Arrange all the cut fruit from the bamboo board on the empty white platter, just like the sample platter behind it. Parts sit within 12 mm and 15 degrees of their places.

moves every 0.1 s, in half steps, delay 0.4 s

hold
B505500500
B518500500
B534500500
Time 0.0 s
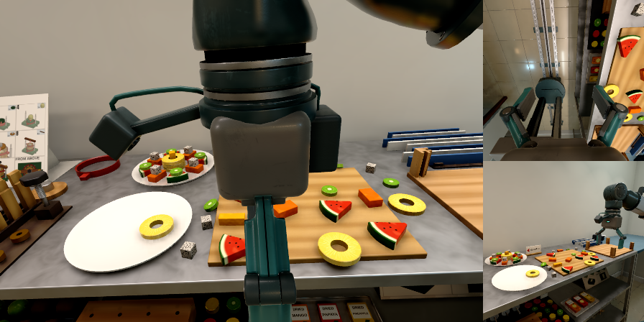C525 R503548285500600500501500600096e525498277

B544500500
B543500500
B531499500
B514499500
hold
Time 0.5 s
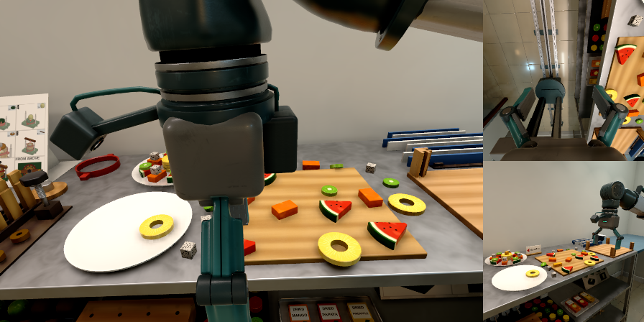C525 R497547285500600500501500600096e519498277

hold
hold
hold
hold
hold
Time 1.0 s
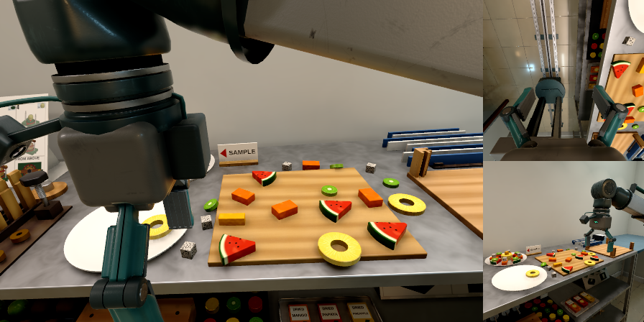C525 R483547286500600500501500600096e505498277

R500488500
R498476501
R500456507
R498444518500502500500
R496444544500508500500
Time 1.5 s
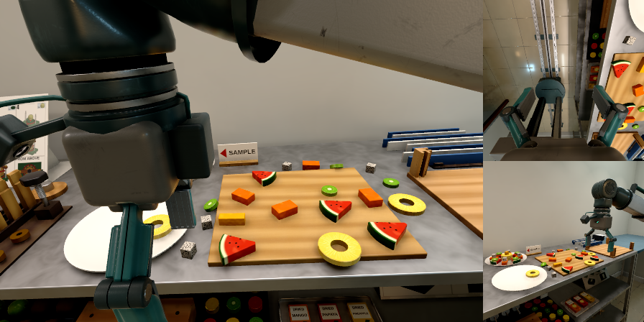C525 R483548286500600500501500600096e506498277

R492452570500516500500
R490466593500528500500
R490478603500540500500
R489488606500548500500
R489494609500550500500
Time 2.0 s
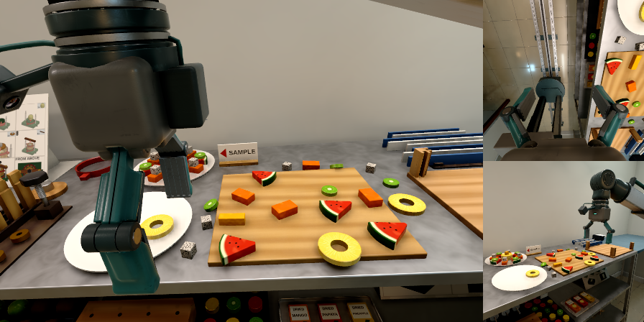C525 R483540288500600500502500600096e505491279

R489498609500552500500
R489500609502552499500
R489500609502552499500
R489500609502552499500
R487500610500552500500
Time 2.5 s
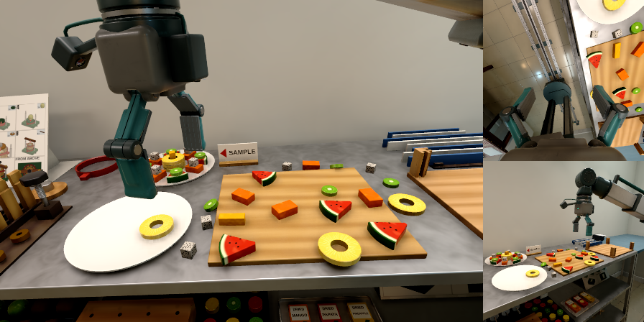C525 R481535310500600500530501595096e502487296

R488500612500552500500
R489500609500550500500
R489500609501550502500
R489500609503550501500
R489500609502552499500
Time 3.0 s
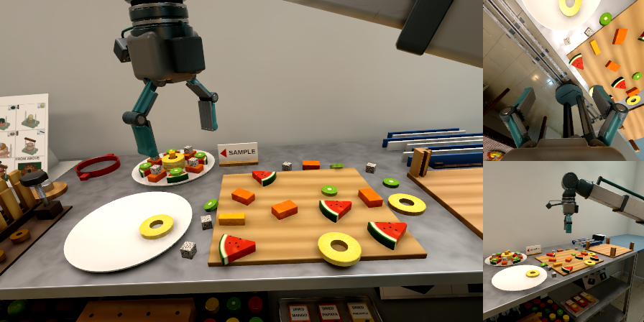C525 R479535329500600500559500581096e498486316

R489500609502552499500
R489502609500550500500
R489504606500542500500
R491508598500532500500
R492510578
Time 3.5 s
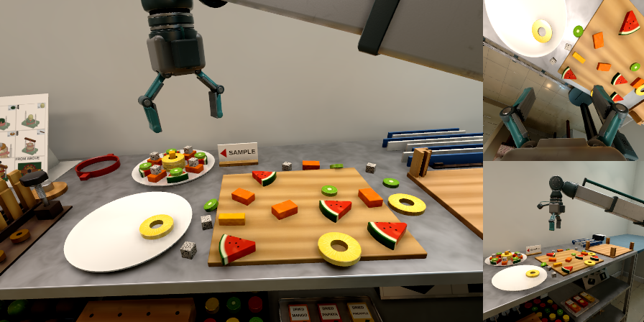C525 R477535351500600500583500556096e495485335

R495510554
R497506528501504502500
R499504513
hold
hold
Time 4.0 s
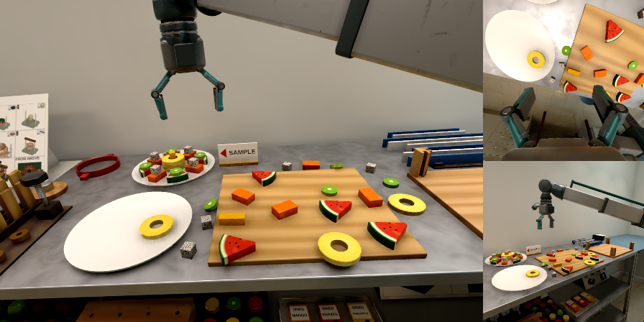C525 R475536372500600500595500531096e492486354

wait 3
R503508493500500500490
R509518484
R518540466500506500500
R527560448500510500500
R537582429500516500500
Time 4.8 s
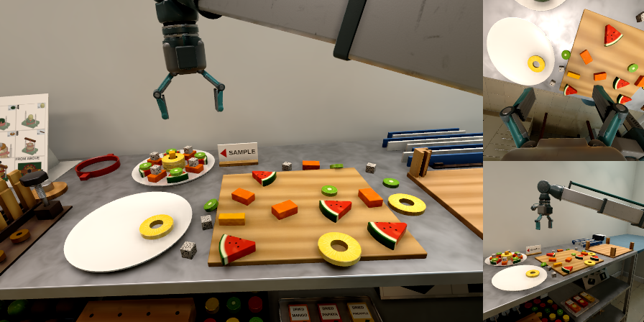C525 R474537374500600500596500529096e492487357

R545594417500520500500
R548602410500522500500
R548606407500524500500
R548606407500524500500
R548604410500522500500
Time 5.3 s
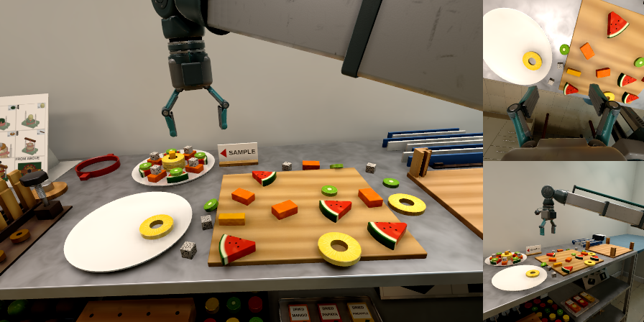C525 R477543369500600500596500526086e496494351

R545592419500520500500
R537580429499514498500
R527558448
R519540463500504500500
R511522481500502500500
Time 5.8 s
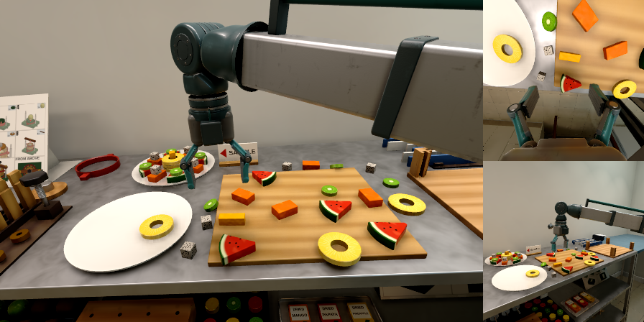C525 R486564351500600500599500511086e506513333

hold
hold
hold
hold
R502508499
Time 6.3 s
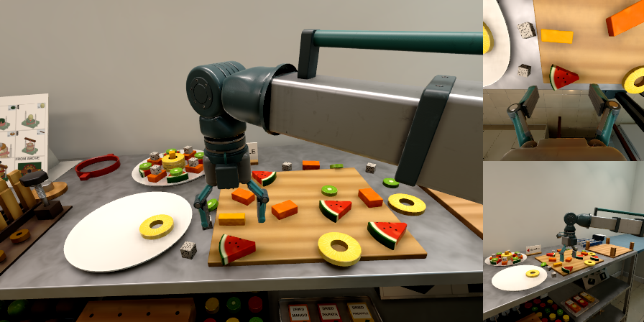C525 R493577339500600500600500503086e512523323

R501520497
R502538496
R501552497
R502556499
R500554500
R500540500
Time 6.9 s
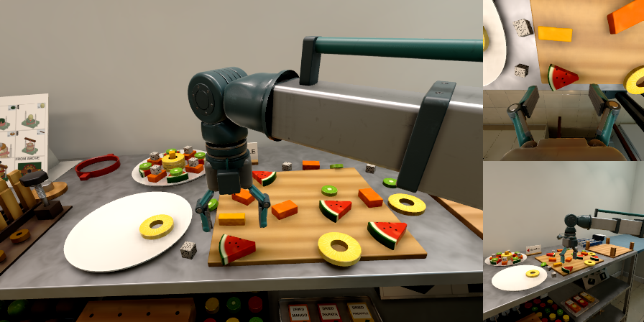C525 R493580338500600500600500503086e512524323

R500530500
hold
hold
hold
R500500500500500500479
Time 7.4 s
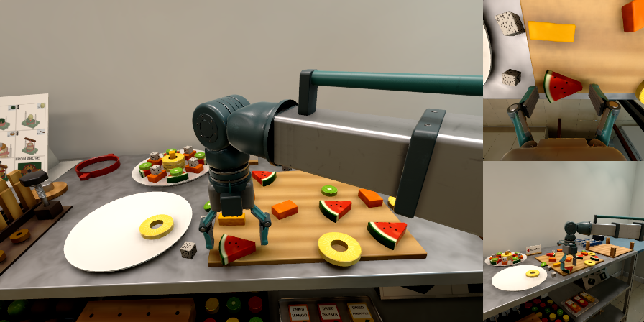C525 R493589338500600500600500503086e512532322

hold
hold
hold
hold
hold
hold
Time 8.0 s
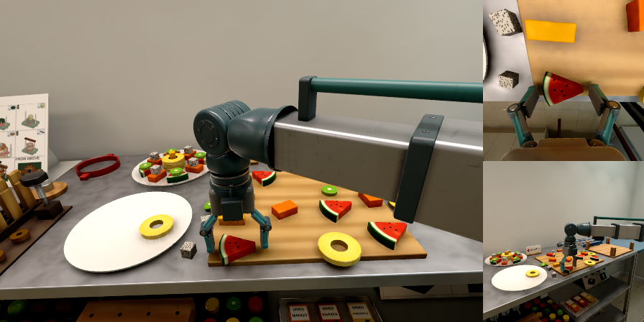C525 R493591338500600500600500503085e512534322

R500500500500500500496
hold
hold
hold
hold
R500488500
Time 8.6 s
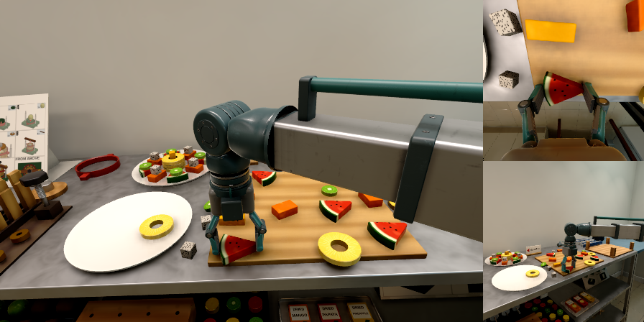C525 R493591338500600500600500503067e512534322

R498474501
R491458504
R476448507
R443452519
R411462529
R381476539500502500500
R365488543
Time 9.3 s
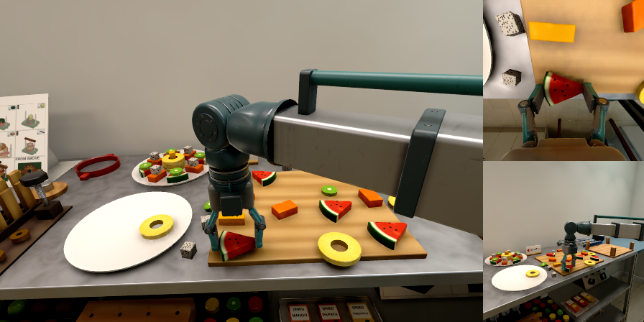C525 R493588338500600500600500503067e512532322

R357494546
R353498546500504500500
R353500546
R354500548501504502500
R354500548
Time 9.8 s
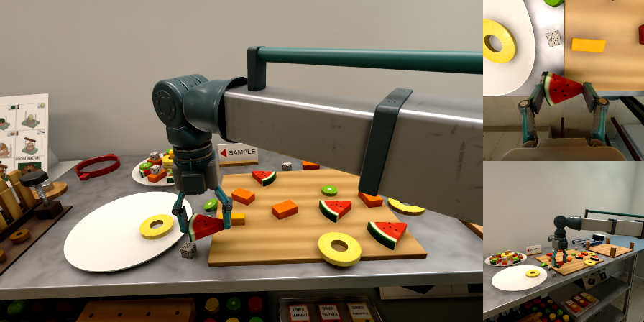C525 R476581344501600500600499503067e496525329

R353500546501504502500
R353502546
R357504546
R369504542498502501500
R388506537
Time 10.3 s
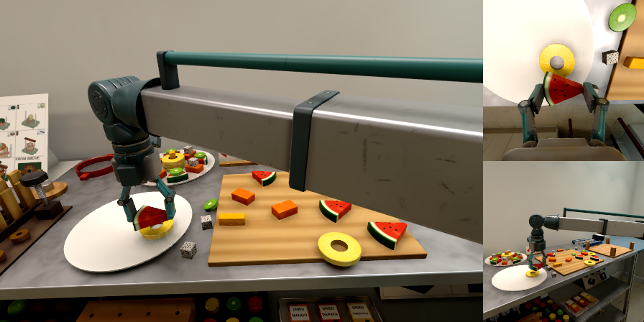C525 R447580353501600500600499500067e468525339

R417508527
R445510518
R470508508
hold
hold
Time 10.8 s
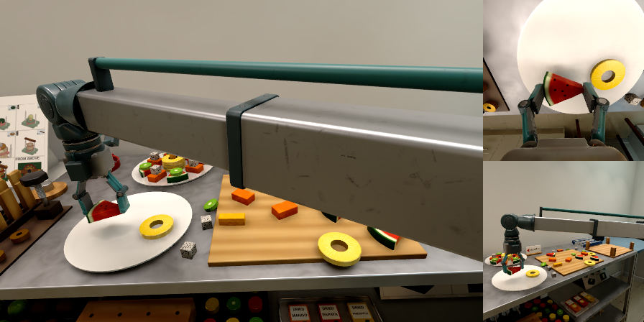C525 R420581362501600500600499499067e441525348

hold
hold
R501512502
R501524504500502500500
R501542504
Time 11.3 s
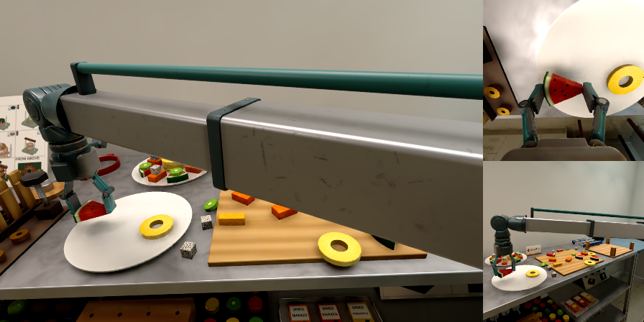C525 R413583364500600500600500498067e434527351

R499552503
R500548500
R500538500
hold
R500512500500500500512
R500504500
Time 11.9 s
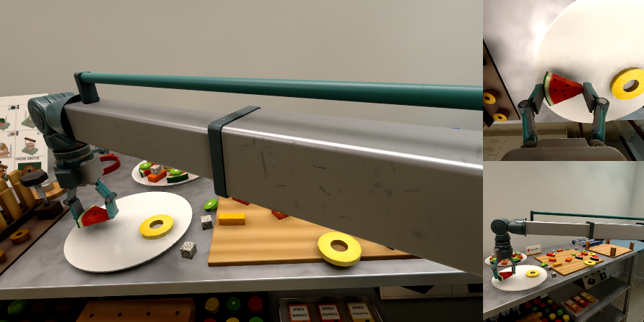C525 R413586365500600500600500498067e434531351

hold
hold
hold
hold
hold
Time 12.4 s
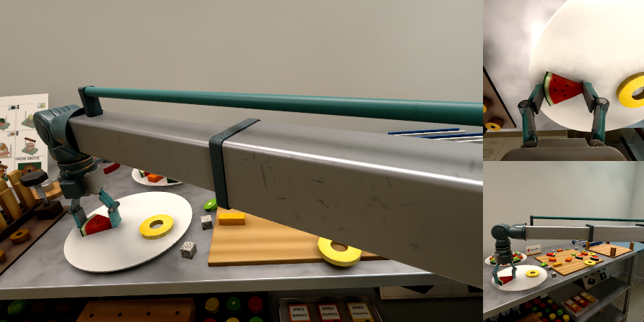C525 R413592365500600500600500498069e434536351

hold
R500490500
R500476500
R504454502
R509436503
R527430511500502500500
R547432519500504500507
R572446531500512500500
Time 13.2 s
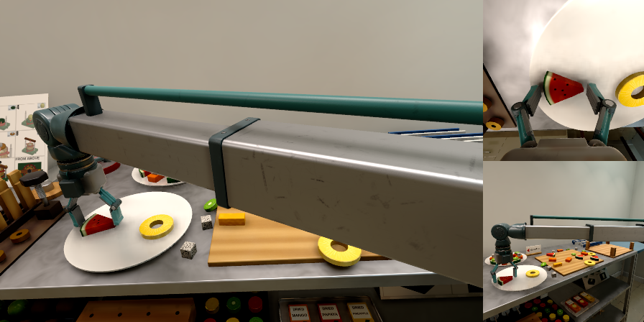C525 R413592365500600500600500498079e434535351

R593460541500518500500
R612474548500524500500
R625486553502526499500
R629494555502528499500
R633498558500530500500
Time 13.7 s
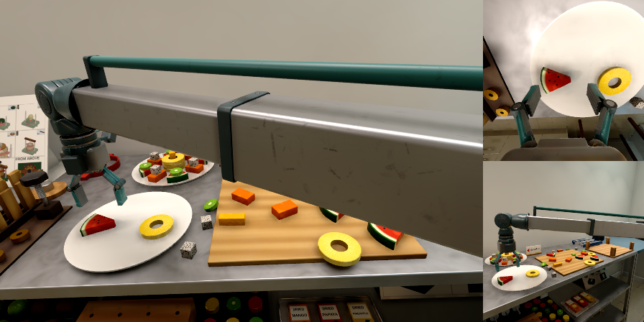C525 R419579367500600500600500495084e440524354

R633500558500530500500
R633500558500530500500
R633500558500530500500
R633500558500530500500
R633500558500530500500
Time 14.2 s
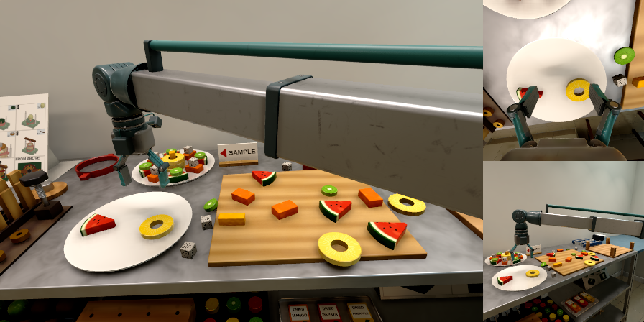C525 R440576376500600500598500480086e462521362

R633500558502530499500
R633500558502530499500
R633500558502530499500
R632500556500528500500
R629502555499526498500
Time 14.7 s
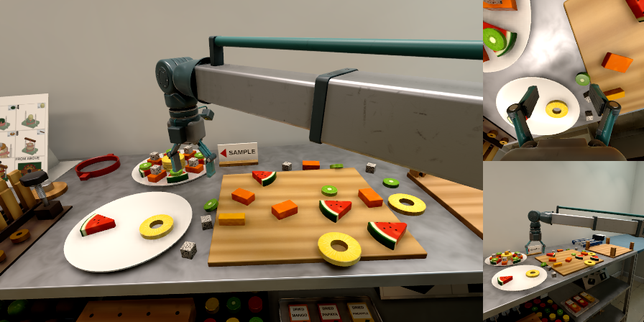C525 R469576389499600500591500458086e487521371

R616504550499522498500
R598508542
R572510531500508500500
R548510521
R527508511
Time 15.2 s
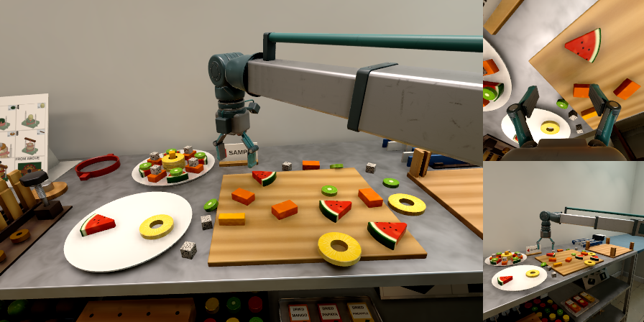C525 R495576400500600500581501441086e510521380

hold
hold
hold
hold
R500508500
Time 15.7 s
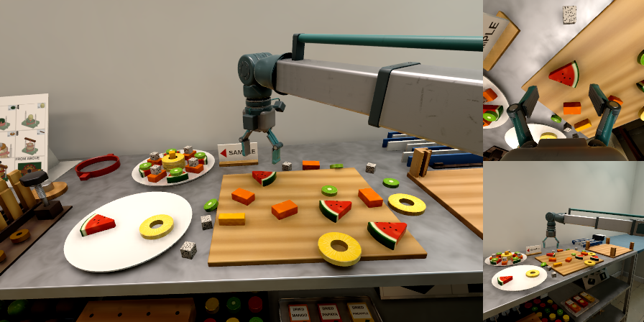C525 R509578406500600500577500436086e523523385

R500518500
R498538501
R498552501
R500558500
R500554500
R500542500
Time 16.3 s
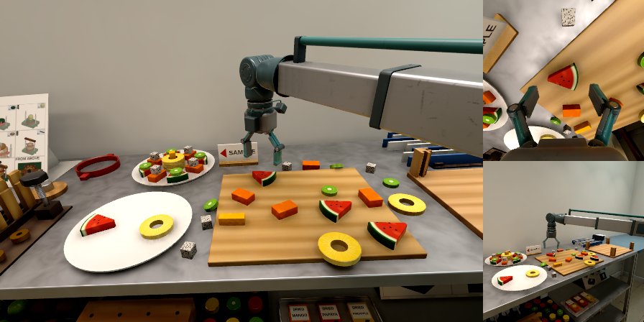C525 R510579406500600500577500436086e524524385

R500530500
R500516500
hold
hold
R500502500500500500478
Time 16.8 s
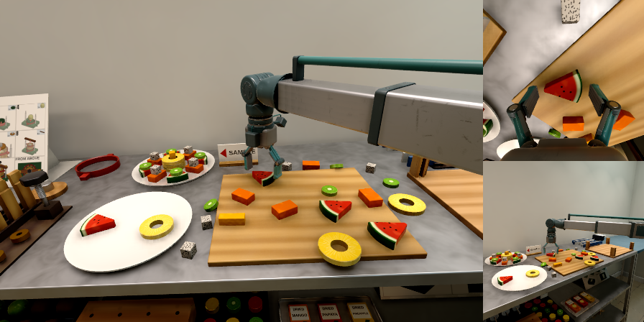C525 R510589406500600500577500436086e524532385

hold
hold
hold
hold
hold
hold
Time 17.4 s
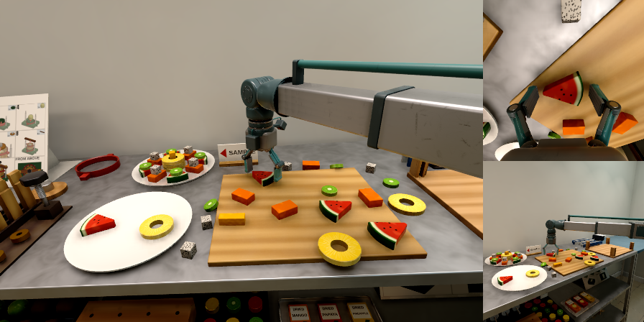C525 R510591406500600500577500436085e524534385

R500500500500500500496
hold
hold
hold
hold
R500488500
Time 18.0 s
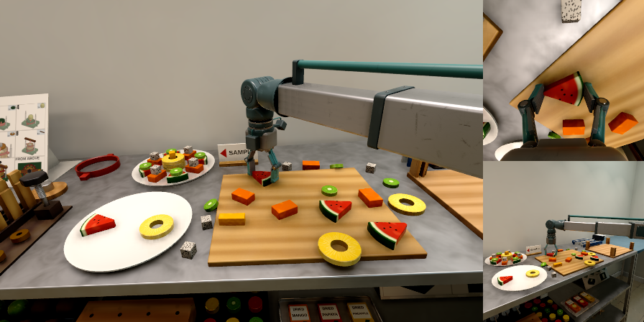C525 R510591406500600500577500436067e524534385

R500476500
R495460496
R485450488500502500500
R463452470500506500500
R439460452500512500500
R416474433500522500500
R400484420500532500500
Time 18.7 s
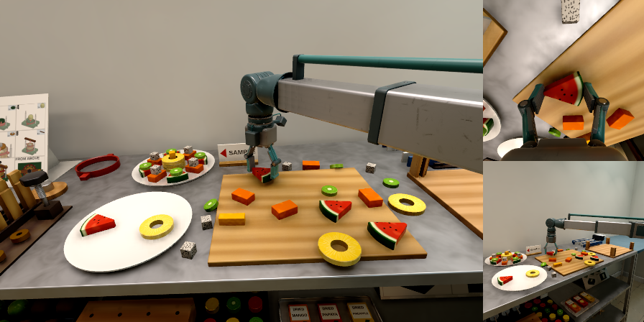C525 R510588406500600500577500436067e524532385

R393492413500538500500
R388496409500542500500
R388498409500542500500
R386500410500544500500
R386500410500544500500
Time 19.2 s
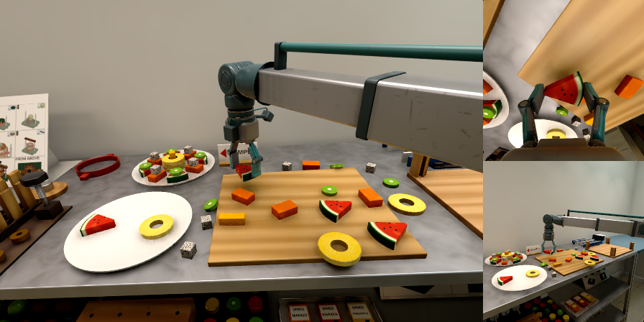C525 R498581397500600500570500429067e513525377

R386502410498544501500
R388502409498542501500
R388500409498542501500
R388500409500542500500
R388500409500544500500
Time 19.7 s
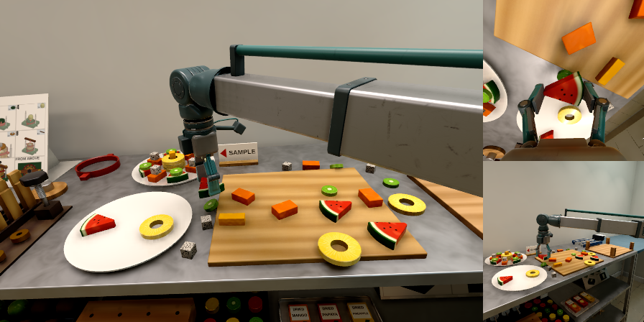C525 R476580379501600501547500412067e493525361

R389502411500542500500
R391504414501540502500
R403506423501532502500
R416508433501522502500
R440510451498512501500
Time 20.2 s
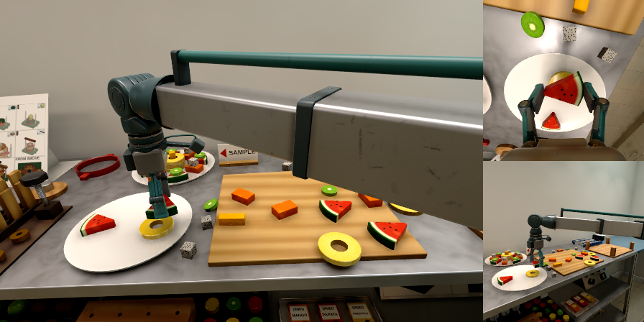C525 R451581360501600500516500401067e473525346

R460510466
hold
R490504492
hold
hold
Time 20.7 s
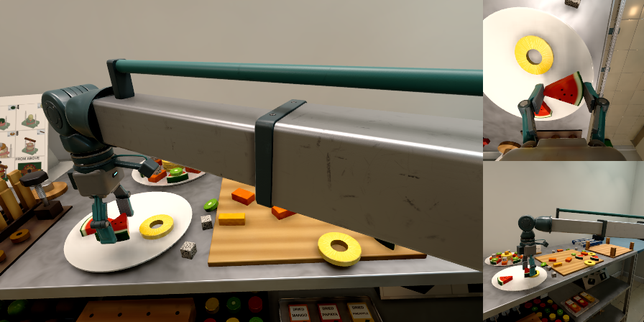C525 R434582346500600500498500400067e456526334

hold
R500510500
R503524501
R503540501
R503550501
R500548500
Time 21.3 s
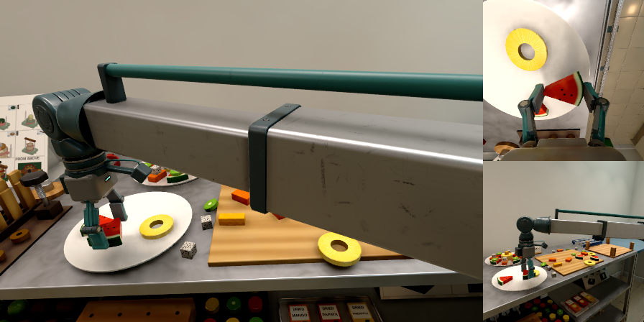C525 R432583345500600500498500400067e454527332

R500538500
R500522500
R500512500500502500512
hold
hold
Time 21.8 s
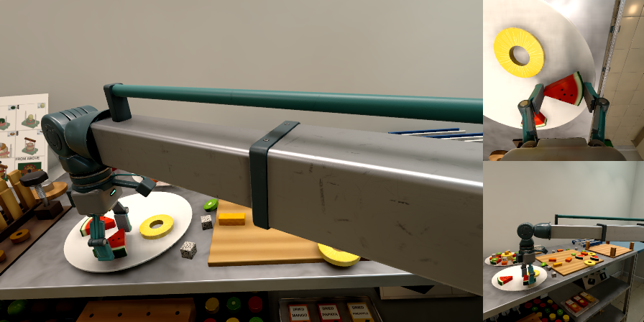C525 R433591345500600500498500400067e454533332

R500500500
hold
hold
R500486500
R502472499
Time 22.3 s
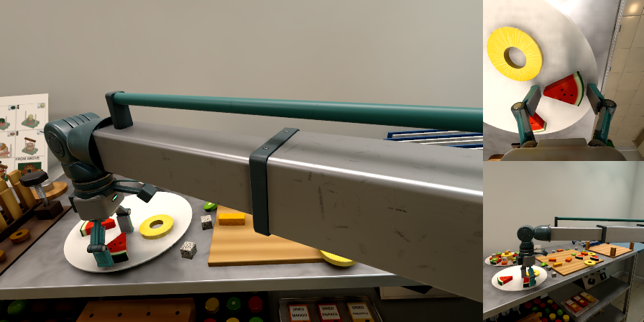C525 R433593345500600500497500400079e454536332

R506448501
R516432502500498500500
R536426507500492500500
R557434510500484500507
R579450514500472500500
R592464515500460500500
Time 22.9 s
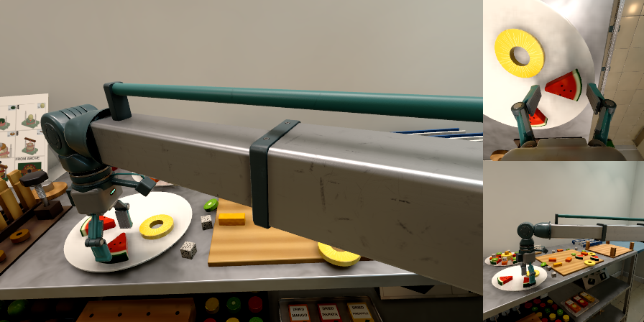C525 R433588345500600500497500400079e454533332

R600480517500452500500
R602488518502448499500
R602494516502448499500
R602498516502446499500
R603500517500446500500
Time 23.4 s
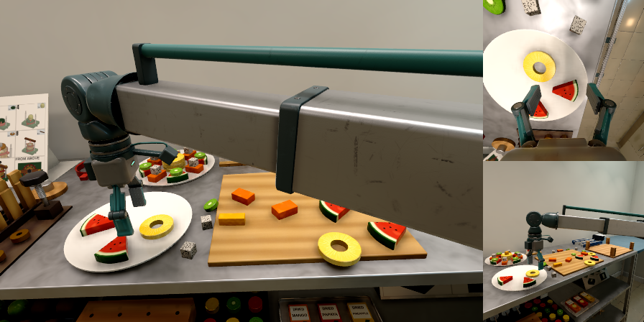C525 R444577347500600500510500400079e465522333

R602500518499446498500
R602500518499446498500
R600500517499446498500
R603500517500446500500
R603500517500448500500
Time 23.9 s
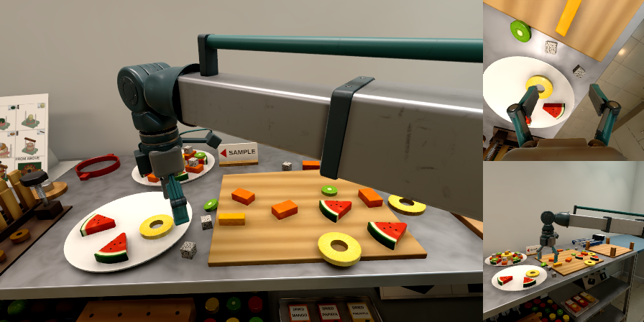C525 R466576350500600501548501412086e484521335

R603500517500448500500
R600500517500446500500
R600500517502446499500
R600500517502446499500
R603500517501446497500
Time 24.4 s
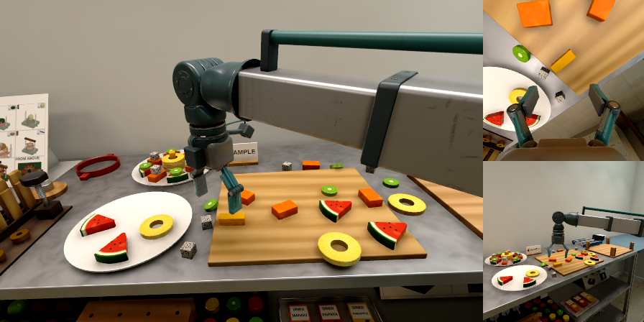C525 R484576354500600500574500432086e503521337

R603500517499446498500
R603500517499446498500
R602500518500446500500
R600500517500446500500
R600500517500446500500
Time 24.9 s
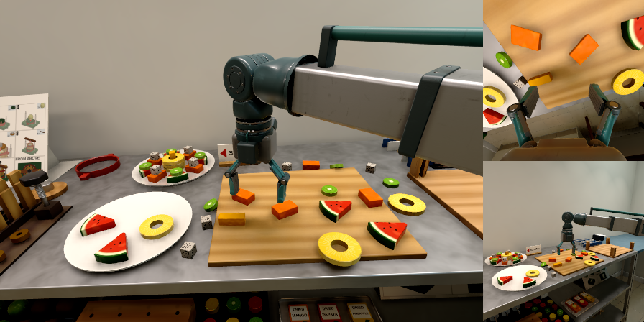C525 R506576357500600500594500467086e521521338

R603500517502448499500
R606502518502450499500
R607504519502458499500
R603506517499468498500
R582508515499480498500
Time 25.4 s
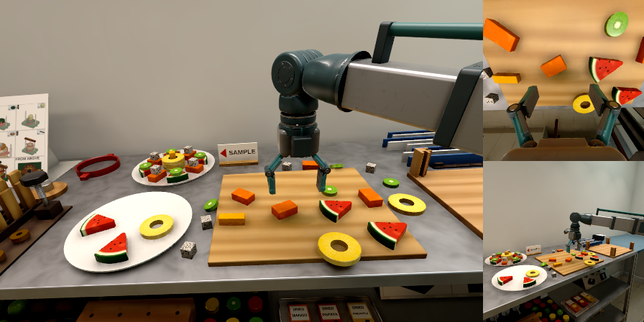C525 R526576360500600500600500503086e540522340

R559510509
R532508505
hold
hold
hold
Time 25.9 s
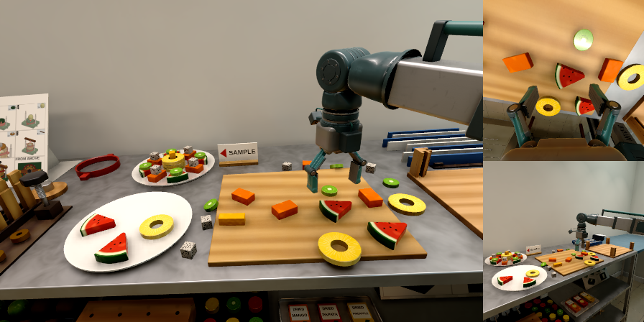C525 R546577364500600500596500527086e557522342

hold
R500510500
R500520500
R500540500
R500554500
R500558500
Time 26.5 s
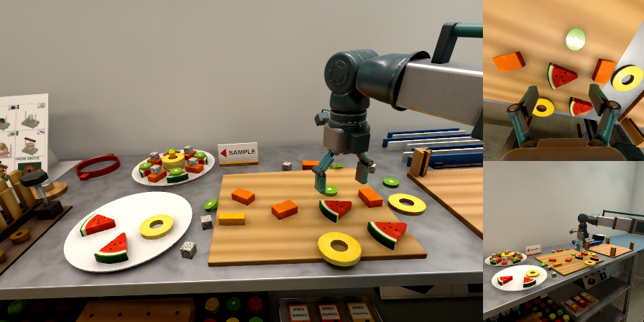C525 R548578364500600500596500528086e561523343

R501554502
R500542500
R500528500
R500516500
hold
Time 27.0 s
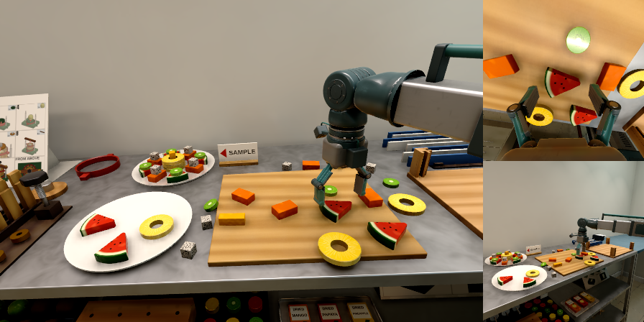C525 R548586364500600500596500528086e561529343

hold
R500502500500498500479
hold
hold
hold
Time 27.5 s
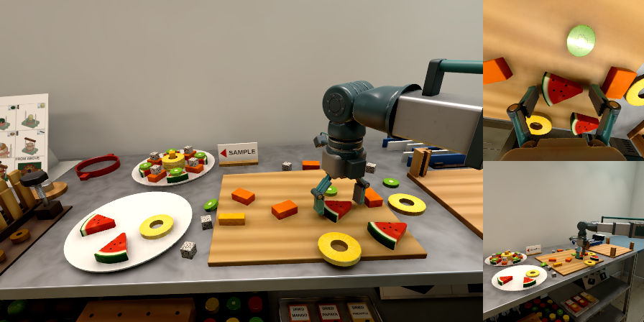C525 R549591364500600500596500528086e561534343

hold
hold
R500500500500500500496
hold
hold
R500488500
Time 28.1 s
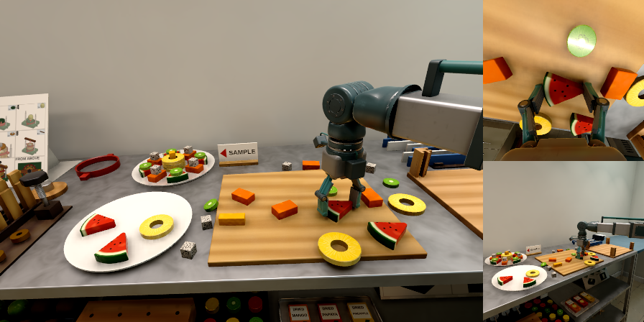C525 R549591364500600500596500528067e561535343

R500474500
R491458501
R478448503500504500500
R445452508500512500500
R418462514500522500500
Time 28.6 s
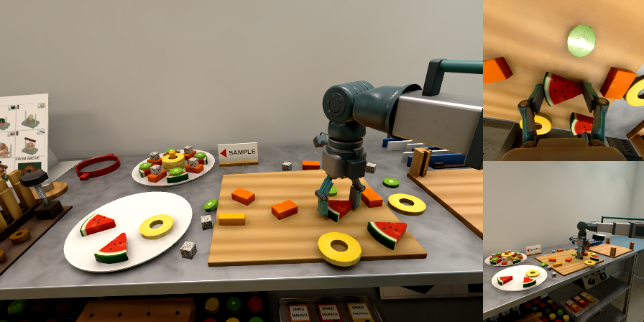C525 R549590364500600500596500528067e561534343

R400476517500534500500
R396486517500542500500
R397492516501548502500
R400496517501552502500
R400498517501552502500
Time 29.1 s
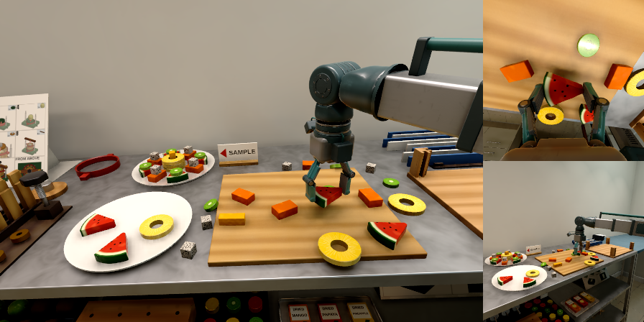C525 R542582365500600500597500524067e555527344

R400500517500552500500
R400500517500552500500
R402500515500552500500
R402500515501552502500
R403500517501552502500
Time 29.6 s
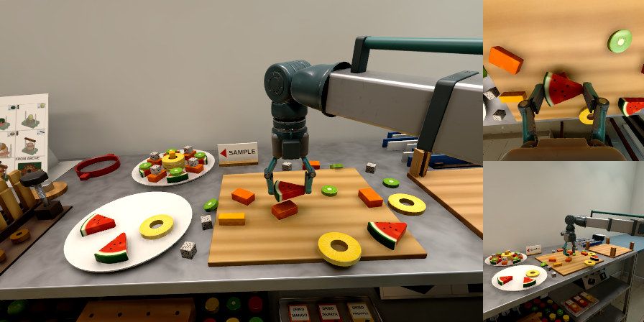C525 R520580369501600500599500488067e537525348

R402500515499554503500
R402500515499554503500
R402500515500554500500
R402500515500552500500
R403500517500552500500
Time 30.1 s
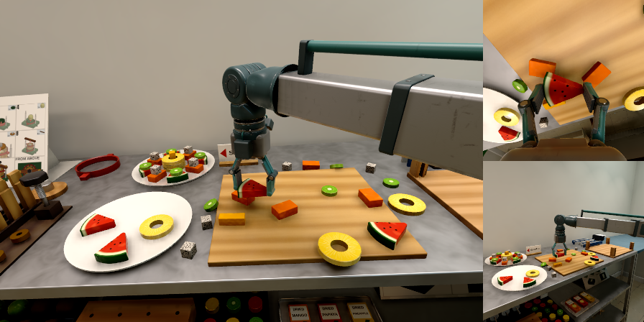C525 R503580372501600500591500458067e519525353

R403500517501552502500
R402500515501552502500
R402500515501552502500
R400500517500552500500
R400500517500552500500
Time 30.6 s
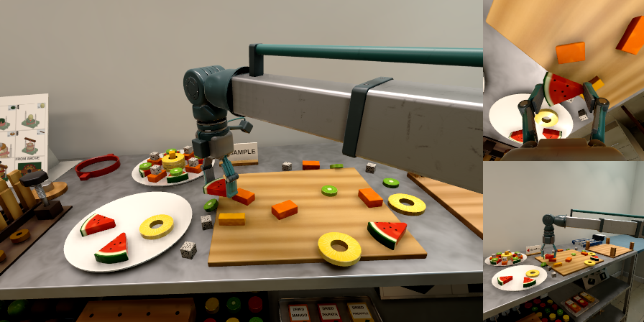C525 R483580375501600500570500428067e501525357

R403500517500552500500
R402500515501552502500
R399502515501552502500
R397502516501550502500
R396506517498542501500
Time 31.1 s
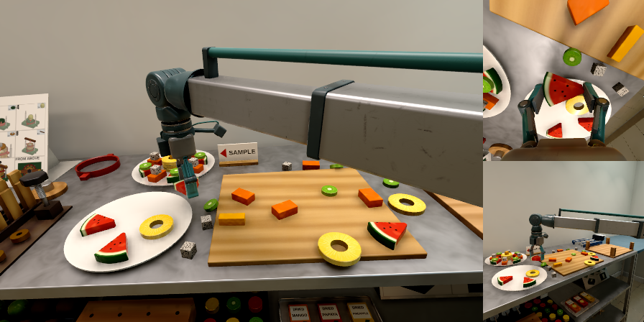C525 R462580379501600500537500407067e482525362

R400506517498532501500
R422510514500520500500
R446510510
R469508504
hold
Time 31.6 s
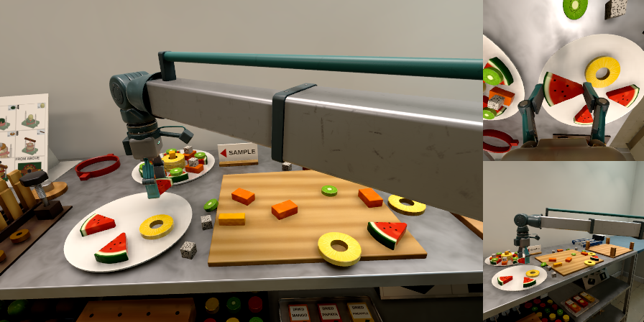C525 R442581382500600500505500400067e463525366

hold
hold
hold
R500512500
R500524500
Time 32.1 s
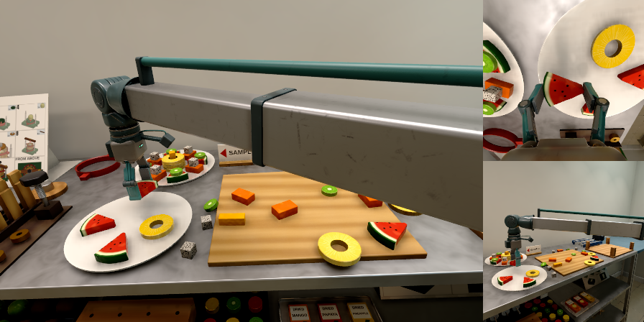C525 R433583384500600500498500400067e452527368

R500542500
R500552500
R500548500
R500538500
hold
R500510500500500500512
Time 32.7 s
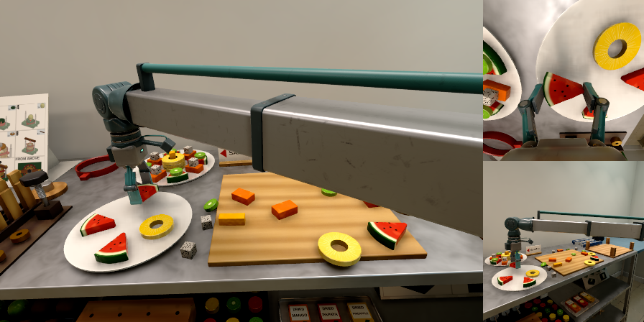C525 R433587384500600500498500400067e452530368

R500504500
hold
hold
hold
hold
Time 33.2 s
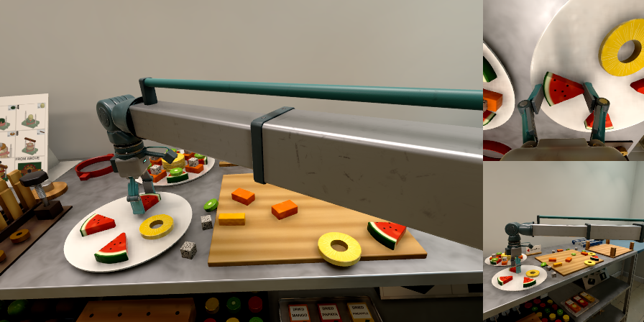C525 R433593384500600500498500400071e452536368

R500488500
R502474499
R504450492500498500500
R510436483500494500500
R520438469500482500500
R529452457500470500512
R536472447500458500500
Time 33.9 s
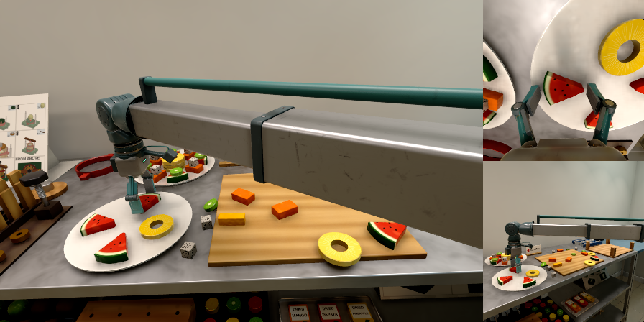C525 R433591384500600500498500400079e452535368

R539484440500452500500
R541492436500450500500
R543496435500450500500
R541500439500454500500
R535502445499460498500
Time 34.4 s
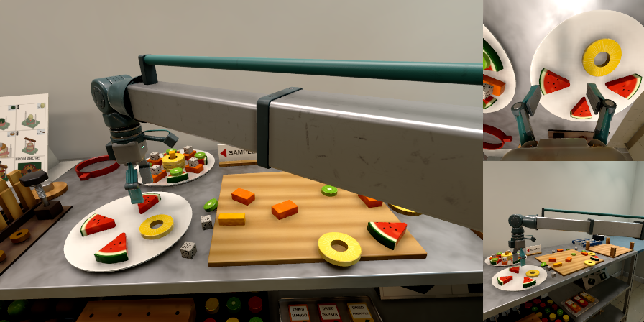C525 R437581378500600501512500401080e456526362

R529506454499472498500
R521506464
R514506478
R507504488498498501500
R502502496
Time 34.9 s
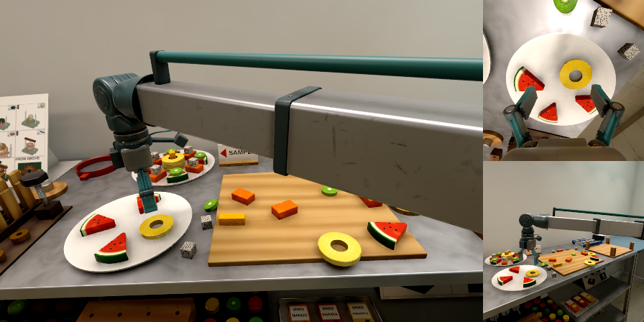C525 R444580367500600501540501409091e465525350

hold
R500500500500500500500
hold
hold
R500504500500494500500
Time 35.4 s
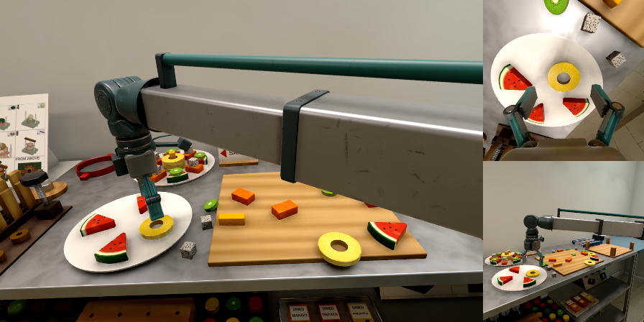C525 R447581361500600500549500413091e468526346

R500508500500488500500
R500514500500476500500
R500520500500468500500
R500530500500464500500
R500540500500466500500
R500548500500474500500
R500552500
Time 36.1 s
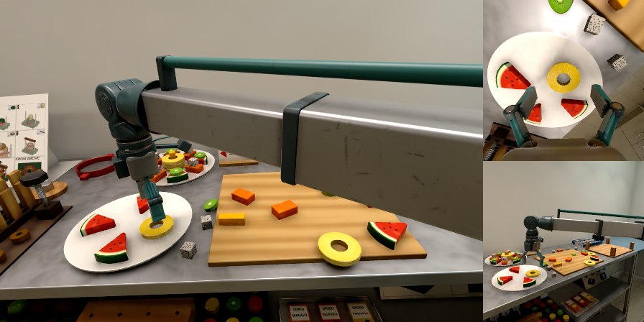C525 R448583361500600500556500417091e468527346

R500544500
R500532500
R500520500
hold
hold
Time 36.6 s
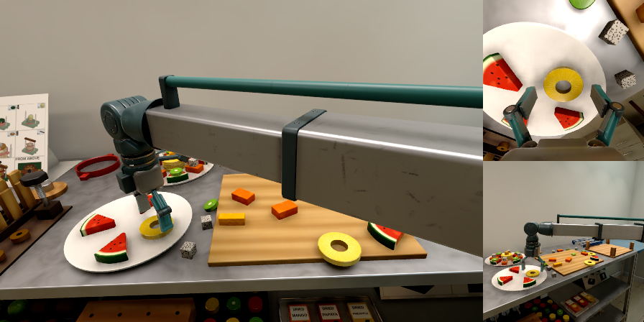C525 R448591361500600500570500429091e468533346

hold
R500500500500500500475
hold
hold
hold
hold
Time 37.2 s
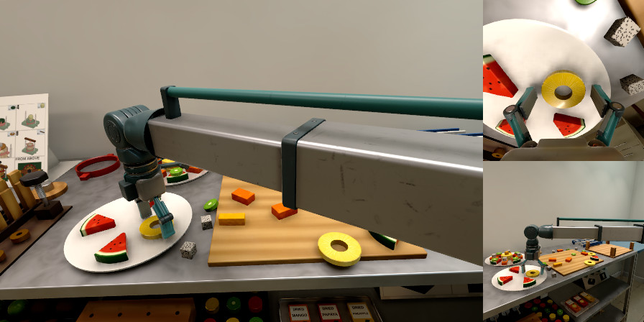C525 R447594361500600500570500429091e468537346

hold
hold
hold
hold
R500502500500500500496
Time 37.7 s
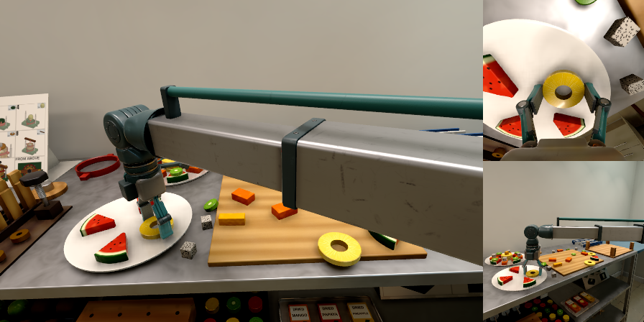C525 R447594361500600500570500429070e468537346

hold
hold
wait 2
R500492500
R500480500
R497458502
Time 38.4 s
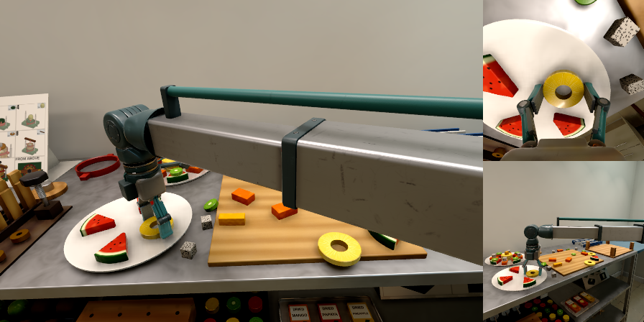C525 R448594361500600500570500429069e468537346

R489440502500498500500
R468440507500488500500
R446452512500478500500
R431472515500472500500
R429490516500474500500
R443500512500480500500
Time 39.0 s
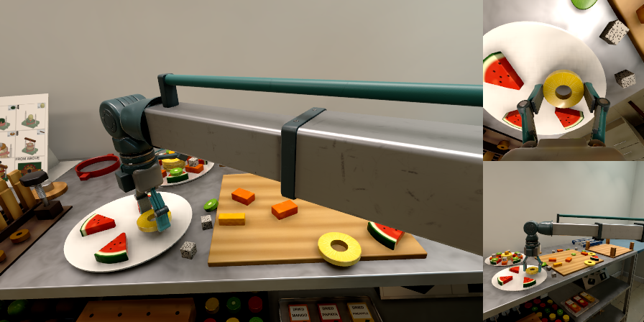C525 R447588361500600500571500429068e467533346

R460506508
R476506504
hold
hold
hold
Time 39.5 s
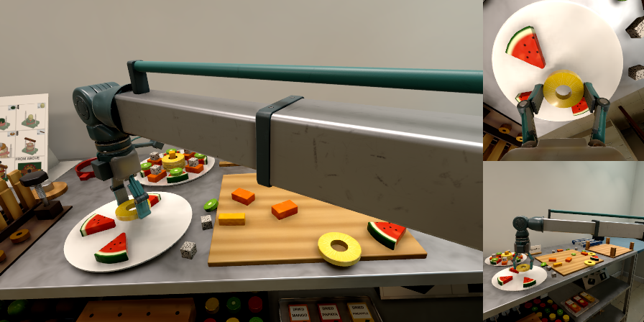C525 R435583364500600500581500441068e456528349

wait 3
R500512500
R500524500
R500540500
R500550500
R500548500
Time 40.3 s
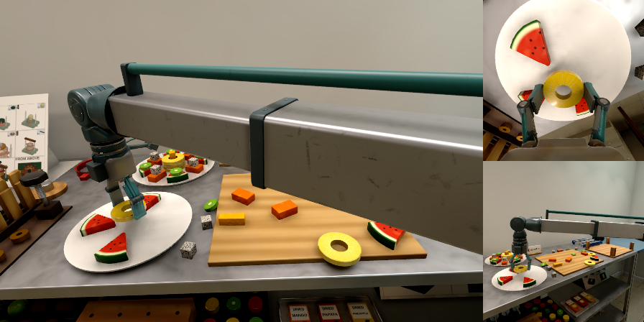C525 R433584364500600500582500442068e453528350

R500536500
R500522500
R500512500500500500512
hold
hold
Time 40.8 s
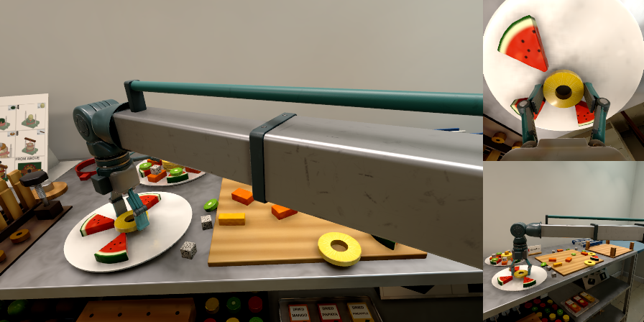C525 R433592364500600500582500442068e453535350

hold
hold
hold
hold
hold
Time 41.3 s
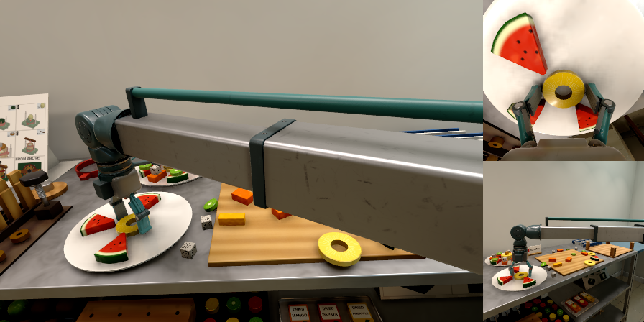C525 R433594364500600500582500442081e453537350

R500488500
R502474499
R504450499
R511434498
R527426497500502500500
R546430493501504502500
R573442487499508503500
R595456484498512504500
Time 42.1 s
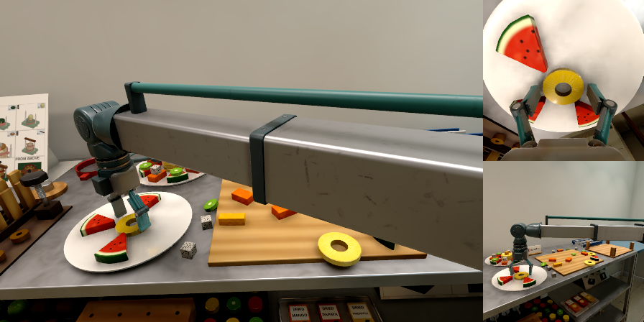C525 R433591364500600500582500442081e453534350

R618470478496516505500
R634484477497520507500
R643492476497522507500
R645496475497522507500
R647498475496522508500
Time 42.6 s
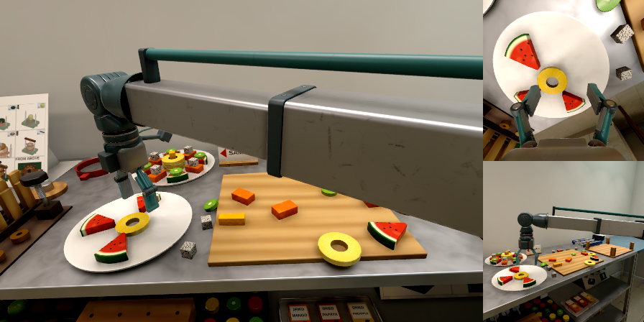C525 R443578362499600500580501440081e463523348

R646500474494524506500
R647500475494524506500
R646500474494524506500
R646500474496522505500
R646500474494522506500
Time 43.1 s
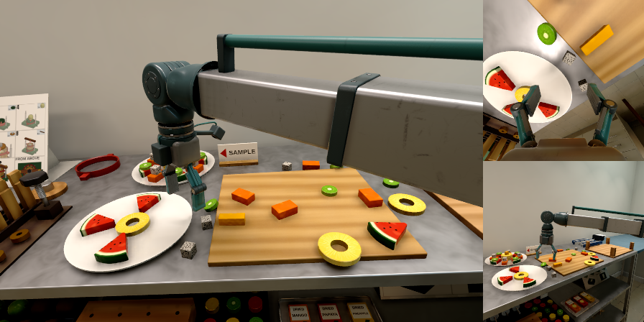C525 R470576358494600498570503429081e492521343

R646500474494522506500
R647500475494524506500
R647500475494524506500
R646500474494524506500
R646500474493522504500
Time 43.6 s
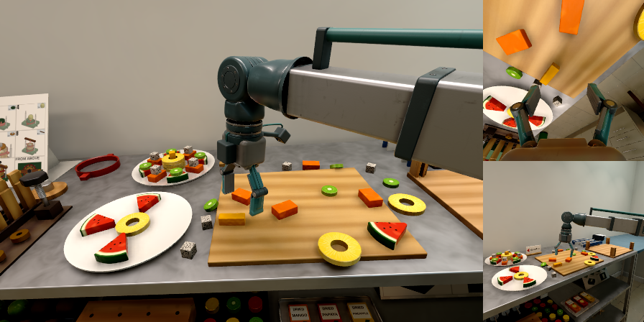C525 R496576353489599497559504419081e522522337

R646502474493522504500
R645502475493520504500
R642504474493520504500
R629504476495516503500
R610506481
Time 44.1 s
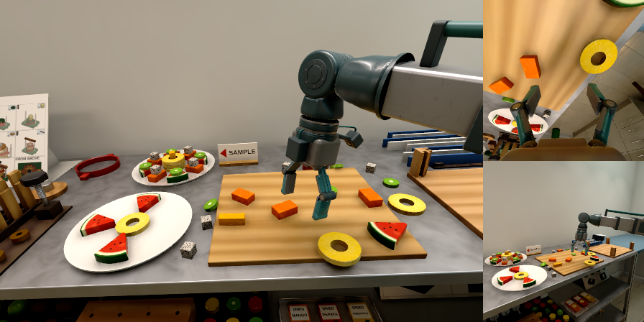C525 R528576348483598495544503410081e552523330

R582508486
R554510490
R530508494
hold
hold
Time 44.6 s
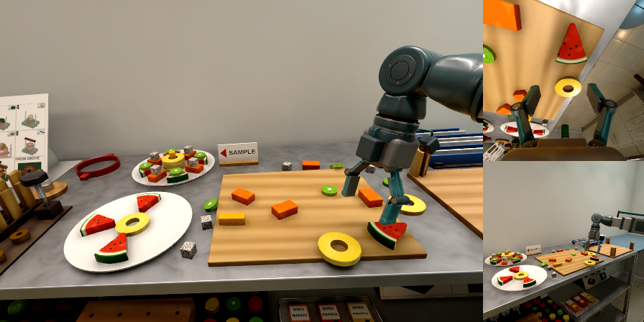C525 R555577343479598493532500405081e578524324

hold
hold
R500510500
R500520500
R500538500
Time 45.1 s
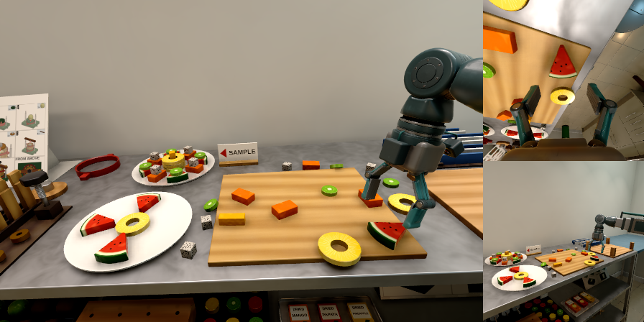C525 R562578342480598493532500405081e584525323

R498554501
R498558501
R500554500
R500542500
R500530500
hold
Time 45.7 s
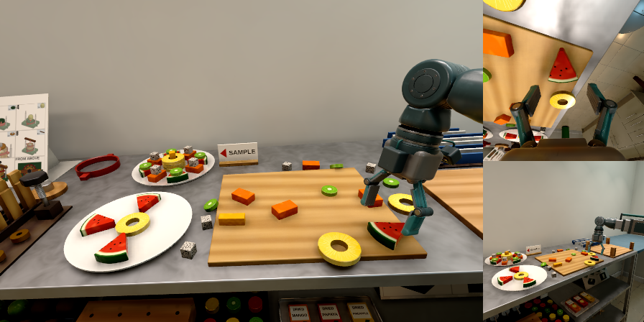C525 R562583342480598493532500405081e584529323

hold
hold
R500500500500500500480
hold
hold
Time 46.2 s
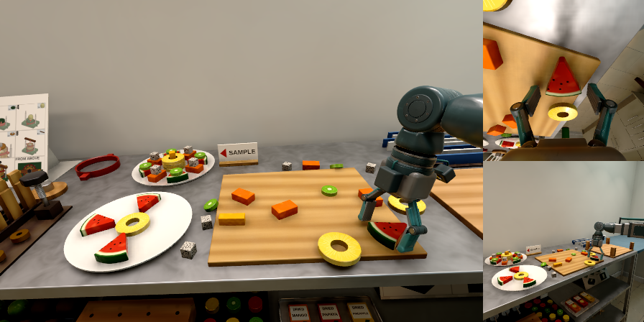C525 R561591342480598493532500405081e583535323

hold
hold
hold
hold
R500502500500500500497
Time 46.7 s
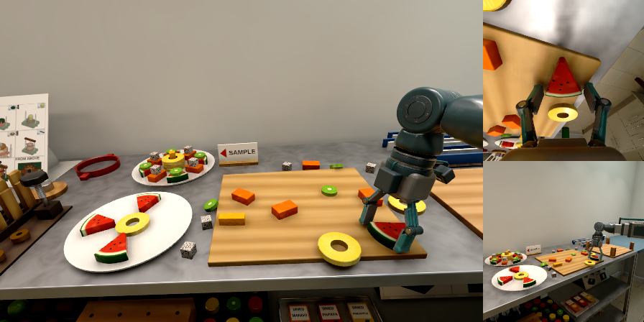C525 R561591342480598493532500405065e583536323

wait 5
R500488500
R500476500
R491458501
R476448504500498500500
R452452511503486501500
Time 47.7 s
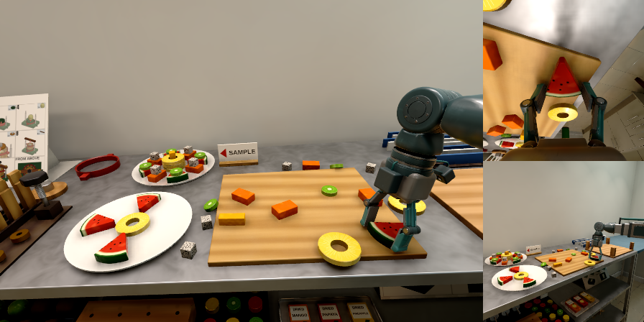C525 R561591342480598493532500405062e583536323

R432464514506474498500
R425478517508462497500
R428486515509454496500
R434492513509450496500
R438496513509448496500
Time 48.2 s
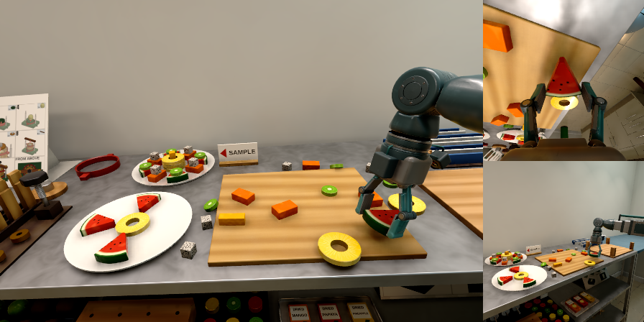C525 R557583343480598493535501406062e581530324

R440498511509448496500
R441500513509448496500
R441500513508448494500
R441500513508448494500
R441500513507448496500
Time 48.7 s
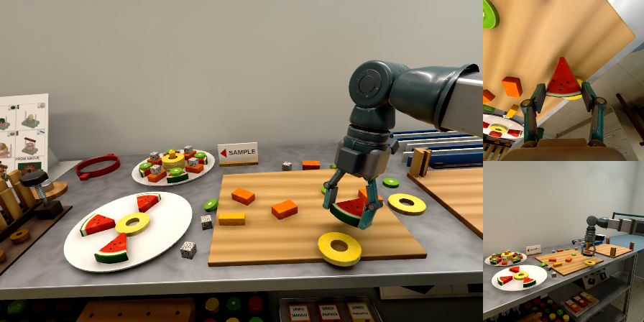C525 R545581345484599494560504420062e567527327

R440500511507448496500
R441500513507448496500
R441500513506448494500
R441500513504448495500
R443498512504448495500
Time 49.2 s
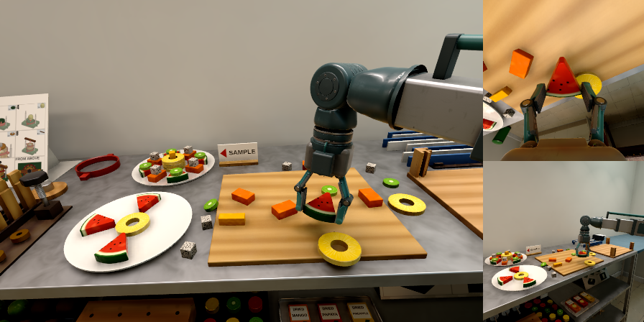C525 R532581348490599495586506449062e554526330

R442498510504448495500
R442500510504448495500
R440500511501446494500
R441500513501446494500
R441500513501446494500
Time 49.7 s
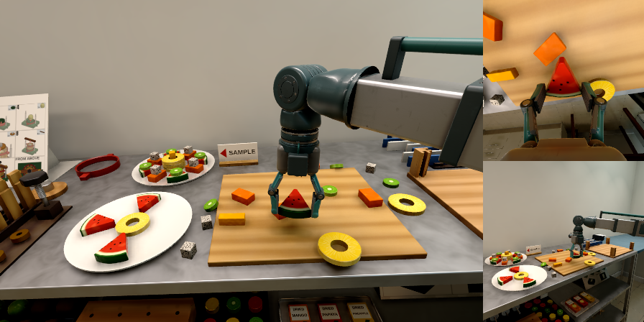C525 R521581351496600496598503483062e540526334

R441500513501448494500
R441500513500448493500
R441500513500448493500
R440500511498448494500
R440500511498448494500
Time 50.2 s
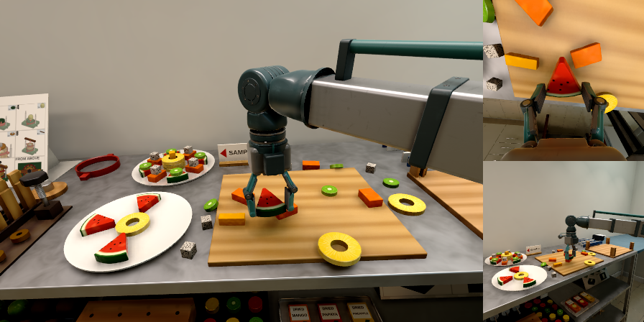C525 R509581353501600496598500519062e527526336

R441500513498448494500
R441500513498448494500
R441500513496448493500
R441500513496448493500
R440500511496448493500
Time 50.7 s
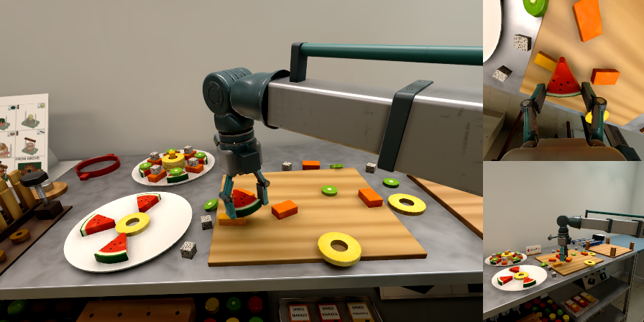C525 R499581355506600497587496549062e513526339

R440500511496448493500
R442500510496448493500
R441500513493448493500
R441500513493448493500
R441500513493448493500
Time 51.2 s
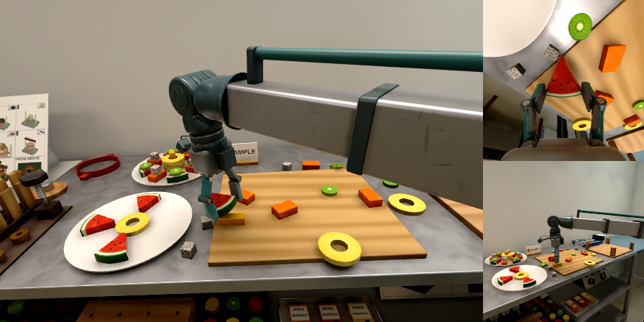C525 R486581358512599498561494579062e499526342

R438502513493448493500
R434502513493450493500
R428504515493456493500
R424506515494464494500
R435508515495476496500
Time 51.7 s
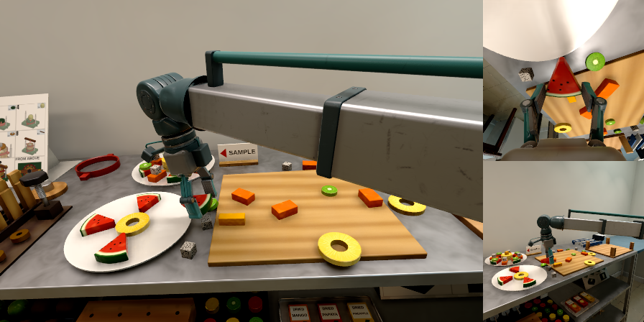C525 R474581361518598499529496596062e485526345

R452510511
R472508505
hold
hold
hold
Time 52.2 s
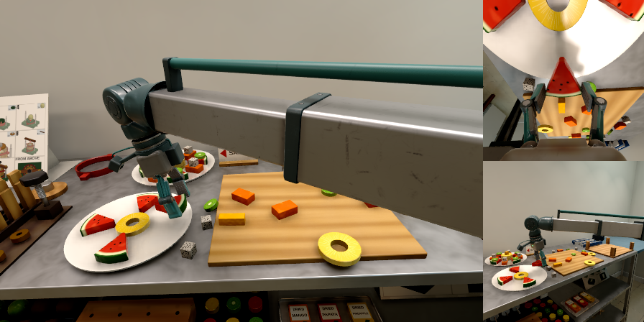C525 R461582363522598500503500600062e469527348

hold
R498512501
R496524501
R496542501
R497552499
R499548498
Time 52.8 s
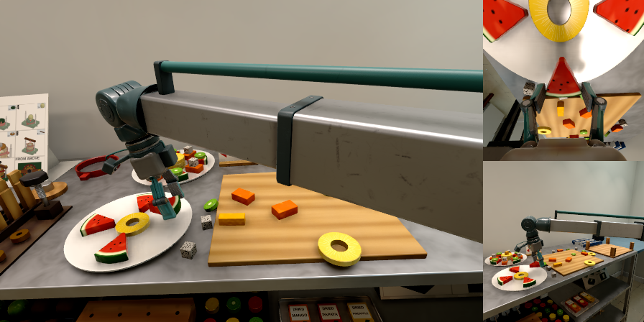C525 R458583364522598500502500600062e466528349

R500536500
R500522500
R500512500500500500512
hold
hold
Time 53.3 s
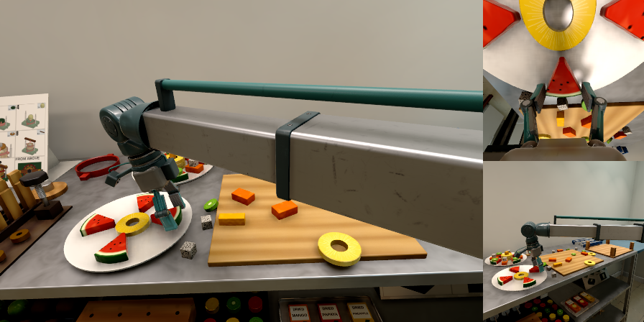C525 R458591364522598500502500600062e465535349

hold
hold
hold
R500488500
R500474500
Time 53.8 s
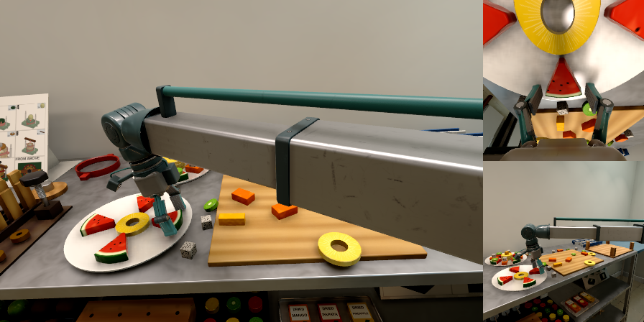C525 R458593364522598500502500600075e465537349

R506452498
R514438495
R534432489501502502500
R557438481502506503516
R588452470502514506500
R610466462503520508500
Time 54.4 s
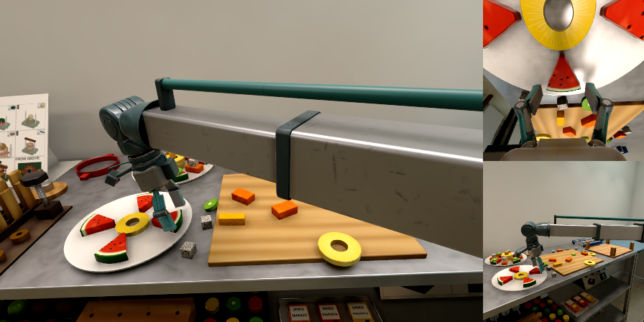C525 R458589364522598500502500600075e465535349

R627480456504524509500
R636492454505526511500
R639498452505528511500
R639498452503528512500
R640498454503528512500
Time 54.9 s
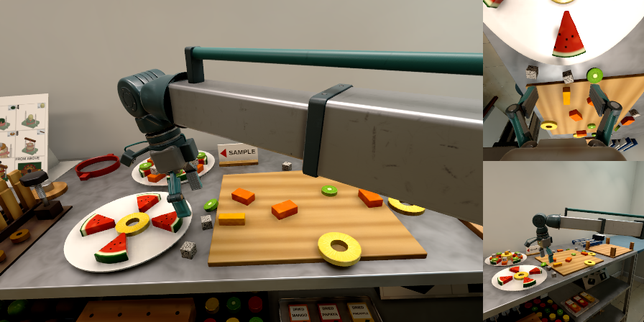C525 R472578359519598500510499600091e478524344

R639500452503528512500
R640500454503528512500
R639502452501528512500
R637502453501528512500
R633504454501528512500
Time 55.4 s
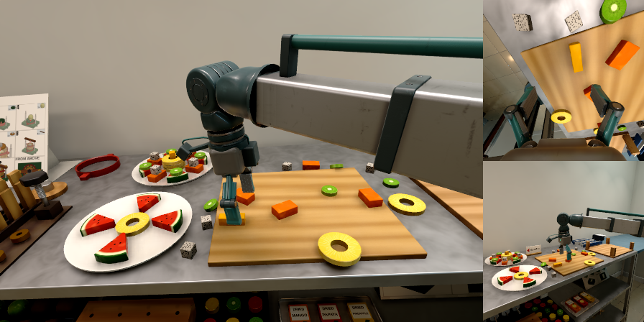C525 R496577350511599500526497596091e509523334

R622506459501522509500
R606506465501516504500
R579508474
R551510483500504500500
R527508489
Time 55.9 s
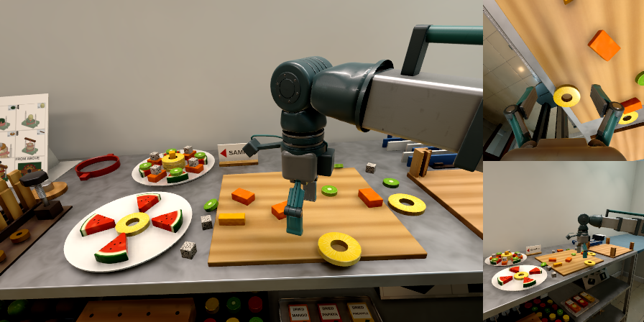C525 R526578340502600500546499589091e539523323

hold
hold
hold
hold
R500508500
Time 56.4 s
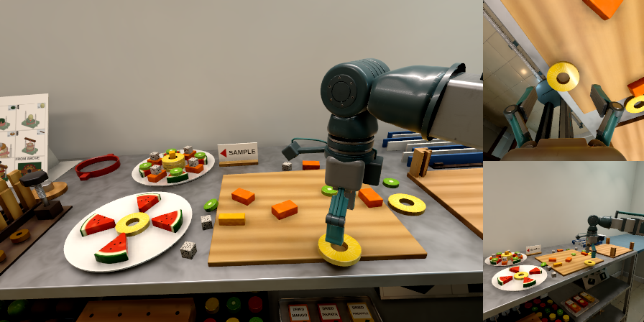C525 R539579336500600500551500586091e555525317

R502520499
R502538499
R502552499
R500556500
R500554500
R500542500
R500530500
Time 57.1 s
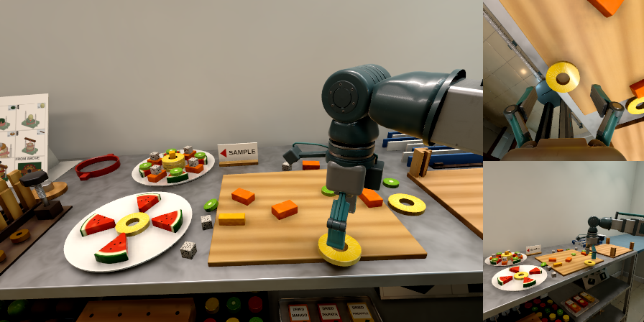C525 R539582336500600500551500586091e555527316

hold
hold
hold
R500502500500500500476
hold
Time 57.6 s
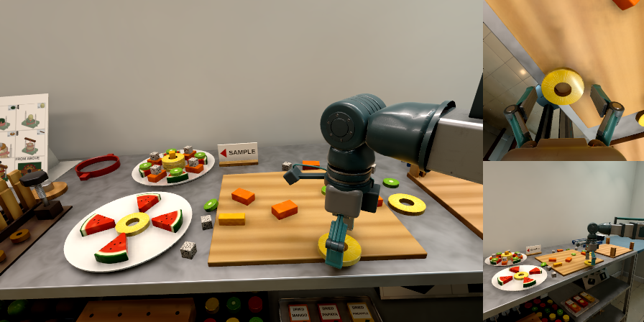C525 R540592336500600500551500586091e555535316

R500500500
hold
hold
hold
hold
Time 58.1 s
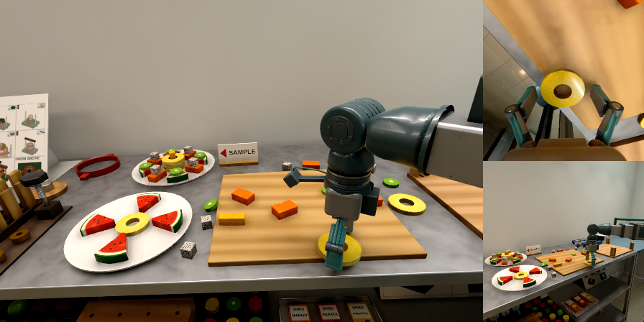C525 R539593336500600500551500586087e555536316

hold
R500490500500500500495
R500476500
R494456502
R485442503
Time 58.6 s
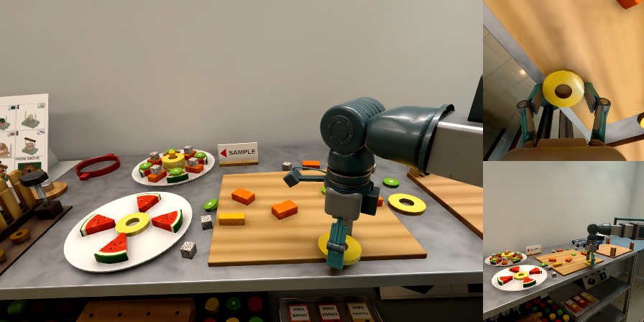C525 R540592336500600500551500586069e555536316

R461442510
R435448518
R404462526
R381474532
R366484534501502502500
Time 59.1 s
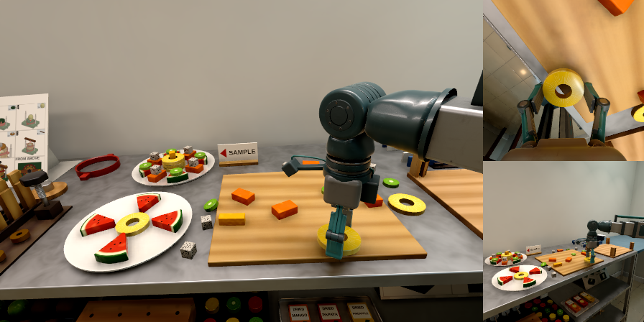C525 R538586336500600500551500586068e555531316

R360492536
R357498538
R356500537
R356500537498502501500
R358500536
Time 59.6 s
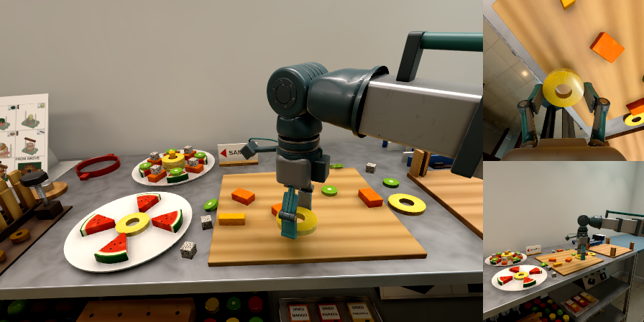C525 R521579341501600500551500586068e538525322

R359500537
R359500537
R357500538
R356500537
R356500537
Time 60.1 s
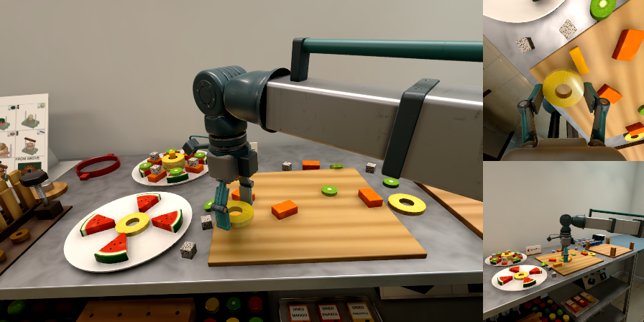C525 R493579348500600500552500585068e511524331

R358500536
R359500537
R363502537501502502500
R374504532
R394508528
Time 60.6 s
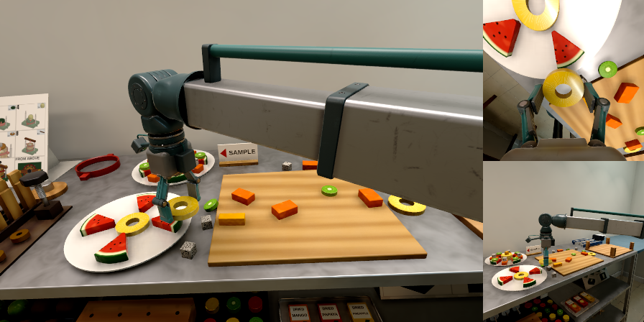C525 R465579356500600500552500585068e484524340

R422510521
R448510513500500500500
R471506507
R487502502
hold
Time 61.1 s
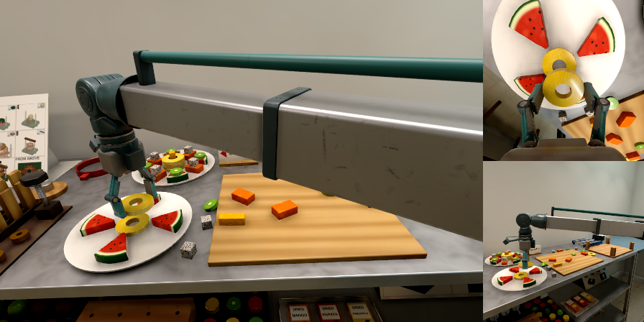C525 R437580363500600500553500585068e459524348

hold
R500500500
hold
hold
R502510499
R503524498
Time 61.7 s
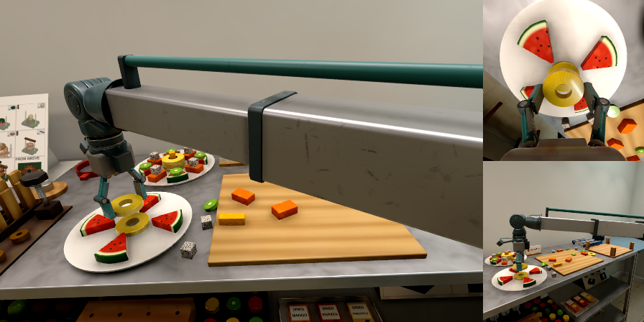C525 R432581364500600500553500585068e453525350

R503542498
R502552499
R502548499
R500538500
R500522500
R500510500500500500512
hold
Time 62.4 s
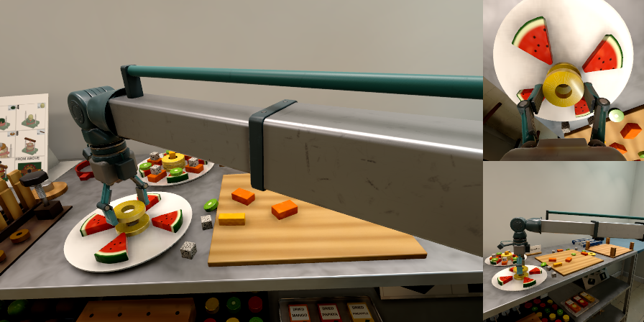C525 R433586364500600500553500585068e453530349

hold
hold
hold
hold
hold
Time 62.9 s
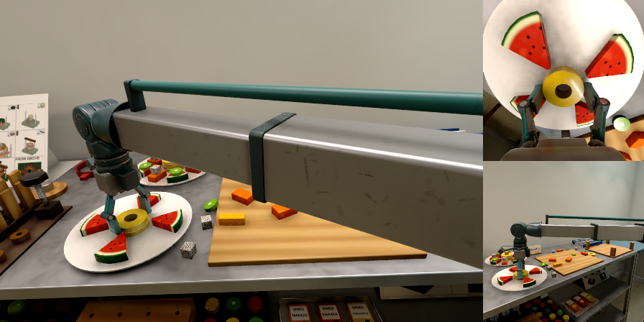C525 R433591364500600500553500585068e453534349

hold
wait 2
R500488500
R502474499
R510456501
R524446500
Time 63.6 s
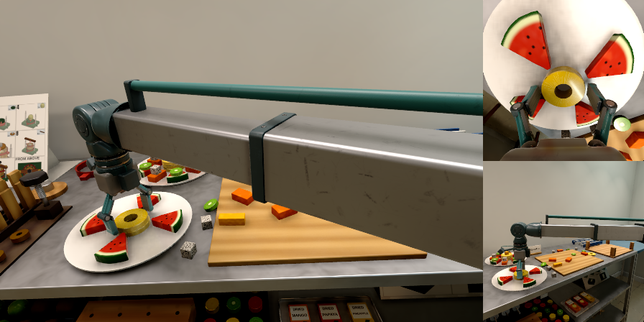C525 R433591364500600500553500585080e453534349

R559448501
R593458502499500498510
R624472505498500497500
R641482506497500495500
R651492506497500495500
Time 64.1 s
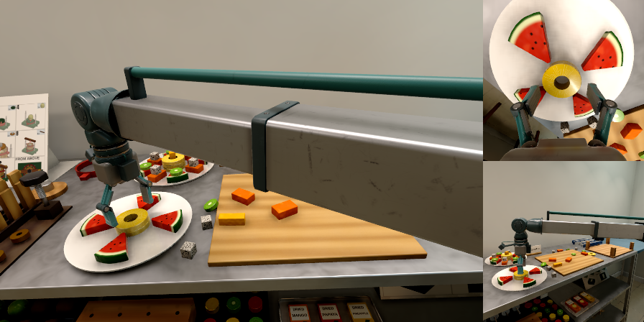C525 R435584364500600500553500585080e454530349

R653498505497498495500
R656500506496498493500
R656500506497498492500
R656500506497500492500
R656500506497500492500
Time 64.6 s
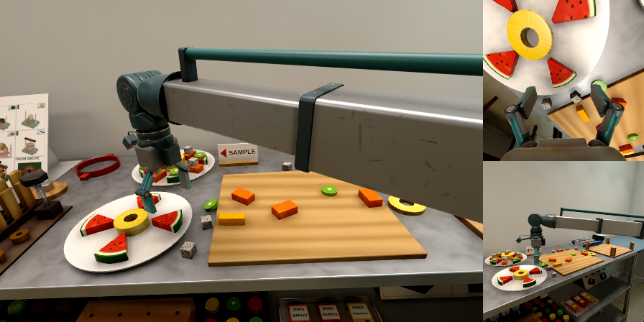C525 R459580365502600499553500585090e475524350

R656500506496500493500
R656500506496500493500
R656500506496500493500
R656500506497500492500
R656500506497498492500
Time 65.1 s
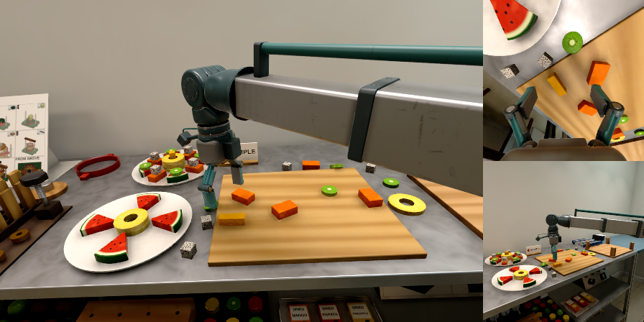C525 R490580366506600496552500585090e502525350

R656500506497498492500
R656500506496498493500
R656500506496500493500
R654500507496500493500
R656500506497500492500
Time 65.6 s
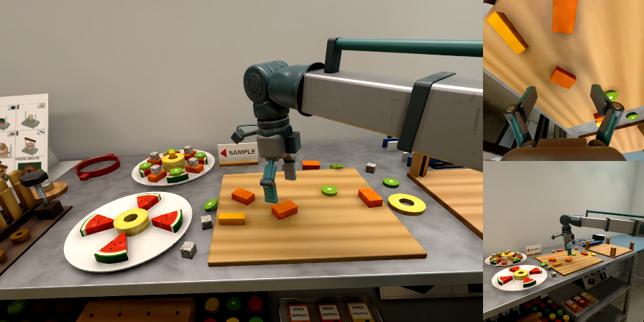C525 R521580367510599494552500586090e528525351

R656500506497500492500
R656500506497500492500
R653500505497498492500
R650502505
R638504504497498495500
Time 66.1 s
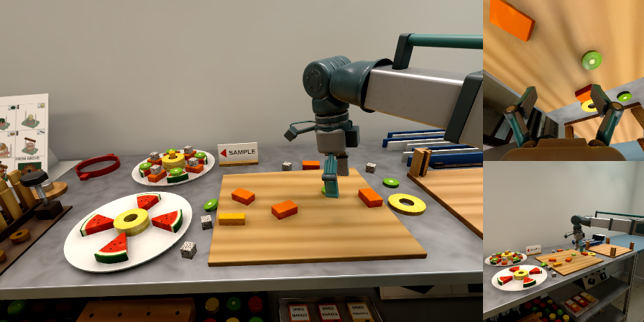C525 R552580368514599491551501586090e553526352

R620506503498500497500
R589508503
R560510503
R533508502
hold
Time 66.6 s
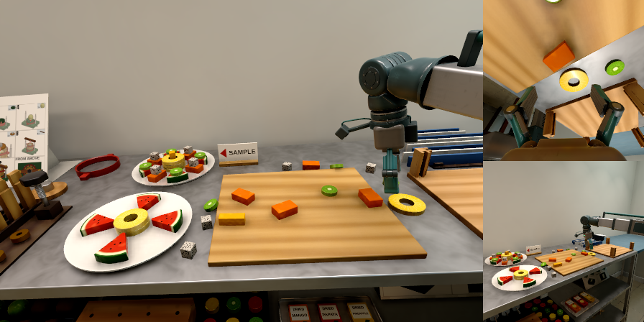C525 R581580369518598489551500586090e578526352

hold
hold
hold
R500510500
R500520500
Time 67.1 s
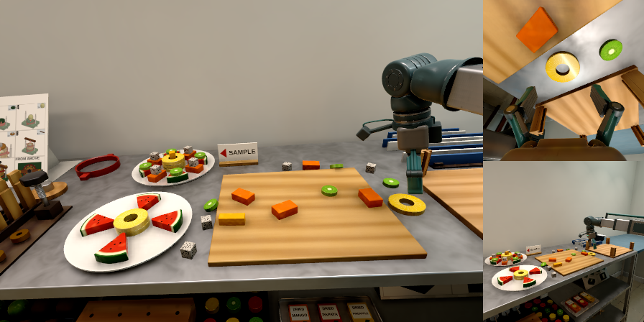C525 R591582370518598489551500586090e588528352

R500540500
R498554501
R498560501
R498556501
R500544500
R500530500
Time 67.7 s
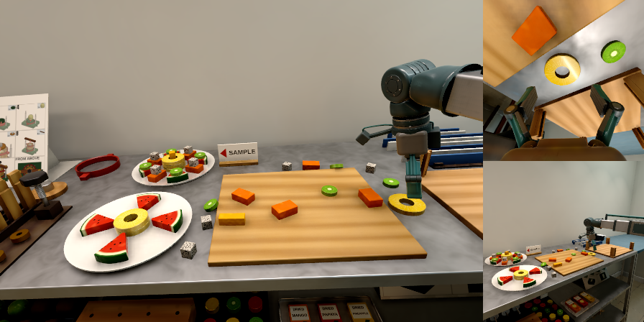C525 R591585370519598489551500586090e588530352

R500518500
hold
hold
hold
R500500500500500500476
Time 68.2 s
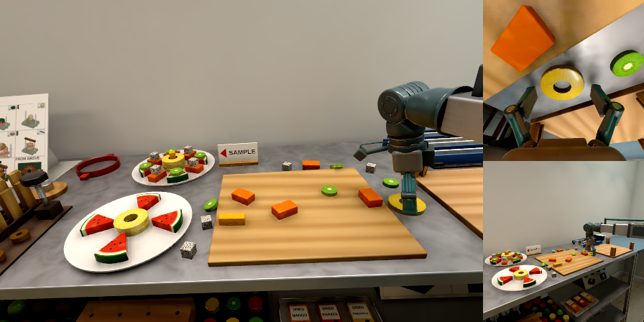C525 R591595370519598489551500586090e588538352

hold
hold
hold
hold
hold
R500500500500500500496
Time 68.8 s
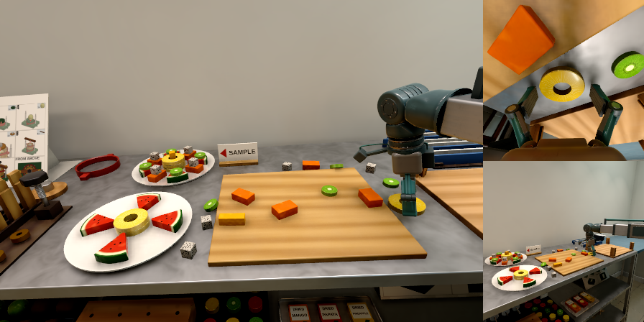C525 R591595370518598489551500586089e588539352

hold
hold
hold
hold
R500490500
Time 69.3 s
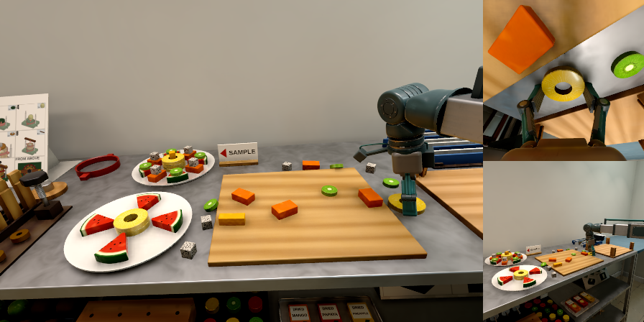C525 R591595370518598489551500586068e588539352

R499474498
R496446498
R489426498
R473418499
R453422498
R428438498
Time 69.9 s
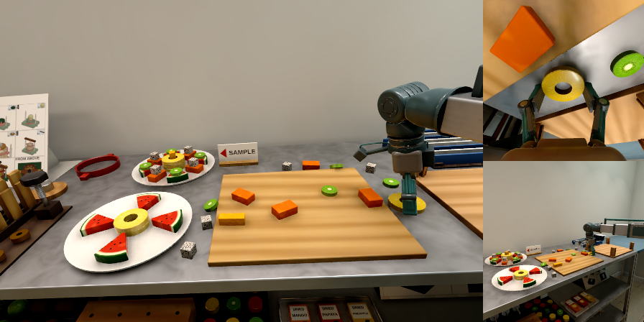C525 R591594370518598489551500586067e588538352

R406452496500502500500
R383468494
R366482494
R356492494500502500500
R349498494500504500500
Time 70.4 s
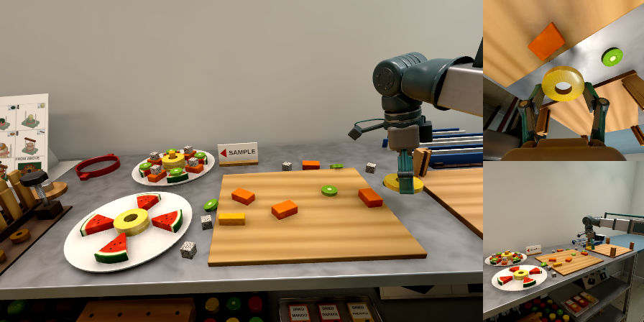C525 R585580369518598489551500586067e583526352

R347500492
R346500493
R347500492500502500500
R346500493
R346500493498504501500
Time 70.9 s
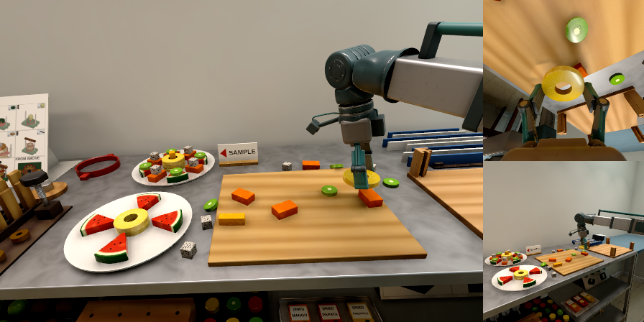C525 R559576368519598489552500585067e560522353

R346500493
R349500494
R349500494501502502500
R347500492501502502500
R347500492
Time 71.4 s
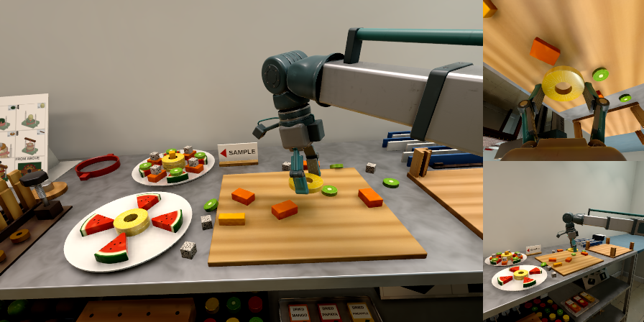C525 R529576367519597489553499585067e533522354

R346500493500504500500
R347500495
R347500495
R347500492498502501500
R347500492499502503500
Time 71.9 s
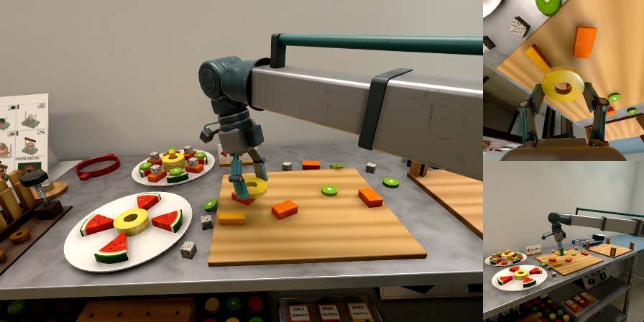C525 R499576366519598488555500584067e506522355

R347500492
R347502492501502502500
R351502494500502500500
R363506493
R383506494500502500500
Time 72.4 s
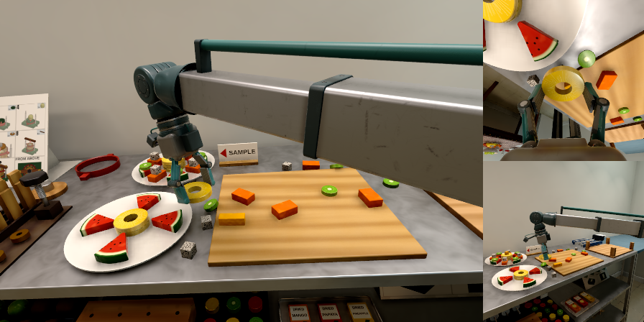C525 R472576365519597488556500583067e477522356

R413510496
R443510498
R467508498
hold
hold
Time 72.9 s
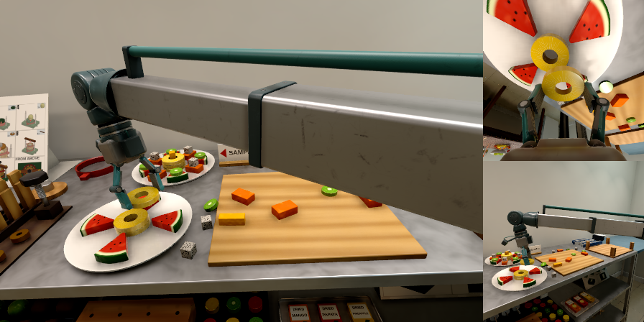C525 R441576364519597487557500582067e450522356

hold
hold
hold
hold
R503510501
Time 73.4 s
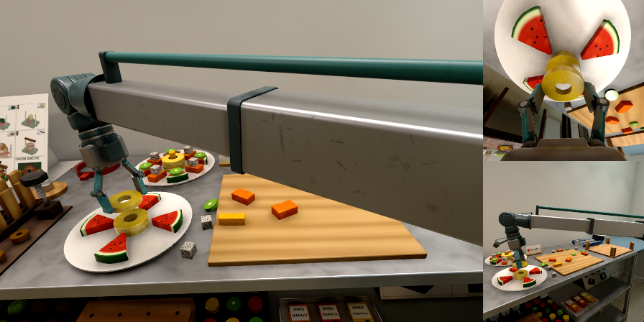C525 R433578363518598487558500582067e443524356

R503524501
R503540501
R502550499
R500546500
R500538500
hold
R500510500500500500511
hold
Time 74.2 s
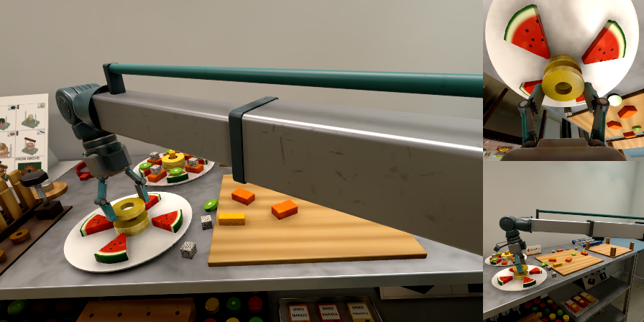C525 R433584363518598487558500582067e444528356

hold
hold
hold
hold
R500490500
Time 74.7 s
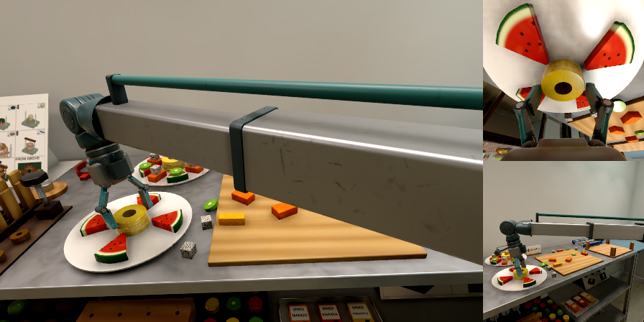C525 R433587363518598487558500582079e444532356

R502478499
R506458498
R516446499499500503500
R539446498500496507500
R565452497502490513460
R589464496503482522460
R604476493506474530460
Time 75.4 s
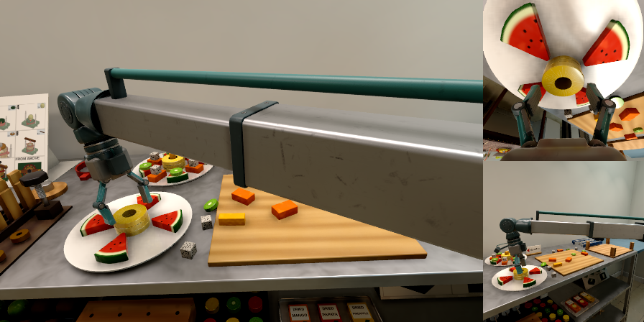C525 R434583363518598487558500582079e444530356

R614488493508470533465
R615494492509468535500
R615496492510468537500
R615498495512470535500
R616500494515470536500
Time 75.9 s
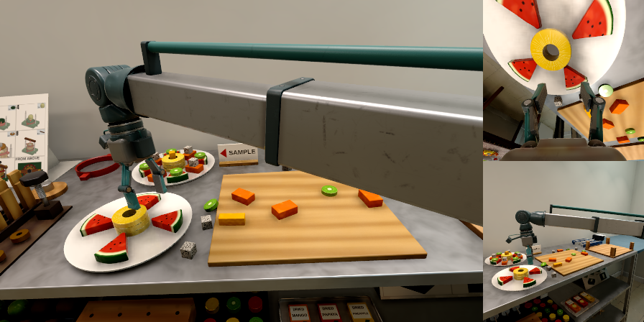C525 R448576362507599490549505587053e461521353

R615500492515470536500
R615502492516470535500
R611502493517470532500
R605504494515476526500
R593506495513482520500
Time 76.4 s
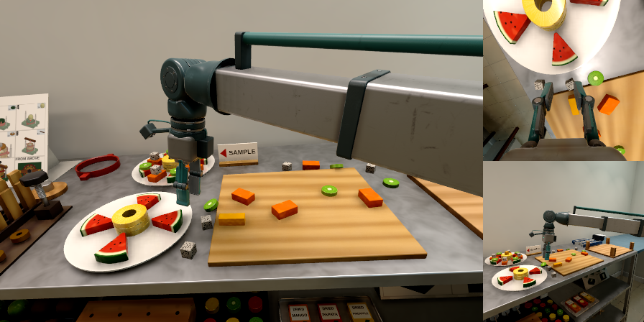C525 R471575361484599497528507596037e495521346

R570508496508488512500
R548510496504494507500
R526508499
hold
R504502499
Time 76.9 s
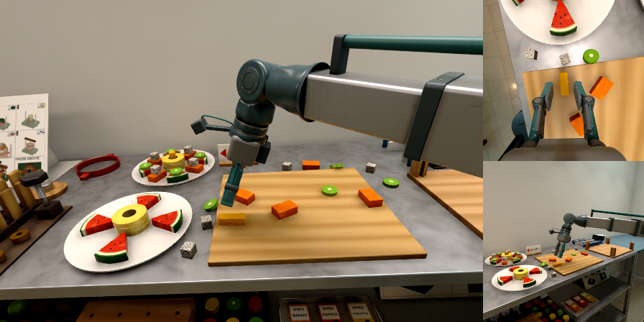C525 R492576360465594502510501599037e526524340

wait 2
R502508499
R504518499
R504538499
R504554499
R502558499
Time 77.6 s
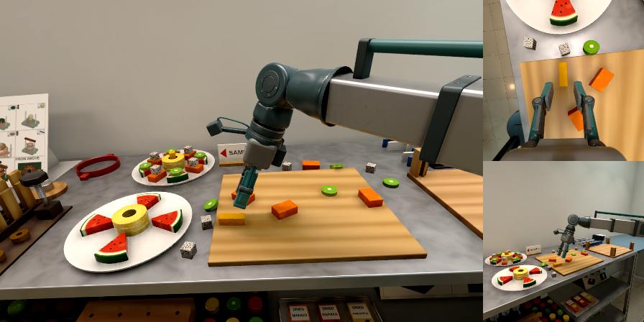C525 R496577359463593503508500600037e534526339

R500552500
R500540500
R500528500
R500518500
hold
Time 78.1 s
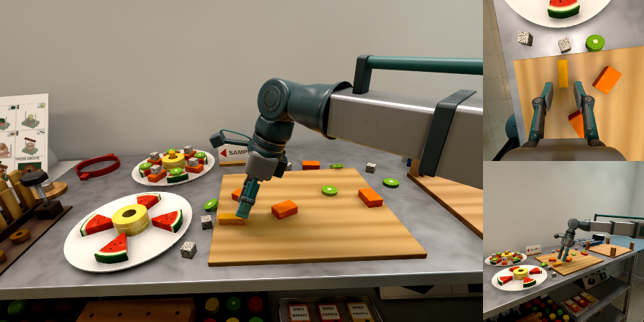C525 R497584359463593503508500600037e534532338

hold
hold
R500500500500500500478
hold
hold
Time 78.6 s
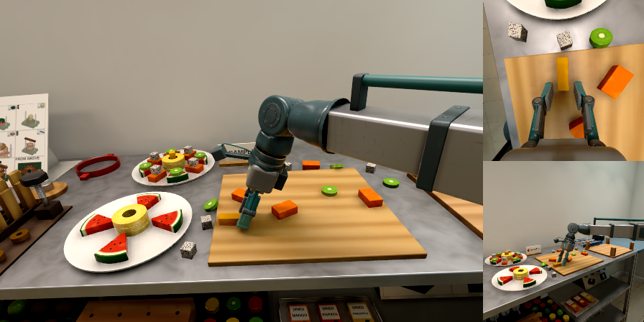C525 R497590359463593503508500600037e534537338

hold
hold
hold
hold
hold
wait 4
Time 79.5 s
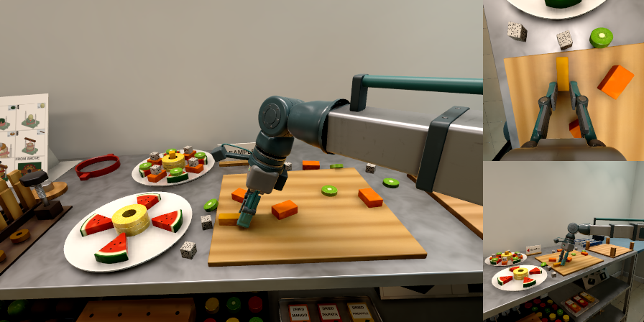C525 R497590359463593503508500600018e534537338

R500488500
R500474500
R497448499
R493430500503498498500
R481422501512492497500
R471430500522484493500
R462444501530476492500
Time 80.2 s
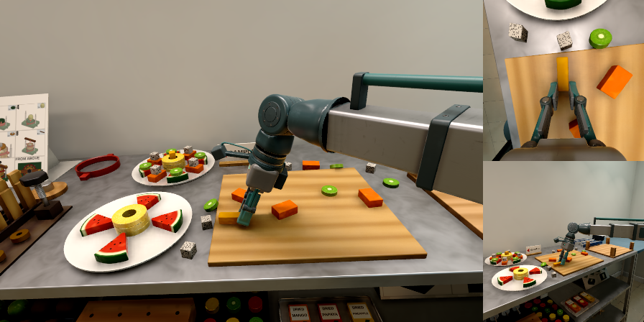C525 R497589359463593503508500600017e534536338

R461458502535472488500
R458468502539470486500
R456476503539470483500
R453482502539470483500
R453486502538470482500
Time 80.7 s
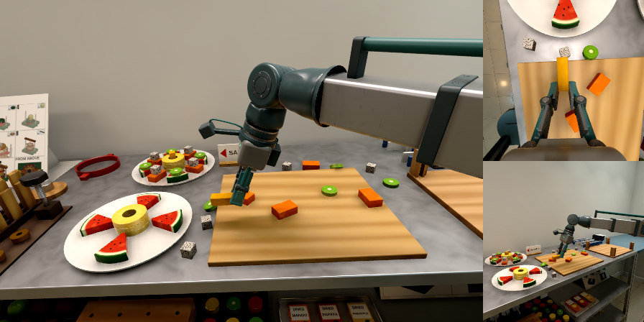C525 R493575359466593509501491600017e530524336

R452490501538470482500
R452492501537470480500
R451494502536470478500
R451496502535470477500
R451496502536472475500
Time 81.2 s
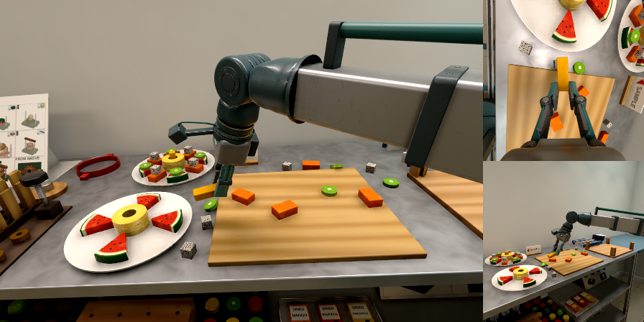C525 R486571360471592525481469593017e519521328

R451498502535472474500
R452498501535474474500
R451498502534474472500
R451498502533474470500
R451498502533474470500
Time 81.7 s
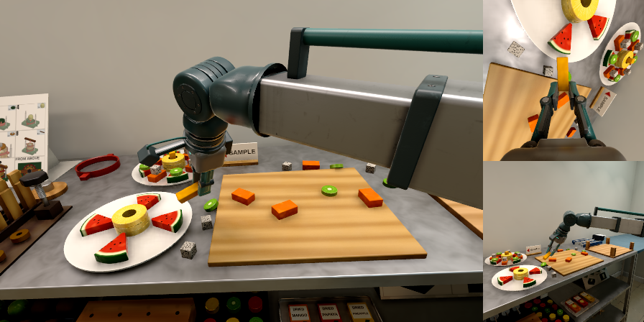C525 R475569360478587544455451575017e507522320

R451498502532474469500
R451500502534476468500
R450498500533478466500
R450498500531478464500
R451498499531478464500
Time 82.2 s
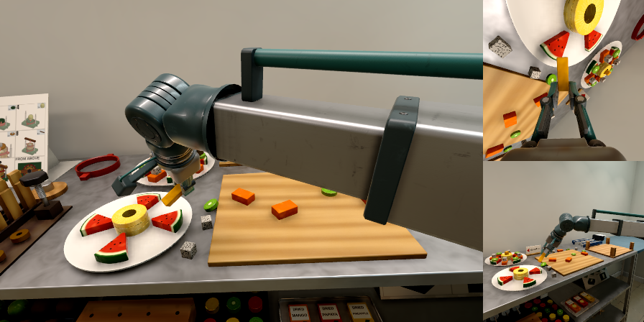C525 R465569361485578560434447553017e495526313

R452500501530480463500
R452500501530480463500
R450498500529482461500
R451498502529484461500
R450500500529484461500
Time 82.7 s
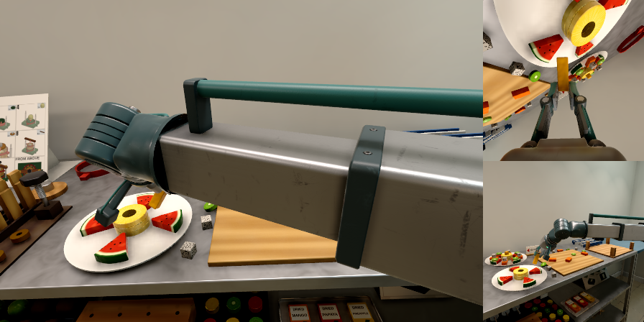C525 R457569361491568573417454532017e483532307

R450500500528486459500
R450500500526486460500
R444500499524490464500
R441504499520492469500
R447506500514494478500
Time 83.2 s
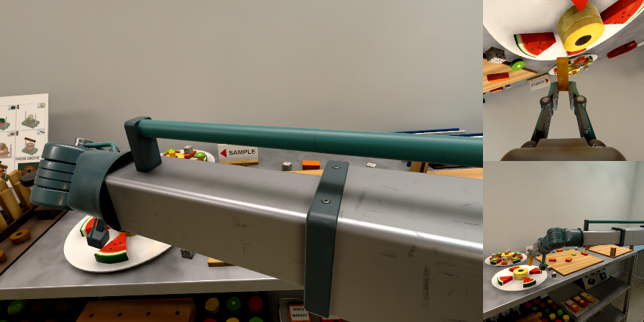C525 R446569361497552585404476512017e470539302

R457508500
hold
R488504501
hold
hold
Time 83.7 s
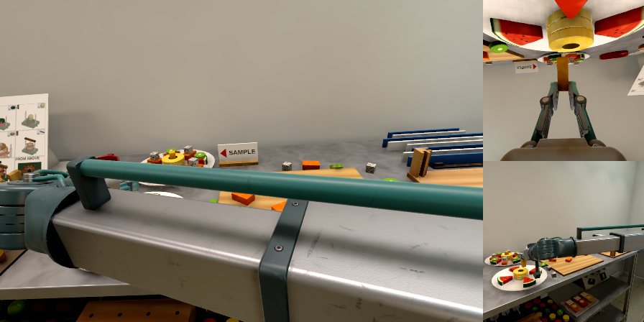C525 R437569361501539592400497503017e458546299

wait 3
R499510498
R497518499
R496526498
R497526499
R499524498
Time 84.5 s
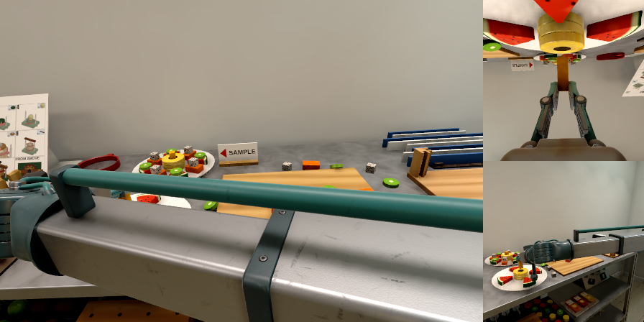C525 R432570361502537593400500502017e455547299

R500520500
R500518500
R500518500
R500518500
R500520500
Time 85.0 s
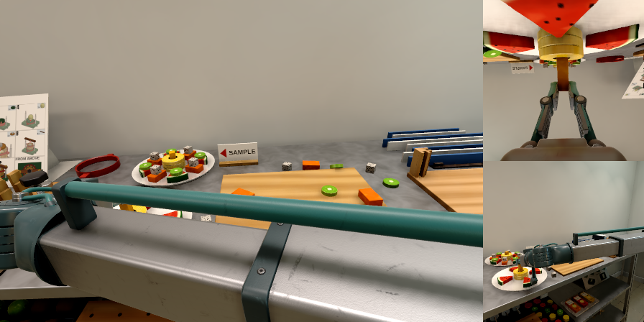C525 R432574361502537593400500502017e454551299

R500522500
R500524500
R500522500
R500520500500500500497
R500520500
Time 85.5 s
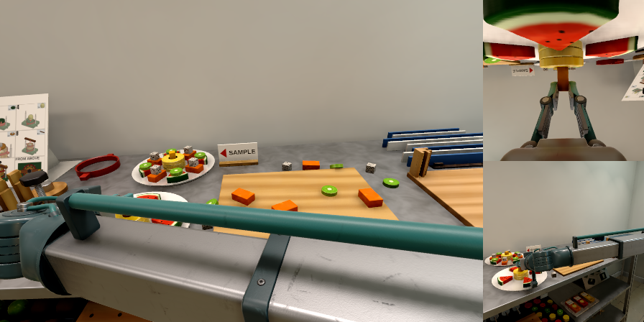C525 R432578361502537593400500502017e454554299

hold
hold
hold
hold
hold
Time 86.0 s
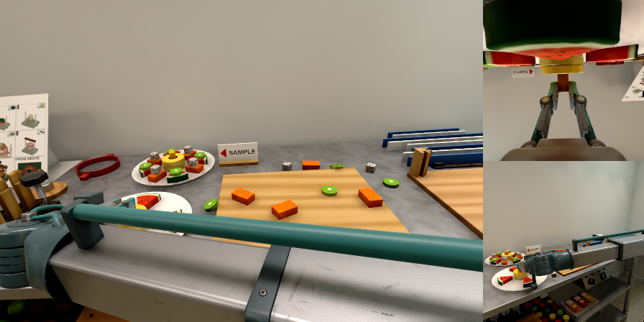C525 R432580361501535593400500502018e454558299

R499514498496500501511
hold
hold
hold
R500498500499500498500
hold
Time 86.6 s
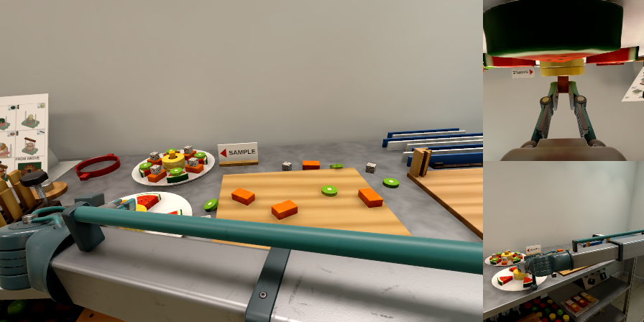C525 R432581361501535594400500502017e454558299

hold
hold
hold
R500488500
R503476501
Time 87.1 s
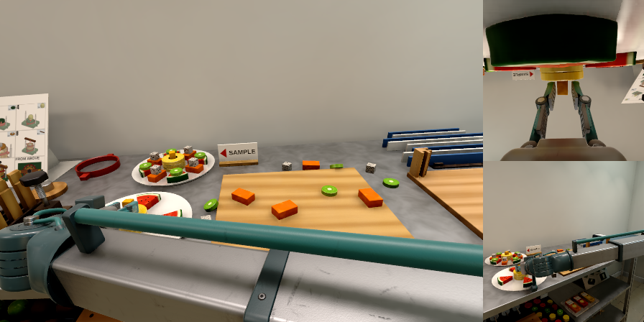C525 R432582361501537593400500502028e454558299

R513462501
R528458503497502502500
R554462505490506509500
R575474505481508518520
R587486504471512525500
R588492506467514530500
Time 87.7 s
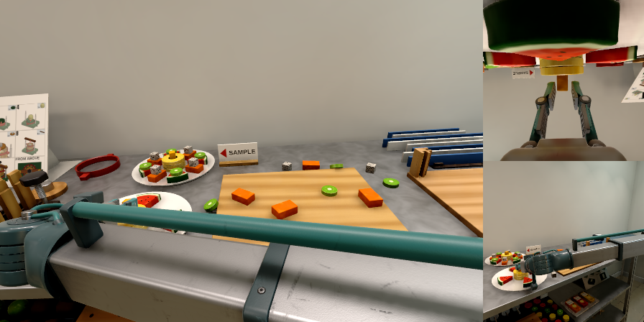C525 R432580361502537593400500502028e454556299

R587498507462518530500
R585502505462520530500
R584502503461522528500
R584504503463522527500
R584502503462524526500
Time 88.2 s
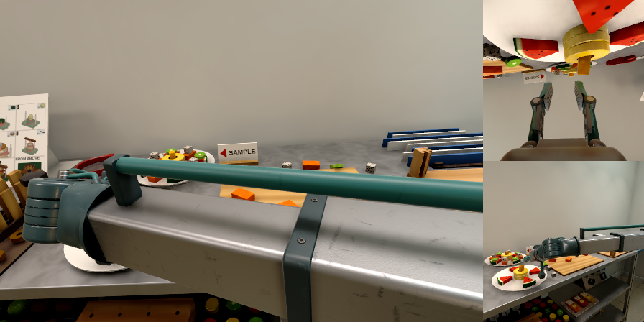C525 R446574362502549587401489508046e467545302

R584502503462526526500
R584502503462528523500
R584502503462528523500
R584502503461530521500
R584504503462530518500
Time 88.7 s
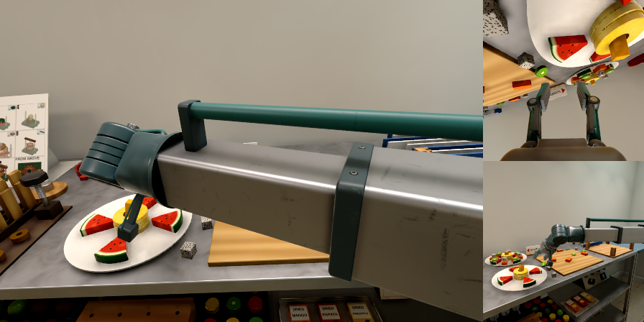C525 R462575363501570572407474527048e483535310

R584502503461530517500
R584502503462532516500
R584502503461532514500
R584502503462534511500
R583502502462534511500
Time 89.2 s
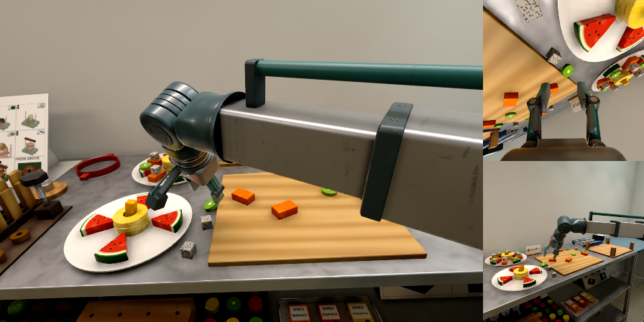C525 R479575364501586551419471551048e499528320

R584502503462534509500
R584502503461534507500
R584504503463534506500
R587506504468530502500
R585508505474524501500
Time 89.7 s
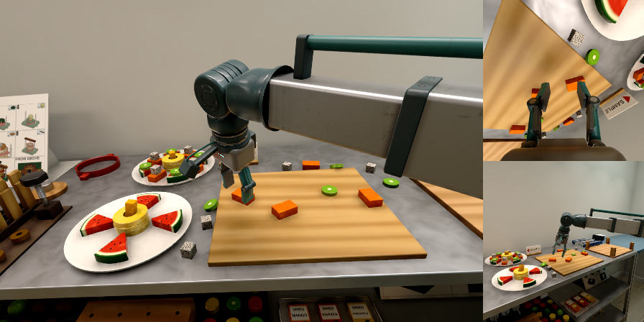C525 R496576364501596527436480574048e514523332

R570510504
R553510503491508501500
R530508502
hold
hold
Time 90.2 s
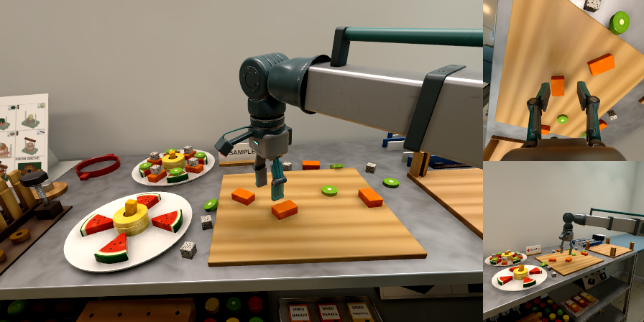C525 R512577365500600504454496589048e529522344

hold
hold
R501508502
R501518502
R502538503
R501552502
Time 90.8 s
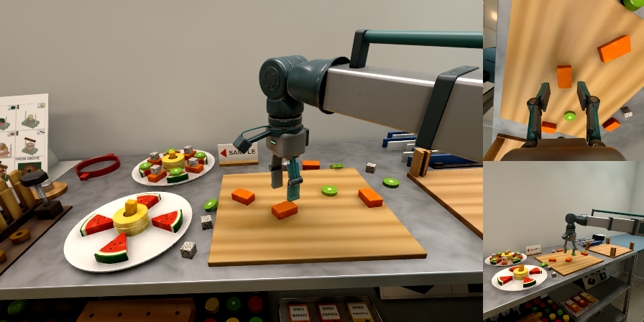C525 R519578365500600500457500590048e535523345

R501558502
R500554500499500498500
R500540500
R500530500
hold
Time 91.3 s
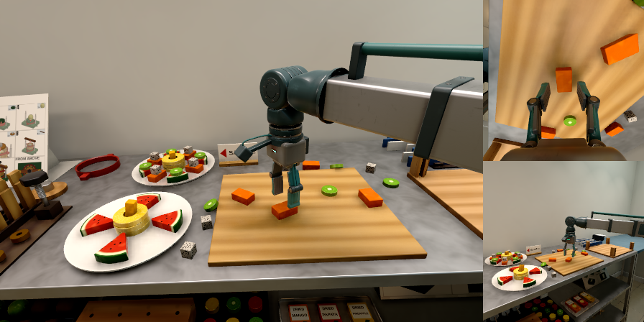C525 R519584366500600500457500590048e535527346

hold
hold
R500500500500500500478
hold
hold
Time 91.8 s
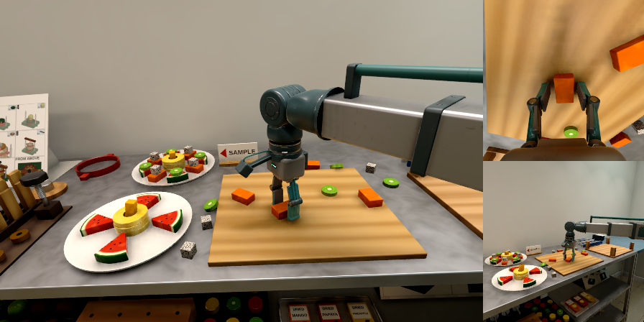C525 R519591366500600500457501590048e535534346

hold
hold
hold
hold
hold
R500490500
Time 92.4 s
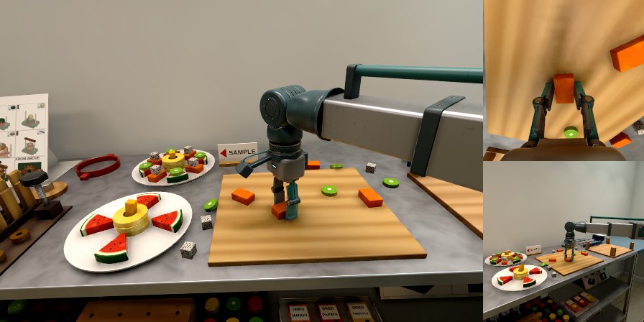C525 R519591366500600500457500590030e535534346

R498478501
R494462502
R483452504
R457454507500496500500
R429460512500494500500
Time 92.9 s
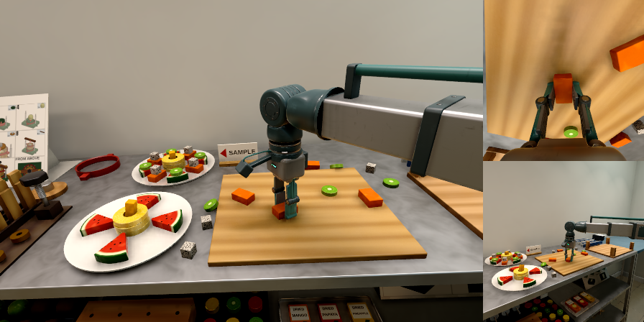C525 R519590366500600500457501590028e535534346

R397472516500488500500
R379482521500484500500
R368492522500482500500
R361496523500480500500
R361500523501480502500
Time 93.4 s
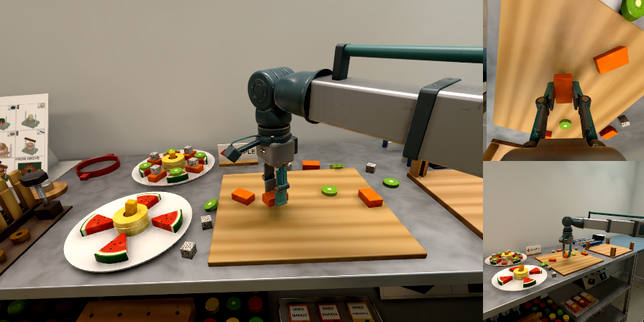C525 R512582367500600500455500589028e530527347

R361500523501480502500
R361502523501480502500
R361502523500480500500
R363502522498480501500
R368504522498480501500
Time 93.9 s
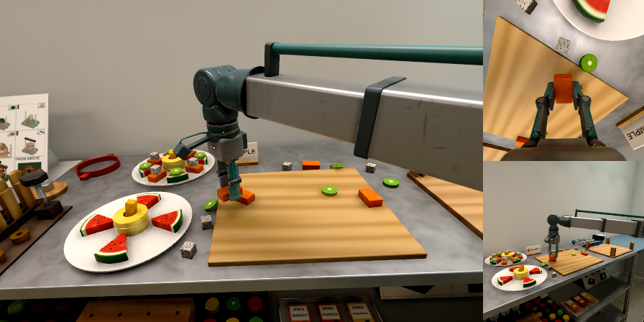C525 R486580371501600500444500583028e506525353

R382504519500484500500
R400508517501488502500
R429508512
R452510508
hold
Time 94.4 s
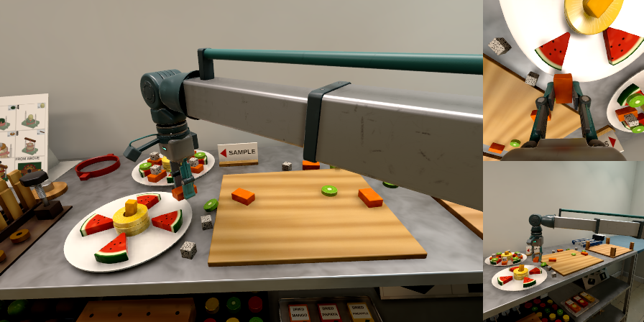C525 R462581376500600500435501576028e481525359

R489504502
hold
hold
hold
R500512500
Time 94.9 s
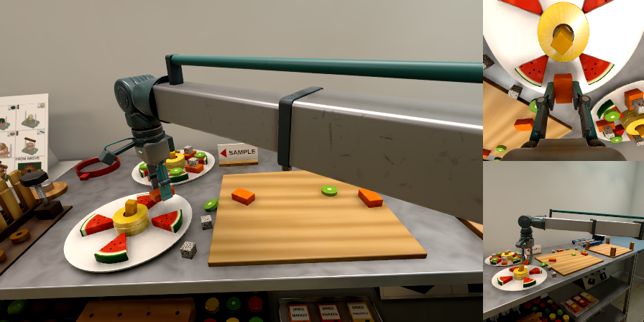C525 R448583378500600500431500572028e467527362

R499524503
R499542503
R499550503
R500548500
R502538499
hold
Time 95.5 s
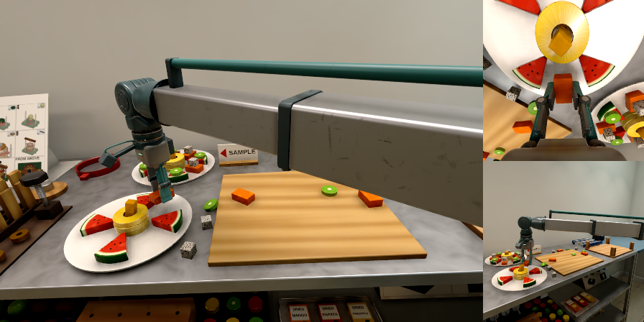C525 R447585378500600500431500572028e467528362

R500512500500500500511
R500504500
hold
hold
hold
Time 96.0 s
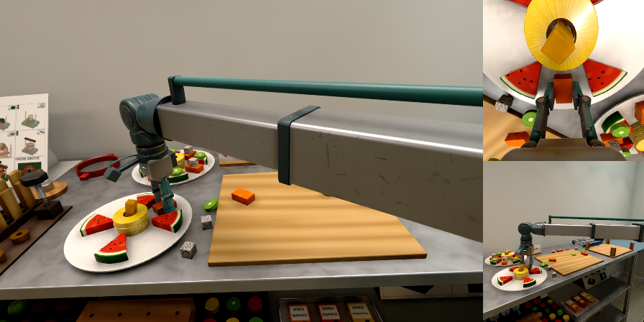C525 R447592378500600500431500572028e467535362

hold
R500490500
R500476500
R506452501
R511434502
R528428503500498500500
R550432503500496500529
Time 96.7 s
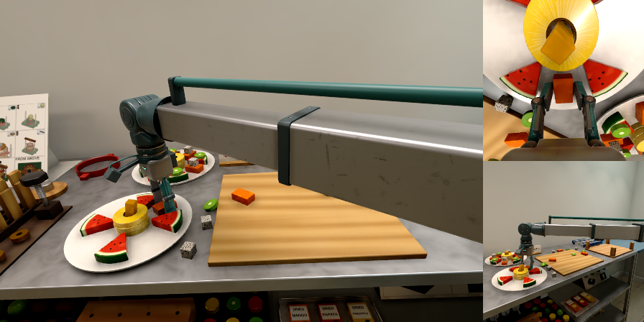C525 R447592378500600500431500572039e467536362

R578446505500494500500
R601458507500492500500
R621474508499492498500
R635488510499490498500
R639496510500490500500
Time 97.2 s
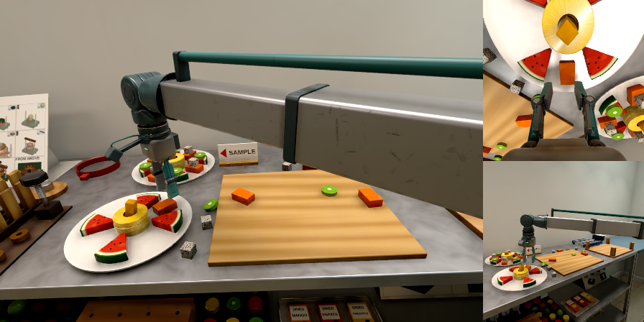C525 R452580379500600500430500571039e470526362

R642500510500490500500
R628504508500492500500
R609506508500492500500
R579508507
R553510503
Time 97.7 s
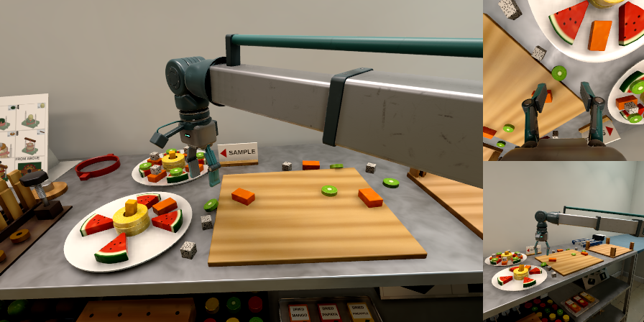C525 R477576381500600500426500567066e492521363

R530508502
hold
hold
hold
hold
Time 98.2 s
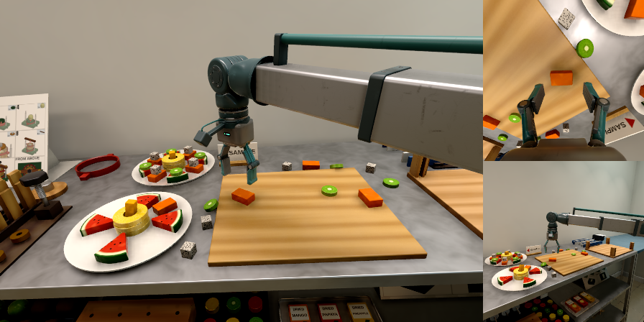C525 R495577382499600500423500564068e511522363

R500508500
R501520502
R501538502
R501552502
R500558500
R500554500
R500542500
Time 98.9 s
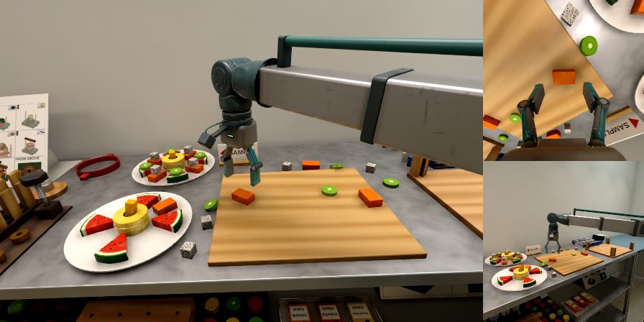C525 R496579382500600500423500564068e512524363

R500530500
hold
hold
R500502500
R500500500500500500476
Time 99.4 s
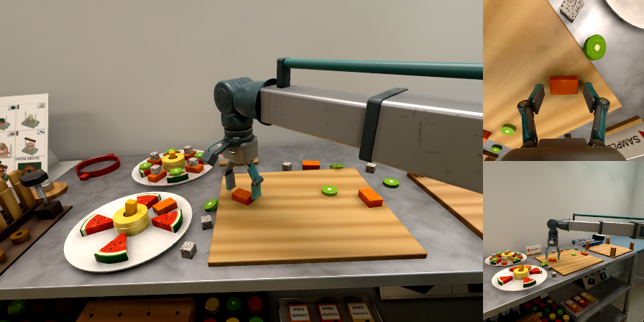C525 R496588382500600500423500564068e512532363

hold
R500500500
hold
hold
hold
hold
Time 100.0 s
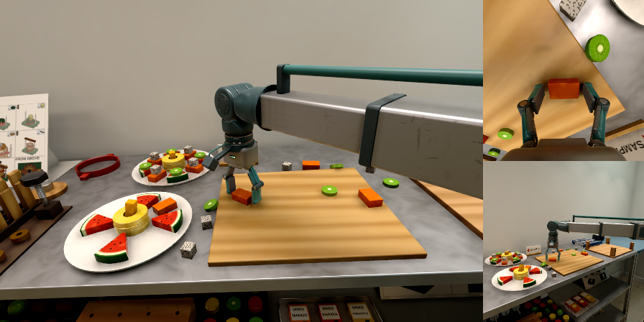C525 R496591382500600500423500564068e512534363

hold
hold
R500502500500500500497
hold
hold
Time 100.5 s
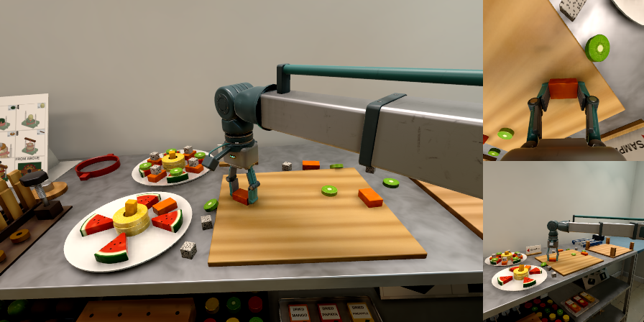C525 R496590382500600500423500564046e512534363

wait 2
R500490500
R499476498
R491458494
R478448486500502500500
R452452468
R423462450499506498500
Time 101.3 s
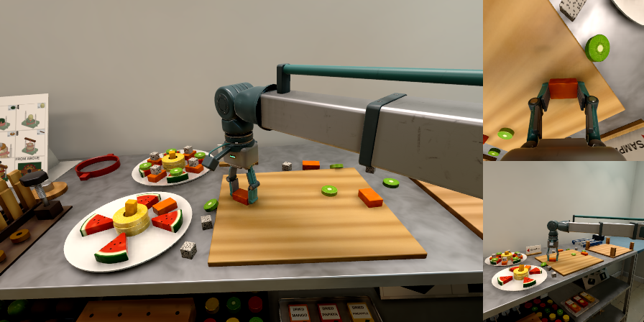C525 R496590382500600500423500564045e513534363

R399474433499506498500
R383486422500508500500
R376494417500510500500
R374500416500510500500
R374502416500510500500
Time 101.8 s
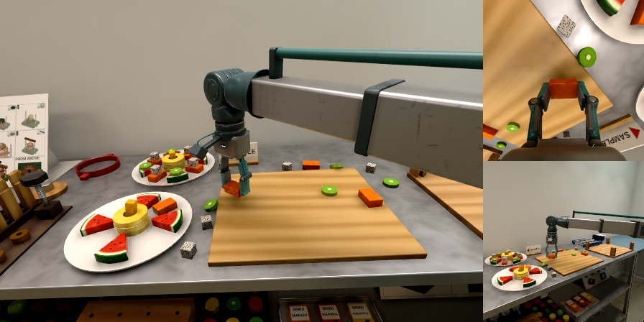C525 R490582378500600500424500565045e507526360

R375504418500510500500
R386506425
R402506433500506500500
R428510450
R452510468
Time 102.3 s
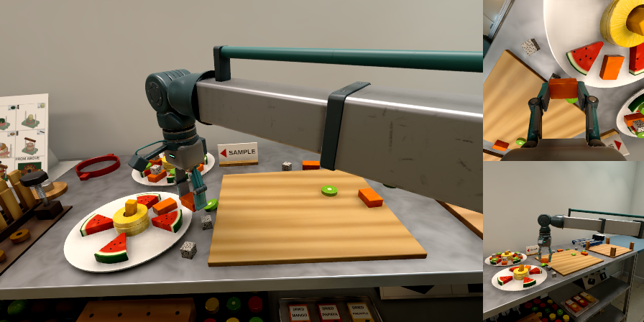C525 R466580363501600500428501569045e485525347

R473508482
hold
hold
hold
hold
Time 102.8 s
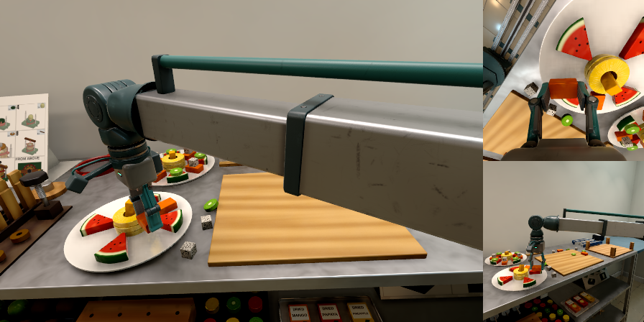C525 R448582350501600500431501572045e468526336

R500512500
R501524502
R503542501
R501550502
R500548500
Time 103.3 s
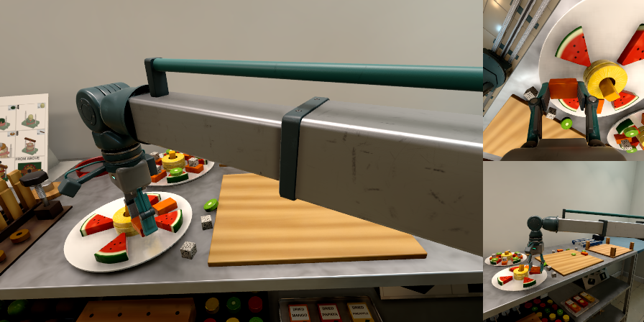C525 R447582349501600500431500572045e467527335

R500538500
R500522500
R500510500501500502512
R500504500
hold
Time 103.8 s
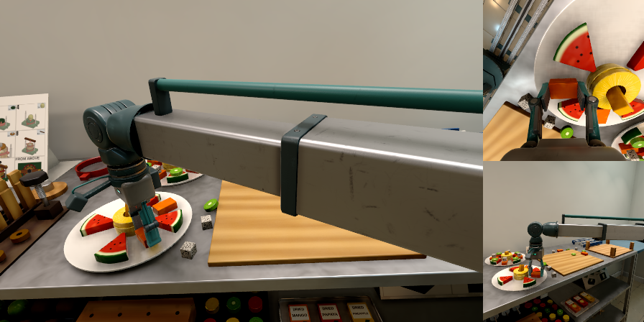C525 R447590350501600500431501572045e467533336

hold
hold
hold
hold
hold
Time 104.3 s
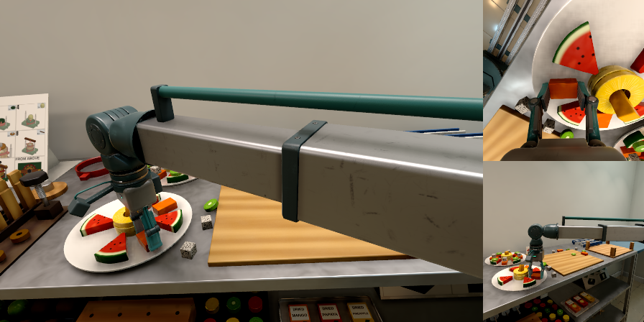C525 R447592350500600500431500572045e468535335

hold
hold
R500488500
R500474500
R506450506
R515434512
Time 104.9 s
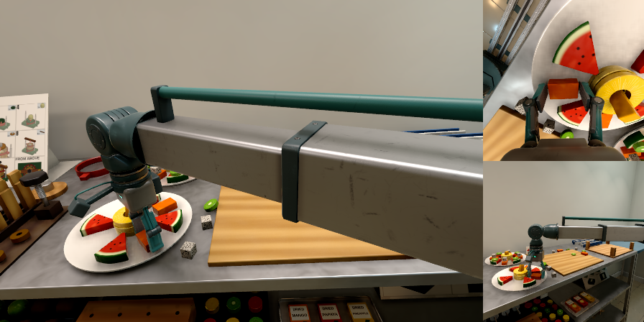C525 R447592350500600500431500572057e468536335

R535432527500504500500
R558440543500508500480
R580458562500518500500
R599472576500526500500
R612486584499534498500
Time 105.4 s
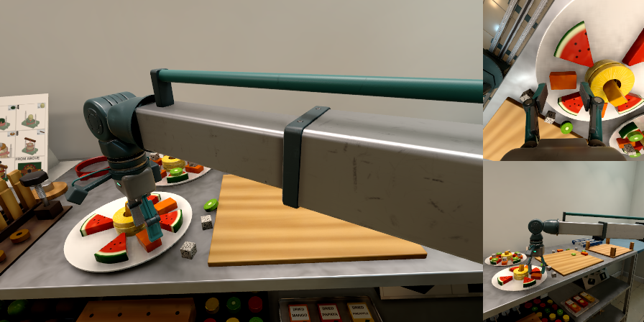C525 R447586350500600500431500572057e468530336

R618492589500536500500
R619496591500538500500
R619498591500538500500
R619500591500538500500
R619500591500538500500
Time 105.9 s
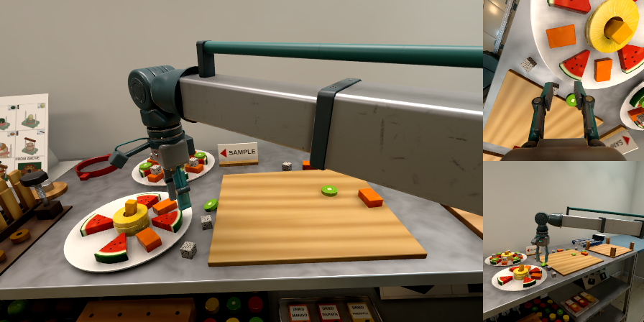C525 R465578363500600500442500581037e482523346

R619500591500538500500
R619500591500538500500
R620500593499538498500
R620500593501538497500
R620500593502538499500
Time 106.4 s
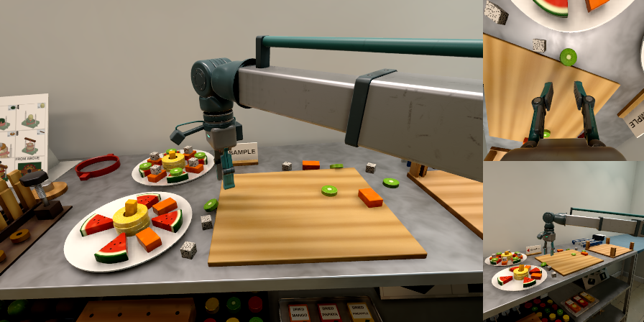C525 R488577381499600500465500594037e503522361

R619500591502538499500
R619500591500538500500
R619502591500538500500
R619502591500538500500
R617504588502534499500
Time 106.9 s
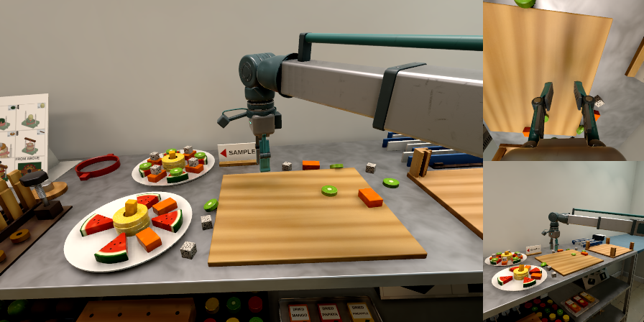C525 R512577399500600500490500600037e524522377

R605504581502526499500
R590508569502518499500
R566510552500510500500
R545510535
R525508519
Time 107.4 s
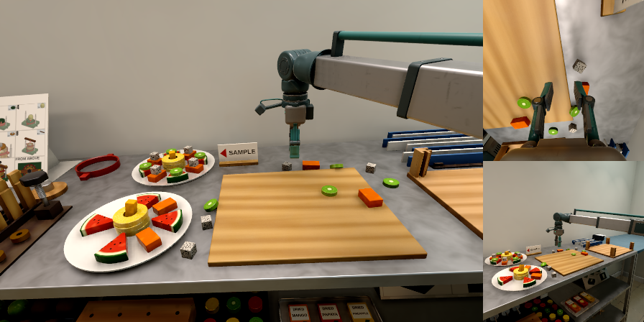C525 R536578417500600500515500599037e545523393

hold
R504502502
hold
hold
R500510500
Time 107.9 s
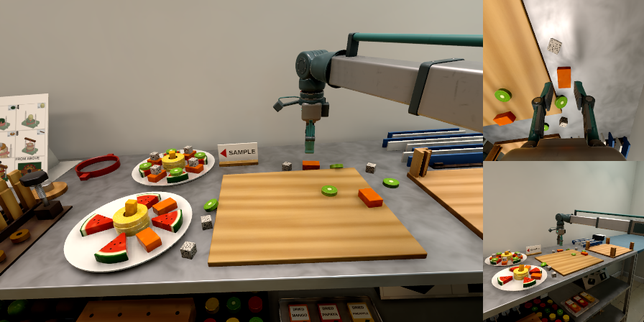C525 R547579426499600500521500598037e556524402

R500522500
R501544502
R501560502499502498500
R501566502
R500560500
R500548500
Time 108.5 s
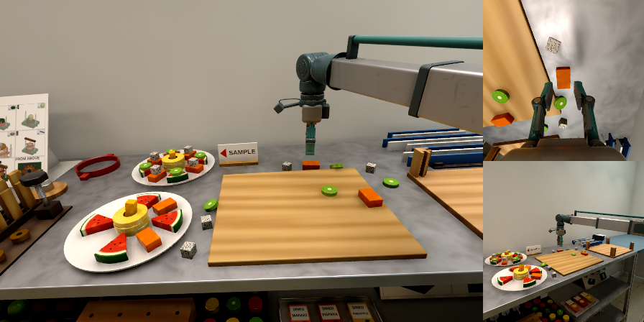C525 R547581426500600500521500598037e556525402

R500532500
R500520500
hold
hold
hold
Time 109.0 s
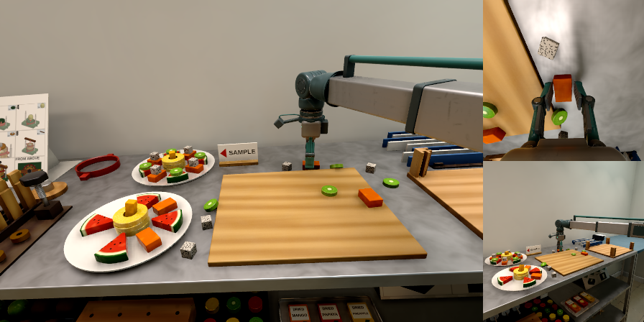C525 R547593426500600499522500598037e556535403

R500500500500500500489
hold
hold
hold
hold
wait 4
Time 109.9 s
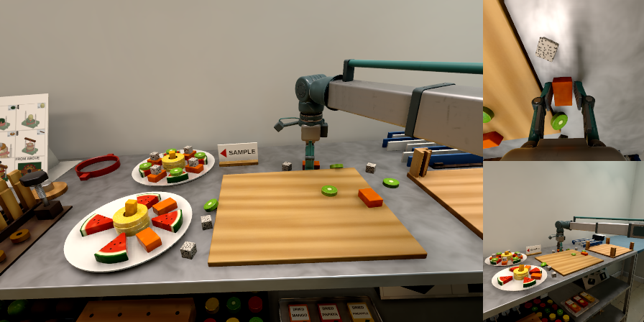C525 R547594426500600500522500598037e556537403

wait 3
R500488500
R499474498
R493454497
R484440494
R459438486
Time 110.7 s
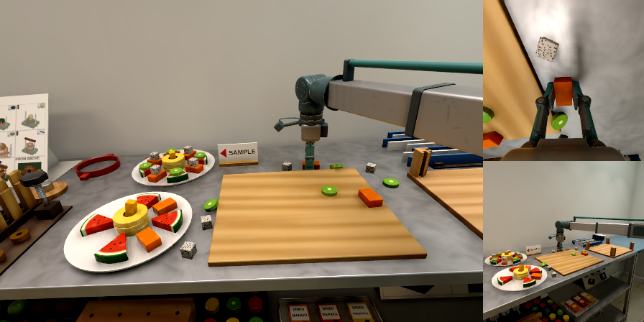C525 R547594426500600500522500598028e556537403

R434444477500504500500
R403460467500508500500
R383472458500514500500
R367484452500516500500
R363492450500520500500
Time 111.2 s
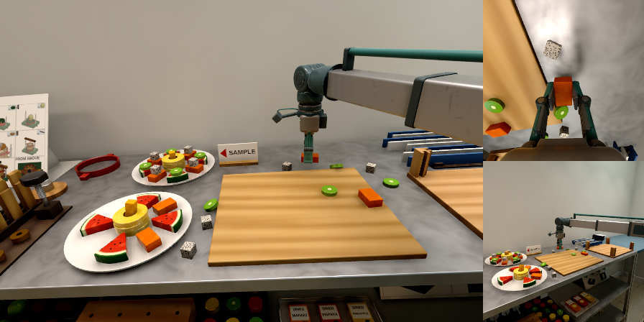C525 R545586425500600500522500598028e554530402

R359498448500520500500
R357500449500520500500
R357500449501520502500
R357500449501520502500
R357500449501522502500
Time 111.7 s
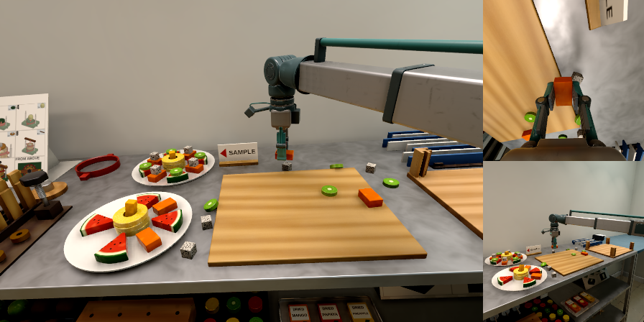C525 R523580417501600500530500595028e535525396

R357500449500522500500
R357502449498522501500
R360502450498520501500
R359500448498520501500
R359500448500520500500
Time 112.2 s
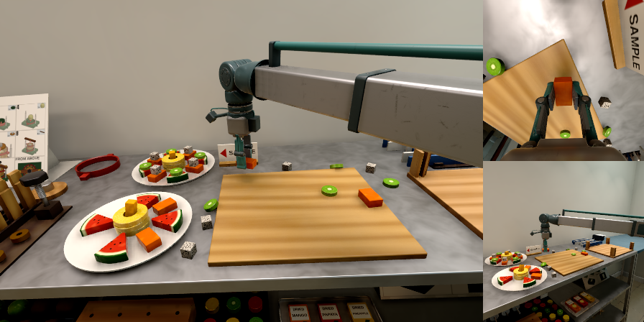C525 R495580408500600500543500590028e509525387

R357500449500522500500
R357500449500522500500
R357500449501522502500
R357500449501520502500
R360502450501520502500
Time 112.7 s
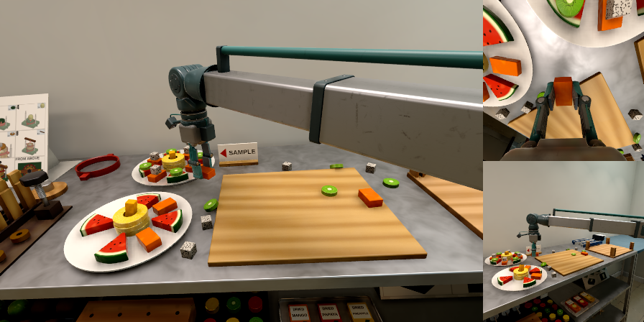C525 R467581398501600500556500583028e484525380

R363502450500518500500
R376506456498514501500
R392506462
R421510472
R446510481500502500500
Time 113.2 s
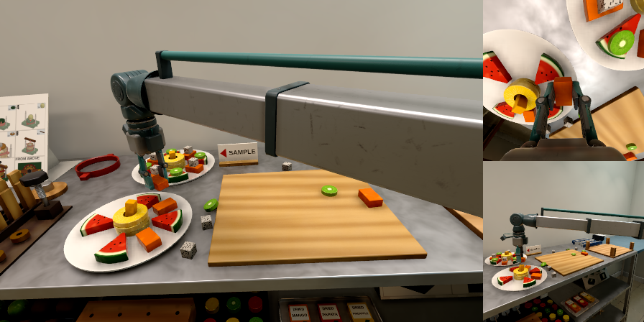C525 R439581388500600500567500574028e458525372

R471508488
hold
hold
hold
hold
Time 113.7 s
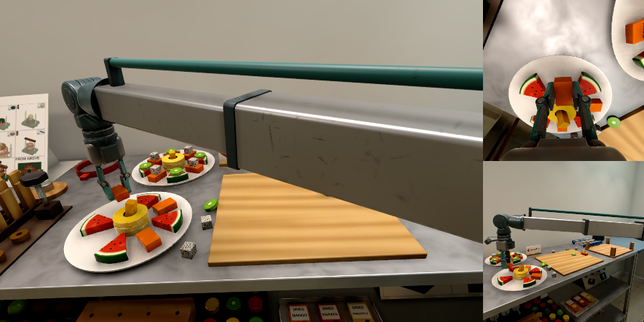C525 R419582381500600500572500570028e439526366

R502512499
R502524496
R502540496
R501550497
R502548499
R500538500
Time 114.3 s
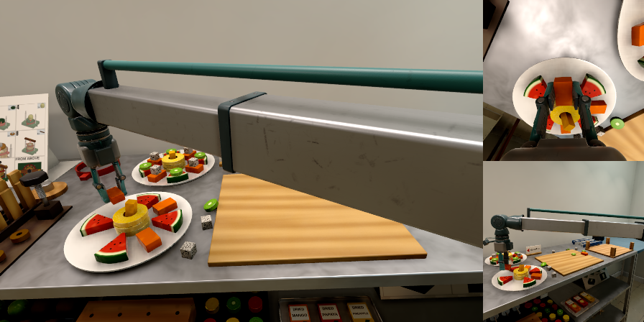C525 R417583380501600500572500569028e437527366

R500522500
R500512500501500502511
hold
hold
hold
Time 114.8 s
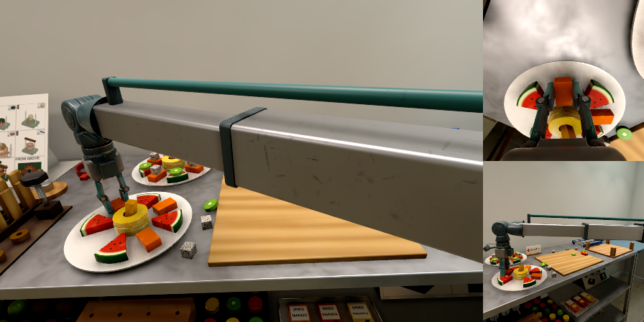C525 R417591380501600500572500569028e437535365

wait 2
R500488500
R502474499
R504452499
R512436499
R529430500
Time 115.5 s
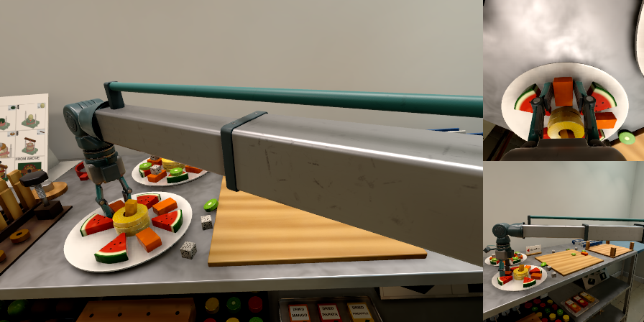C525 R417593380500600500572500569039e438536365

R549434498500502500509
R580448497499506498500
R603458496500510500500
R625474495500514500500
R637486492500518500500
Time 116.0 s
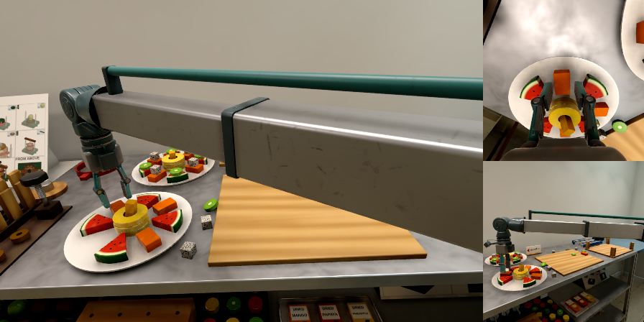C525 R419584380500600500572500569039e439528365

R643494493500520500500
R645498494500522500500
R645498494500522500500
R645500494499522498500
R645500494499520498500
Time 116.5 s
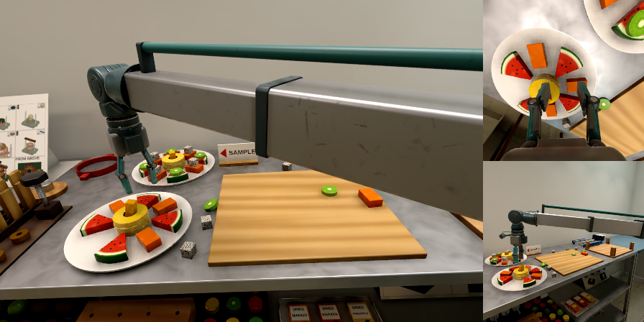C525 R439576379500600500577500564048e458521363

R645500494499520498500
R647500493500520500500
R647500493500522500500
R647500493500522500500
R645500494499522498500
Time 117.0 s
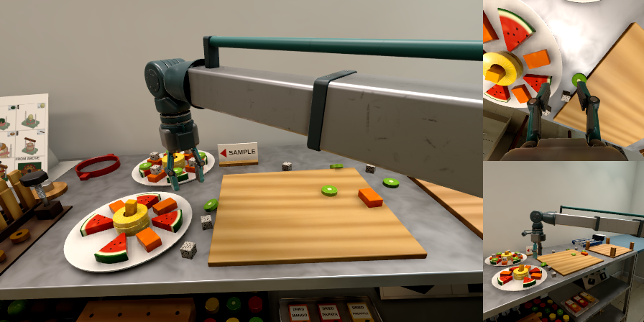C525 R464576378500600500585500553048e486521360

R646500495499522498500
R645500494499520498500
R647500493502520499500
R647500493502522499500
R647500493502522499500
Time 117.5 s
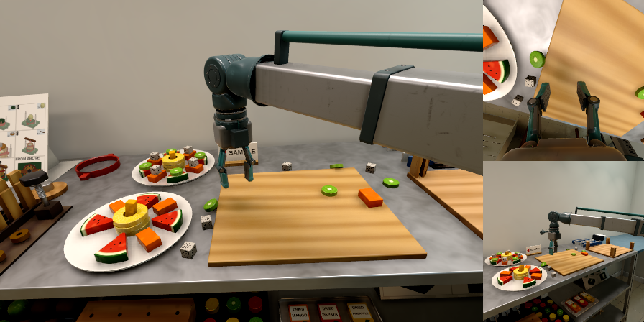C525 R496576376499600500592501539048e513521357

R645500494500522500500
R645500494499520498500
R645500494499520498500
R645502494499520498500
R641504494500518500500
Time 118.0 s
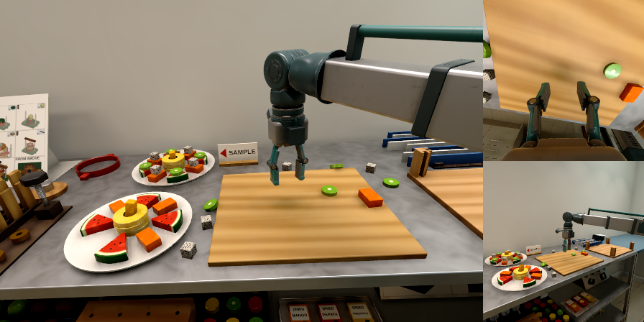C525 R525576375500600500597500526048e539521354

R628506493
R609506494502508499500
R580508497
R554510498
hold
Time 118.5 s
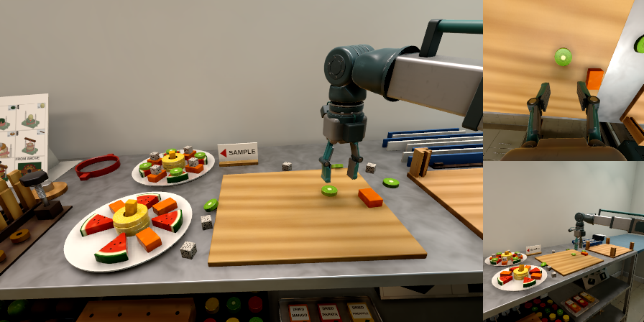C525 R553576373500600500599500512048e565522351

hold
R504502499
hold
hold
hold
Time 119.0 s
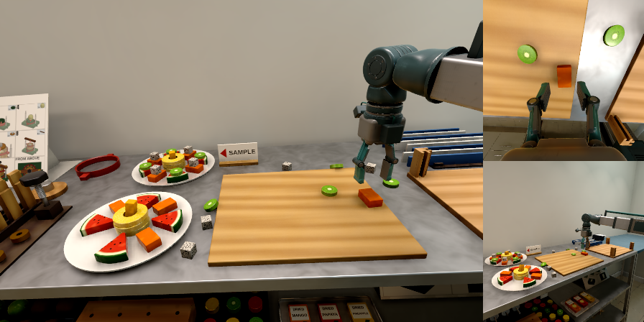C525 R569578373500600500600500509048e579523349

R500508500
R500518500
R500538500
R500552500
R500556500
R500552500500502500500
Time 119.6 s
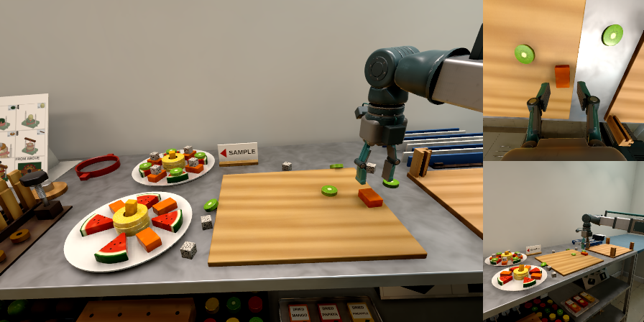C525 R570578372500600500600500509048e579524349

R500540500
R500530500
hold
hold
hold
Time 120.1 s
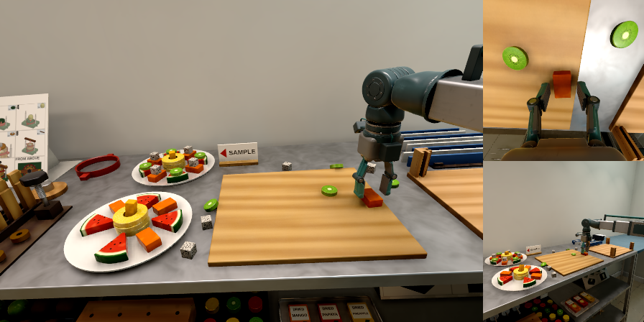C525 R570588373500600500600500508048e579531349

R500500500500500500478
hold
hold
hold
hold
hold
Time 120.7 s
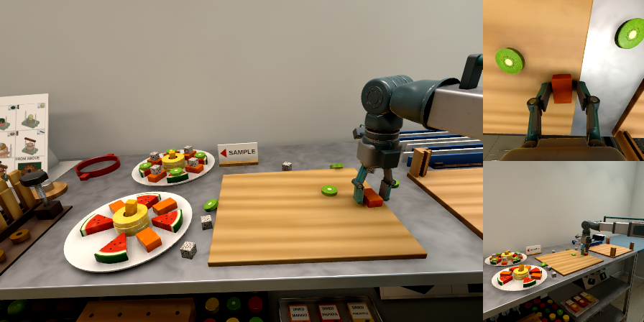C525 R570591372500600500600500508048e579534349

hold
hold
R500488500
R498476501
R494454499
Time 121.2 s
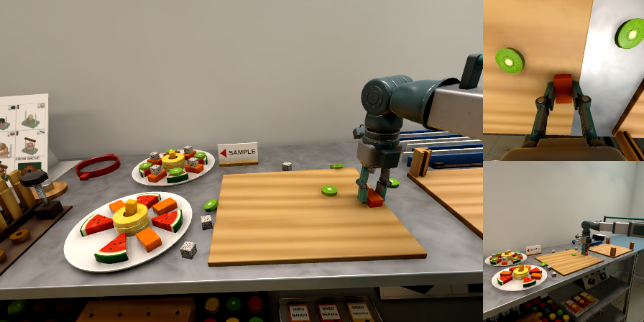C525 R570591372500600500600500508028e579534349

R487438499
R468434495
R444438492500504500500
R412454487500508500500
R387466482500514500500
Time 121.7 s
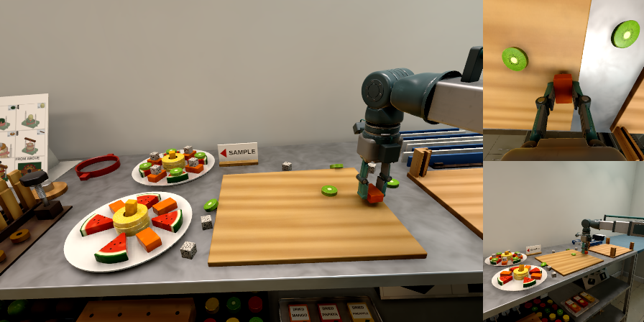C525 R569586372500600500600500508028e579532349

R370480479498520501500
R360488479498524501500
R357496478498526501500
R355498477500526500500
R355500477500526500500
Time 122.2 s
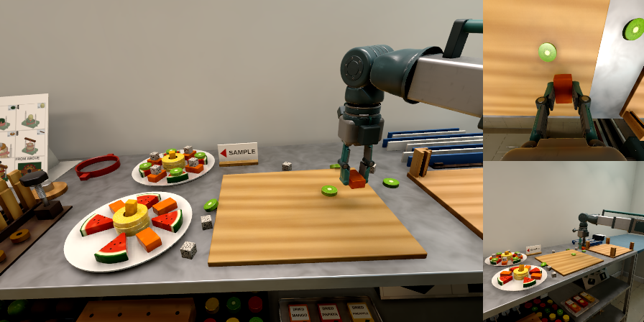C525 R555576370500600500600500503028e568522348

R353500476500526500500
R353500476501528502500
R353500476501528502500
R355500477501528502500
R353500479498528501500
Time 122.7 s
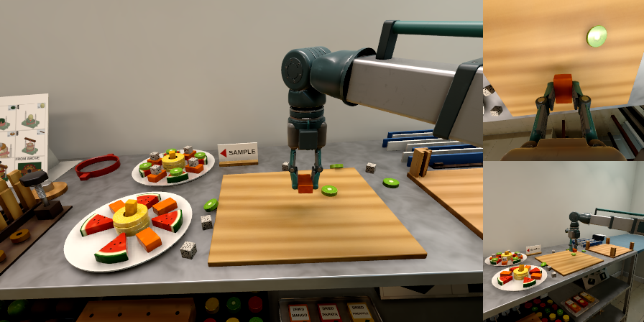C525 R527575366501600500599499486028e544521346

R353500479498528501500
R353500479498526501500
R353500476501526502500
R353500476501526502500
R355500477501528502500
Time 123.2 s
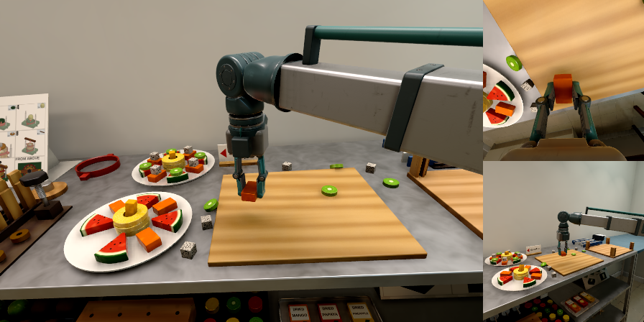C525 R498575362501600500594499467028e518521344

R355500477500528500500
R355500477498528501500
R353500476498528501500
R355500477500526500500
R355502477500526500500
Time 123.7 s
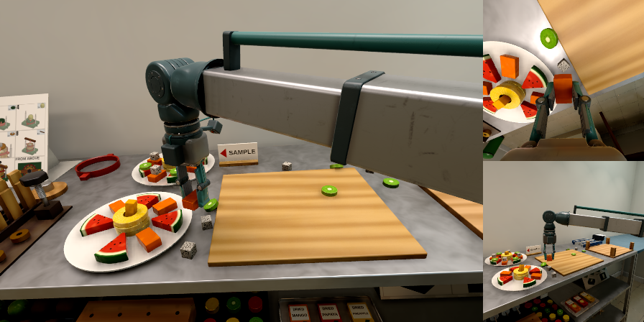C525 R469575358500600500587500450028e491521342

R355508477500524500500
R360514479501522502500
R376524480501516502500
R398530484501512502500
R429532488
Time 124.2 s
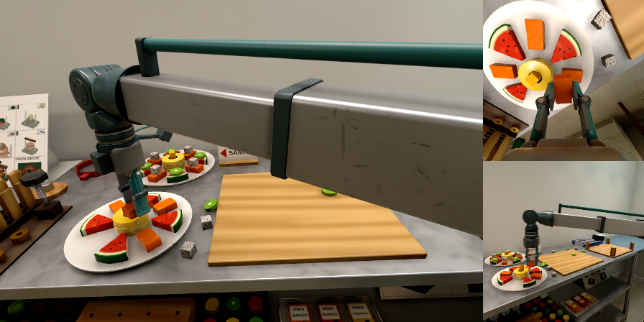C525 R441576353501600500576499435028e464521340

R459530494
R481522496
hold
R497504499
hold
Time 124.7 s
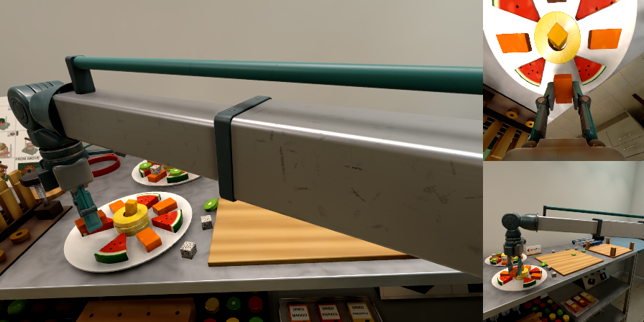C525 R419580350500600500569500428028e442524337

hold
R500510500
R500524500
R500542500
R500552500
R500548500
R500538500
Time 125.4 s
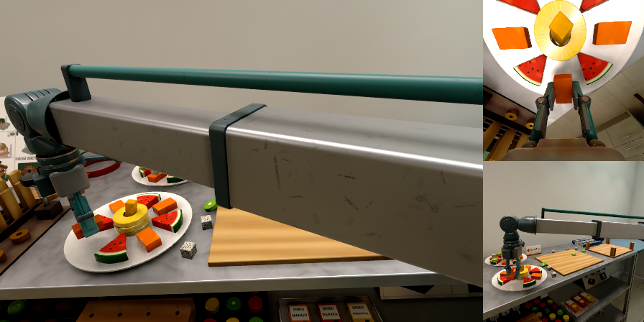C525 R418583350500600500569500428028e439527337

hold
R500510500500500500511
hold
hold
hold
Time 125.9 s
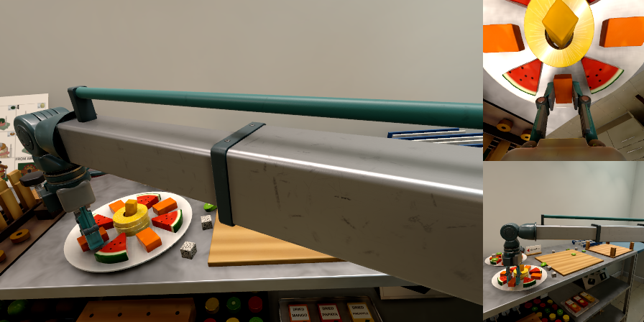C525 R418591350500600500569500428028e439534337

hold
hold
R500490500
R500476500
R504452502
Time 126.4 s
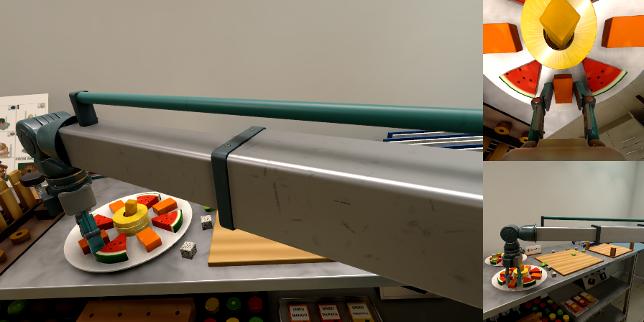C525 R418592350500600500569500428039e439536337

R509434506
R524426515498498497500
R544430526497498492517
R570444542497496488500
R591456557496496483500
R611474568494494480500
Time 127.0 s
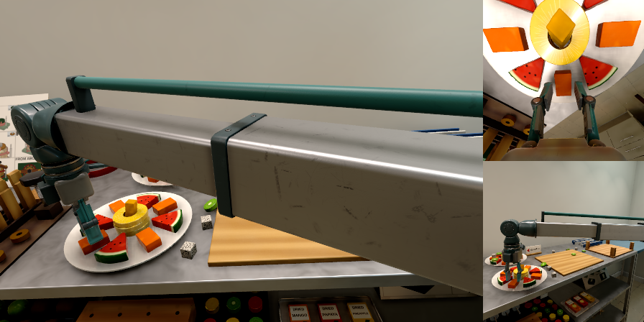C525 R418587350500600500569500428039e440531337

R621486573493494476500
R626494576493494476500
R629498577493494476500
R629500577493494476500
R626502576492496477500
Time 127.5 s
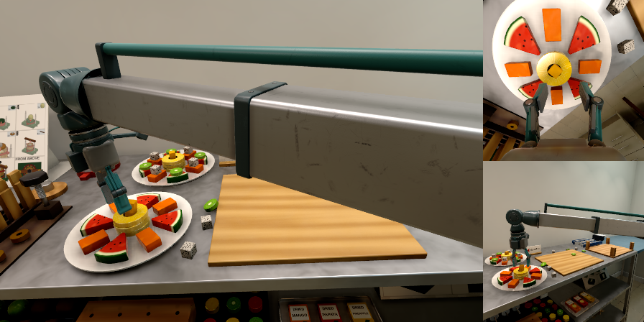C525 R434576360509600497571492430056e448521346

R613504568494496480500
R598506559494498484500
R572510543498498489500
R548510528
R526508517
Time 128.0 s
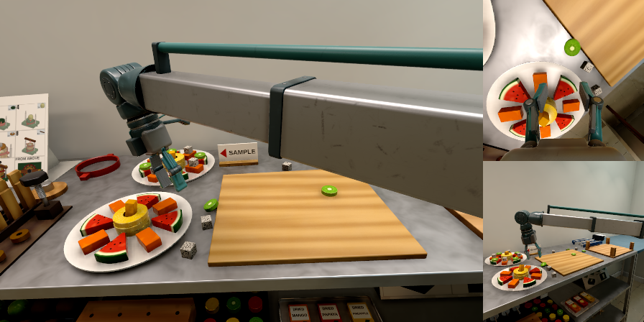C525 R459575375525597493571477434056e462522361

hold
hold
hold
hold
R502510499497496499500
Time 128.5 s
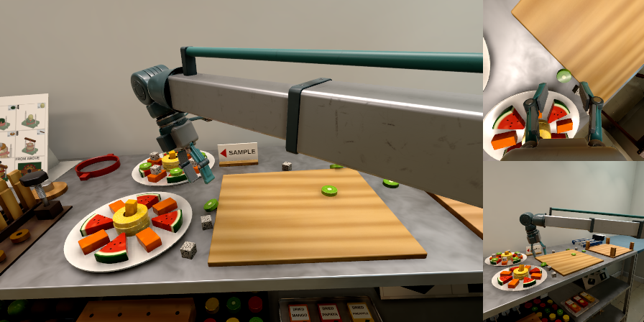C525 R471577382531595492570472435056e472524369

R504522495496492501500
R510544491491486501500
R515560487489482502500
R517566486491484501500
R515562487
R512548489
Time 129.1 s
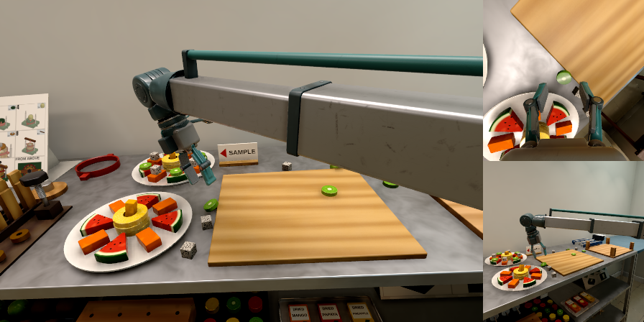C525 R472579382531595491572471437056e472526370

R508534494
R505520497
hold
hold
R500500500500500500477
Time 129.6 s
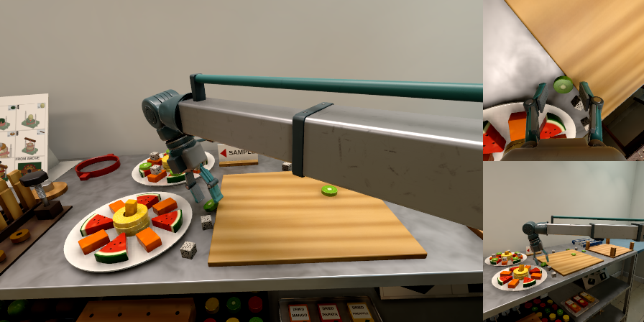C525 R474590379531594489577468444056e475536368

hold
hold
hold
hold
hold
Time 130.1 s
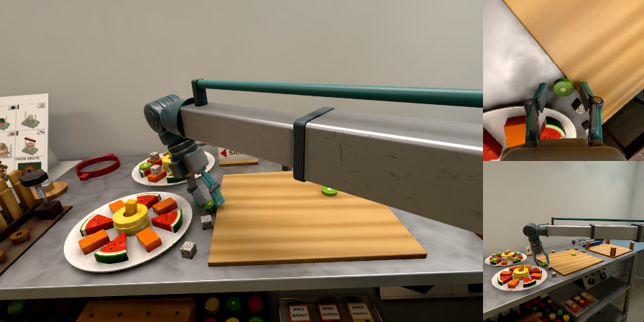C525 R475592379531594489577468444056e476538368

hold
hold
R497490502
R493474504
R484450506499500503500
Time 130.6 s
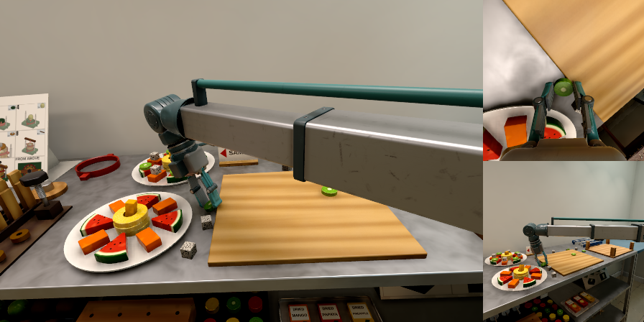C525 R475592379531594489577468444035e475538368

R473432503499498506500
R459428489500496517500
R448436473498492530500
R439456452499488542500
R436472437500486546500
R438488433500486543500
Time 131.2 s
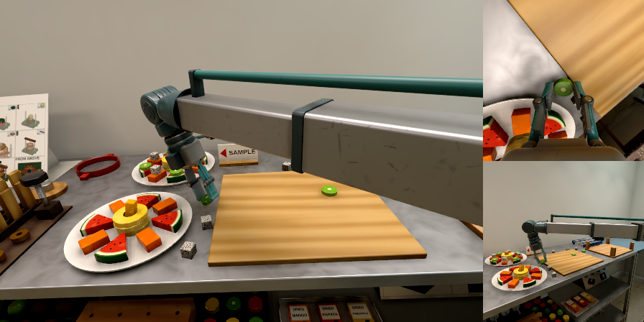C525 R473586380530595489577469445035e474533369

R443498437501488538500
R456504450501492526500
R467506462501496516500
R480504477
hold
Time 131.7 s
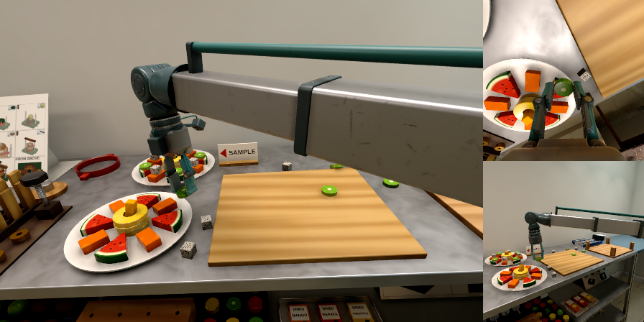C525 R462577371507599490586489451035e476522360

hold
hold
hold
R504512502
R505524504
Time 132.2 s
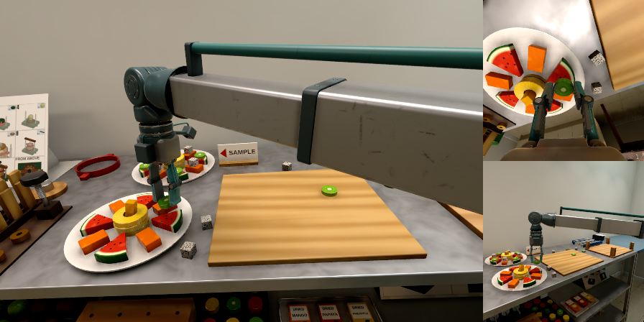C525 R455578364496600491589500454035e477523353

R505542504
R502552503
R501550502
R500538500
R500524500
R500512500500500500511
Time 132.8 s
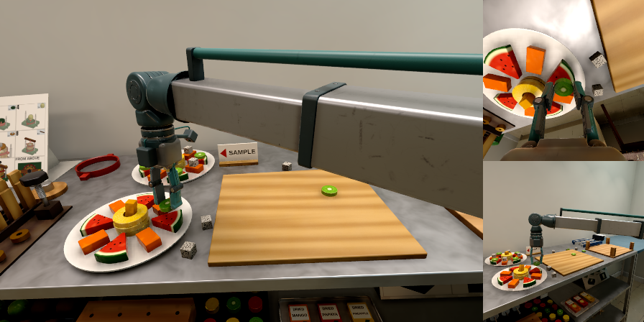C525 R455581364496600491589500454035e477526353

hold
hold
hold
hold
hold
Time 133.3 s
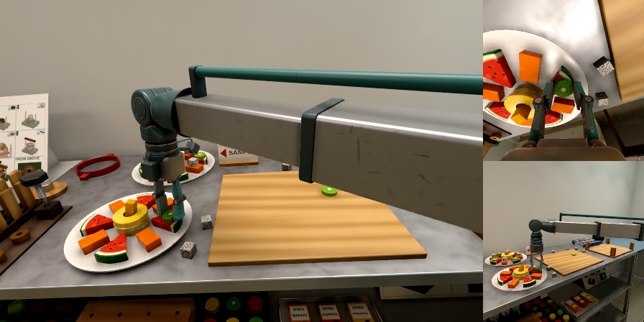C525 R456587364495600491589500454035e477532353

hold
hold
R500486500
R502472499
R508454502
R525444505
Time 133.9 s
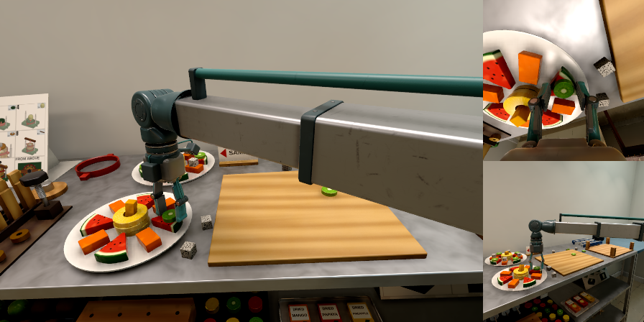C525 R456588365496600491589500454046e477532353

R557446512502498499500
R590454519502496499510
R619470523503492498500
R637482528503490498500
R647492531504490499500
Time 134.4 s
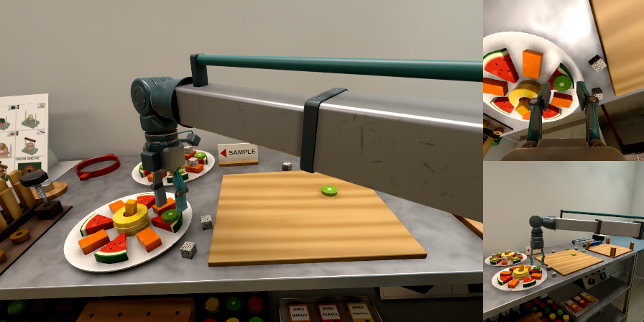C525 R457581365496600491589500454046e478527353

R649496532504490499500
R652498533506490498500
R652500533505488497500
R652500533505488497500
R651500531505488497500
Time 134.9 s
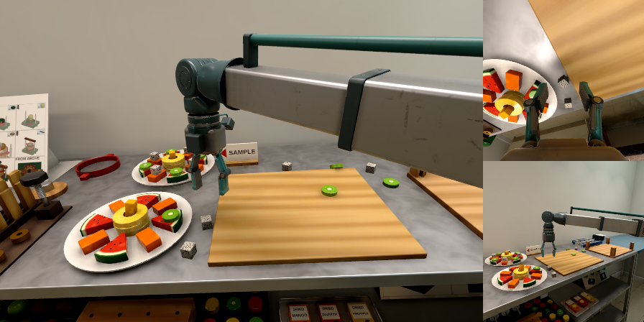C525 R479576369497600493591500458056e498522356

R651500531505488497500
R651502531505490497500
R651502531505490497500
R648504530505490497500
R635504529503492498500
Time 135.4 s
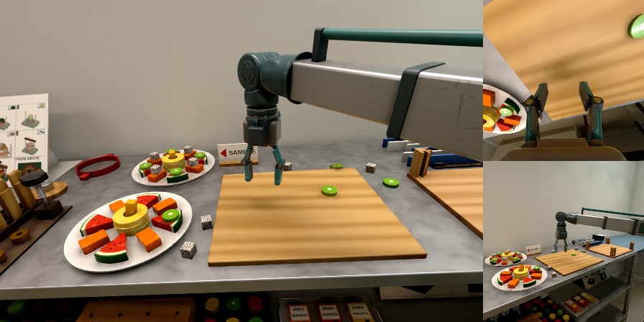C525 R511576376498600497594501466056e525521358

R618506524503494498500
R587510518
R558510511
R532508505
hold
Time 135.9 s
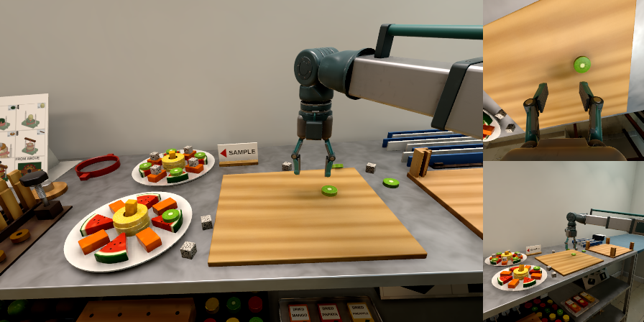C525 R540576382499600499596500472056e550522360

R506502501
hold
hold
R500508500
R502520499
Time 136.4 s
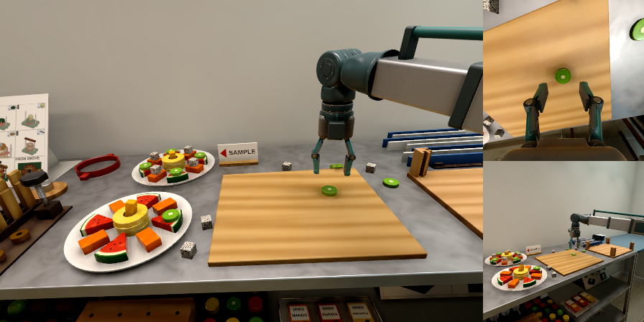C525 R550578384500600500596500473056e561523361

R503538501
R503552501
R501556502
R500554500
R500542500
R500530500
hold
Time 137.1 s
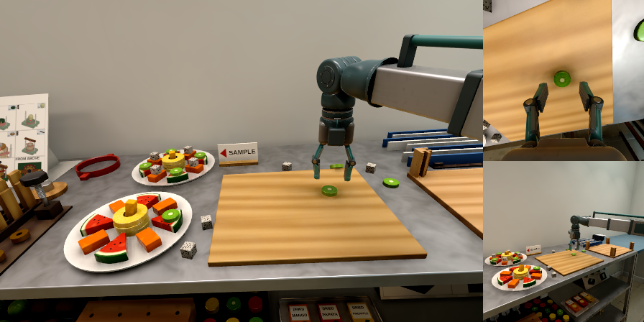C525 R550583384500600500596500473056e561527361

hold
R500502500
R500502500500500500477
hold
hold
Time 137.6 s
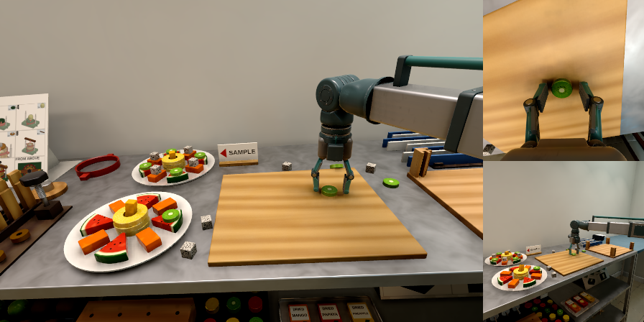C525 R550591384500600500596500473056e561534361

hold
hold
hold
hold
hold
R500488500
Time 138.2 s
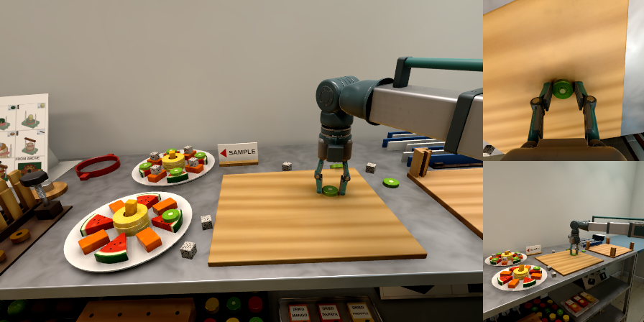C525 R550591384500600500596500473037e561535361

R497472499
R490448499
R477432498
R450432500500498500500
R422442502
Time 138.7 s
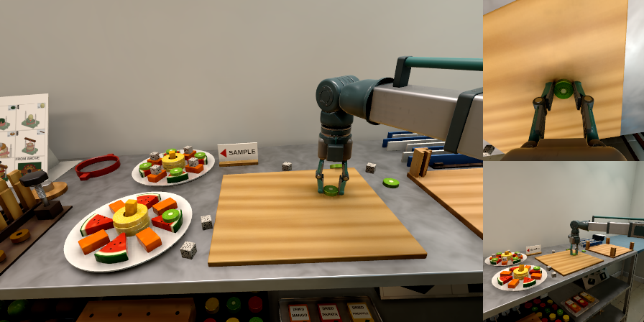C525 R550590384500600500596500473035e561534361

R391460503
R369474502500496500500
R357486502
R350494502498494501500
R347498502498494501500
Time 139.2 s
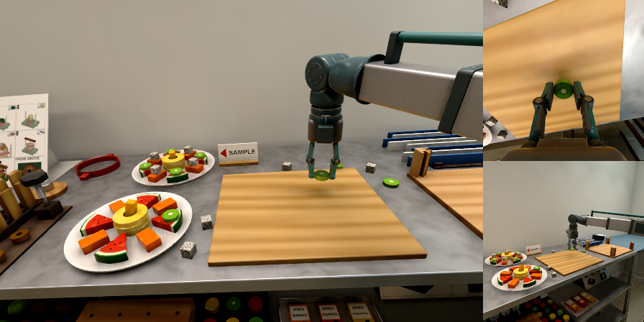C525 R544580384500600500596500474035e556525362

R347500502
R346500500500494500500
R347500502
R345500503501494502500
R345500503
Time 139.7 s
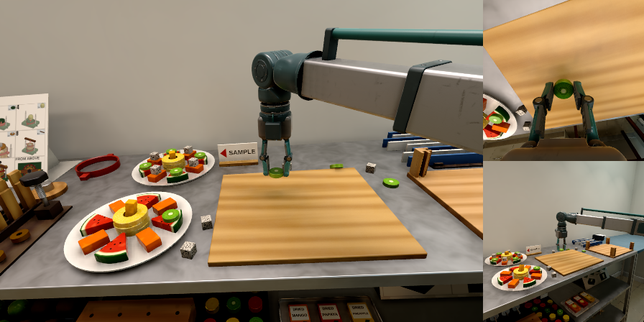C525 R514576385500600500597500477035e531522364

R347500502501494502500
R347500502
R347500502500494500500
R347500502
R347502502498494501500
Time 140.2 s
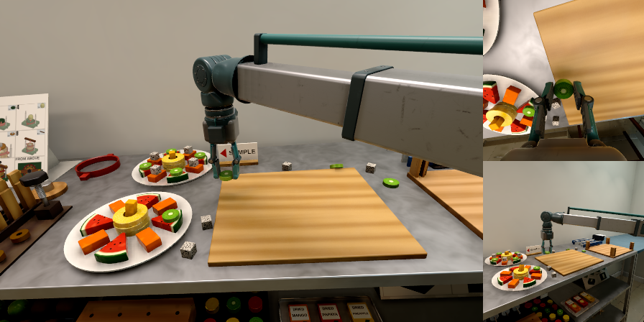C525 R484576385500600500598500480035e503521367

R351502501
R364506502
R383508502
R413510500501498502500
R440510500
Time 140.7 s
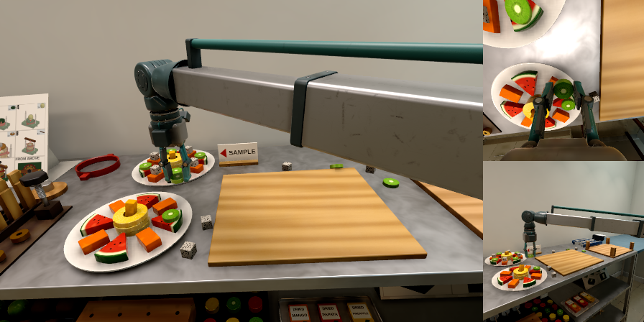C525 R457576386501600500599499483035e475521369

hold
R486504500500500500500
hold
hold
hold
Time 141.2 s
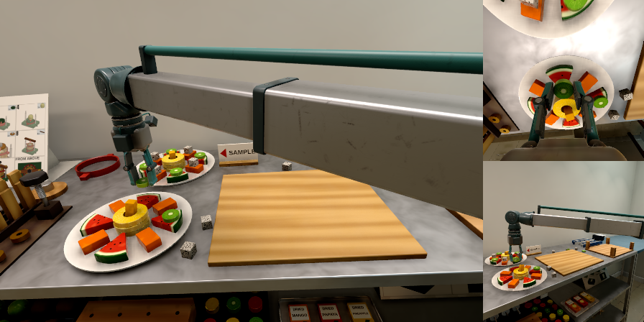C525 R435578386500600500599500485035e454522370

R500512500
R501524502
R501542502
R501550502
R500546500
R500536500
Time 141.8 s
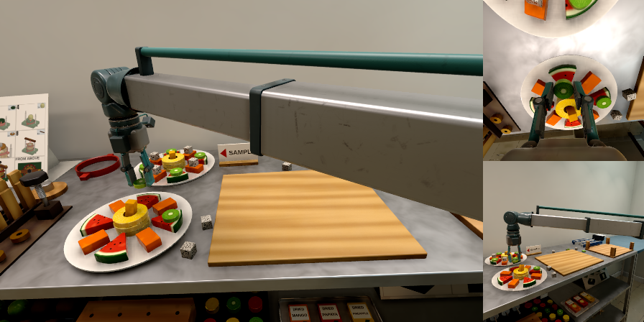C525 R433578386500600500599500485035e452523370

R500522500
R500512500500500500511
hold
hold
hold
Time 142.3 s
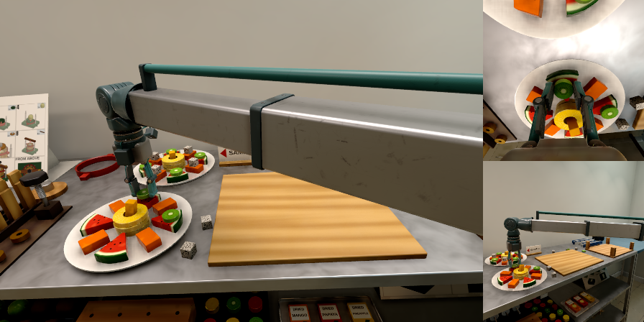C525 R433587386500600500599500485035e452531371

hold
hold
R500488500
R500476500
R507460500
R522450500
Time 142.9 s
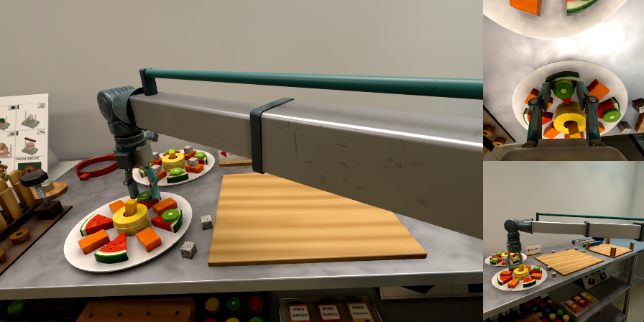C525 R433588386500600500599500485046e452532371

R553454503
R585462505500498500510
R615474507
R634484509500498500500
R643494508500496500500
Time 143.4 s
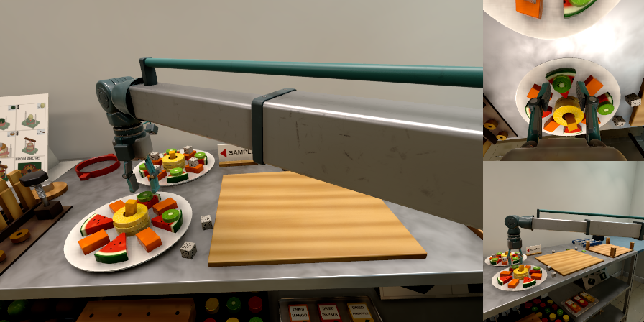C525 R435582386500600500599500485046e453527371

R648498509500496500500
R647500507500496500500
R648500509500496500500
R647500507500496500500
R648500509500496500500
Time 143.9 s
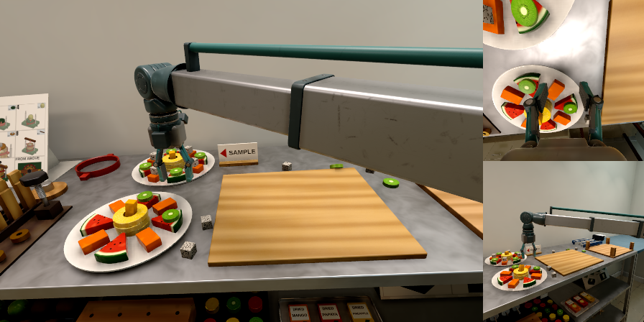C525 R458578388500600500599500486056e473523371

R648500509499496498500
R647500507501496497500
R647500507501496497500
R647500507502496499500
R648500509500496500500
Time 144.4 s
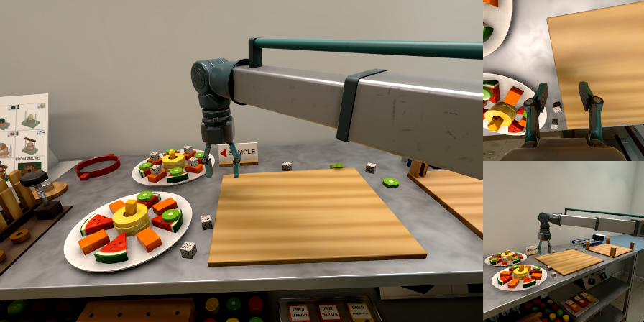C525 R487578389499600500599501489056e501523370

R648500509500494500500
R648500509
R649500506500496500500
R649500506499496498500
R647500507499496498500
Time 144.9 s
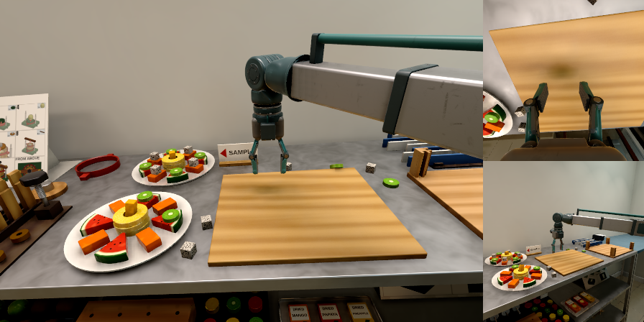C525 R516578391500600500600500492056e528523370

R647500507499496498500
R647500507502496499500
R648500509502496499500
R648500509502496499500
R645502508500496500500
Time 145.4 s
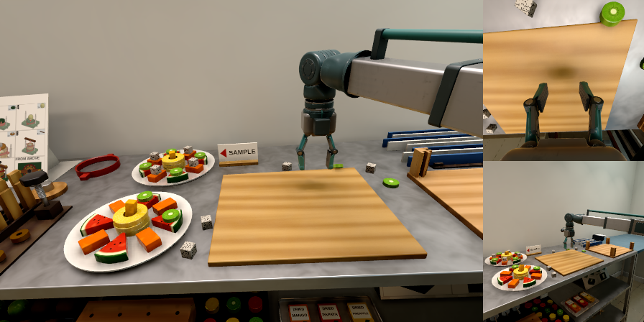C525 R542578392500600500600500495056e554523370

R643502508499496498500
R629504505
R612506504
R582510503
R555510504
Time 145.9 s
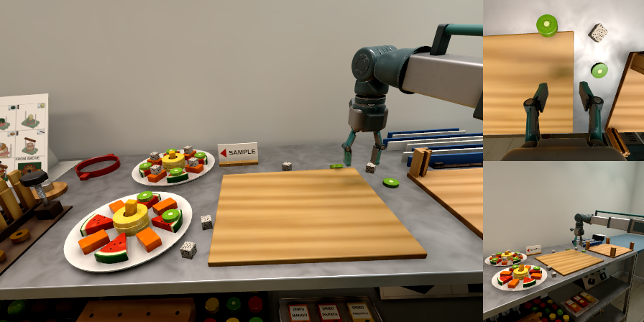C525 R574578394499600500600501498056e580523370

R530508502
hold
hold
hold
hold
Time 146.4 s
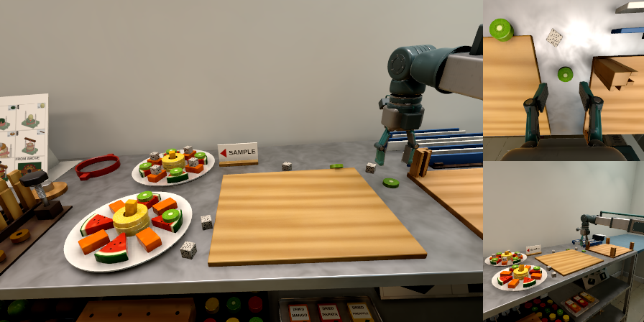C525 R592579394500600500600500499056e597525370

R500510500
R500522500
R502542499
R502558499
R502564499
R500560500
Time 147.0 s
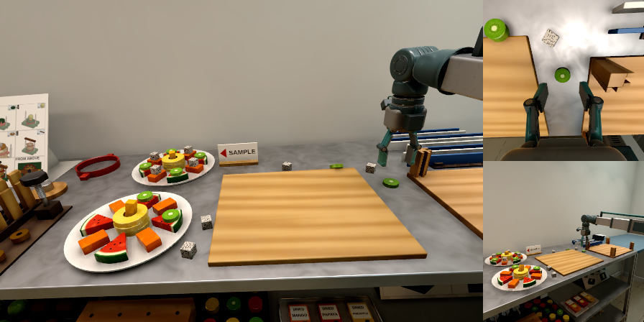C525 R594580395500600500600500499056e598525370

R500546500
R500532500
R500518500
R500510500
hold
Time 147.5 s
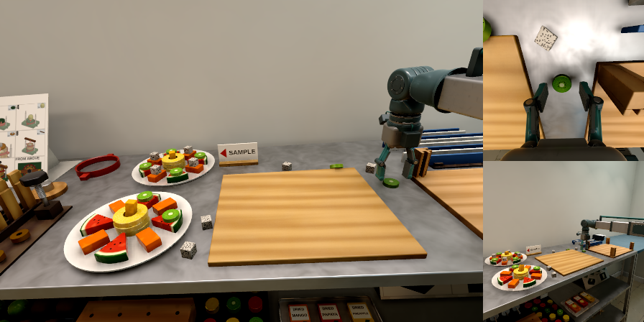C525 R594590394500600500600500499056e599534370

hold
R500500500500500500477
hold
hold
hold
hold
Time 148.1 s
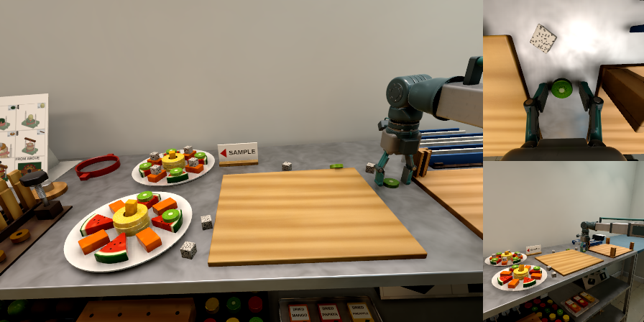C525 R594594394500600500600500499056e599537370

hold
hold
hold
R500488500
R499474498
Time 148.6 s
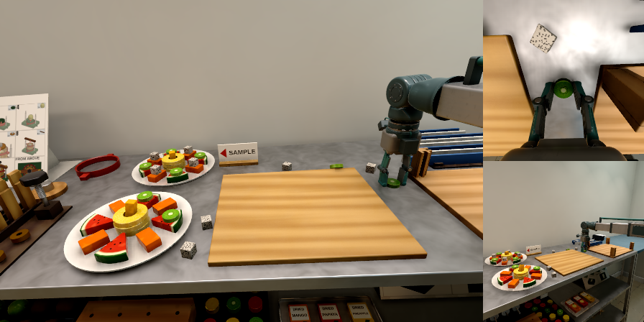C525 R594594394500600500600500499035e599537370

R496450498
R488432496
R472424490
R451428485
R426440475
R402456469
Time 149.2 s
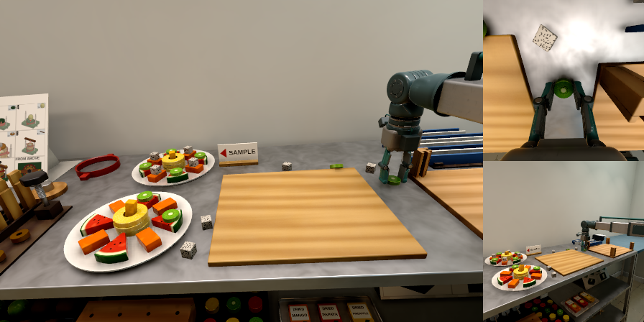C525 R594591394500600500600500499034e598535370

R382472461
R367484457
R361494454501502502500
R358498454
R357500452
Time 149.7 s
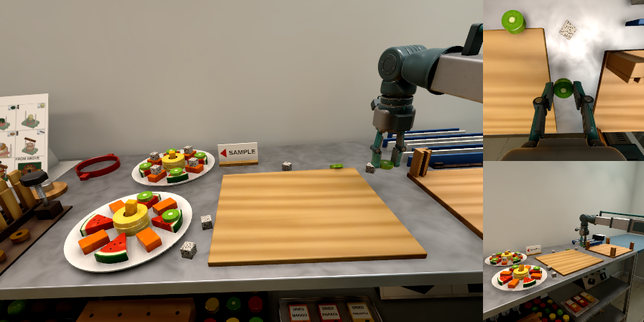C525 R584578391500600500600500499034e590523367

R357500452
R355500453498502501500
R355500453
R355500453
R357500452
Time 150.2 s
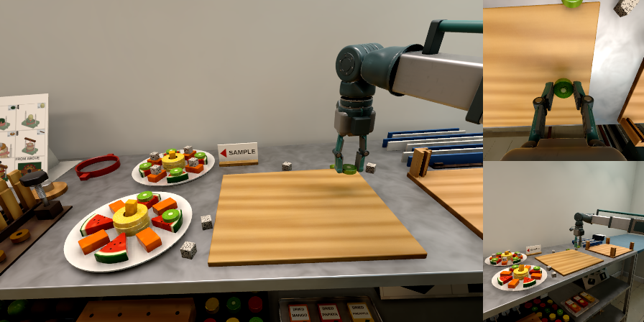C525 R560576383500600500600500498034e567522359

R357500452500502500500
R357500452
R357500452
R357500452499502503500
R357500452
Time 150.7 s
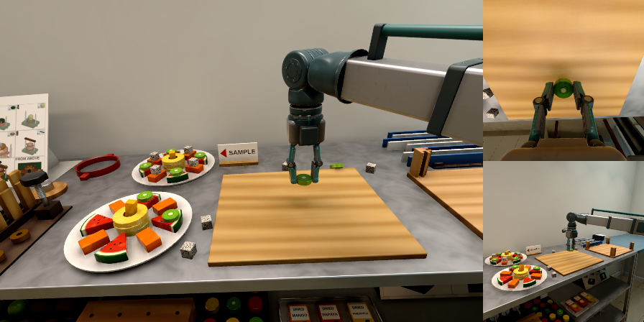C525 R528576373500600500600500497034e542522353

R355500453
R354500451500502500500
R354500451
R357500452
R357500452
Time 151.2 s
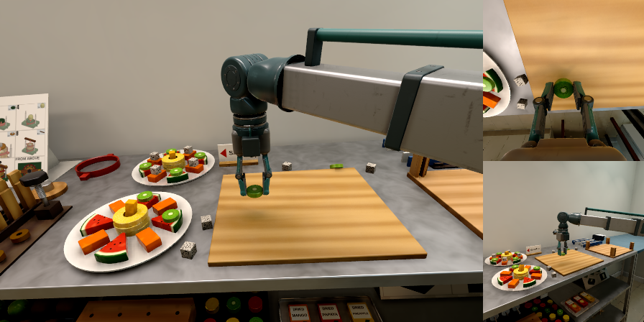C525 R500576364500600500600500496034e517522346

R357500452
R357500452499502503500
R357500452
R361502454
R373504458
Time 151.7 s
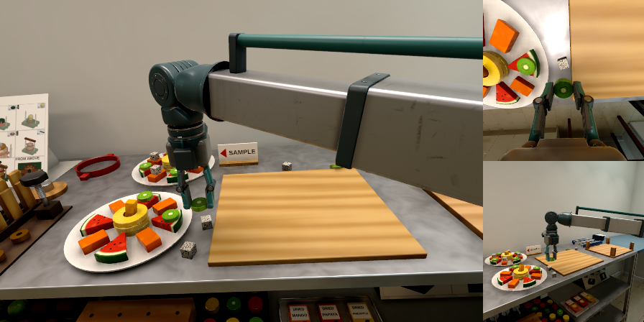C525 R472576355501600500600499495034e491521339

R390506466
R419508473
R444510482500500500500
R471508488
hold
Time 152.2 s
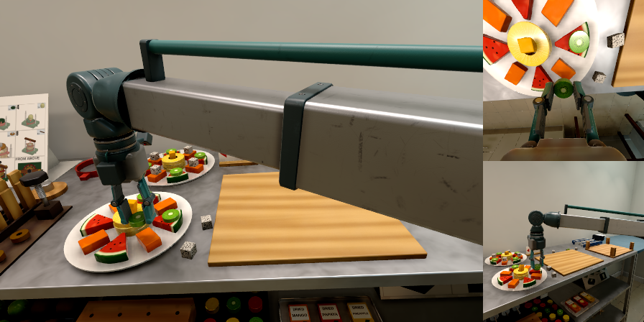C525 R444576346500600500600500494034e465522332

hold
hold
hold
R498512501
R498524501
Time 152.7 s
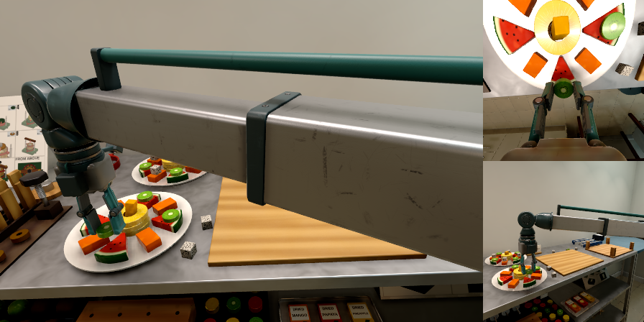C525 R432578342500600500600500494034e454523329

R498542501
R498552501
R500548500
R500538500
hold
R500512500500502500511
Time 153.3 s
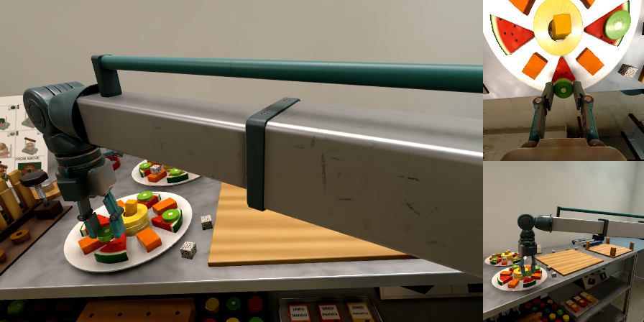C525 R432581342500600500600500494034e454526330

hold
hold
R500500500500500500500
hold
hold
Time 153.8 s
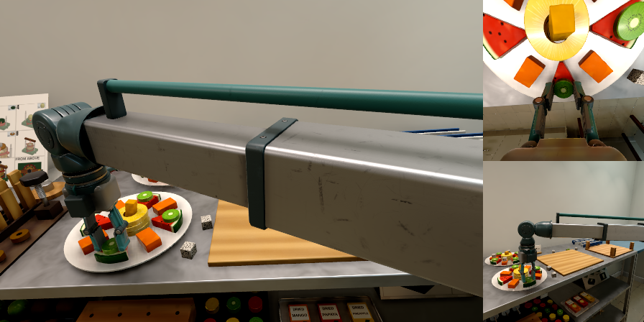C525 R432588342500600500600500494035e454532330

R500488500
R501474502
R508456504
R522448512
R549450530
R577460547497500499510
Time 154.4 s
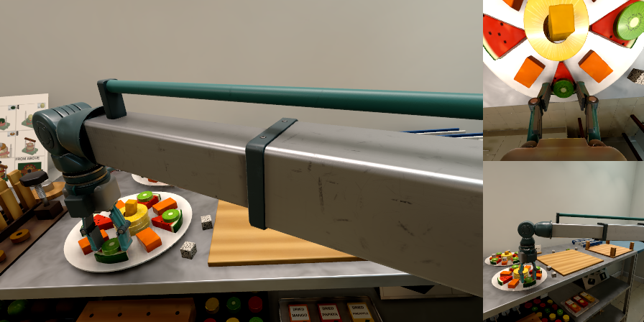C525 R432587342500600500600500493046e454532330

R605474562496498501500
R620486571493498500500
R628494575491498501500
R630496579490498499500
R632498578490498499500
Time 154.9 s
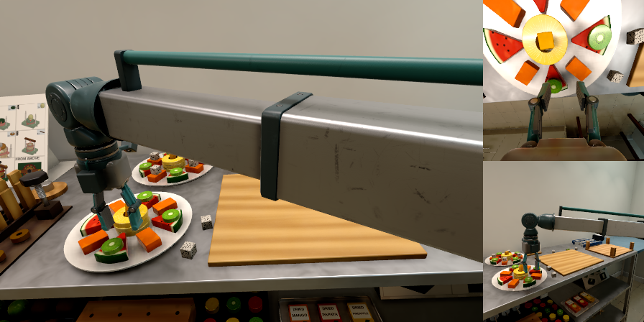C525 R440579347500600499600500493046e459524333

R632498578490498499500
R632500578490498499500
R632500578490498499500
R630500579490498499500
R630500579490498499500
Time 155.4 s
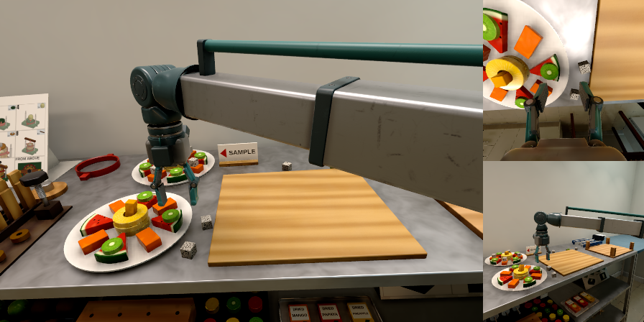C525 R462577360500600494600500495055e482522348

R632500578490498499500
R632500578490496499500
R632500578490496499500
R630500579490498499500
R630500579490498499500
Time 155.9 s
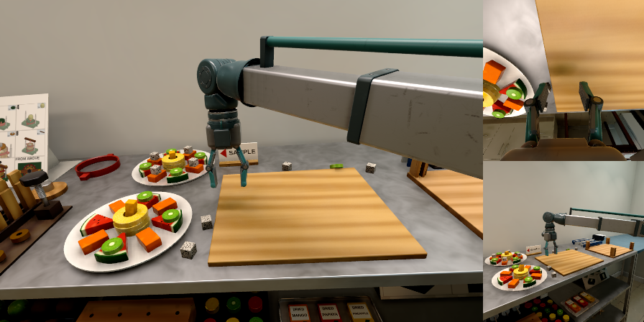C525 R488577376499599487600500496055e505523364

R632500578490498499500
R632500578490498499500
R632500578490498499500
R630500579490498499500
R632502578490498499500
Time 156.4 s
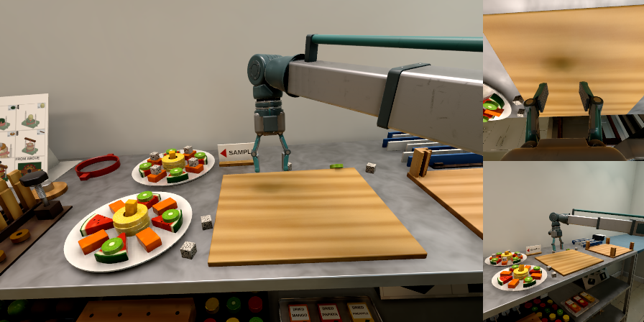C525 R517577392499598479600500498055e528523381

R630502579492498498500
R629504577492498498500
R617504570494498499500
R602506562
R576508545
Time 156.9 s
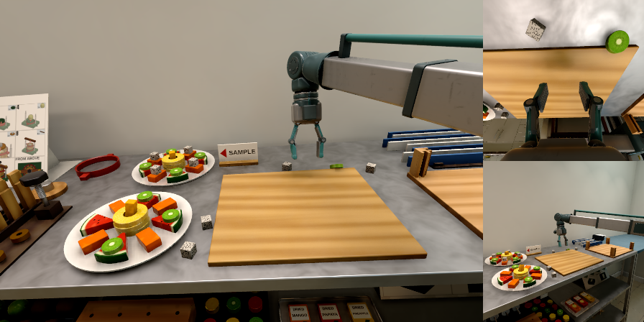C525 R543577408499596472600500499055e551524399

R552510530
R527508515
R512506507500500500500
R504502502
hold
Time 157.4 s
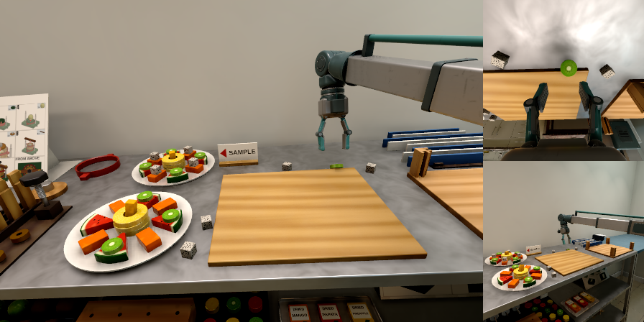C525 R564578420500595469600500500055e570525413

hold
R500508500
R500518500
R500538500
R500552500500502500500
R500558500
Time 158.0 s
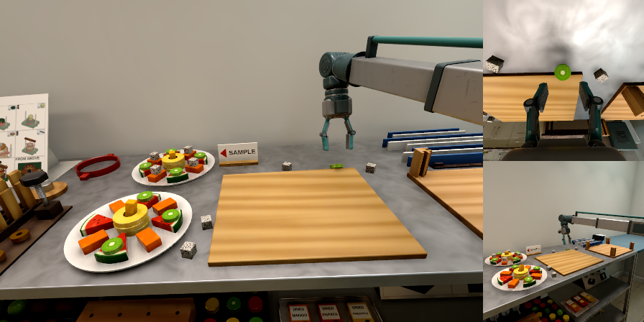C525 R566579421500595469600500500055e573526415

R500554500
R500542500
R500528500
R500518500
hold
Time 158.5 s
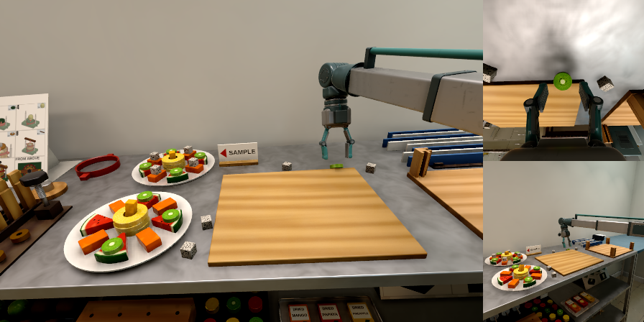C525 R566586421500595469600500500055e573533415

hold
R500500500
R500500500500500500478
hold
hold
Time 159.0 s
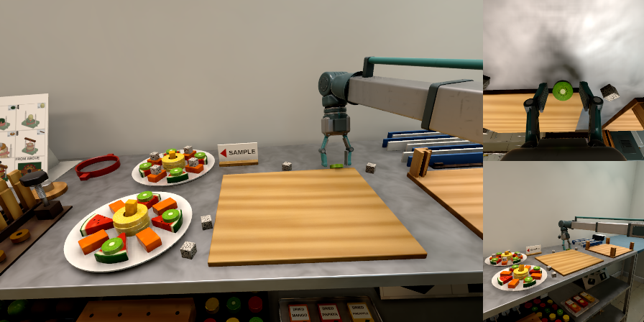C525 R566592421500595469600500499056e573538415

hold
hold
hold
hold
R500500500500500500497
hold
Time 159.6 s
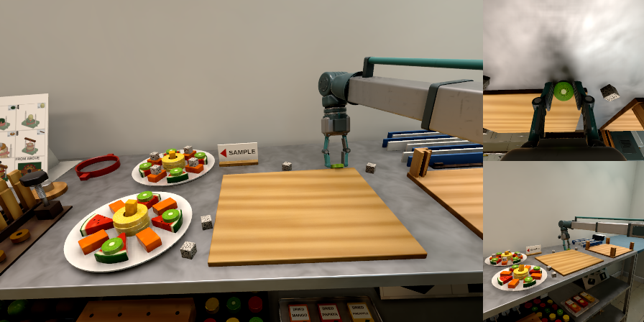C525 R566592421500595469600500499036e573538415

hold
hold
hold
R500488500
R500474500
R496452498
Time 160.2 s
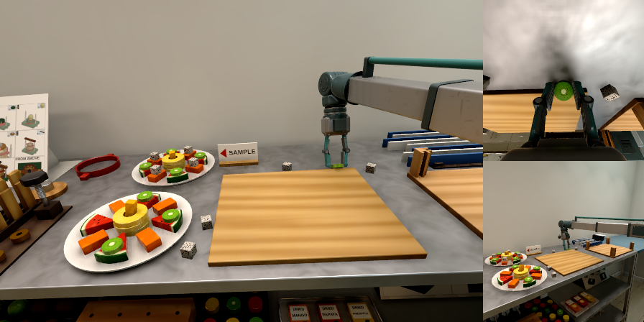C525 R566592421500595469600500499034e573538415

R489436495
R472430490
R452434482
R425448471504498499500
R401460463507498500500
R382474457513498501500
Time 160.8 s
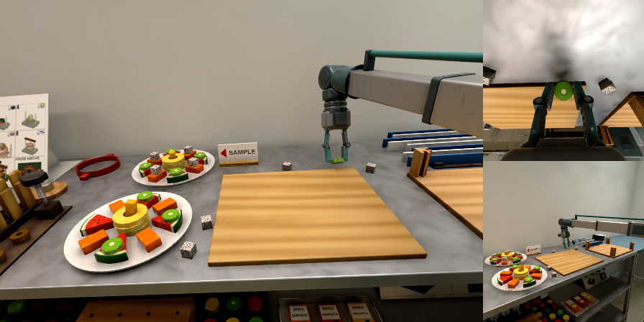C525 R566586421500595469600500499034e573533415

R369486453516498502500
R366496451517498503500
R363498450518496502500
R362500449518496502500
R362500449518496502500
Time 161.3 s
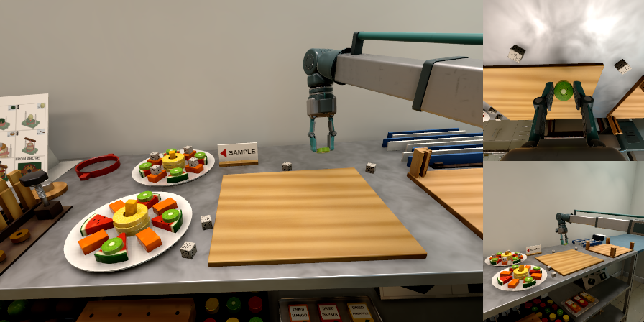C525 R551576416500596472600500500034e560523408

R362500449518498502500
R360500450518498502500
R360500450518496502500
R360500450518496502500
R362500449518496502500
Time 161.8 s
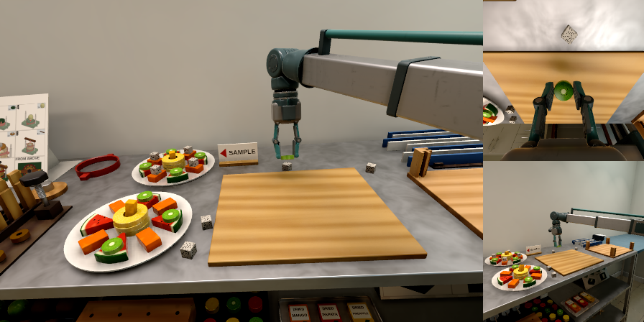C525 R527575407500599483600501502034e536521393

R363498450518496502500
R362498449518496502500
R362500449518498502500
R360500450518498502500
R362500449518498502500
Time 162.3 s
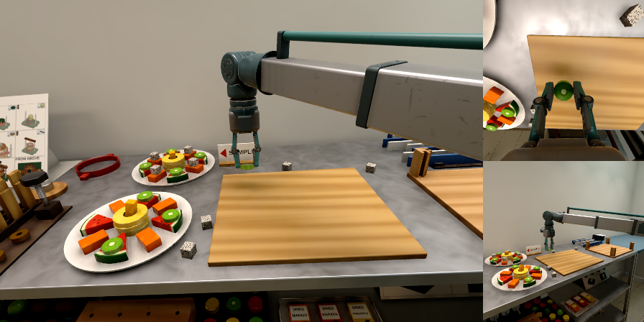C525 R499576398499600496600501505034e512521378

R362500449518496502500
R363500450518496502500
R363500450518496502500
R361498451518496502500
R362498449517496500500
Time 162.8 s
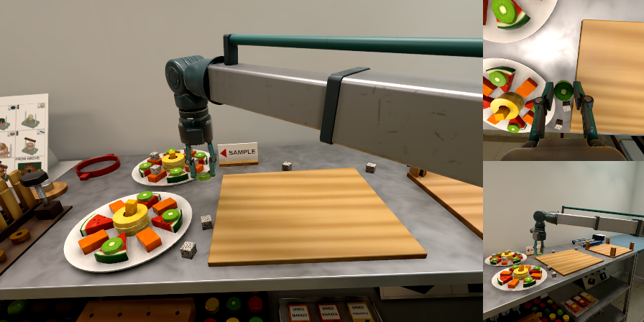C525 R472575388498600508600501507034e488521364

R362500449517496500500
R362502449517498500500
R366504451516498502500
R378506455
R397506461506498501500
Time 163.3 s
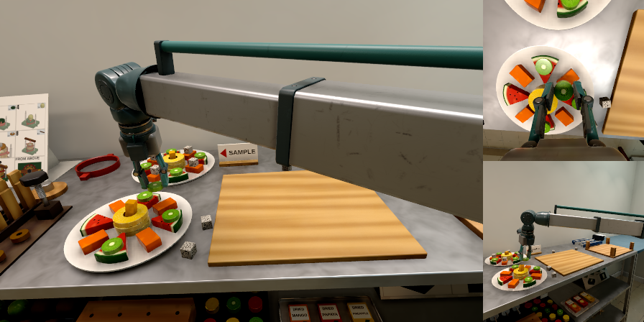C525 R442575377497598522600501510034e464522350

R423508472
R449510481
R472508487
hold
hold
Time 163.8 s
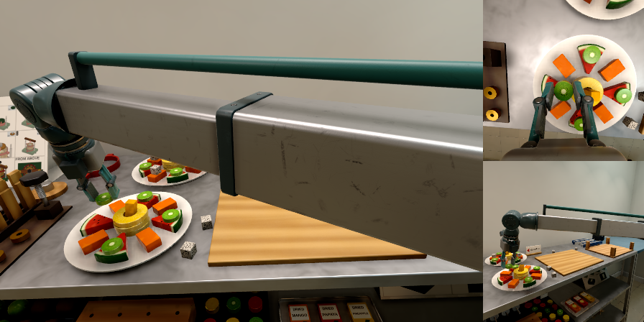C525 R417576368497595530599500511034e440523338

hold
hold
R499512503
R499524503
R499542503
R501550502
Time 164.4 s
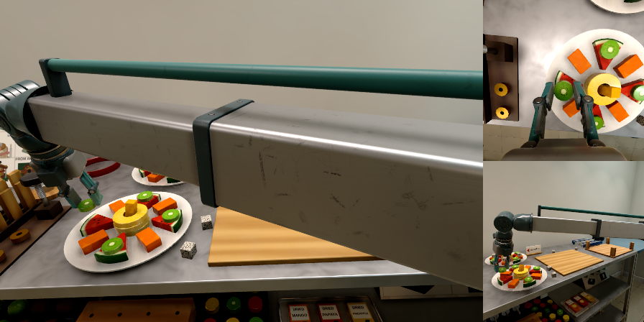C525 R410577365496595531599500511034e434525336

R500548500
R500538500
R500524500
R500510500502500499512
hold
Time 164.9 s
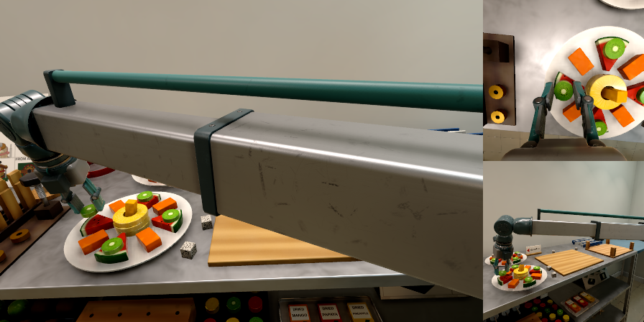C525 R410582366496595530599500511034e434529336

hold
hold
hold
hold
hold
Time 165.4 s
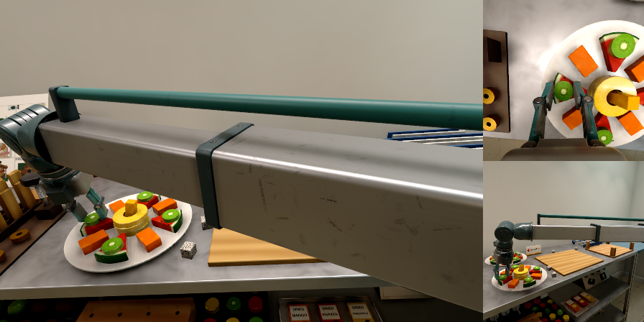C525 R410587366497595531599500511034e434533336

hold
R500490500
R502476499
R506458498
R516444494
R538444484497504502500
R561452473492510503493
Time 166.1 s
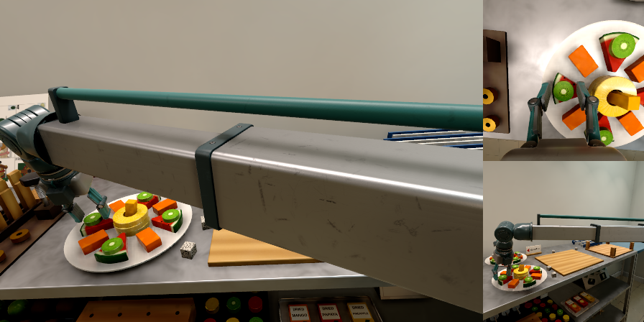C525 R410587366497595531599500511046e434533336

R591466460486518505500
R613476450482524505500
R626488444478528503500
R631494441475530502500
R634498441475530502500
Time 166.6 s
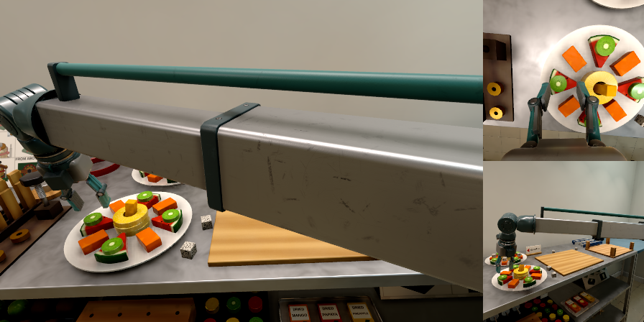C525 R413579364497595530599500510046e438525334

R635502443475532502500
R634504441476532500500
R630508442476530500500
R615512449480524499500
R597518458484518498500
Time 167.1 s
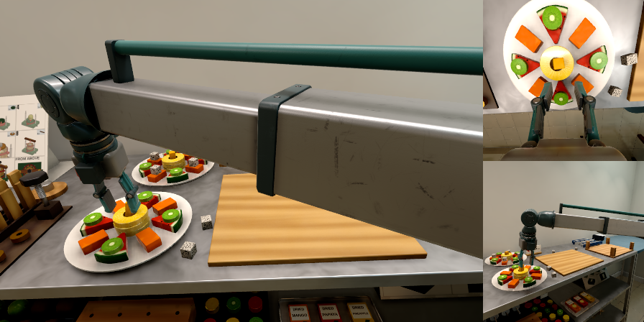C525 R438575353498599517600503491039e461521331

R569520470
R544522483494506499500
R522516490
hold
hold
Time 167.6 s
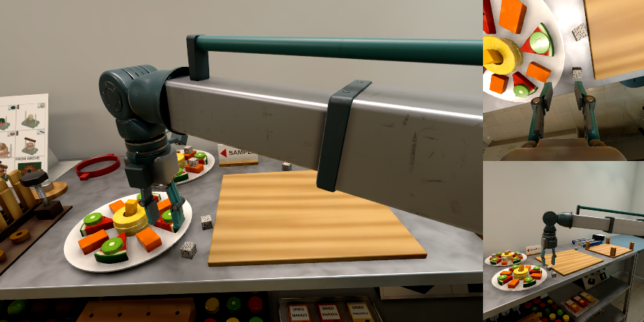C525 R463576342499600502596501473039e484522327

hold
hold
R500510500
R500522500
R500544500
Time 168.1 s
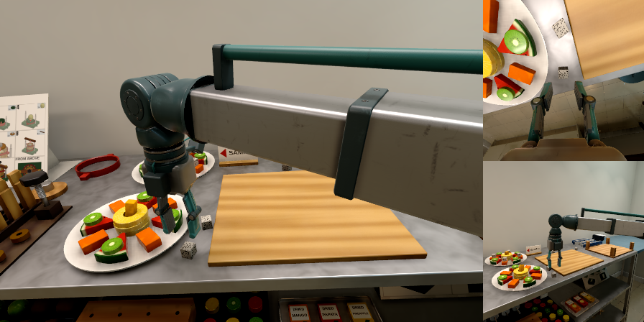C525 R468579340500600500595500470039e489524326

R500560500
R500566500
R500560500
R501548502
R500534500
hold
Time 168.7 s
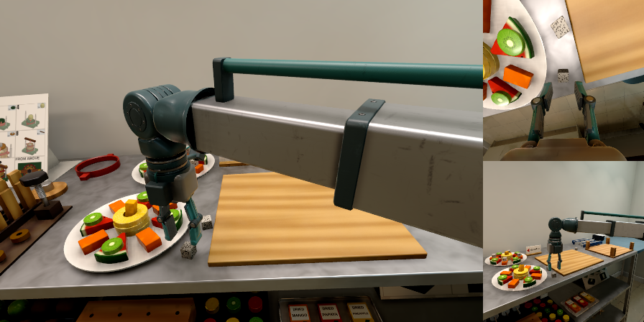C525 R468585340500600500595500470039e489529326

R500510500
hold
R502500499500498500479
hold
hold
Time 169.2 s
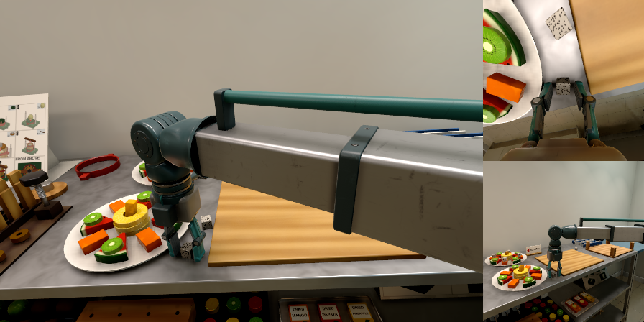C525 R468594340500600500595500470039e489537326

R500500500
hold
hold
hold
R500500500500500500497
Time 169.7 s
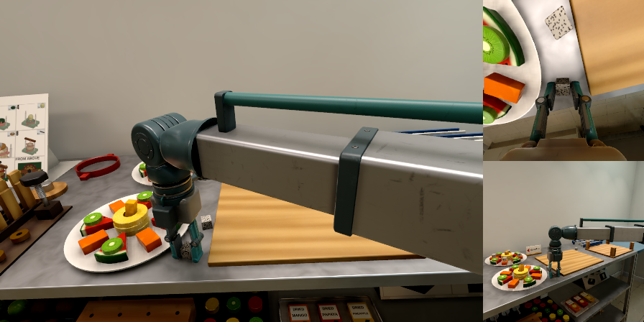C525 R468594340500600500596500471029e489537326

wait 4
R500490500
R500476500
R497448502500502500500
R492428503500506500500
R478420507500518500500
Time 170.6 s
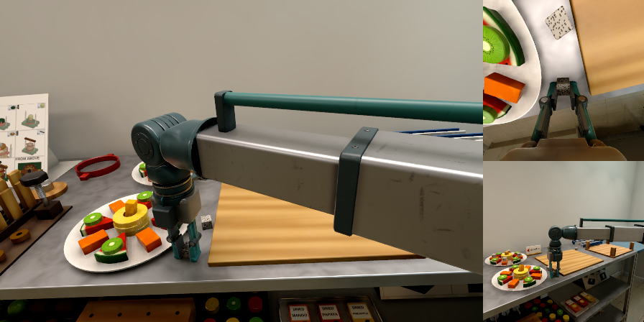C525 R468594340500600500596500471020e489537326

R466426511500532500500
R449444517500542500500
R438462522500548500500
R430480525500550500500
R426490526500548500500
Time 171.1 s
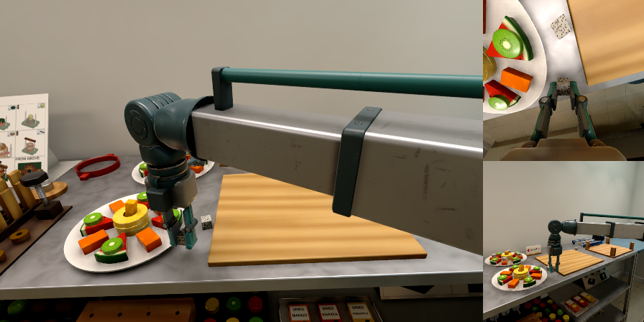C525 R467585340500600500595500468020e488529326

R429496524500544500500
R437500521500536500500
R449504517500524500500
R463506513
R477506508
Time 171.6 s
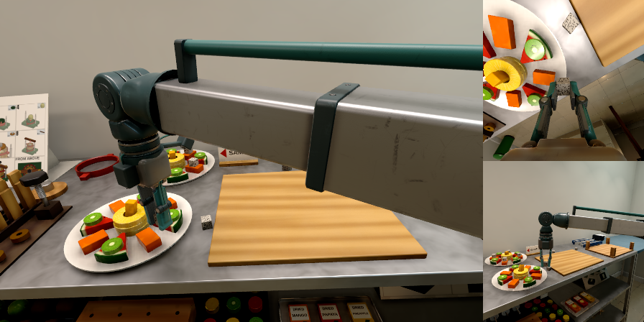C525 R456577344500600500581500441020e477522330

hold
hold
hold
hold
R499512498
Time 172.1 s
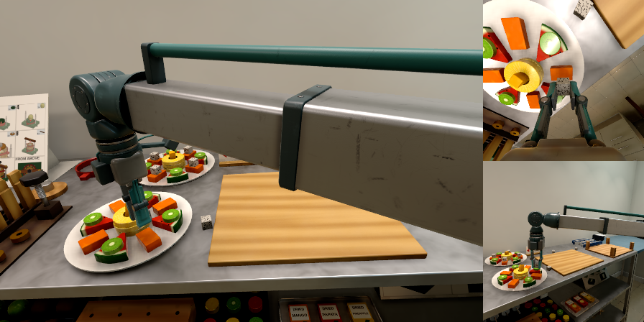C525 R446577348500600500570500428020e467522334

R499524498
R499542498
R499552498
R500548500
R500536500
R500522500
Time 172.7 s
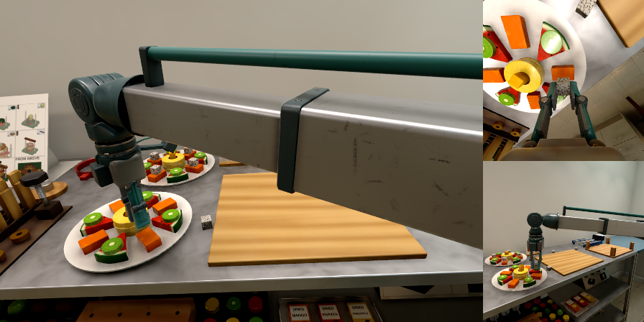C525 R445579348500600500570500428020e466524334

R500512500500502500511
hold
hold
hold
hold
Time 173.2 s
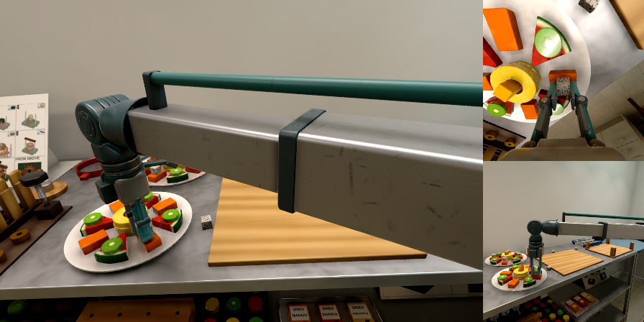C525 R445587348500600500570500428020e466531334

hold
R500486500
R501474502
R511458505500502500500
R522450512500506500500
R539456519500518500500
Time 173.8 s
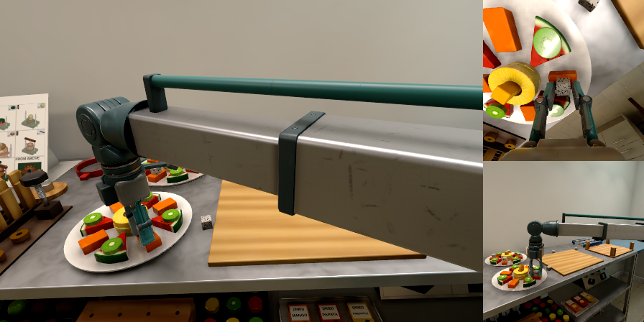C525 R445588348500600500569500428031e466532334

R555466528500532500509
R568480533500544500500
R576490538500550500500
R580496540500552500500
R580500540500552500500
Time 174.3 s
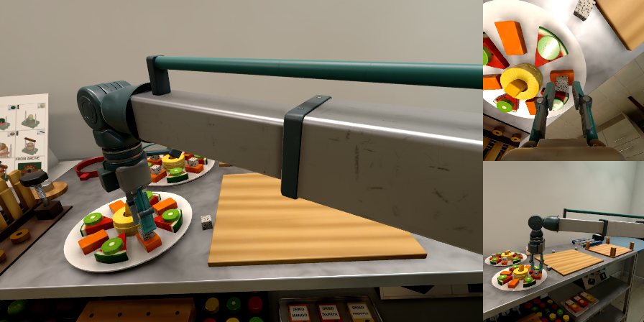C525 R447582349500600500568500427031e469525335

R575502539500548500500
R567504535500542500500
R554506526502528499500
R542508520
hold
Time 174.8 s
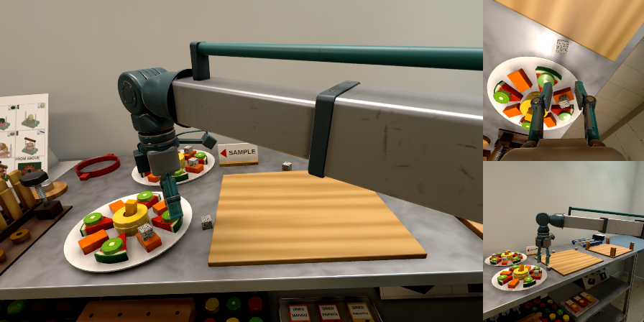C525 R462578356500600500540500408040e482523341

R512504507500502500500
hold
hold
hold
R502510499
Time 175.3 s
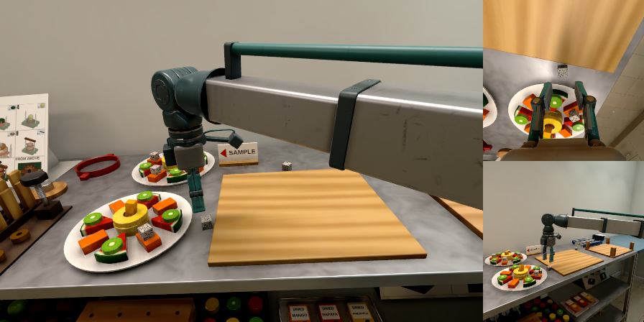C525 R473579362500600500522500402040e492524345

R503522501
R503542501
R501560502500502500500
R500566500
R500560500
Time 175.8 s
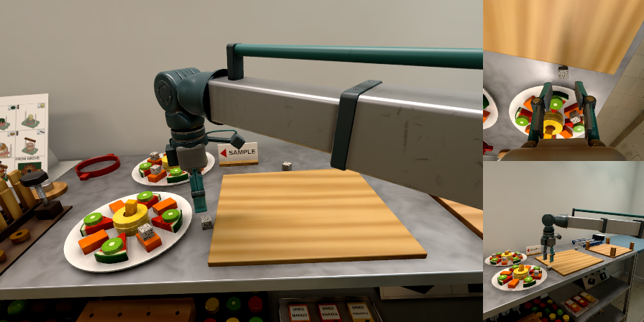C525 R473580362500600500521500402040e492524345

R500548500
R500532500
R500520500
hold
hold
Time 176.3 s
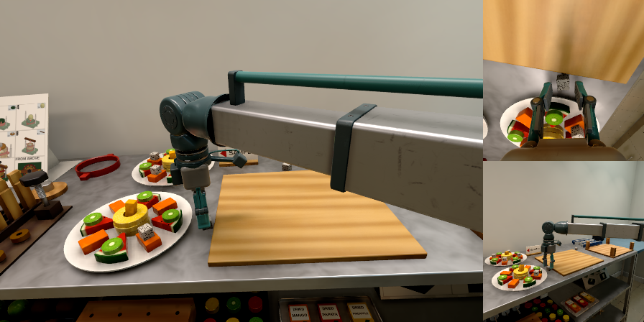C525 R474591362500600500521500402040e493533345

hold
R500500500500500500478
hold
hold
hold
hold
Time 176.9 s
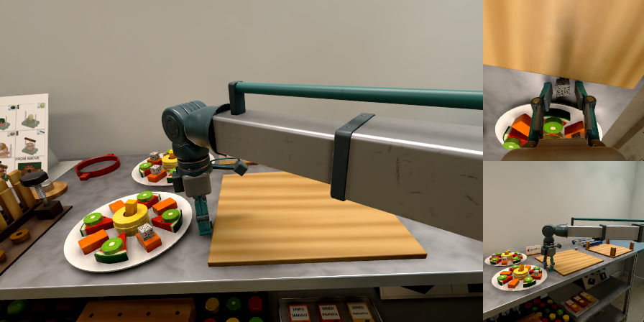C525 R474594362500600500521500402040e493537345

hold
hold
R500500500500500500497
hold
hold
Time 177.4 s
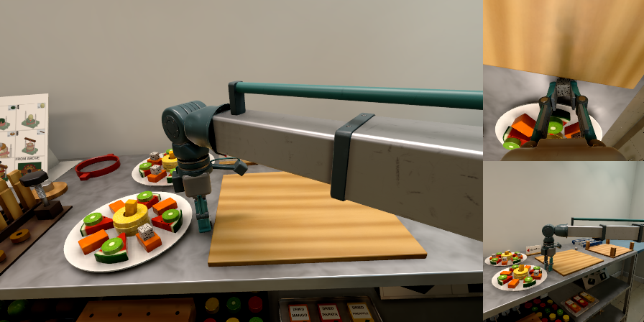C525 R474594362500600500521500402021e493537345

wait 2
R500490500
R500476500
R498454501
R495436503500498500500
R482426510500488500500
R470428516500476500500
R454440524500466500500
R442454532500458500500
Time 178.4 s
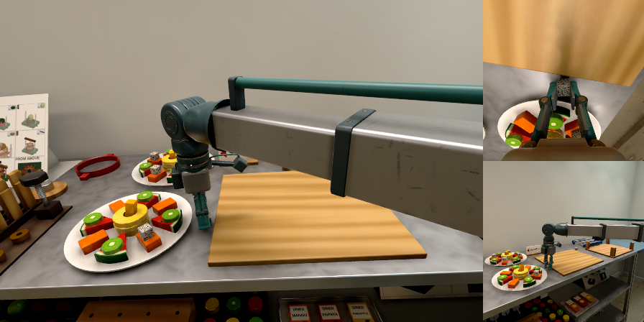C525 R474591362500600500521500402020e493535345

R431470537500454500500
R426484540500454500500
R424492541500454500500
R426498540500456500500
R430502540500460500500
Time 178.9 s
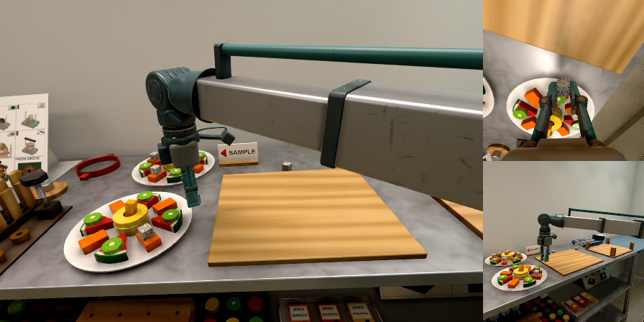C525 R467578365500600500535500406020e487523349

R439504534500468500500
R451506528500478500500
R466508521
R479506512
hold
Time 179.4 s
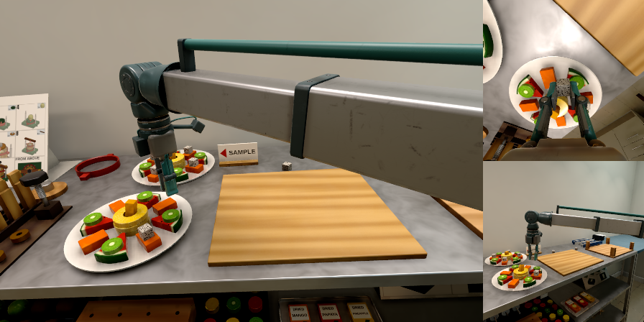C525 R453576373500600500562500422020e472521357

hold
hold
hold
R500512500
R501524502
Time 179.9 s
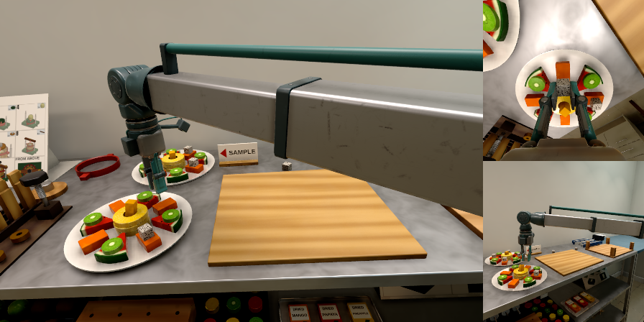C525 R446578377500600500569500428020e465522361

R501542502
R501552502
R502548499
R500538500
hold
R500512500500500500511
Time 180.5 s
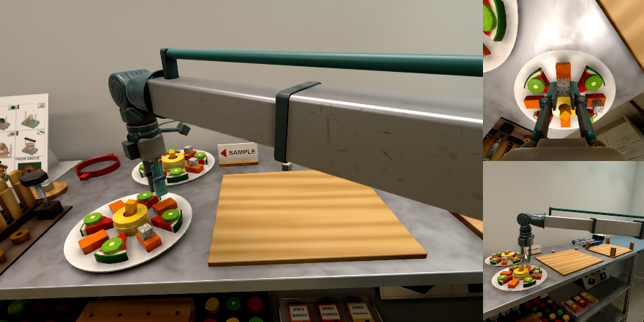C525 R446581377500600500569500428020e465525361

hold
hold
hold
hold
hold
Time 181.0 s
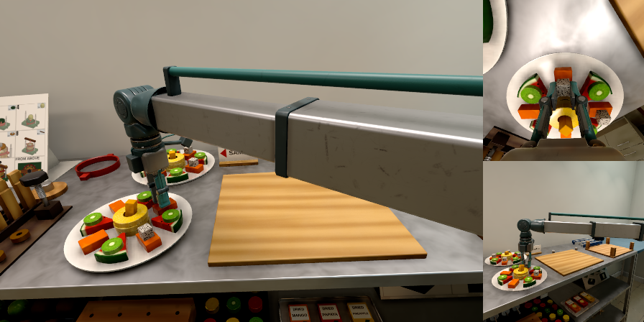C525 R446588377500600500569500428020e465531361

R500486500
R501474502
R509458506
R522450512
R552452530
R582462546500498500509
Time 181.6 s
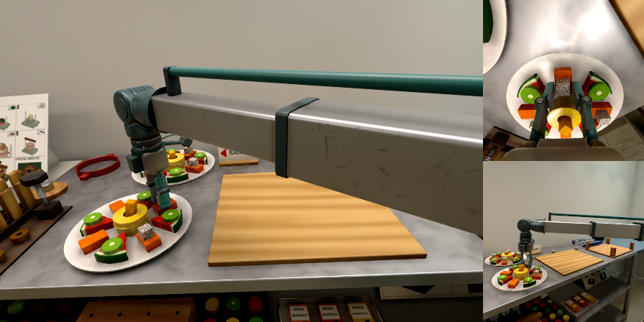C525 R446587377500600500569500428031e466531361

R609476562500496500500
R623488569500494500500
R630494574500494500500
R634496576500494500500
R634498576500494500500
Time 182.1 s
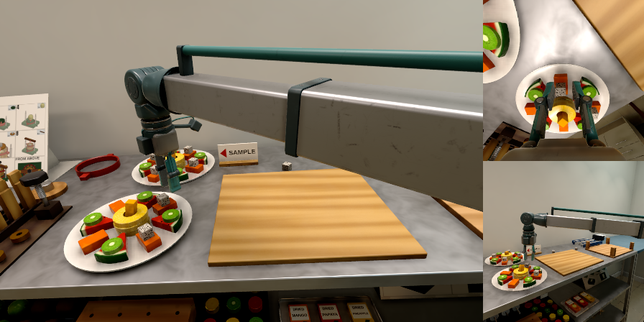C525 R455578382500600500570500428034e471524365

R635500578502494499500
R634500576502494499500
R635500578502494499500
R635500578500494500500
R635500578500494500500
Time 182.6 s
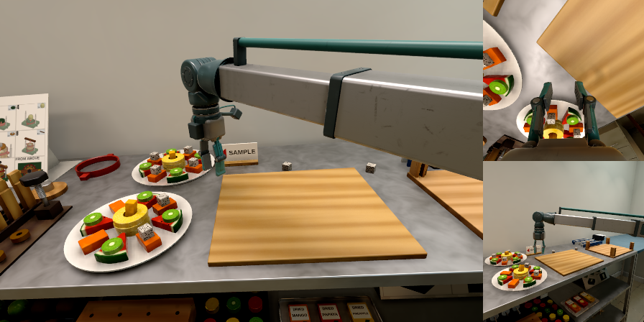C525 R478577395499600500572500431040e494522377

R634502576499494498500
R631502573499494498500
R620504567
R604506558502496499500
R578510544
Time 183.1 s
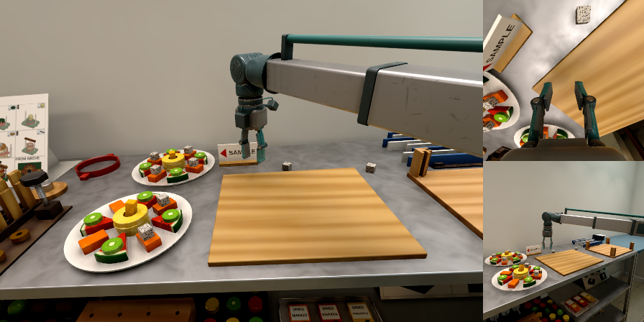C525 R507577412499600500575501434040e518522390

R552510530
R528508517
hold
hold
hold
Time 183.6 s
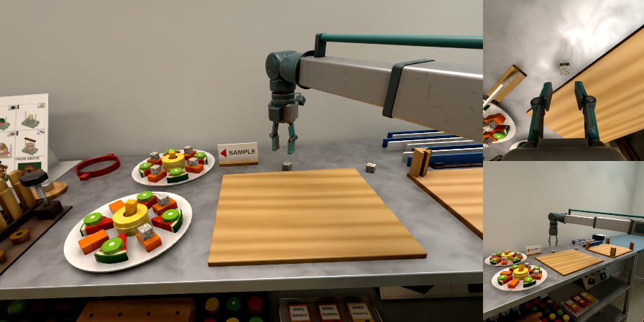C525 R528578424500600500577500437040e538523401

hold
R500510500
R500524500500502500500
R501544502
R501562502498504501500
R501566502
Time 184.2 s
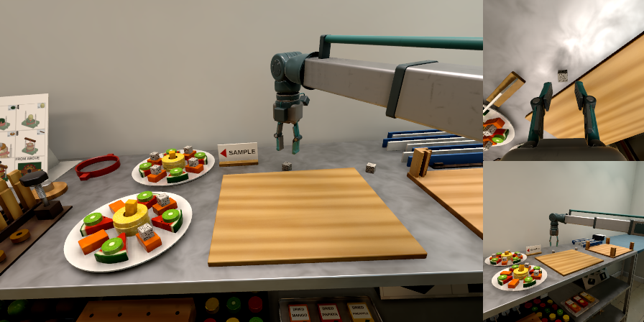C525 R530579425500600501577500437040e541524402

R500562500
R500548500
R500534500
R500520500
hold
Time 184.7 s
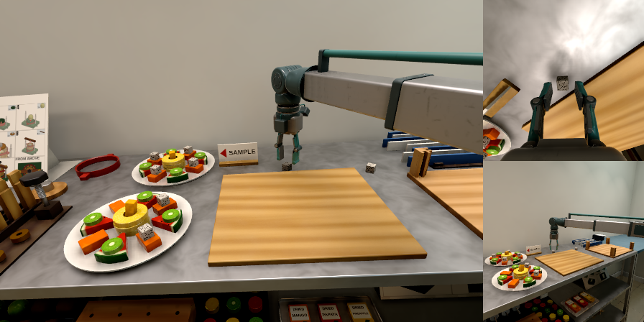C525 R530589425500600500576500435040e541531403

hold
R500500500500500500478
hold
hold
hold
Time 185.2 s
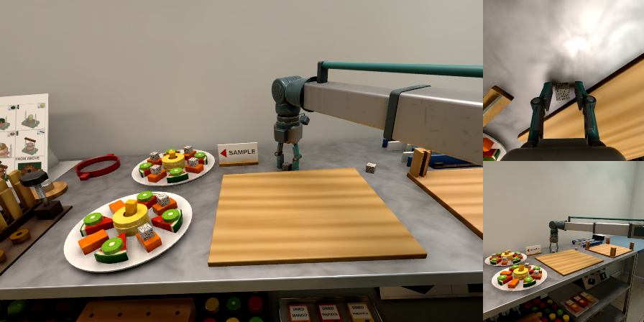C525 R530594425500600500576500435040e542537403

hold
hold
hold
R500500500500500500497
hold
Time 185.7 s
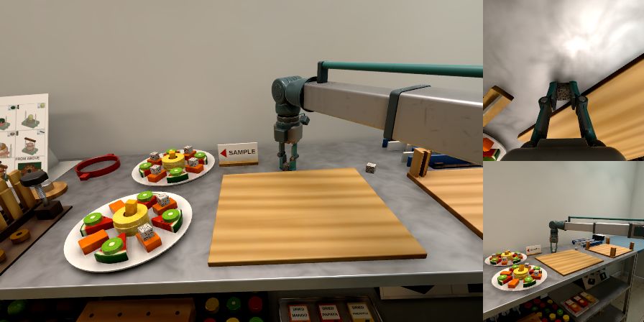C525 R530594425500600500576500435021e542537403

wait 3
R500488500
R499474498
R496450498
R489432495
R473424489
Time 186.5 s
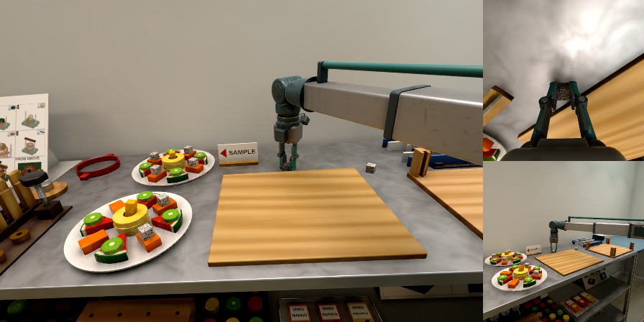C525 R530594425500600500576500435020e542537403

R456426481
R429440470500502500500
R409454462
R387470453500504500500
R372484446
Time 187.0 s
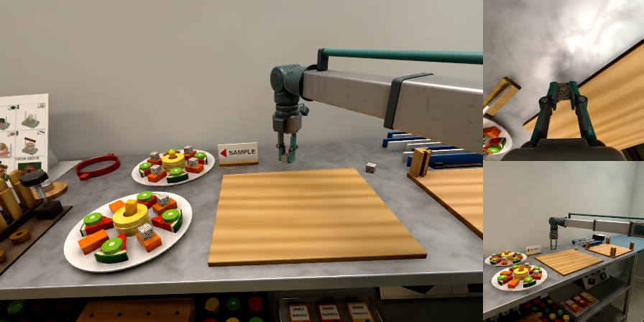C525 R529585425500600500576500435020e540529402

R363492443500504500500
R362496441500504500500
R362498441500504500500
R362500441500504500500
R359500441500504500500
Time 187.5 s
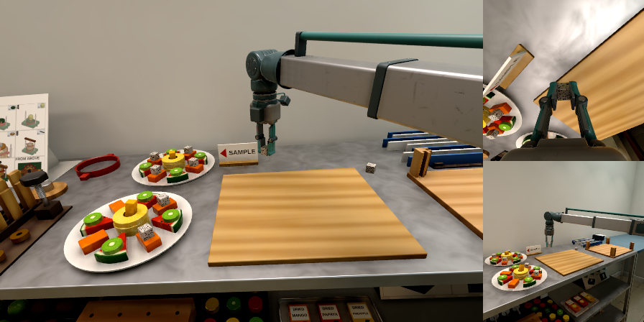C525 R514576419500600500575500434020e524521396

R359500441
R359500441500504500500
R362500441
R360500442500504500500
R360500442499504503500
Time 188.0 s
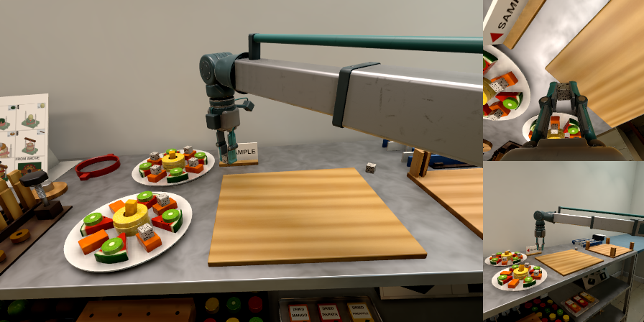C525 R484576406500600500573500432020e499521386

R359500441499504503500
R360502440499504503500
R362502441500504500500
R364504442500504500500
R376506448
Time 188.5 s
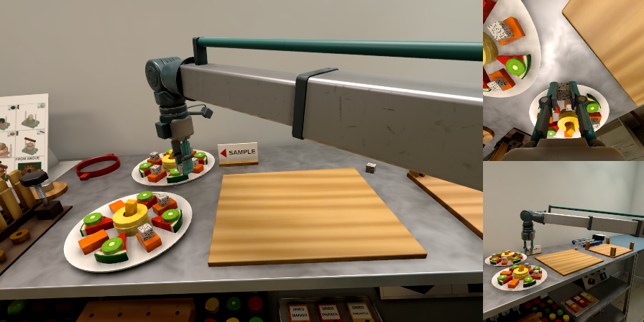C525 R456576395501600500571500430020e474521377

R393508456
R420508467
R447510478
R471508486
hold
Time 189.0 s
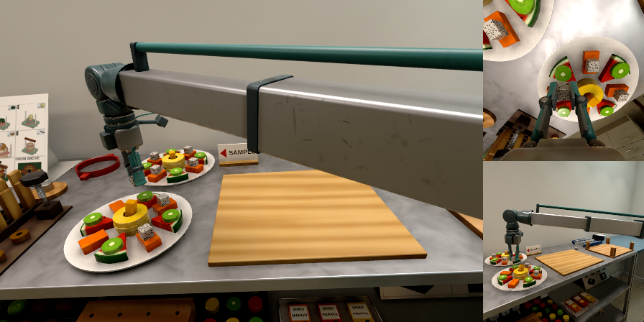C525 R432576385500600500570500428020e449521368

R496502498
hold
hold
R501510502
R501524502
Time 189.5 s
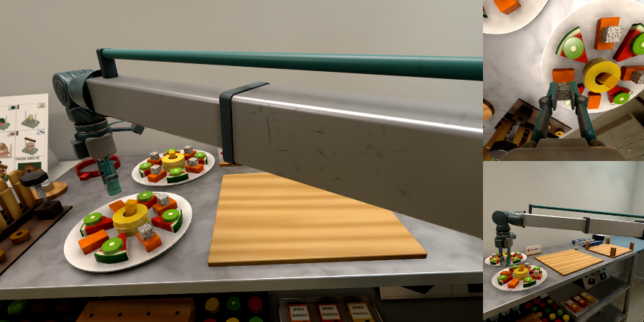C525 R418578379500600500569500428020e438522364

R503540501
R501550502
R500546500
R500538500
hold
R500512500500500500511
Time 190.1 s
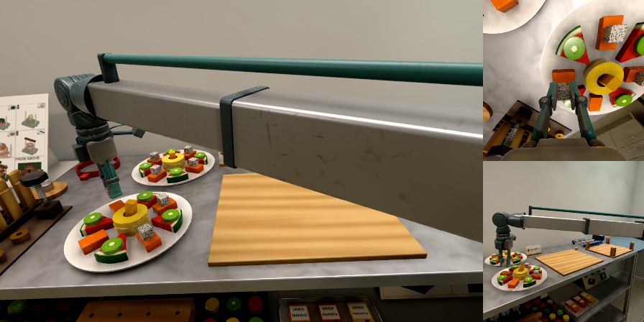C525 R418581379500600500569500428020e438525364

hold
hold
hold
hold
hold
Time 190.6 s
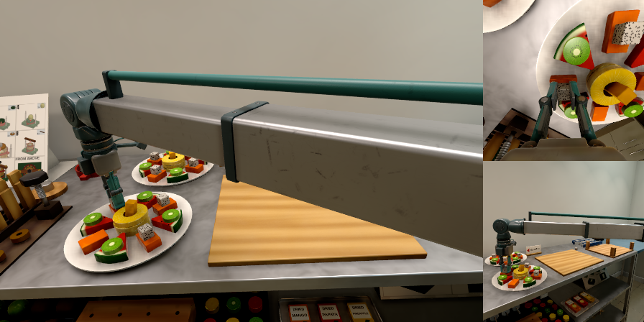C525 R418588379500600500569500428020e439531364

R500488500
R503474501
R510458501
R522450504
R553454510
R584462518500500500509
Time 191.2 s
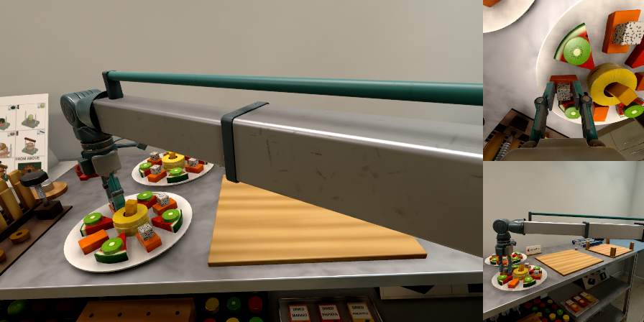C525 R418588379500600500569500428031e438531364

R615474524
R634484528500498500500
R643494529
R645498530500496500500
R645500530
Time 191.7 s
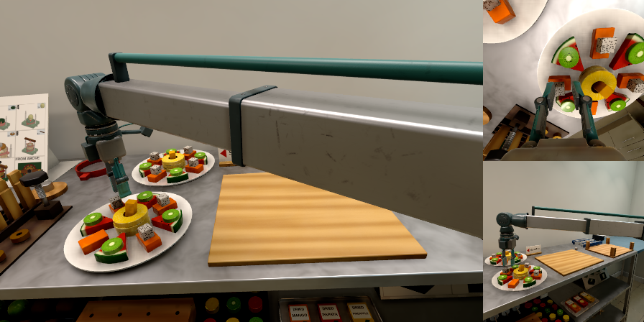C525 R425579380500600500569500428031e445524365

R645500530500496500500
R647500531
R647500531500496500500
R647500531
R647500531499496498500
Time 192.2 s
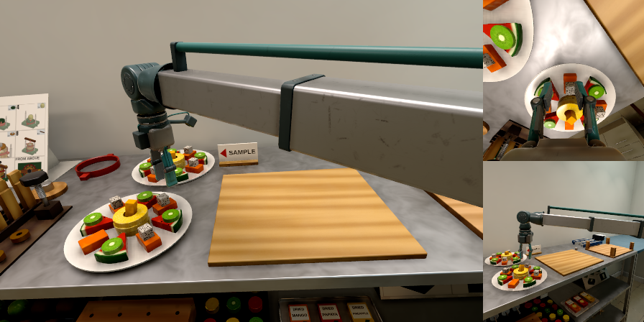C525 R452577386500600500571500429040e471522369

R645500530
R645500530501496497500
R645500530502496499500
R648500530
R645500530500496500500
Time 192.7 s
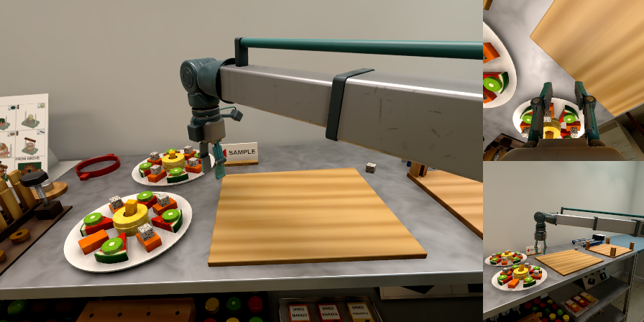C525 R481577392499600500572501431040e498522373

R645500530
R645500530500496500500
R647500531
R648500530502496499500
R647500531
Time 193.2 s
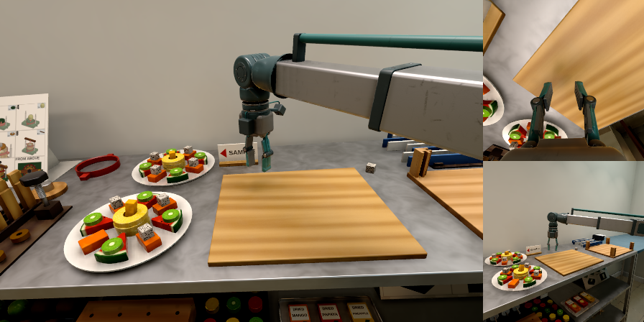C525 R507577397500600500574500432040e524522377

R645500530499496498500
R645500530499496498500
R645500530
R647500529
R645502530500498500500
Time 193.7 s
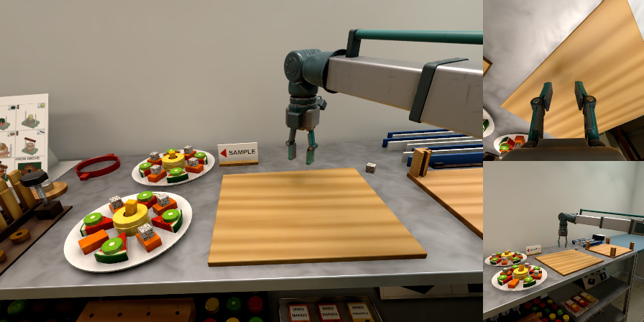C525 R538577404499600500575501434040e550523381

R643504529500496500500
R629506527
R611506522
R582508517
R556510511
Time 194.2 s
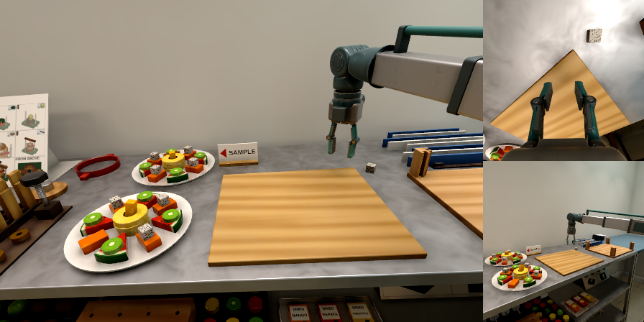C525 R564577409500600500577500436040e575523386

R531508506
hold
hold
hold
hold
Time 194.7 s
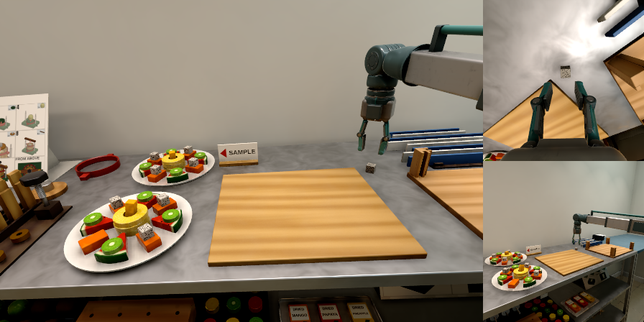C525 R588579414499600500578501437040e593524389

R501510502
R499522503
R499544503
R498560501
R500566500
R500562500
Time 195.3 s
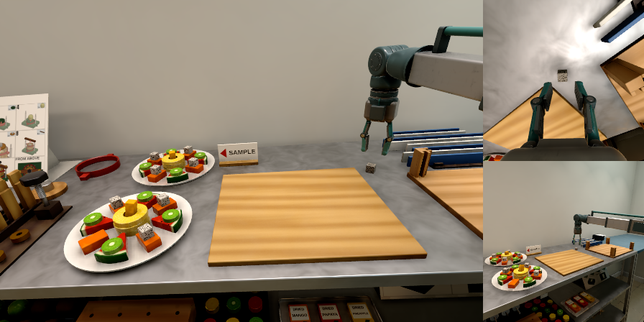C525 R590580414500600500578500437040e595525390

R500548500
R500534500
R500520500502500499500
hold
hold
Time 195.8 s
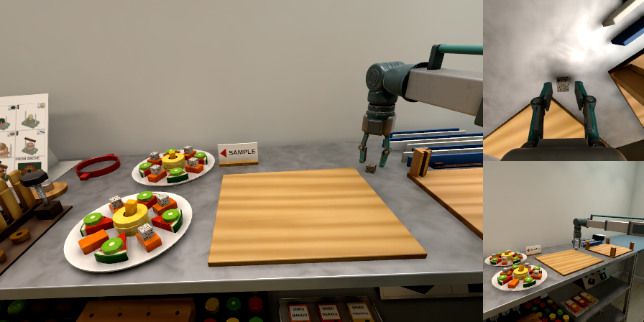C525 R590590414500600500578500437040e595534390

hold
R500500500500500500478
hold
hold
hold
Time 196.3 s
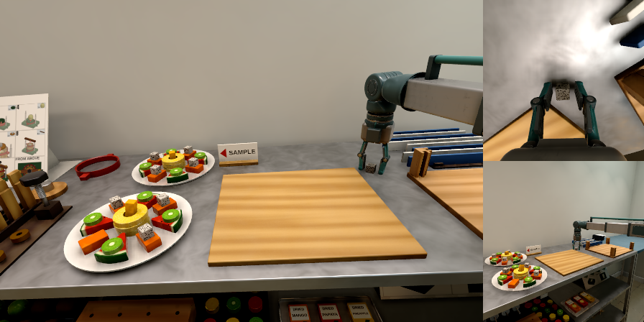C525 R590594414500600500578500437040e594537390

hold
hold
hold
R500498500500500500497
hold
hold
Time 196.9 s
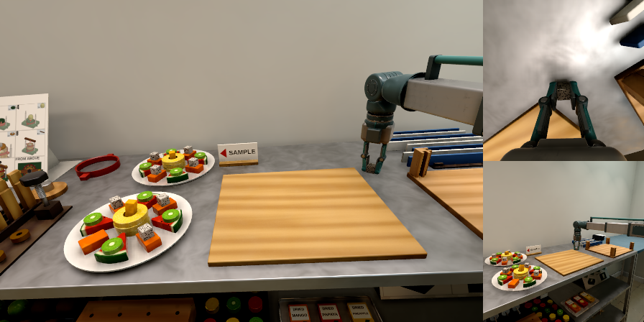C525 R590594414500600500578500437021e594537390

R500500500
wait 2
R500488500
R500474500
R496448498
R489430495
R471424488
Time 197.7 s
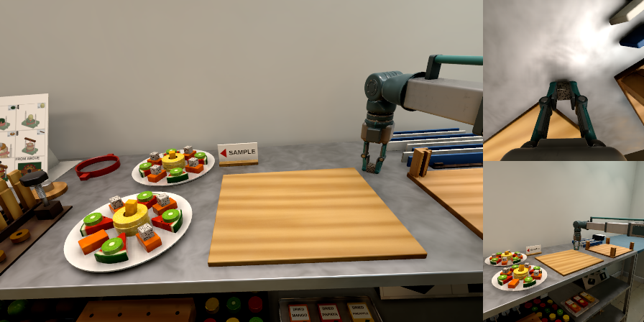C525 R590594414500600500578500437020e594537390

R452426482
R426442473
R406454464500502500500
R386472456
R371484452500504500500
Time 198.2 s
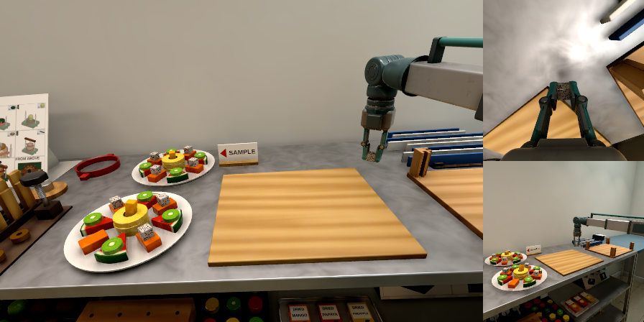C525 R587583413500600500578500437020e593529389

R362494446
R358498446498504501500
R357500445
R357500445498504501500
R357500445
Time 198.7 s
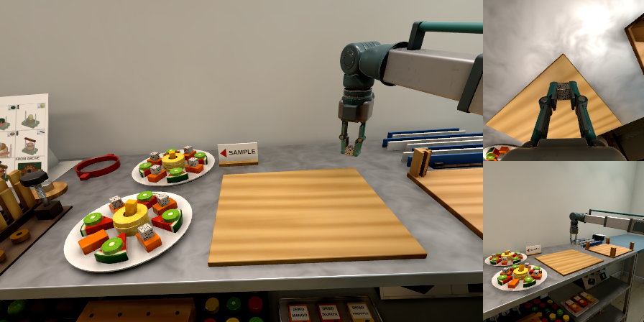C525 R567576406500600501577500436020e577521383

R357500445
R357500445500502500500
R357502445500504500500
R357500445
R358500446501504502500
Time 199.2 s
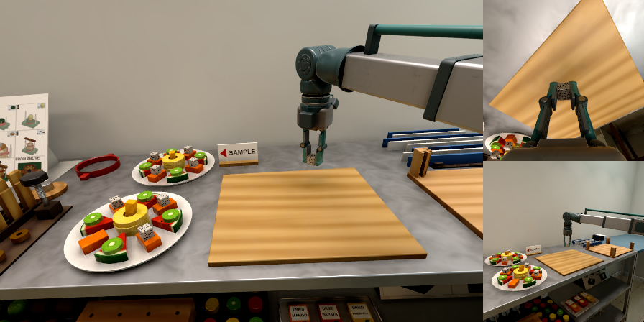C525 R539576395500600500575500434020e553521374

R358500446
R357500445499504503500
R355500446
R355500446498504501500
R357500445
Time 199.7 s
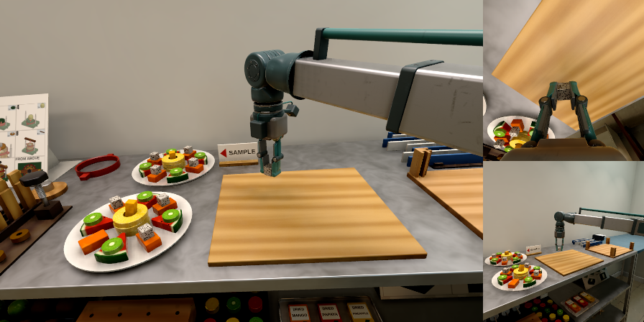C525 R511576385501600500574500433020e528521365

R357500445500504500500
R357500445
R357500445500504500500
R357500445
R357500445500504500500
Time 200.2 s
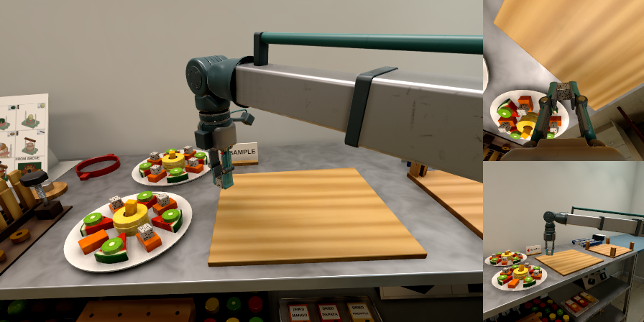C525 R482576374500600500572500431020e502521357

R357500445
R357500445499504503500
R358502446
R361504447
R373506451500502500500
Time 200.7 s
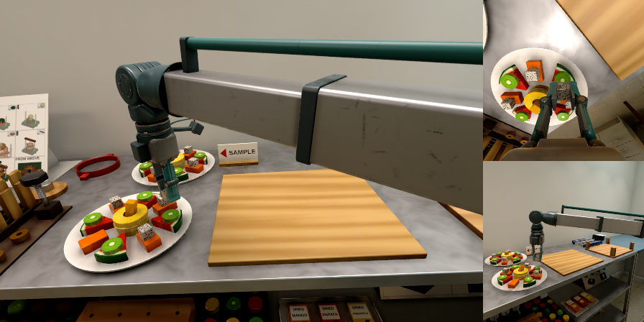C525 R454576364501600500571500429020e476521349

R390508458
R418508468
R445510479
R471508488
hold
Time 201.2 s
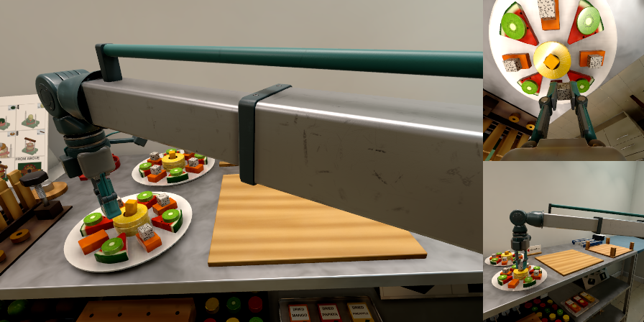C525 R429576354500600500570500428020e450521341

hold
hold
hold
R500512500
R498524501
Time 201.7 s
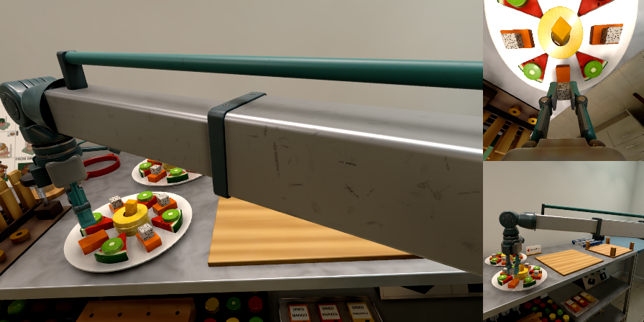C525 R418578350501600500569500428020e439523337

R498540501
R498550501
R500546500
R500536500
R500522500
R500510500500500500511
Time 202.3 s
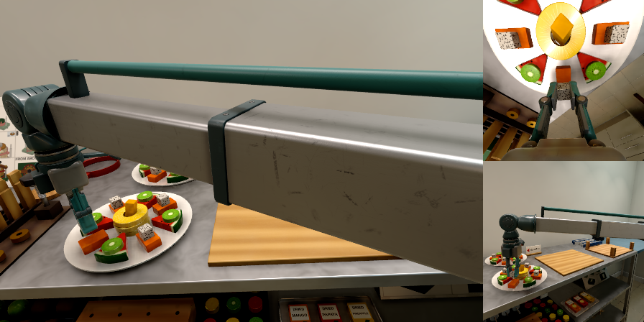C525 R418582350500600500569500428020e439525337

hold
hold
hold
hold
hold
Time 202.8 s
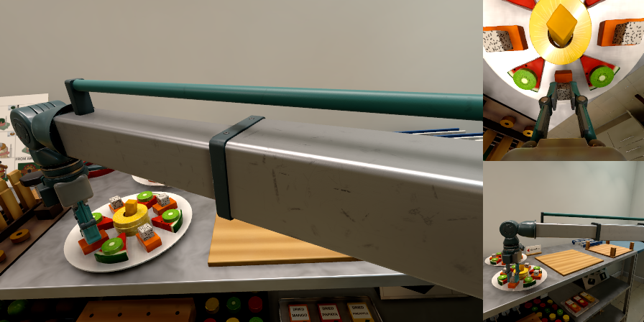C525 R418588350500600500569500428020e439531337

R500490500
R500478500
R502452499
R503428501
R506404506
R511390512500500500540
R520394518500500500540
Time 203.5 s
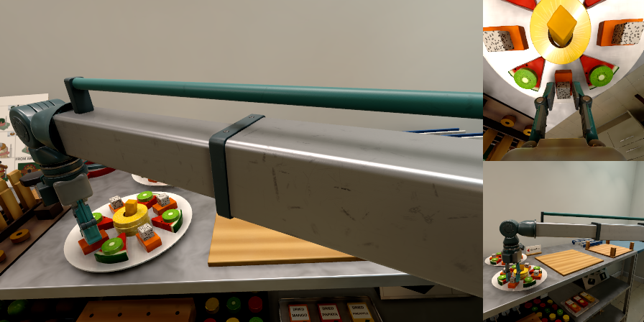C525 R418587350500600500569500428031e439530337

R527404525500500500540
R536424536500500500540
R545442545500500500540
R556466554500500500535
R563482561
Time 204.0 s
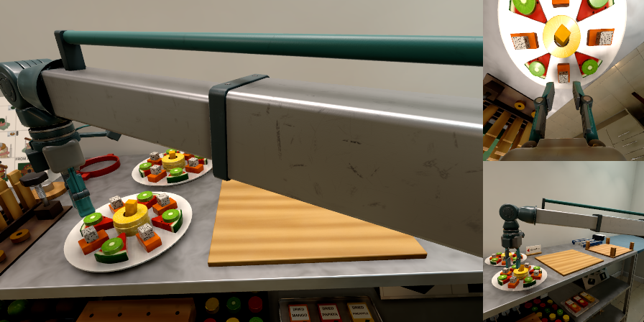C525 R419569351500600500569500428036e440515339

R567494563
R562500560
R548504547
R534506533
R520506518
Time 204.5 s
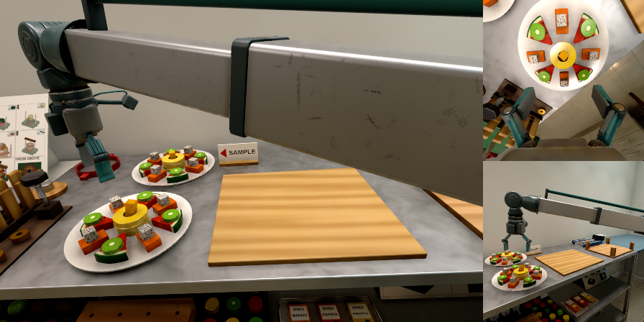C525 R428558360500600500569500428096e449505346

R509504510500500500500
hold
hold
hold
R499504498500496500460
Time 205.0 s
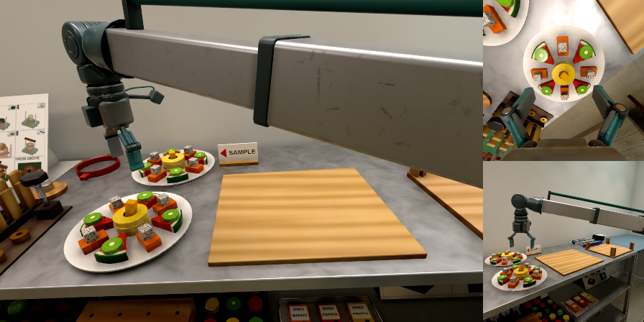C525 R437558368500600500569500428096e457505354

R498508497498490501460
R498512497498480504460
R499516496497472507500
R499518496497462509460
R498522494495456511460
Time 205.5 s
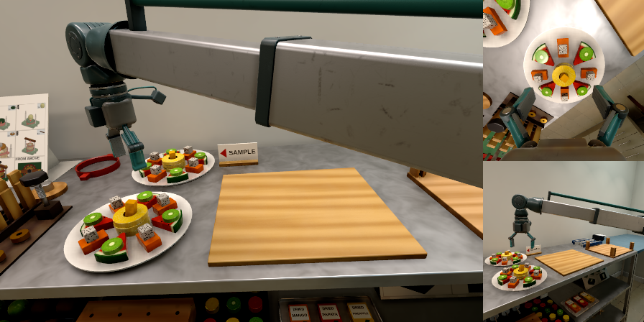C525 R438559369500600500570500428096e458506355

R496522493496452512500
R496524493496452512500
R497524495498450511500
R497524495499450513500
R497522495499450513500
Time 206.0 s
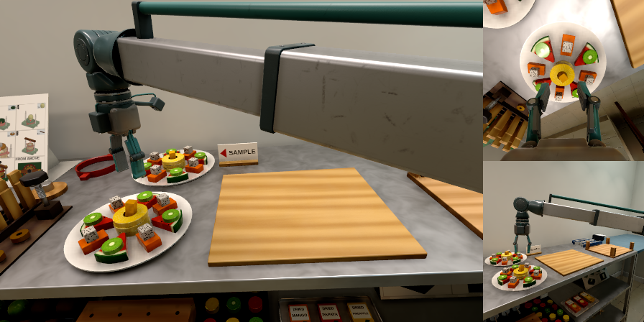C525 R437562368495600497584502446042e460508355

R497522495500452514500
R498520497499458513500
R499518496501464512500
R498518497500474507500
R497518495499482506500
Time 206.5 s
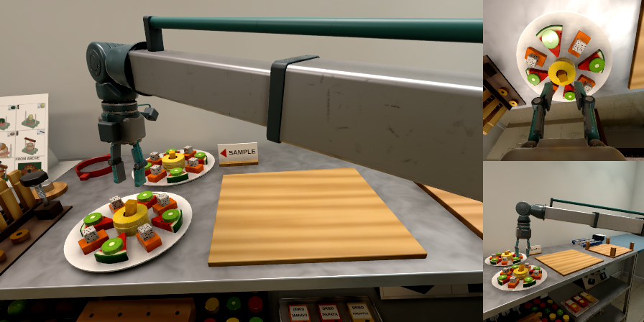C525 R437567367489599493596509473038e462513356

R498514497
hold
hold
hold
hold
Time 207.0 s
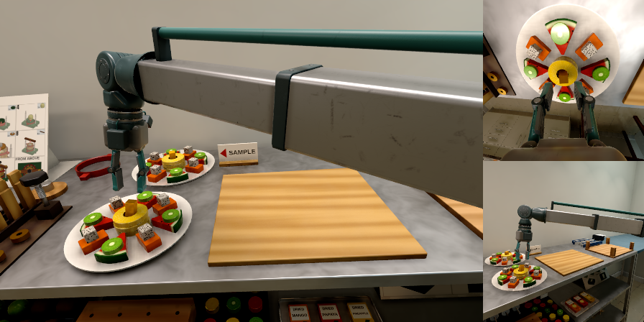C525 R436570366484598490599516496038e465517357

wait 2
R498512497
R498524494
R494540494
R492550496
R492546498
R493538500
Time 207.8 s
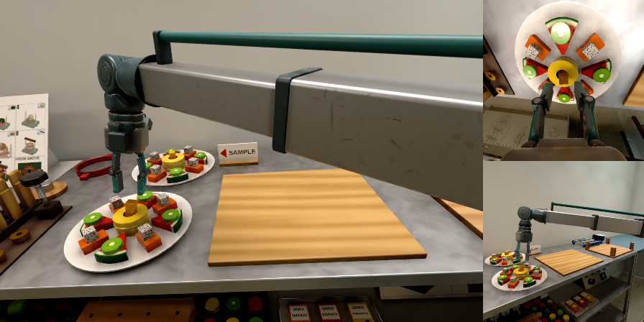C525 R436572366484598489599516498038e465518357

R497524499
hold
R500504500
hold
R500500500500500500477
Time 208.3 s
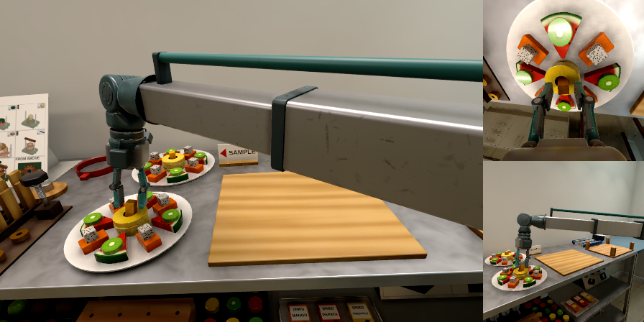C525 R435580365484598489599516498038e464525356

hold
hold
hold
hold
hold
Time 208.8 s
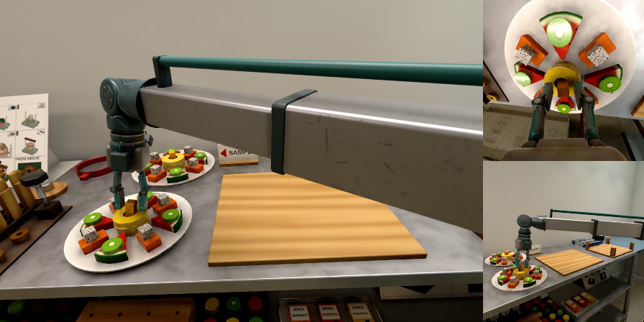C525 R435581365484598489599516498035e463527356

hold
R500500500500500500497
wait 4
R498496501502500499500
R497494499504500495500
R496490498508500490500
R495490496510500486500
R494490494512500482500
R491492494511500481500
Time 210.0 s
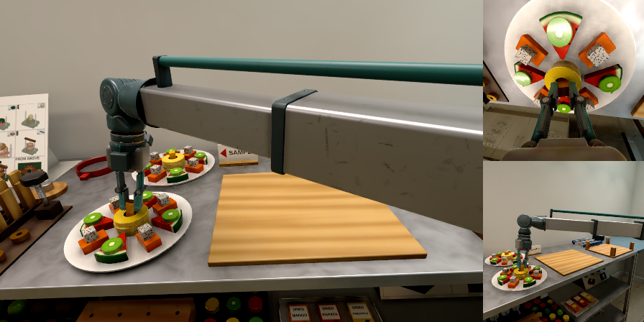C525 R435581365484598490599516498017e463527356

R491496494512500482500
R495498496509500484500
R496500498508500490500
R499502498
R499506498
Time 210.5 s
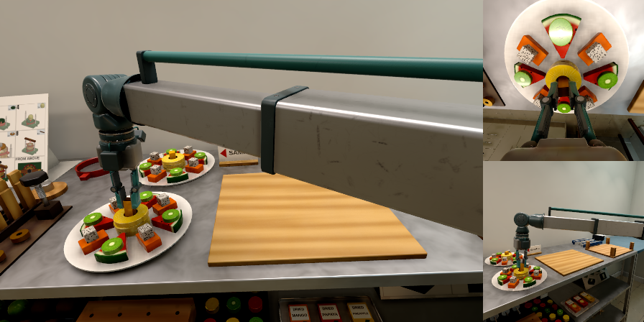C525 R434580365491600495600509499017e458524352

R500510500
R500512500
R500512500
R500512500
R500512500
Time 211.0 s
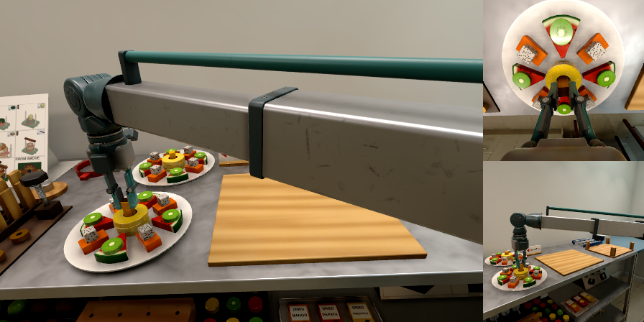C525 R433579364500600500600500499017e453524350

R500510500
R500508500
R500506500
hold
hold
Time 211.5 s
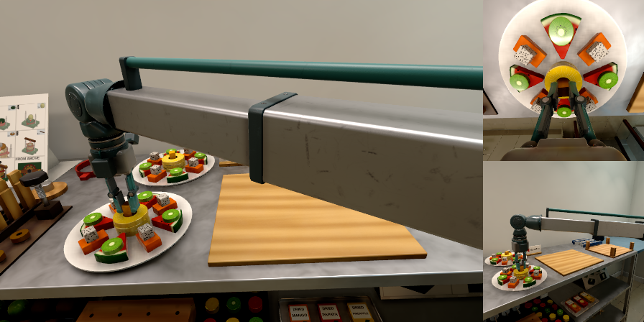C525 R433582364500600500600500499017e453526350

hold
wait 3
R500500500500500500515
hold
hold
hold
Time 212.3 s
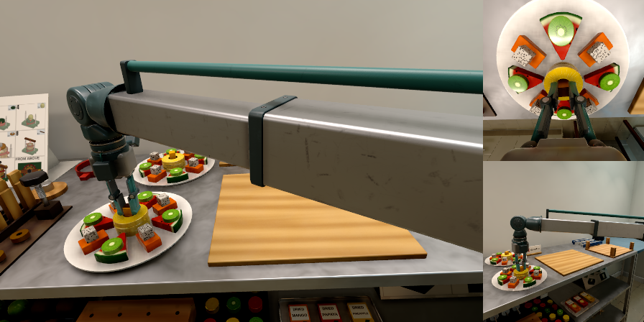C525 R433583364500600501600500499017e453527350

hold
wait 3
R500488500
R500472500
R500442500
R501416502
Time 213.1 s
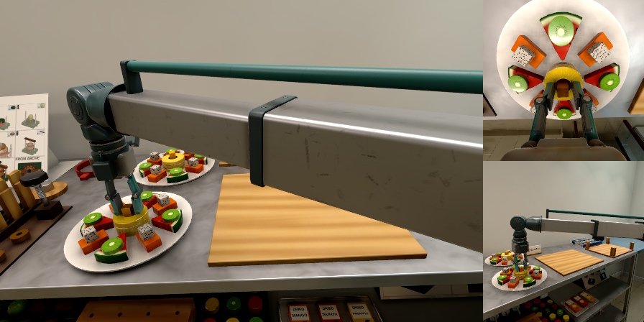C525 R433583364500600501600500499032e453527350

R499396506
R501390512499500498540
R498406523499500498540
R500432532500500500540
R499462534500500500540
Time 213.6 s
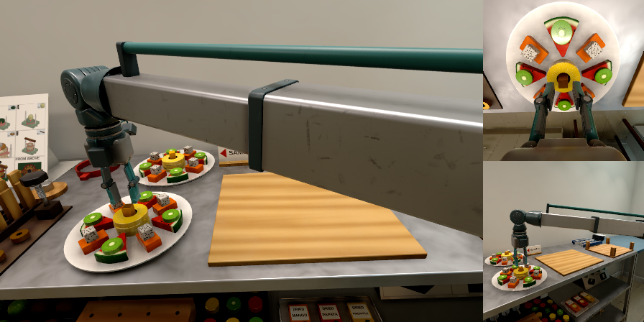C525 R433576364500600501600500499032e453521350

R498484533500500500540
R498494523500500500540
R500498514500500500530
hold
hold
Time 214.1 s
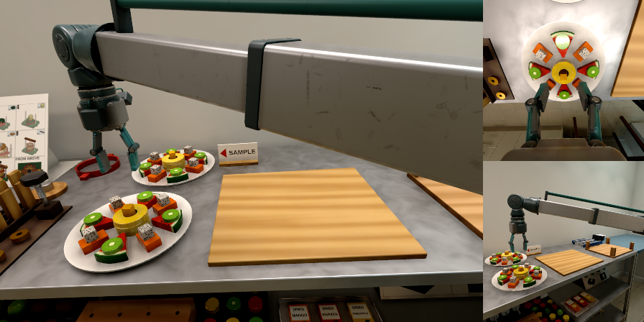C525 R433559368500600500600500499052e453506354

hold
hold
hold
hold
hold
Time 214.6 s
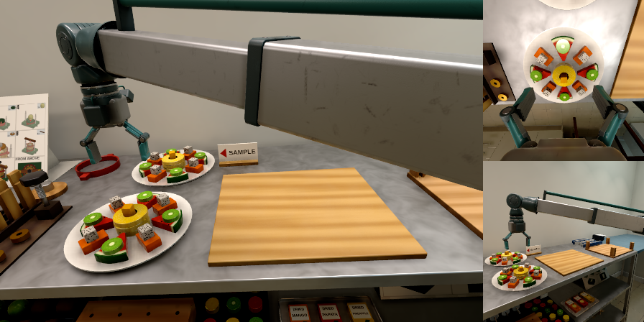C525 R433559371500600500600500499096e453505357

hold
hold
hold
hold
hold
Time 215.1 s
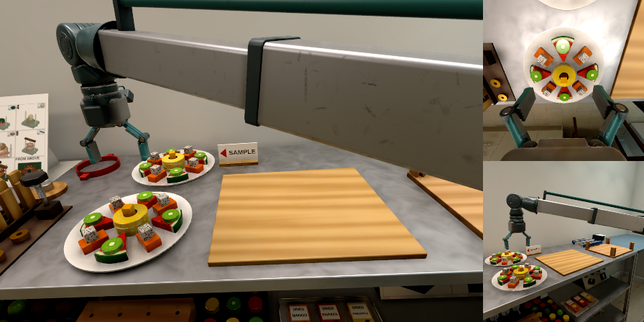C525 R433559372500600500600500499096e453505357

done
